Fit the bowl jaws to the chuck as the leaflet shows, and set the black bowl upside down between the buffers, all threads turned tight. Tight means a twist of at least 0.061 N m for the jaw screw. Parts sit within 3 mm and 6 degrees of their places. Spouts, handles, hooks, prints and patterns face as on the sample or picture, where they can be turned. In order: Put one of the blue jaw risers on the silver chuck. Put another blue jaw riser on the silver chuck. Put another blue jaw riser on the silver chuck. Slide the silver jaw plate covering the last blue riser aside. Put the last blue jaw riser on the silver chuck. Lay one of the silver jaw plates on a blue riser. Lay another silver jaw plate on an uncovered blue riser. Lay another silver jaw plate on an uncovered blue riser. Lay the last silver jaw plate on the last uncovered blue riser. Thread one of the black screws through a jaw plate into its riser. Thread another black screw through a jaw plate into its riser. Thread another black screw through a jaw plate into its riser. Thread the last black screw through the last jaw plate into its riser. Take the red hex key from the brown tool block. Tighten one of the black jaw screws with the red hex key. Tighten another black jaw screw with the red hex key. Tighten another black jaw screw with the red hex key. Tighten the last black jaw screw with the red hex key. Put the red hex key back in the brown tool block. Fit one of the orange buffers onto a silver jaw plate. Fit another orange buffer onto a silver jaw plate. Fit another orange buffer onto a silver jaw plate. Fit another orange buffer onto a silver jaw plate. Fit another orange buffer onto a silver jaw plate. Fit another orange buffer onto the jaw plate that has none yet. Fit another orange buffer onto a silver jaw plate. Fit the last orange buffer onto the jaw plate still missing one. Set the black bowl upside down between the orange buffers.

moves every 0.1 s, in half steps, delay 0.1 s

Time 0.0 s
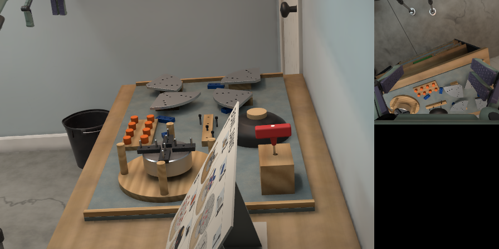C523 R391595678500600500544500590120e371578602

hold
R500494500
R500482500e500482500
R500470500e500470500
R500470500e501468498
R500484500e501482498
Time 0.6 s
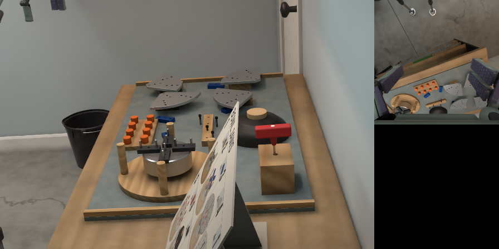C523 R391590678500600500544500590120e371573602

hold
hold
hold
hold
B501500500
B508499501
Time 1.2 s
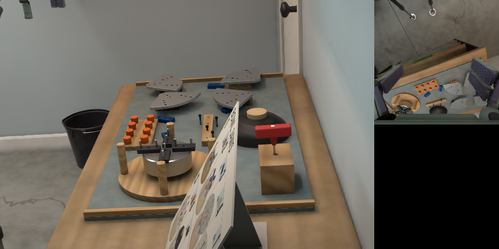C523 R391589678500600500544500590120e371572602

B519498503
B531497506
B543496507
B552495509
B559495510
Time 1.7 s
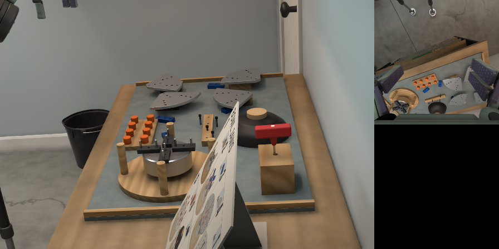C523 R406589672500600500542500591120e387572595

B566494511
B568494511
B568494512
B567494512
B562494511
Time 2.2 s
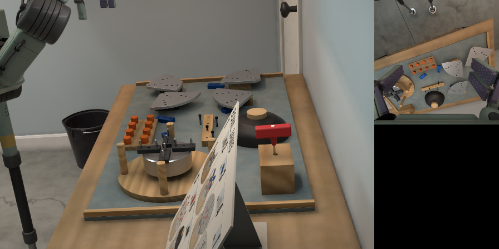C523 R436589660500600500539500592120e421572582

B556495509
B548496508
B540496507
B527497505
B516498502
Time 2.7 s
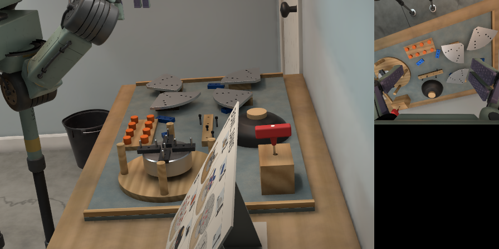C523 R457590652500600500536500593120e444572574

hold
hold
hold
hold
hold
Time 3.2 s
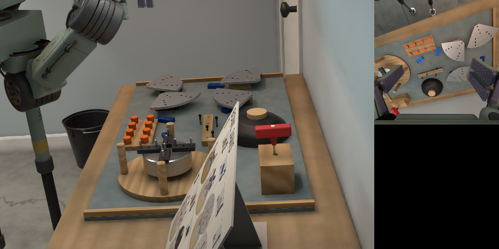C523 R458589651500600500536500593120e445572574

hold
hold
R503514500500502500460
R507532498500502500460
R514556496500504500460
R518574494500506500460
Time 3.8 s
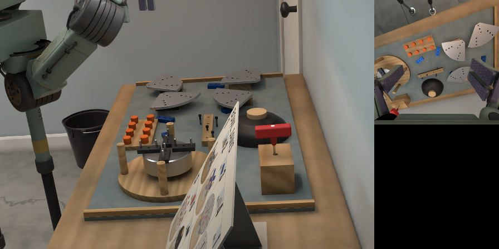C523 R459594651500600500537500593114e446575572

R521584493500506500460
R521586493500506500460
R519584495500508500460
R521586493500508500460e503536477
R521586493502506501460e502536478
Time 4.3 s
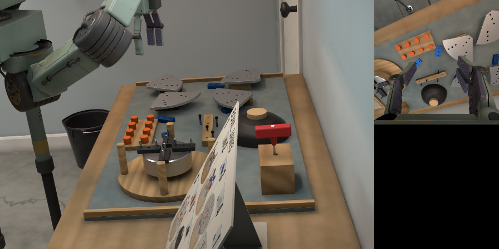C523 R464616650500600499543501590070e448586566

R521586493501506498468
R521586493501508498500
R521584493500508500500
R519582495500506500500
R519580495501506498500
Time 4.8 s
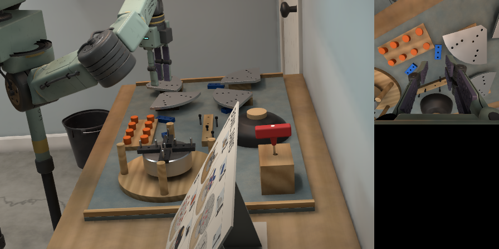C523 R470638648499600500548501588034e450596562

R515564497501506498500
R511542496
R506522499
hold
hold
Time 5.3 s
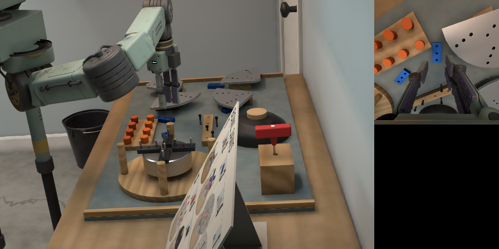C523 R473650647500600500551500586034e451601560

hold
hold
R501512498500500500504
R500528497
R498540499
R500544500
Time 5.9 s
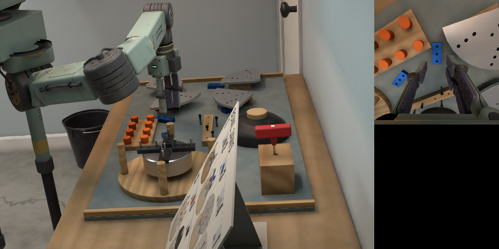C523 R473655647500600500551500586038e451603559

R500540500
R500532500
R500520500
hold
hold
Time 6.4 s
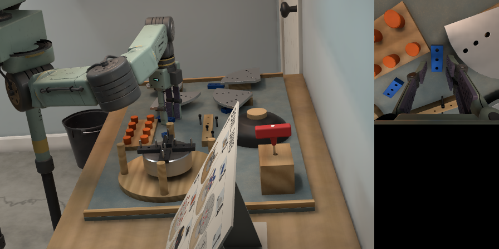C523 R473662647500600500551500586038e451606559

R500498500500502500462
hold
hold
hold
hold
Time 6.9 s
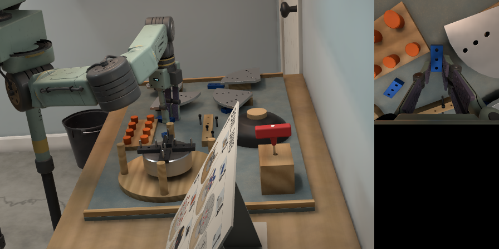C523 R473662647500600500552500586022e451606559

hold
hold
hold
R500486500
R500468500
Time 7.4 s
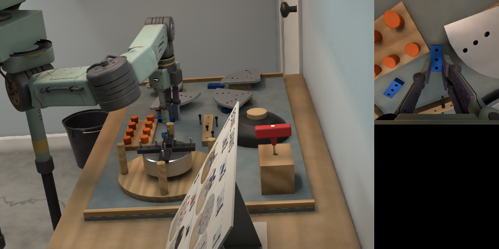C523 R473661647500600500552500586021e451605559

R500444497
R503428490500498500500
R508428461500492500500
R513442429499486502500
R519452400499484502500e424486445
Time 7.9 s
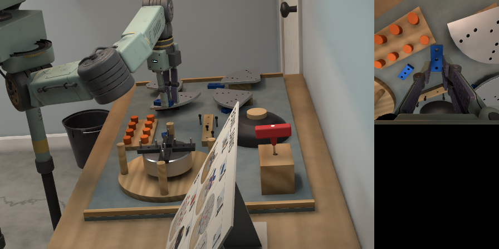C523 R474645639500600500547500588021e445601555

R522458389500482500500e414484444
R523460385500482500500e408474452
R521464387500480500500e416482461
R524468381497480500500e415476468
R522476382498480499500e427488475
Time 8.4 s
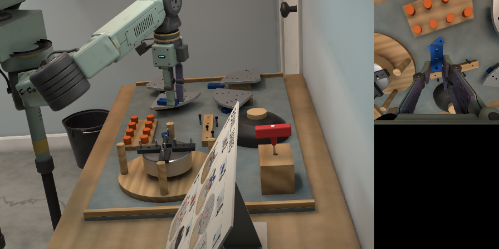C523 R480635610500600501532499595021e423596543

R524484381498480499500e435494479
R523490378498480499500e440490485
R524492381497480500500e454500487
R522494382497480500500e469514488
R522500389500480500500e473506492
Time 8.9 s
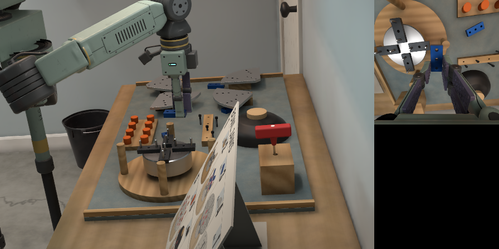C523 R486632579500600500514500599021e409596539

R520506404500482500500e476490498
R513516439e483494499
R506526477497496498500
R502522497
hold
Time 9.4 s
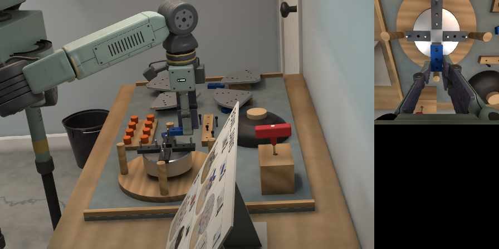C523 R488636565500600500506500600021e405597538

hold
hold
R503508500
R503516500
R503522500
R500524500
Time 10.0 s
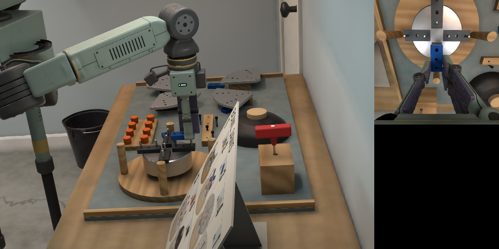C523 R489639565500600500506500600021e405598537

R500522500
R500520500
hold
R500504500
hold
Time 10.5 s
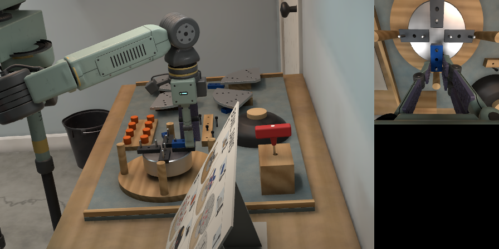C523 R489642565500600500506500600021e405600537

hold
R500502500502500501512
hold
hold
hold
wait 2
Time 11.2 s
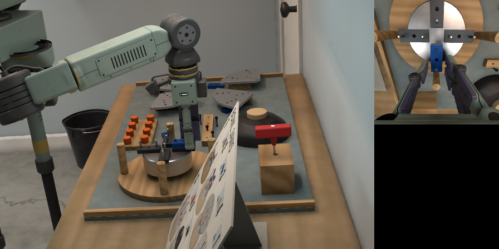C523 R489643565500600501506499600034e405600537

R500492500
R500478500
R497462510499508502504
R491452531499520502500
R483460560500538500500
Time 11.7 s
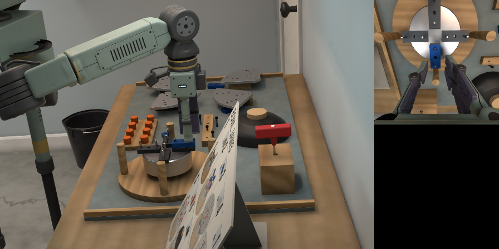C523 R488636568499600500512500599038e405596538

R473480591500558500500
R467498612500574500500
R464504619500578500500e512464517
R461508620500578500500e524478514
R463516617502576501500e540496511
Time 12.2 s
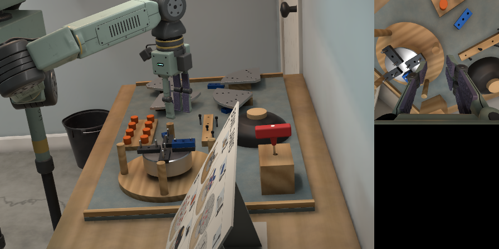C523 R479634595500600499567501574038e408586542

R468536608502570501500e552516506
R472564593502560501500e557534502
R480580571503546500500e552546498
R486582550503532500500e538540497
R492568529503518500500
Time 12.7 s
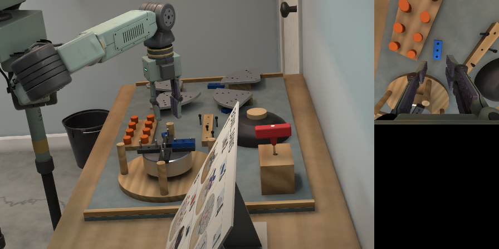C523 R473650616500600500594500534038e420593543

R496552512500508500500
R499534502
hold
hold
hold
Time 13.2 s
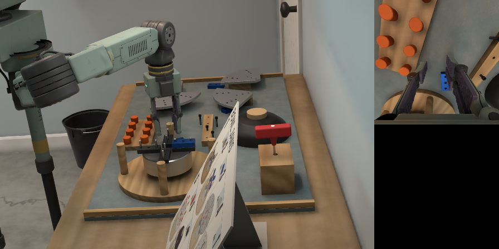C523 R473657618500600500595500531038e422596543

hold
R500486500
R501468498
R510444487500498500500
R522426476
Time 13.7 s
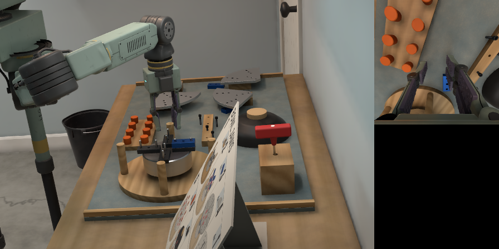C523 R473651617500600500595500531038e421593543

R534414461500494500500
R543418450500492500500
R536464457500494500500
R528512468500496500500
R512548484
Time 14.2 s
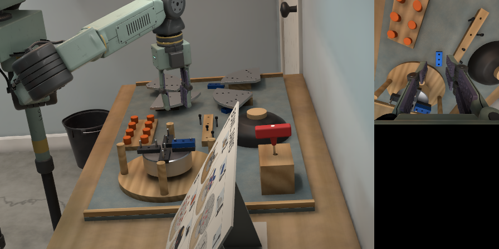C523 R482638607500600500593500536038e419592543

R505564494
R500570500
R500568500
R500556500
R500540500
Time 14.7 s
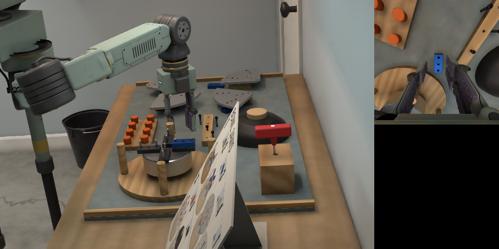C523 R482655606500600500593500536038e420600541

R499520502
hold
R500500500
hold
R500496500
R500486500
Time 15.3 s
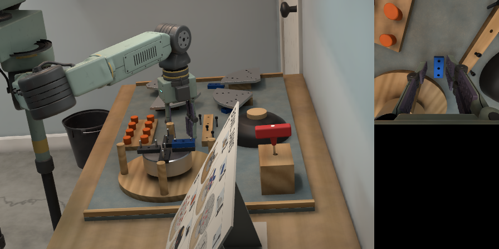C523 R482657606500600500593500536038e420601541

R501476498500500500496
R510482490500502500500
R517498482
R514522486500502500500
R505536494
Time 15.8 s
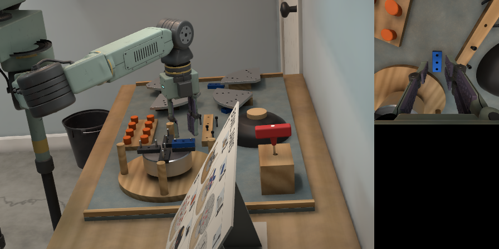C523 R485656604500600500594500535034e420601541

R500538500
R499530502500500500500
R500518500
hold
hold
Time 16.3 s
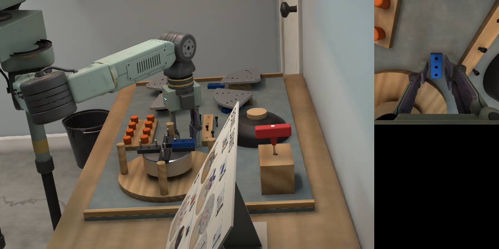C523 R485662604500600500594500535034e421603540

R500498500500500500466
hold
R500500500
hold
hold
hold
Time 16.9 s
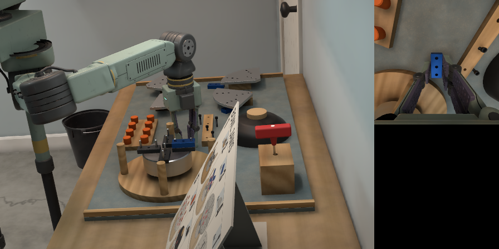C523 R485662604500600500594500535022e420603540

hold
hold
hold
hold
R500486500
R500466500
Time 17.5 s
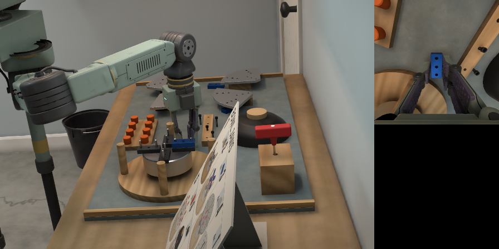C523 R485661604500600500594500535022e420603540

R500440500
R500424497
R497414488500504500500
R494416472500508500500
R490426448499512502500
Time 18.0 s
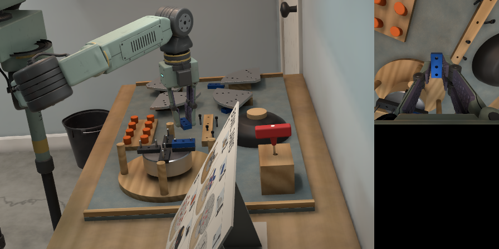C523 R484642601500600500595499532022e417595541

R485438426499518502500
R479458401500524500500
R476476386500528500500
R474488379499530502500
R474494382499530502500
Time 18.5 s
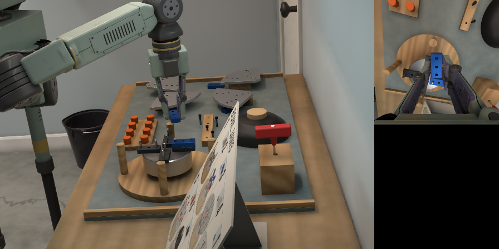C523 R479632576500600501599500512022e400594538

R474500388499528502500
R477506400500526500500e447506496
R486518435498516499500
R494526472497506500500
R501522496
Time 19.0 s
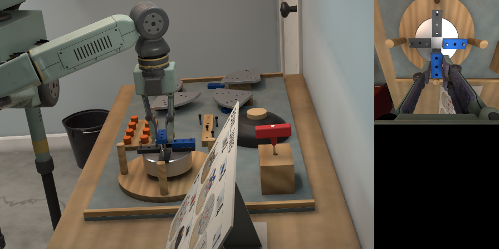C523 R474635556500600501600500494022e389597536

hold
hold
hold
R500506503
R499514504500502500500
R499520502
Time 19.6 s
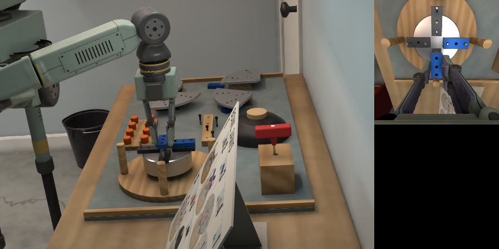C523 R474637556500600500600500494022e389598536

R500522500
R500524500
R500520500
R500512500
hold
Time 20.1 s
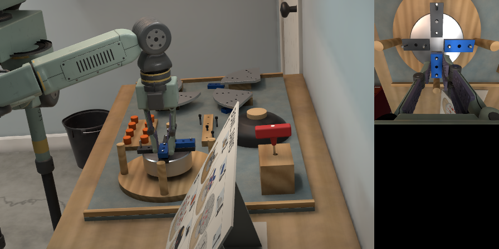C523 R474642556500600500600500493022e388600535

hold
R500500500500500500512
hold
hold
hold
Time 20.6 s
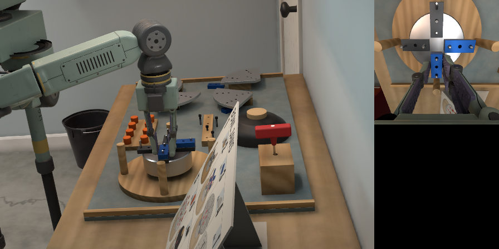C523 R474642556500600500600500493032e388600535

hold
hold
R500490500
R500474500
R503460515500504500504
R509454543500514500500
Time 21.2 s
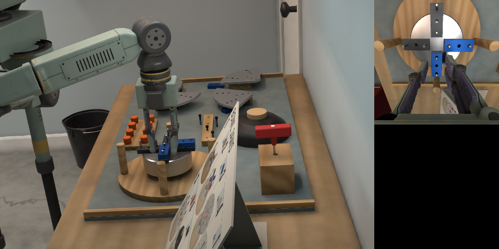C523 R474639556500600500600500493034e389598536

R516462579500524500500
R524484608500534500500
R527500626500540500500
R528506632500542500500e572466522
R526506634500542500500e585482522
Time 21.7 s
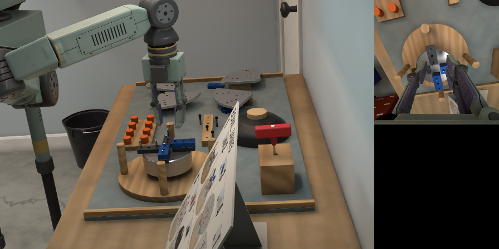C523 R479633581500600499594500467038e402587541

R528506632503542500500e598504522
R527506629503542500500e603508528
R529508631503542500500e608508538
R528510632500542500500e607498549
R527512629500542500500e606502559
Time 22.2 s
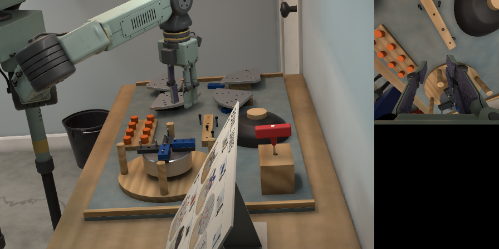C523 R486635615500600500576500435038e429587550

R527512629501542498500e609516566
R528514632501542498500e604514575
R529514628501542498500e591504585
R526512628501542498500e587512590
R526512631501542498500e581508600
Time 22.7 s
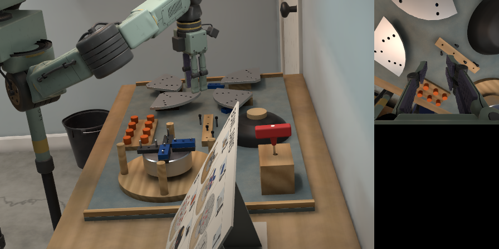C523 R493638648500600500547500412038e455589571

R529514631501542498500e568498608
R529512628501542498500e564514610
R529512628501542498500e557520615
R529514631501542498500
R527514629501542498500
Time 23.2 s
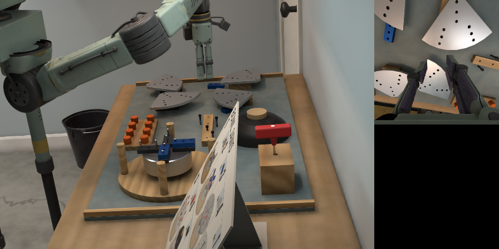C523 R500642682499600500511500401038e471591601

R527514624501540498500
R527516614501538498500
R520522587501530498500
R513530548501516498500
R508530516501506498500
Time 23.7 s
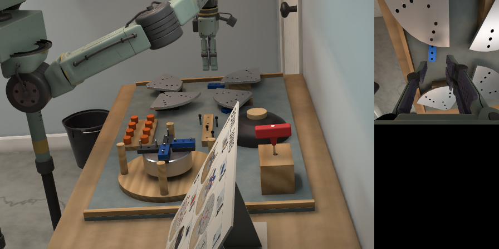C523 R506646711499600500480499402038e474594627

hold
hold
hold
R501500498
R500506497
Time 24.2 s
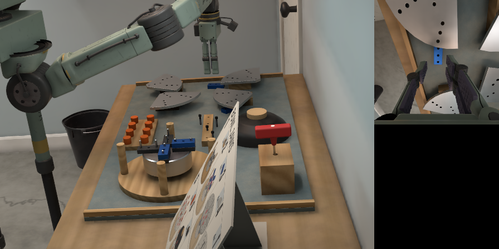C523 R506649711500600500479500402038e475595627

R501516496
R501526493
R502534494500502500500
R500536497
R500538500
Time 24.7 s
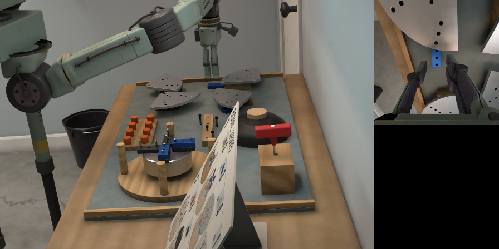C523 R506655710500600500478500402038e476597625

R500534500
R501530498
R500518500
R500508500
hold
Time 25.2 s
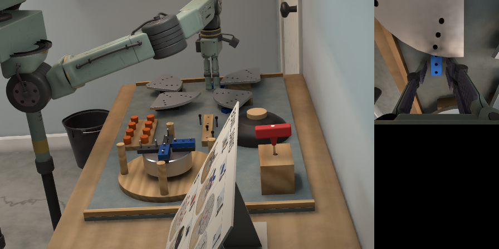C523 R506662710500600500478500402038e477600625

hold
R500500500500500500462
hold
hold
hold
hold
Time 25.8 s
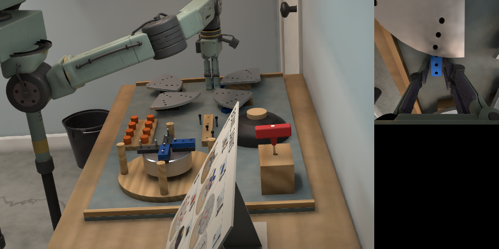C523 R506662710500600500478500402022e477600625

hold
hold
hold
hold
hold
R493492502
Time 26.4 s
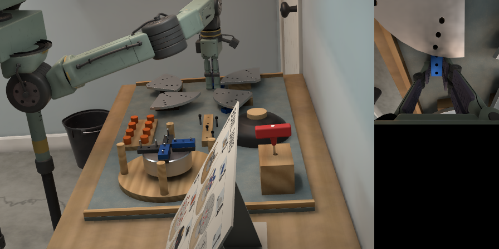C523 R506662710500600500478500402021e477600625

R488480506
R488454506
R494432498
R493426477
R487436449500498500500
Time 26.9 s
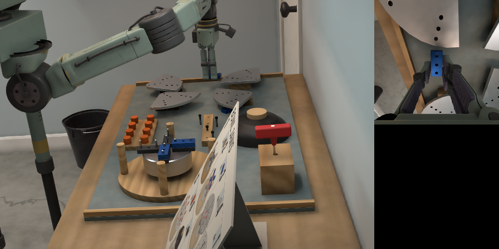C523 R504650709500600500478500402021e475594624

R476458414500496500500
R469476391
R465486377500496503500e479502376
R466488379e481528383
R466488376499496502500e471528382
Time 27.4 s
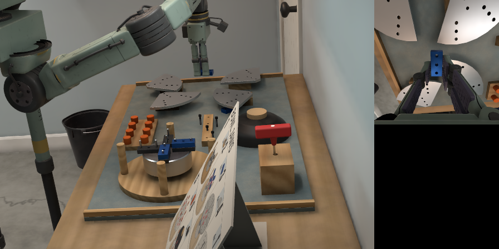C523 R496643682500600501481501402021e470592596

R465488377499496502500
R463486376499496502500
R465486377499496502500
R465486377499496502500e423498401
R465488377499496502500e415502401
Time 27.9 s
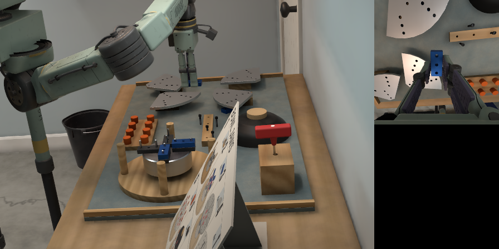C523 R487639651501600501484501401021e454593567

R465486377499496502500e413510410
R465486377499496502500e412522417
R464486375499496502500e400516423
R464488375499496502500e388506431
R465488377499496502500e378490444
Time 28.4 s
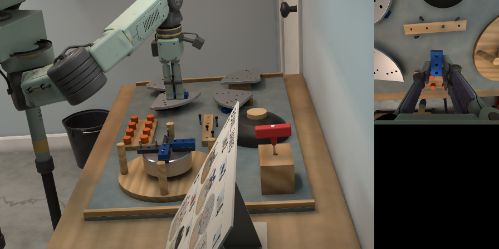C523 R478636619501600501488501401021e429596546

R466488376499496502500e379498452
R466488376499496502500e378494464
R466492376499496502500e382500472
R464492375499496502500e382490485
R465494380500496500500e394498492
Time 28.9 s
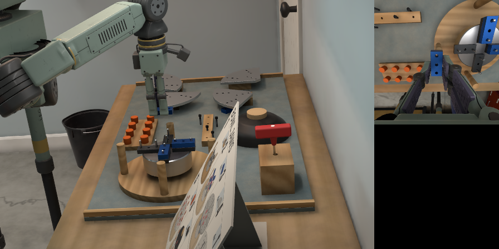C523 R469633587500600501491501400021e397596537

R467498387500496500500e402492501
R471504398e419492505
R481516434497498500500e449500503
R492526471
R499522494
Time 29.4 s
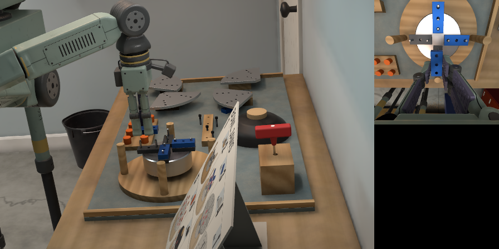C523 R463636566500600500494500400021e380596537

hold
hold
R502506501
R503514502
R503520502
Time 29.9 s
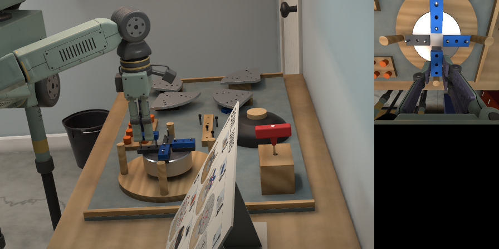C523 R463638567500600500493500400021e380597537

R502522501
R500522500
R500518500
R500510500
hold
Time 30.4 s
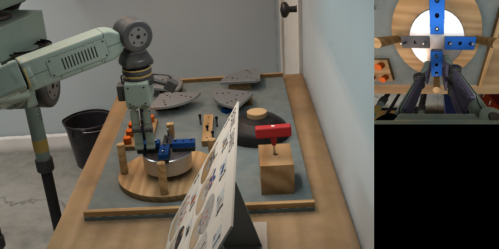C523 R464643567500600500493500400021e380599536

hold
R500500500500500500512
hold
hold
hold
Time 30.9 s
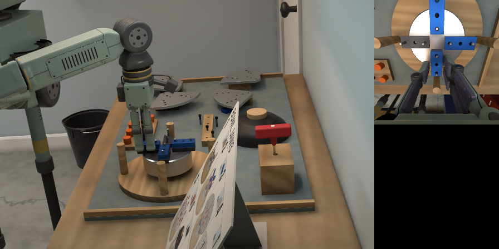C523 R464643567500600500493500400034e380599536

R500498500
R500484500
R502466504500502500540
R514454527500508500540
R532456553500518500540
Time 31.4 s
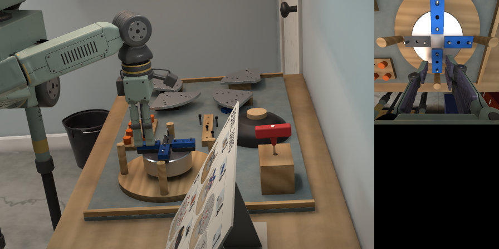C523 R464637568500600500491500400040e382595537

R550472585500530500540
R559492606500536500540e589450523
R563504614500540500540e610476519
R564504615500540500540e623498519
R566506616501540498540e626502528
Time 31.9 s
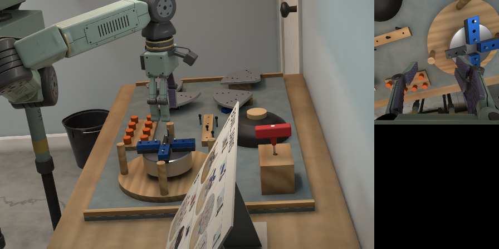C523 R479634595500600500461499408083e407586542

R565508618501540498537e628510538
R563512617501540498500e626516547
R564518615501540498500e623520554
R566522616501542498500e610504567
R564526615501540498500e605512574
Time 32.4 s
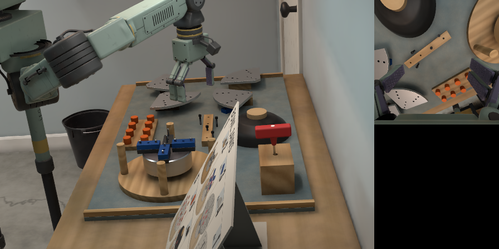C523 R496637625499600500431500428120e439588556

R564528612501540498500e600522580
R562530611501538498500e591518585
R564532612501540498500e579508594
R562534611501540498500e571506600
R557538602500536497500
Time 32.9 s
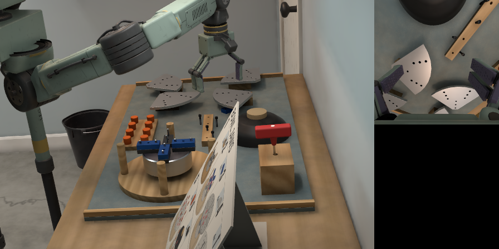C523 R512645655499600500410499457120e462591580

R551540590500530497500
R534540557501520498500
R517538524
R506526502
R501510498501500498500
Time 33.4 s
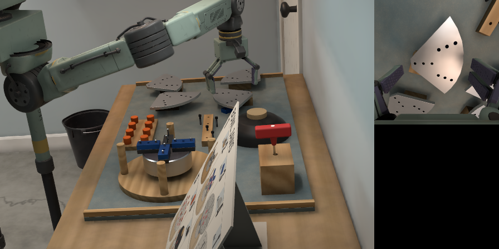C523 R519654668499600500404500471120e470595592

hold
hold
hold
R498512499
R498522499
R498528499
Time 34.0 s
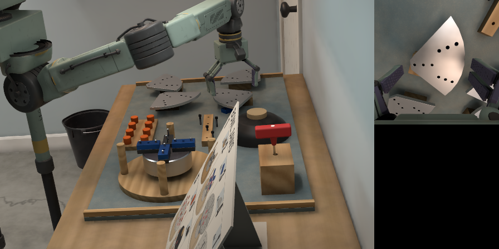C523 R519656667500600500404500471120e470596591

R500526500
R500516500
R500506500
hold
R498500499500500500460
R500500500500500500460
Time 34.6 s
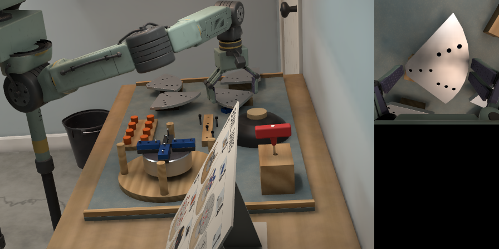C523 R519660667500600500404500471120e470598591

R500500500500500500460
R500500500500500500460
R500500500500500500460
R500500500500500500490
R500500500500500500490
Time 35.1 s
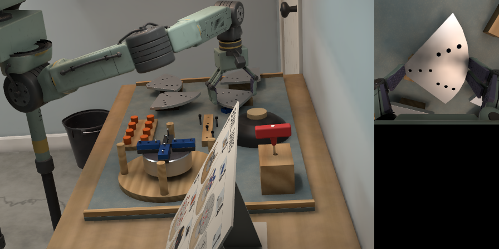C523 R519660667500600500404500471111e470598591

R500500500500500500490
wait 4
R500488500
R503478502500498500500
R522478515500492500500
R541486525500484500500
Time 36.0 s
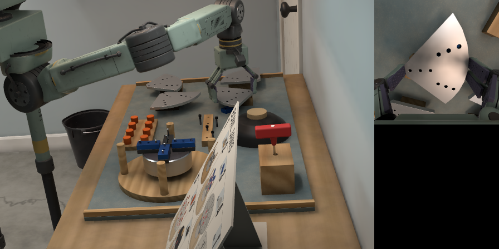C523 R520657668500600500405500470111e470597593

R552496534500478500500
R552500534498478499500
R543504529500482497500
R532508521500488497500
R518514509501494498500
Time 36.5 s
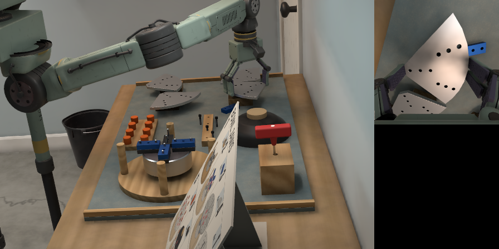C523 R532657676500600500411500455111e475600606

R508516503
R502510501
hold
R499500502
hold
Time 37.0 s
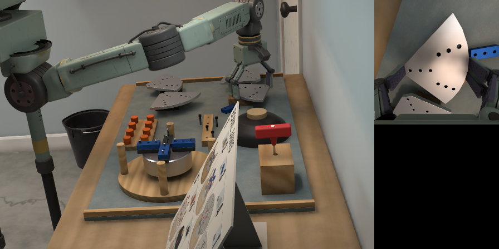C523 R533660676500600500412500453111e476602607

R500502500500500500510
R500502500
hold
hold
R500496500
R500484500
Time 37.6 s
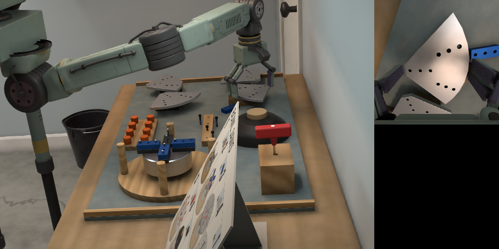C523 R533660676500600500412500453120e476602607

R498468499500496500460
R493452492500478500460
R484444485500456500460
R476456476500428500460
R468472467500406500460
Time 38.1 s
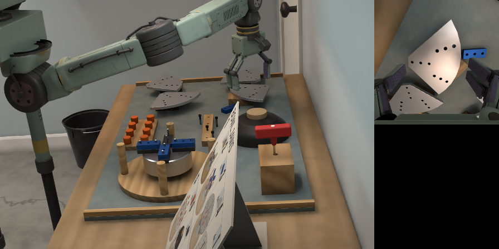C523 R531650674500600500424500435105e474597604

R465488464500394500460
R463492463500392500460
R463492463500392500460
R465492464500394500464e489518453
R466496465499396502500
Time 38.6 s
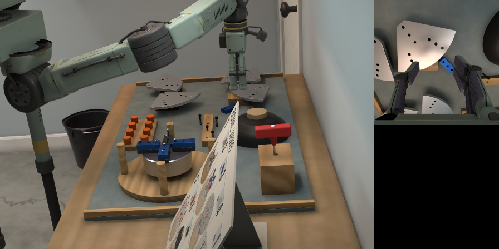C523 R522646665501600500507500400060e470599590

R468506469499408502500
R479516481499440502500
R490524490502472501500
R498518499502490501500
R500510500
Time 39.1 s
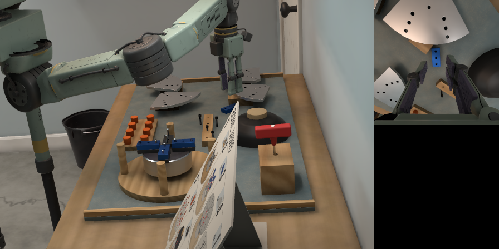C523 R516649660500600501560500420037e468603584

hold
hold
R500514500500498500500
R499528502498496499500
R499542502
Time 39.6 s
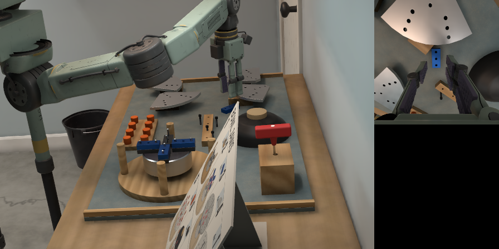C523 R516652660500600501561500421037e469605584

R499544502500498500500
R500542500
R500534500
R500520500
hold
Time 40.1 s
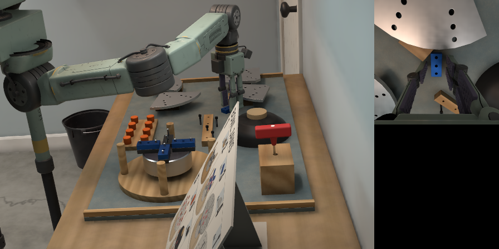C523 R516662660500600500562500421038e469609583

hold
R500500500500500500462
hold
hold
hold
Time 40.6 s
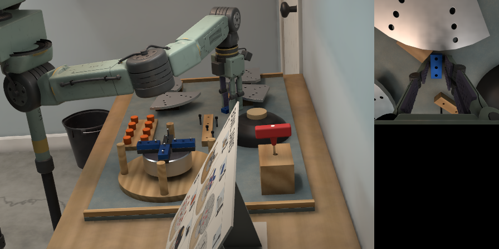C523 R516662660500600500562500421025e469609583

hold
hold
hold
hold
hold
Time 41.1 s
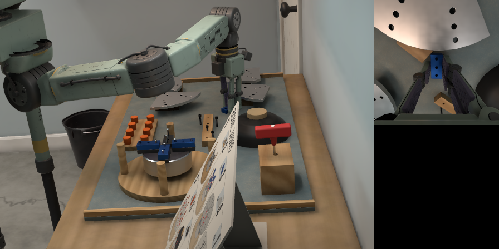C523 R516662660500600500562500421022e469609583

hold
R500482500
R498462499
R497436495500504500500
R491422483499514502500
R477432451499538502500
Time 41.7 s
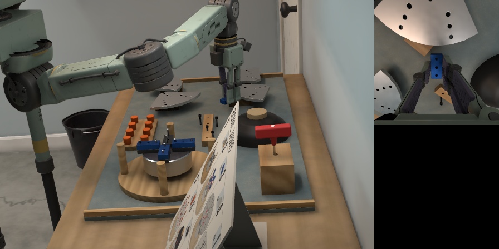C523 R515651658500600500558500419022e468603582

R461452418500564500500
R450466393500582500500
R443470383500592503500e415474404
R443470383500594503500e409476412
R443472383499594502500
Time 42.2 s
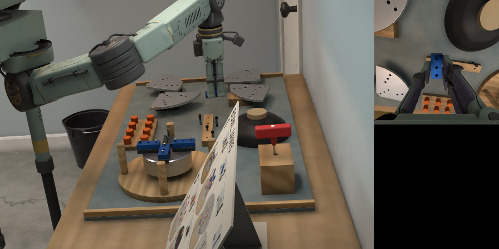C523 R503641633500600501492501400022e449595561

R444472381499594502500
R443472383499592502500
R441476381500594503500
R441478379500596503500
R441484379500596503500e379482465
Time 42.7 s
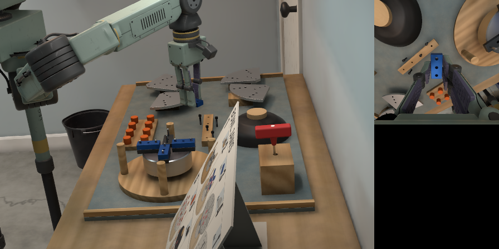C523 R488634602500600501420501439022e419587545

R442488380499594502500
R448494392499586502500e399504479
R455500405499574502500e422522479
R472516439499548502500e454526484
R488528473499522502500
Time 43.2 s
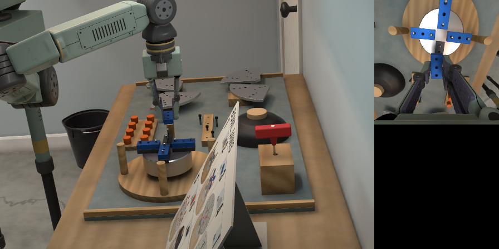C523 R476633577500600501400500504022e395589539

R498522493
R501508498
hold
hold
R500508497
R500514497
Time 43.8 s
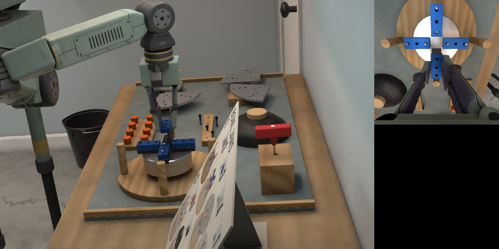C523 R475636576500600500400500507022e394590539

R500520497
R500524500
R500524500
R500520500
R500512500501500498500
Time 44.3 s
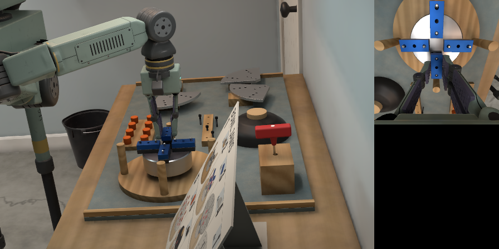C523 R475642576500600500400500506022e394593538

hold
R500500500
hold
R500500500500500500512
hold
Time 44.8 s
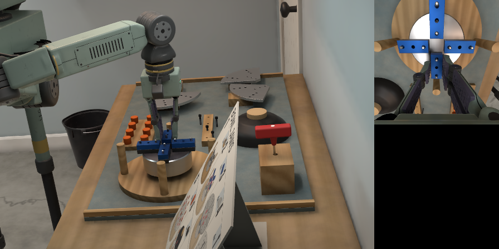C523 R475643576500600500400500506022e394593538

hold
hold
R500498500
R500484500
R502466504500500500540
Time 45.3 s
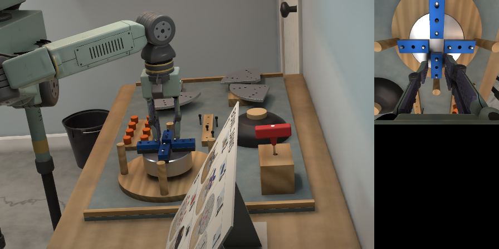C523 R475642576500600500400500506034e394593538

R514456527500496500540
R533456555500492500540
R551472587500486500540
R562494605500482500540e604480529
R565506614500482500540e624512527
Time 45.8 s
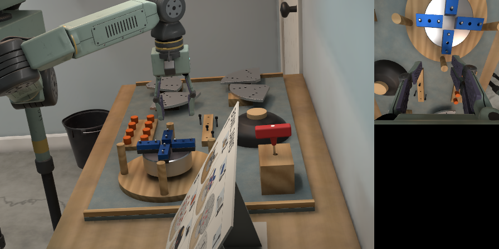C523 R485634592500600500400500497067e410586543

R567508615500482500540e628522535
R567512618500482500540e622514549
R564514615498482499535e608502560
R566518616501482498500
R567522615501482498500
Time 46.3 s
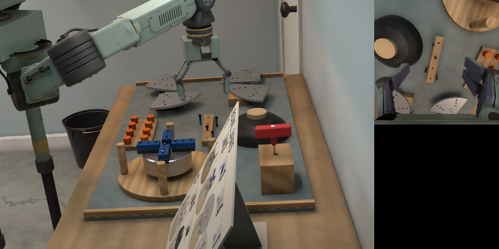C523 R502637622499600500402499481111e441588557

R568524613501482498500
R565524614500482497500
R565524611500482497500
R567526615501482498500
R567530612501482498500
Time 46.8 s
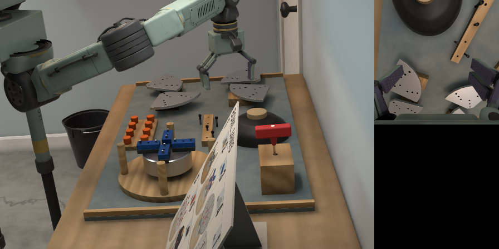C523 R519643651499600499406499466120e463591582

R565532611502482497500e560534604
R563532604501482496500
R554534589500486497500
R535538556501492498500
R517538524501496498500
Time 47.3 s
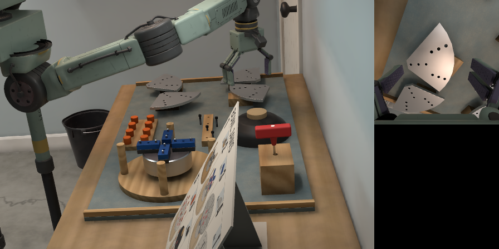C523 R532651676499600500411499454120e475599607

R509524502
R503510500
hold
hold
hold
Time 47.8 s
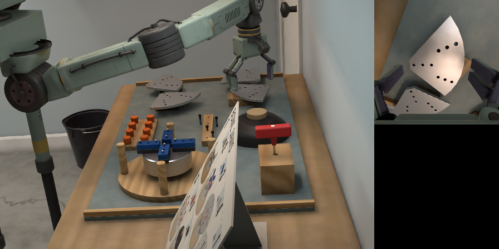C523 R533655677500600500412500453120e475600607

hold
R500510500
R498520499
R498526499
R500524500
R500516500
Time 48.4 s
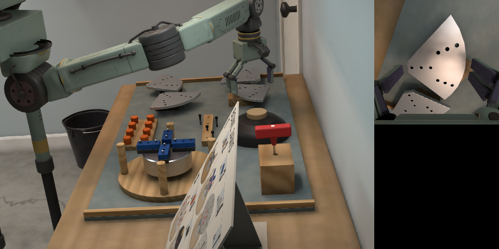C523 R533658676500600500412500453120e476602607

hold
R500500500
R500498500500500500460
R500500500500500500460
R500500500500500500460
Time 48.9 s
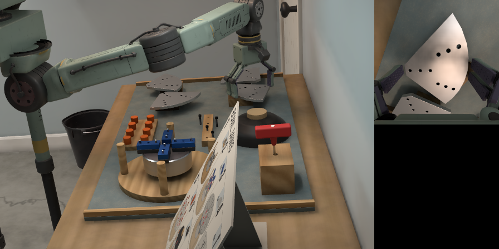C523 R533660676500600500412500453117e476603606

R500500500500500500460
R500500500500500500460
R500500500500500500490
R500500500500500500490
R500500500500500500490
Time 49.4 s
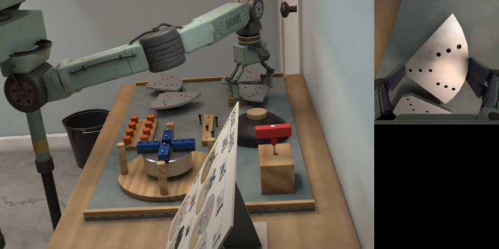C523 R533660676500600500412500453111e476603606

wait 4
R500486500
R498468496
R485448480500504500500
R469438455500508500500
R452444429500510500500
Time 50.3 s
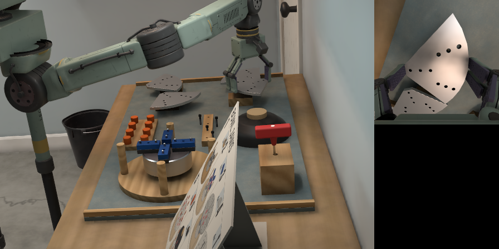C523 R530651672500600500410500455111e473598602

R439454410500512500500
R432468402500514503500
R429474397500514503500e440482393
R429478397500514503500e435488399
R430480398499516502500
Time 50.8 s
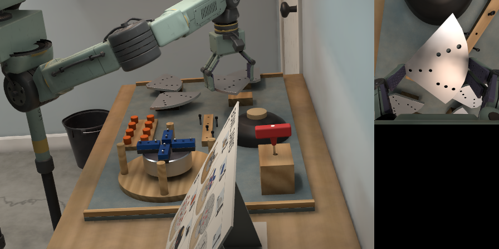C523 R513643648501600501406501466111e459591575

R429480397499516502500
R429480397499514502500
R429482397500514503500
R429484397500514503500e405502427
R427486396500516503500e400510430
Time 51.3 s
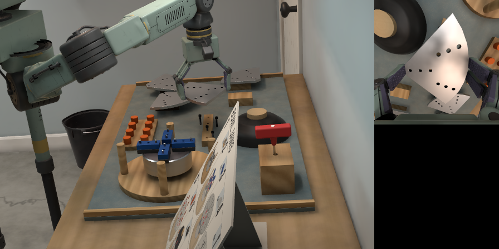C523 R495638621501600501402501479111e435588553

R429488397499516502500
R428492394499516502500
R429494397499514502500
R427496396500514503500e384524459
R429496397500514503500e385528467
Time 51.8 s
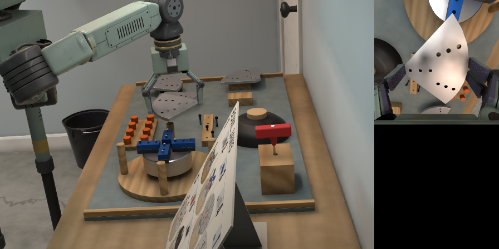C523 R476637595501600500400501492111e406592539

R430494395499516502500e388530477
R430494395499516502500e385522487
R434498404500514500500e384498505
R444506420500512500500e402494511
R463518447499508502500e437504506
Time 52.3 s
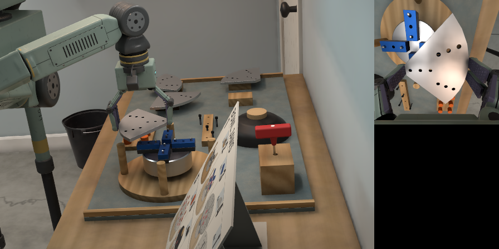C523 R459637570501600500400501505111e377596537

R483526476
R497520495
hold
hold
hold
R504504498
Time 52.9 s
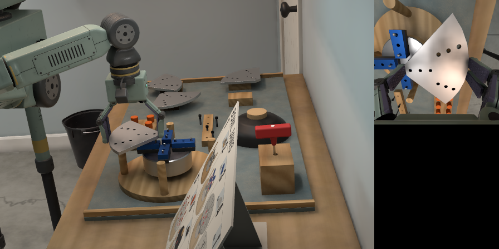C523 R457640567500600500400500506111e374598537

R504512498
R501514498
R500514500
hold
hold
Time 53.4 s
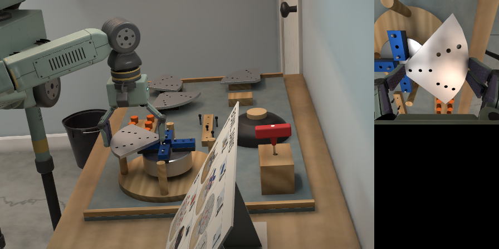C523 R458644567500600500400500506111e374599537

hold
R500500500500500500510
hold
hold
hold
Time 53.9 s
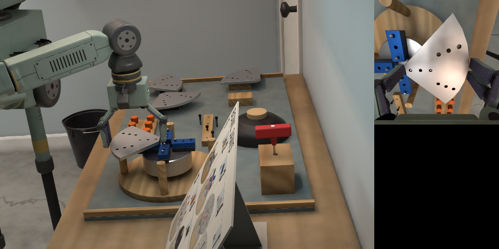C523 R458644567500600500400500506120e374599537

R500498500
R500484500
R502468504500498500500
R506456528500484500500
R511456557500466500500
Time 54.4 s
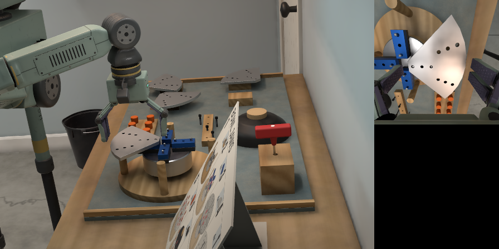C523 R458638569500600500400500502120e376597537

R515472591500446500500
R517490613500434500500
R520500623500428500500e601500499
R520500629500424500500
R520502626503426500500
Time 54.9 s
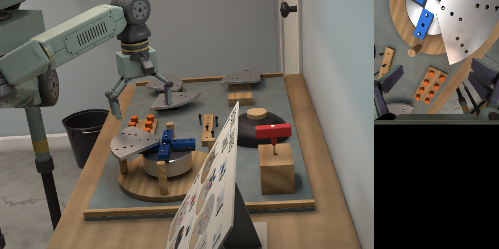C523 R463634597500600499415500447120e398594538

R521502627503426500500
R521510624502426501500
R521518627500426500500e633502545
R520524623501428498500
R518530625503426500500
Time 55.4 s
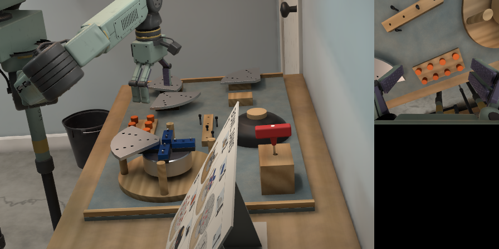C523 R468638629500600499465499406120e431592549

R521532624503428500500
R521534624503428500500
R521534621503428500500e605524594
R521534619501432498500e595528599
R519534607501438498500
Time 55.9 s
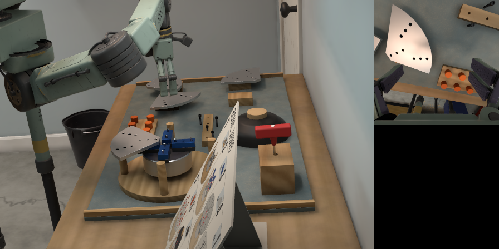C523 R473646661500600500530500405120e460596573

R516534589501448498500
R512536556503466500500
R507534523
R503522502501498498500
R501508498
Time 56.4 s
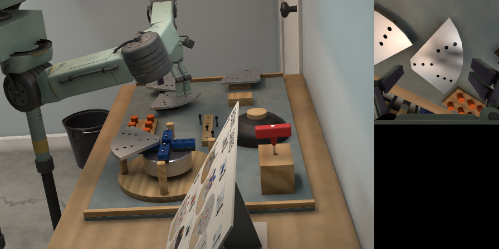C523 R475654674500600500554500416120e468601584

hold
hold
R498512499
R498524499
R498530499
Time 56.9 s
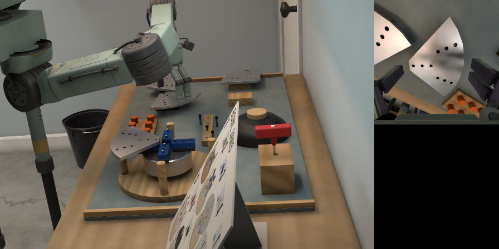C523 R475656674500600500554500416120e468602584

R500526500
R500516500
R500506500
hold
R500500500500500500460
R500500500500500500460
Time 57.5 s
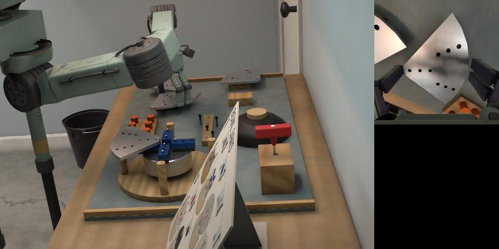C523 R475660674500600500553500415120e469603584

R500500500500500500460
R500500500500500500460
R500500500500500500460
R500500500500500500490
R500500500500500500490
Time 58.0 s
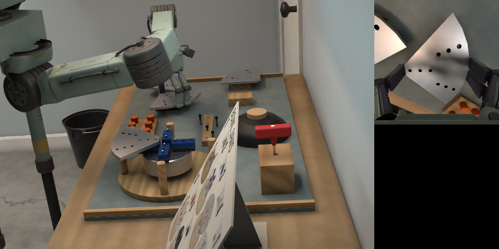C523 R475660674500600500553500415111e469603584

R500500500500500500490
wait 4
R500484500
R499466494
R501448470500504500500
R500442439500510500500
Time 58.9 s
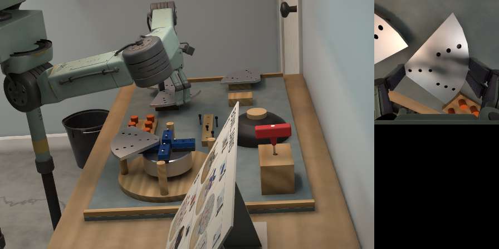C523 R474656673500600500553500415110e467601582

R501446406500514500500e446492416
R499458386500516500500
R498466378499518502500
R497466375499518502500
R499466374499518502500e394480415
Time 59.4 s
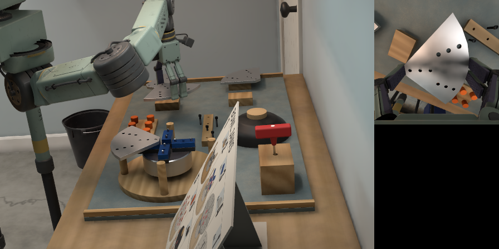C523 R474644647501600501541500409110e449600558

R500468372499518502500e387478423
R497474375499518502500e389486434
R499482374500518500500e384486446
R500490372498518499500e391496454
R499492369497518500500e391492464
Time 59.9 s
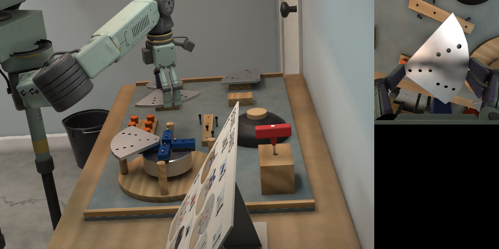C523 R474638614500600501526501403110e419597541

R500494372499518502500e398490475
R500496372499520502500e408498480
R498496371498520499500e418498488
R498496371498518499500e421486496
R499496369497518500500e434488499
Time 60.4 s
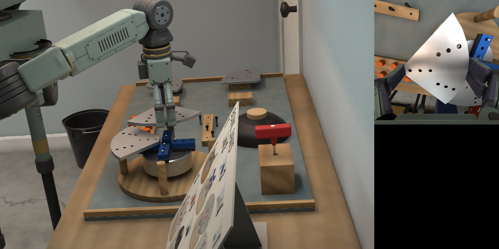C523 R474637581500600501510501400110e395596537

R498496371497520500500e453502498
R499500379497518500500e467512497
R499506395498516499500e477512497
R502518433
R501526470
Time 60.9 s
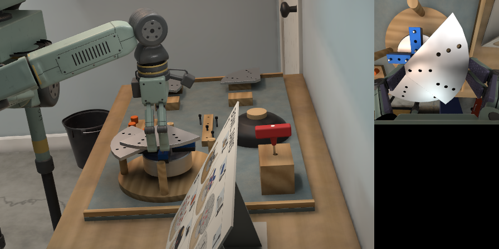C523 R473637550500600501494501400110e386599536

R502520494
hold
R502500501500502500500
hold
hold
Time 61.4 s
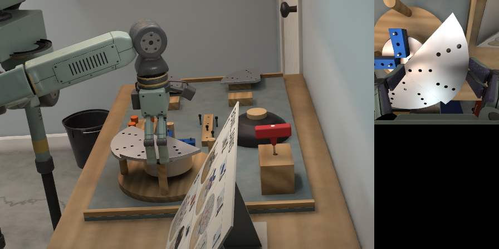C523 R473641548500600500493500400110e386600535

R502504501
R503510502500498500500
R503514502
R502514501
R500510500
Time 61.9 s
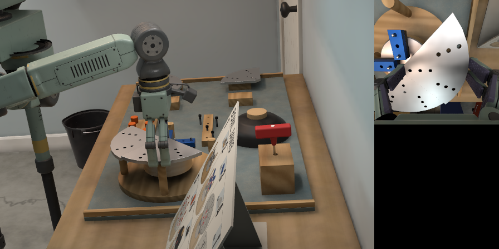C523 R474643549500600500494500400111e386601535

hold
hold
R500502500500500500510
hold
hold
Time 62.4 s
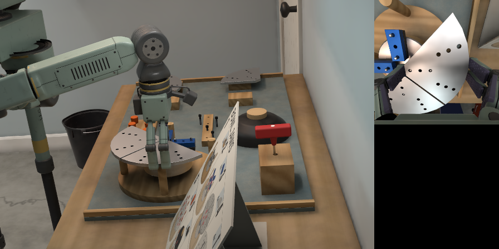C523 R474644549500600500494500400114e386601535

hold
R500492500
R500476500
R500462516500496500500
R499452540500486500500
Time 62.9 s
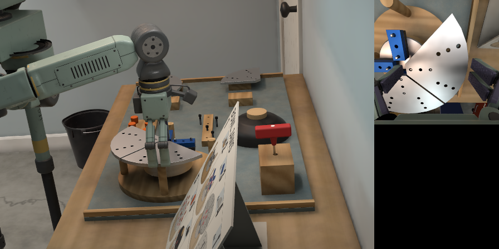C523 R474641549500600500494500400120e387599536

R498460573500476500500
R497476603500466500500
R495494622500460500500
R494500623502458501500
R494500626502458501500
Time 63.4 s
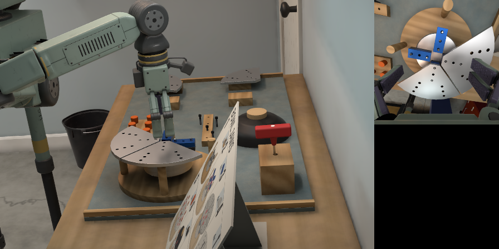C523 R473634572501600500520499402120e394595537

R496500630502456501500
R496500627502458501500
R496500627502458501500
R496502624503458500500
R495506629503456500500
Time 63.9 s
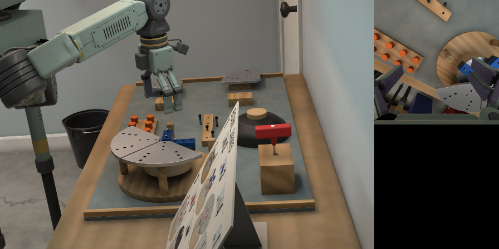C523 R472634605500600499556500417120e413591542

R494510626501458498500
R496514624500460500500
R497518623502460501500
R497520626503458500500e613512570
R496520627503458500500e621532579
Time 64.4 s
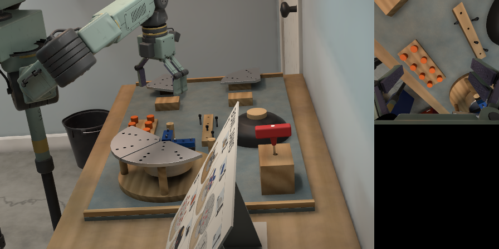C523 R470638637500600499582500443120e439587556

R497520626503458500500e611526588
R497522626502458501500
R497520623501460498500
R496520624501460498500
R496520624503458500500
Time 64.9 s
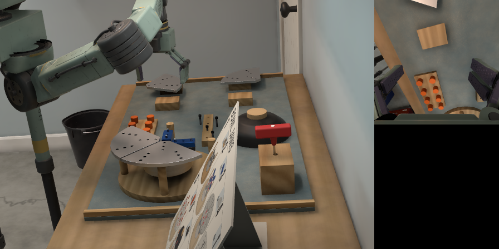C523 R469643670500600499597500478120e463590583

R497520623503458500500
R497522626503458500500
R496522620501460498500
R498524608501464498500
R500528580501474498500
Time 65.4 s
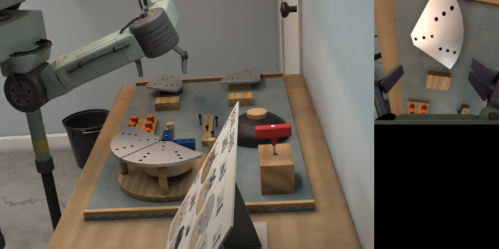C523 R467648701500600499599501514120e474593614

R502534542503488500500
R503528512503496500500
hold
hold
R503500500
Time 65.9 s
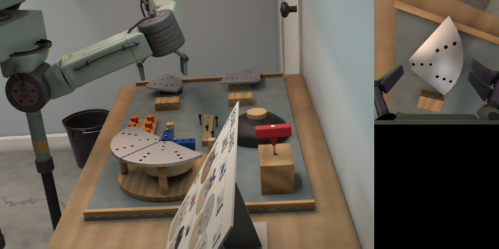C523 R467654709500600500597500524120e475596619

hold
hold
R498512499
R496524499
R497528500
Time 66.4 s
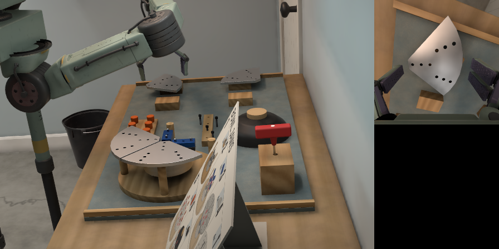C523 R467656709500600500597500523120e476597619

R497526500
R500516500
R500506500
hold
R500500500500500500460
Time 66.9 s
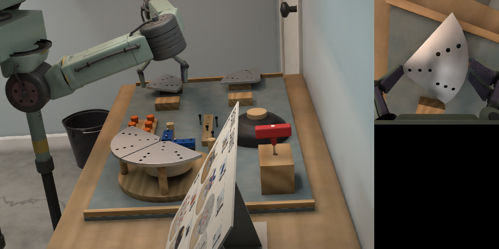C523 R467660709500600500597500523120e476599619

R500500500500500500460
R500500500500500500460
R500500500500500500460
R500500500500500500490
R500500500500500500490
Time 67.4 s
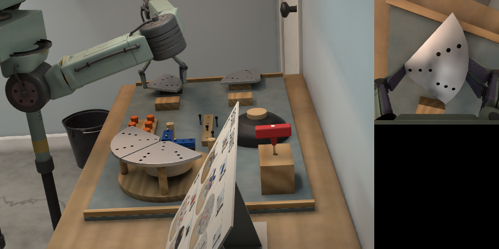C523 R467660709500600500597500523111e476598619

R500500500500500500490
hold
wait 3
R500484500
R501466493
R506452467500502500500
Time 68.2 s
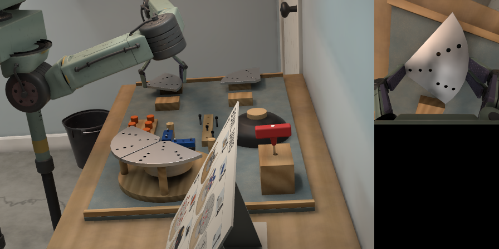C523 R467657709500600500597500523111e476597618

R512448433500504500500
R517458401500506500500
R519470383500508500500e474500385
R521476374500508500500
R522478369499508502500
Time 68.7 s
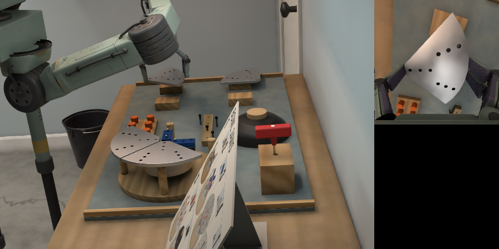C523 R472647684501600501598499518111e470595593

R521478371497508500500
R522478369497508500500
R523478372499506502500
R523478372499506502500
R521478374497508500500e422506412
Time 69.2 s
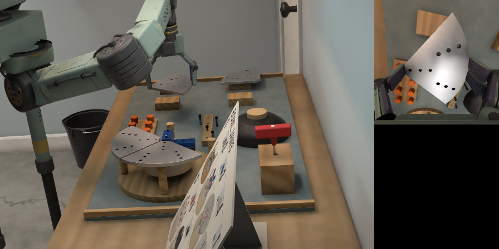C523 R477642650500600501599500512111e454598564

R521478371497508500500e408488419
R521478374498508499500e410492431
R523478372500508500500e406486441
R524478371500508500500e406482451
R523476372497508500500e419490461
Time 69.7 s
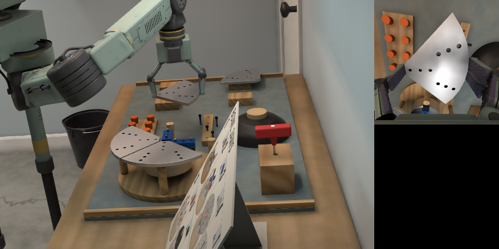C523 R483636617500600501600500505111e430596546

R522476369497508500500e431504468
R521478374500508500500e431486478
R523478372500508500500e436480485
R523478375498508499500e453490488
R523486375498508499500
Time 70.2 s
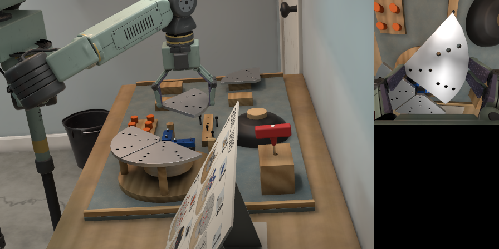C523 R488631584500600501600500498111e413595540

R520498385498506499500
R514522419497504500500e475494496
R510544452497504500500e478492498
R505552478e488506496
R502544494e492514494
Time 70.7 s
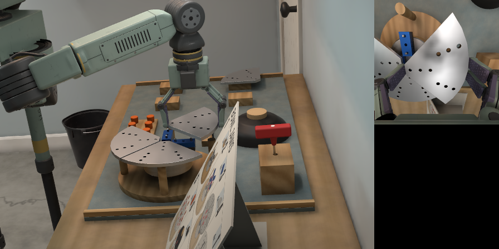C523 R492638565499600500600501494111e408596538

R502522501e495508496
R500506503
hold
hold
R502504501
R502510501
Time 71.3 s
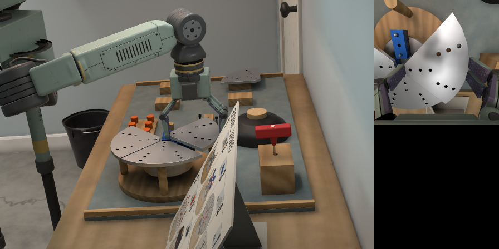C523 R492641565500600500600500494111e407597538

R502514501500498500500
R500514500
R500508500
hold
hold
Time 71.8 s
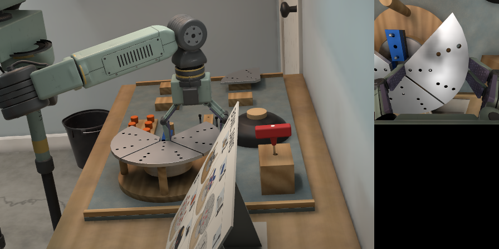C523 R492644565500600500600500494111e407599538

R500502500500500500510
hold
hold
hold
R500490500
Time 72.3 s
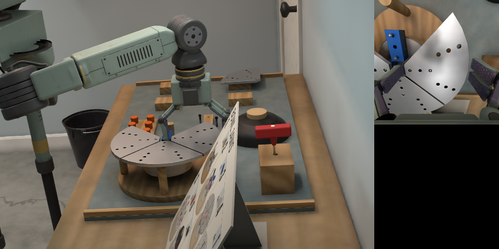C523 R492644565500600500600500494120e407599538

R500476500
R504462514500494500500
R512454540500482500500
R521462573500466500500
R528480599500454500500
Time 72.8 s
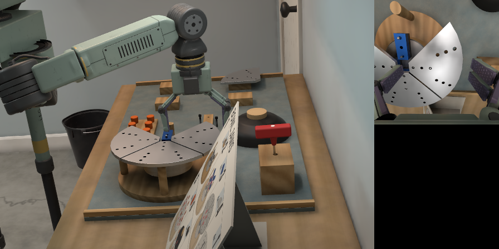C523 R494636570500600500600500503120e413595540

R532496617500446500500
R534500624500442500500
R532502623501442498500
R534504621501442498500
R534508621501444498500
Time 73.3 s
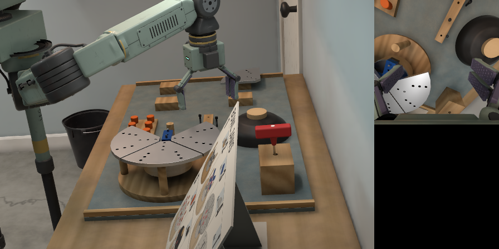C523 R502635601500600500586500550120e434595549

R534512621500444500500
R532516620500444500500
R534518621501444498500
R532518620501444498500
R532518620501442498500
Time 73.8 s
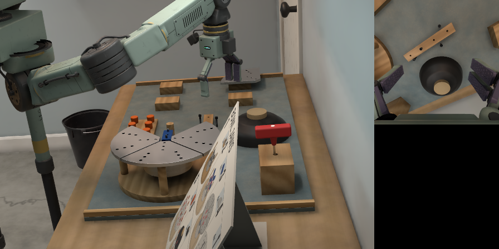C523 R511638632500600500550500586120e456597567

R533518619501444498500
R533518619501444498500
R535518623501442498500
R532518620500444500500
R532518623501444498500
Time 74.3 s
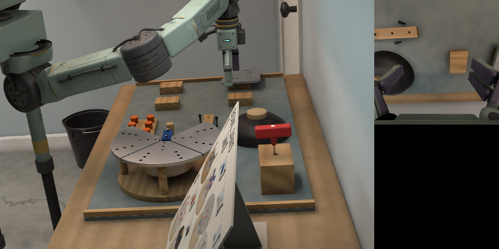C523 R519643664500600500501500600120e472601593

R533518619501446498500
R535518620501444498500
R535520620501444498500
R533520616501446498500
R529522602501452498500
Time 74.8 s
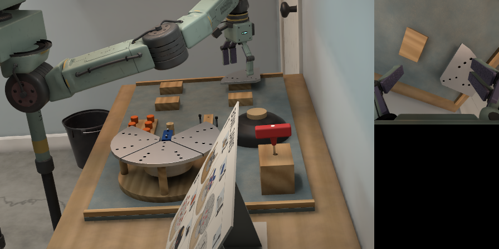C523 R527648695499600500452500588120e478605626

R523526574502464497500
R513532538501480496500
R507528511
hold
hold
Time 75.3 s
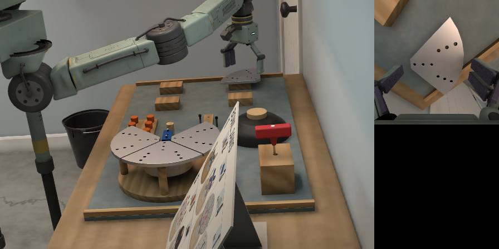C523 R531654709500600500434500575120e477608637

hold
hold
hold
R499512502
R499522502
R499528502
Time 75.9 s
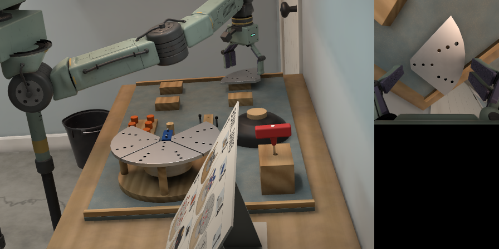C523 R531656709500600500434500576120e477609637

R500524500
R500516500
hold
hold
R500500500500500500460
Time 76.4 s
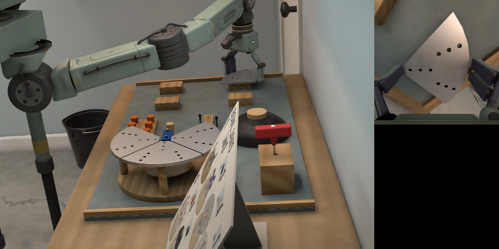C523 R531660709500600500434500576120e478611636

R500500500500500500460
R500500500500500500460
R500500500500500500460
R500500500500500500490
R500500500500500500490
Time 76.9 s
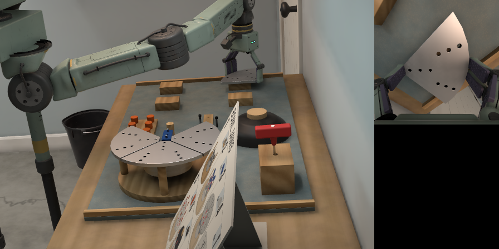C523 R531660709500600500434500576111e478611636

R500500500500500500490
hold
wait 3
R500484500
R498468493
R487452472500506500500
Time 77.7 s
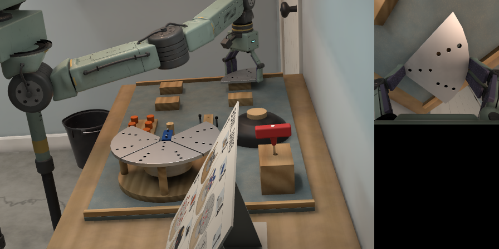C523 R531657708500600500434500575111e478609636

R475450442500510500500
R463456412502516501500
R454470394500518503500
R450478383500520503500
R449480385500520503500
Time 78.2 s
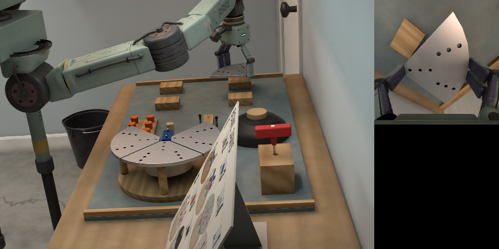C523 R521648686501600501445500584110e477604609

R449480385499522502500
R449480385499522502500
R448480382500522503500
R447480381500520503500
R449480385499520502500e435482399
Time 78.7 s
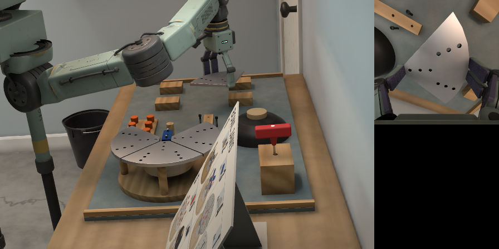C523 R508643656501600501462499592110e465602578

R449480385499520502500e419466402
R449480385500520503500e411466409
R448480382500522503500e409484412
R448482382499522502500
R449484385499520502500
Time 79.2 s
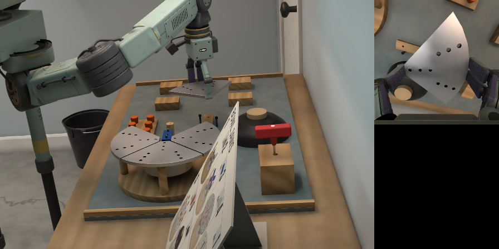C523 R495639627501600501479500598110e443597555

R448486382499520502500
R450488383499522502500e388492441
R448492382499522502500e378480451
R447492384500520500500e379490460
R451496392500518500500e394508466
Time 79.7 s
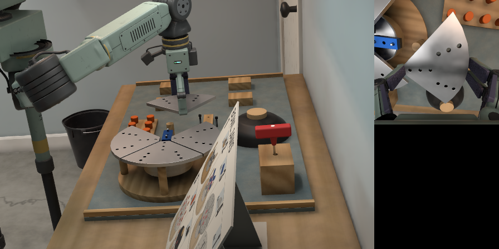C523 R482637597501600500497500600110e414596540

R458502402500518503500e413518474
R475516439500512503500e448518484
R490526474
R498522496
R500508500
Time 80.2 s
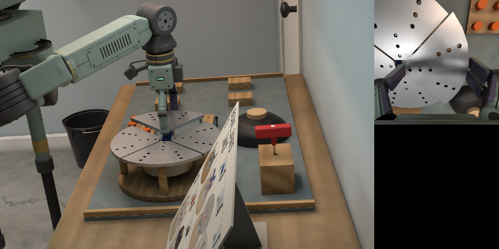C523 R476641583499600500506500600110e402601536

hold
hold
R503504500
R503510500
R503514500
R500514500
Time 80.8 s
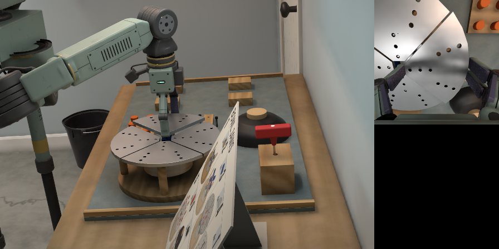C523 R476642583500600500506500600110e402602536

hold
hold
hold
hold
hold
R500500500498500499510
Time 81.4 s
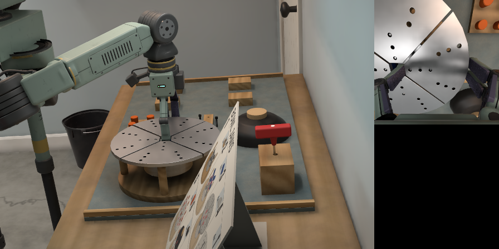C523 R476644583500600501506500600110e402602535

hold
hold
hold
R500492500
R500478500
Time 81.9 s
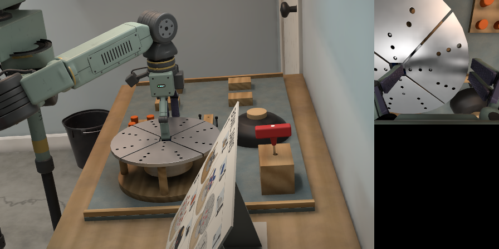C523 R476643583500600500506500600120e402602536

R510464510500498500460
R529454528500492500460
R553460550500486500460
R573480569500478500500
R583500579500476500500
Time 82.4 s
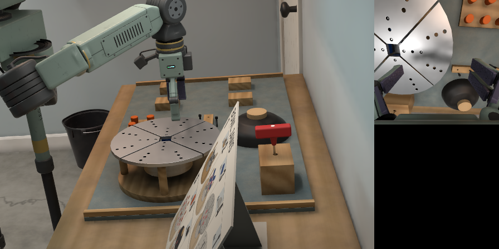C523 R486634592500600500496500600118e415596540

R588512583501474498460
R575524573501478498460
R554542551501484498460e560510530
R535556533501490498460e536518516
R519566518500494497460e520528503
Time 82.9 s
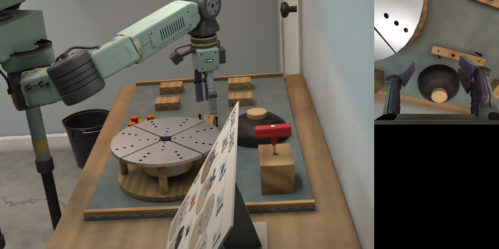C523 R502642608499600500480500598076e436598549

R509562507500496497460
R503550502501498498460
R500532500500500500464
hold
hold
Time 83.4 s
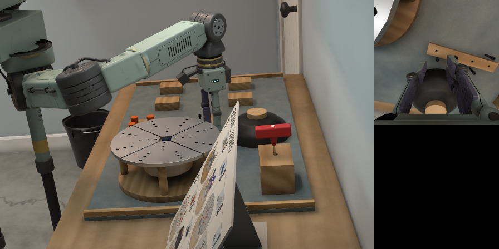C523 R503653609500600500478500598031e437603549

R500500500
hold
R500506500
R499512502
R499518502
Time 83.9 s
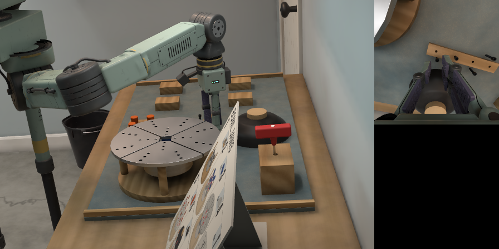C523 R503654609500600500478500598022e437604548

R500520500
R500516500
hold
hold
R500500500500500500478
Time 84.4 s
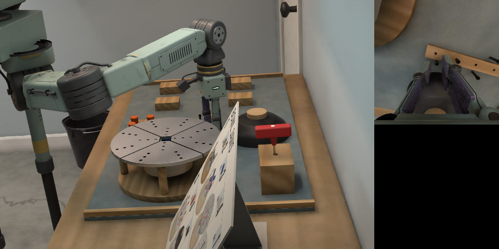C523 R503657609500600500478500598022e437605548

hold
hold
hold
hold
hold
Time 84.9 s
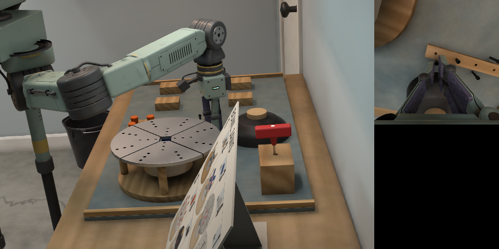C523 R503657609500600500478500598007e437605548

hold
hold
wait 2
R500482500
R500462500
R500438500
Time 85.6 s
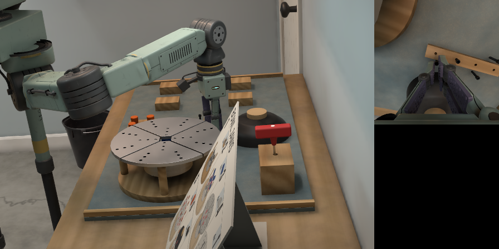C523 R503655609500600500478500598007e437603549

R500420497
R490410487
R475416470500498500500
R455424444500496500500
R438438420500496500500
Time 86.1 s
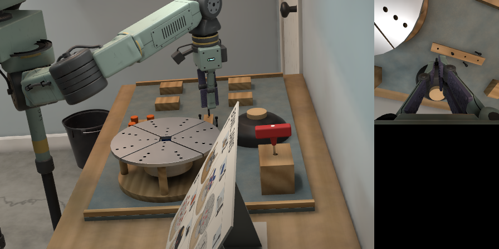C523 R500634605501600500477500597007e431595547

R427454406502494501500
R420466401500494503500
R424480406499494502500e401506467
R434490416499494502500e398486480
R455508444e422486489
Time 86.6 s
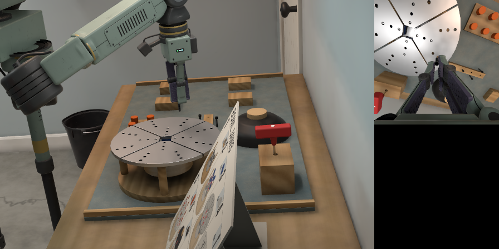C523 R481625582501600500472500596007e405595538

R480522474
R495522493
hold
hold
hold
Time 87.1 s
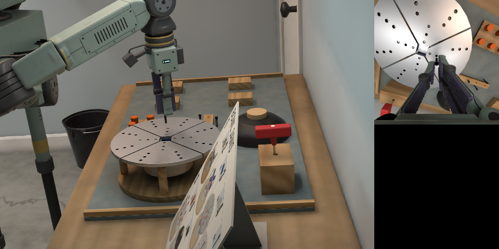C523 R477628576500600500471500596007e400595537

R503512500
R503522500499500502500
R502526501
R500524500
R500524500
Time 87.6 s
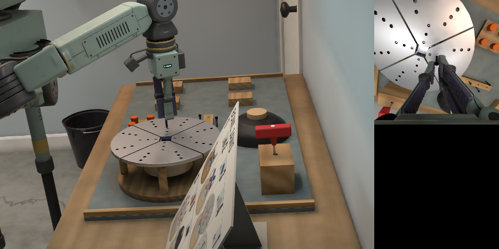C523 R477632576499600500471500596007e401598537

R500526500
R500526500
R500524500
R500514500
R500504500498500499500
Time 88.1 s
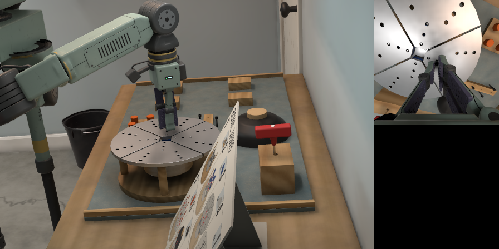C523 R477638576499600500471500596007e401601536

hold
hold
R500502497500532500500
R501502496500568500500
R499502494500598500500e481460511
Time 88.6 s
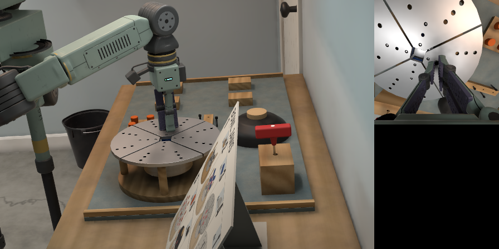C523 R477638576500600499486501599007e399598536

R498502493500612500500
R497502495500620500500e477446520
R497502495500624503500e483464512
R495502496500624503500e488478508
R494502498500626500500e492498501
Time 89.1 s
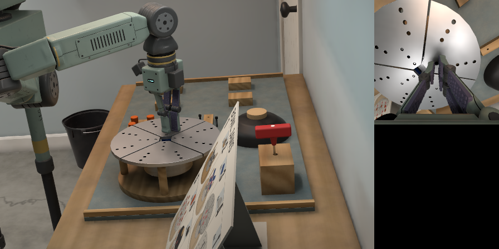C523 R477638574499600500578501563007e394588540

R494500501500626500500e492508497
R493502502500624500500e494504498
R495502503500624500500e494504498
R496502505500626500500e493494502
R498502506502624501500e494498501
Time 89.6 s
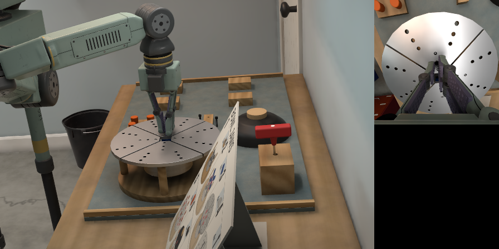C523 R475638574500600501591501458007e392589539

R499500507500624500500e498504499
R501500508500626500500e497498500
R501500508500628500500e500500500
R504502508501626498500e501502498
R505502507501624498500e503502500
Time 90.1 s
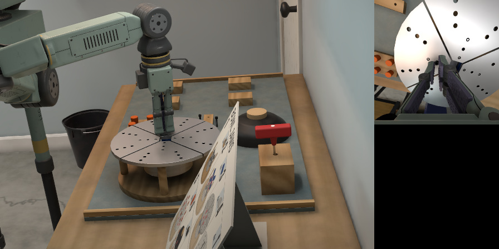C523 R474638576500600501502501400007e391588539

R508502506500626500500e507504498
R509502505500626500500e511506499
R509502505498624499500e508502499
R510502503498626499500e508502499
R510502500498624499500e512508497
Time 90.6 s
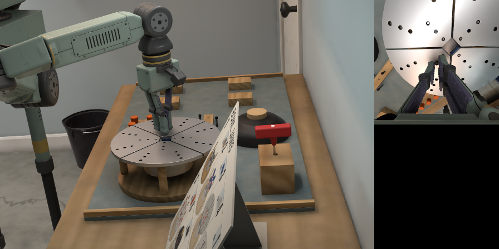C523 R475638577501600500411500455007e393588540

R511502499500624500500e507498501
R510500497500624500500e507500501
R508500496498620499500e502490504
R507500495498588499500
R504500495498552499500
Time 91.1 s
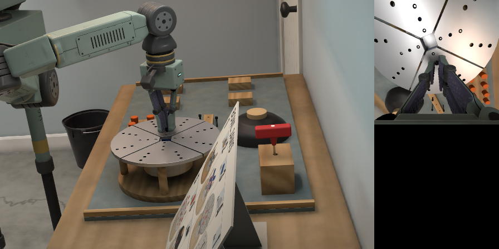C523 R476638577500600499417500556007e395586540

R502500497498522499500
hold
hold
R501500498500500500510
R501500498500500500509
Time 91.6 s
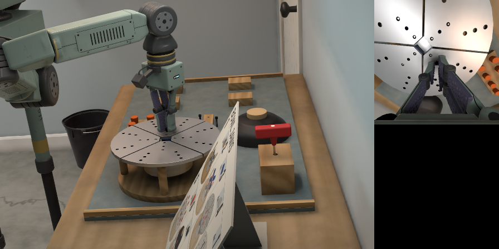C523 R477638577500600499427500569007e394585541

hold
hold
R500500500498494499500
R499500502500466500500
R496500502500434500500
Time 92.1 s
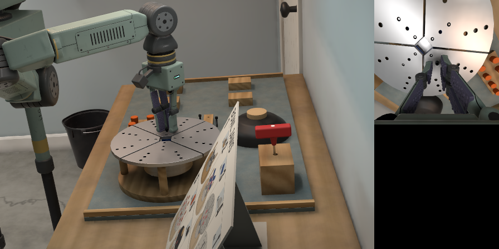C523 R477638577500600499425501566016e394586541

R496500502500404500500
R496500502500386500500e512556479
R494500501500378500500
R494502501500378500500e503530490
R494500498500374500500e499516494
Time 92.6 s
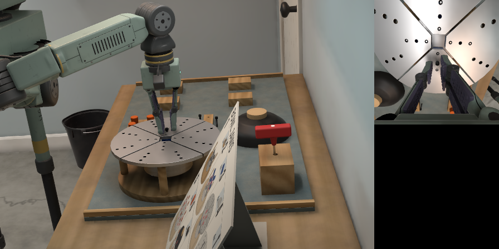C523 R475638577501600500402501480016e397597536

R494500495500376500500e493500499
R497500495500376500500e493500499
R497500495500374500500e496502499
R498500496500376500500e497500500
R499500494500374500500e497498500
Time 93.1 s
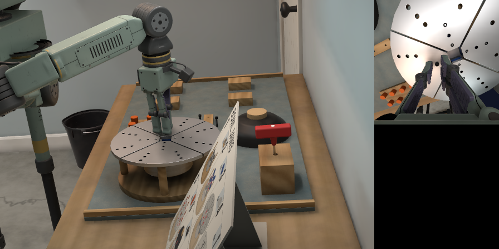C523 R474638576501600501475501403016e395598536

R501500493500376500500e497496500
R502500494500376500500e499494502
R504500495498376499500e503502500
R504500495498374499500e502498501
R505500497500376500500e506502499
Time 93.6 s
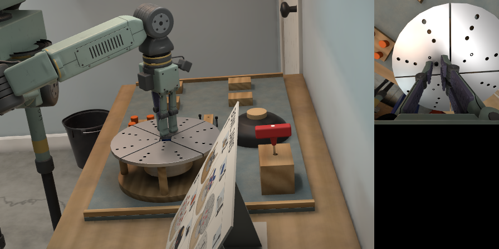C523 R475638575500600500576500435016e395598536

R506500499500374500500e504496501
R507500501500374500500e504496501
R506500499500374500500e504498501
R506498502500376500500e504496501
R506498502501376498500e508506499
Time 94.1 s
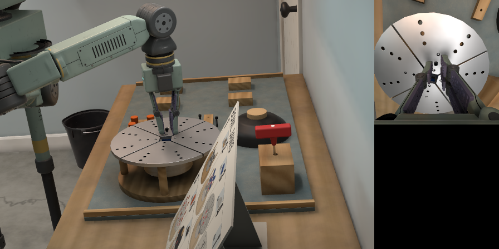C523 R476638575500600500592500540016e397597537

R505500504500374500500e506502499
R503502505500374500500e508508499
R502500507500376500500e508506499
R502500507501382498500e504506498
R501500506501414498500
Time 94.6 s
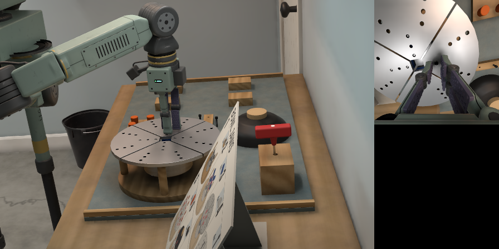C523 R477638576500600500504500600016e399598536

R500500503500450500484
R500500500500478500500
hold
hold
hold
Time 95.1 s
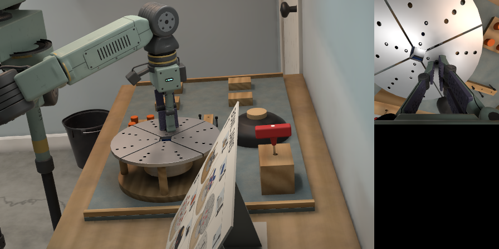C523 R477638576500600501471499596008e400600536

hold
R498500499500504500500
R500500497500532500500
R500500497499564502500
R499500494499594502500e484456513
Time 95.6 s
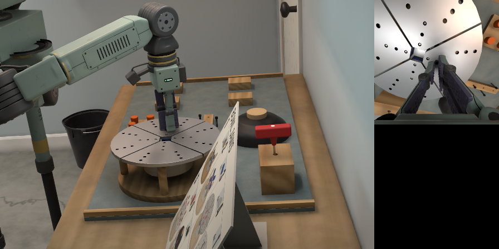C523 R477638576500600501486499599007e399598536

R498500493500614500500
R497500495500622500500
R495500496499624502500e485474509
R494500498499626502500e492490504
R494500498500624500500e492496501
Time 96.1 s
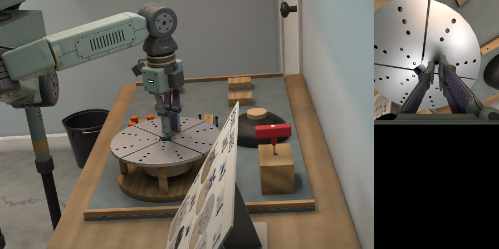C523 R477638574500600500578500563007e394589539

R494500501500626500500e493500499
R493500502500626500500e493494502
R495500503503626500500e494500501
R495500506501626498500e494496501
R497500508500624500500e497498500
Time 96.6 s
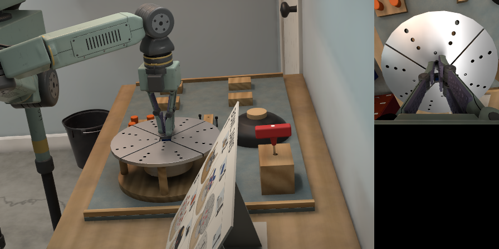C523 R475638574500600500591500458007e392588539

R499500507500624500500e501504498
R501500508501626498500e499498502
R504500508501624498500e502496501
R504500508501626498500e504504498
R505500507500624500500e507506498
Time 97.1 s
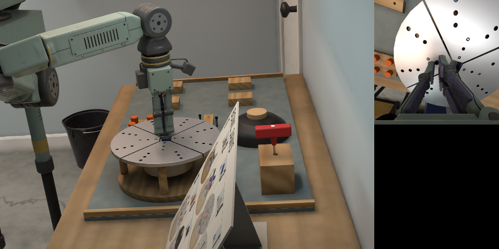C523 R474638576499600500502500400007e392588540

R508500506500624500500e507502501
R508500506498624499500e510506497
R509500505498624499500e508508496
R510500503498626499500e508502499
R510500500500624500500e508504499
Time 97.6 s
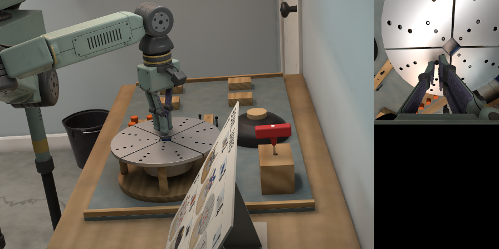C523 R475638578499600500411499454007e394589539

R510500497500626500500e506500499
R510500497498624499500e504498501
R508500496498620499500e498482509
R505500497498590499500e494476511
R504500498500552500500
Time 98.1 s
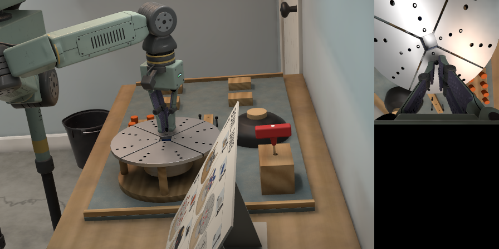C523 R476638577500600500418500557007e394586541

R502500497500522500500
R501500498
hold
hold
R501498498498500499510
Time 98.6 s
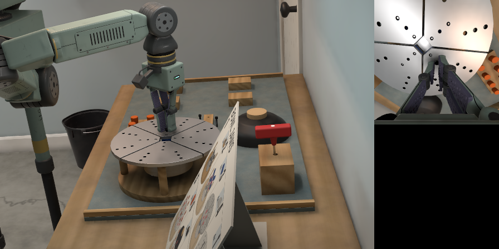C523 R477638577500600500427499568007e394585541

R501498498498500499509
hold
R500500500
hold
hold
R499500502500482500500
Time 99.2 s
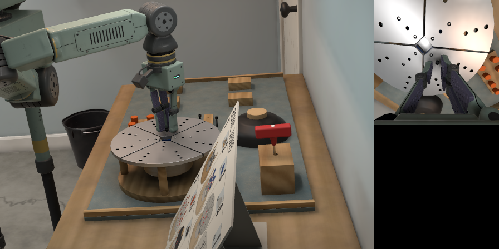C523 R477638577500600500427500568016e394584541

R498500503500452500500
R496500502500420500500
R494500501500394500500
R494502501500382500500e516558480
R493500502500374500500e512546484
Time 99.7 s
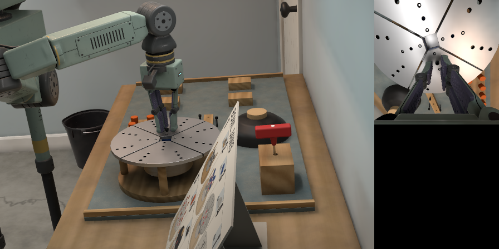C523 R476638577500600500401500513016e396594538

R493500499500374500500e506526492
R492500497500374500500e496502499
R495502493500374500500e497508498
R497500495500376500500e494498501
R499500494500376500500e500502500
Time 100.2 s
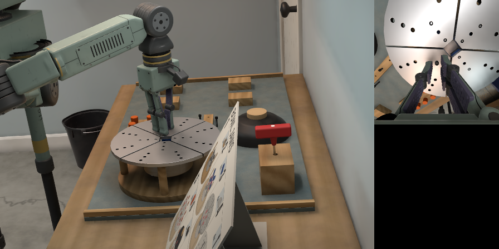C523 R474638577500600500445500416016e396597536

R498498493500376500500e496500499
R501500493500374500500e496500499
R501500493500376500500e498504499
R502500494500376500500e502498501
R504500495501374498500e499494502
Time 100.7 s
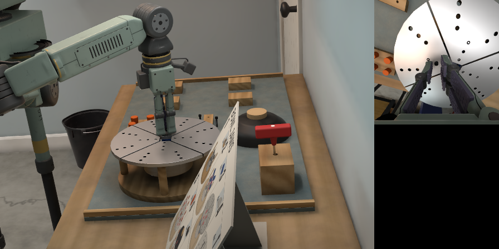C523 R474638575500600500550500414016e395598536

R505500497501374498500e499494502
R507500498500374500500e502494501
R507500498498374499500e510504500
R507500501500376500500e510502500
R506500502500374500500e511508499
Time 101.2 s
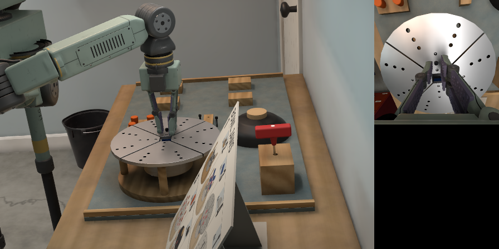C523 R476638574500600500600500507016e396597536

R506500502500374500500e504496501
R505500504501374498500e504500501
R503500505501376498500e503494502
R505500507500376500500
R502500507498374499500e514520496
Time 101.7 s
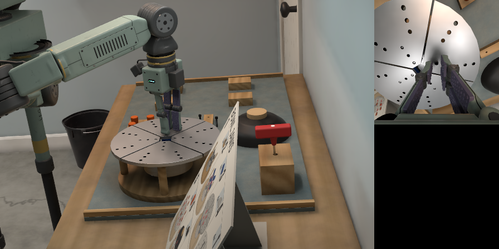C523 R477638575500600500538500593016e398598536

R501500506500394500500e506504499
R499500502500432500500
R499498502500464500484
hold
hold
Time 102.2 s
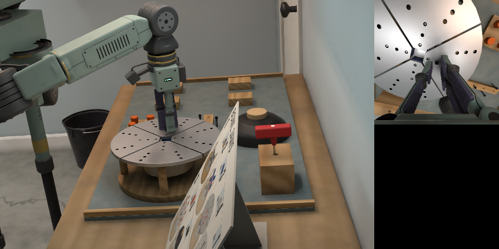C523 R477638576500600500471500596015e400600536

R500500500
hold
hold
hold
hold
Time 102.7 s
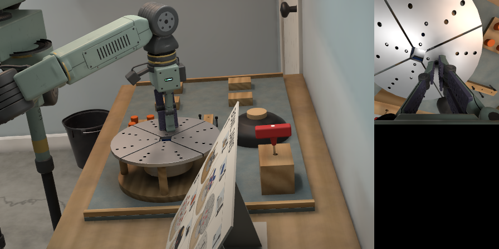C523 R477638576500600500471500596007e400600536

R501500498500518500500
R501500498500548500500e489476507
R501500496500580500500
R499500494500604500500
R499500494500620500500e476446517
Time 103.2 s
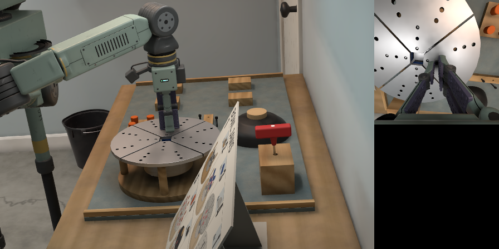C523 R477638576500600500512500599007e397594538

R497500495500624500500e483464512
R497500495499624502500e491486505
R495500496500624500500e496504499
R496500499500624500500e494504498
R494500501500624500500e492496501
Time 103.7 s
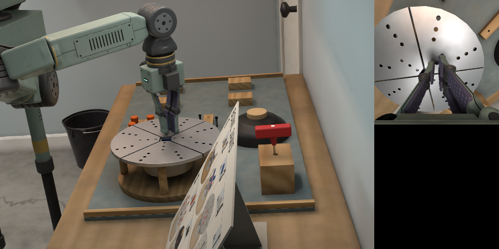C523 R476638574500600500594500533007e393589539

R496500502500624500500e494500501
R495500503500624500500e493494502
R496500505500624500500e496498499
R498500506500626500500e496494502
R499500507500624500500e498494503
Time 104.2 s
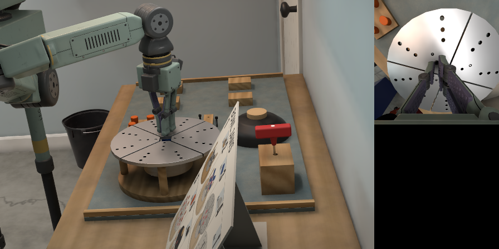C523 R474638575500600500571500430007e392588540

R501500508500622500500e501504498
R502500507501624498500e504510495
R504500508501626498500e503500500
R505500507500624500500e504498501
R508500506500626500500e507500501
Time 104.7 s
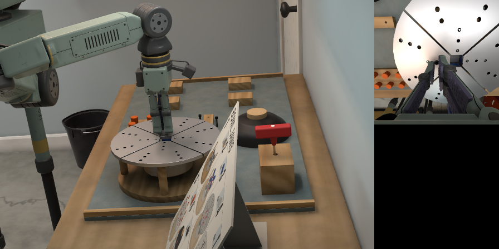C523 R474638576500600500469500405007e392587540

R509500505498624499500e507500501
R509500505498626499500e510506497
R509500502498628499500e513518493
R510500500500628500500e510506497
R510500497500626500500e507500501
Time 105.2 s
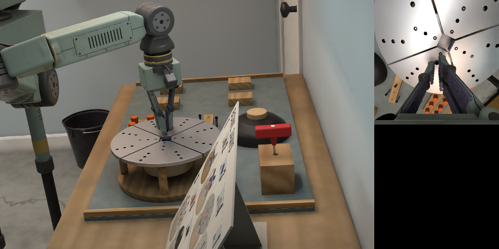C523 R475638578500600500401500487007e395589539

R508500496500622500500e499484507
R508500496498604499500e496474512
R505500497498568499500
R502500497498536499500
R501500498500514500500
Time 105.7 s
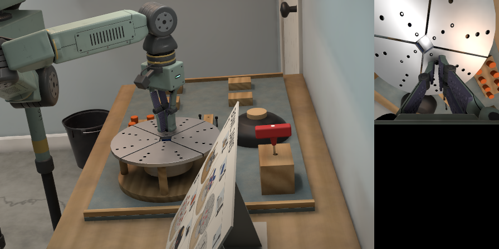C523 R477638577500600500425500566007e394584542

hold
hold
R501500498500498500510
R501500498500498500509
hold
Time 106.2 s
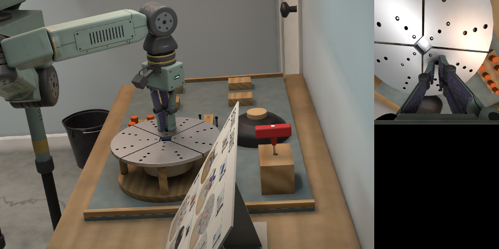C523 R477638577500600500427500569010e394584542

hold
R499500502500494500500
R499500502500468500500
R496500502500436500500
R496500502500406500500
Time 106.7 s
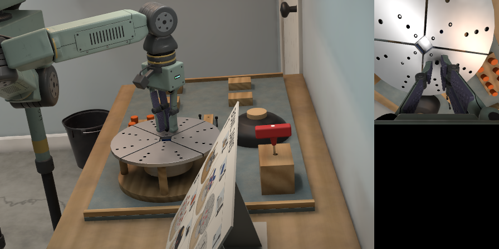C523 R477638577500600500417500556016e394587540

R493500502500388500500
R494500501498376499500e515560478
R493500499500376500500e508540486
R494500498500376500500e499522492
R494500495500374500500e493500499
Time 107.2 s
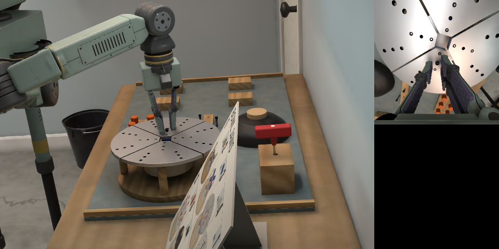C523 R475638577500600500409500459016e397597536

R494500495500374500500e494506498
R497500495500374500500e497500500
R499500494500376500500e496500499
R501500493500372500500e497504498
R501500493500374500500e497500500
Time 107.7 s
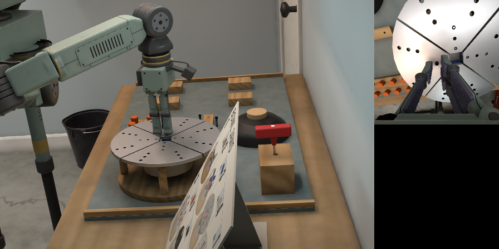C523 R474638576500600500497500400016e396598536

R502500494500374500500e497496500
R504500495500378500500e499494502
R505500497500374500500e499494502
R505500497500372500500e503502500
R507498498500376500500e503498500
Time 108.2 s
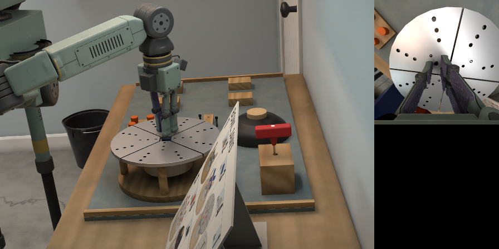C523 R475638575500600500589500454016e396597536

R507500498501376498500e506502499
R507500501500376500500e504496501
R506500502500376500500e507508498
R506500505500376500500e507500501
R503500505500372500500e503500500
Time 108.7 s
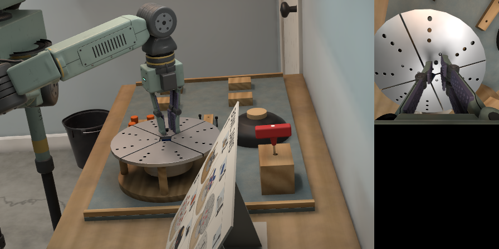C523 R477638575500600500581500559016e397598536

R503500505500376500500e504498501
R502500507500376500500
R502500507500380500500
R501500506500410500500e516532492
R499500502500450500484
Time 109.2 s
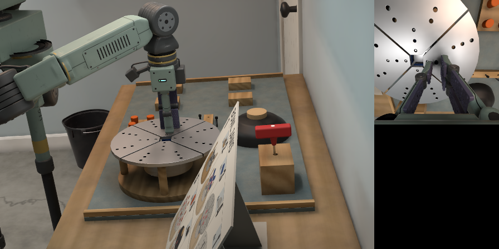C523 R477638576500600500486500599016e401603535

R499500502500478500500
hold
hold
hold
hold
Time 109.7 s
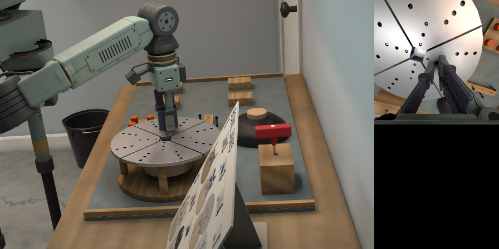C523 R477638576500600500471500596007e401603535

R501500498500506500500
R501500498500532500500
R501500496500564500500
R499500494500596500500
R499500494500616500500e474450513
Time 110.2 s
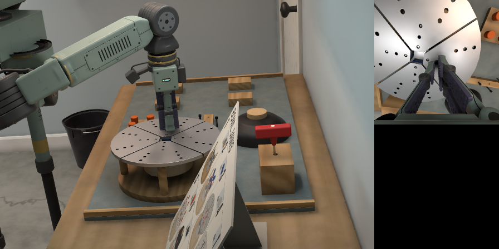C523 R477638576500600500501500600006e399600536

R498500493500624500500
R497500495499624502500
R495500496499626502500e484468510
R494500498499626502500e487478507
R494500501500624500500e492498501
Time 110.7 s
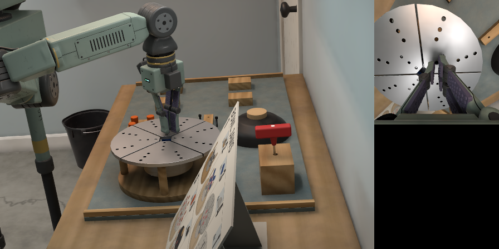C523 R476638574500600500590500544006e394589539

R494500501500624500500e492498501
R495500503500626500500e494498501
R496500505500626500500e496498499
R498500506500624500500e496494502
R498500506500626500500e497498500
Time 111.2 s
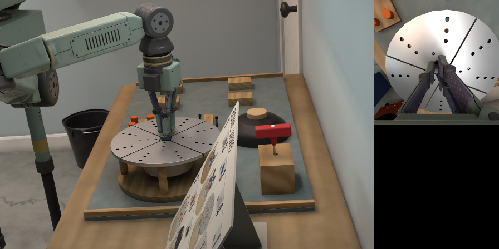C523 R474638574500600500579500439006e392588540

R499500507500626500500e500502500
R501500508500626500500e500500500
R504500508500624500500e504504498
R505500507498624499500e503498500
R505500507498626499500e504498501
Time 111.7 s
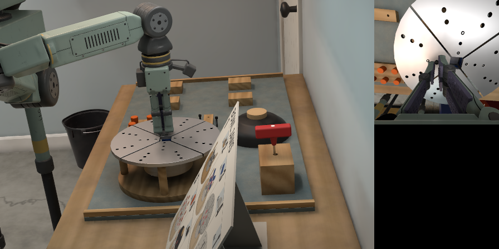C523 R474638576499600500480500402006e392588540

R508500506500626497500e506504499
R509500505501626498500e507508498
R509500502501628498500e511510496
R510500500500626500500e511508496
R510502500500624500500e510506497
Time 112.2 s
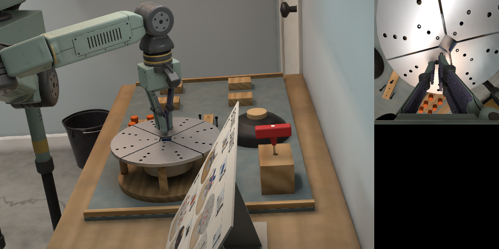C523 R475638578500600500403500475006e394589539

R510502497500626500500e505496504
R508502496500618500500e496476512
R505502497500588500500e494470513
R504502498498554499500
R501502498498524499500
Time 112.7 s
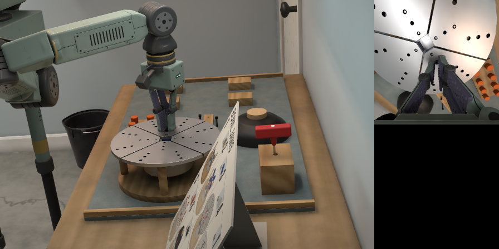C523 R477638577500600501423500564006e394584542

R501502498
hold
hold
R501502498500498500510
hold
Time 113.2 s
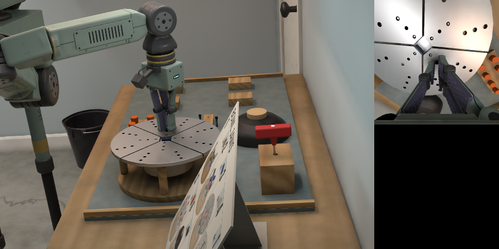C523 R477638577500600500427500569006e393583542

hold
R500502500
R500500500500500500500
hold
R499500502500482500500
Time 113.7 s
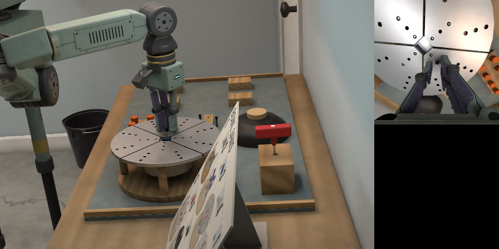C523 R477638577500600500427500569016e393583542

R498500503500452500500
R496500502500420500500
R494500501500394500500e515554478
R494500501500380500500
R494500501500376500500
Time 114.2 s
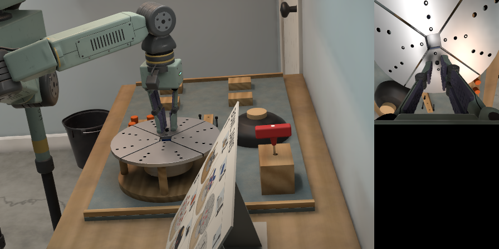C523 R476638577500600501400500503016e396594538

R493500499500374500500e503524492
R492500497500374500500e495508496
R494500495498376499500e494504498
R497500495498374499500e493500499
R498500493500374500500e496504499
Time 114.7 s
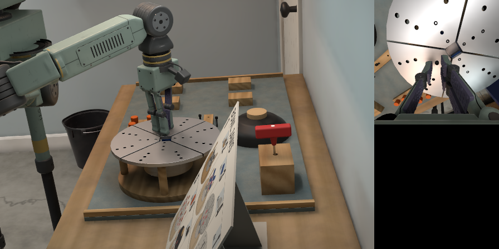C523 R474638577500600500454500411016e396597536

R498500493500376500500e494498501
R501500493500376500500e497504498
R502500494500376500500e500500500
R504500495500374500500e500492503
R504500495500374500500e500498500
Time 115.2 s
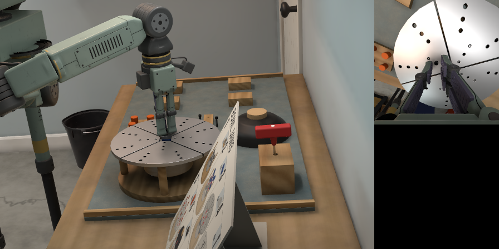C523 R474638575500600500560500420016e395597536

R505500497500374500500e502496501
R507500498500372500500e504498501
R507500498500376500500e504498501
R506500499501378498500e503494502
R507500501500376500500e507506498
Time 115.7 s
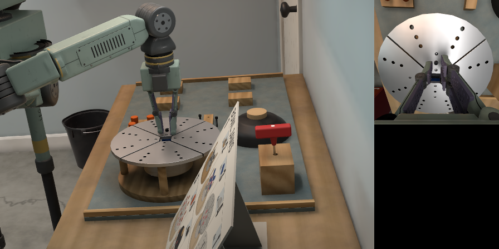C523 R476638574500600500598500518016e396597537

R506500502500374500500e508502499
R506500505500372500500e510508497
R503500505500376500500e503494502
R502500507501376498500e508508499
R502500507500376500500
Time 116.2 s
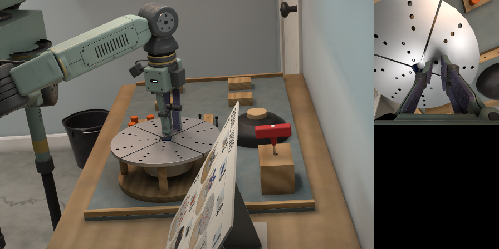C523 R477638575500600500526500597016e398598536

R501500506500396500500
R500502503500430500500
R499500502500464500483
hold
hold
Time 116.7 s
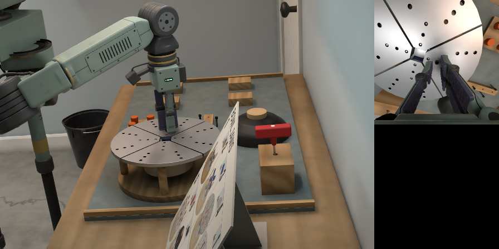C523 R477638576500600500471500596011e401604535

hold
hold
hold
R501500498500518500500
R501500498500548500500
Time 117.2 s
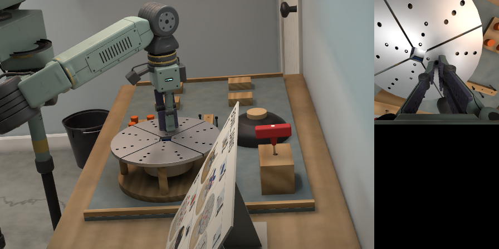C523 R477638576500600500475500597007e401603535

R501500496500580500500e481464508
R499500494500604500500
R498500493500618500500
R497500495500622500500
R495500496499624502500
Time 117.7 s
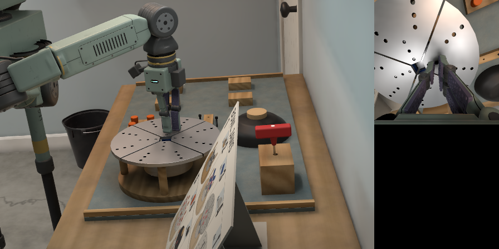C523 R477638575500600501561499579007e396593538

R494500498499628502500e484470510
R494500498500624500500e490492503
R494500501500624500500e492496501
R496500502500624500500e496500499
R495500503500626500500e493494502
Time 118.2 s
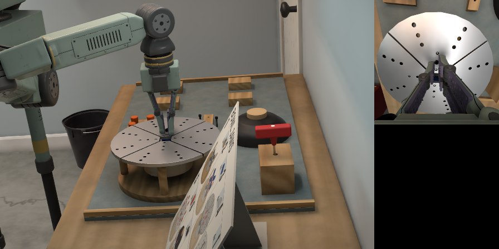C523 R475638574500600500598500479007e393589539

R496500505500624500500e496500499
R498500506500624500500e497498500
R499500507500626500500e499496502
R501500508501626498500e500502500
R502500507501624498500e502508497
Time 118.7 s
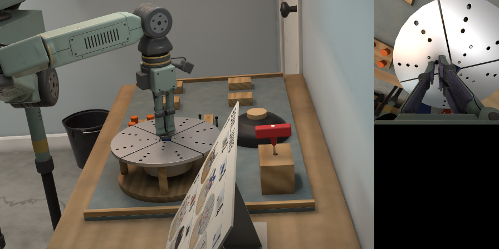C523 R474638575500600500524500403007e392588540

R504500508500624500500e503500500
R505500507500626500500e506500499
R508500506500626500500e507500501
R509500505500624500500e507500501
R509500505498622499500e510506497
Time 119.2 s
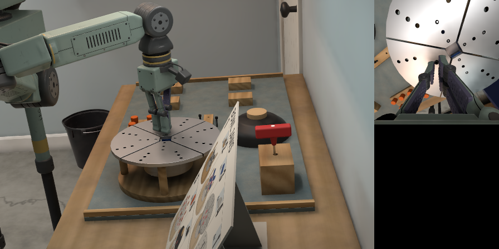C523 R474638577499600500423500436007e393587540

R509500502498626499500e511516493
R510500500498624499500e507504498
R510500497500624500500e506502499
R508500496500626500500e501486506
R508500496500606500500e496474512
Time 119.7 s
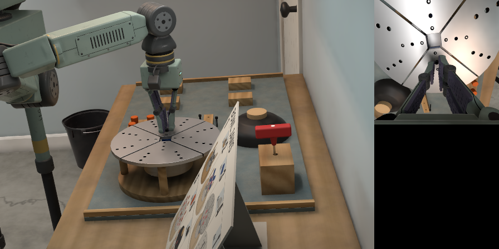C523 R476638578500600501409499540007e395588540

R505500497498570499500e493472512
R502500497498534499500
R501500498500514500500
hold
hold
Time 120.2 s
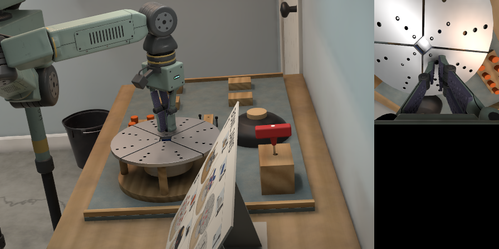C523 R477638577500600501428500569007e394584542

R501500498500498500511
hold
hold
hold
R499498502
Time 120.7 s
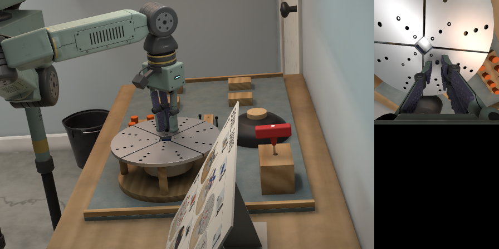C523 R477638577500600501427500568018e394584542

R499484502
R500470503498494499504
R509462515498466499500
R518466529500434500500
R522482540500408500500
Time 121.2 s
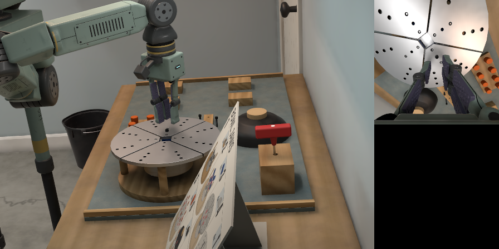C523 R478632580500600500413500550022e397583542

R524498547500396500500e563542489
R524508547500392500500
R525510548500388500500
R525510548500388500500
R525508548500388500500
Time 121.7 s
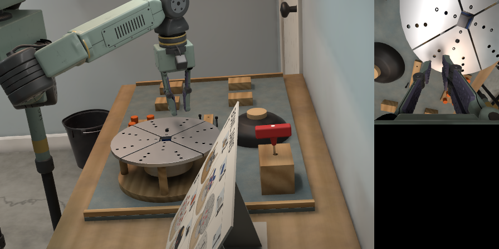C523 R485632592500600500409500458022e413593541

R525508548500390500500e553510514
R525508548500390500500e550506517
R524508547501392498500e541494520
R525514548501388498500e545506518
R525518548501388498500e548510520
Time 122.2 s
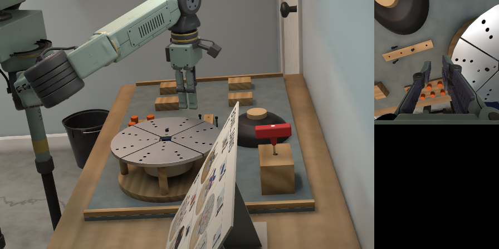C523 R491635605500600500486500401022e427595545

R524524547500392500500e543508519
R525532546500392500500e546520519
R524540544501396498500e545528518
R520554536501416498500e530522511
R513560526501440498500e518510509
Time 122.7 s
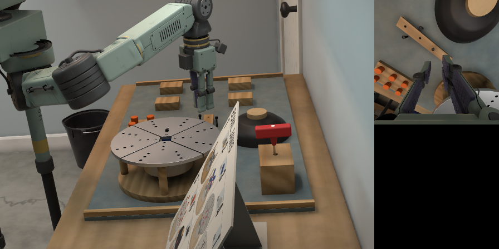C523 R497644616500600500569500427022e438600550

R506554512500468500500
R502542504
R500522500
R500508500
hold
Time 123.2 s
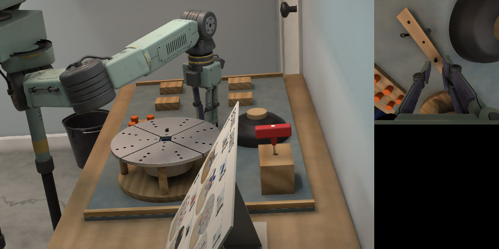C523 R498653618500600500578500438022e439603550

hold
R497506500
R496514502
R497520500
R500518500
R500510500
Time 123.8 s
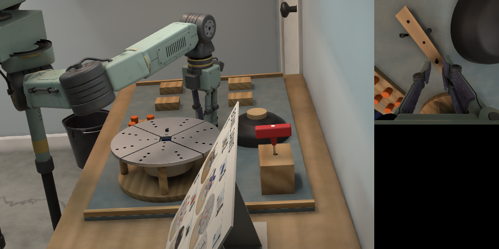C523 R497656618500600500578500438022e439604549

hold
R500500500
R500500500501500498478
hold
hold
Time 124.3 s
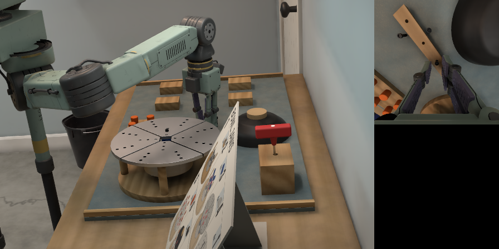C523 R497657618500600501578500437015e439605549

hold
hold
hold
hold
hold
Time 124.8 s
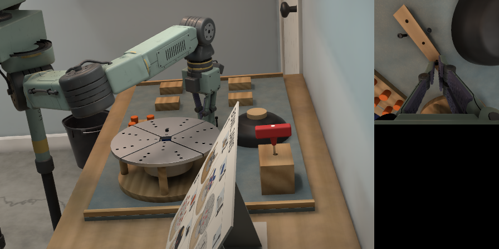C523 R497657618500600501578500437007e439605549

R500484500
R500466497500498500500
R498440493500492500500
R493424487499482502500
R479416465499456502500
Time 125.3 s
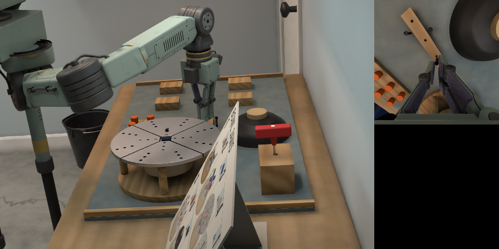C523 R497646616500600500582500443007e437600550

R465422444500428500500e446472478
R455428425500404500500e427478467
R450438419500396500500e422482469
R448454415499390502500e414484470
R447468412499388502500e417498470
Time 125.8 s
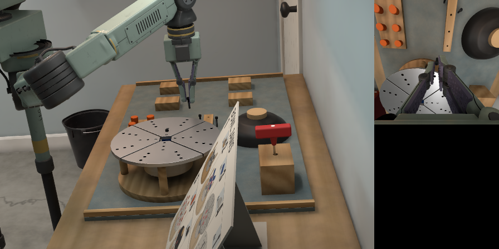C523 R486628598501600501598499520007e419595542

R449480416499390502500e422508473
R450486419499392502500e421508478
R450488419500392500500e418504484
R451488420500394500500e424510486
R456492424498400499500e428500494
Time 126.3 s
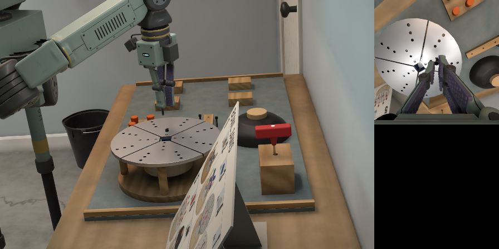C523 R472624577500600501539499592007e398597537

R460498432497410500500e426488500
R471510454499438502500e442484505
R485522478499468502500e459484506
R498522493500488500500e481488505
hold
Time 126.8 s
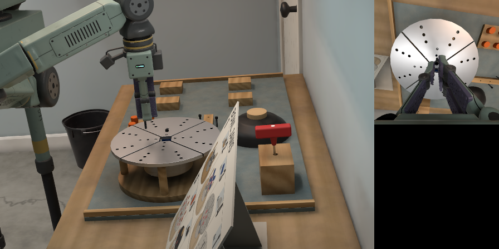C523 R466627566500600500493500600007e385594537

R500502500
hold
hold
R502508501496500499500
R502518501491500498500
R500524503491500498500
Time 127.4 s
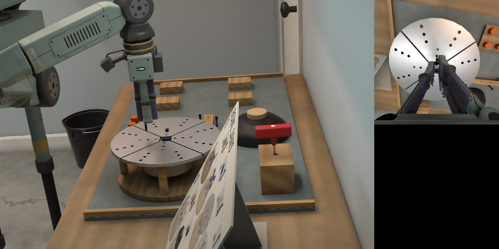C523 R466628567500600499493501600007e385594537

R499524502
R500524500
R500528500500500500500
R500528500
R500526500
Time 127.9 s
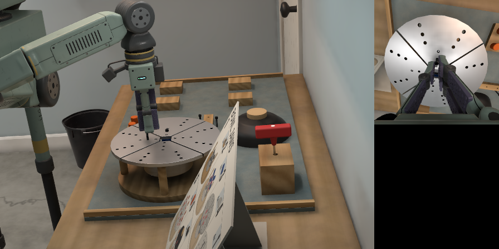C523 R466635567501600496493504600007e384597536

R500516500
hold
hold
R501502498499532502500
R501502496499568502500e493464512
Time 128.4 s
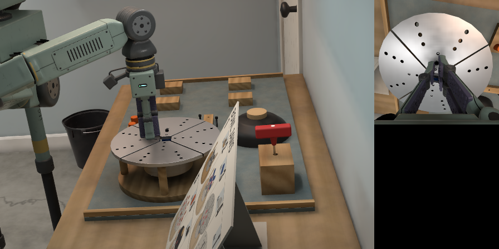C523 R466638567501600496494504600007e384597536

R499502494500600500500
R498502493500614500500
R495502493500622500500e492466514
R495502493499624502500e495478509
R494502495499624502500e499496502
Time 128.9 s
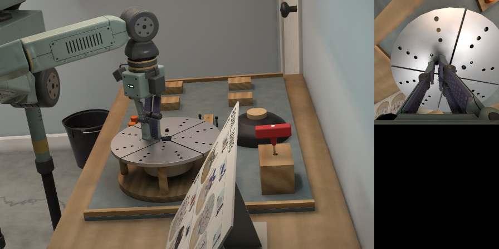C523 R466638565497600497577504563007e382588540

R492502497499626502500e493498502
R493502499499624502500e492500501
R493502499499624502500e490502500
R492502501499624502500e487500500
R492502504502626501500e487504500
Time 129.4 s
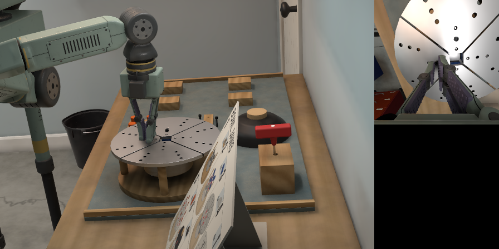C523 R464638565496600502591504458007e380588540

R493502505502624501500e486502502
R495502506502626501500e485500503
R497502508500628503500e487504500
R497502508500624503500e491508498
R499502507502620501500e492500501
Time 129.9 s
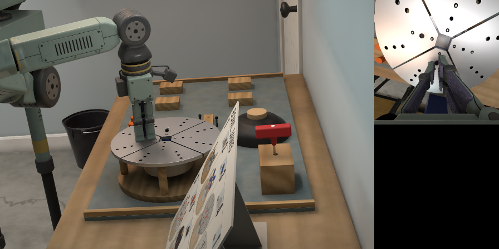C523 R463638566500600505502505400007e376588540

R501502508502622501500e490502500
R502502507502618501500e496504499
R503502505502618501500e499498502
R503502505500620500500e502498501
R505502504500618500500e507508495
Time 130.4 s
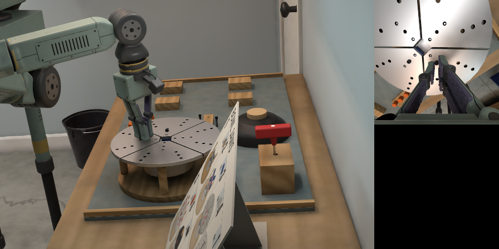C523 R464638568504600503413505451007e375588541

R506502502502618501500e511506496
R507502501502620501500e510494500
R506502499500624500500e512496502
R507502498500624500500e512502497
R505502497500598500500e514506496
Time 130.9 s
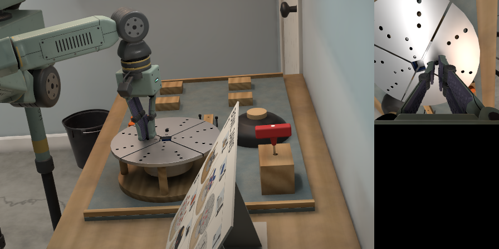C523 R465638568504600498416505554007e378588541

R504502498500562500500
R501502498500530500500
hold
R500502500500502500500
hold
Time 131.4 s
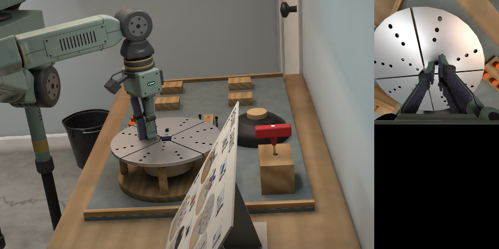C523 R466638568503600496444505583007e379587541

R500502500500500500510
R500502500500498500509
hold
hold
hold
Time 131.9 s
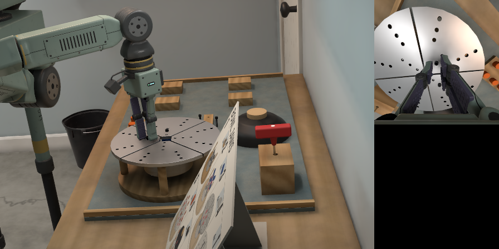C523 R466638568503600496444505583016e379587541

R500500500500478500500
R499500502500446500500
R498500503500412500500e505550478
R495500503500390500500
R493500502502378501500
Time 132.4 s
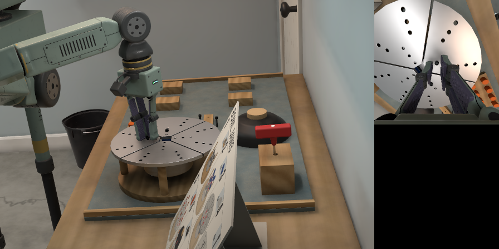C523 R465638568504600499409505540016e380595537

R492500501502376501500e503532490
R493500499500376500500e493504499
R492500497497378500500e497502500
R494500495497374500500e499498502
R497502495500372500500e500494503
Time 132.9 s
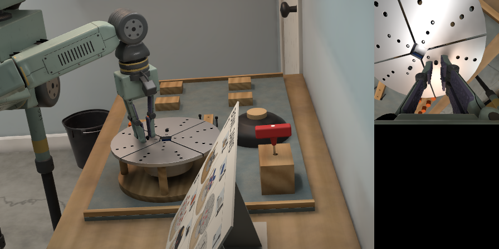C523 R464638568503600502423503437016e380600536

R498500493500374500500e502496501
R498500493500376500500e502496501
R499500494498376499500e502488504
R501500493498376499500e505488504
R502500494498374499500e506492502
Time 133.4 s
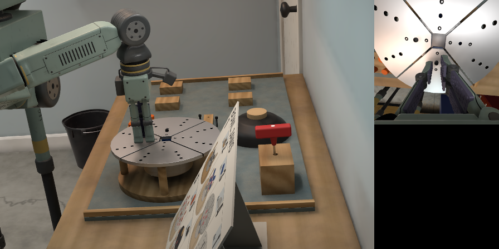C523 R463638566499600503524503403016e380598536

R503500492498376499500e505488504
R505500494498374499500e507496501
R505500497498374499500e506498499
R507502498500374497500e507500501
R507500501500376497500e506502499
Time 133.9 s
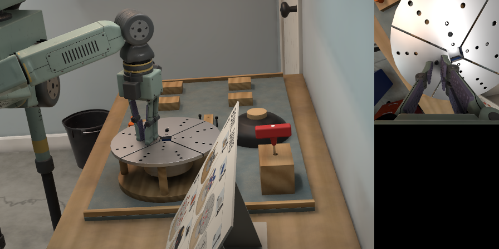C523 R465638565499600500598501479016e381597537

R506500502500374500500e507496501
R508500503500372500500e510504497
R508500503501378498500e506500499
R505500504501376498500e504504498
R502498504501376498500e503500500
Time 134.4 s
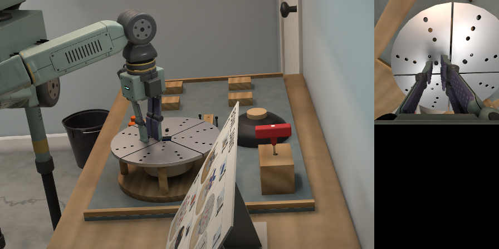C523 R466638565500600500563500578016e383597536

R501500508501374498500
R501500506500400500500e512526492
R500502503500438500484
R500500503500470500500
hold
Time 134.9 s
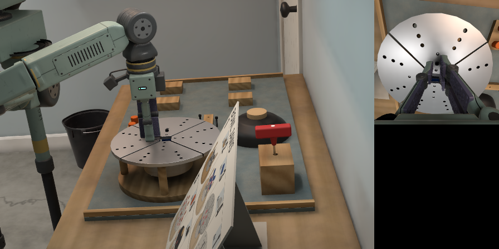C523 R466638567500600500494500600008e385602535

R500500500500498500500
hold
hold
R500500500500502500500
R501500498500524500500
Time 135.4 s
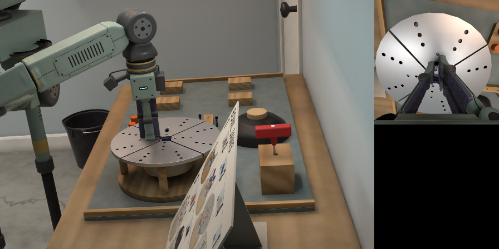C523 R466638567500600500493500600007e385602535

R500500497500554500500
R498500496500586500500
R498500496500610500500e478448518
R497500495500620500500
R497500495500624500500
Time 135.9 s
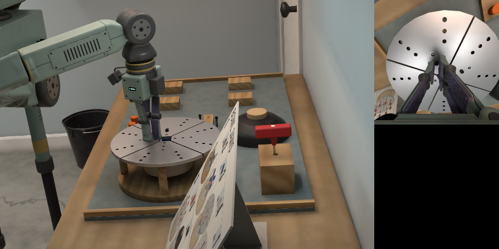C523 R466638566500600500565499576007e381592538

R494500495499624502500e487474513
R494500498499624502500e490496503
R493500499500626500500e493500502
R493500499500624500500e494500501
R493500502502626501500e493498502
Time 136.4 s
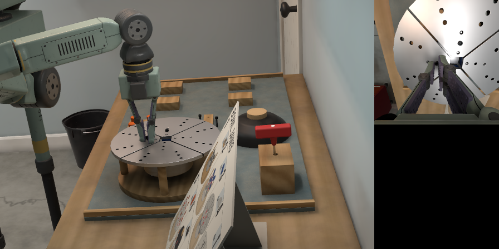C523 R464638565500600500597500475007e378589540

R493500502502626501500e495494503
R495500503500626500500e497500500
R495500506500624500500e498494503
R498500506502624501500e499492504
R498500506502624501500e503500500
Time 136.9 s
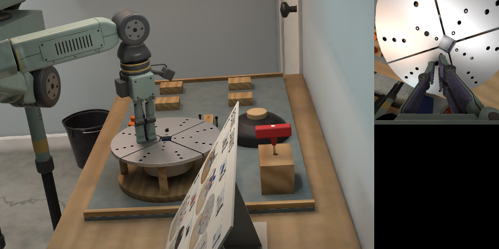C523 R463638566501600500520500402007e377587541

R499500507502624501500e504504498
R501500506499624502500e504496501
R502500507499624502500e508500499
R503500505500626500500e508506496
R505500504502626501500e509508495
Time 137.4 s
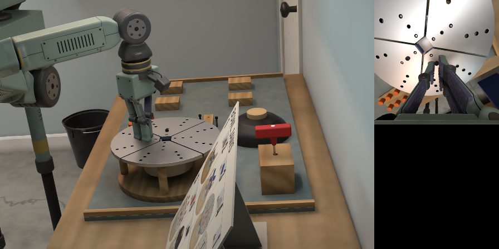C523 R464638568500600500420500440007e378588540

R505500504502624501500e507502498
R506500502500626500500e508506496
R507500501500626500500e508506496
R506500499500624500500e504496501
R505500497500626500500e502490504
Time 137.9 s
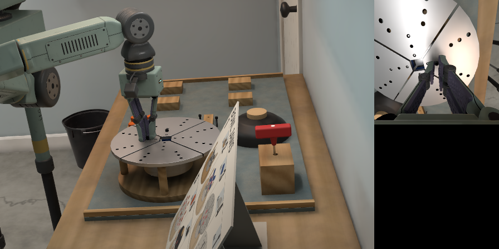C523 R465638568500600500411500545007e380588540

R504500498500596500500e502496501
R501500498500562500500
R501500498500530500500
hold
hold
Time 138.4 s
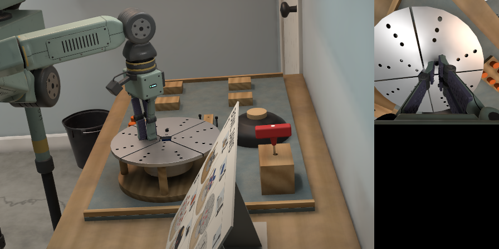C523 R466638567500600500444500583007e380586541

R500500500500500500510
R500500500500500500509
hold
hold
R500500500500498500500
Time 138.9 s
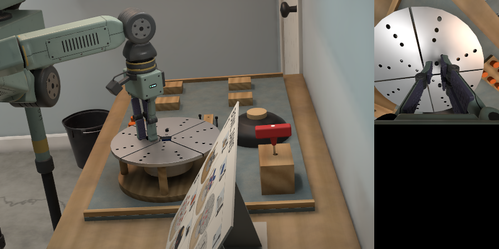C523 R466638567500600500444500583016e380586541

R499500502500476500500
R498500503500444500500
R498500503500412500500e512548479
R496500505500390500500
R495500503500378500500e509548482
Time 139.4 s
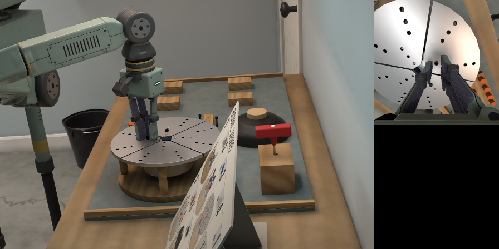C523 R465638568500600500409500541016e382595537

R493500499500376500500e501522493
R493500499500376500500e492498501
R493500499500374500500e492500501
R494500498500374500500e493504499
R495500493500376500500e493504499
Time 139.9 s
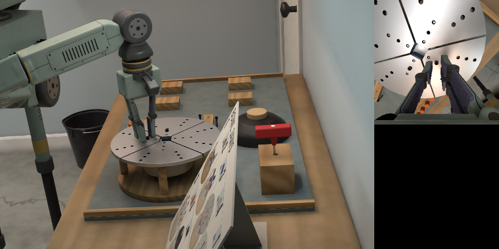C523 R464638568500600500423500436016e381598536

R495500493500376500500e496504499
R498500493500374500500e494498501
R499500494500376500500e497498500
R501500493500374500500e498502499
R502500494500372500500e499496502
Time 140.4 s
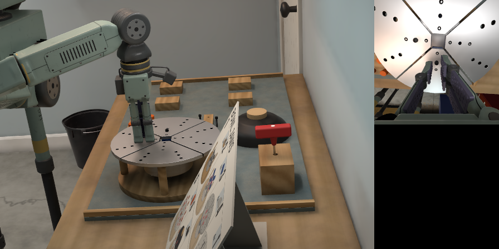C523 R463638566500600500523500403016e380598536

R505500494500374500500e500500500
R504500495500378500500e503502500
R505500497500376500500e502494501
R507500498500374500500e503496500
R507498498501376498500e503498500
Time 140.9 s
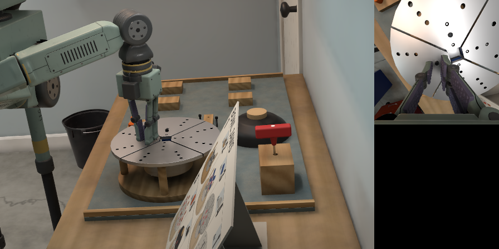C523 R464638565500600500598500479016e381597537

R506500499501376498500e506502499
R506500502498376499500e508502499
R506500505498374499500e507498501
R506500505500374500500e510504497
R503500505500376500500e504496501
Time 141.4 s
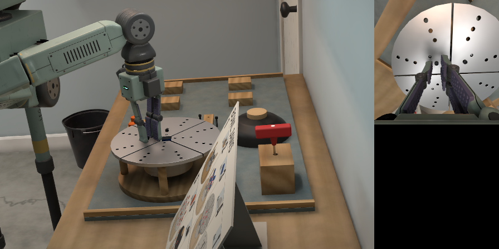C523 R466638566500600500563500578016e383598536

R503500505500374500500e508510496
R501500506500400500500
R500500503500438500484
R499500502500470500500
R500500500500488500500
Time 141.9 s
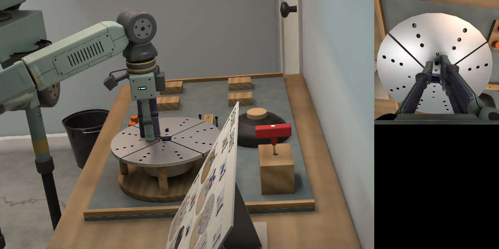C523 R466638567500600500494500600010e385601535

R502500501500498500500
hold
hold
hold
R501500498500524500500
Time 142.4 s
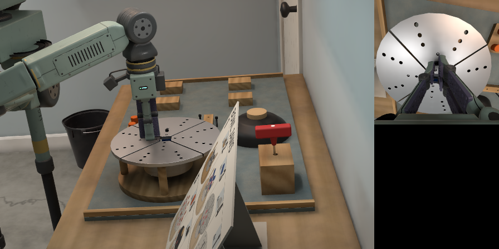C523 R466638567500600500493500600007e385601535

R500500497500556500500
R499500494500588500500e480460512
R499500494500608500500
R497500495500622500500
R497500495500624500500e481462518
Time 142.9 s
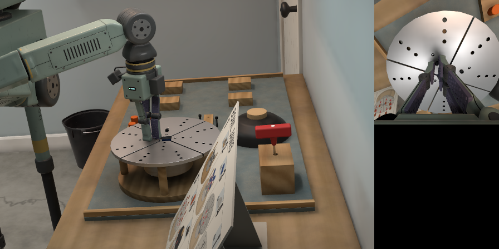C523 R466638566500600501565500576007e381592538

R495500496500626500500e484472513
R494500498499622502500e492492504
R494500498499624502500e494500501
R493500499500626500500e493500502
R493500502500628500500e492498501
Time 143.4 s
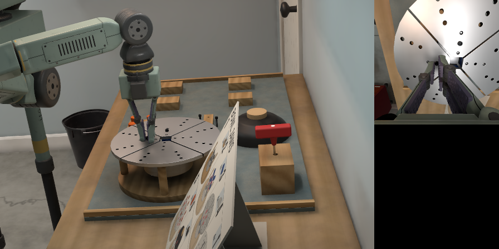C523 R464638565500600500597500475007e378589540

R493500502500624500500e496498502
R495500503502624501500e496498502
R495500503502626501500e498496503
R495500506502628501500e499492504
R498500506499626502500e502496501
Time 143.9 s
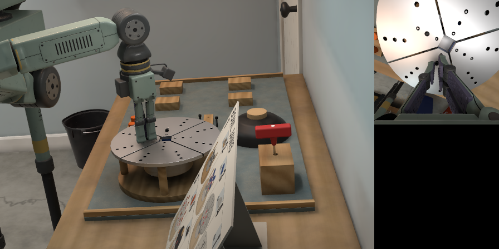C523 R463638566501600500520500402007e377588541

R499500507500624503500e507504498
R501500506502624501500e506500499
R502500507502624501500e504496501
R503500505500628500500e507502498
R503500505500624500500e507504498
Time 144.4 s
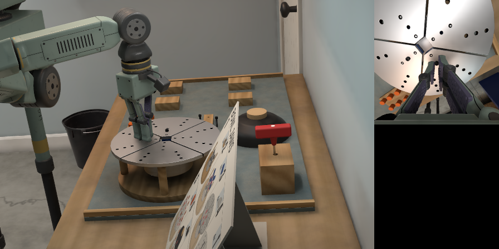C523 R464638568500600500420500440007e378588540

R505500504500624500500e507498501
R506500502502624501500e508500499
R507500501502626501500e511512493
R506502499500626500500e504496501
R505500497500622500500e501488506
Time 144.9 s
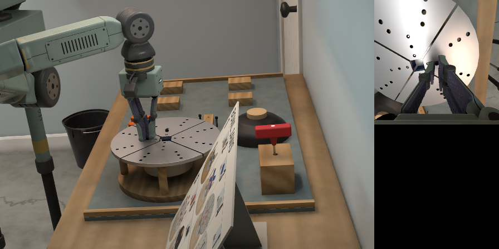C523 R465638568500600500410500545006e380588540

R504500498500598500500e500494503
R503500500500562500500
R501500498500530500500
R500500500
R500500500500502500500
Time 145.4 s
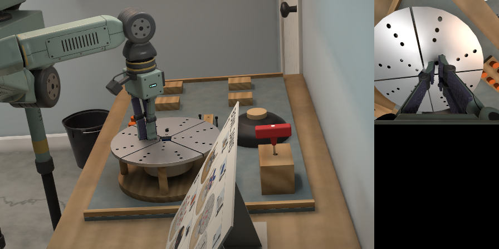C523 R466638567500600500444500583006e380586541

hold
R500500500500500500510
hold
hold
R500502500
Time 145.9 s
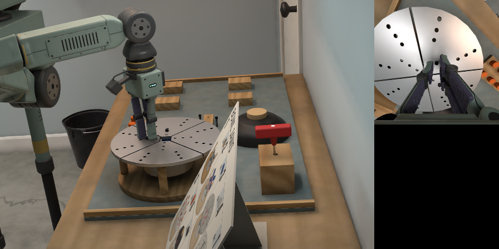C523 R466638567500600500444500583017e380586541

hold
R499500502500476500500
R499500502500444500500
R498500503500412500500e510548477
R495500503500392500500
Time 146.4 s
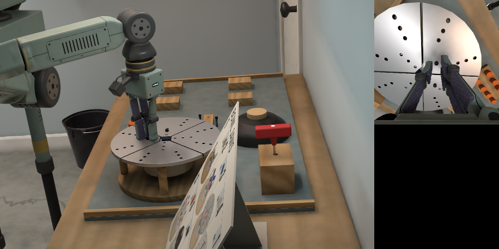C523 R466638568500600500418500558016e381591539

R493500502500382500500e508542483
R493500502500376500500e502524491
R494500501500374500500e494506498
R494500498500376500500e494502501
R494500495500376500500e492500501
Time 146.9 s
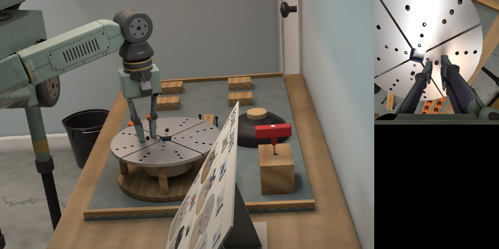C523 R464638568500600500411500455016e381597537

R495500496500374500500e493502499
R497500495500376500500e497506498
R498500493500374500500e496502499
R498500493500374500500e494498501
R499500494500376500500e497500500
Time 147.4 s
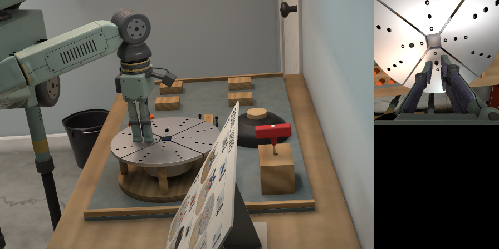C523 R463638566500600500502500400016e380598536

R502500494500376500500e499496502
R505500494500372500500e500500500
R505500494500376500500e503500500
R505500497500376500500e503498500
R507500498500374500500e503496500
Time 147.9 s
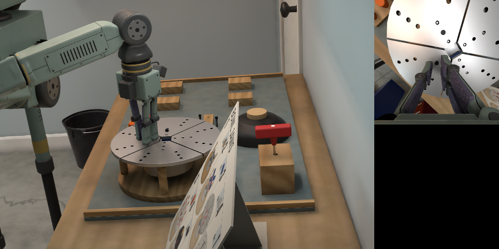C523 R464638565500600500590500457016e381597537

R506500499501372498500e503494502
R507500501501376498500e504498501
R506500502498378499500e508502499
R508500503498376499500e508498499
R505500504500374500500e510504497
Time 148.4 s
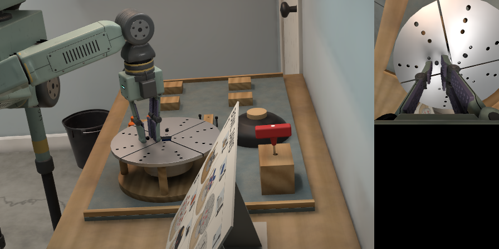C523 R466638565500600500578500563016e382597537

R503500505500376500500e504496501
R502500507500376500500e508510496
R501498506500402500500
R500500503500436500483
R500502500500470500500
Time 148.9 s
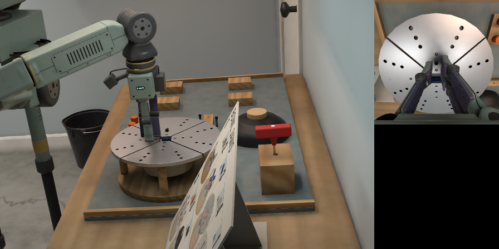C523 R466638567500600500498500600016e385600535

R500500500500490500500
hold
hold
hold
hold
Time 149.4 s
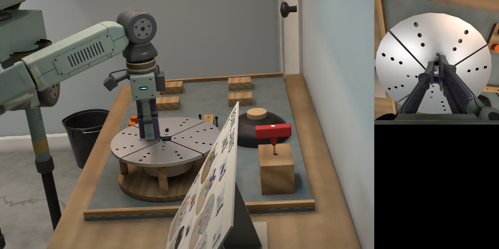C523 R466638567500600500493500600007e385601535

R501500498500522500500
R500500497500554500500
R499500494500588500500e483458515
R499500494500612500500
R497500495499620502500
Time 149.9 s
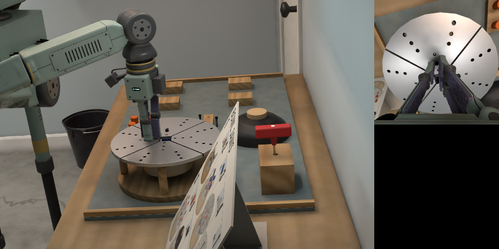C523 R466638566500600501547499588007e382594537

R497500495499626502500e483460518
R495500496499624502500e487478510
R494500498500624500500e492496504
R494500498500624500500e492500501
R493500499500624500500e492494504
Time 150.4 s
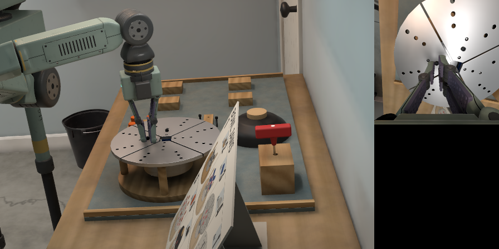C523 R465638565500600500600500496007e378589540

R493500502499624502500e493496502
R493500502499624502500e493496502
R495500503502626501500e496498502
R495500503502624501500e498504499
R496500505500624500500e498494503
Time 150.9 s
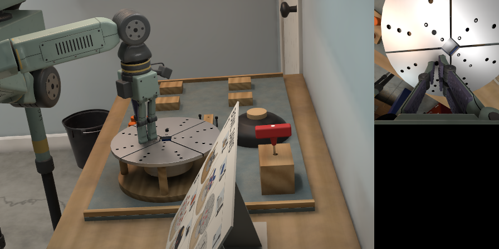C523 R464638566500600500540500409007e377588540

R498500506499624502500e500492503
R499500507500626503500e503498500
R499500507502626501500e504498501
R502500507500626500500e504500498
R503500505500622500500e508506496
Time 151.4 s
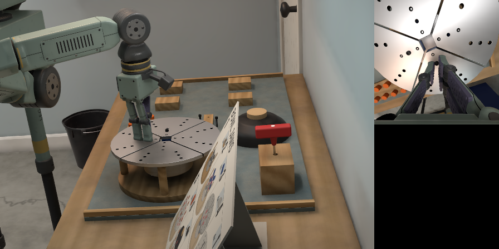C523 R464638567501600500436500424007e378587541

R505500504502624501500e511512493
R505500504502626501500e510504497
R506500502502624501500e507498501
R506500502500626500500e507504498
R506500499500624500500e502490504
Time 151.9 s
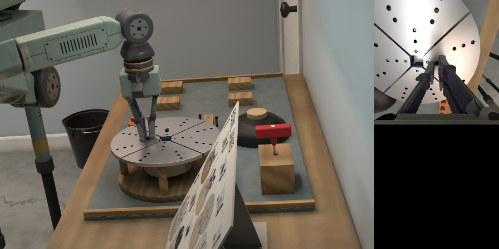C523 R465638568500600500403500524007e380588540

R506500499500622500500e503492502
R504500498500598500500e503494502
R503500500500562500500
R501500498500530500500
hold
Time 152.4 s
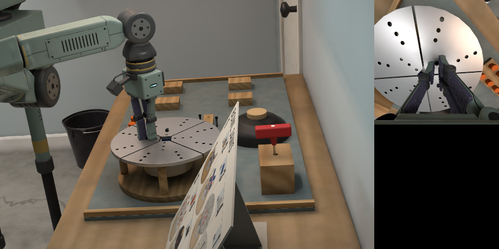C523 R466638567500600500443500582007e380586541

R502500501500502500500
hold
R502500501501500498510
R500500500501500498509
R500500500
hold
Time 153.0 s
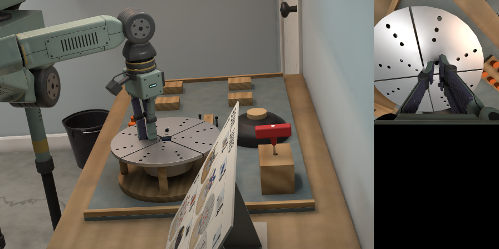C523 R466638567501600500444500583016e380586541

hold
R499500502500476500500
R499500502500444500500
R498500503500412500500
R495500503500392500500e516556477
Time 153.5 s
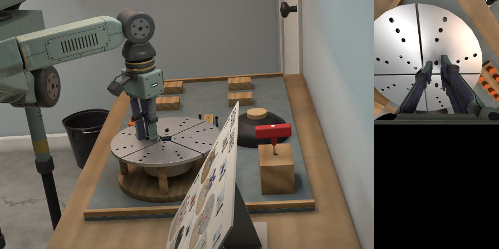C523 R466638568501600500425500566016e381590539

R493500502500380500500
R493500502500376500500e506528489
R494500501498376499500e493494502
R491500498497376500500e494500501
R494500495500374500500e494502501
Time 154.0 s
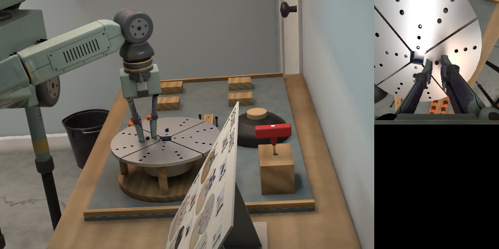C523 R464638568500600500407500464016e381597536

R497502495500376500500e496506499
R497500495500378500500e496504499
R497500495500374500500e493496502
R499500492500374500500e497500500
R501500493500376500500e498502499
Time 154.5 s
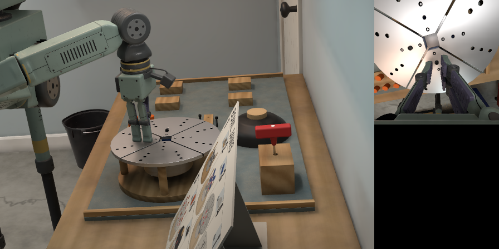C523 R463638567500600500491500400016e380598537

R502500494500376500500e499494502
R504500495500376500500e501502498
R504500495500376500500e500498500
R505500497501374498500e500494503
R505500497500376500500e503500500
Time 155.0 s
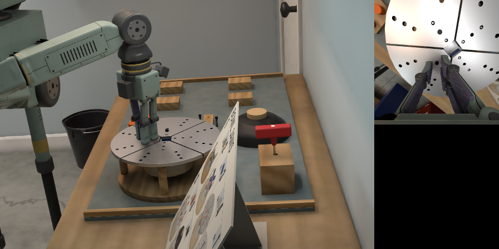C523 R464638565500600500585500447016e380597537

R507500498498374499500e506500499
R507500501500376500500e510504497
R506498502500376500500e507496501
R508500503500374500500e506498499
R506500505500372500500e504500498
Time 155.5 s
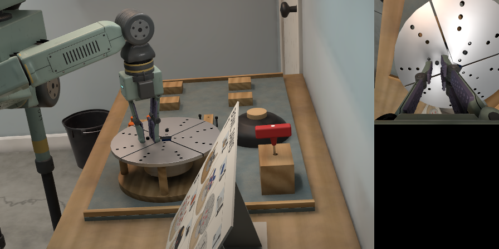C523 R466638565500600500585500553016e382597537

R505500507500372500500e506498499
R502500507500376500500e505506497
R501500506500402500500
R500500503500436500484
R502500501500470500500
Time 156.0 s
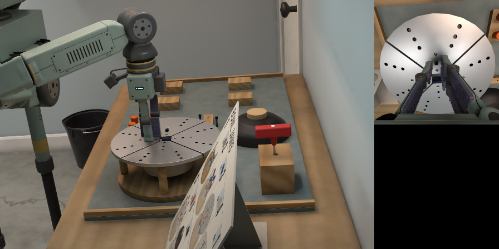C523 R466638567500600500501500600016e385600535

hold
hold
hold
hold
hold
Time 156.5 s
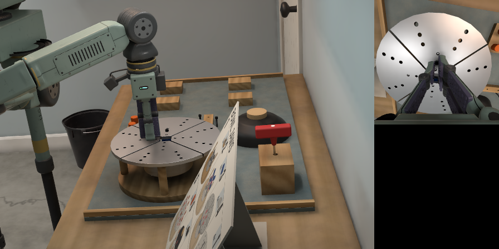C523 R466638567500600500493500600007e385601535

R498500499501524498500
R500500497500556500500e485474509
R498500496500586500500
R497500495500608500500
R497500495500620500500e476442524
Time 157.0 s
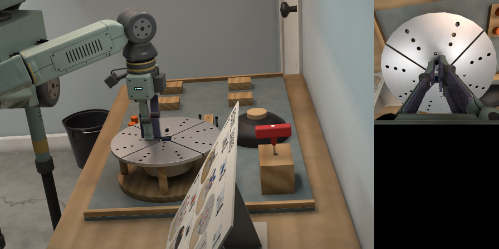C523 R466638566500600500538500593006e381594538

R494500495500624503500e483464515
R492500497500626503500e490478510
R494500498500626500500e493496502
R493500499500624500500e494506498
R492500501500626500500e496506499
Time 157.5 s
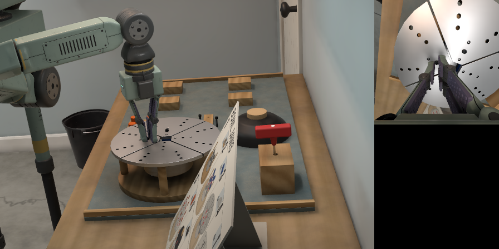C523 R465638565500600500600500508006e378589540

R493500502502624501500e494500501
R495500503502626501500e496498502
R495500503502624501500e495490506
R495500506499626502500e498494503
R498500506499624502500e500498500
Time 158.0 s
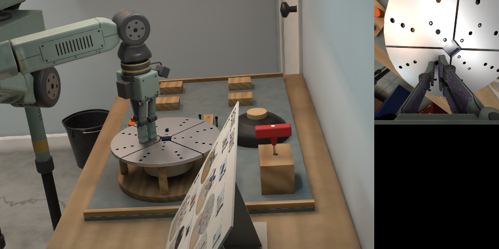C523 R463638566500600501551500414006e377588541

R499500507500626500500e502496501
R499500507500624500500e503500500
R502500507500628500500e504504498
R503500505502626501500e506500499
R503500505502626501500e506500499
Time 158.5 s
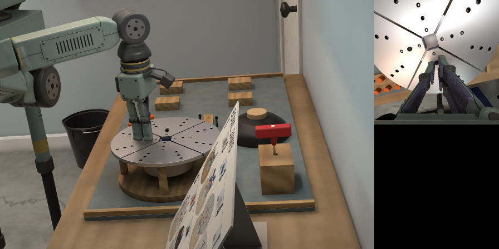C523 R463638567500600500445500416006e378588541

R505500504500626500500e509508495
R506500502500626500500e511512493
R507500501500628500500e507502498
R506500499500628500500e506502499
R507500498500626500500
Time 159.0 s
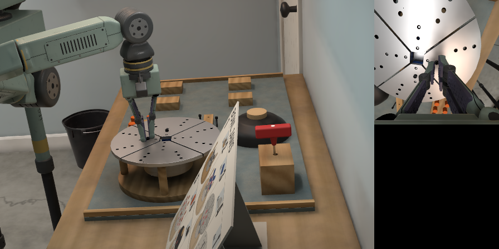C523 R465638568500600500401500513006e380589540

R505500497500622500500e501486506
R504500495500600500500e500492503
R502500497500562500500
R501500498500530500500
hold
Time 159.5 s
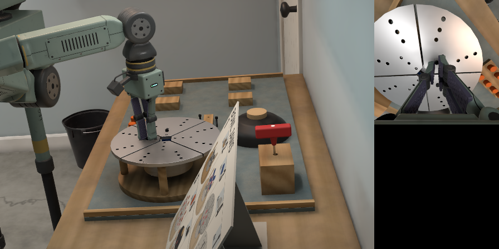C523 R466638567500600500442500582006e380585541

hold
R500500500500500500511
hold
hold
hold
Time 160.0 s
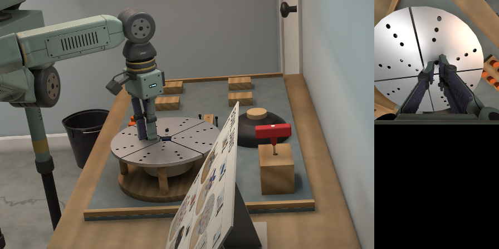C523 R466638567500600500445500583016e380585542

hold
R500490500e505512494
R500476500500498500504e508512493
R507466513500478500500
R518464532500450500500
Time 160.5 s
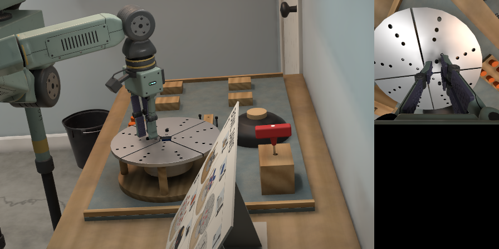C523 R466635567500600500443500582021e381586541

R531476551500424500500
R538494561500404500500e578526488
R542506566500396500500e587536487
R540508568500394500500e587536493
R542508569500392500500e591532501
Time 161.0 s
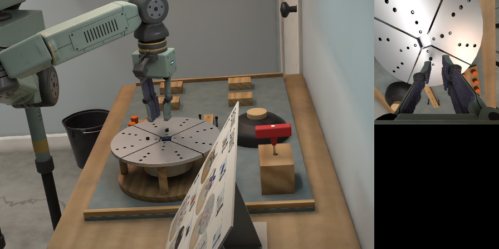C523 R475632582500600500402500520021e400592538

R542508569500392500500e588524509
R542508569500392500500e576504517
R542508566501394498500e573506520
R540510568501392498500e574510523
R540514568501392498500e570502528
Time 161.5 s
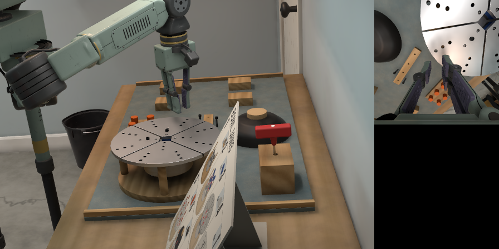C523 R486634599500600500428500431021e422596543

R542516569501392498500e570506530
R542516566501394498500e571510533
R542520569501392498500e566500540
R542522566501394498500
R540524565500394497500
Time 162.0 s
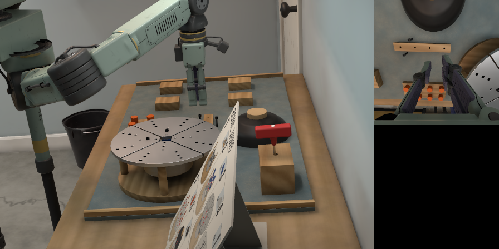C523 R496638617500600500516500401021e440597552

R539530564501398498500e558518539
R530540552500416500500e542504534
R521550537500440500500e529514521
R512552520501466498500
R507544508501486498500
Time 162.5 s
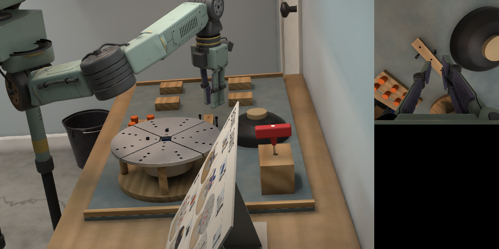C523 R504648631499600500578500437021e451602560

R502526501
hold
R500502500
hold
hold
R497506500
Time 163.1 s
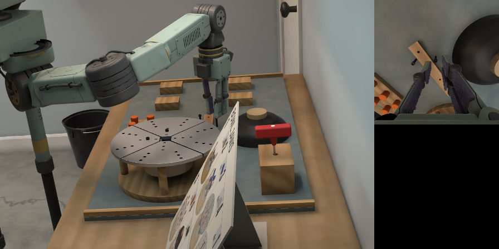C523 R505653631500600500580500439021e451604559

R497514500
R497520500
R497520500
R497512500
R500506500
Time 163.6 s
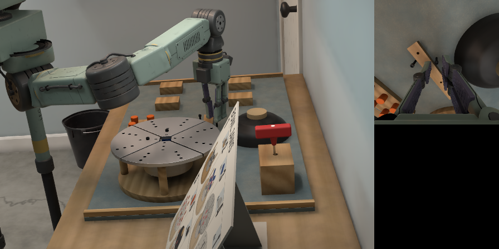C523 R504657631500600500580500439021e451605559

hold
R500500500500500500478
hold
hold
hold
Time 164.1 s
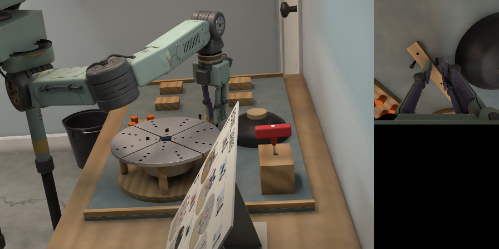C523 R504657631500600500580500439014e451605559

hold
hold
hold
hold
hold
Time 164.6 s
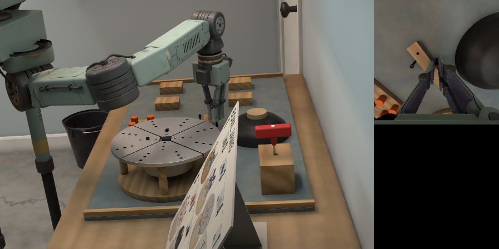C523 R504657631500600500580500439007e451605559

hold
R500486500
R501468498
R499444494500496500500
R494430485500486500500
R484430459500464500500
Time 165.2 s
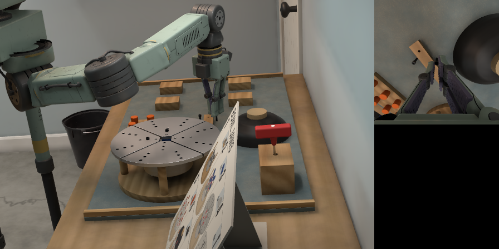C523 R504649630500600500581500441007e449601559

R474440430500442500500e446480462
R465446409500426500500e426476451
R461448398500416500500e413468451
R460452394499410502500e417484454
R460458394499410502500e416484461
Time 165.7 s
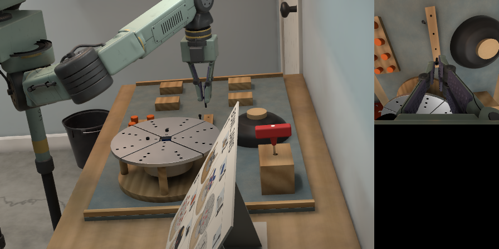C523 R496634610501600501600499496007e431595547

R461466392499408502500e411484465
R459472388499406502500e410488469
R457480387500404500500e410496472
R457486387500402500500e409492479
R458486390498404499500e413486487
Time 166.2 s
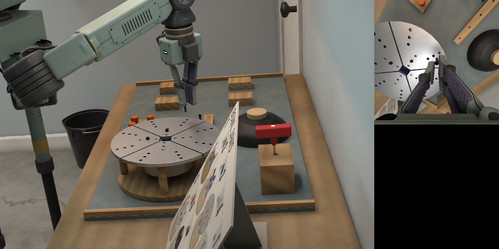C523 R485626581500600501570499571007e407593539

R459488391497406500500e428502488
R465492403497416500500e441506491
R471502421499432502500e454506494
R483514451499456502500e468508495
R493524479500480500500
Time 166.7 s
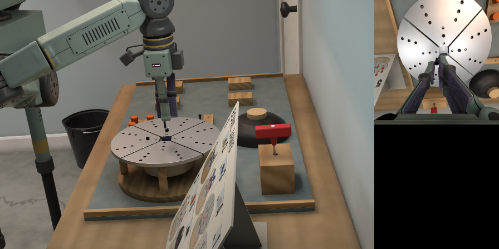C523 R476625557500600501507499600007e393594537

R500520497
R500508500
hold
hold
R502510501497500500500
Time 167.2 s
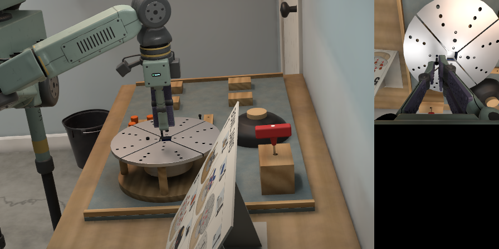C523 R476628556500600501502499600007e392596537

R500520503494500501500
R500526503
R502524501
R500524500
R500526500
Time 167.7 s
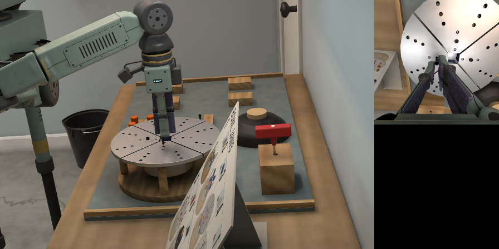C523 R476633556500600498502502600007e392598536

R500528500
R500524500
R500514500
R500504503500500500500
hold
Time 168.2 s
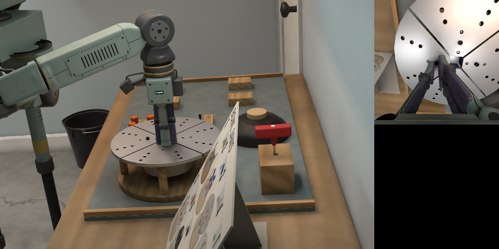C523 R476638556500600498502502600007e392600535

hold
R498502499500532500500
R500502497500568500500
R498502496500598500500
R497502495500614500500e486456514
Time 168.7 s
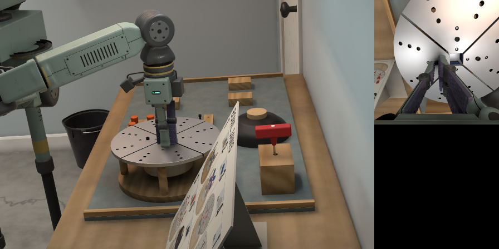C523 R476638555499600498532502595007e391597536

R495502496500624500500
R492502497500628500500
R493502499502624501500e488480508
R493502499502626501500e491488505
R493502502502626501500e492498501
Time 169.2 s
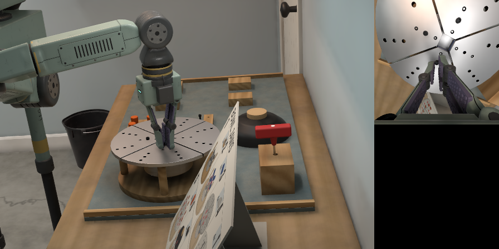C523 R474638554498600500599502514007e387589539

R492502504500624500500e489498501
R493502505500624500500e491506498
R495502506502626501500e493502499
R497502508502626501500e493504499
R498502509502626501500e494504498
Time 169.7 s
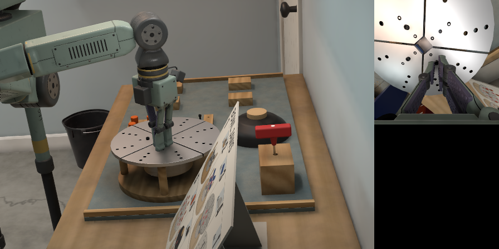C523 R473638555499600502557502418007e384589539

R500502510500626500500e494500501
R501502508500626500500e497504498
R503502510502626501500e499498502
R504502508502626501500e500500500
R505502507500622500500e505508497
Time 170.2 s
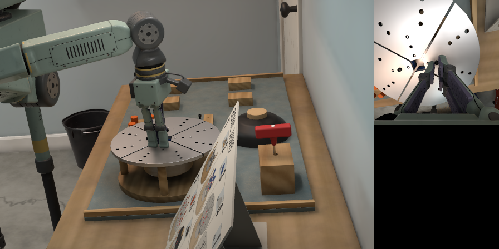C523 R473638557501600502451502413007e383588540

R508502506500624500500e507508495
R508502503500626500500e508506496
R509502502500626500500e510504497
R509502502501624498500e507498501
R508502499501626498500e510502500
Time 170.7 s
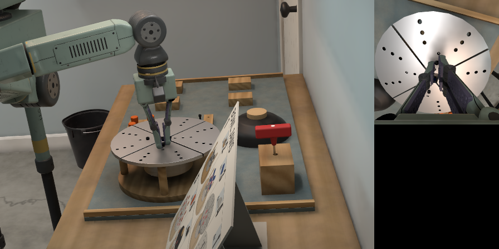C523 R474638558502600499400502506007e385589539

R507502498500626500500e508492503
R505502497500618500500
R505502497500586500500
R502502497500550500500
R501502498500522500500
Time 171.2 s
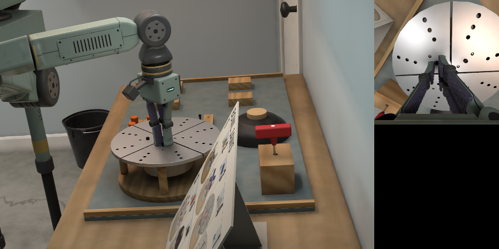C523 R476638557501600497446503584007e387584542

R500502500
hold
hold
R500502500500500500510
R500502500500500500509
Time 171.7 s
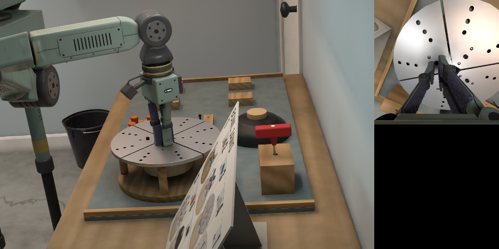C523 R476638557501600497452503588008e387583542

hold
hold
R499502502500482500500
R498502503500450500500
R495502503502418501500
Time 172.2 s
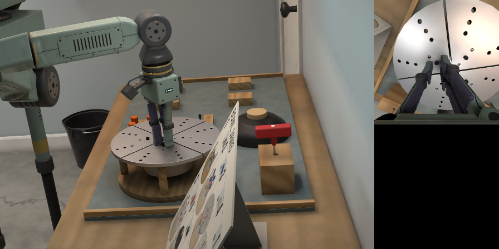C523 R476638557501600498440503580016e386585541

R495502503502392501500e503552477
R495502503500380500500
R494500501500374500500
R493502499500374500500
R494502498500376500500e498520493
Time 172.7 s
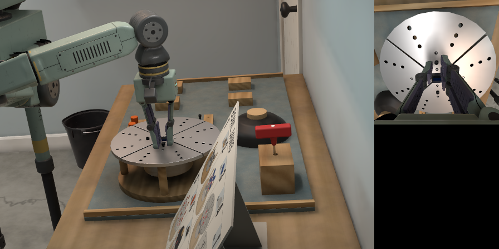C523 R474638558502600500401502489016e387597536

R494502498500374500500e497510498
R494500495500376500500e494500501
R495500493500374500500e496496502
R496500492500376500500e497498500
R498500493498372499500e496494502
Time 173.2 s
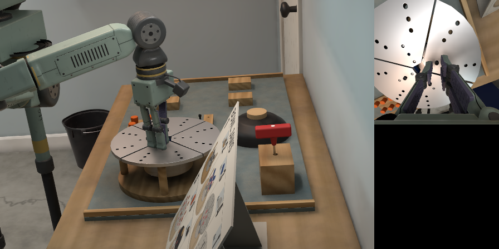C523 R472638557500600501466502406016e386598536

R501500493498372499500e503502500
R501500493500376500500e502494501
R503500492500376500500e506502499
R505500494498374499500e506494502
R507502495498374499500e507506498
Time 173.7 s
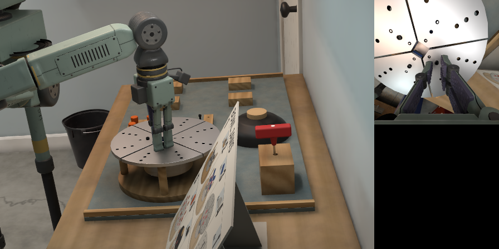C523 R473638555500600501569501428016e387598536

R507500498500374500500e506492502
R507500498500376500500e508502499
R507500501500376500500e506494502
R509500502501376498500e508504499
R508500503501374498500e503494502
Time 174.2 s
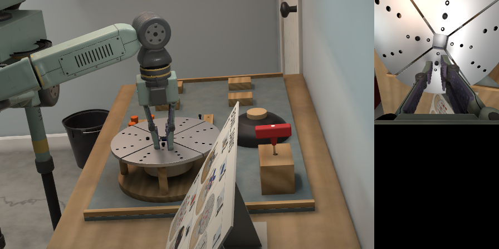C523 R475638554499600500595501531016e389597536

R505500504501374498500e506502499
R503500505498376499500e506502499
R502500507500374500500e504506498
R502500507500396500500
R502500504500430500500
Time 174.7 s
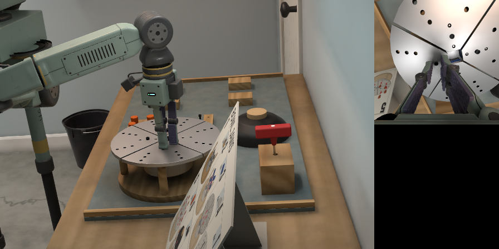C523 R476638556500600500518500598016e390598536

R502500501500464500484
hold
R500500500500498500500
hold
hold
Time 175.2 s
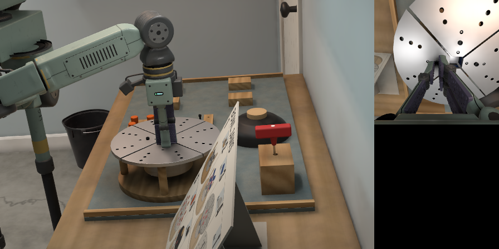C523 R476638556500600500502500600008e391600535

hold
R500500500500518500500
R498500499500548500500e491480505
R498500496500580500500
R498500496500604500500
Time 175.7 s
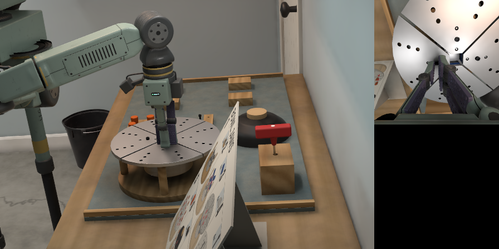C523 R476638555500600500532500595007e390597536

R495500496500622500500
R494500498500626500500e479450519
R494500498500626500500e486472512
R493500499500624500500e491488505
R493500502502626501500e494504498
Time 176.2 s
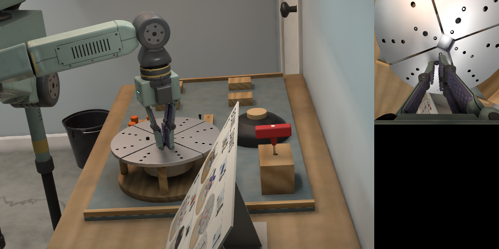C523 R474638554500600500599500515007e386589539

R493500502502626501500e496502499
R493500505500626500500e496502499
R495500506500624500500e496504499
R497500508500626500500e496498502
R497500508503626500500e499498502
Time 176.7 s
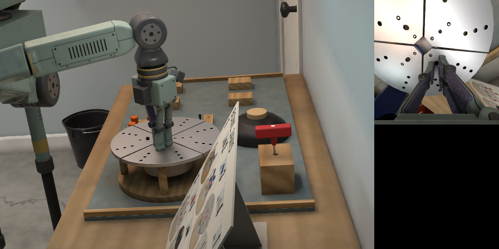C523 R473638555500600500557500418007e385589539

R498500509500626500500e498492503
R501500508500626500500e501502498
R502500507500626500500e502498501
R504500508501626498500e504504498
R505500507500624500500e507510495
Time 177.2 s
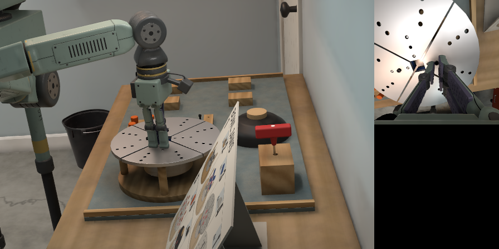C523 R473638557500600500450500413007e385588540

R506500505500624500500e507502498
R506500505500626500500e507504498
R508500503501626498500e506500499
R507500501501626498500e506502499
R507500501500626500500e507504498
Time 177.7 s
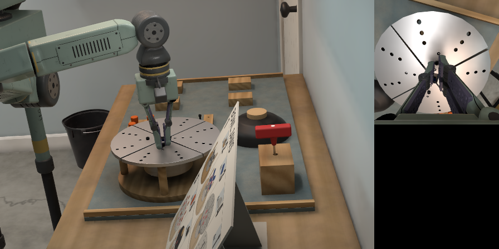C523 R474638558500600500400500506007e386589539

R507500498500624500500e504498501
R505500497500624500500
R505500497500608500500
R502500497500570500500
R501500498500534500500
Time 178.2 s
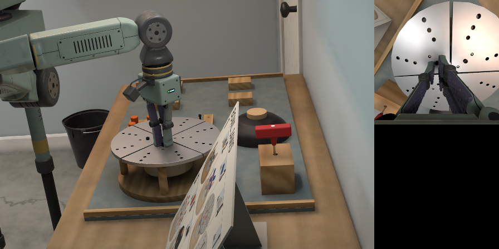C523 R476638557500600500447500585007e387583542

R500500500500512500500
hold
hold
R500500500500500500510
R500500500500500500509
hold
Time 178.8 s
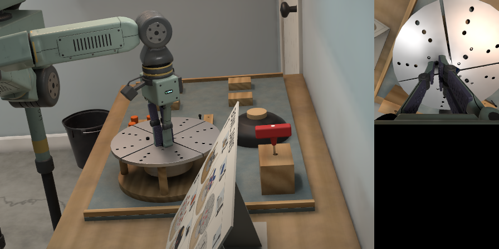C523 R476638557500600500452500588009e387583542

hold
hold
hold
R499500502500482500500
R498500503500452500500e503526487
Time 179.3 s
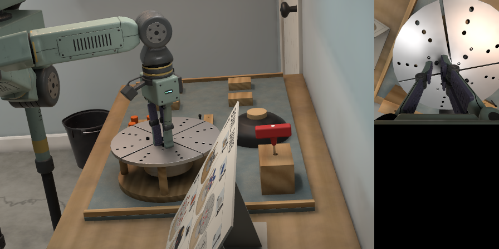C523 R476638557500600500448500585016e386583542

R498500503500420500500
R498502503500396500500
R495500503500380500500
R493500502500376500500
R493500499500372500500
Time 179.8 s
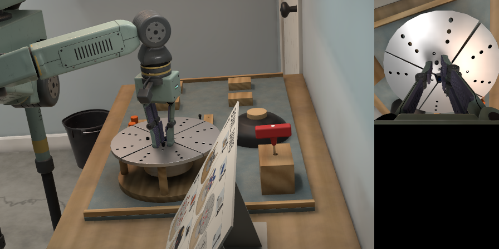C523 R474638558500600500401500511016e388594537

R493500499500376500500e501524493
R494500498500376500500
R495500496500374500500e494498501
R497502495500374500500e494496501
R495500493500376500500e492488504
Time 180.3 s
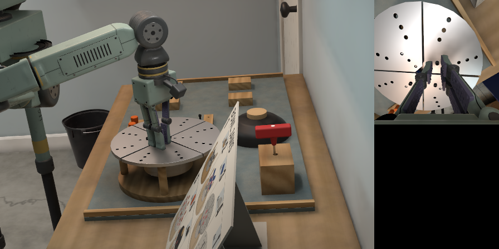C523 R473638557500600500447500415016e387597536

R497500495500376500500e496504499
R501500493500374500500e497500500
R502500494500376500500e501504498
R502500494500378500500e500498500
R504500495500378500500e504504498
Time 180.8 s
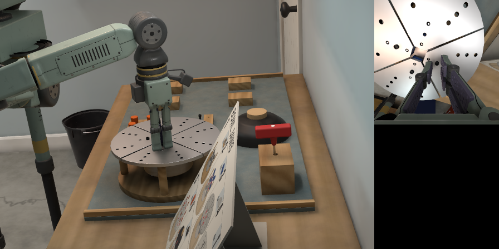C523 R473638555500600500553500415016e387598536

R505500494500376500500e503500500
R507500498501374498500e506504499
R507500498500374500500e504496501
R507500501500374500500e506500499
R507500501500374500500e504494501
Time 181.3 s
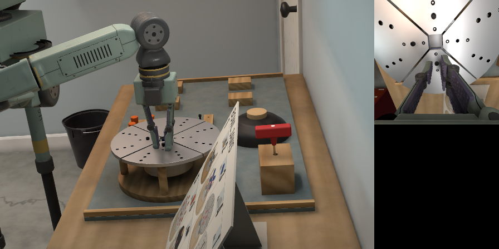C523 R474638555500600500600500510016e388598536

R506500502500374500500e506502499
R506500502500376500500e504496501
R505500504500374500500
R503500505500376500500e511522493
R502500507501392498500e501506498
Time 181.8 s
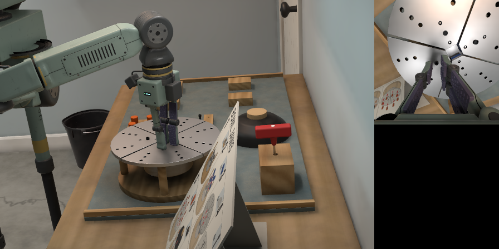C523 R476638555500600500535500594016e391600535

R502500504500430500500e496484505
R500500503500464500484
hold
R500500500
hold
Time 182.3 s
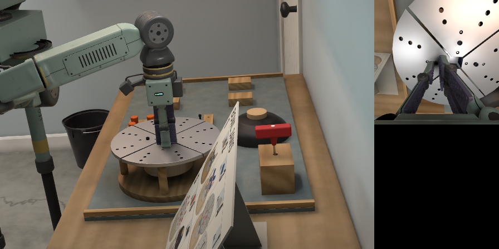C523 R476638556500600500502500600008e390598536

hold
hold
R500498500500518500500
R498498499500548500500
R498498496500582500500
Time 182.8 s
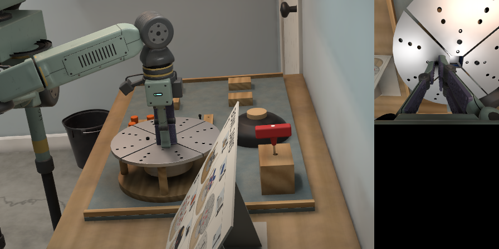C523 R476638556500600500517500599007e390597536

R498498496500606500500
R495498496500620500500e483454518
R494498498500624500500e485460516
R494498498500624500500e491480508
R493498499502626501500e496502499
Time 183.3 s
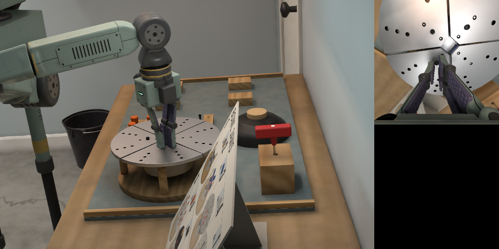C523 R475638554501600500593500536007e386589539

R493498502502626501500e494500501
R493498502502624501500e496504499
R493498505500624500500e495494503
R495498506500624500500e497500500
R497498508500624500500e496496502
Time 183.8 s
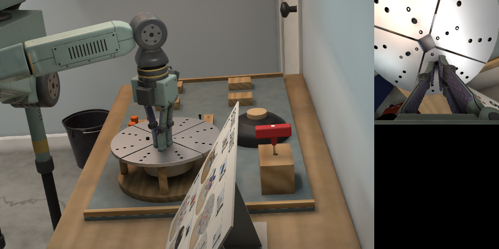C523 R473639555500600500573500432007e384589539

R497498508502624501500e498502499
R498498509502626501500e501502498
R501498508500624500500e500498500
R504498508500626500500e503502500
R504498508500628500500e502498501
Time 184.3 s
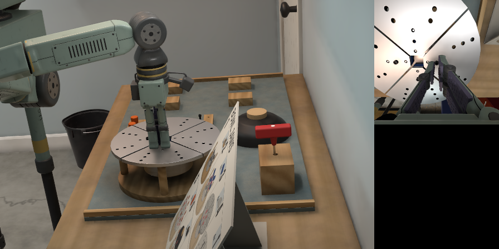C523 R472639556500600500471500404007e385588540

R505498507500624500500e504502498
R506498505500624500500e507510495
R508498503500626500500e507504498
R508498503500624500500e507504498
R507498501498626499500e504498501
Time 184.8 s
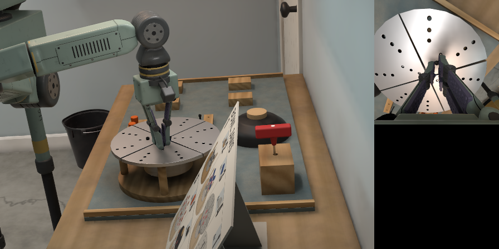C523 R474639558500600500401500483007e386589539

R508498499500626500500e506502499
R507498498500624500500e501486506
R505498497500624500500e502488504
R505498497500608500500e500492503
R502498497500570500500
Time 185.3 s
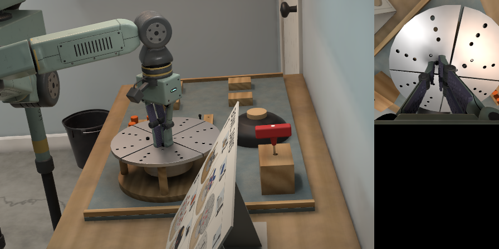C523 R475639557500600500438500578007e387587540

R501498498500538500500
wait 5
R499498502
R499496502
hold
hold
R499496502500500500510
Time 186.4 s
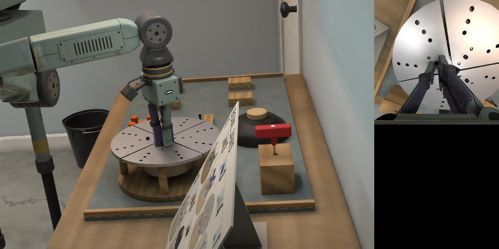C523 R476639557500600500452500587007e387586541

R499496502500500500509
hold
hold
hold
hold
R500500500500482500500
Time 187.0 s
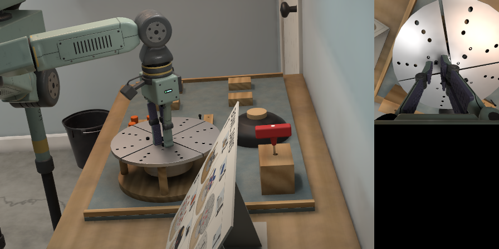C523 R476638557500600500452500588016e387586541

R499500502500452500500
R498500503500420500500e505538484
R495502503500394500500
R495502503500380500500
R493500502500374500500
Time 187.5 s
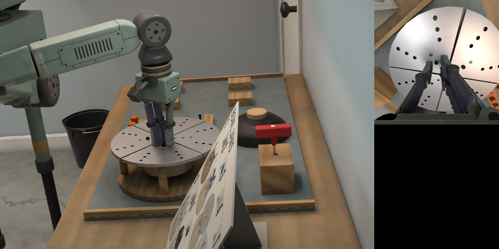C523 R475638557500600500410500543016e388595537

R493500502500376500500e498518493
R493500499500374500500
R494500498498376499500e496496502
R495500496500372500500e493494502
R495500493500374500500e490492503
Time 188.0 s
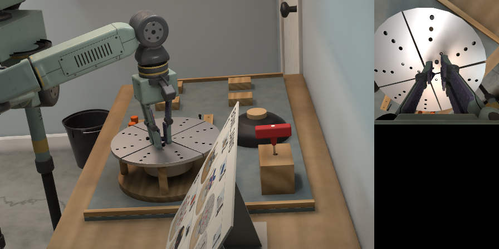C523 R473638557500600500422500437016e387597536

R497500495500376500500e496502499
R498500493500374500500e496502499
R499500494500374500500e496494502
R501500493500374500500e497500500
R503500492500376500500e497498500
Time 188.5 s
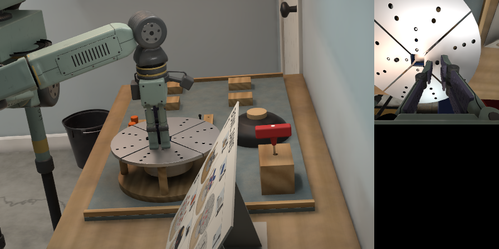C523 R473638556500600500522500402016e387597536

R505500494500376500500e501504498
R505498497500376500500e503498500
R505500497500374500500e504504498
R507500498500374500500e504496501
R507500501500372500500e506502499
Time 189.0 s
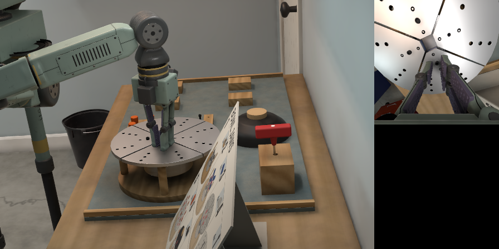C523 R474638555500600500597500476016e388597536

R507498501500374500500e504496501
R506500502500374500500e504504498
R505500504500374500500e507506498
R505500507500374500500e506502499
R503500505500374500500e508512496
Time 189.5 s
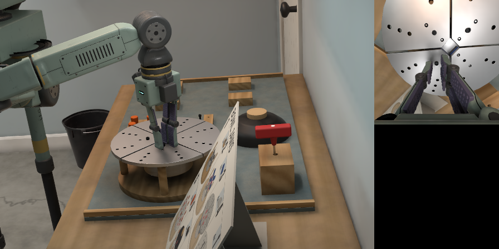C523 R475638555500600500564500576016e390598536

R502500504500394500500
R502500504500428500500
R502500501500464500484
R500500500500486500500
hold
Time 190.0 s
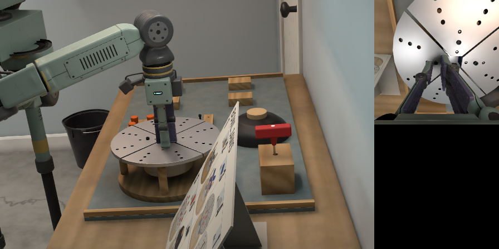C523 R476638556500600500502500600015e391602535

hold
hold
hold
hold
hold
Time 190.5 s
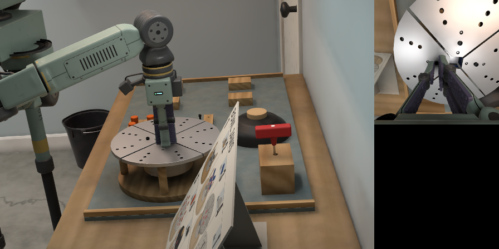C523 R476638556500600500502500600007e391602535

R500500500500518500500
R500500500500548500500
R500500497500582500500
R498500496500606500500e483460512
R495500496500620500500
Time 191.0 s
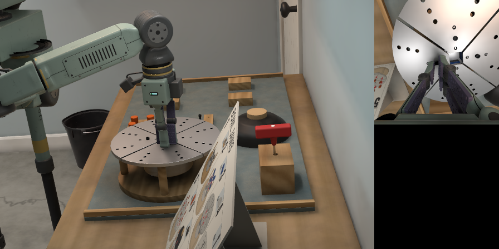C523 R476638555500600500542500591007e389597536

R495500496500622500500
R494500498500624500500
R493500499500624500500e487478510
R492500501500626500500e491488505
R493500502502624501500e494500501
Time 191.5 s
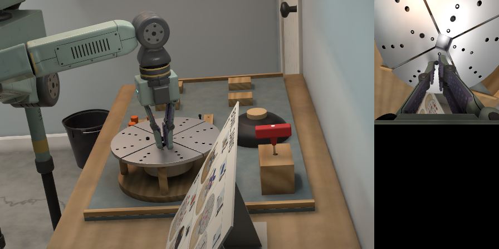C523 R474638554500600500600500504007e385589539

R493500505502626501500e496502499
R493500505502624501500e494500501
R495500506500624500500e496496502
R497500508500626500500e496494502
R497500508500626500500e500502500
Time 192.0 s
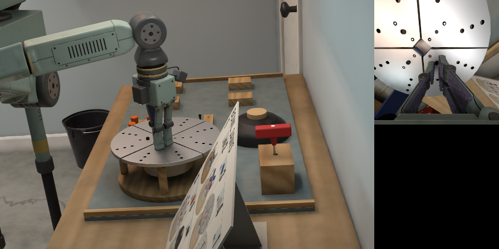C523 R473638555500600500547500412007e384588540

R498500509502626501500e500496503
R501500508502626501500e503502500
R501500508502626501500e507508495
R504500508500626500500e504502498
R505500507500624500500e507504498
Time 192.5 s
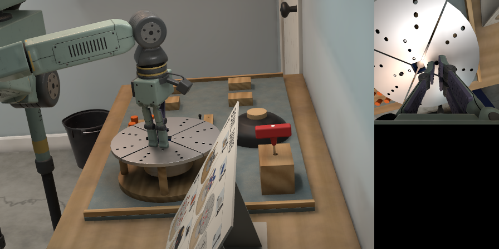C523 R473638557500600500441500419007e385588540

R505500507500624500500e506500499
R506500505502626501500e507502498
R506500502502626501500e507502498
R506500502500626500500e506500499
R506500499500624500500e507506498
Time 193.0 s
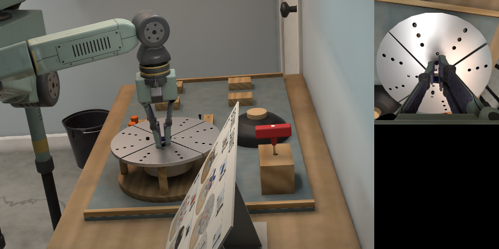C523 R474638557500600500401500517007e387588539

R506500499500624500500e503496502
R504500498503606500500
R503500500501570498500
R500500500500536500500
hold
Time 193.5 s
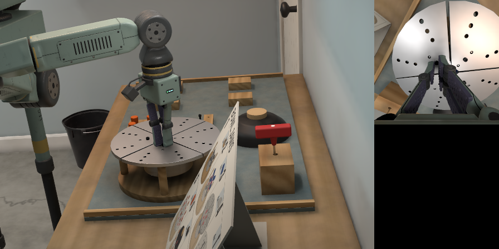C523 R475638557501600500449500586007e387585541

R500500503502504501500
hold
hold
R500500503500498500510
R499500502500498500509
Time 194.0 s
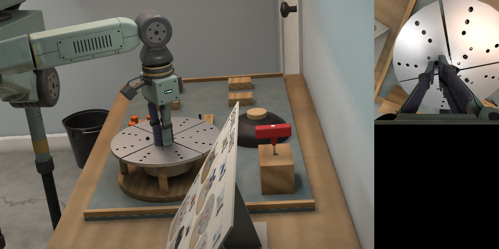C523 R476638557500600500452500588007e387585541

hold
hold
R500500500500482500500
R499500502500452500500
R498500503500418500500e507538482
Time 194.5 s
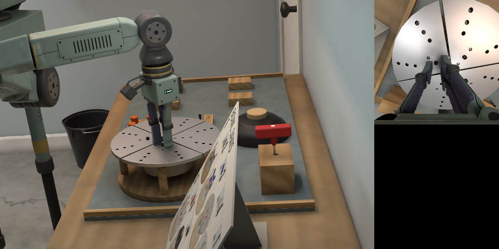C523 R475638557500600500444500583016e387586540

R496500505500394500500
R495500503500380500500
R493500502500378500500
R494500501500376500500e499524492
R494500498500374500500e497516495
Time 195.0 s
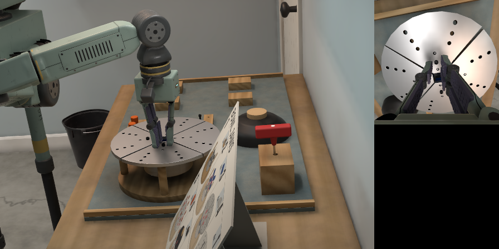C523 R474638558500600500400500499016e388597536

R494500498500376500500e493502499
R495500496500376500500e496504499
R497500495500374500500e492496501
R497500495500376500500e496504499
R498500493500376500500e492496501
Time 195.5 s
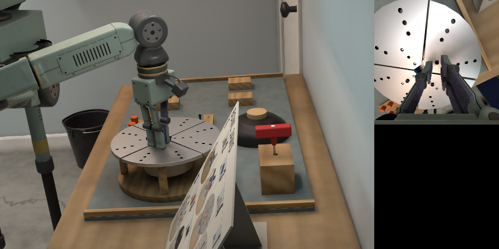C523 R473638557500600500457500410016e387597536

R499500494500376500500e498504499
R501498493500374500500e497496500
R502500494500374500500e502508497
R505500494500376500500e502496501
R507500495500374500500e504506498
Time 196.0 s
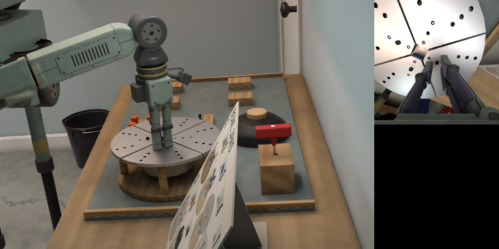C523 R473638555500600500562500422016e387598536

R505500497500376500500e502496501
R506500499501376498500e506502499
R506500499500374500500e502494501
R507500501500376500500e508504499
R508500503500374500500e506494502
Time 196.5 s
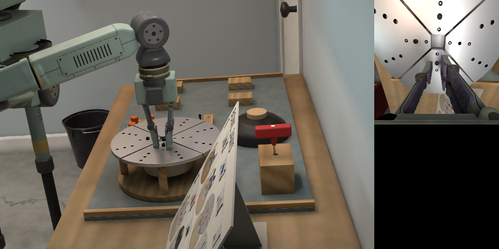C523 R474638555500600500598500521016e389597536

R506500505500374500500e507504498
R505498504498376499500e502494501
R503500505500376500500e504506498
R502500504500394500500
R502500504500430500500
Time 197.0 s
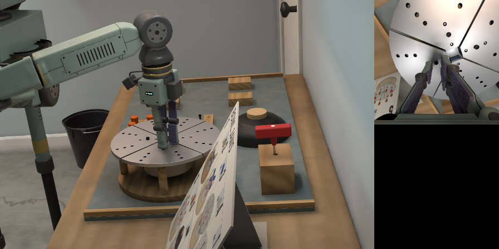C523 R476638556500600500525500597016e390599536

R500500503500466500484
R499500502500486500500
hold
hold
hold
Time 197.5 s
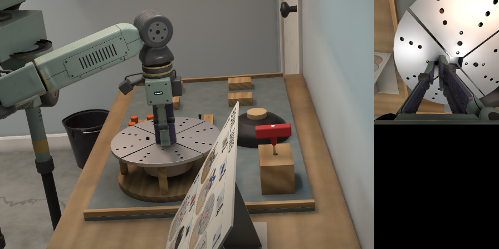C523 R476638556500600500501500600007e391601535

hold
R500500500500518500500
R500500500500550500500
R500500497500582500500
R498500496502606501500e484458513
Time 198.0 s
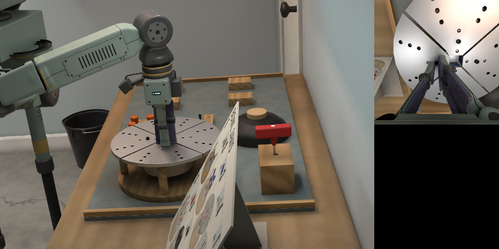C523 R476638556500600500524500597006e390598536

R497500495502622501500
R495500496500626500500
R494500498500624500500e486472512
R493500499500624500500e489486507
R493500499500624500500e493502499
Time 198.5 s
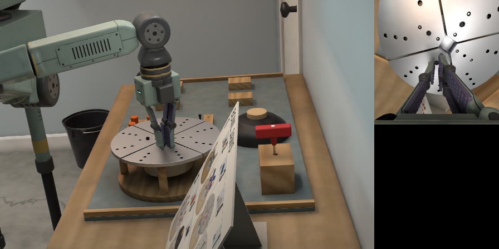C523 R475638555500600500596500526006e386589539

R493500502500628500500e493496502
R493500502502624501500e496502499
R493500505502622501500e495494503
R495500506502624501500e497500500
R495500506499628502500e499496502
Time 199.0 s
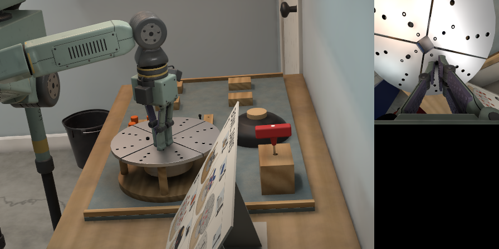C523 R473638555501600500566500425006e384589540

R497500508500626503500e500498500
R498500509502626501500e501504498
R499500507500624500500e502498501
R501500508500626500500e504504498
R502500507502626501500e507508495
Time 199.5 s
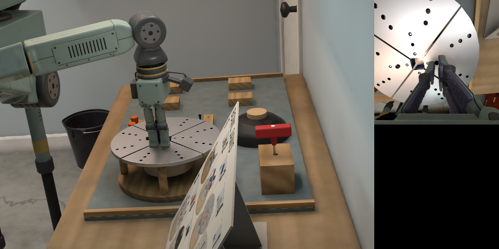C523 R473638557500600500461500408006e385588540

R504500508502624501500e507502498
R505500507502626501500e507504498
R506500505500626500500e504498501
R506500502500624500500e507504498
R506500502502624501500e507504498
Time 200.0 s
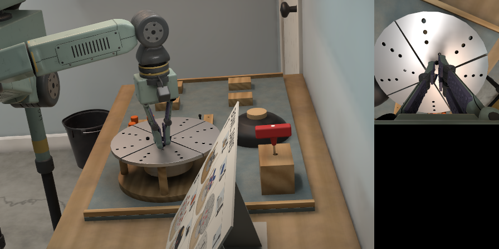C523 R474638557500600499400500495006e386589539

R506500499502626501500e506502499
R506500499500626500500
R504500498500604500500e497472513
R503500500500568500500
R502500501501536498500
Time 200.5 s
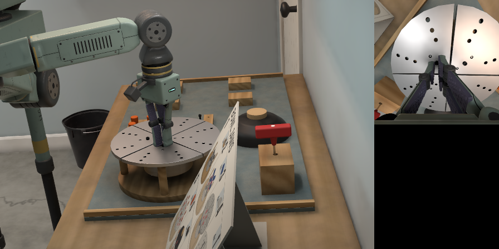C523 R475638557500600500443500582006e387585541

hold
hold
hold
R500500503502500501511
hold
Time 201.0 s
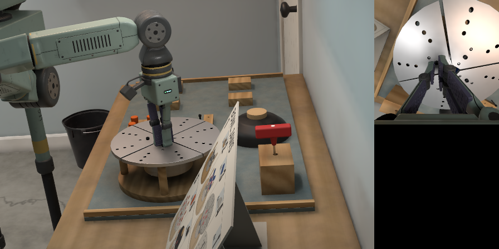C523 R475638557500600500452500588007e386584542

hold
hold
hold
hold
R500492500
R500478500
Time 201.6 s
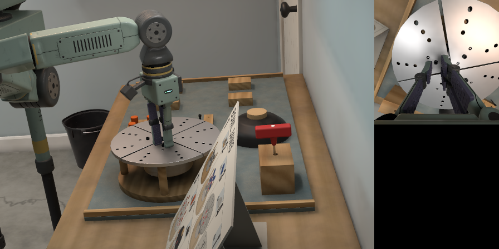C523 R475638557500600500452500588018e387584542

R504466511500482500504
R508462532500456500500
R512472556498426499500
R515490571498406499500
R517504578500396500500e555534485
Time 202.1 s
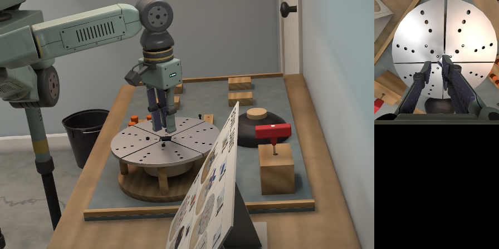C523 R477631565500600500423500564022e392584541

R519508582500392500500e564540487
R519508582500392500500e567536492
R519508582500392500500e569534496
R518508581502392501500e573532502
R518508581500392500500e573532507
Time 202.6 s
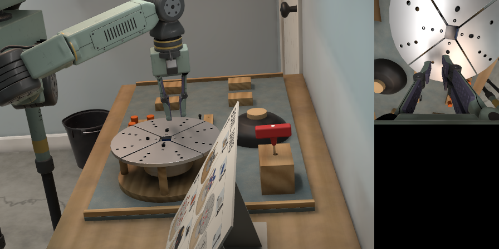C523 R482632586500600500404500473021e409593540

R519508582500392500500e566508517
R518512581500392500500e562498521
R518516583502390501500
R518522583503392500500e570518525
R518526583501390498500e563506530
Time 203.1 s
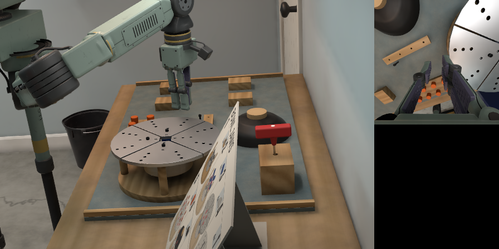C523 R487636607500600500469500405022e428597545

R518530581501392498500e563510533
R519532579500394500500
R519538579500392500500e564514538
R517540578501396498500e558514539
R515536568501410498500e553520537
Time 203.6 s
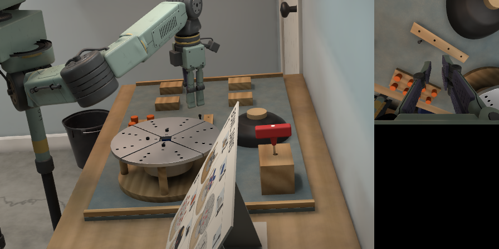C523 R492644629500600499562500421021e445599555

R511536550503432500500
R506538528500462500500
R501528508
R499514502501498498500
hold
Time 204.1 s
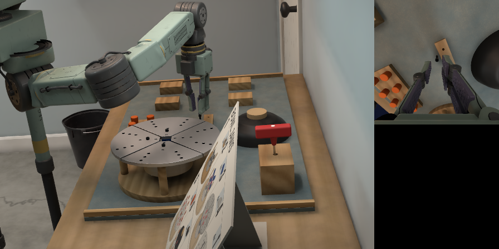C523 R493653638500600499588500452022e451605559

hold
hold
R501506498
R501516496
R500520497
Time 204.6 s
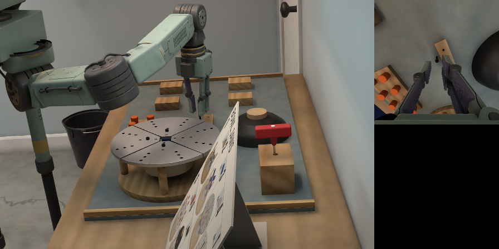C523 R493654637500600500588500452022e450606558

R500518500
hold
R500504500
hold
R500500500499500502478
hold
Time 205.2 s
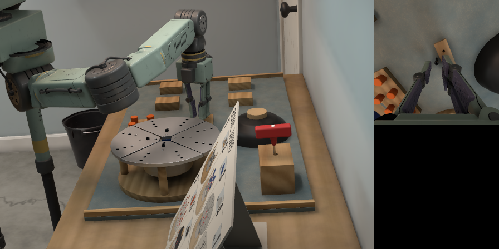C523 R493657637500600500588500452021e451607558

R500500500500500500500
hold
hold
hold
hold
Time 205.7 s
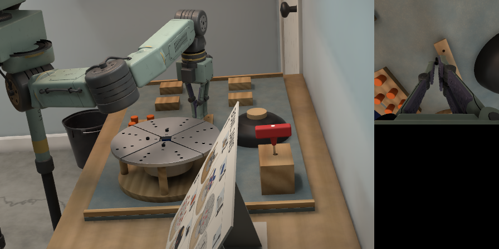C523 R493657637500600500588500452007e451607558

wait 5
R500502500
hold
hold
R501486498
R501468498
R499442492500494500500
R498428480500482500500
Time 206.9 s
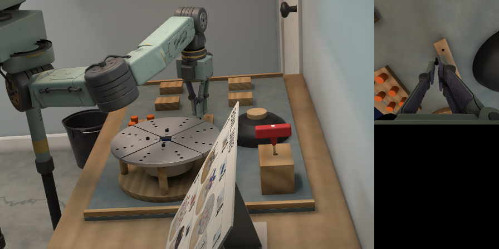C523 R493653637500600500588500452006e450604558

R496428448500456500500e459460478
R492440417500430500500e438472459
R490448397500414500500e426480451
R489452389499404502500e424484455
R490452384499400502500e426488459
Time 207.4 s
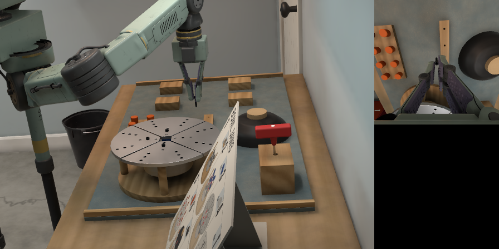C523 R492636619501600501600499503006e435597549

R487456385499400502500e436510462
R489466389498402499500e455536467
R490474387498400499500e455536469
R489478389497404500500e450514476
R487480388497402500500e452512480
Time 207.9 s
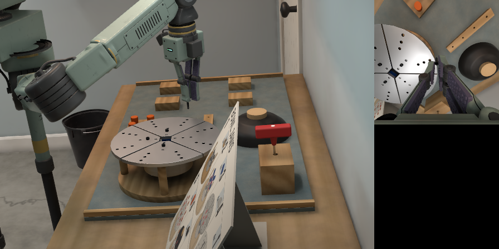C523 R489627589500600501561499579006e420603540

R491486393498406499500e447500483
R492494404500416500500e442478489
R494504431497438500500e448462497
R496518463497466500500e462470500
R501524486498486499500e476480501
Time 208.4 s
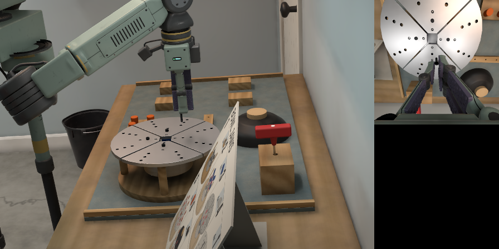C523 R486625566500600500496500600006e407598538

hold
R500504500
hold
hold
R499510502502500501500e497496500
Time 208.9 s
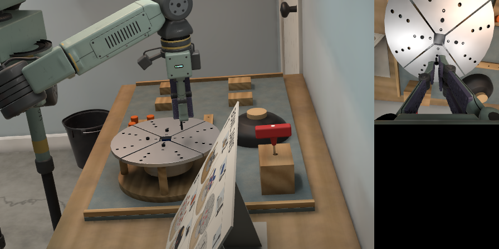C523 R486627565500600500493500600006e406597538

R499520502e494494501
R499524502502500501500e490494500
R502524501503500500500e490494500
R500524500e491500498
R500526500
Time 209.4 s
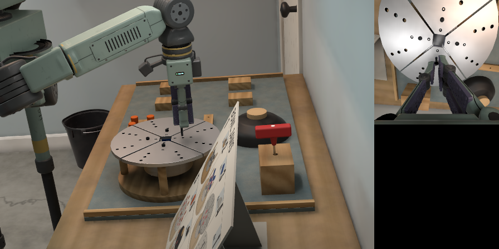C523 R486633565500600502493498600006e404596538

R500526500
R500524500
R500516500
hold
hold
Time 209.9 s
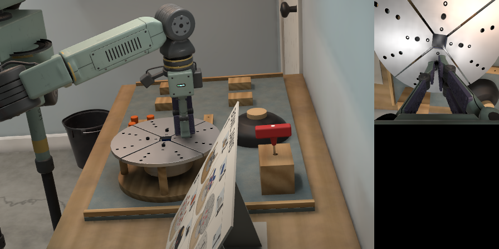C523 R486638565500600502493498600007e403598537

R498502499500532500500
R500502497500568500500
R498502496500596500500
R497502495500614500500e482458513
R495502496500622503500
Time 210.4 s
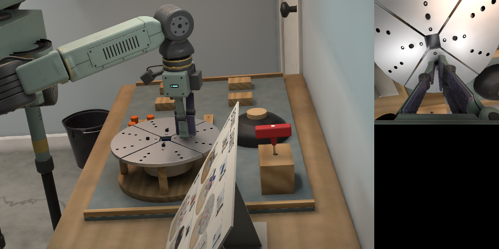C523 R486638565501600501543498590006e400593538

R495502496500626503500e487478507
R494502498500624500500e490492503
R494502498500622500500e492506497
R493502499500622500500e493494502
R494502501500626500500e497498500
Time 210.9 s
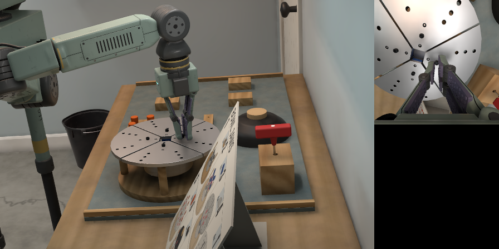C523 R485638564502600500600498502007e397589539

R493502502499626502500e498502499
R495502503500626500500e500502500
R496502505500626500500e499496502
R496502505500626500500e500494503
R498502506502628501500e506502499
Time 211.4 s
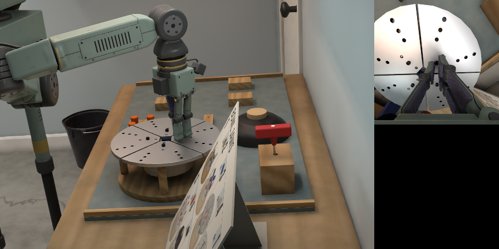C523 R483638565501600499545498411007e397588540

R499502504502624501500e506498502
R501502506499622502500e508504499
R501502506499626502500e507500501
R503502505500626500500e508502499
R505502504500626500500e506496502
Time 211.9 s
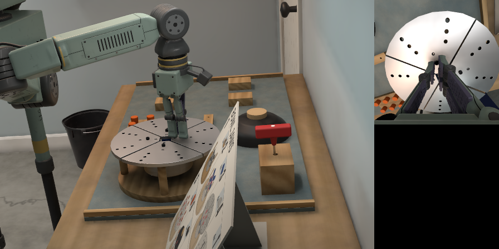C523 R484638566499600499440499420007e399588540

R505502504502624501500e509500502
R504502501502626501500e508504499
R506502499502626501500e506502499
R504502498499626502500e506502499
R504502498499626502500e503498502
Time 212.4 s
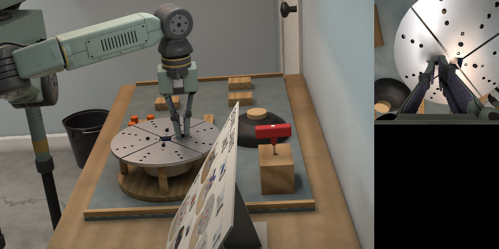C523 R485638567499600501402499518007e400588540

R504502495502620501500
R502502497502586501500
R501502498500554500500
R498502499499524502500
hold
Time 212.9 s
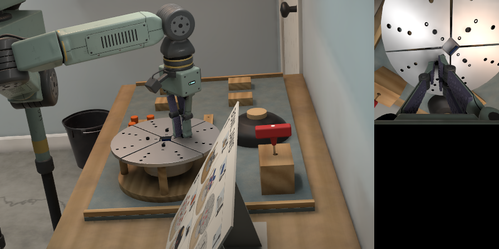C523 R486638566500600501443499582006e399584542

hold
R499502502500500500510
hold
hold
hold
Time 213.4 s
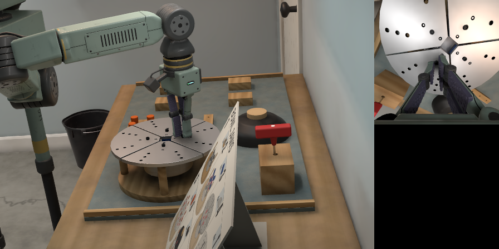C523 R486638566499600501445499583014e399584542

R501502498500494500500
R499500502500466500500
R498498503500434500500
R496500502500404500500e509540482
R494500501500386500500
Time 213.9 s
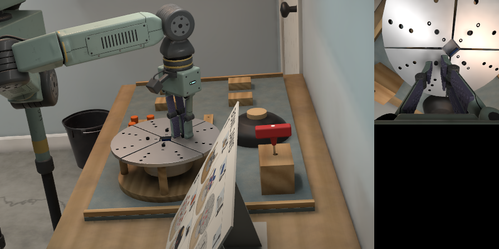C523 R486638567499600501421499562017e400589540

R494502501500378500500
R494500501500376500500
R494500501500374500500e503532490
R494500498500374500500e497516495
R495500496501374498500e491504498
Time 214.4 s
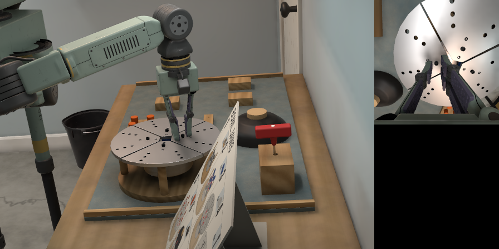C523 R484638567499600499409499458017e402597537

R494500495500378500500e490498500
R497500495500376500500e493498499
R499500494500376500500e494502498
R501500493501376498500e496502499
R501502493500374500500e496500499
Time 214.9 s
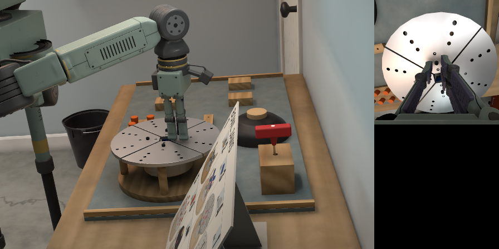C523 R483638565500600499498499400017e400597537

R502500494500376500500e497498500
R504500495500374500500e500500500
R504500495500374500500e502498501
R505500497500376500500e504498501
R507500498500376500500e508508499
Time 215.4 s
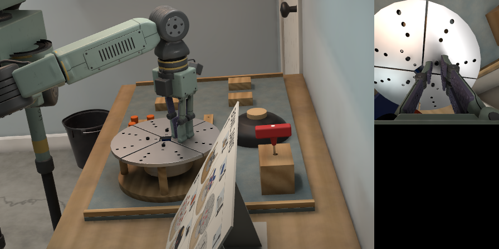C523 R484638564501600500589499454017e400597537

R507500498500376500500e507502501
R507500501500374500500e507502501
R505500504500376500500e506494502
R506500505500374500500e508506499
R505500504500376500500e506494502
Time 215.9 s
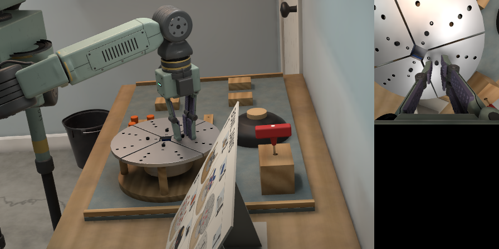C523 R486638564500600500581500559017e402598537

R503500505500374500500e507502501
R501500506500380500500
R501500506500412500500
R500502503500448500483
R502500501498478499500
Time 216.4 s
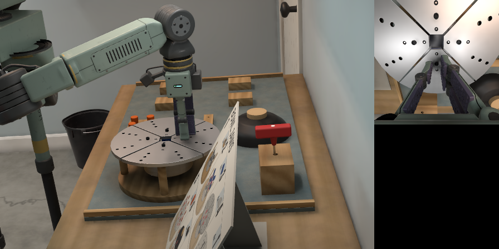C523 R486638565500600500499500600017e404601536

hold
R500500500500500500500
hold
hold
R500500500500506500500
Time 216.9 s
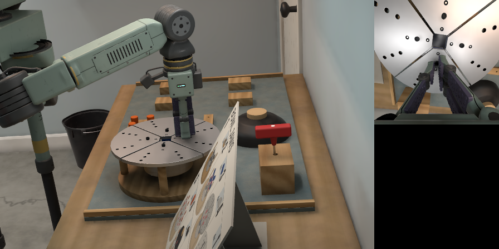C523 R486638565500600500493500600007e404601536

R500500497500532500500
R500500497500564500500
R498500496500596500500e484466508
R497500495500612500500
R495500493499622502500
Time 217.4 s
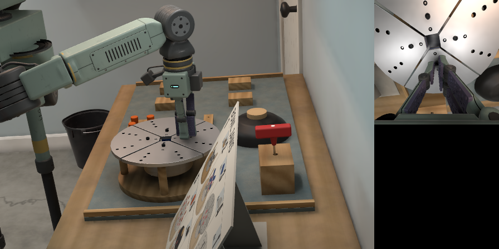C523 R486638565500600500543500591007e401596537

R494500495500626503500
R492500497500626500500e486468512
R494500498500624500500e488482506
R493500499499624502500e493492502
R492500501499624502500e494496501
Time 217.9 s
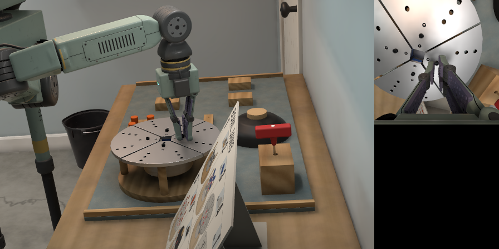C523 R485638564500600500600500501007e398589540

R493500502500624500500e497506498
R495500503500624500500e494498501
R493500505500626500500e497500500
R495500506500626500500e498492503
R498500506502626501500e501502498
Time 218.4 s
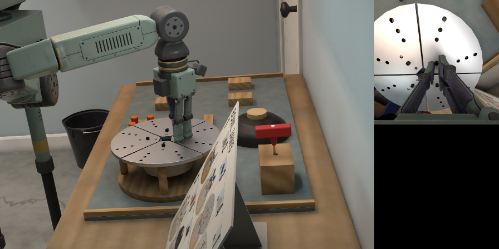C523 R483638565500600500546499411007e397589540

R498500506502626501500e503500500
R499500507500624500500e503502500
R502500507500626500500e506504499
R503498505502624501500e504500501
R505498504502624501500e508504499
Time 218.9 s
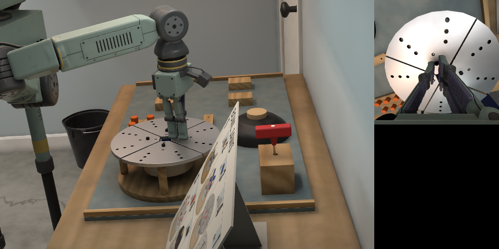C523 R483638566500600500440500420007e398589540

R505500504500626500500e507500501
R506500502500624500500e510502500
R507498501500626500500e505492504
R506498499500624500500e506498502
R505500497499626502500e502486507
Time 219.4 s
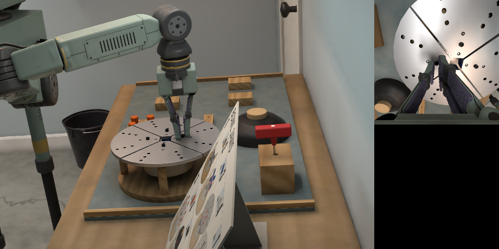C523 R485638567500600500402500519007e399589540

R505500497500618500500
R502498497500588500500
R501498498500550500500
R500498500499522502500
R500498500500508500500
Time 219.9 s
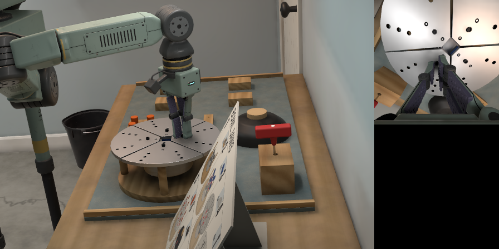C523 R486638566500600500443500582007e399583543

hold
hold
hold
hold
hold
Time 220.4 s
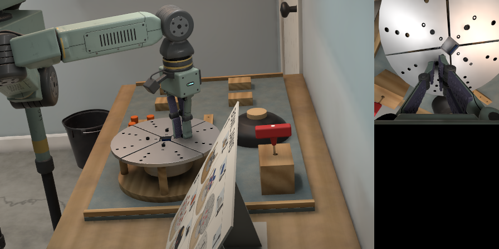C523 R486639566500600500444500583007e399583543

hold
R499496502500500500510
R499496502500500500509
hold
hold
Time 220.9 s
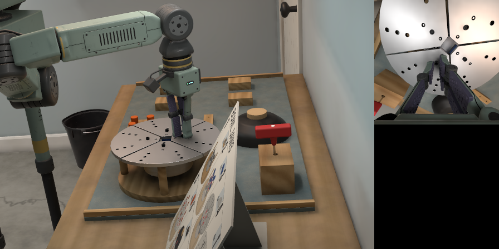C523 R486638566500600500444500583016e399583543

R500502500500482500500
R499500502500452500500
R498500503500418500500e508536483
R495500503500394500500
R493502502500382500500
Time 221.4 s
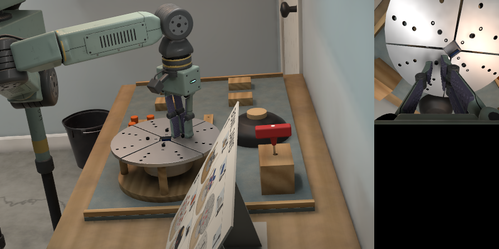C523 R486638567500600500415500553016e400589540

R493500499500378500500
R493500499500376500500e510548485
R493500499500374500500e502526491
R494502498498374499500e498512496
R495500496498374499500e493496499
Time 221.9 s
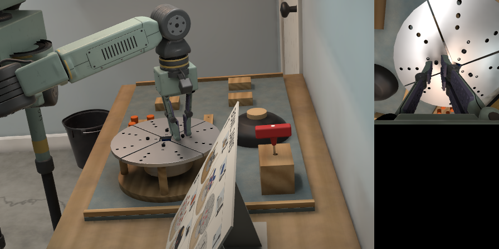C523 R484638567500600500414500449016e401597537

R497500495500374500500e498504499
R498500493500374500500e494496501
R498500493500376500500e498504499
R499498492500374500500e497498500
R503500492500374500500e501506498
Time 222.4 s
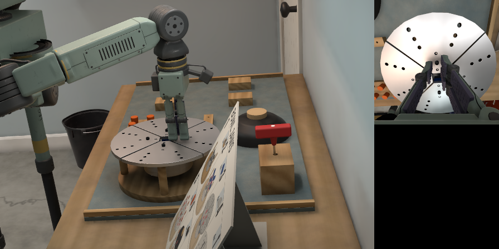C523 R483638565500600500508500400016e400597537

R505500494500376500500e499494502
R504500495500372500500e503502500
R504500495500372500500e503494502
R507500498500372500500e503502500
R507500498500376500500e507502501
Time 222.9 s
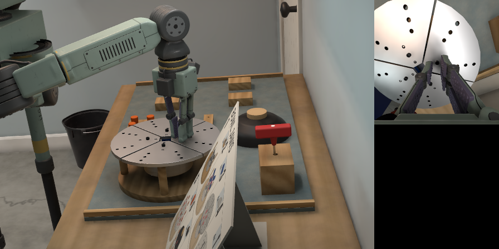C523 R484638564500600500593500464016e400597537

R507500501500376500500e507502501
R506500502500374500500e509498502
R506500505500374500500e506496502
R505500504500376500500e508506499
R505500504501376498500e504498501
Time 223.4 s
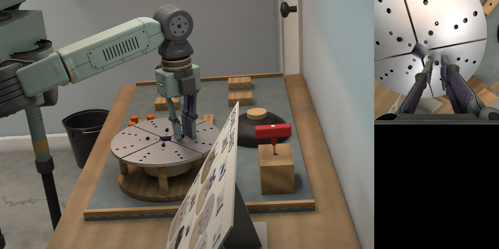C523 R486638564500600500573500568016e402598537

R503500505501376498500
R501500506500396500500e510514497
R501500506500430500500
R500500503500466500484
R500500500500486500500
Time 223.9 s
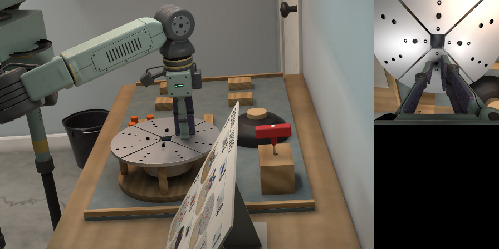C523 R486638565500600500496500600016e404600536

R500500500
hold
hold
hold
hold
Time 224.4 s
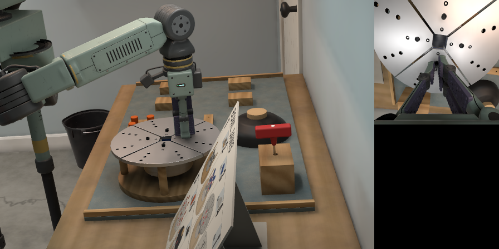C523 R486638565500600500493500600007e404600536

hold
R500500500500518500500
R500500497500548500500
R498500496500582500500
R499500494500606500500
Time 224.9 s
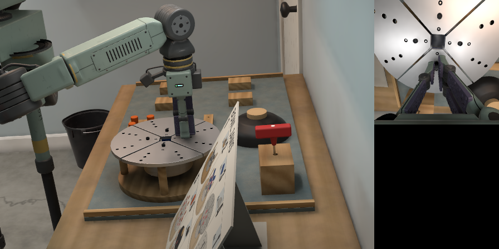C523 R486638565500600500515500599006e403598537

R497500495500618500500
R494500495500624500500e480454515
R494500495500626500500e483458515
R492500497499626502500e489480507
R493500499500626503500e492490504
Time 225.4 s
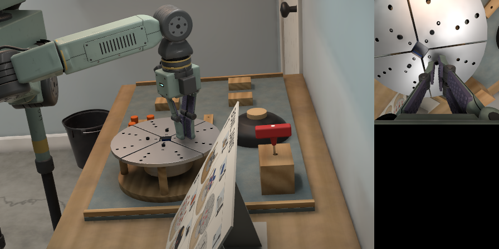C523 R485638564500600500594500533006e399589540

R492500501502622501500e494498501
R493500502500626500500e494504498
R492500504499626502500e496500499
R493500505500626500500e497498500
R493500505500624500500e496494502
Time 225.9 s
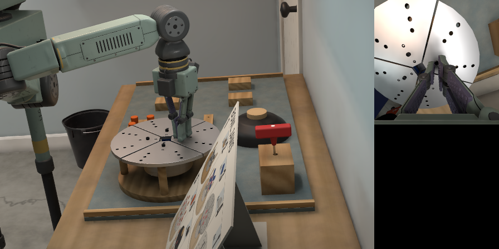C523 R484638564500600500572500431006e397589540

R495500506502626501500e503502500
R498500506502624501500e502498501
R499500507502624501500e503502500
R499500507499624502500e504500501
R502500507499626502500e506502499
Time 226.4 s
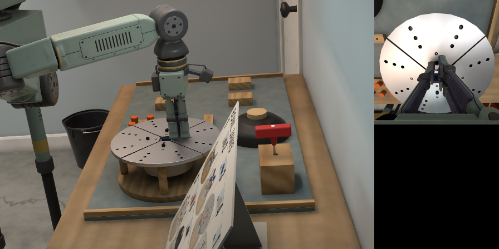C523 R483638566500600500469500405006e397588540

R502500507502624501500e507504498
R503500505502622501500e504498501
R505500504500624500500e508504499
R506500502500624500500e507502501
R504500501500624500500e508504499
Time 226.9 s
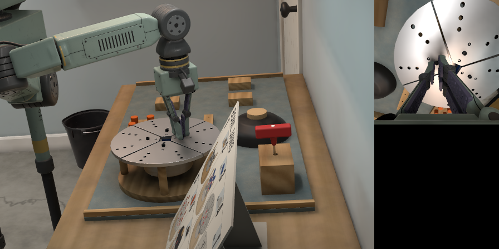C523 R485638567500600500401500486006e399589540

R506500499502626501500
R504500498502624501500e503490505
R504500498500604500500e504500501
R501500498500570500500
R500500500500536500500
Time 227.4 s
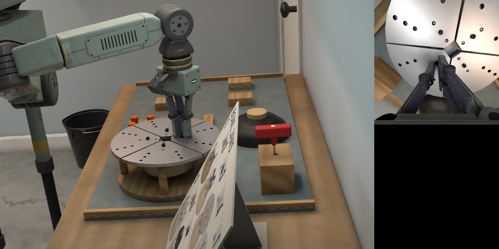C523 R486638566500600500436500577006e400587541

R500500500
hold
hold
R500500500500500500510
hold
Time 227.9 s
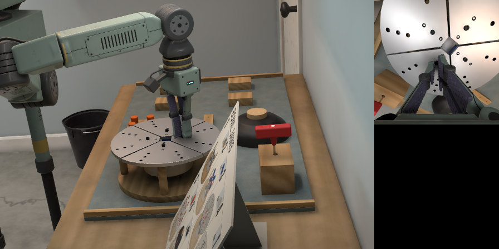C523 R486638566500600500444500583006e400586541

hold
R500502500
hold
hold
R499500502500482500500
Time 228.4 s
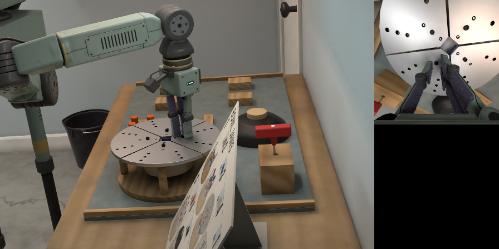C523 R486638566500600500444500583017e400586541

R499500502500452500500
R498500503500420500500
R495500503500394500500
R495500503500382500500e511548483
R494500501500376500500
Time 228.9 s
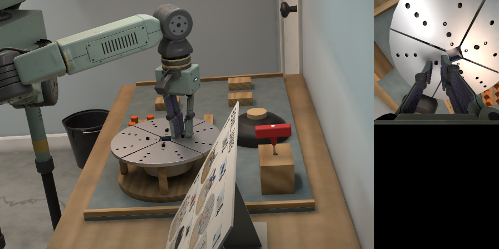C523 R485638567500600500403500525016e401594538

R494500501500374500500e501522493
R493500499500376500500e497508498
R492500497500376500500e492494501
R494500495500374500500e496502499
R497500495500376500500e494496501
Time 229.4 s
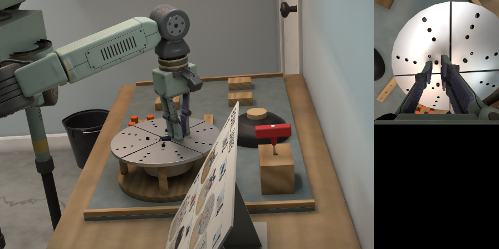C523 R483638566500600500436500424016e400597537

R498500493500374500500e498504499
R499500492500374500500e494496501
R501500493500374500500e501506498
R502500494500374500500e497496500
R504500495501376498500e501504498
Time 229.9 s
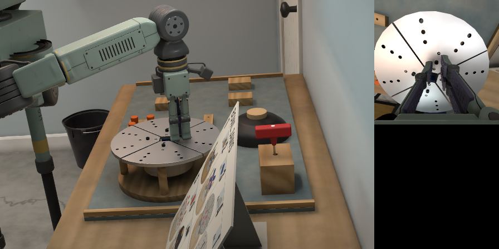C523 R483638565500600500541500409016e400598537

R504500495500376500500e499494502
R505500497500374500500e503502500
R505500497500374500500e503494502
R507500498500374500500e506504499
R507500501500376500500e507500501
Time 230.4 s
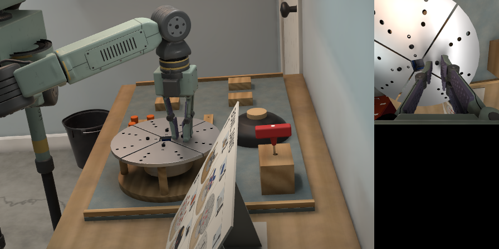C523 R484638564500600500600500496016e401597537

R508500503501372498500e507502501
R506500502500372500500e506496502
R505500504500374500500e506498502
R503498505500376500500
R502500507501374498500e508508499
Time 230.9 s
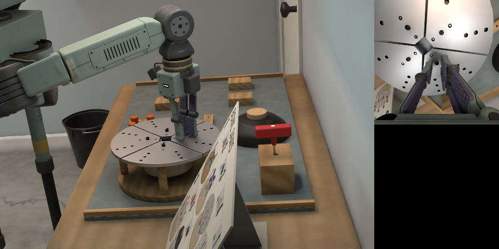C523 R486638565500600500547500588016e403598537

R503500505500394500500e502496501
R500500503500430500500
R500500503500466500483
R500500500500486500500
hold
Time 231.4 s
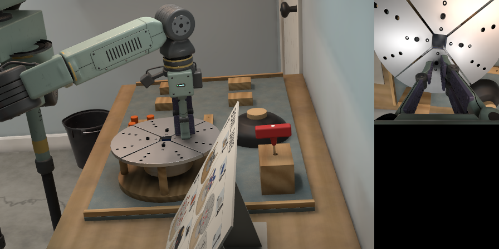C523 R486638565500600500493500600009e403599537

hold
hold
hold
R500500500500518500500
R500500497500548500500
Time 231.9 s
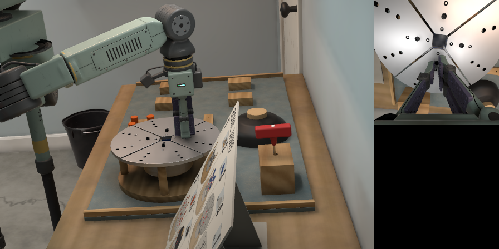C523 R486638565500600500497500600007e403598537

R498500496500582500500
R497500495500606500500e484462510
R497500495500620500500
R495500496500624500500
R494500495499626502500e489482507
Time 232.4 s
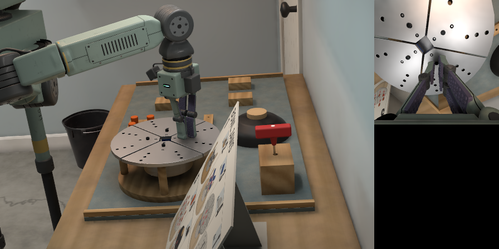C523 R486638564500600500577499563007e399590539

R492500497499626502500e494496501
R493500499500624500500e494502498
R492500501500624500500e492496501
R493500502502624501500e494498501
R493500502502626501500e497504498
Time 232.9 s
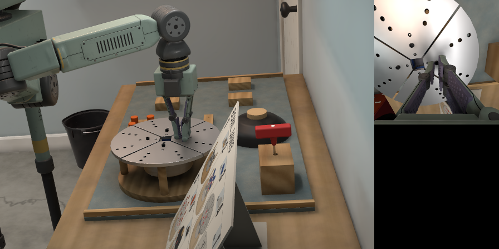C523 R484638564500600500591500458007e398589540

R493500505500624500500e497498500
R495500506499624502500e499498502
R495500506500626503500e499492504
R497500508502628501500e503502500
R499500507500628500500e502498501
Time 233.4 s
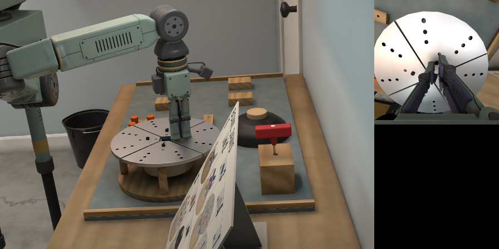C523 R483638565500600500503500400007e397589540

R499500507500626500500e506502499
R502500507502626501500e504504498
R503500505502626501500e507500501
R503500505502626501500e508504499
R505500504500624500500e507500501
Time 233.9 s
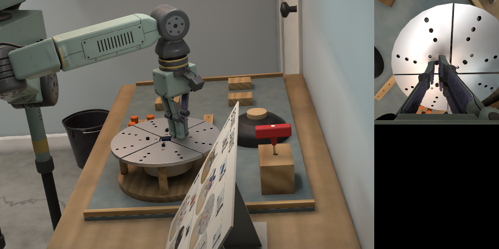C523 R484638567500600500411500454007e398589540

R506500502500626500500e508504499
R506500502500624500500e506492505
R506500499502624501500e507500501
R504500498502626501500e503490505
R504500498500604500500
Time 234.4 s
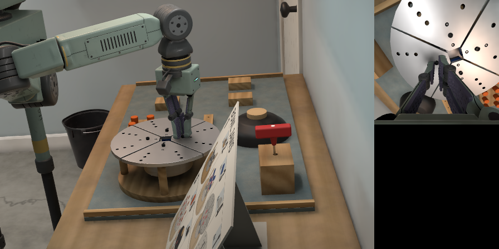C523 R486638567500600500420500560007e400588540

R501500498500568500500
R501500498500534500500
R500500500
hold
R500500500500500500500
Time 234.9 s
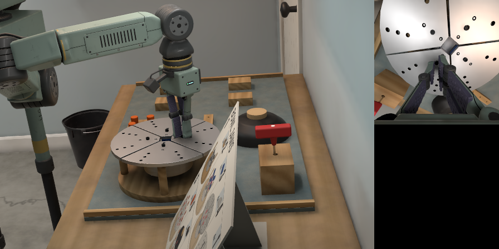C523 R486638566500600500444500583007e399584542

hold
R500500500500500500510
R500500500500500500509
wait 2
R499500502500482500500
R498500503500452500500
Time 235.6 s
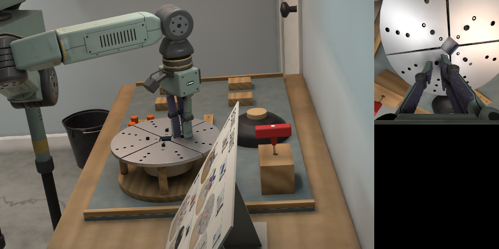C523 R486638566500600500443500582016e399585542

R498500503500420500500e510536485
R496500502500396500500
R493500502500380500500
R493500502500374500500
R494500501500374500500
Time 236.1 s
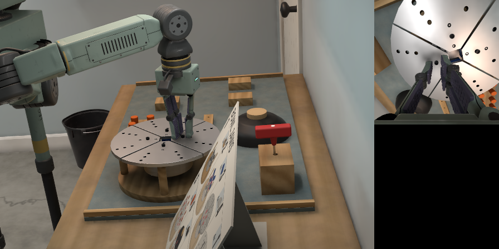C523 R485638567500600500401500513016e401595538

R494500498500376500500e499516494
R494500498500376500500e494504498
R495500496500376500500e492494501
R497500495500374500500e494504498
R496500492500374500500e494496501
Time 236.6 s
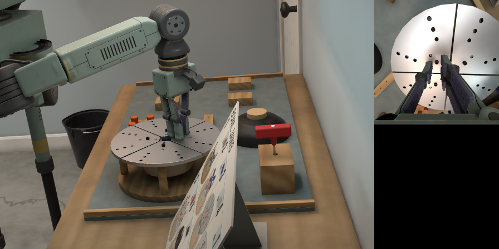C523 R483638566500600500444500417016e400597537

R498500493500374500500e497504498
R499500494500376500500e497498500
R502500494501374498500e498504499
R503500492500374500500e499496502
R505500494500374500500e503502500
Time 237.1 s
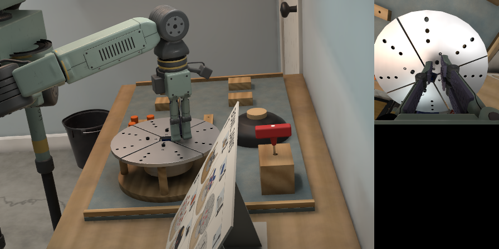C523 R483638565500600500551500414016e400597537

R505500497500376500500e502496501
R507500498501376498500
R507500498500376500500e504498501
R507500501500374500500e507502501
R506498502500374500500e502488504
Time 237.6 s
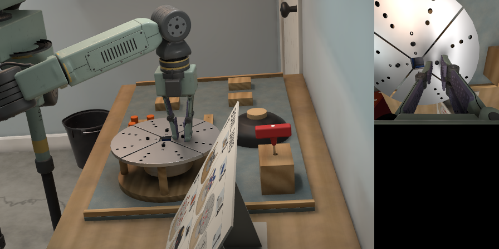C523 R485638564500600500600500508016e401598537

R506500505501376498500
R505500504500374500500e504496501
R505502507500374500500e504498501
R503500505500374500500e507510498
R502500504501396498500
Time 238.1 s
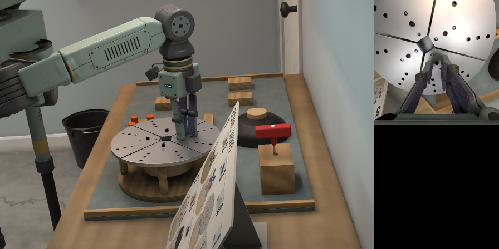C523 R486638565500600500537500593016e403598537

R500500503500432500500
R500500503500466500484
R500498503500486500500
R500500500
hold
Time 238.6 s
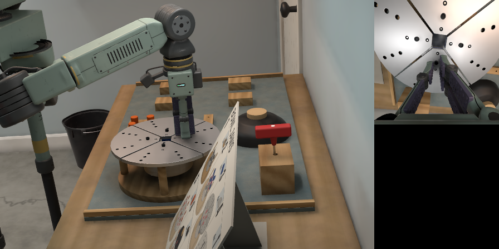C523 R486638565500600500493500600007e404601536

hold
hold
R500500500500518500500
R500500497500548500500
R498500496500582500500
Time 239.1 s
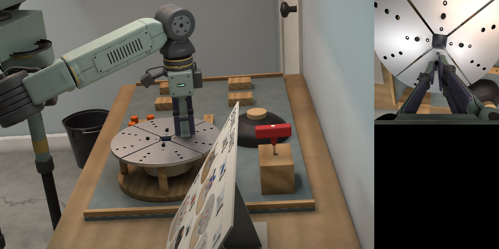C523 R486638565500600500502500600006e404600536

R497500495500606500500
R497500495499620502500
R495500496499622502500e482454513
R494500495499624502500
R492500497500626500500e485472509
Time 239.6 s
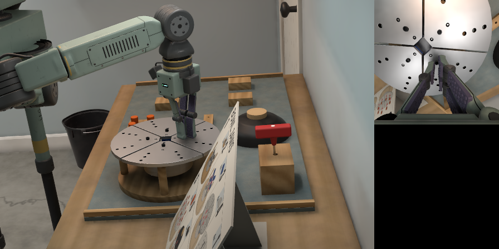C523 R486638564500600500584500555006e400591539

R493500499500628500500e486486504
R492500501500624500500e494498501
R493500502499626502500e493494502
R493500502500626503500e497504498
R493500505502624501500e496494502
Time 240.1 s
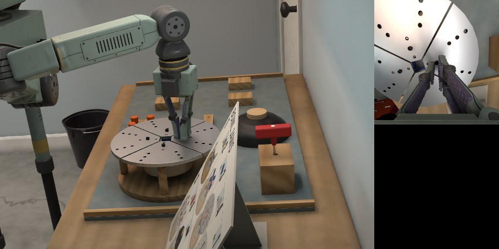C523 R484638564500600500586500448006e398589540

R495500506500626500500e497500500
R495500506500624500500e499498502
R498500506500622500500e501504498
R499500507502626501500e506502499
R499500507502624501500e504498501
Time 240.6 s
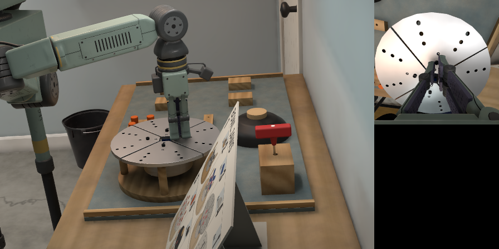C523 R483638565501600500492500400006e397589540

R502500507502626501500e506504499
R503500505499624502500e506498502
R503500505499626502500e508504499
R505500504500624500500e508502499
R506500502500626500500e507504498
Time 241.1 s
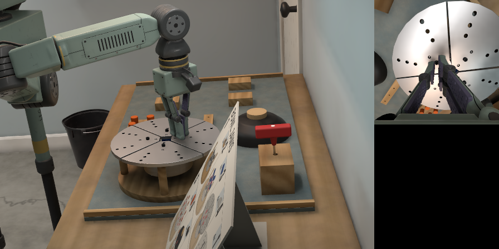C523 R484638567500600500407500464006e399589540

R506500499502626501500e508506499
R506500499502628501500e504500501
R504500498500624500500
R504500498500606500500
R501500498500570500500
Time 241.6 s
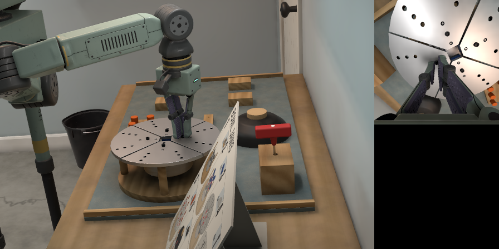C523 R486638566500600500426500567006e399585541

R501500498500538500500
R500500500
hold
hold
R500500500500500500511
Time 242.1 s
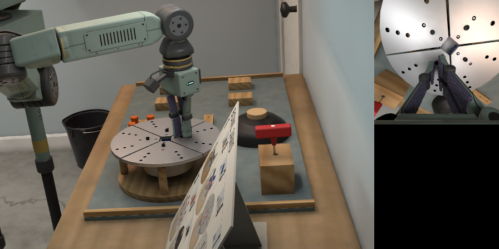C523 R486638566500600500444500583006e399583542

hold
hold
R500500500
hold
hold
R500490500
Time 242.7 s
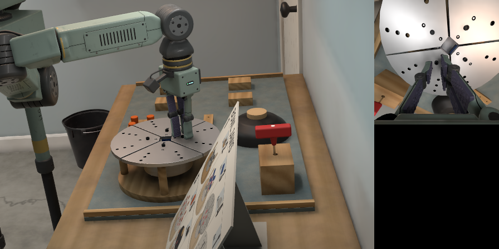C523 R486638566500600500444500583018e399583542

R500474500500498500500e503496502
R510460497500478500540e514500501
R523454493500442500540e531510499
R536458487500412500540e544520496
R542470485500394500540e552530496
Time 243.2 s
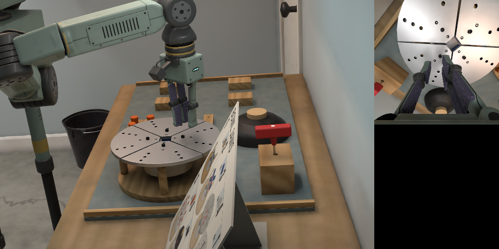C523 R490629565500600500419500558029e404584542

R545482482500386500540e557534496
R547486483498382499540e554534500
R547488483498382499540
R545490485498384499537
R545490485500382500500
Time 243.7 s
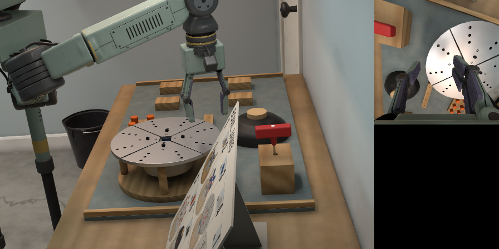C523 R502625560500600500408500460073e418592543

R545492485500382500500e540498517
R547494483498382499500e539494518
R547496483500382497500e542502518
R545498485501384498500
R547498483501382498500e541502522
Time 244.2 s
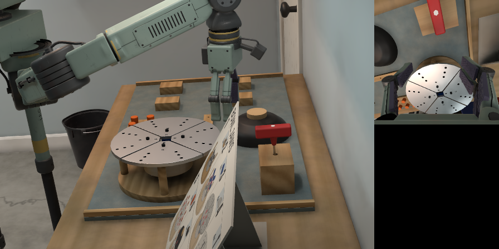C523 R514623556499600501489501401092e430594547

R545496485498382499500e537490527
R544494484498382499500e539492528
R545494485500384497500
R547498483500384497500
R545500485498386499500
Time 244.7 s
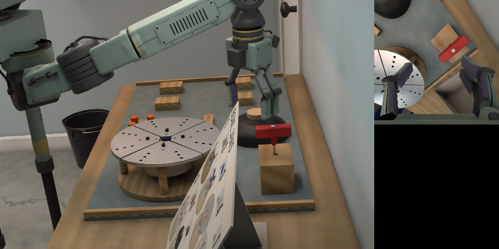C523 R526622552500600501581501441092e441593555

R542502485498390499500
R534512486498412499500
R520524491498446499500
R508524496498476499500
R503514500
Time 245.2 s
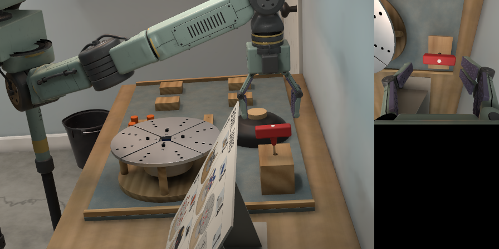C523 R533626550500600500600500501092e449595560

hold
hold
R500500500
hold
hold
R500502500
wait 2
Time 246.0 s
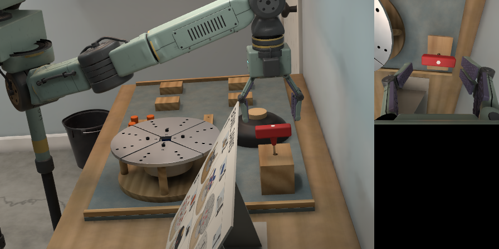C523 R533626550500600500600500502092e448596560

hold
R504510501500508500500
R506522502500516500500
R506538502500514500500
R502544501
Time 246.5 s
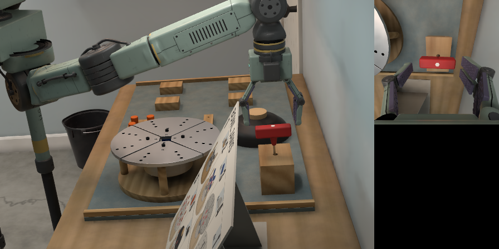C523 R534631550500600500600500494092e448598559

R500542500
R500532500
R502520501
hold
hold
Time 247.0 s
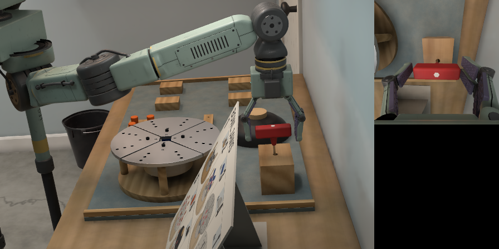C523 R534638550500600500600500493092e447602557

R500498500500500500460
R500500500500500500460
R500500500500500500460
R500500500500500500460
R500500500500500500460
R500500500500500500490
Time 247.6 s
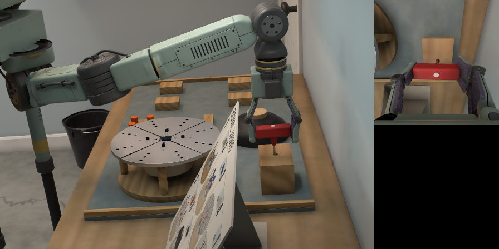C523 R534638550500600500600500493075e447602557

R500500500500500500490
R500500500500500500490
hold
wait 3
R500488500
R500472500
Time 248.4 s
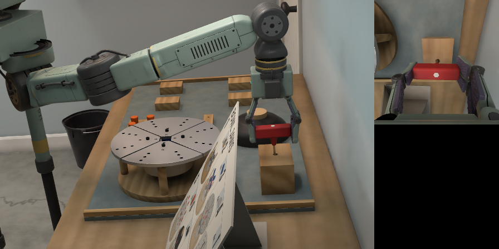C523 R534637550500600500600500493074e447601557

R500452500
R500440500
R500436500
R500436500
R500448500500500500500
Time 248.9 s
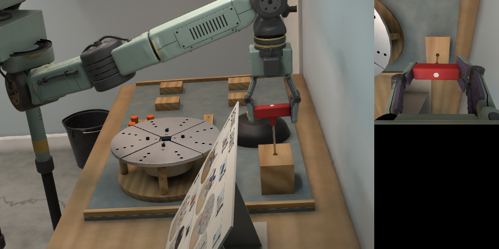C523 R534623550500600500600500494074e450594563

R500464500
R500482500
hold
hold
hold
R497482500500498500500
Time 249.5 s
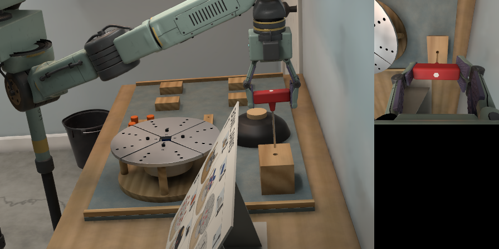C523 R534618550500600500600500493074e452591566

R489468504500492500500
R460464514500468500500
R426476523502442501500
R395486529503418502500
R380494535503406502500
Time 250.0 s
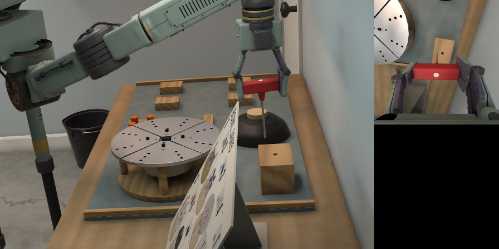C523 R523612553500600499597500523074e439589555

R374498540502398504500e391506434
R371500540501398506500e393500448
R382500536501408506500e407498462
R398500531502420504500e420500472
R431502522502444504500e442492487
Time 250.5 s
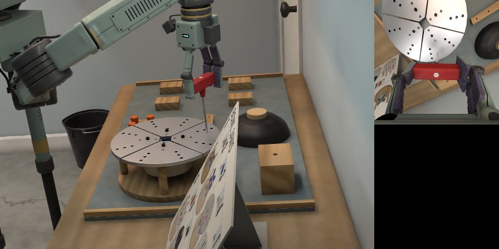C523 R492611563499600498547503588074e413589542

R459504513502464504500e458482498
R481504508e476484501
R493502502
hold
hold
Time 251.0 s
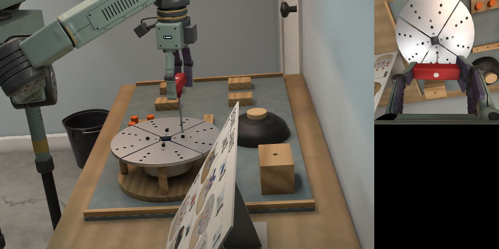C523 R485612565497600498527502596074e407587542

R500504500500498500500
R500510497
R500512497
R500510500
R500506500
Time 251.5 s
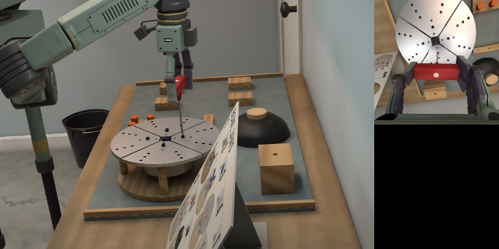C523 R485614565497600498526502597075e407588541

hold
hold
R500502500
R502498501
R502492501
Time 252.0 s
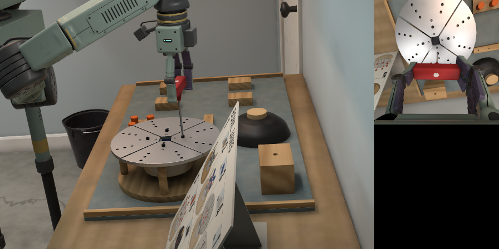C523 R485614565498600498526502597074e407588541

R500488500
hold
hold
hold
R500504500
R499508502
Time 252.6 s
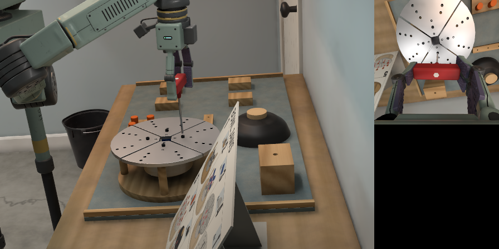C523 R485612565497600498526502597074e407587542

R499510502
R500510500
hold
hold
hold
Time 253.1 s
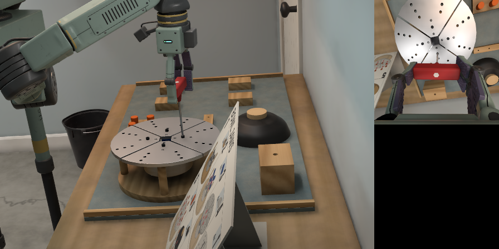C523 R485614565498600498526502597074e407588541

R500500500500530500500
R500500500500564500500
R500500500500590500500e483464515
R500500503500606500500
R499500502499614502500
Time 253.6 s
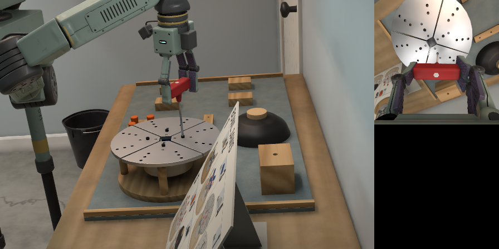C523 R485614565497600500568502574074e403582544

R500500500500616500500e487478510
R500500500500616500500e496500499
R500500500500614500500e497502498
R500500500499618502500e500504497
R500500500500618500500e493500499
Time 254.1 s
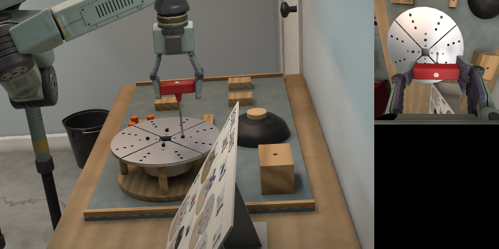C523 R485615565498600503598502480074e401580545

R500500500500618500500e494502498
R500500500502618501500e498506496
R500500500500616503500e497502498
R500500500500616503500e494498501
R499500502499616502500e494498501
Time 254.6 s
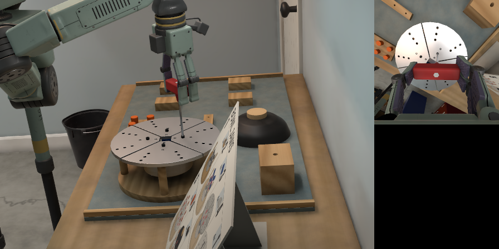C523 R485615565501600503531503405074e400580544

R499500502499614502500e497502500
R500500500502614501500e498502499
R500500500502618501500e501502498
R500500500502618501500e501500498
R500500500502620501500e503500500
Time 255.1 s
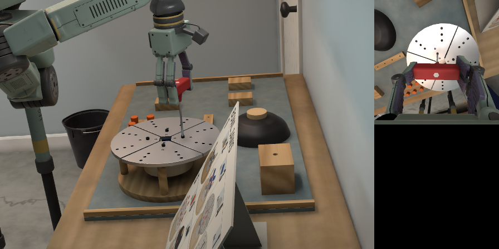C523 R485615565503600500435502424074e399580544

R500500500502618501500e503502500
R500500500502618501500e502494504
R500500500502620501500e503498502
R500500500500620500500e502494504
R500500500500618500500e503496502
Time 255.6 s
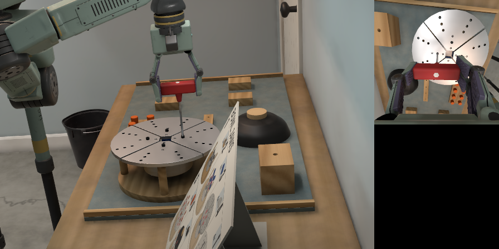C523 R485615565502600497402502519074e400579545

R500500500500610500500
R500500500500582500500e496480512
R500500500501548498500
R500500500501522498500
hold
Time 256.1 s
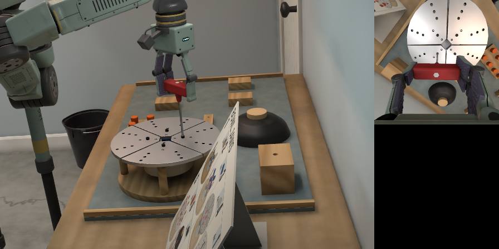C523 R485615565500600497438503578074e399576547

hold
R502494501
R502490501500498500500
R500490500500484500500
R499488502501464498500
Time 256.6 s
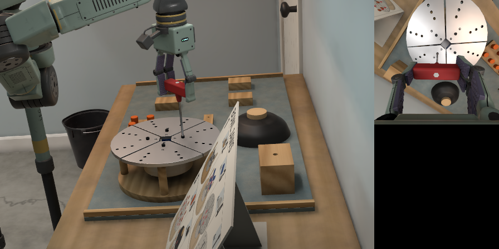C523 R485615565499600497438502579074e400576547

R499486502501434498500
R499486502501410498500
R500492500500398500500
R498494503500396500500e518542481
R495496506500390500500
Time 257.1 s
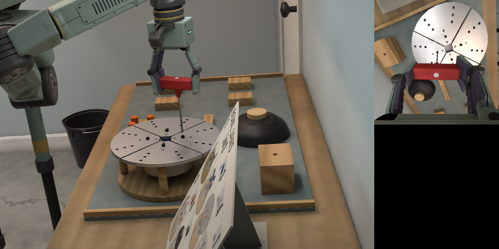C523 R485612565502600498402502521074e403584543

R494498508500382500500e506524489
R493500509500378500500e497506498
R493498509498380499500e494504498
R493500509501378498500e493500499
R493500509500378500500e497502498
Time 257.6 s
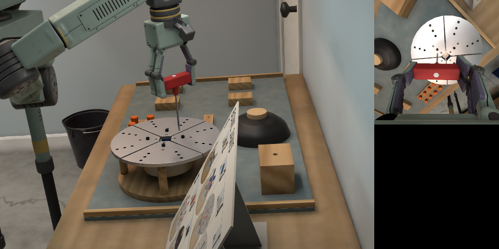C523 R483611568503600501434503425074e403587541

R491500508500380500500e501504498
R493500509500378500500e497498500
R493500509500376500500e498494503
R493498509500378500500e502498501
R491500508500378500500e499496502
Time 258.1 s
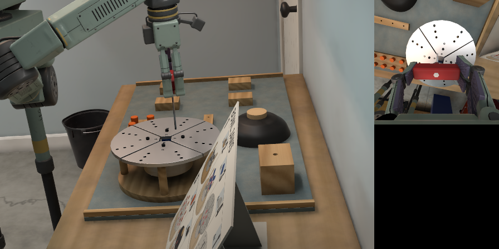C523 R481611570501600503535503407074e403587541

R491500508500378500500e498492503
R491500508500378500500e502496501
R493498509500378500500e502498501
R493500509500376500500e500492503
R493500509500378500500e500496503
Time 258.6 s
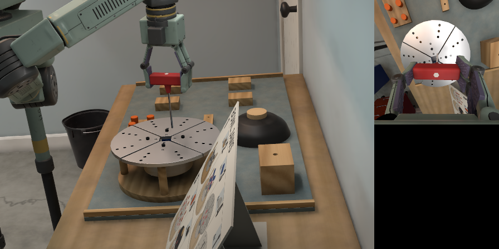C523 R479611572498600502599502489074e403586541

R491498508500378500500e502498501
R492500507500380500500e496496502
R494500508500378500500e496494502
R493500509500378500500e498502499
R493498509500382500500e500506497
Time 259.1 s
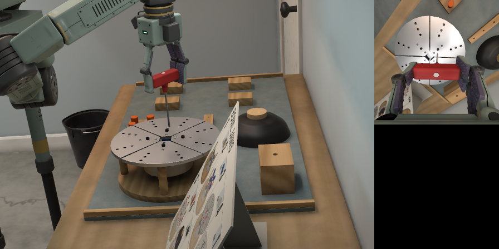C523 R477611574497600499556503583074e402586542

R494500508500392500500e501510496
R495502506500418500500e503516492
R498504503500448500500e506518492
R499504502500474500500
R500502500
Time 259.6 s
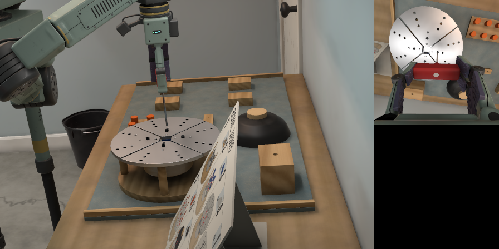C523 R475612576499600497486503599074e403589540

hold
hold
R498504499
R497510500
R497514500
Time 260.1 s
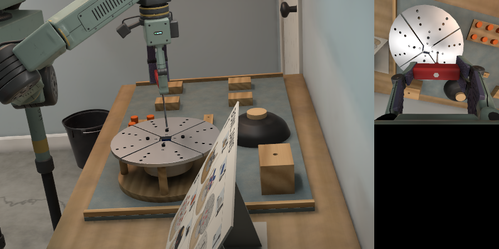C523 R475613576499600497485503599074e403590540

R500512500
hold
hold
hold
R500500500500530500500
R500500500500566500500
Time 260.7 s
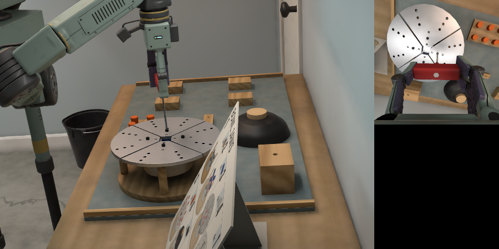C523 R475614576499600497486503599074e402590540

R499500502500596500500e472452519
R500500500500612500500
R502500501499618502500e477452523
R502500501499620502500e486470514
R500500500499622502500e493490505
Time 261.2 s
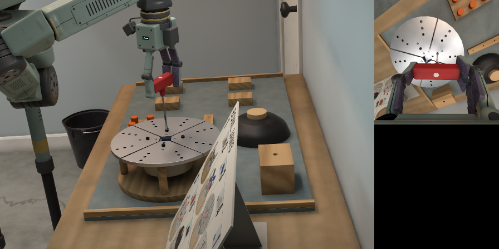C523 R475615576497600499570503571074e397579544

R500500500500622500500e496500499
R500500500500624500500e497504498
R500500500499622502500e494498501
R500500500499620502500e496502499
R500500500499620502500e498508496
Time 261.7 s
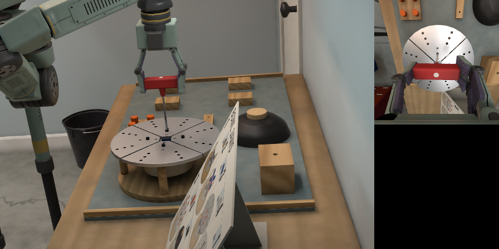C523 R475615576498600503596503471074e395579544

R500500500499624502500e495504496
R498500499500620500500e493500499
R498500499502622501500e493502499
R500500497502624501500e497504498
R501500498500622503500e498502499
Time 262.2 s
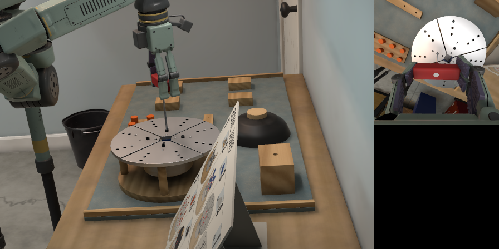C523 R475615576502600503518503402074e393580543

R500500500500620503500e501502498
R500500500499622502500e498494503
R498500499500624503500e496494502
R498500499502624501500e499498502
R497500500500622503500e504504498
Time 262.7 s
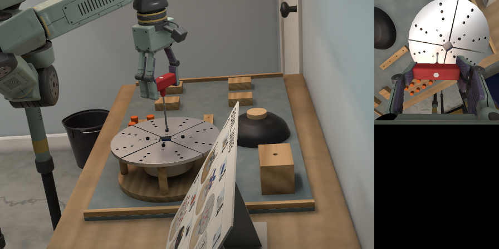C523 R476615576503600501422503438074e393580544

R499500502500624503500e504498501
R499500502500624503500e503496502
R499500502502624501500e502492504
R499500502502616501500e501490506
R500500500500588500500e504498501
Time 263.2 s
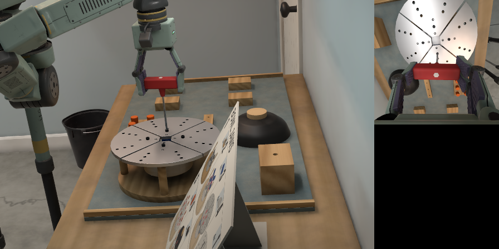C523 R475615576502600498409503541074e394578545

R500500500500550500500
R500500500502522501500
hold
hold
R499496502500500500500
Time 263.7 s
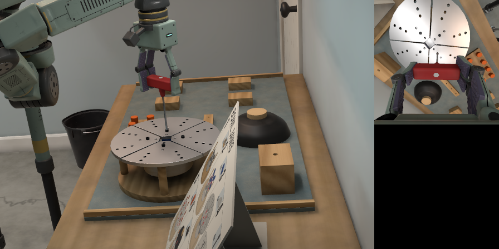C523 R475615576501600497427502568074e394578545

R499492502500498500500
R500490500500484500500
R500488500500466500500
R500486500500438500500e519534482
R499490502500414500500
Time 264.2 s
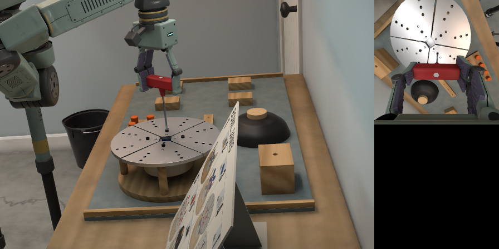C523 R475613576501600497417503555074e396581543

R500494497500402500500
R497492498500398500500e507522491
R494494495500392500500e491504498
R491498493500388500500e487504497
R491500493500386500500e488506496
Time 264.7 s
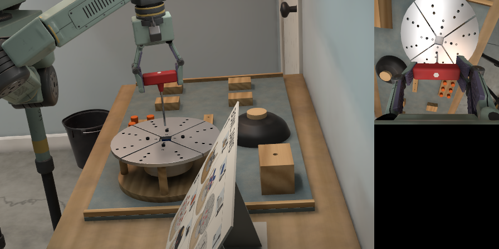C523 R474611575503600499405503468074e397587540

R491500493500384500500e487502497
R491498493500382500500e484496500
R490500490500382500500e487498500
R489500491500382500500e487498500
R491500493500382500500e494504498
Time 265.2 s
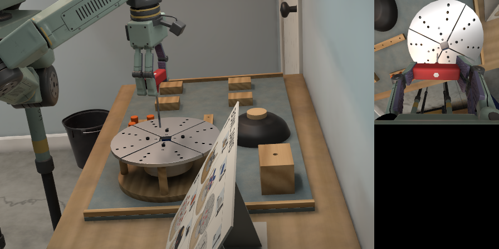C523 R472611573502600502480503402074e394587540

R491498493500384500500e496502499
R491500493500384500500e492496501
R489500491500380500500e486490504
R489500491500382500500e492498501
R492500491500382500500e496500499
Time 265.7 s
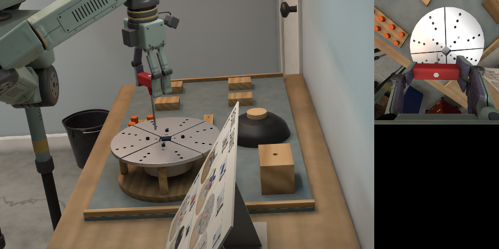C523 R469611571499600503576503435074e392587540

R492500491500384500500e494496501
R491500493500384500500e489492504
R489498491500382500500e490494503
R489498491500382500500e489496501
R491498493500384500500e489496501
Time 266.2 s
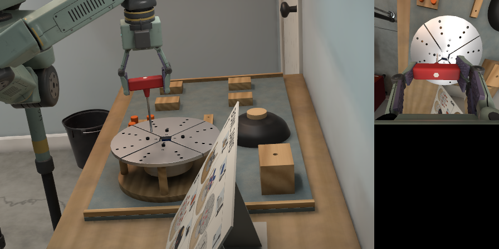C523 R467611568497600501595503532074e390586540

R491500493500388500500e486498502
R493500492500396500500e490500500
R495502493500424500500e489498501
R495504496500450500500e493502499
R498504499500476500500
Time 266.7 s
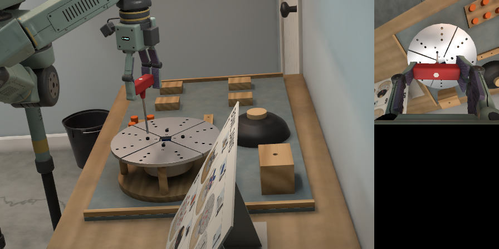C523 R465612567498600498538503593074e387586541

R500502500
hold
R500500500500500500500
R500500500
R499504502
R499508502
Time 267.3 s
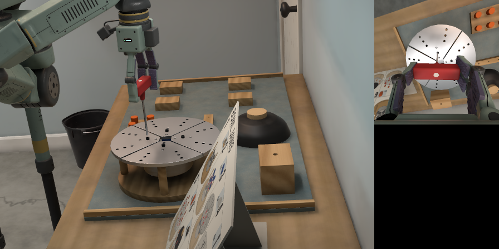C523 R465613567498600498531503595074e387587540

R499510502
R500510500
R500506500
hold
hold
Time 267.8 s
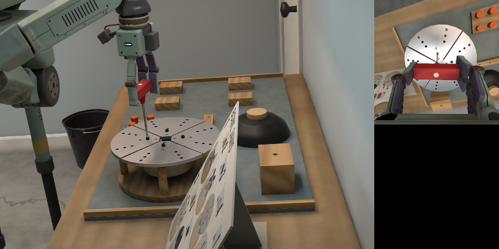C523 R464615567498600498531503595074e387588540

R500500500500532500500
R500500500500566500500
R502500501500596500500e486470514
R502500501500612500500e493482509
R502500501502620501500e498496503
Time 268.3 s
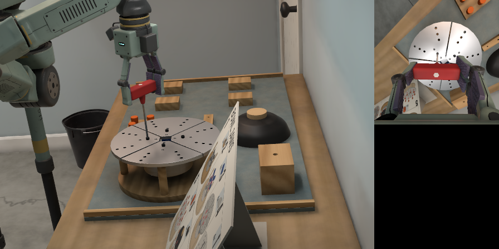C523 R465615567497600499581503559074e385583542

R500500500502622501500e497500500
R500500500500624500500e496502499
R500500500500624500500e497506498
R500500500500622500500e498510496
R501500498502624501500e496504499
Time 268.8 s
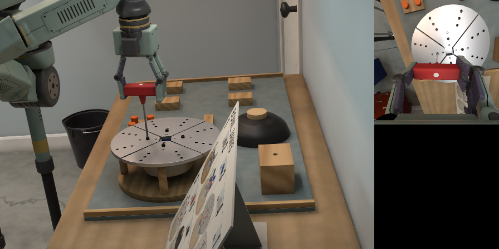C523 R465615567499600503589502455074e384584542

R501500498502626501500e493500499
R500500500502624501500e494504498
R500500500499622502500e495506496
R500500500499624502500e497506498
R498500499502624501500e494500501
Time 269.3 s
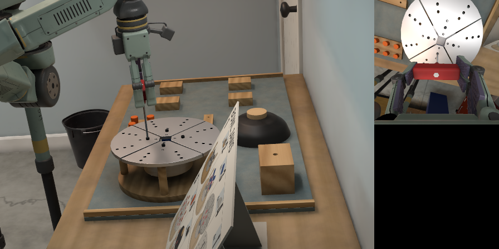C523 R465615567502600503499503400074e382584542

R498500499502626501500e494500501
R498500499502624501500e497500500
R500500500500624503500e500500500
R497500500500624503500e500496503
R497500500502626501500e500496503
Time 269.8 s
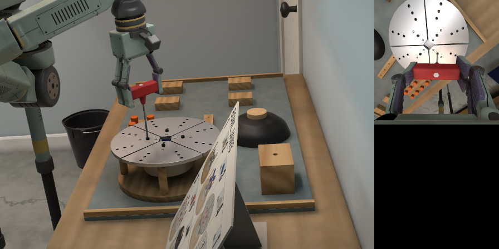C523 R465615566503600500411503455074e381584542

R497500500502628501500e503498500
R499500502502626501500e508500499
R499500502500626503500e511500499
R499500502502620501500e506494502
R500500500502588501500e504496501
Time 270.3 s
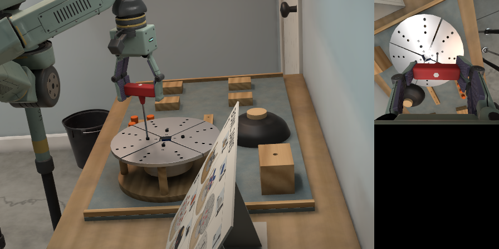C523 R464615566501600497421503561074e382584542

R500500500502550501500
R500500500500522500500
R499500502
R499500502500500500500
hold
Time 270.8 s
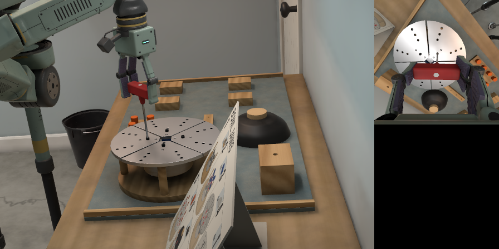C523 R464615567501600497437503577074e382582543

R500498500502500501500
R500496500
R500492500502498501500
R500490500500484500500e508510493
R500494500500466500500
R500496500500438500500e504510495
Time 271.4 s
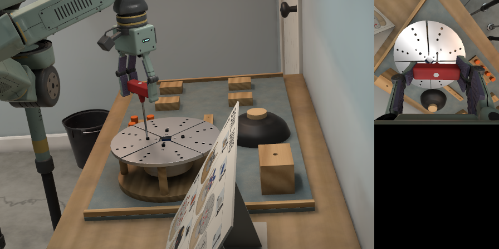C523 R464613567501600497431503572074e384584541

R500494500500412500500
R501490498500400500500e506514492
R505492497500394500500e509516492
R507494495500392500500e502506497
R508498493500386500500e500500500
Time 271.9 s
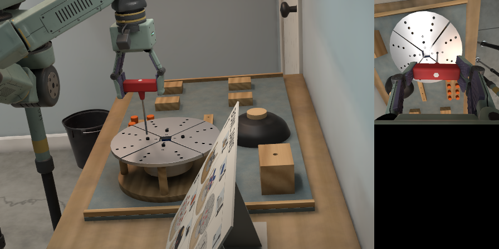C523 R465612566502600499400502499074e385588540

R507498491500384500500e500498500
R507500491500382497500e503500500
R507500491500380497500e504504498
R509500489498384499500e507498501
R510500490500382500500e510500500
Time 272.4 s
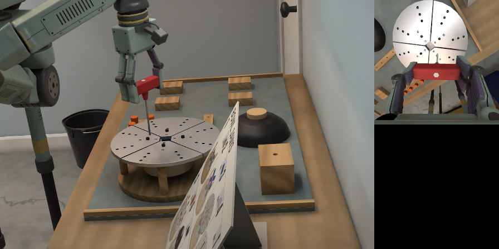C523 R467611564503600502451503413074e386588540

R509500492500384500500e514504498
R507500491498380499500e513500500
R507498491498380499500e506490505
R507498491500384500500e508490503
R509500492500384500500e513500500
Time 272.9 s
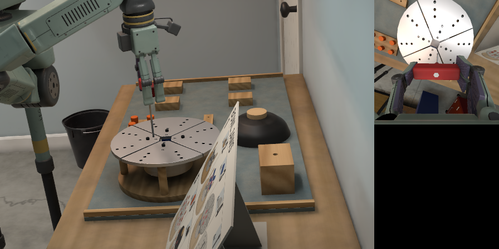C523 R469611561500600503551502414074e389587540

R510500490500380500500e512498502
R509500489498382499500e508494503
R507498491498384499500e511500499
R507500491500382500500e510500500
R509500492500382500500e509498502
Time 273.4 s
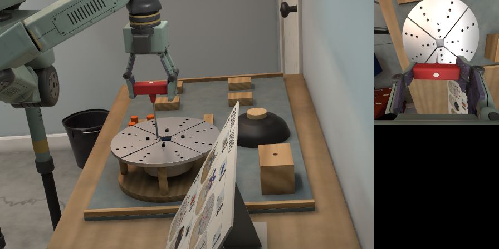C523 R471611559498600501600502502074e392587540

R510500490500382500500e509498502
R509498492501386498500e505492504
R507500491500396500500e506502499
R505502494500422500500e507510495
R504506495500450500500e502506497
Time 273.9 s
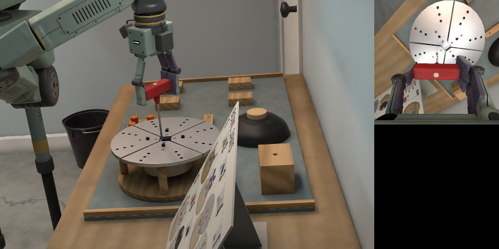C523 R474611556497600499554502584074e394587540

R501504498500476500500
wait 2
R500500500500500500500
hold
R498506499
R500510497
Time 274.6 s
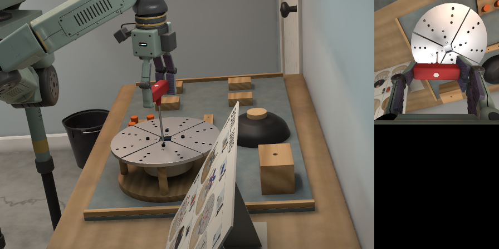C523 R474612556497600499540502592074e394587540

R500512497
R500510500
R499506502
R500504500
hold
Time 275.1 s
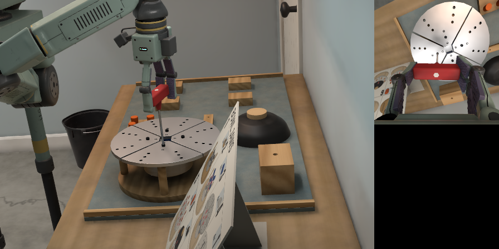C523 R474614556498600499540502592074e394588539

hold
R500502500500532500500
R500502500500566500500e484470513
R500502500500598500500
R500502500499614502500e485470516
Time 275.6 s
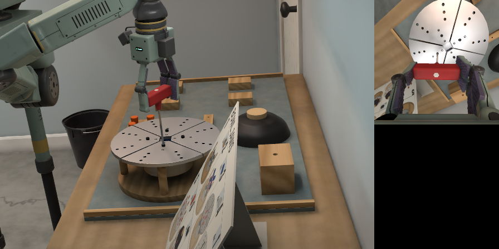C523 R474614556498600501574501568074e391583542

R502502501499620502500e491484508
R502502501500624500500e496496502
R502502501500626500500e498506496
R500500500500626500500e493500499
R500500500500624500500e493500499
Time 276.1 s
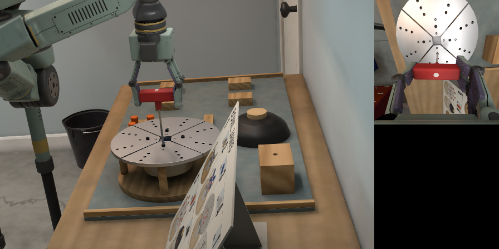C523 R474615556499600503594502465074e390582543

R500500500500624500500e495508496
R502500501499624502500e500508497
R503500500500626503500e497500500
R501500498499626502500e496502499
R500500500500622500500e497504498
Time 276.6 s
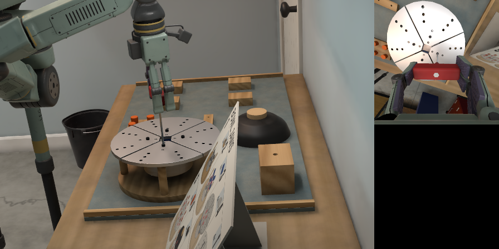C523 R474615556502600502510502401074e389582542

R501500498500626500500e494498501
R501500498500626500500e497498500
R501500498499626502500e501502498
R500500500500624500500e502500501
R498500499500624500500e500496503
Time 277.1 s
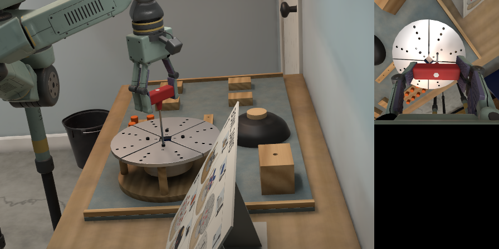C523 R474615556503600500415502447074e388583542

R498500499500628500500e502500501
R498500499500630500500e506500499
R498502499502630501500e505492504
R498502499502630501500e507496501
R500500500499624502500e507498501
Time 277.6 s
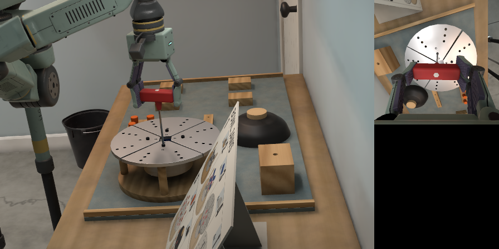C523 R474615556501600498415502553074e389582542

R500500500499590502500
R500500500500550500500
R498500499500524500500
hold
hold
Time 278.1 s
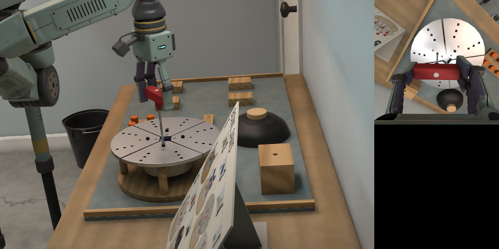C523 R474615556500600498447502585074e389580543

R500496500
R500492500500498500500
R500492500500490500500
R500490500500478500500
R500488500498456499500e509520489
R500492500498436499500
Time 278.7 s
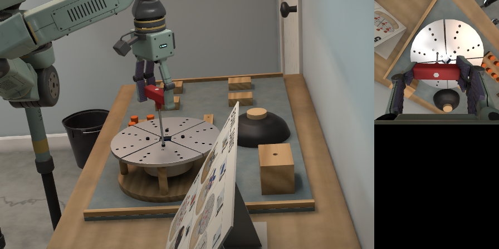C523 R474613556500600498434502575074e390582543

R500496500500428500500
R500492500502432501500
R500490500500448500500
R501494498500464500500
R510498500500468500500e509498502
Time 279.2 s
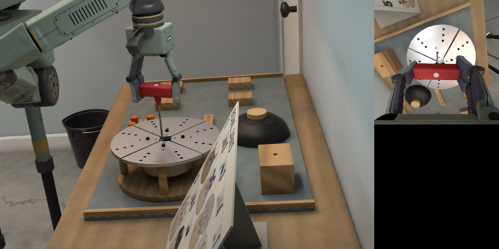C523 R474611555501600498406502533074e392587540

R520498501500462500500e512488507
R535500497498446499500e529498502
R546500493498426499500
R559502493500406500500e554506502
R563502494500396500500e558504508
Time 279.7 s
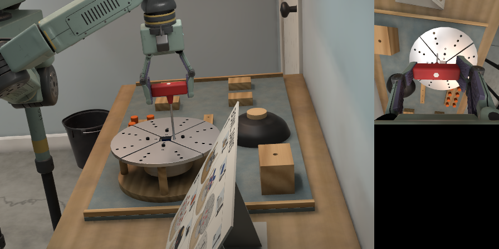C523 R484612554502600499402502478074e401588541

R568500495500390497500e561506510
R569502494500390497500e560502515
R567502492500392497500e562502516
R567500492500392497500
R569502494500388497500e567504522
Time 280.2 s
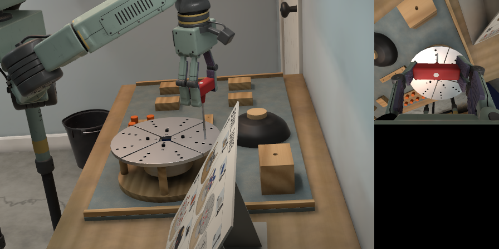C523 R501612553502600502463503407074e418589544

R569502494498388499500e565494531
R566498494498392499500e567496535
R567500492500390497500
R567502492500390497500
R567502492498392499500
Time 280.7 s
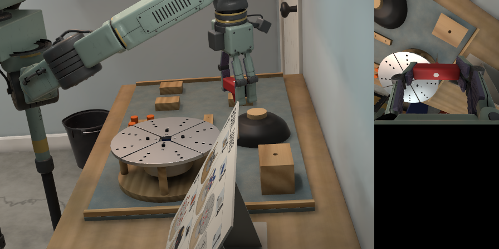C523 R519612551500600504558504419074e437589554

R566500494498394499500
R563502494498398499500
R553514494498412499500
R542528495498432499500
R524538496498462499500
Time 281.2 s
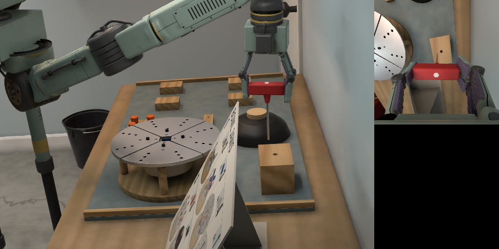C523 R533615550497600503599503487074e455590571

R510536497498484499500
R500522497
R500508500
hold
hold
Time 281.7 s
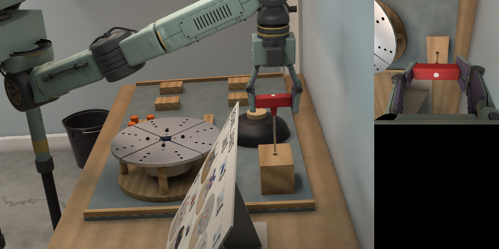C523 R535620549497600502600503494074e455593568

R500504500
R500508500
R500516500
R500522500
R500536500
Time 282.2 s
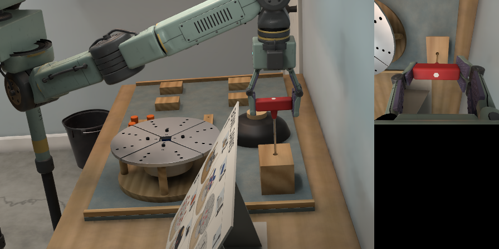C523 R535623549497600502600503494074e454594566

R500548500
R498556499
R500552500
R500540500
R500526500
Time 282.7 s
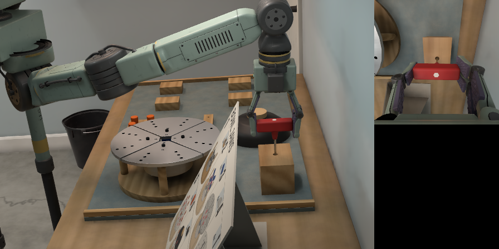C523 R535636549497600502600503493074e451601560

hold
hold
hold
hold
R500500500500500500517
hold
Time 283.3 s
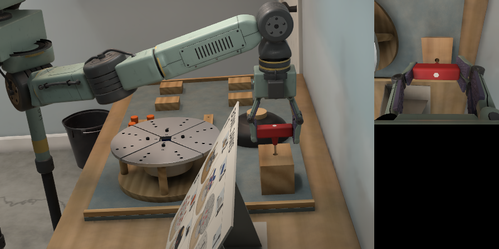C523 R535637549497600502600503493074e450602559

hold
hold
hold
hold
hold
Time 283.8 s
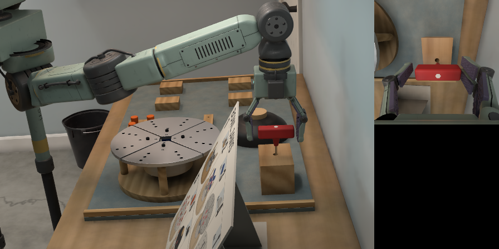C523 R535637549497600502600503493092e450602559

R500490500
R500476500
R499456502
R500444500
R500448500
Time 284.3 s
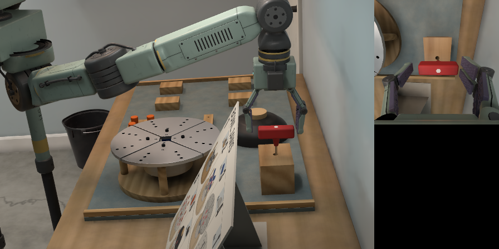C523 R534630549498600502600503493092e452598562

R500464500
R500484500
hold
hold
hold
B495498500
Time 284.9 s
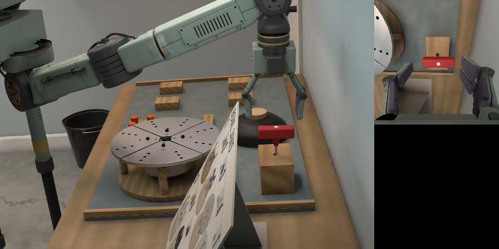C523 R534625549497600502600503493092e453595565

B484493501
B470487503
B461483504
B462484504
B473489503
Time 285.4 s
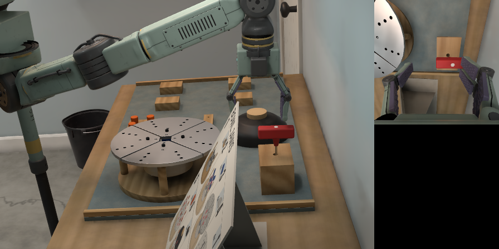C523 R522625550497600502600503494092e438595565

hold
hold
hold
hold
hold
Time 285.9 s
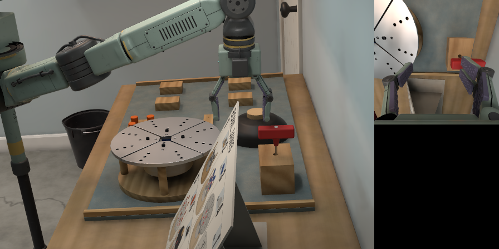C523 R518625551497600502600503495092e436595566

hold
hold
hold
R498484503500500500460
R490472510500502500460
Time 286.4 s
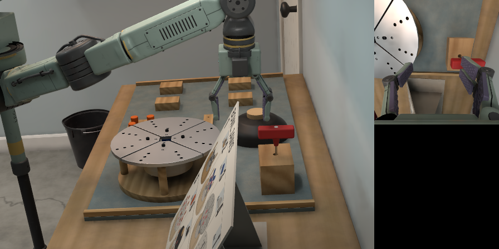C523 R517625551497600502600503495092e436595566

R471478530500510500460
R450496550498516499460
R432510566498520499460e418494430
R418518580500524500462e412488437
R409522589502526501500
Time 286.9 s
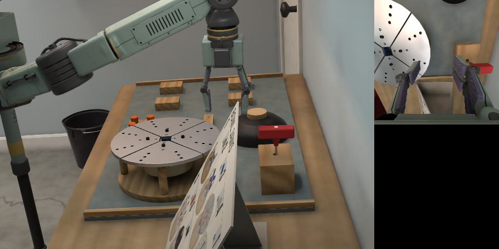C523 R506623562499600501599501483056e420592553

R405524593503526500500
R405524593501528498500
R407524595500528500500
R408524593502528501500
R407526595502528501500
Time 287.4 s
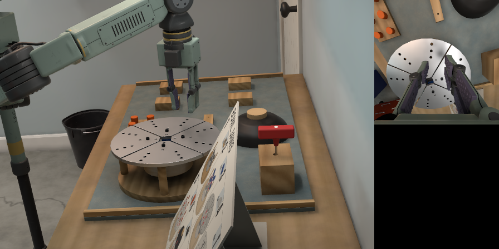C523 R482629587500600500592499460032e404591545

R409530591502526501500e473502489
R411540590502526501500e482506491
R425560575502522501500
R448582553502516501500
R471588530
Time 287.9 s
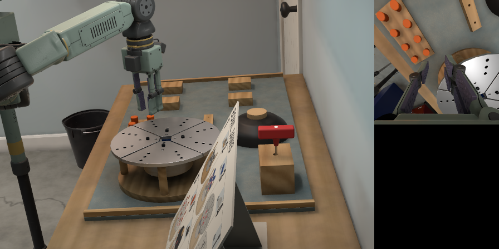C523 R460640608501600499581499441032e399592543

R487572513503504502500
R496542505
R499518502
hold
hold
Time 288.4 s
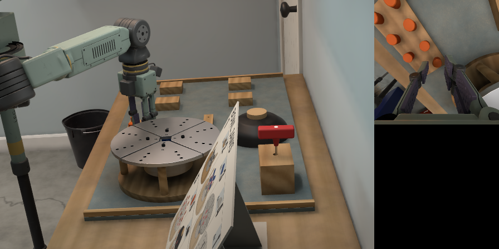C523 R458653610500600500579500439032e400596541

hold
hold
R503500500
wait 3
R500504500498506499500
R498508499498514499500
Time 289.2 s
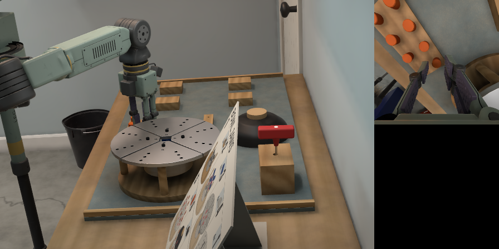C523 R458653610500600500579500439032e400596541

R498516499500516500500
R498522499500512500500
R498524499
R500520500500502500500
R500512500
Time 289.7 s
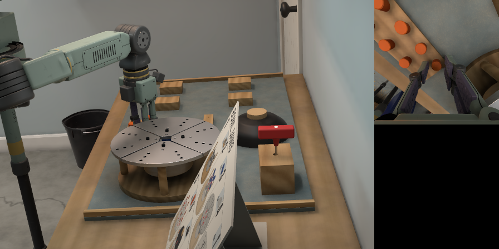C523 R458658610500600500573500432032e400596541

hold
hold
R500500500500500500468
hold
hold
hold
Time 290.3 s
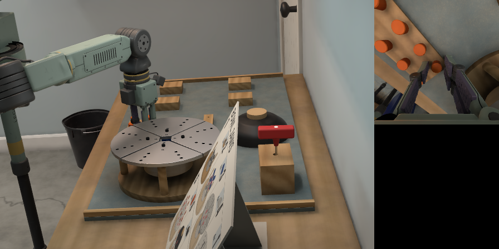C523 R458659610500600500573500431026e400597541

hold
hold
hold
hold
hold
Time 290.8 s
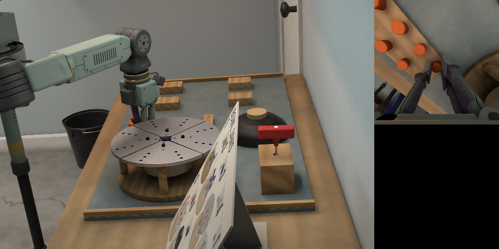C523 R458659610500600500573500431017e400597541

hold
R500484500
R500466500
R502442494500496500500
R505422484500492500500
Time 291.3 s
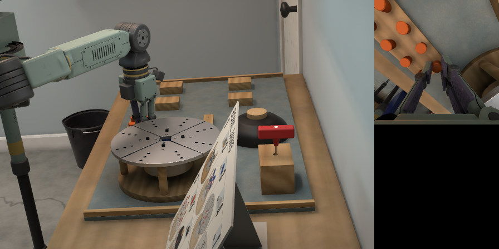C523 R458652610500600500573500432017e399594542

R513406464500484500500
R520406447500476500500
R530428421499462502500
R537454399499452502500
R543478386499446502500e482518488
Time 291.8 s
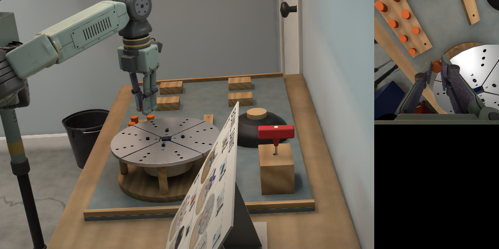C523 R464632594500600500589500454017e394594540

R544490381500446500500e481508492
R544496381498444499500e485502496
R544498381498444499500e493496499
R545498380498444499500e504500501
R545496380498444499500e514508501
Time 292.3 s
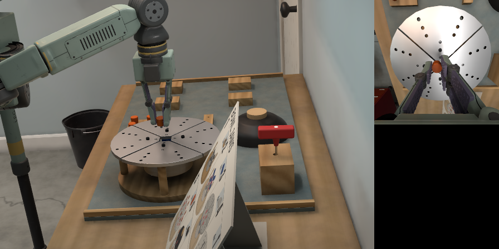C523 R475630564500600501600500501017e392595539

R542502390498446499500e516496505
R536506403496454499500e517492508
R521516438496472499500e510502503
R511528470498486499500
R505524491
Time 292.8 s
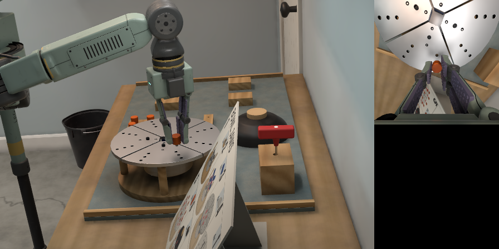C523 R483633544500600501594500533017e396596540

hold
hold
hold
R500506500
R500512500
R500516500
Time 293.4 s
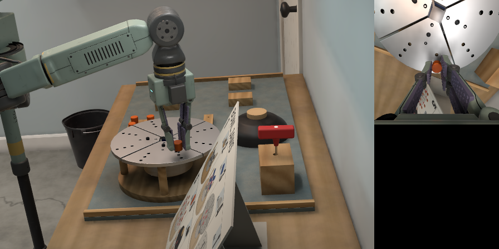C523 R483635544500600500594500533017e395597540

R500518500
R500520500
R500520500
R500516500
hold
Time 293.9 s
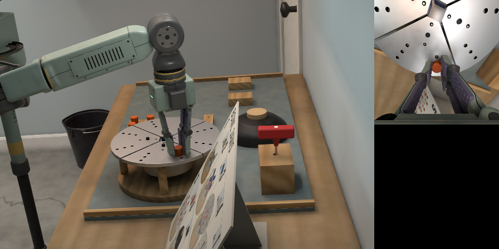C523 R483637544500600500594500533017e395598539

R500508500
R500504500
R500502500
hold
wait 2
R500502500500500500513
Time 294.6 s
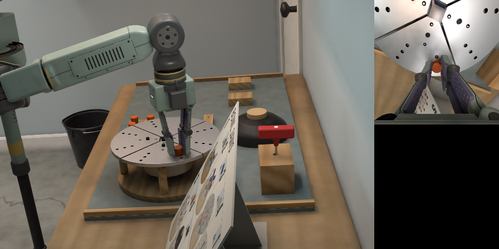C523 R483637544500600500594500533017e395598539

hold
hold
hold
hold
hold
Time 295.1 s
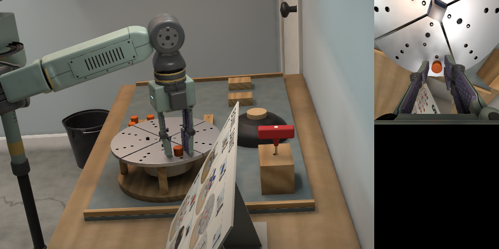C523 R483638544500600500594500533030e395598539

R500490500
R500476500
R492460514
R480454538500498500500
R465462567500496500500
R451482594500496500500
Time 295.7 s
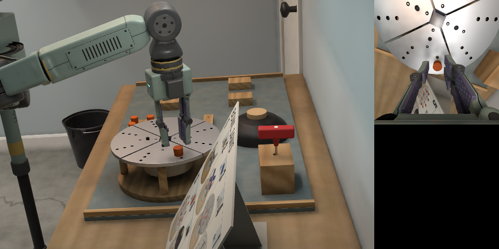C523 R480629549500600500594500534030e393594540

R443498610500496500500
R440504613500496500500
R438504617502496501500
R439504615502496501500
R439506618502496501500
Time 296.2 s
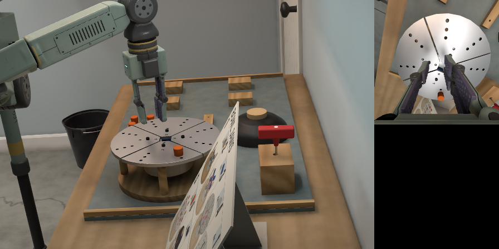C523 R465629577501600499593499537030e385590540

R438510619502496501500
R441526609503496502500e507484508
R447554598503496502500
R459578580502496501500
R470592560
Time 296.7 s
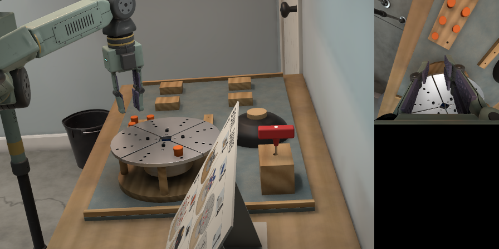C523 R450637604500600499591500541030e388588541

R480584538e531550487
R491562518e528558484
R498538506
hold
hold
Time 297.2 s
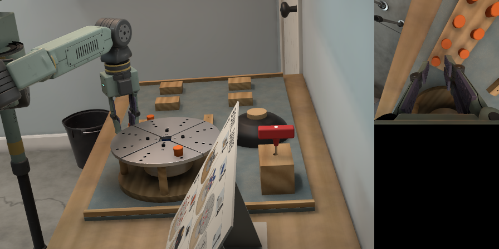C523 R447653611500600499591500542030e393596539

hold
R500512500
R497522500
R497528500
R498524499
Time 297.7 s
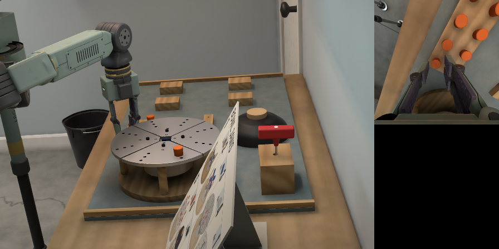C523 R447656611500600500591500542030e393598538

R501516498
R500506500
hold
R500498500500500500470
R500500500
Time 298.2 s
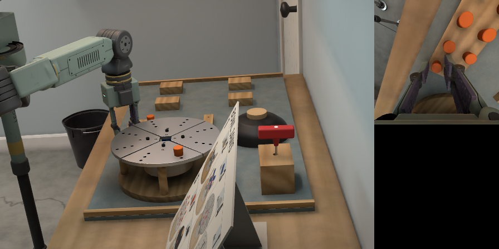C523 R447659611500600500591500541030e393599538

hold
hold
hold
hold
hold
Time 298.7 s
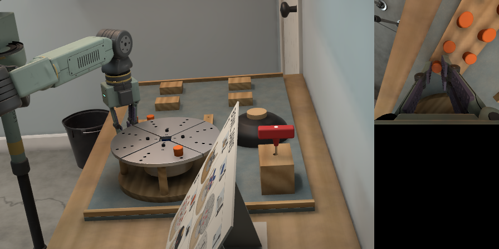C523 R447659611500600500591500541018e393599538

hold
R500482500
R501462498
R507436491500496500500
R517418482500494500500
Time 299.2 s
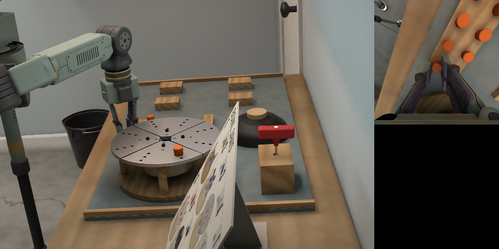C523 R447654611500600500591500542017e392596539

R532406467502488501500
R546402449502482501500
R560416431499476502500
R573434418497470500500
R581464411498468499500e514490508
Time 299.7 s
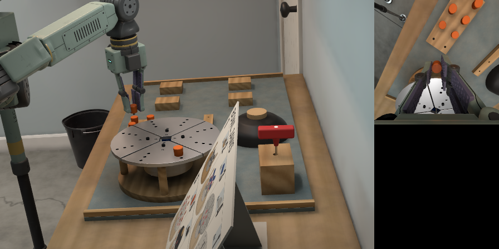C523 R458631598500600501583500555017e394594540

R586486405498466499500e514488508
R588498399498464499500e528502507
R590502400498464499500
R590506400498464499500e540500514
R587506403497466498500e539486521
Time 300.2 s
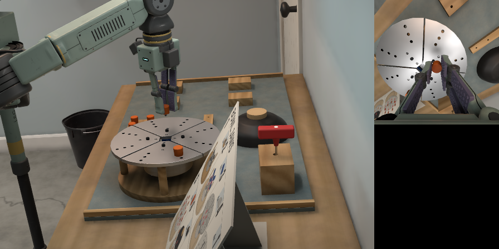C523 R480627574499600501563499578017e401594542

R581510408497468498500
R567518426497474498500
R543530452497482498500
R519536479
R504526495
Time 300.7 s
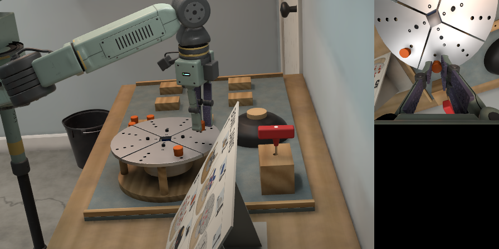C523 R496631556500600501544500590017e410596545

hold
R500502500
hold
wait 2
R498506499
R500512497
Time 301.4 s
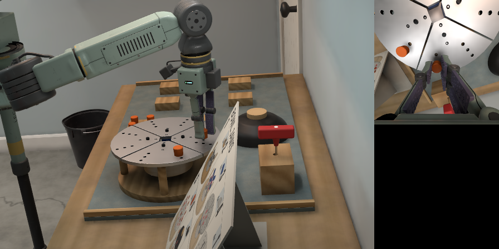C523 R496634556500600500544500590017e409597545

R500518497
R500518500
R500522500
R500522500
hold
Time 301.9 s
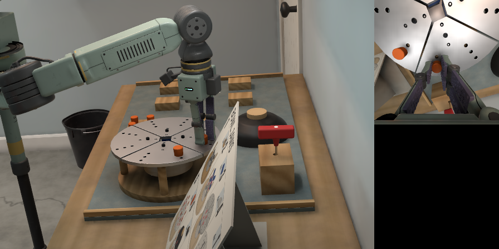C523 R496637556501600500544500590017e409599544

hold
R501510498
R501504498
hold
R500502500
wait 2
R498502499500500500513
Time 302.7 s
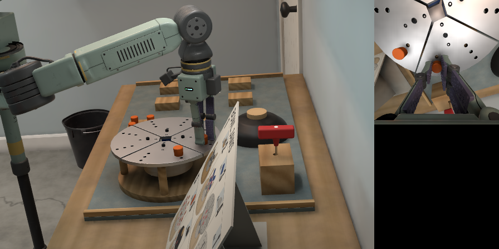C523 R496637556500600500544500590017e409599544

hold
hold
R501500498
hold
hold
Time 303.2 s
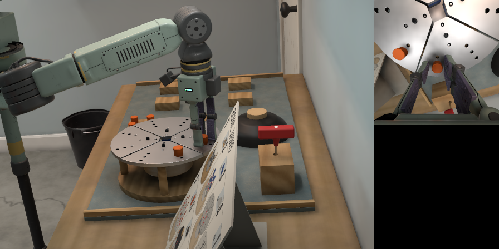C523 R496638555500600500544500590030e409599544

R500492500
R500476500
R493460512500508500500
R481454533500524500500
R465462559500546500500
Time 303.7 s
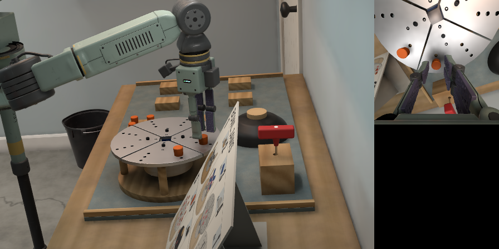C523 R494631558500600500550500586030e408595545

R451482587502568501500
R442498605502580501500
R437504611502586501500
R435506614502588501500
R436506613502588501500e485476506
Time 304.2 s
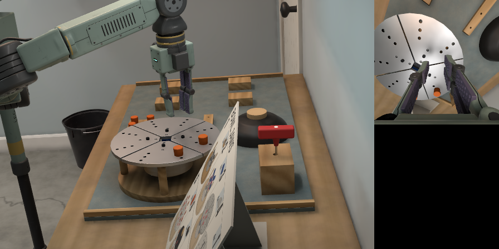C523 R480629584501600499594500535030e400586545

R435510614502590501500e500496503
R437516614502588501500e516512500
R442534605502580501500e522512502
R446560597502576501500e531528499
R452578582503564500500e531530499
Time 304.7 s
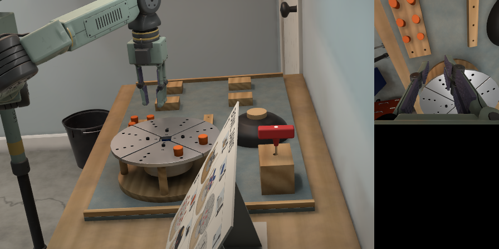C523 R464636611500600499592499462030e403587546

R465582564503550500500e532538498
R474572546502536501500e534544496
R488556524502518501500
R497536508
R499516502
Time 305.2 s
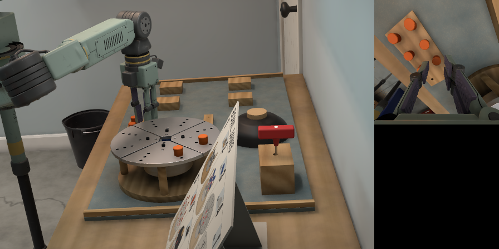C523 R458653621500600499579500439030e410595546

hold
hold
hold
R503510500
R503522500
R502528501
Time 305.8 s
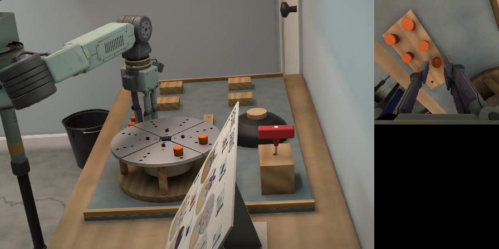C523 R459655621500600500579500439030e410597545

R500526500
R500516500
hold
hold
R500500500501502498470
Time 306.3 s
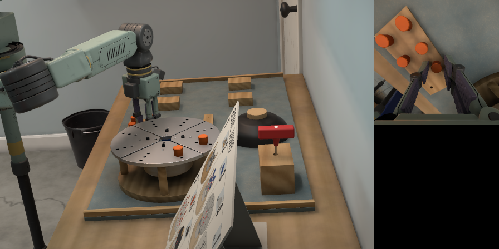C523 R459659621500600500579500439030e411598545

hold
hold
hold
hold
hold
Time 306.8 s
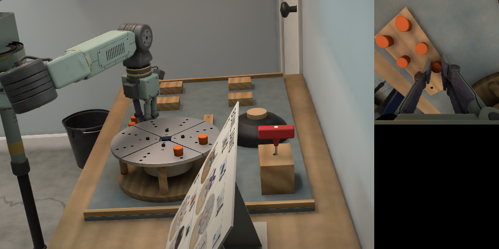C523 R459659621500600500579500438018e410598545

hold
hold
R500482500
R500462497
R501436486500498500500
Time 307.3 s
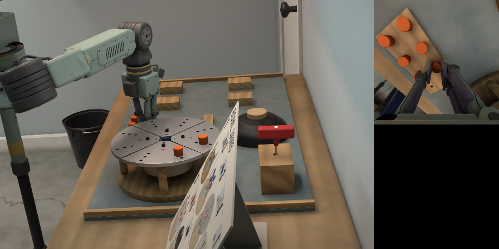C523 R459655621501600500579500438017e409597545

R502418471
R505408445500496503500
R507406421500494503500
R509418399500492500500
R507436388498490499500
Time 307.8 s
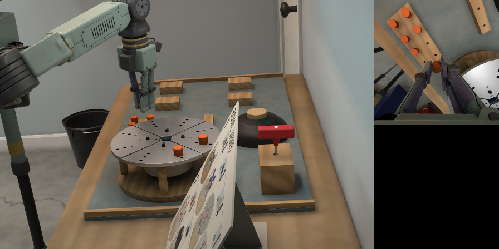C523 R460633605500600501581500442017e398592542

R508462378499490502500e437498483
R511484371499490502500e437498486
R510496365499490502500e440500488
R510500365498488499500e447494493
R510502365498488499500e457500494
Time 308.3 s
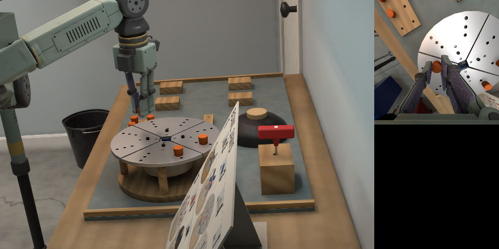C523 R463627573500600501587501450017e383593538

R511504368498490499500
R509512379497490500500e483506496
R508520394497492500500e483492502
R505528435e487496500
R503534474498498499500
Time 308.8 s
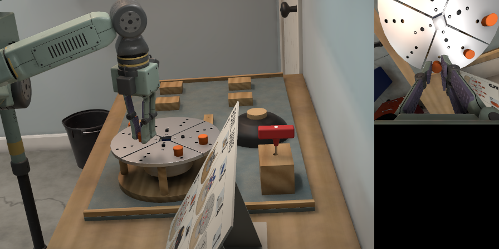C523 R465631545500600501590501456017e378593538

R502526494
hold
hold
hold
R499506502
R498512503
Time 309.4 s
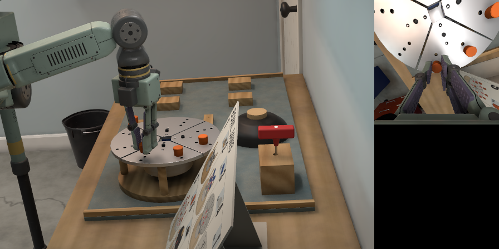C523 R465634544500600500590500457017e377595537

R498516503
R499518502
R500520500
R500522500
R500518500
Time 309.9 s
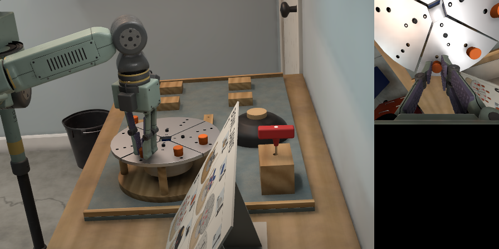C523 R464637545500600500590500457017e377597536

hold
R500508500
R500502500
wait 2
R500502500500500500513
hold
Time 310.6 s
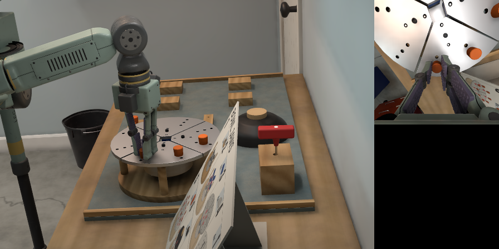C523 R464637545500600500590500457017e377597536

hold
hold
hold
hold
R500490500
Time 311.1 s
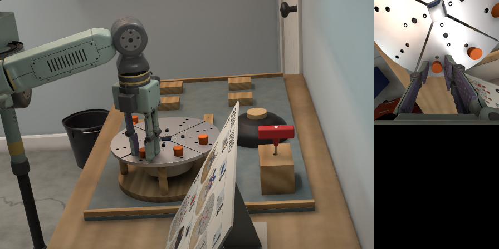C523 R464638545500600500590500457030e377597536

R500474500
R496460515500502500500
R492452539500506500500
R483462573500510500500
R476482604500514500500
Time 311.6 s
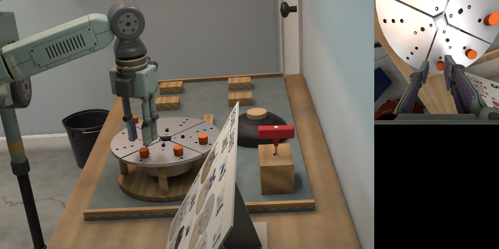C523 R463629553500600500588500453030e376591538

R474500620500518500500
R473506627502518501500
R473506627502518501500
R472506628502518501500e528486510
R472510628502520501500e539492508
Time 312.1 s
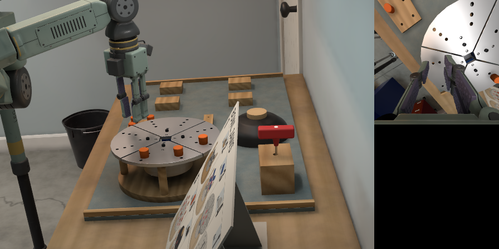C523 R456629584500600499580499440030e378585541

R473522627502520501500e557512502
R474540620502518501500e567520500
R476560611503516500500e577534500
R479572601503514500500e572524506
R481580587503512500500e572532509
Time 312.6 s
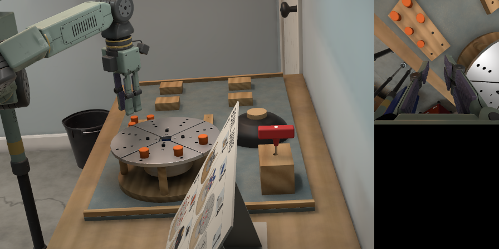C523 R449641614500600499570500428030e395589542

R487570561502508501500e562538506
R492556532502504501500e538538497
R498536512e515524494
hold
R500502500
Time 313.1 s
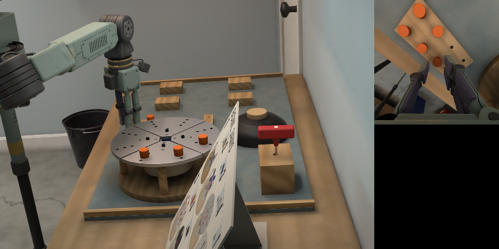C523 R447653622500600500567500426030e404595543

hold
hold
R500512497
R500522497
R501528498
R500526500501502498500
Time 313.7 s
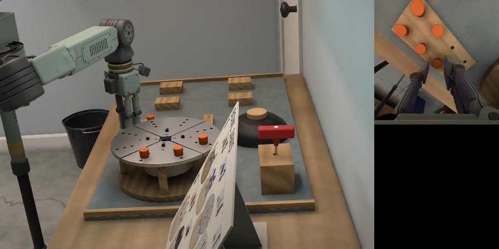C523 R447657622500600500567500426030e404596543

R500518500
R500506500
hold
R500498500500500500470
R500500500
hold
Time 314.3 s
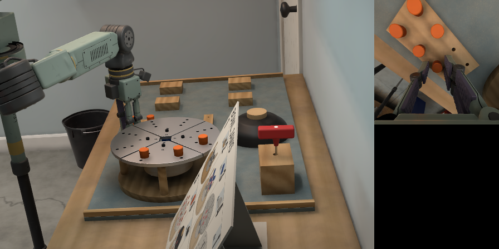C523 R447659622500600500566500425029e404597542

hold
hold
hold
hold
hold
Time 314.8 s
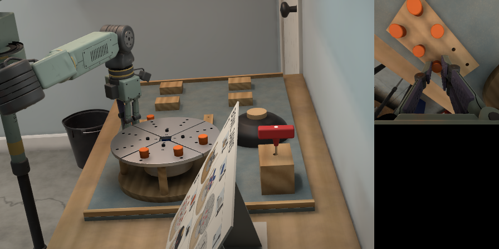C523 R447659622500600500566500425017e404597542

hold
hold
R500486500
R501468498
R507444491
R518428481500504500500
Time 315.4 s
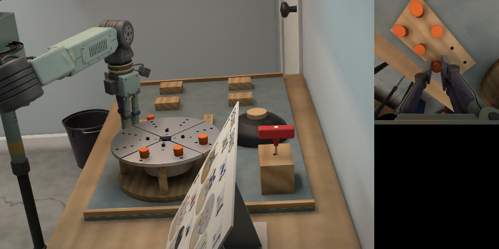C523 R448653622500600501566500425017e403595543

R540420463499508502500
R555424447499512502500
R568424434500516500500
R572430429498518499500
R577446426498518499500
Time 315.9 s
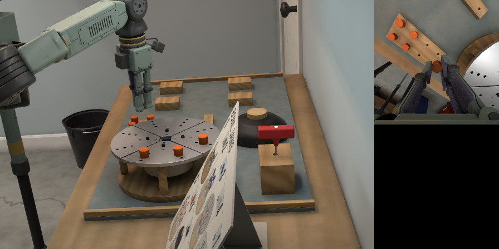C523 R462633608500600501557501418017e400589544

R584464421498518499500
R589482415498520499500
R587494416498520499500
R589500415498520499500
R589504415498520499500
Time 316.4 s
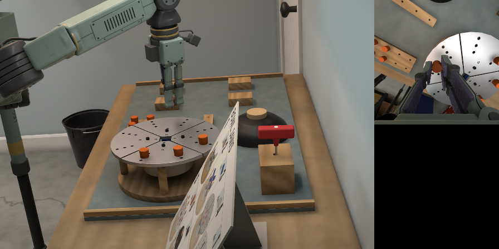C523 R484627587499600501543501410017e406589546

R577514426498518499500
R562522442498514499500
R539532464497508498500
R517534485
R502522497
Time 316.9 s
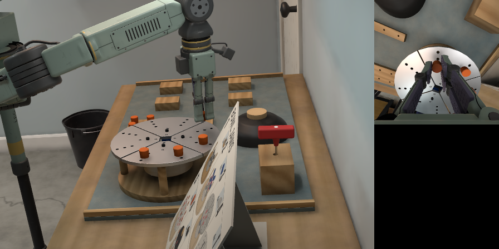C523 R497633574500600500533500406017e413592548

R500510500
hold
hold
R502506501
R504512501
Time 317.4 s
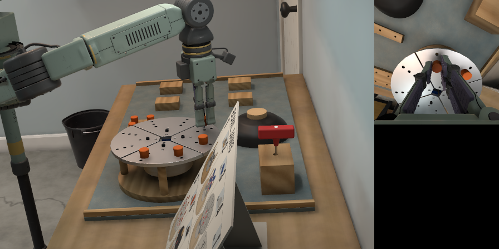C523 R497634574500600500533500406017e412593548

R503516500
R500518500
R500522500
R500524500
R500518500
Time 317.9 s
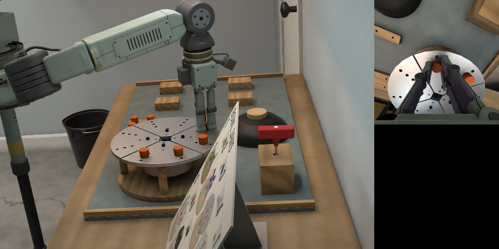C523 R497637574501600500533500406017e413595547

R500516500
R500510500
R500506500
R500504500
hold
hold
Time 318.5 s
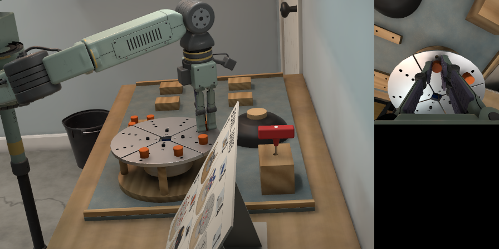C523 R497637574501600500533500406017e412595547

hold
R500508500
R500514500
R500520500
R500524500
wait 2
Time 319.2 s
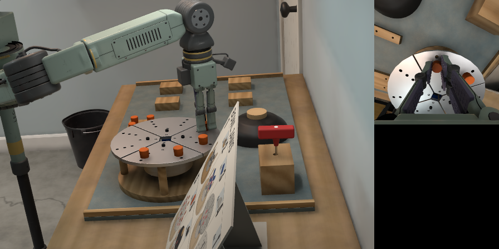C523 R497637574501600500533499406017e412595547

R500520500
R500514500
R500508500
R500504500
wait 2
R500510500
R500518500
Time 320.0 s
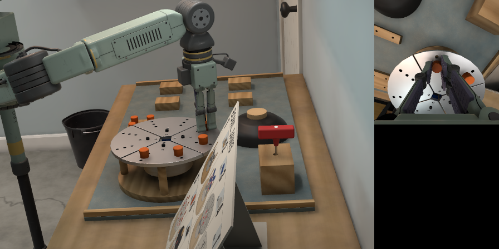C523 R497637574501600500533500406017e412595547

R500524500
R500530500
R500532500
hold
R500526500
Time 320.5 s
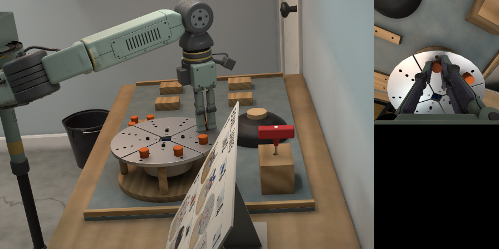C523 R497637574502600500533499406017e412595547

R500518500
R500510500
R500504500
hold
hold
R502504501502500501513
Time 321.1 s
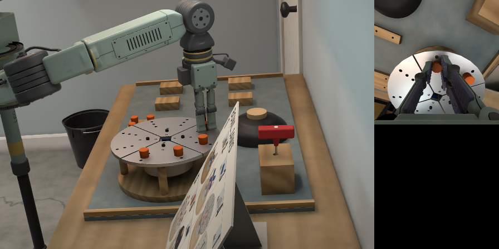C523 R497637574501600500533500406017e412595547

hold
R500502500
hold
hold
hold
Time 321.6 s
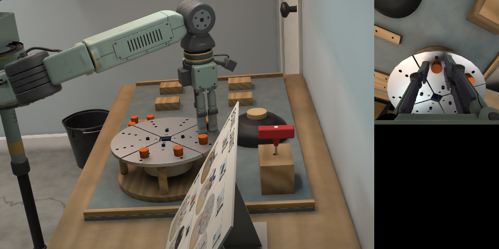C523 R497638574500600501533500406030e413595547

R500490500
R500474500
R492460514
R477456538500498500500
R456466568500494500500
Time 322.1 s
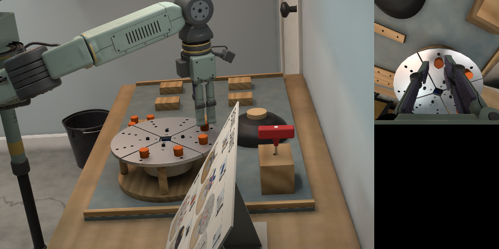C523 R495631577500600501533501406030e412591549

R440484595500490500500
R430500608499490502500
R429508612499490502500
R429518612502488501500e502498501
R431530609502488501500e510504503
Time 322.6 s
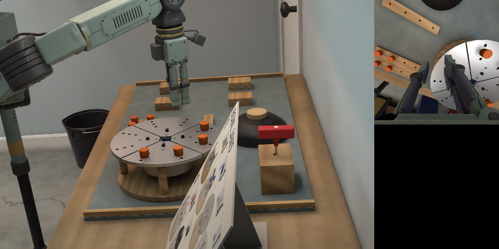C523 R478630603501600499542499409030e409587549

R432548607502490501500
R435560601502490501500
R439568592502492501500e538530507
R445570584502492501500e552548508
R460566566502494501500e545544508
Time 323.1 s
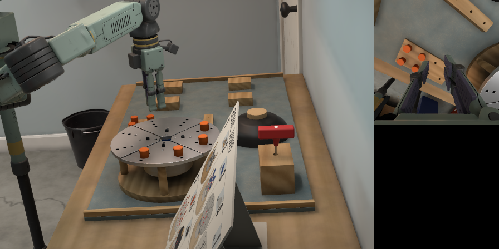C523 R462645628500600499549499413030e417592551

R480552535502496501500
R493534512
hold
R500504500
hold
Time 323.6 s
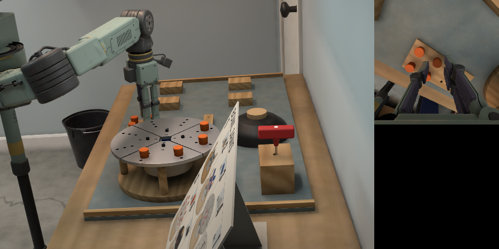C523 R459653633500600500551500414030e420596552

hold
R500512497
R500522497
R498528499
R498526499
R500516500
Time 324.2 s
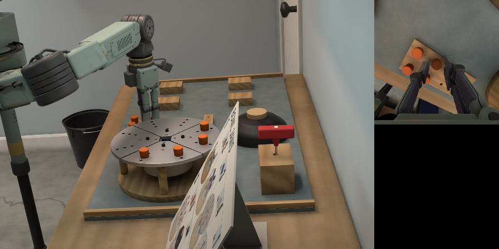C523 R459657633500600500551500414030e420598551

hold
R500500500
R500500500500500500470
hold
hold
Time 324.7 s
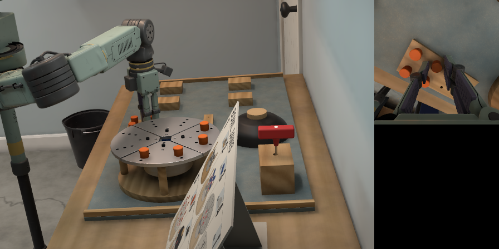C523 R459659633500600500551500414026e420598551

hold
hold
hold
hold
hold
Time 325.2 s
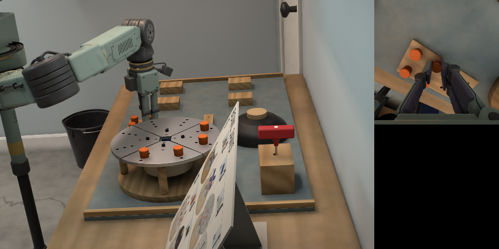C523 R459659633500600500551500414017e421598551

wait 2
R500484500
R500466497
R500442484
R496428466500502500500
R494424437500506500500
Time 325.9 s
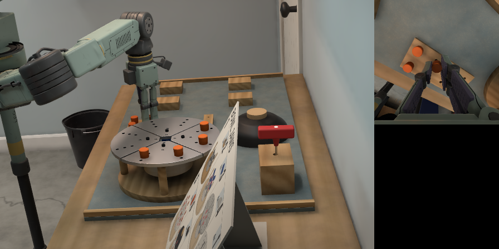C523 R459650631500600500551500414017e416594550

R491428408500508500500
R491436396500508500500
R489438389499508502500
R490448387499508502500
R489456379499510502500e409490479
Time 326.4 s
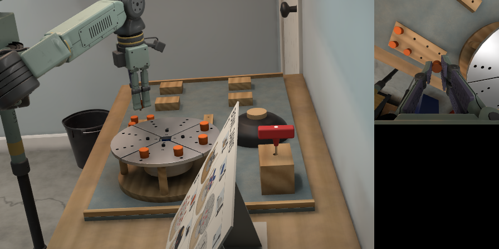C523 R457632606500600501545500411017e395594541

R489474376499510502500e408490483
R489488373499510502500e414498485
R489500376500510500500e418494494
R489502373497510500500e426496497
R489510386497510500500e445510495
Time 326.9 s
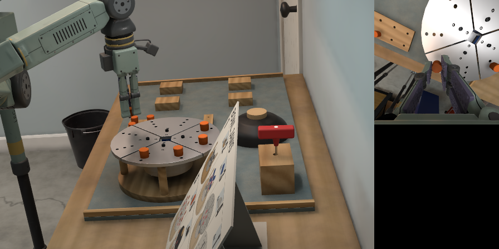C523 R454628574500600501536501407017e373593538

R491520408
R497532446498504499500
R499534479498502499500e484502500
R501524496
hold
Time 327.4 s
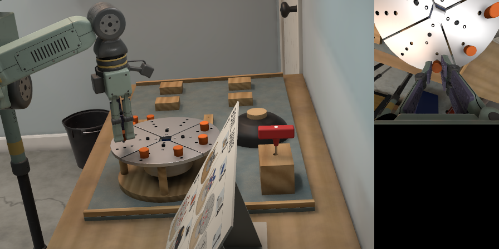C523 R452634558500600500532500405017e367595537

hold
hold
R500506503
R500514503
R500522503
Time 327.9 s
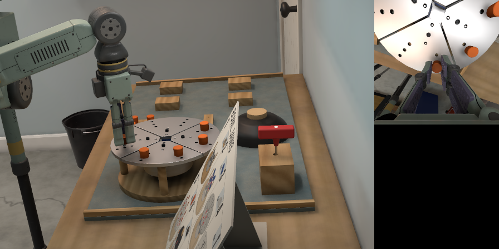C523 R452636558500600500532500405017e367596537

R499524502
R500526500
R500528500
R500530500
hold
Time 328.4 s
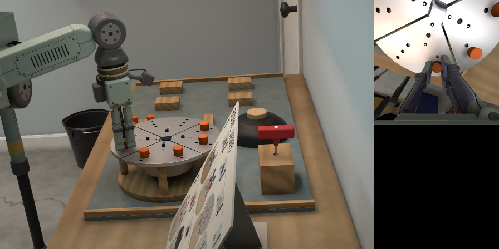C523 R452638559501600500532499405017e367597536

R500522500
R500514500
R500506500
R500500500
hold
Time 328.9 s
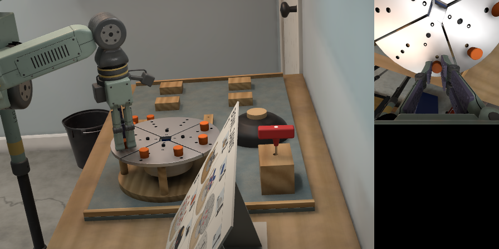C523 R452638558501600500532500405017e367597536

hold
R500500500500500500513
hold
hold
hold
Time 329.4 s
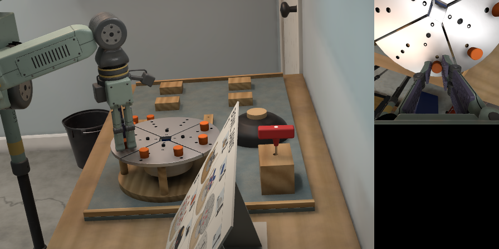C523 R452638559500600500532500405028e367597536

hold
hold
R500492500
R500478500
R500462513500498500500
R498452534500494500500
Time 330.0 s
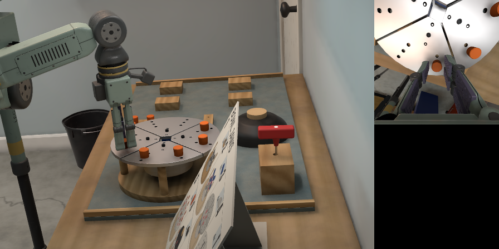C523 R452635559500600500532500405030e367595537

R497460564500490500500
R495482596500486500500
R493500617502482501500
R492508622500482503500
R493510625500482500500
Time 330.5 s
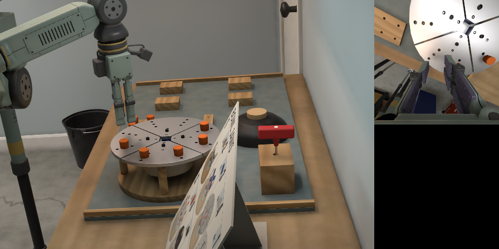C523 R451629580500600500543500410030e375589539

R494516623500482500500
R494528620503482500500e570490515
R495540616503482500500e588518509
R493552612503484500500e594520514
R494558610502484501500e603524521
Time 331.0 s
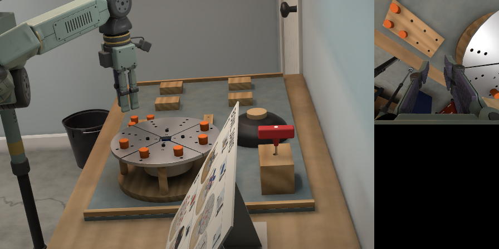C523 R449636611500600500557500418030e395588543

R494560600502484501500e602532525
R495560590503486500500e592528529
R497552564501490498500e564514525
R497542533
R500530510
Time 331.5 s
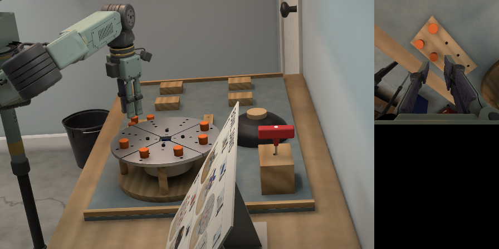C523 R448650633500600499566500425030e415592550

hold
hold
hold
R500512500
R501524498
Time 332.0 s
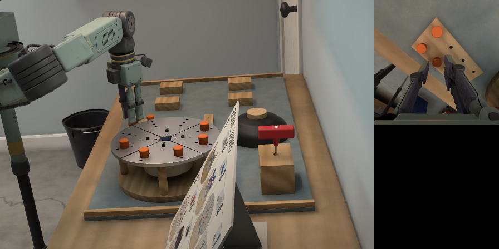C523 R448653634500600500566500425030e415593549

R500528497
R500526500
hold
R500506500
hold
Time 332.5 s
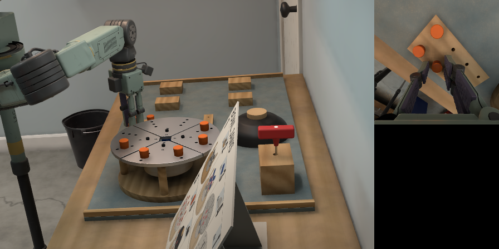C523 R448659634500600500566500425030e416595549

R498500499502500501470
R500500500
R500500500500500500500
hold
hold
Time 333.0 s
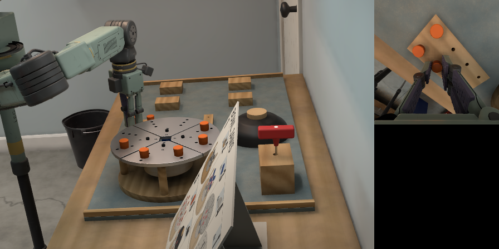C523 R448659633500600500566500425019e415595549

hold
hold
hold
hold
hold
R500486500
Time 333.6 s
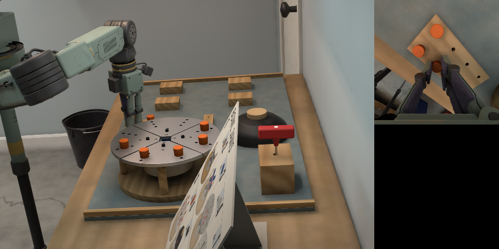C523 R448659633500600500566500425017e415595549

R502468497
R510446490500498500500
R519430477500494500500
R539428452500488500500
R556434430500482500500
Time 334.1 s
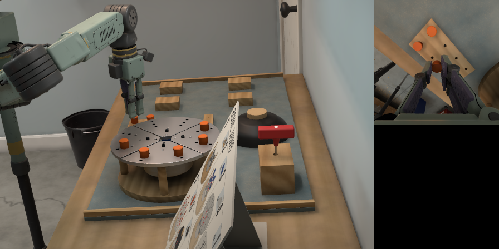C523 R452645628500600500569500428017e411592548

R568438418500480500500
R567442416500480500500
R570446412497478500500
R570454412497478500500e494490501
R575468409498478499500e492482504
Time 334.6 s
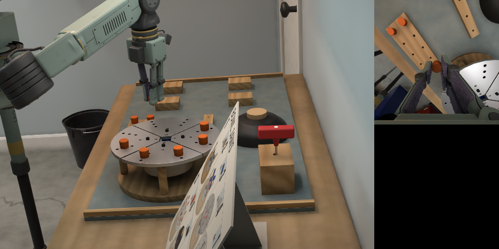C523 R469630607499600501582501442017e408594545

R576482405498478499500e499494502
R569504414498480499500e508514499
R556520430498482499500
R534532458
R514532483e495504496
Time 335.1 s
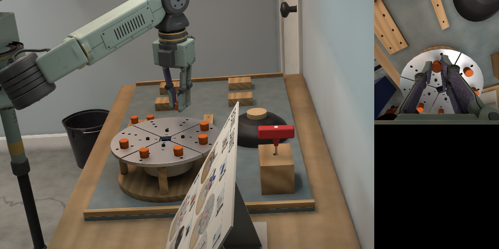C523 R485631587499600501589501455017e409596545

R504522498498498499500e493492499
Re496496499
hold
hold
R502508501
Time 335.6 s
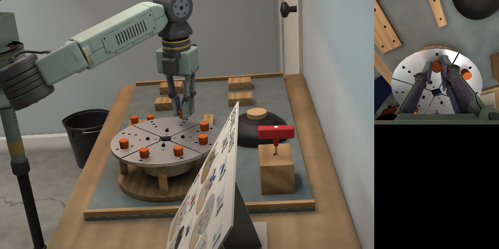C523 R485634587500600500590500456017e409596545

R502516501
R502524501
R500526500
R500528500
R500530500
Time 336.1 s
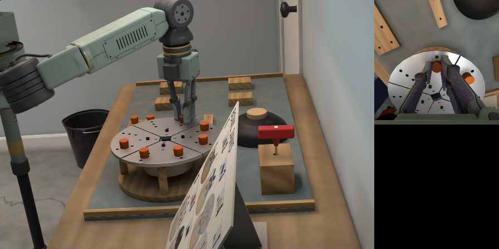C523 R485637587500600500590500456017e409598544

R500532500
hold
R500524500
R500516500
R500508500
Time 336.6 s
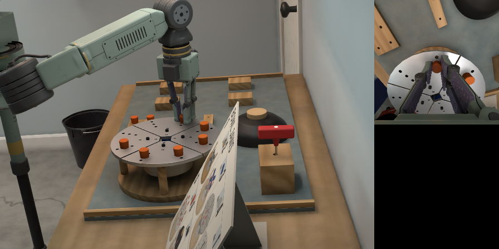C523 R485638587500600500590500456017e409598544

R500502500
R500500500
hold
hold
R500500500500500500513
hold
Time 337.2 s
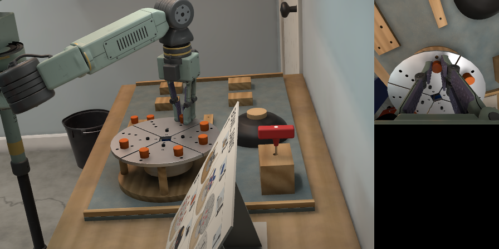C523 R485638587500600500590500456017e409598544

hold
hold
hold
hold
R500492500
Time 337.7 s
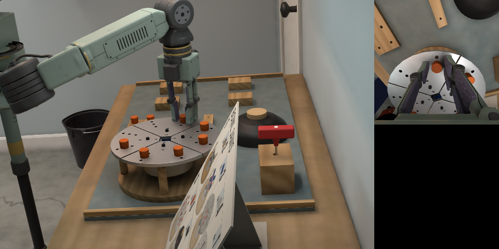C523 R485638587500600500590500456030e409598544

R500480500
R495464509500496500500
R488454528500486500500
R474462558500470500500
R461488587500456500500
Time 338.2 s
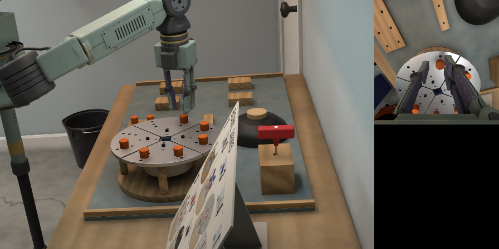C523 R483629593500600500594500466030e410594546

R453512603500448500500
R452526608500446500500
R452536608500446500500
R455544602502450501500
R455550602502450501500
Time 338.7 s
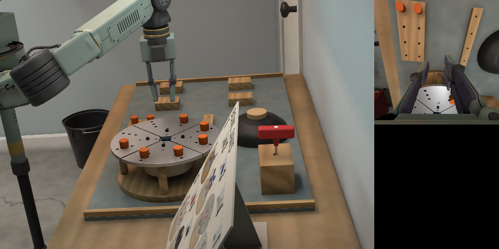C523 R470636621500600500599500512030e418596550

R455554602502450501500
R457554596502452501500
R462552583502458501500
R474548558502470501500
R486542530503486500500
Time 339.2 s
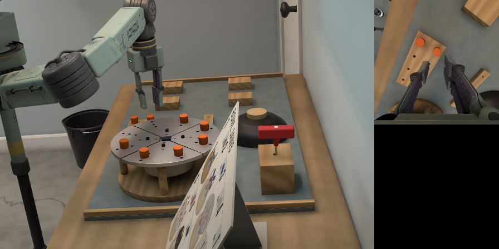C523 R460649643500600499587500549030e431602558

R495528509503496500500
R500512500
R500504500500500500500
hold
R500500500
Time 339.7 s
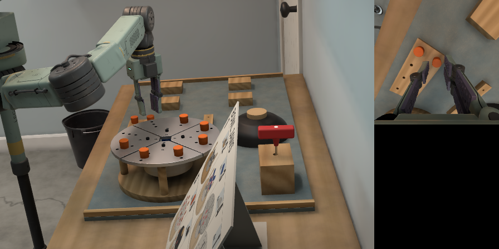C523 R460653644500600500586500550030e432604558

R501500498500496500500
R501504498500490500500
R500512500500486500500
R500522500500488500500
R500524500500492500500
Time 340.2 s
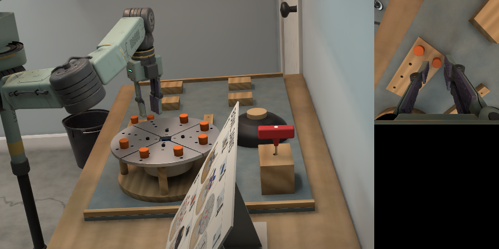C523 R460656644500600500582500557030e432606558

R500522500500496500500
R500514500
R500508500
hold
hold
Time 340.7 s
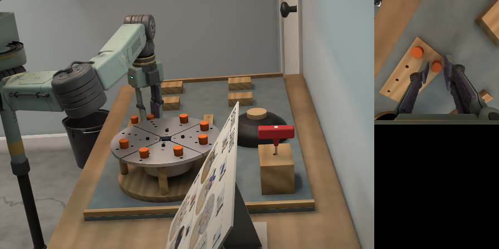C523 R460659644500600500581500559030e433607558

R500500500500500500470
hold
hold
hold
hold
hold
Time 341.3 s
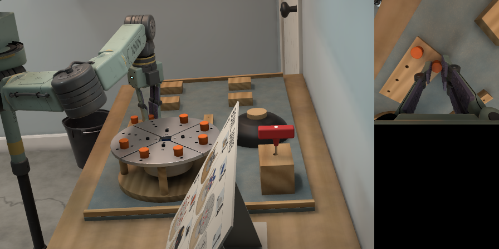C523 R460659644500600500581500559018e433607558

hold
hold
hold
hold
R500482500
R500462497500498500500
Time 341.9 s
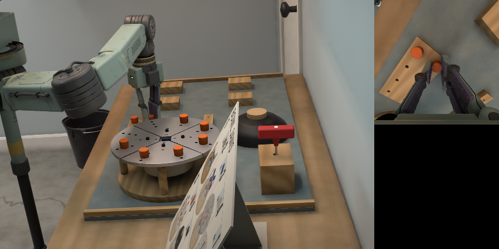C523 R460659644500600500581500559017e433607558

R498440480500496500500
R496428456500492500500
R494428421500484500500e427458454
R489436394500478500500e404466441
R488442380499476502500e390464443
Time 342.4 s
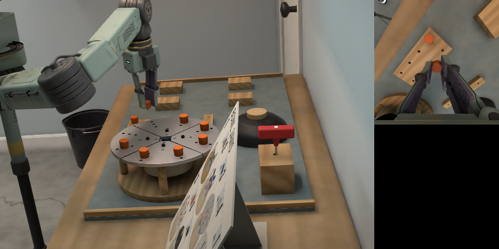C523 R459643632500600500576499565017e419599549

R489446379499476502500e388468451
R489448376499474502500e389472460
R489454379500474500500e393476471
R490468374497474500500e398482477
R488482370497474500500e401490483
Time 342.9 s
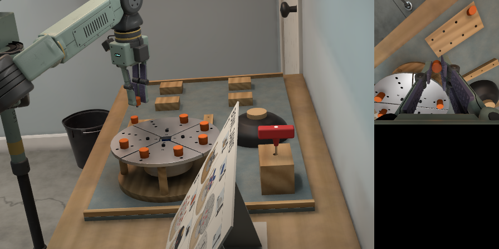C523 R456629600500600501559499581017e390593539

R490500384498476499500e423508485
R492514401500480500500e431502491
R494530437497486500500e455502495
R498536473497494500500e480508497
R501526496
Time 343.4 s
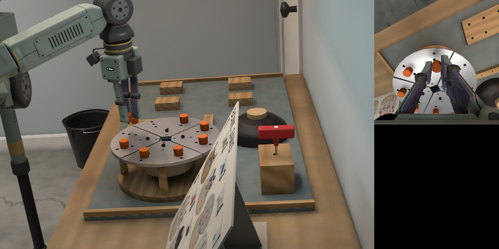C523 R453632576500600500545500590017e375595537

hold
hold
hold
R502508501
R499516502
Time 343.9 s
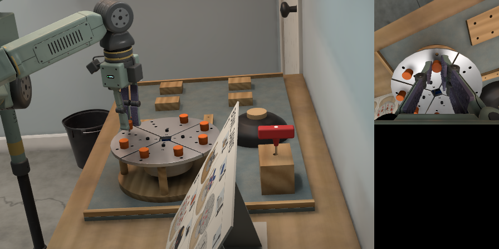C523 R454634576500600500544500590017e375595537

R499522502
R499524502
R500526500
R500528500
R500530500
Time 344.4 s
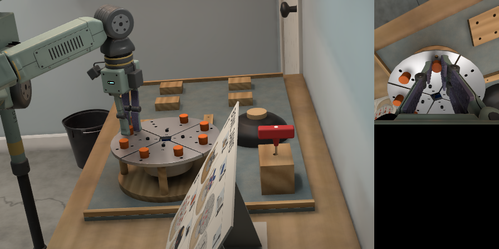C523 R454637576501600500544500590017e375597536

R500528500
R500522500
R500514500
R500506500
R500500500
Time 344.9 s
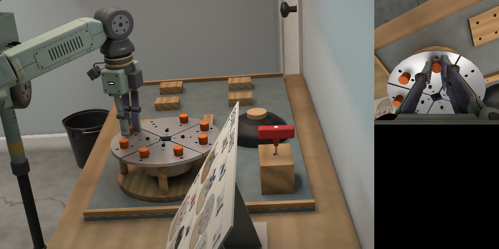C523 R453638576501600500544500590017e375597536

R500498500
hold
hold
R500498500500500500513
hold
hold
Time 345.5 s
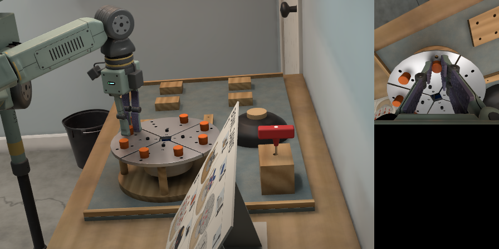C523 R454638576500600500544500590020e375597536

hold
hold
hold
R500492500
R500476500
R499462514500502500503
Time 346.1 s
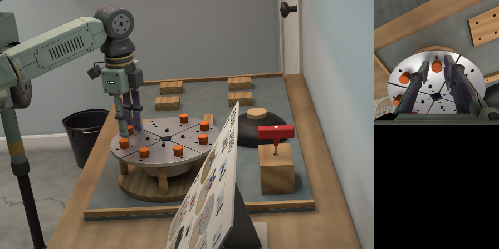C523 R453636576500600500544500590030e375596537

R498456542500506500500
R496466576500512500500e525456517
R493490605500518500500e535450523
R491510623502520501500e551460523
R491524623502520501500e573490517
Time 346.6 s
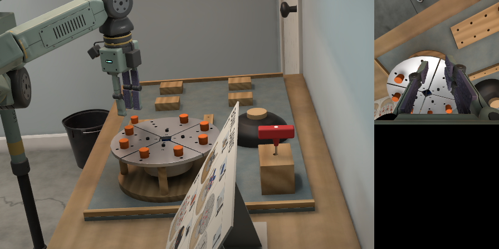C523 R452629594500600499553500585033e383586541

R491536623502520501500e593514515
R492546622502520501500e599516520
R492550622501520498500e608522528
R492552619501520498500e614526537
R493552612503518500500e611526547
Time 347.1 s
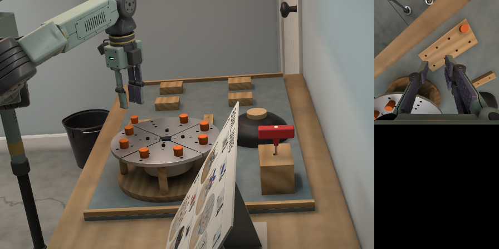C523 R450639625500600499567500574033e409589548

R493554605502518501500e598514553
R495550577503512500500e580532544
R496544540501506498500e551540520
R499532514
R500514503
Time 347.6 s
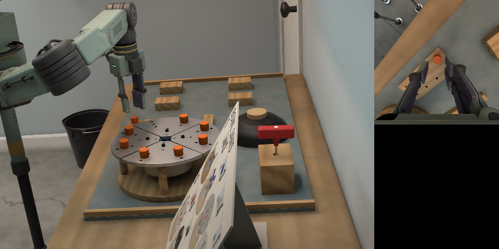C523 R449652645500600499575500566033e427595557

hold
R501500498502500501500
hold
hold
R500512500
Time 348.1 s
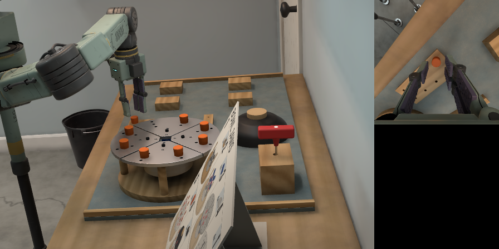C523 R449653644500600500575500566033e427596557

R498524499
R498530499
R498526499
R499516502
hold
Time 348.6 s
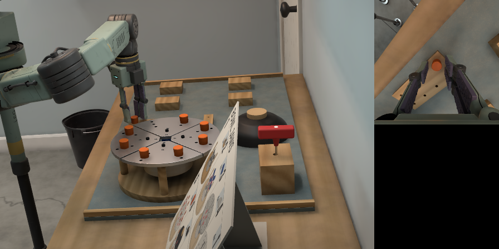C523 R449659644500600500575500566033e428598556

hold
R501500498500500500467
hold
hold
hold
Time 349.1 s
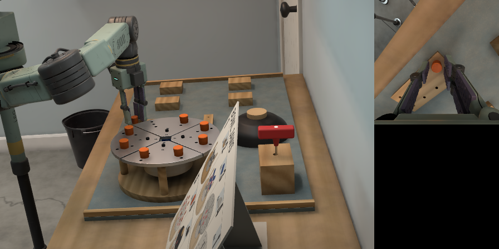C523 R449659644500600500575500566023e428599556

hold
hold
hold
hold
hold
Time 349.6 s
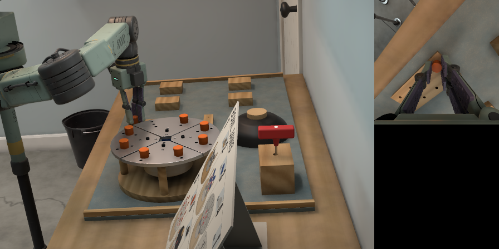C523 R449659644500600500575500566017e428599556

hold
R500486500
R500468497
R504446485500504500500
R509432469500506500500
R520432439500512500500
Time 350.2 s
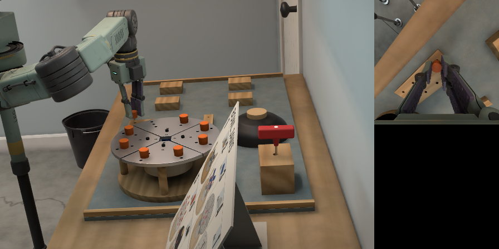C523 R449651642500600500576500565017e424595555

R529440413500518500500
R534446397499522502500
R535448392499522502500
R536450393497520500500
R536452393497520500500
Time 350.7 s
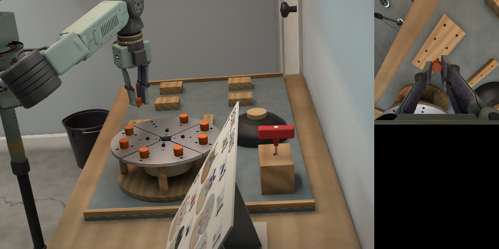C523 R457636619500600501586500552017e407595544

R536460391498522499500e442486482
R536472388498522499500e438472489
R531494400498520499500e449482490
R526514419497516500500
R517530452497510500500
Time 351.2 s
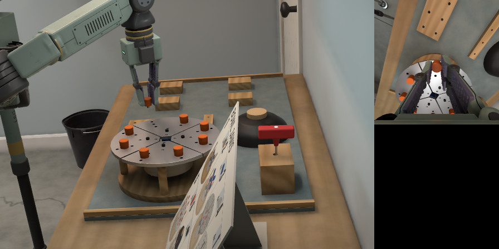C523 R465629592500600501594500535017e395593541

R508532481
R501522498
hold
hold
hold
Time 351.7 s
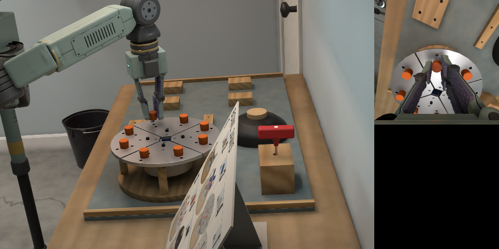C523 R467634588500600500594500533017e394595540

R500506500
R502514501
R502522501
R502526501
R500526500
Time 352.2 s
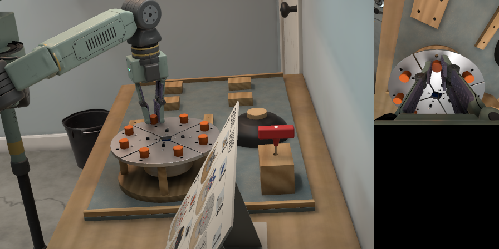C523 R467637588500600500594500533017e394597539

R500528500
R500530500
R500528500
R500522500
R500514500
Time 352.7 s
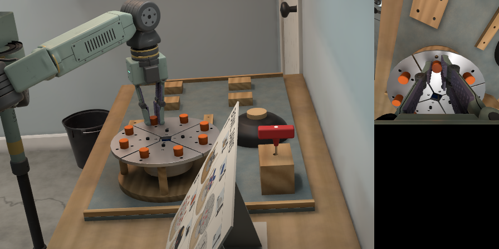C523 R467638588501600500594500533017e394597539

R500506500502500501500
R500500500
R500498500
hold
hold
R500498500500502500513
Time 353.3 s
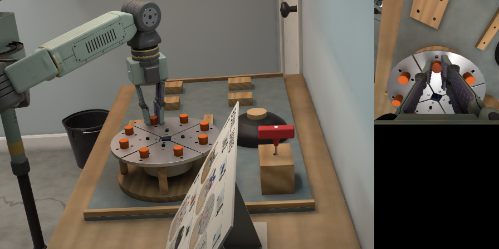C523 R467638588500600500594500533017e394597539

hold
R500500500500500500500
hold
hold
hold
R500494500
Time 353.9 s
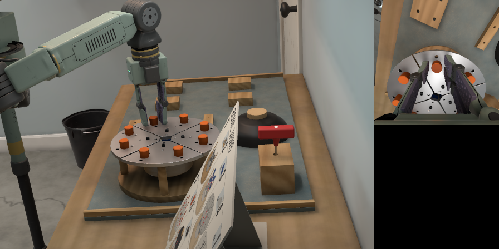C523 R467638588500600500595500532030e394597539

R500482500
R500466500
R500448500
R500444500
R500456500
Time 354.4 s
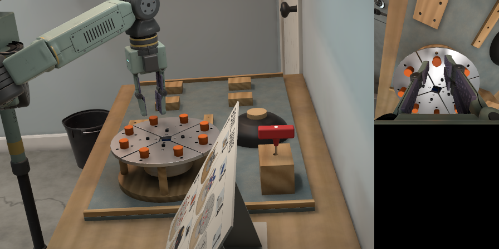C523 R467628588500600500595500532030e394593541

R500476500
R500490500
R500498500
hold
hold
hold
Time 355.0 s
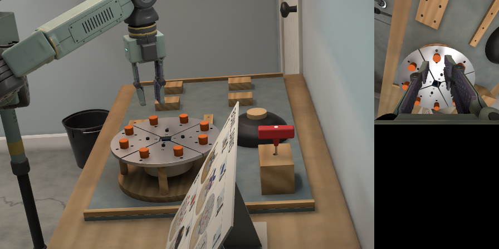C523 R467625588500600500595500532030e395591541

B500500499
B500503490
B498508475
B497513457
B496518444
B496520435
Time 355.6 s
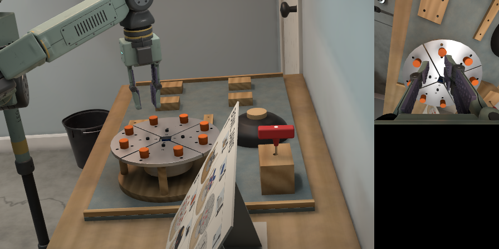C523 R463625580500600500597500524030e384591539

B496520436
B496518441
B497515453
B498510468
hold
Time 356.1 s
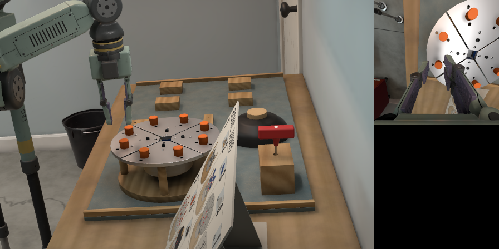C523 R449625561500600500600500504030e365591537

hold
hold
hold
hold
R502486501500502500500
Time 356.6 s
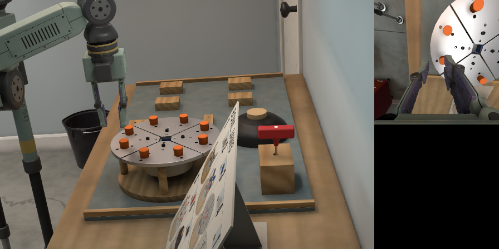C523 R448625560500600500600500503030e365591536

R508474506500506500514
R527478527500526500500
R548492549500546500500
R570506569500566500500
R581514578500576500500e589474523
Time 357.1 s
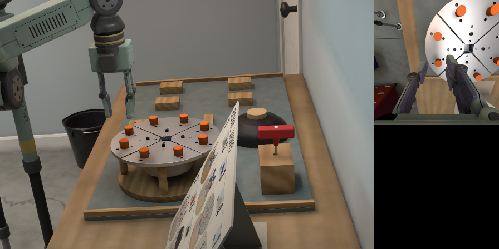C523 R455621567500600500598500480044e374583540

R586518584500582500500e609504518
R586520584500580500500e611512522
R586520584500582500500e609514530
R588518585498584499500e604506539
R586520584500582497500e602512545
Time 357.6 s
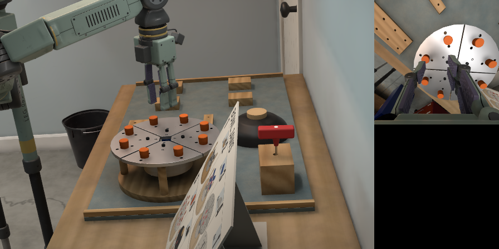C523 R477626588499600500560501420044e402584548

R588520585500582497500e597506554
R586530584501580498500e592512558
R582540580501578498500e590526557
R574558571501570498500e577532551
R564570561498560499500e562528547
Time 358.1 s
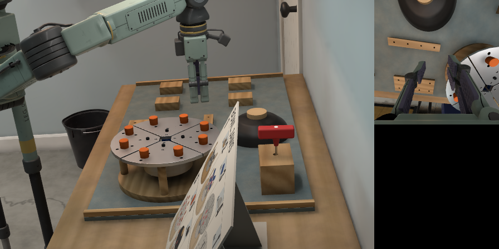C523 R499633610499600500493500400044e426589563

R543570542498542499500e542528531
R526566526500526497500
R511556509501512498500
R505542504
R502522501
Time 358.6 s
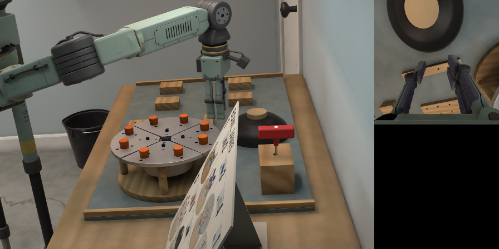C523 R507650617499600500466500406044e433595567

R500508500
hold
hold
R502514497
R508526496
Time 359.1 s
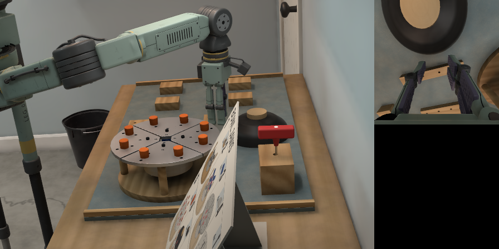C523 R507652618500600500466500406044e433596566

R515528497
R526520500
R540510498
R552504496
R563506494
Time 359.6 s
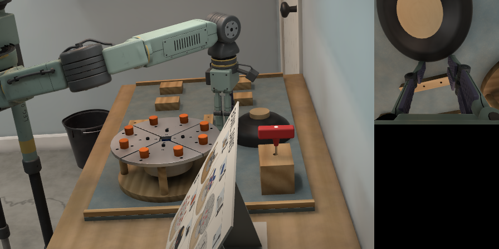C523 R515656617499600501467500406044e438599571

R563508494
R562504496
R558504498
R545504498
R530502498
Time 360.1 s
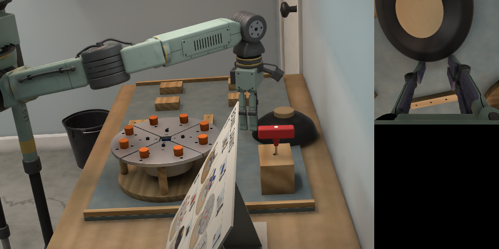C523 R529657616499600500466500406044e446603583

R515502497
hold
hold
hold
R499506492498492499536
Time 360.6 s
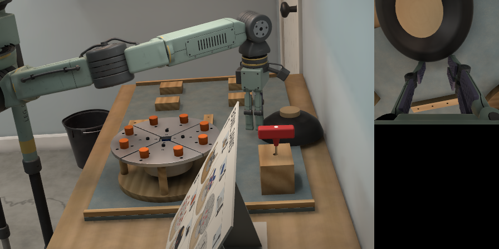C523 R531657616500600500466500406044e447603584

R495508483498482499500
R490512471500472500500
R487516464500466500500
R486516463500462500500
R486514466500464500500
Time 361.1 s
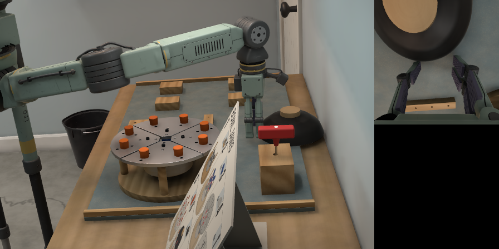C523 R529660609500600500491500400072e444604578

R492516478500476500500
R497522488500488500500
R507520495
R512512497500498500500
R516504500
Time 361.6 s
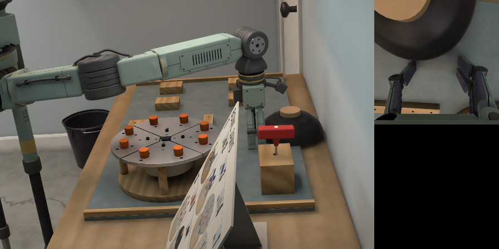C523 R529664605500600500503500400080e443607576

R514504498
R510504500
hold
hold
hold
R507502501
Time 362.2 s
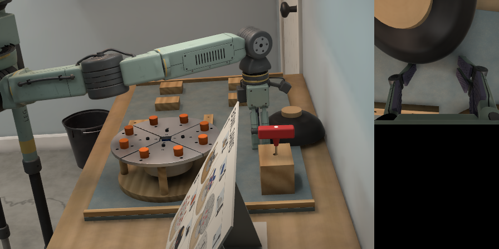C523 R530664605500600500503500400080e444607578

R511502499
hold
R508504499
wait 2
R506500499
R504494501501504493500
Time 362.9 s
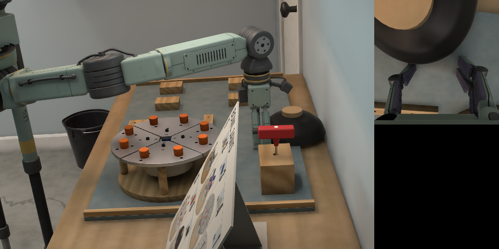C523 R531664605499600500504500400081e445607579

R504488501499504482500
R504484498498504468500
R505482497497504452500
R507484498498502442500
R508484499498502435500
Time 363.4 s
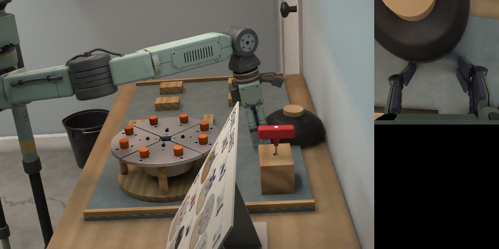C523 R530661605524597498504497400081e433602563

R511486499498502435500
R507488501496496438500
R509484502489488443500
R512484504480480461500
R516486502472472478500
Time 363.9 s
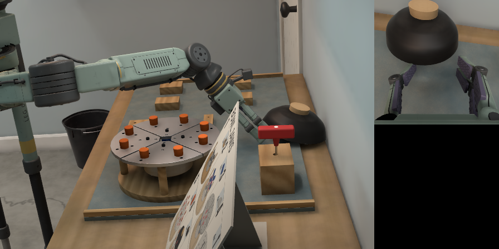C523 R533658605571571496506488401080e420601551

R520484501466470488500
R521488499464470494500
R517486504464470497500
R515486504464472497500e507490508
R512484507464470497500e508504503
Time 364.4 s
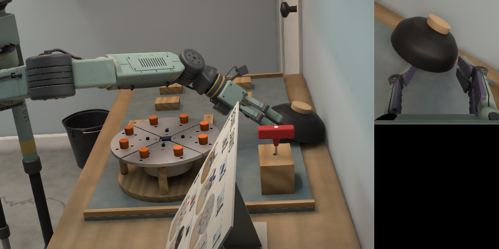C523 R537654606577563496529458414080e421596554

R512484507463472499500e506500505
R511486509463472499500e506502505
R510486510464472497500e506500505
R510486510464472500500e508500506
R510486510464474500500e509502507
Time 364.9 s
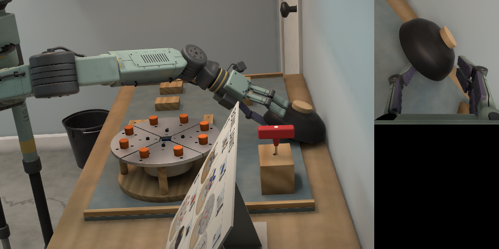C523 R540650608580560496547433442080e422596555

R510488513464474500500e508496509
R509490515464474500500e508496509
R507490513462472500500e508502506
R506492515464474500500e508500506
R506492512470478499500e506502505
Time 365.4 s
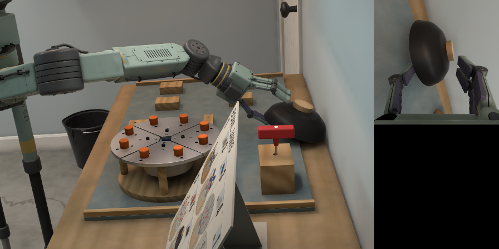C523 R542647611581559495557420480080e425596557

R504492511477484497500e506512499
R502498504488492498500e504514498
hold
hold
hold
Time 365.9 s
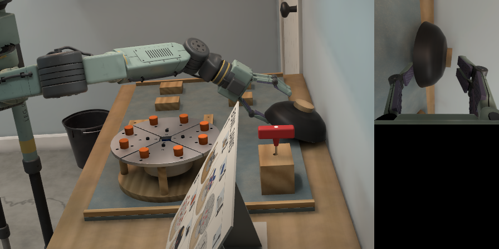C523 R543646613582557495557418497080e425598557

R500486500500500490500
R504474501498500480477
R514462501497500475500
R526458500500500474460
R530462498500500477460
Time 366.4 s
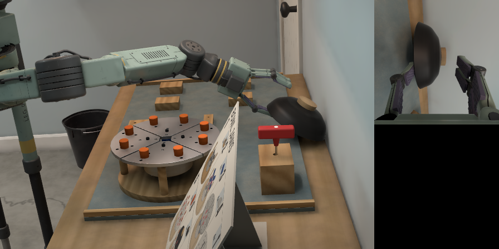C523 R546639613590544495544410498070e425600556

R525474497499500482460
R516486500499500489500
hold
hold
R500500500500500500465
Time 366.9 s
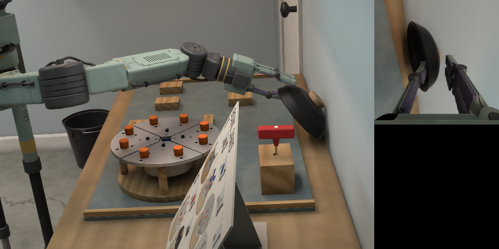C523 R549636613593536495536407498030e426603556

hold
hold
hold
hold
hold
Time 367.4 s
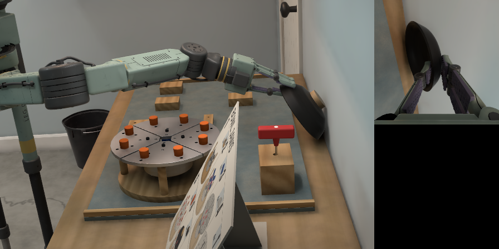C523 R549635613594535494535406498019e426603556

hold
hold
R504494501
R511482499
R516470500
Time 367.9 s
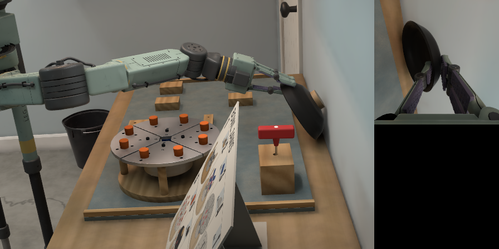C523 R551633613594534495534406498014e426602556

R517466498
R508456499
R494436501
R478428503
R472432500e479478491
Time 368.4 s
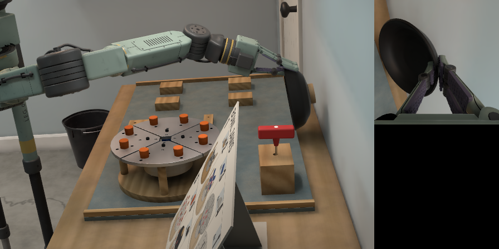C523 R551620613593536495536407498007e425594558

R474448500e483492489
R482464501
R492480501
hold
hold
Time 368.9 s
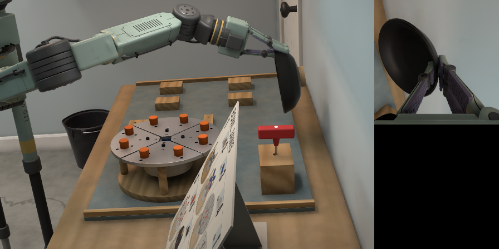C523 R547612613593536494536407498007e422592557

R492490494500496503500e493510489
R480476487499494507500e485514480
R462456474500488516500e470510471
R446442465501484521500e457500468
R432438454500478523500e443490465
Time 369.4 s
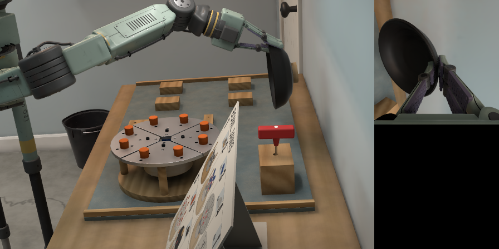C523 R540604608589546502546411501007e416594551

R423442449498476524500
R414450444497472520500
R410460443498472516500
R411474442499472507500
R411482439500470500500
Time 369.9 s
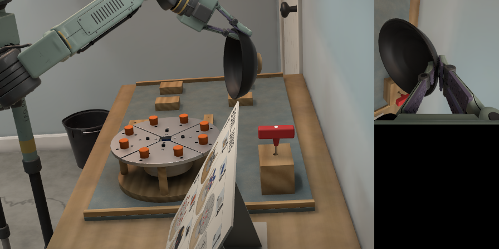C523 R518593594578559520557419515007e398595541

R409492438503470490500
R408502439508470481500
R411510439515470471500
R409516438520470465500
R415518443524472460500
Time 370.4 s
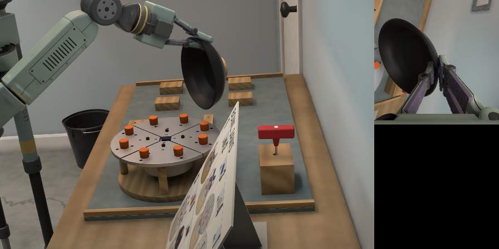C523 R494593579580540546535408520007e377625531

R423518452526474462500
R436520459526478464500
R445518464523482467500
R460514473519486477500
R469510481514488483500
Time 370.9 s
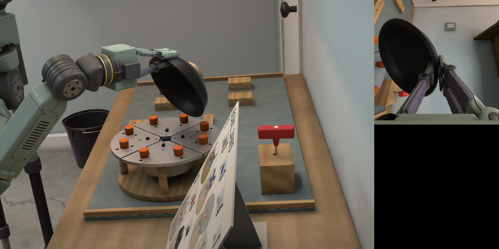C523 R478597568577505564504400504007e370660538

R485506490
R495502496504498498500
hold
hold
R500512503
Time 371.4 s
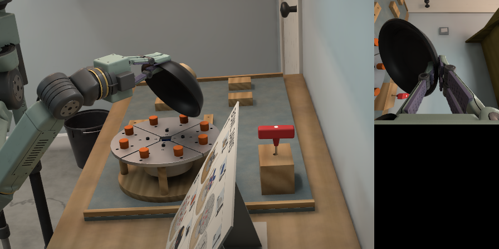C523 R476598567575500566500400500007e370664540

R501526506501502498500
R502532504
R500530503
R499526502
R499520502
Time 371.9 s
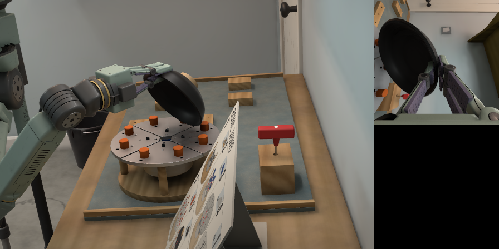C523 R476605568575500566500400500007e368670543

R500510500
hold
hold
hold
R500500500500500500510
R500500500500500500509
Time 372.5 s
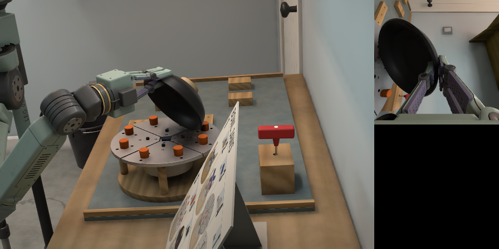C523 R476607568575500566500400500007e368671544

hold
hold
R497500498498500503500
R491502493494500508500
R487502487488500511507
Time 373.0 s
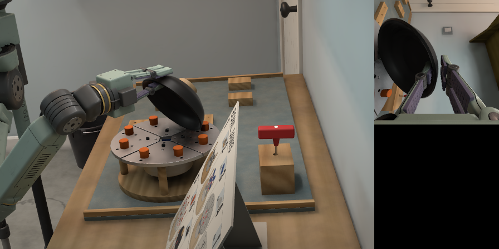C523 R476607567575502566502400501016e367669543

R484504485486500514500
R481504485486498517516
R481504485486498517500
R482508483481500521514
R482516483476500527500
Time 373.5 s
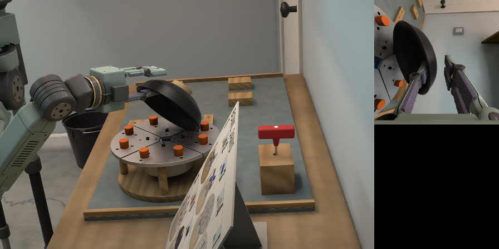C523 R471608563573520565515402513034e364658537

R481524485472500532530
R484534488471500533500
R489540491475500528540
R495542496481500521539
R500542497487500513540
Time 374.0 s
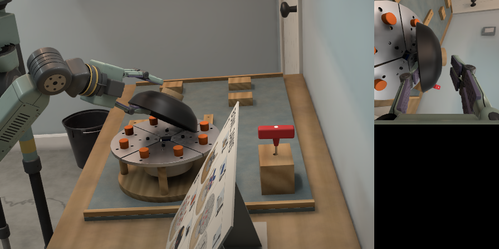C523 R468616560564552557539414534065e361644533

R500536500493500509540
R500526500495500506540
R500512500498500503533
hold
hold
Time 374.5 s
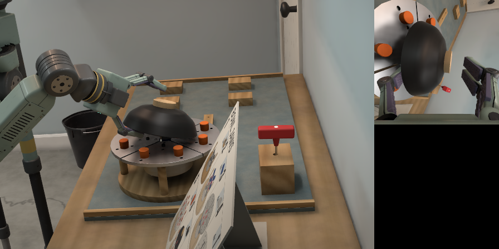C523 R468623560561559554544419539108e361644533

hold
hold
R505500507
R511500512
R516500515
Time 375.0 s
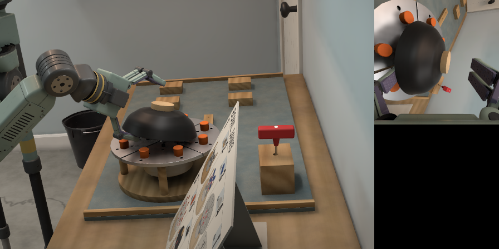C523 R468623561561559554544419539120e362644533

R516498512
R509498507
R503500502
hold
hold
R495506496
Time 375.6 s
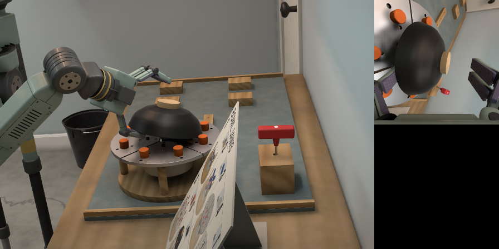C523 R471623563561559554544419539120e363644533

R491512493
R489516488
R489516488
R487516490
R487516490
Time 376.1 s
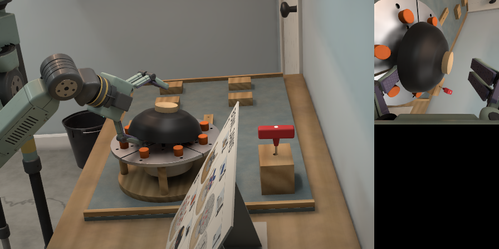C523 R468626561561559554544419539120e360647534

R484514488
R481508482
R476492478
R475476477
R478454480
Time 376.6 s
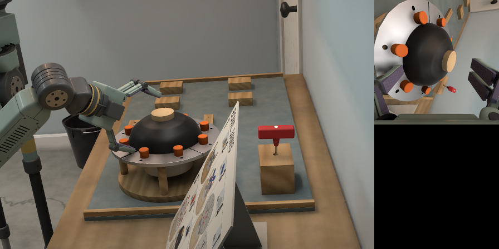C523 R463627556561558554544419539120e357648534

R479438481
R481428482
R481432485
R486444489
R491462493
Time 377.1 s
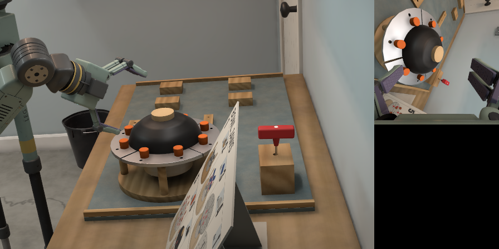C523 R458611552561559554544419539120e357637532

R497480495e497480498
hold
hold
hold
hold
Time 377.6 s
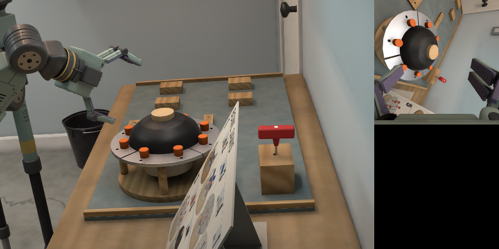C523 R457607551561559554544419539120e357634531

hold
hold
hold
hold
hold
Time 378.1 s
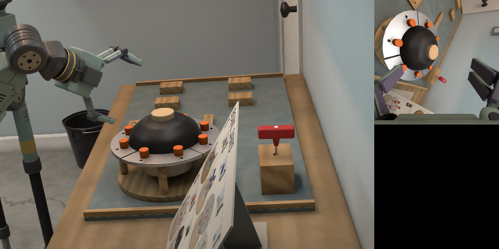C523 R457607551561559554544419539120e357634531

hold
hold
hold
hold
hold
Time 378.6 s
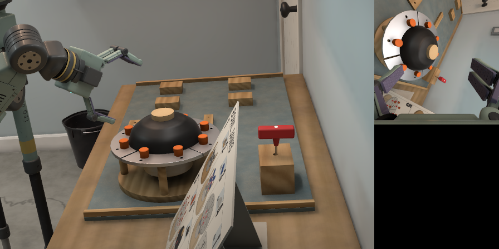C523 R457607551561559554544419539120e357634531

done
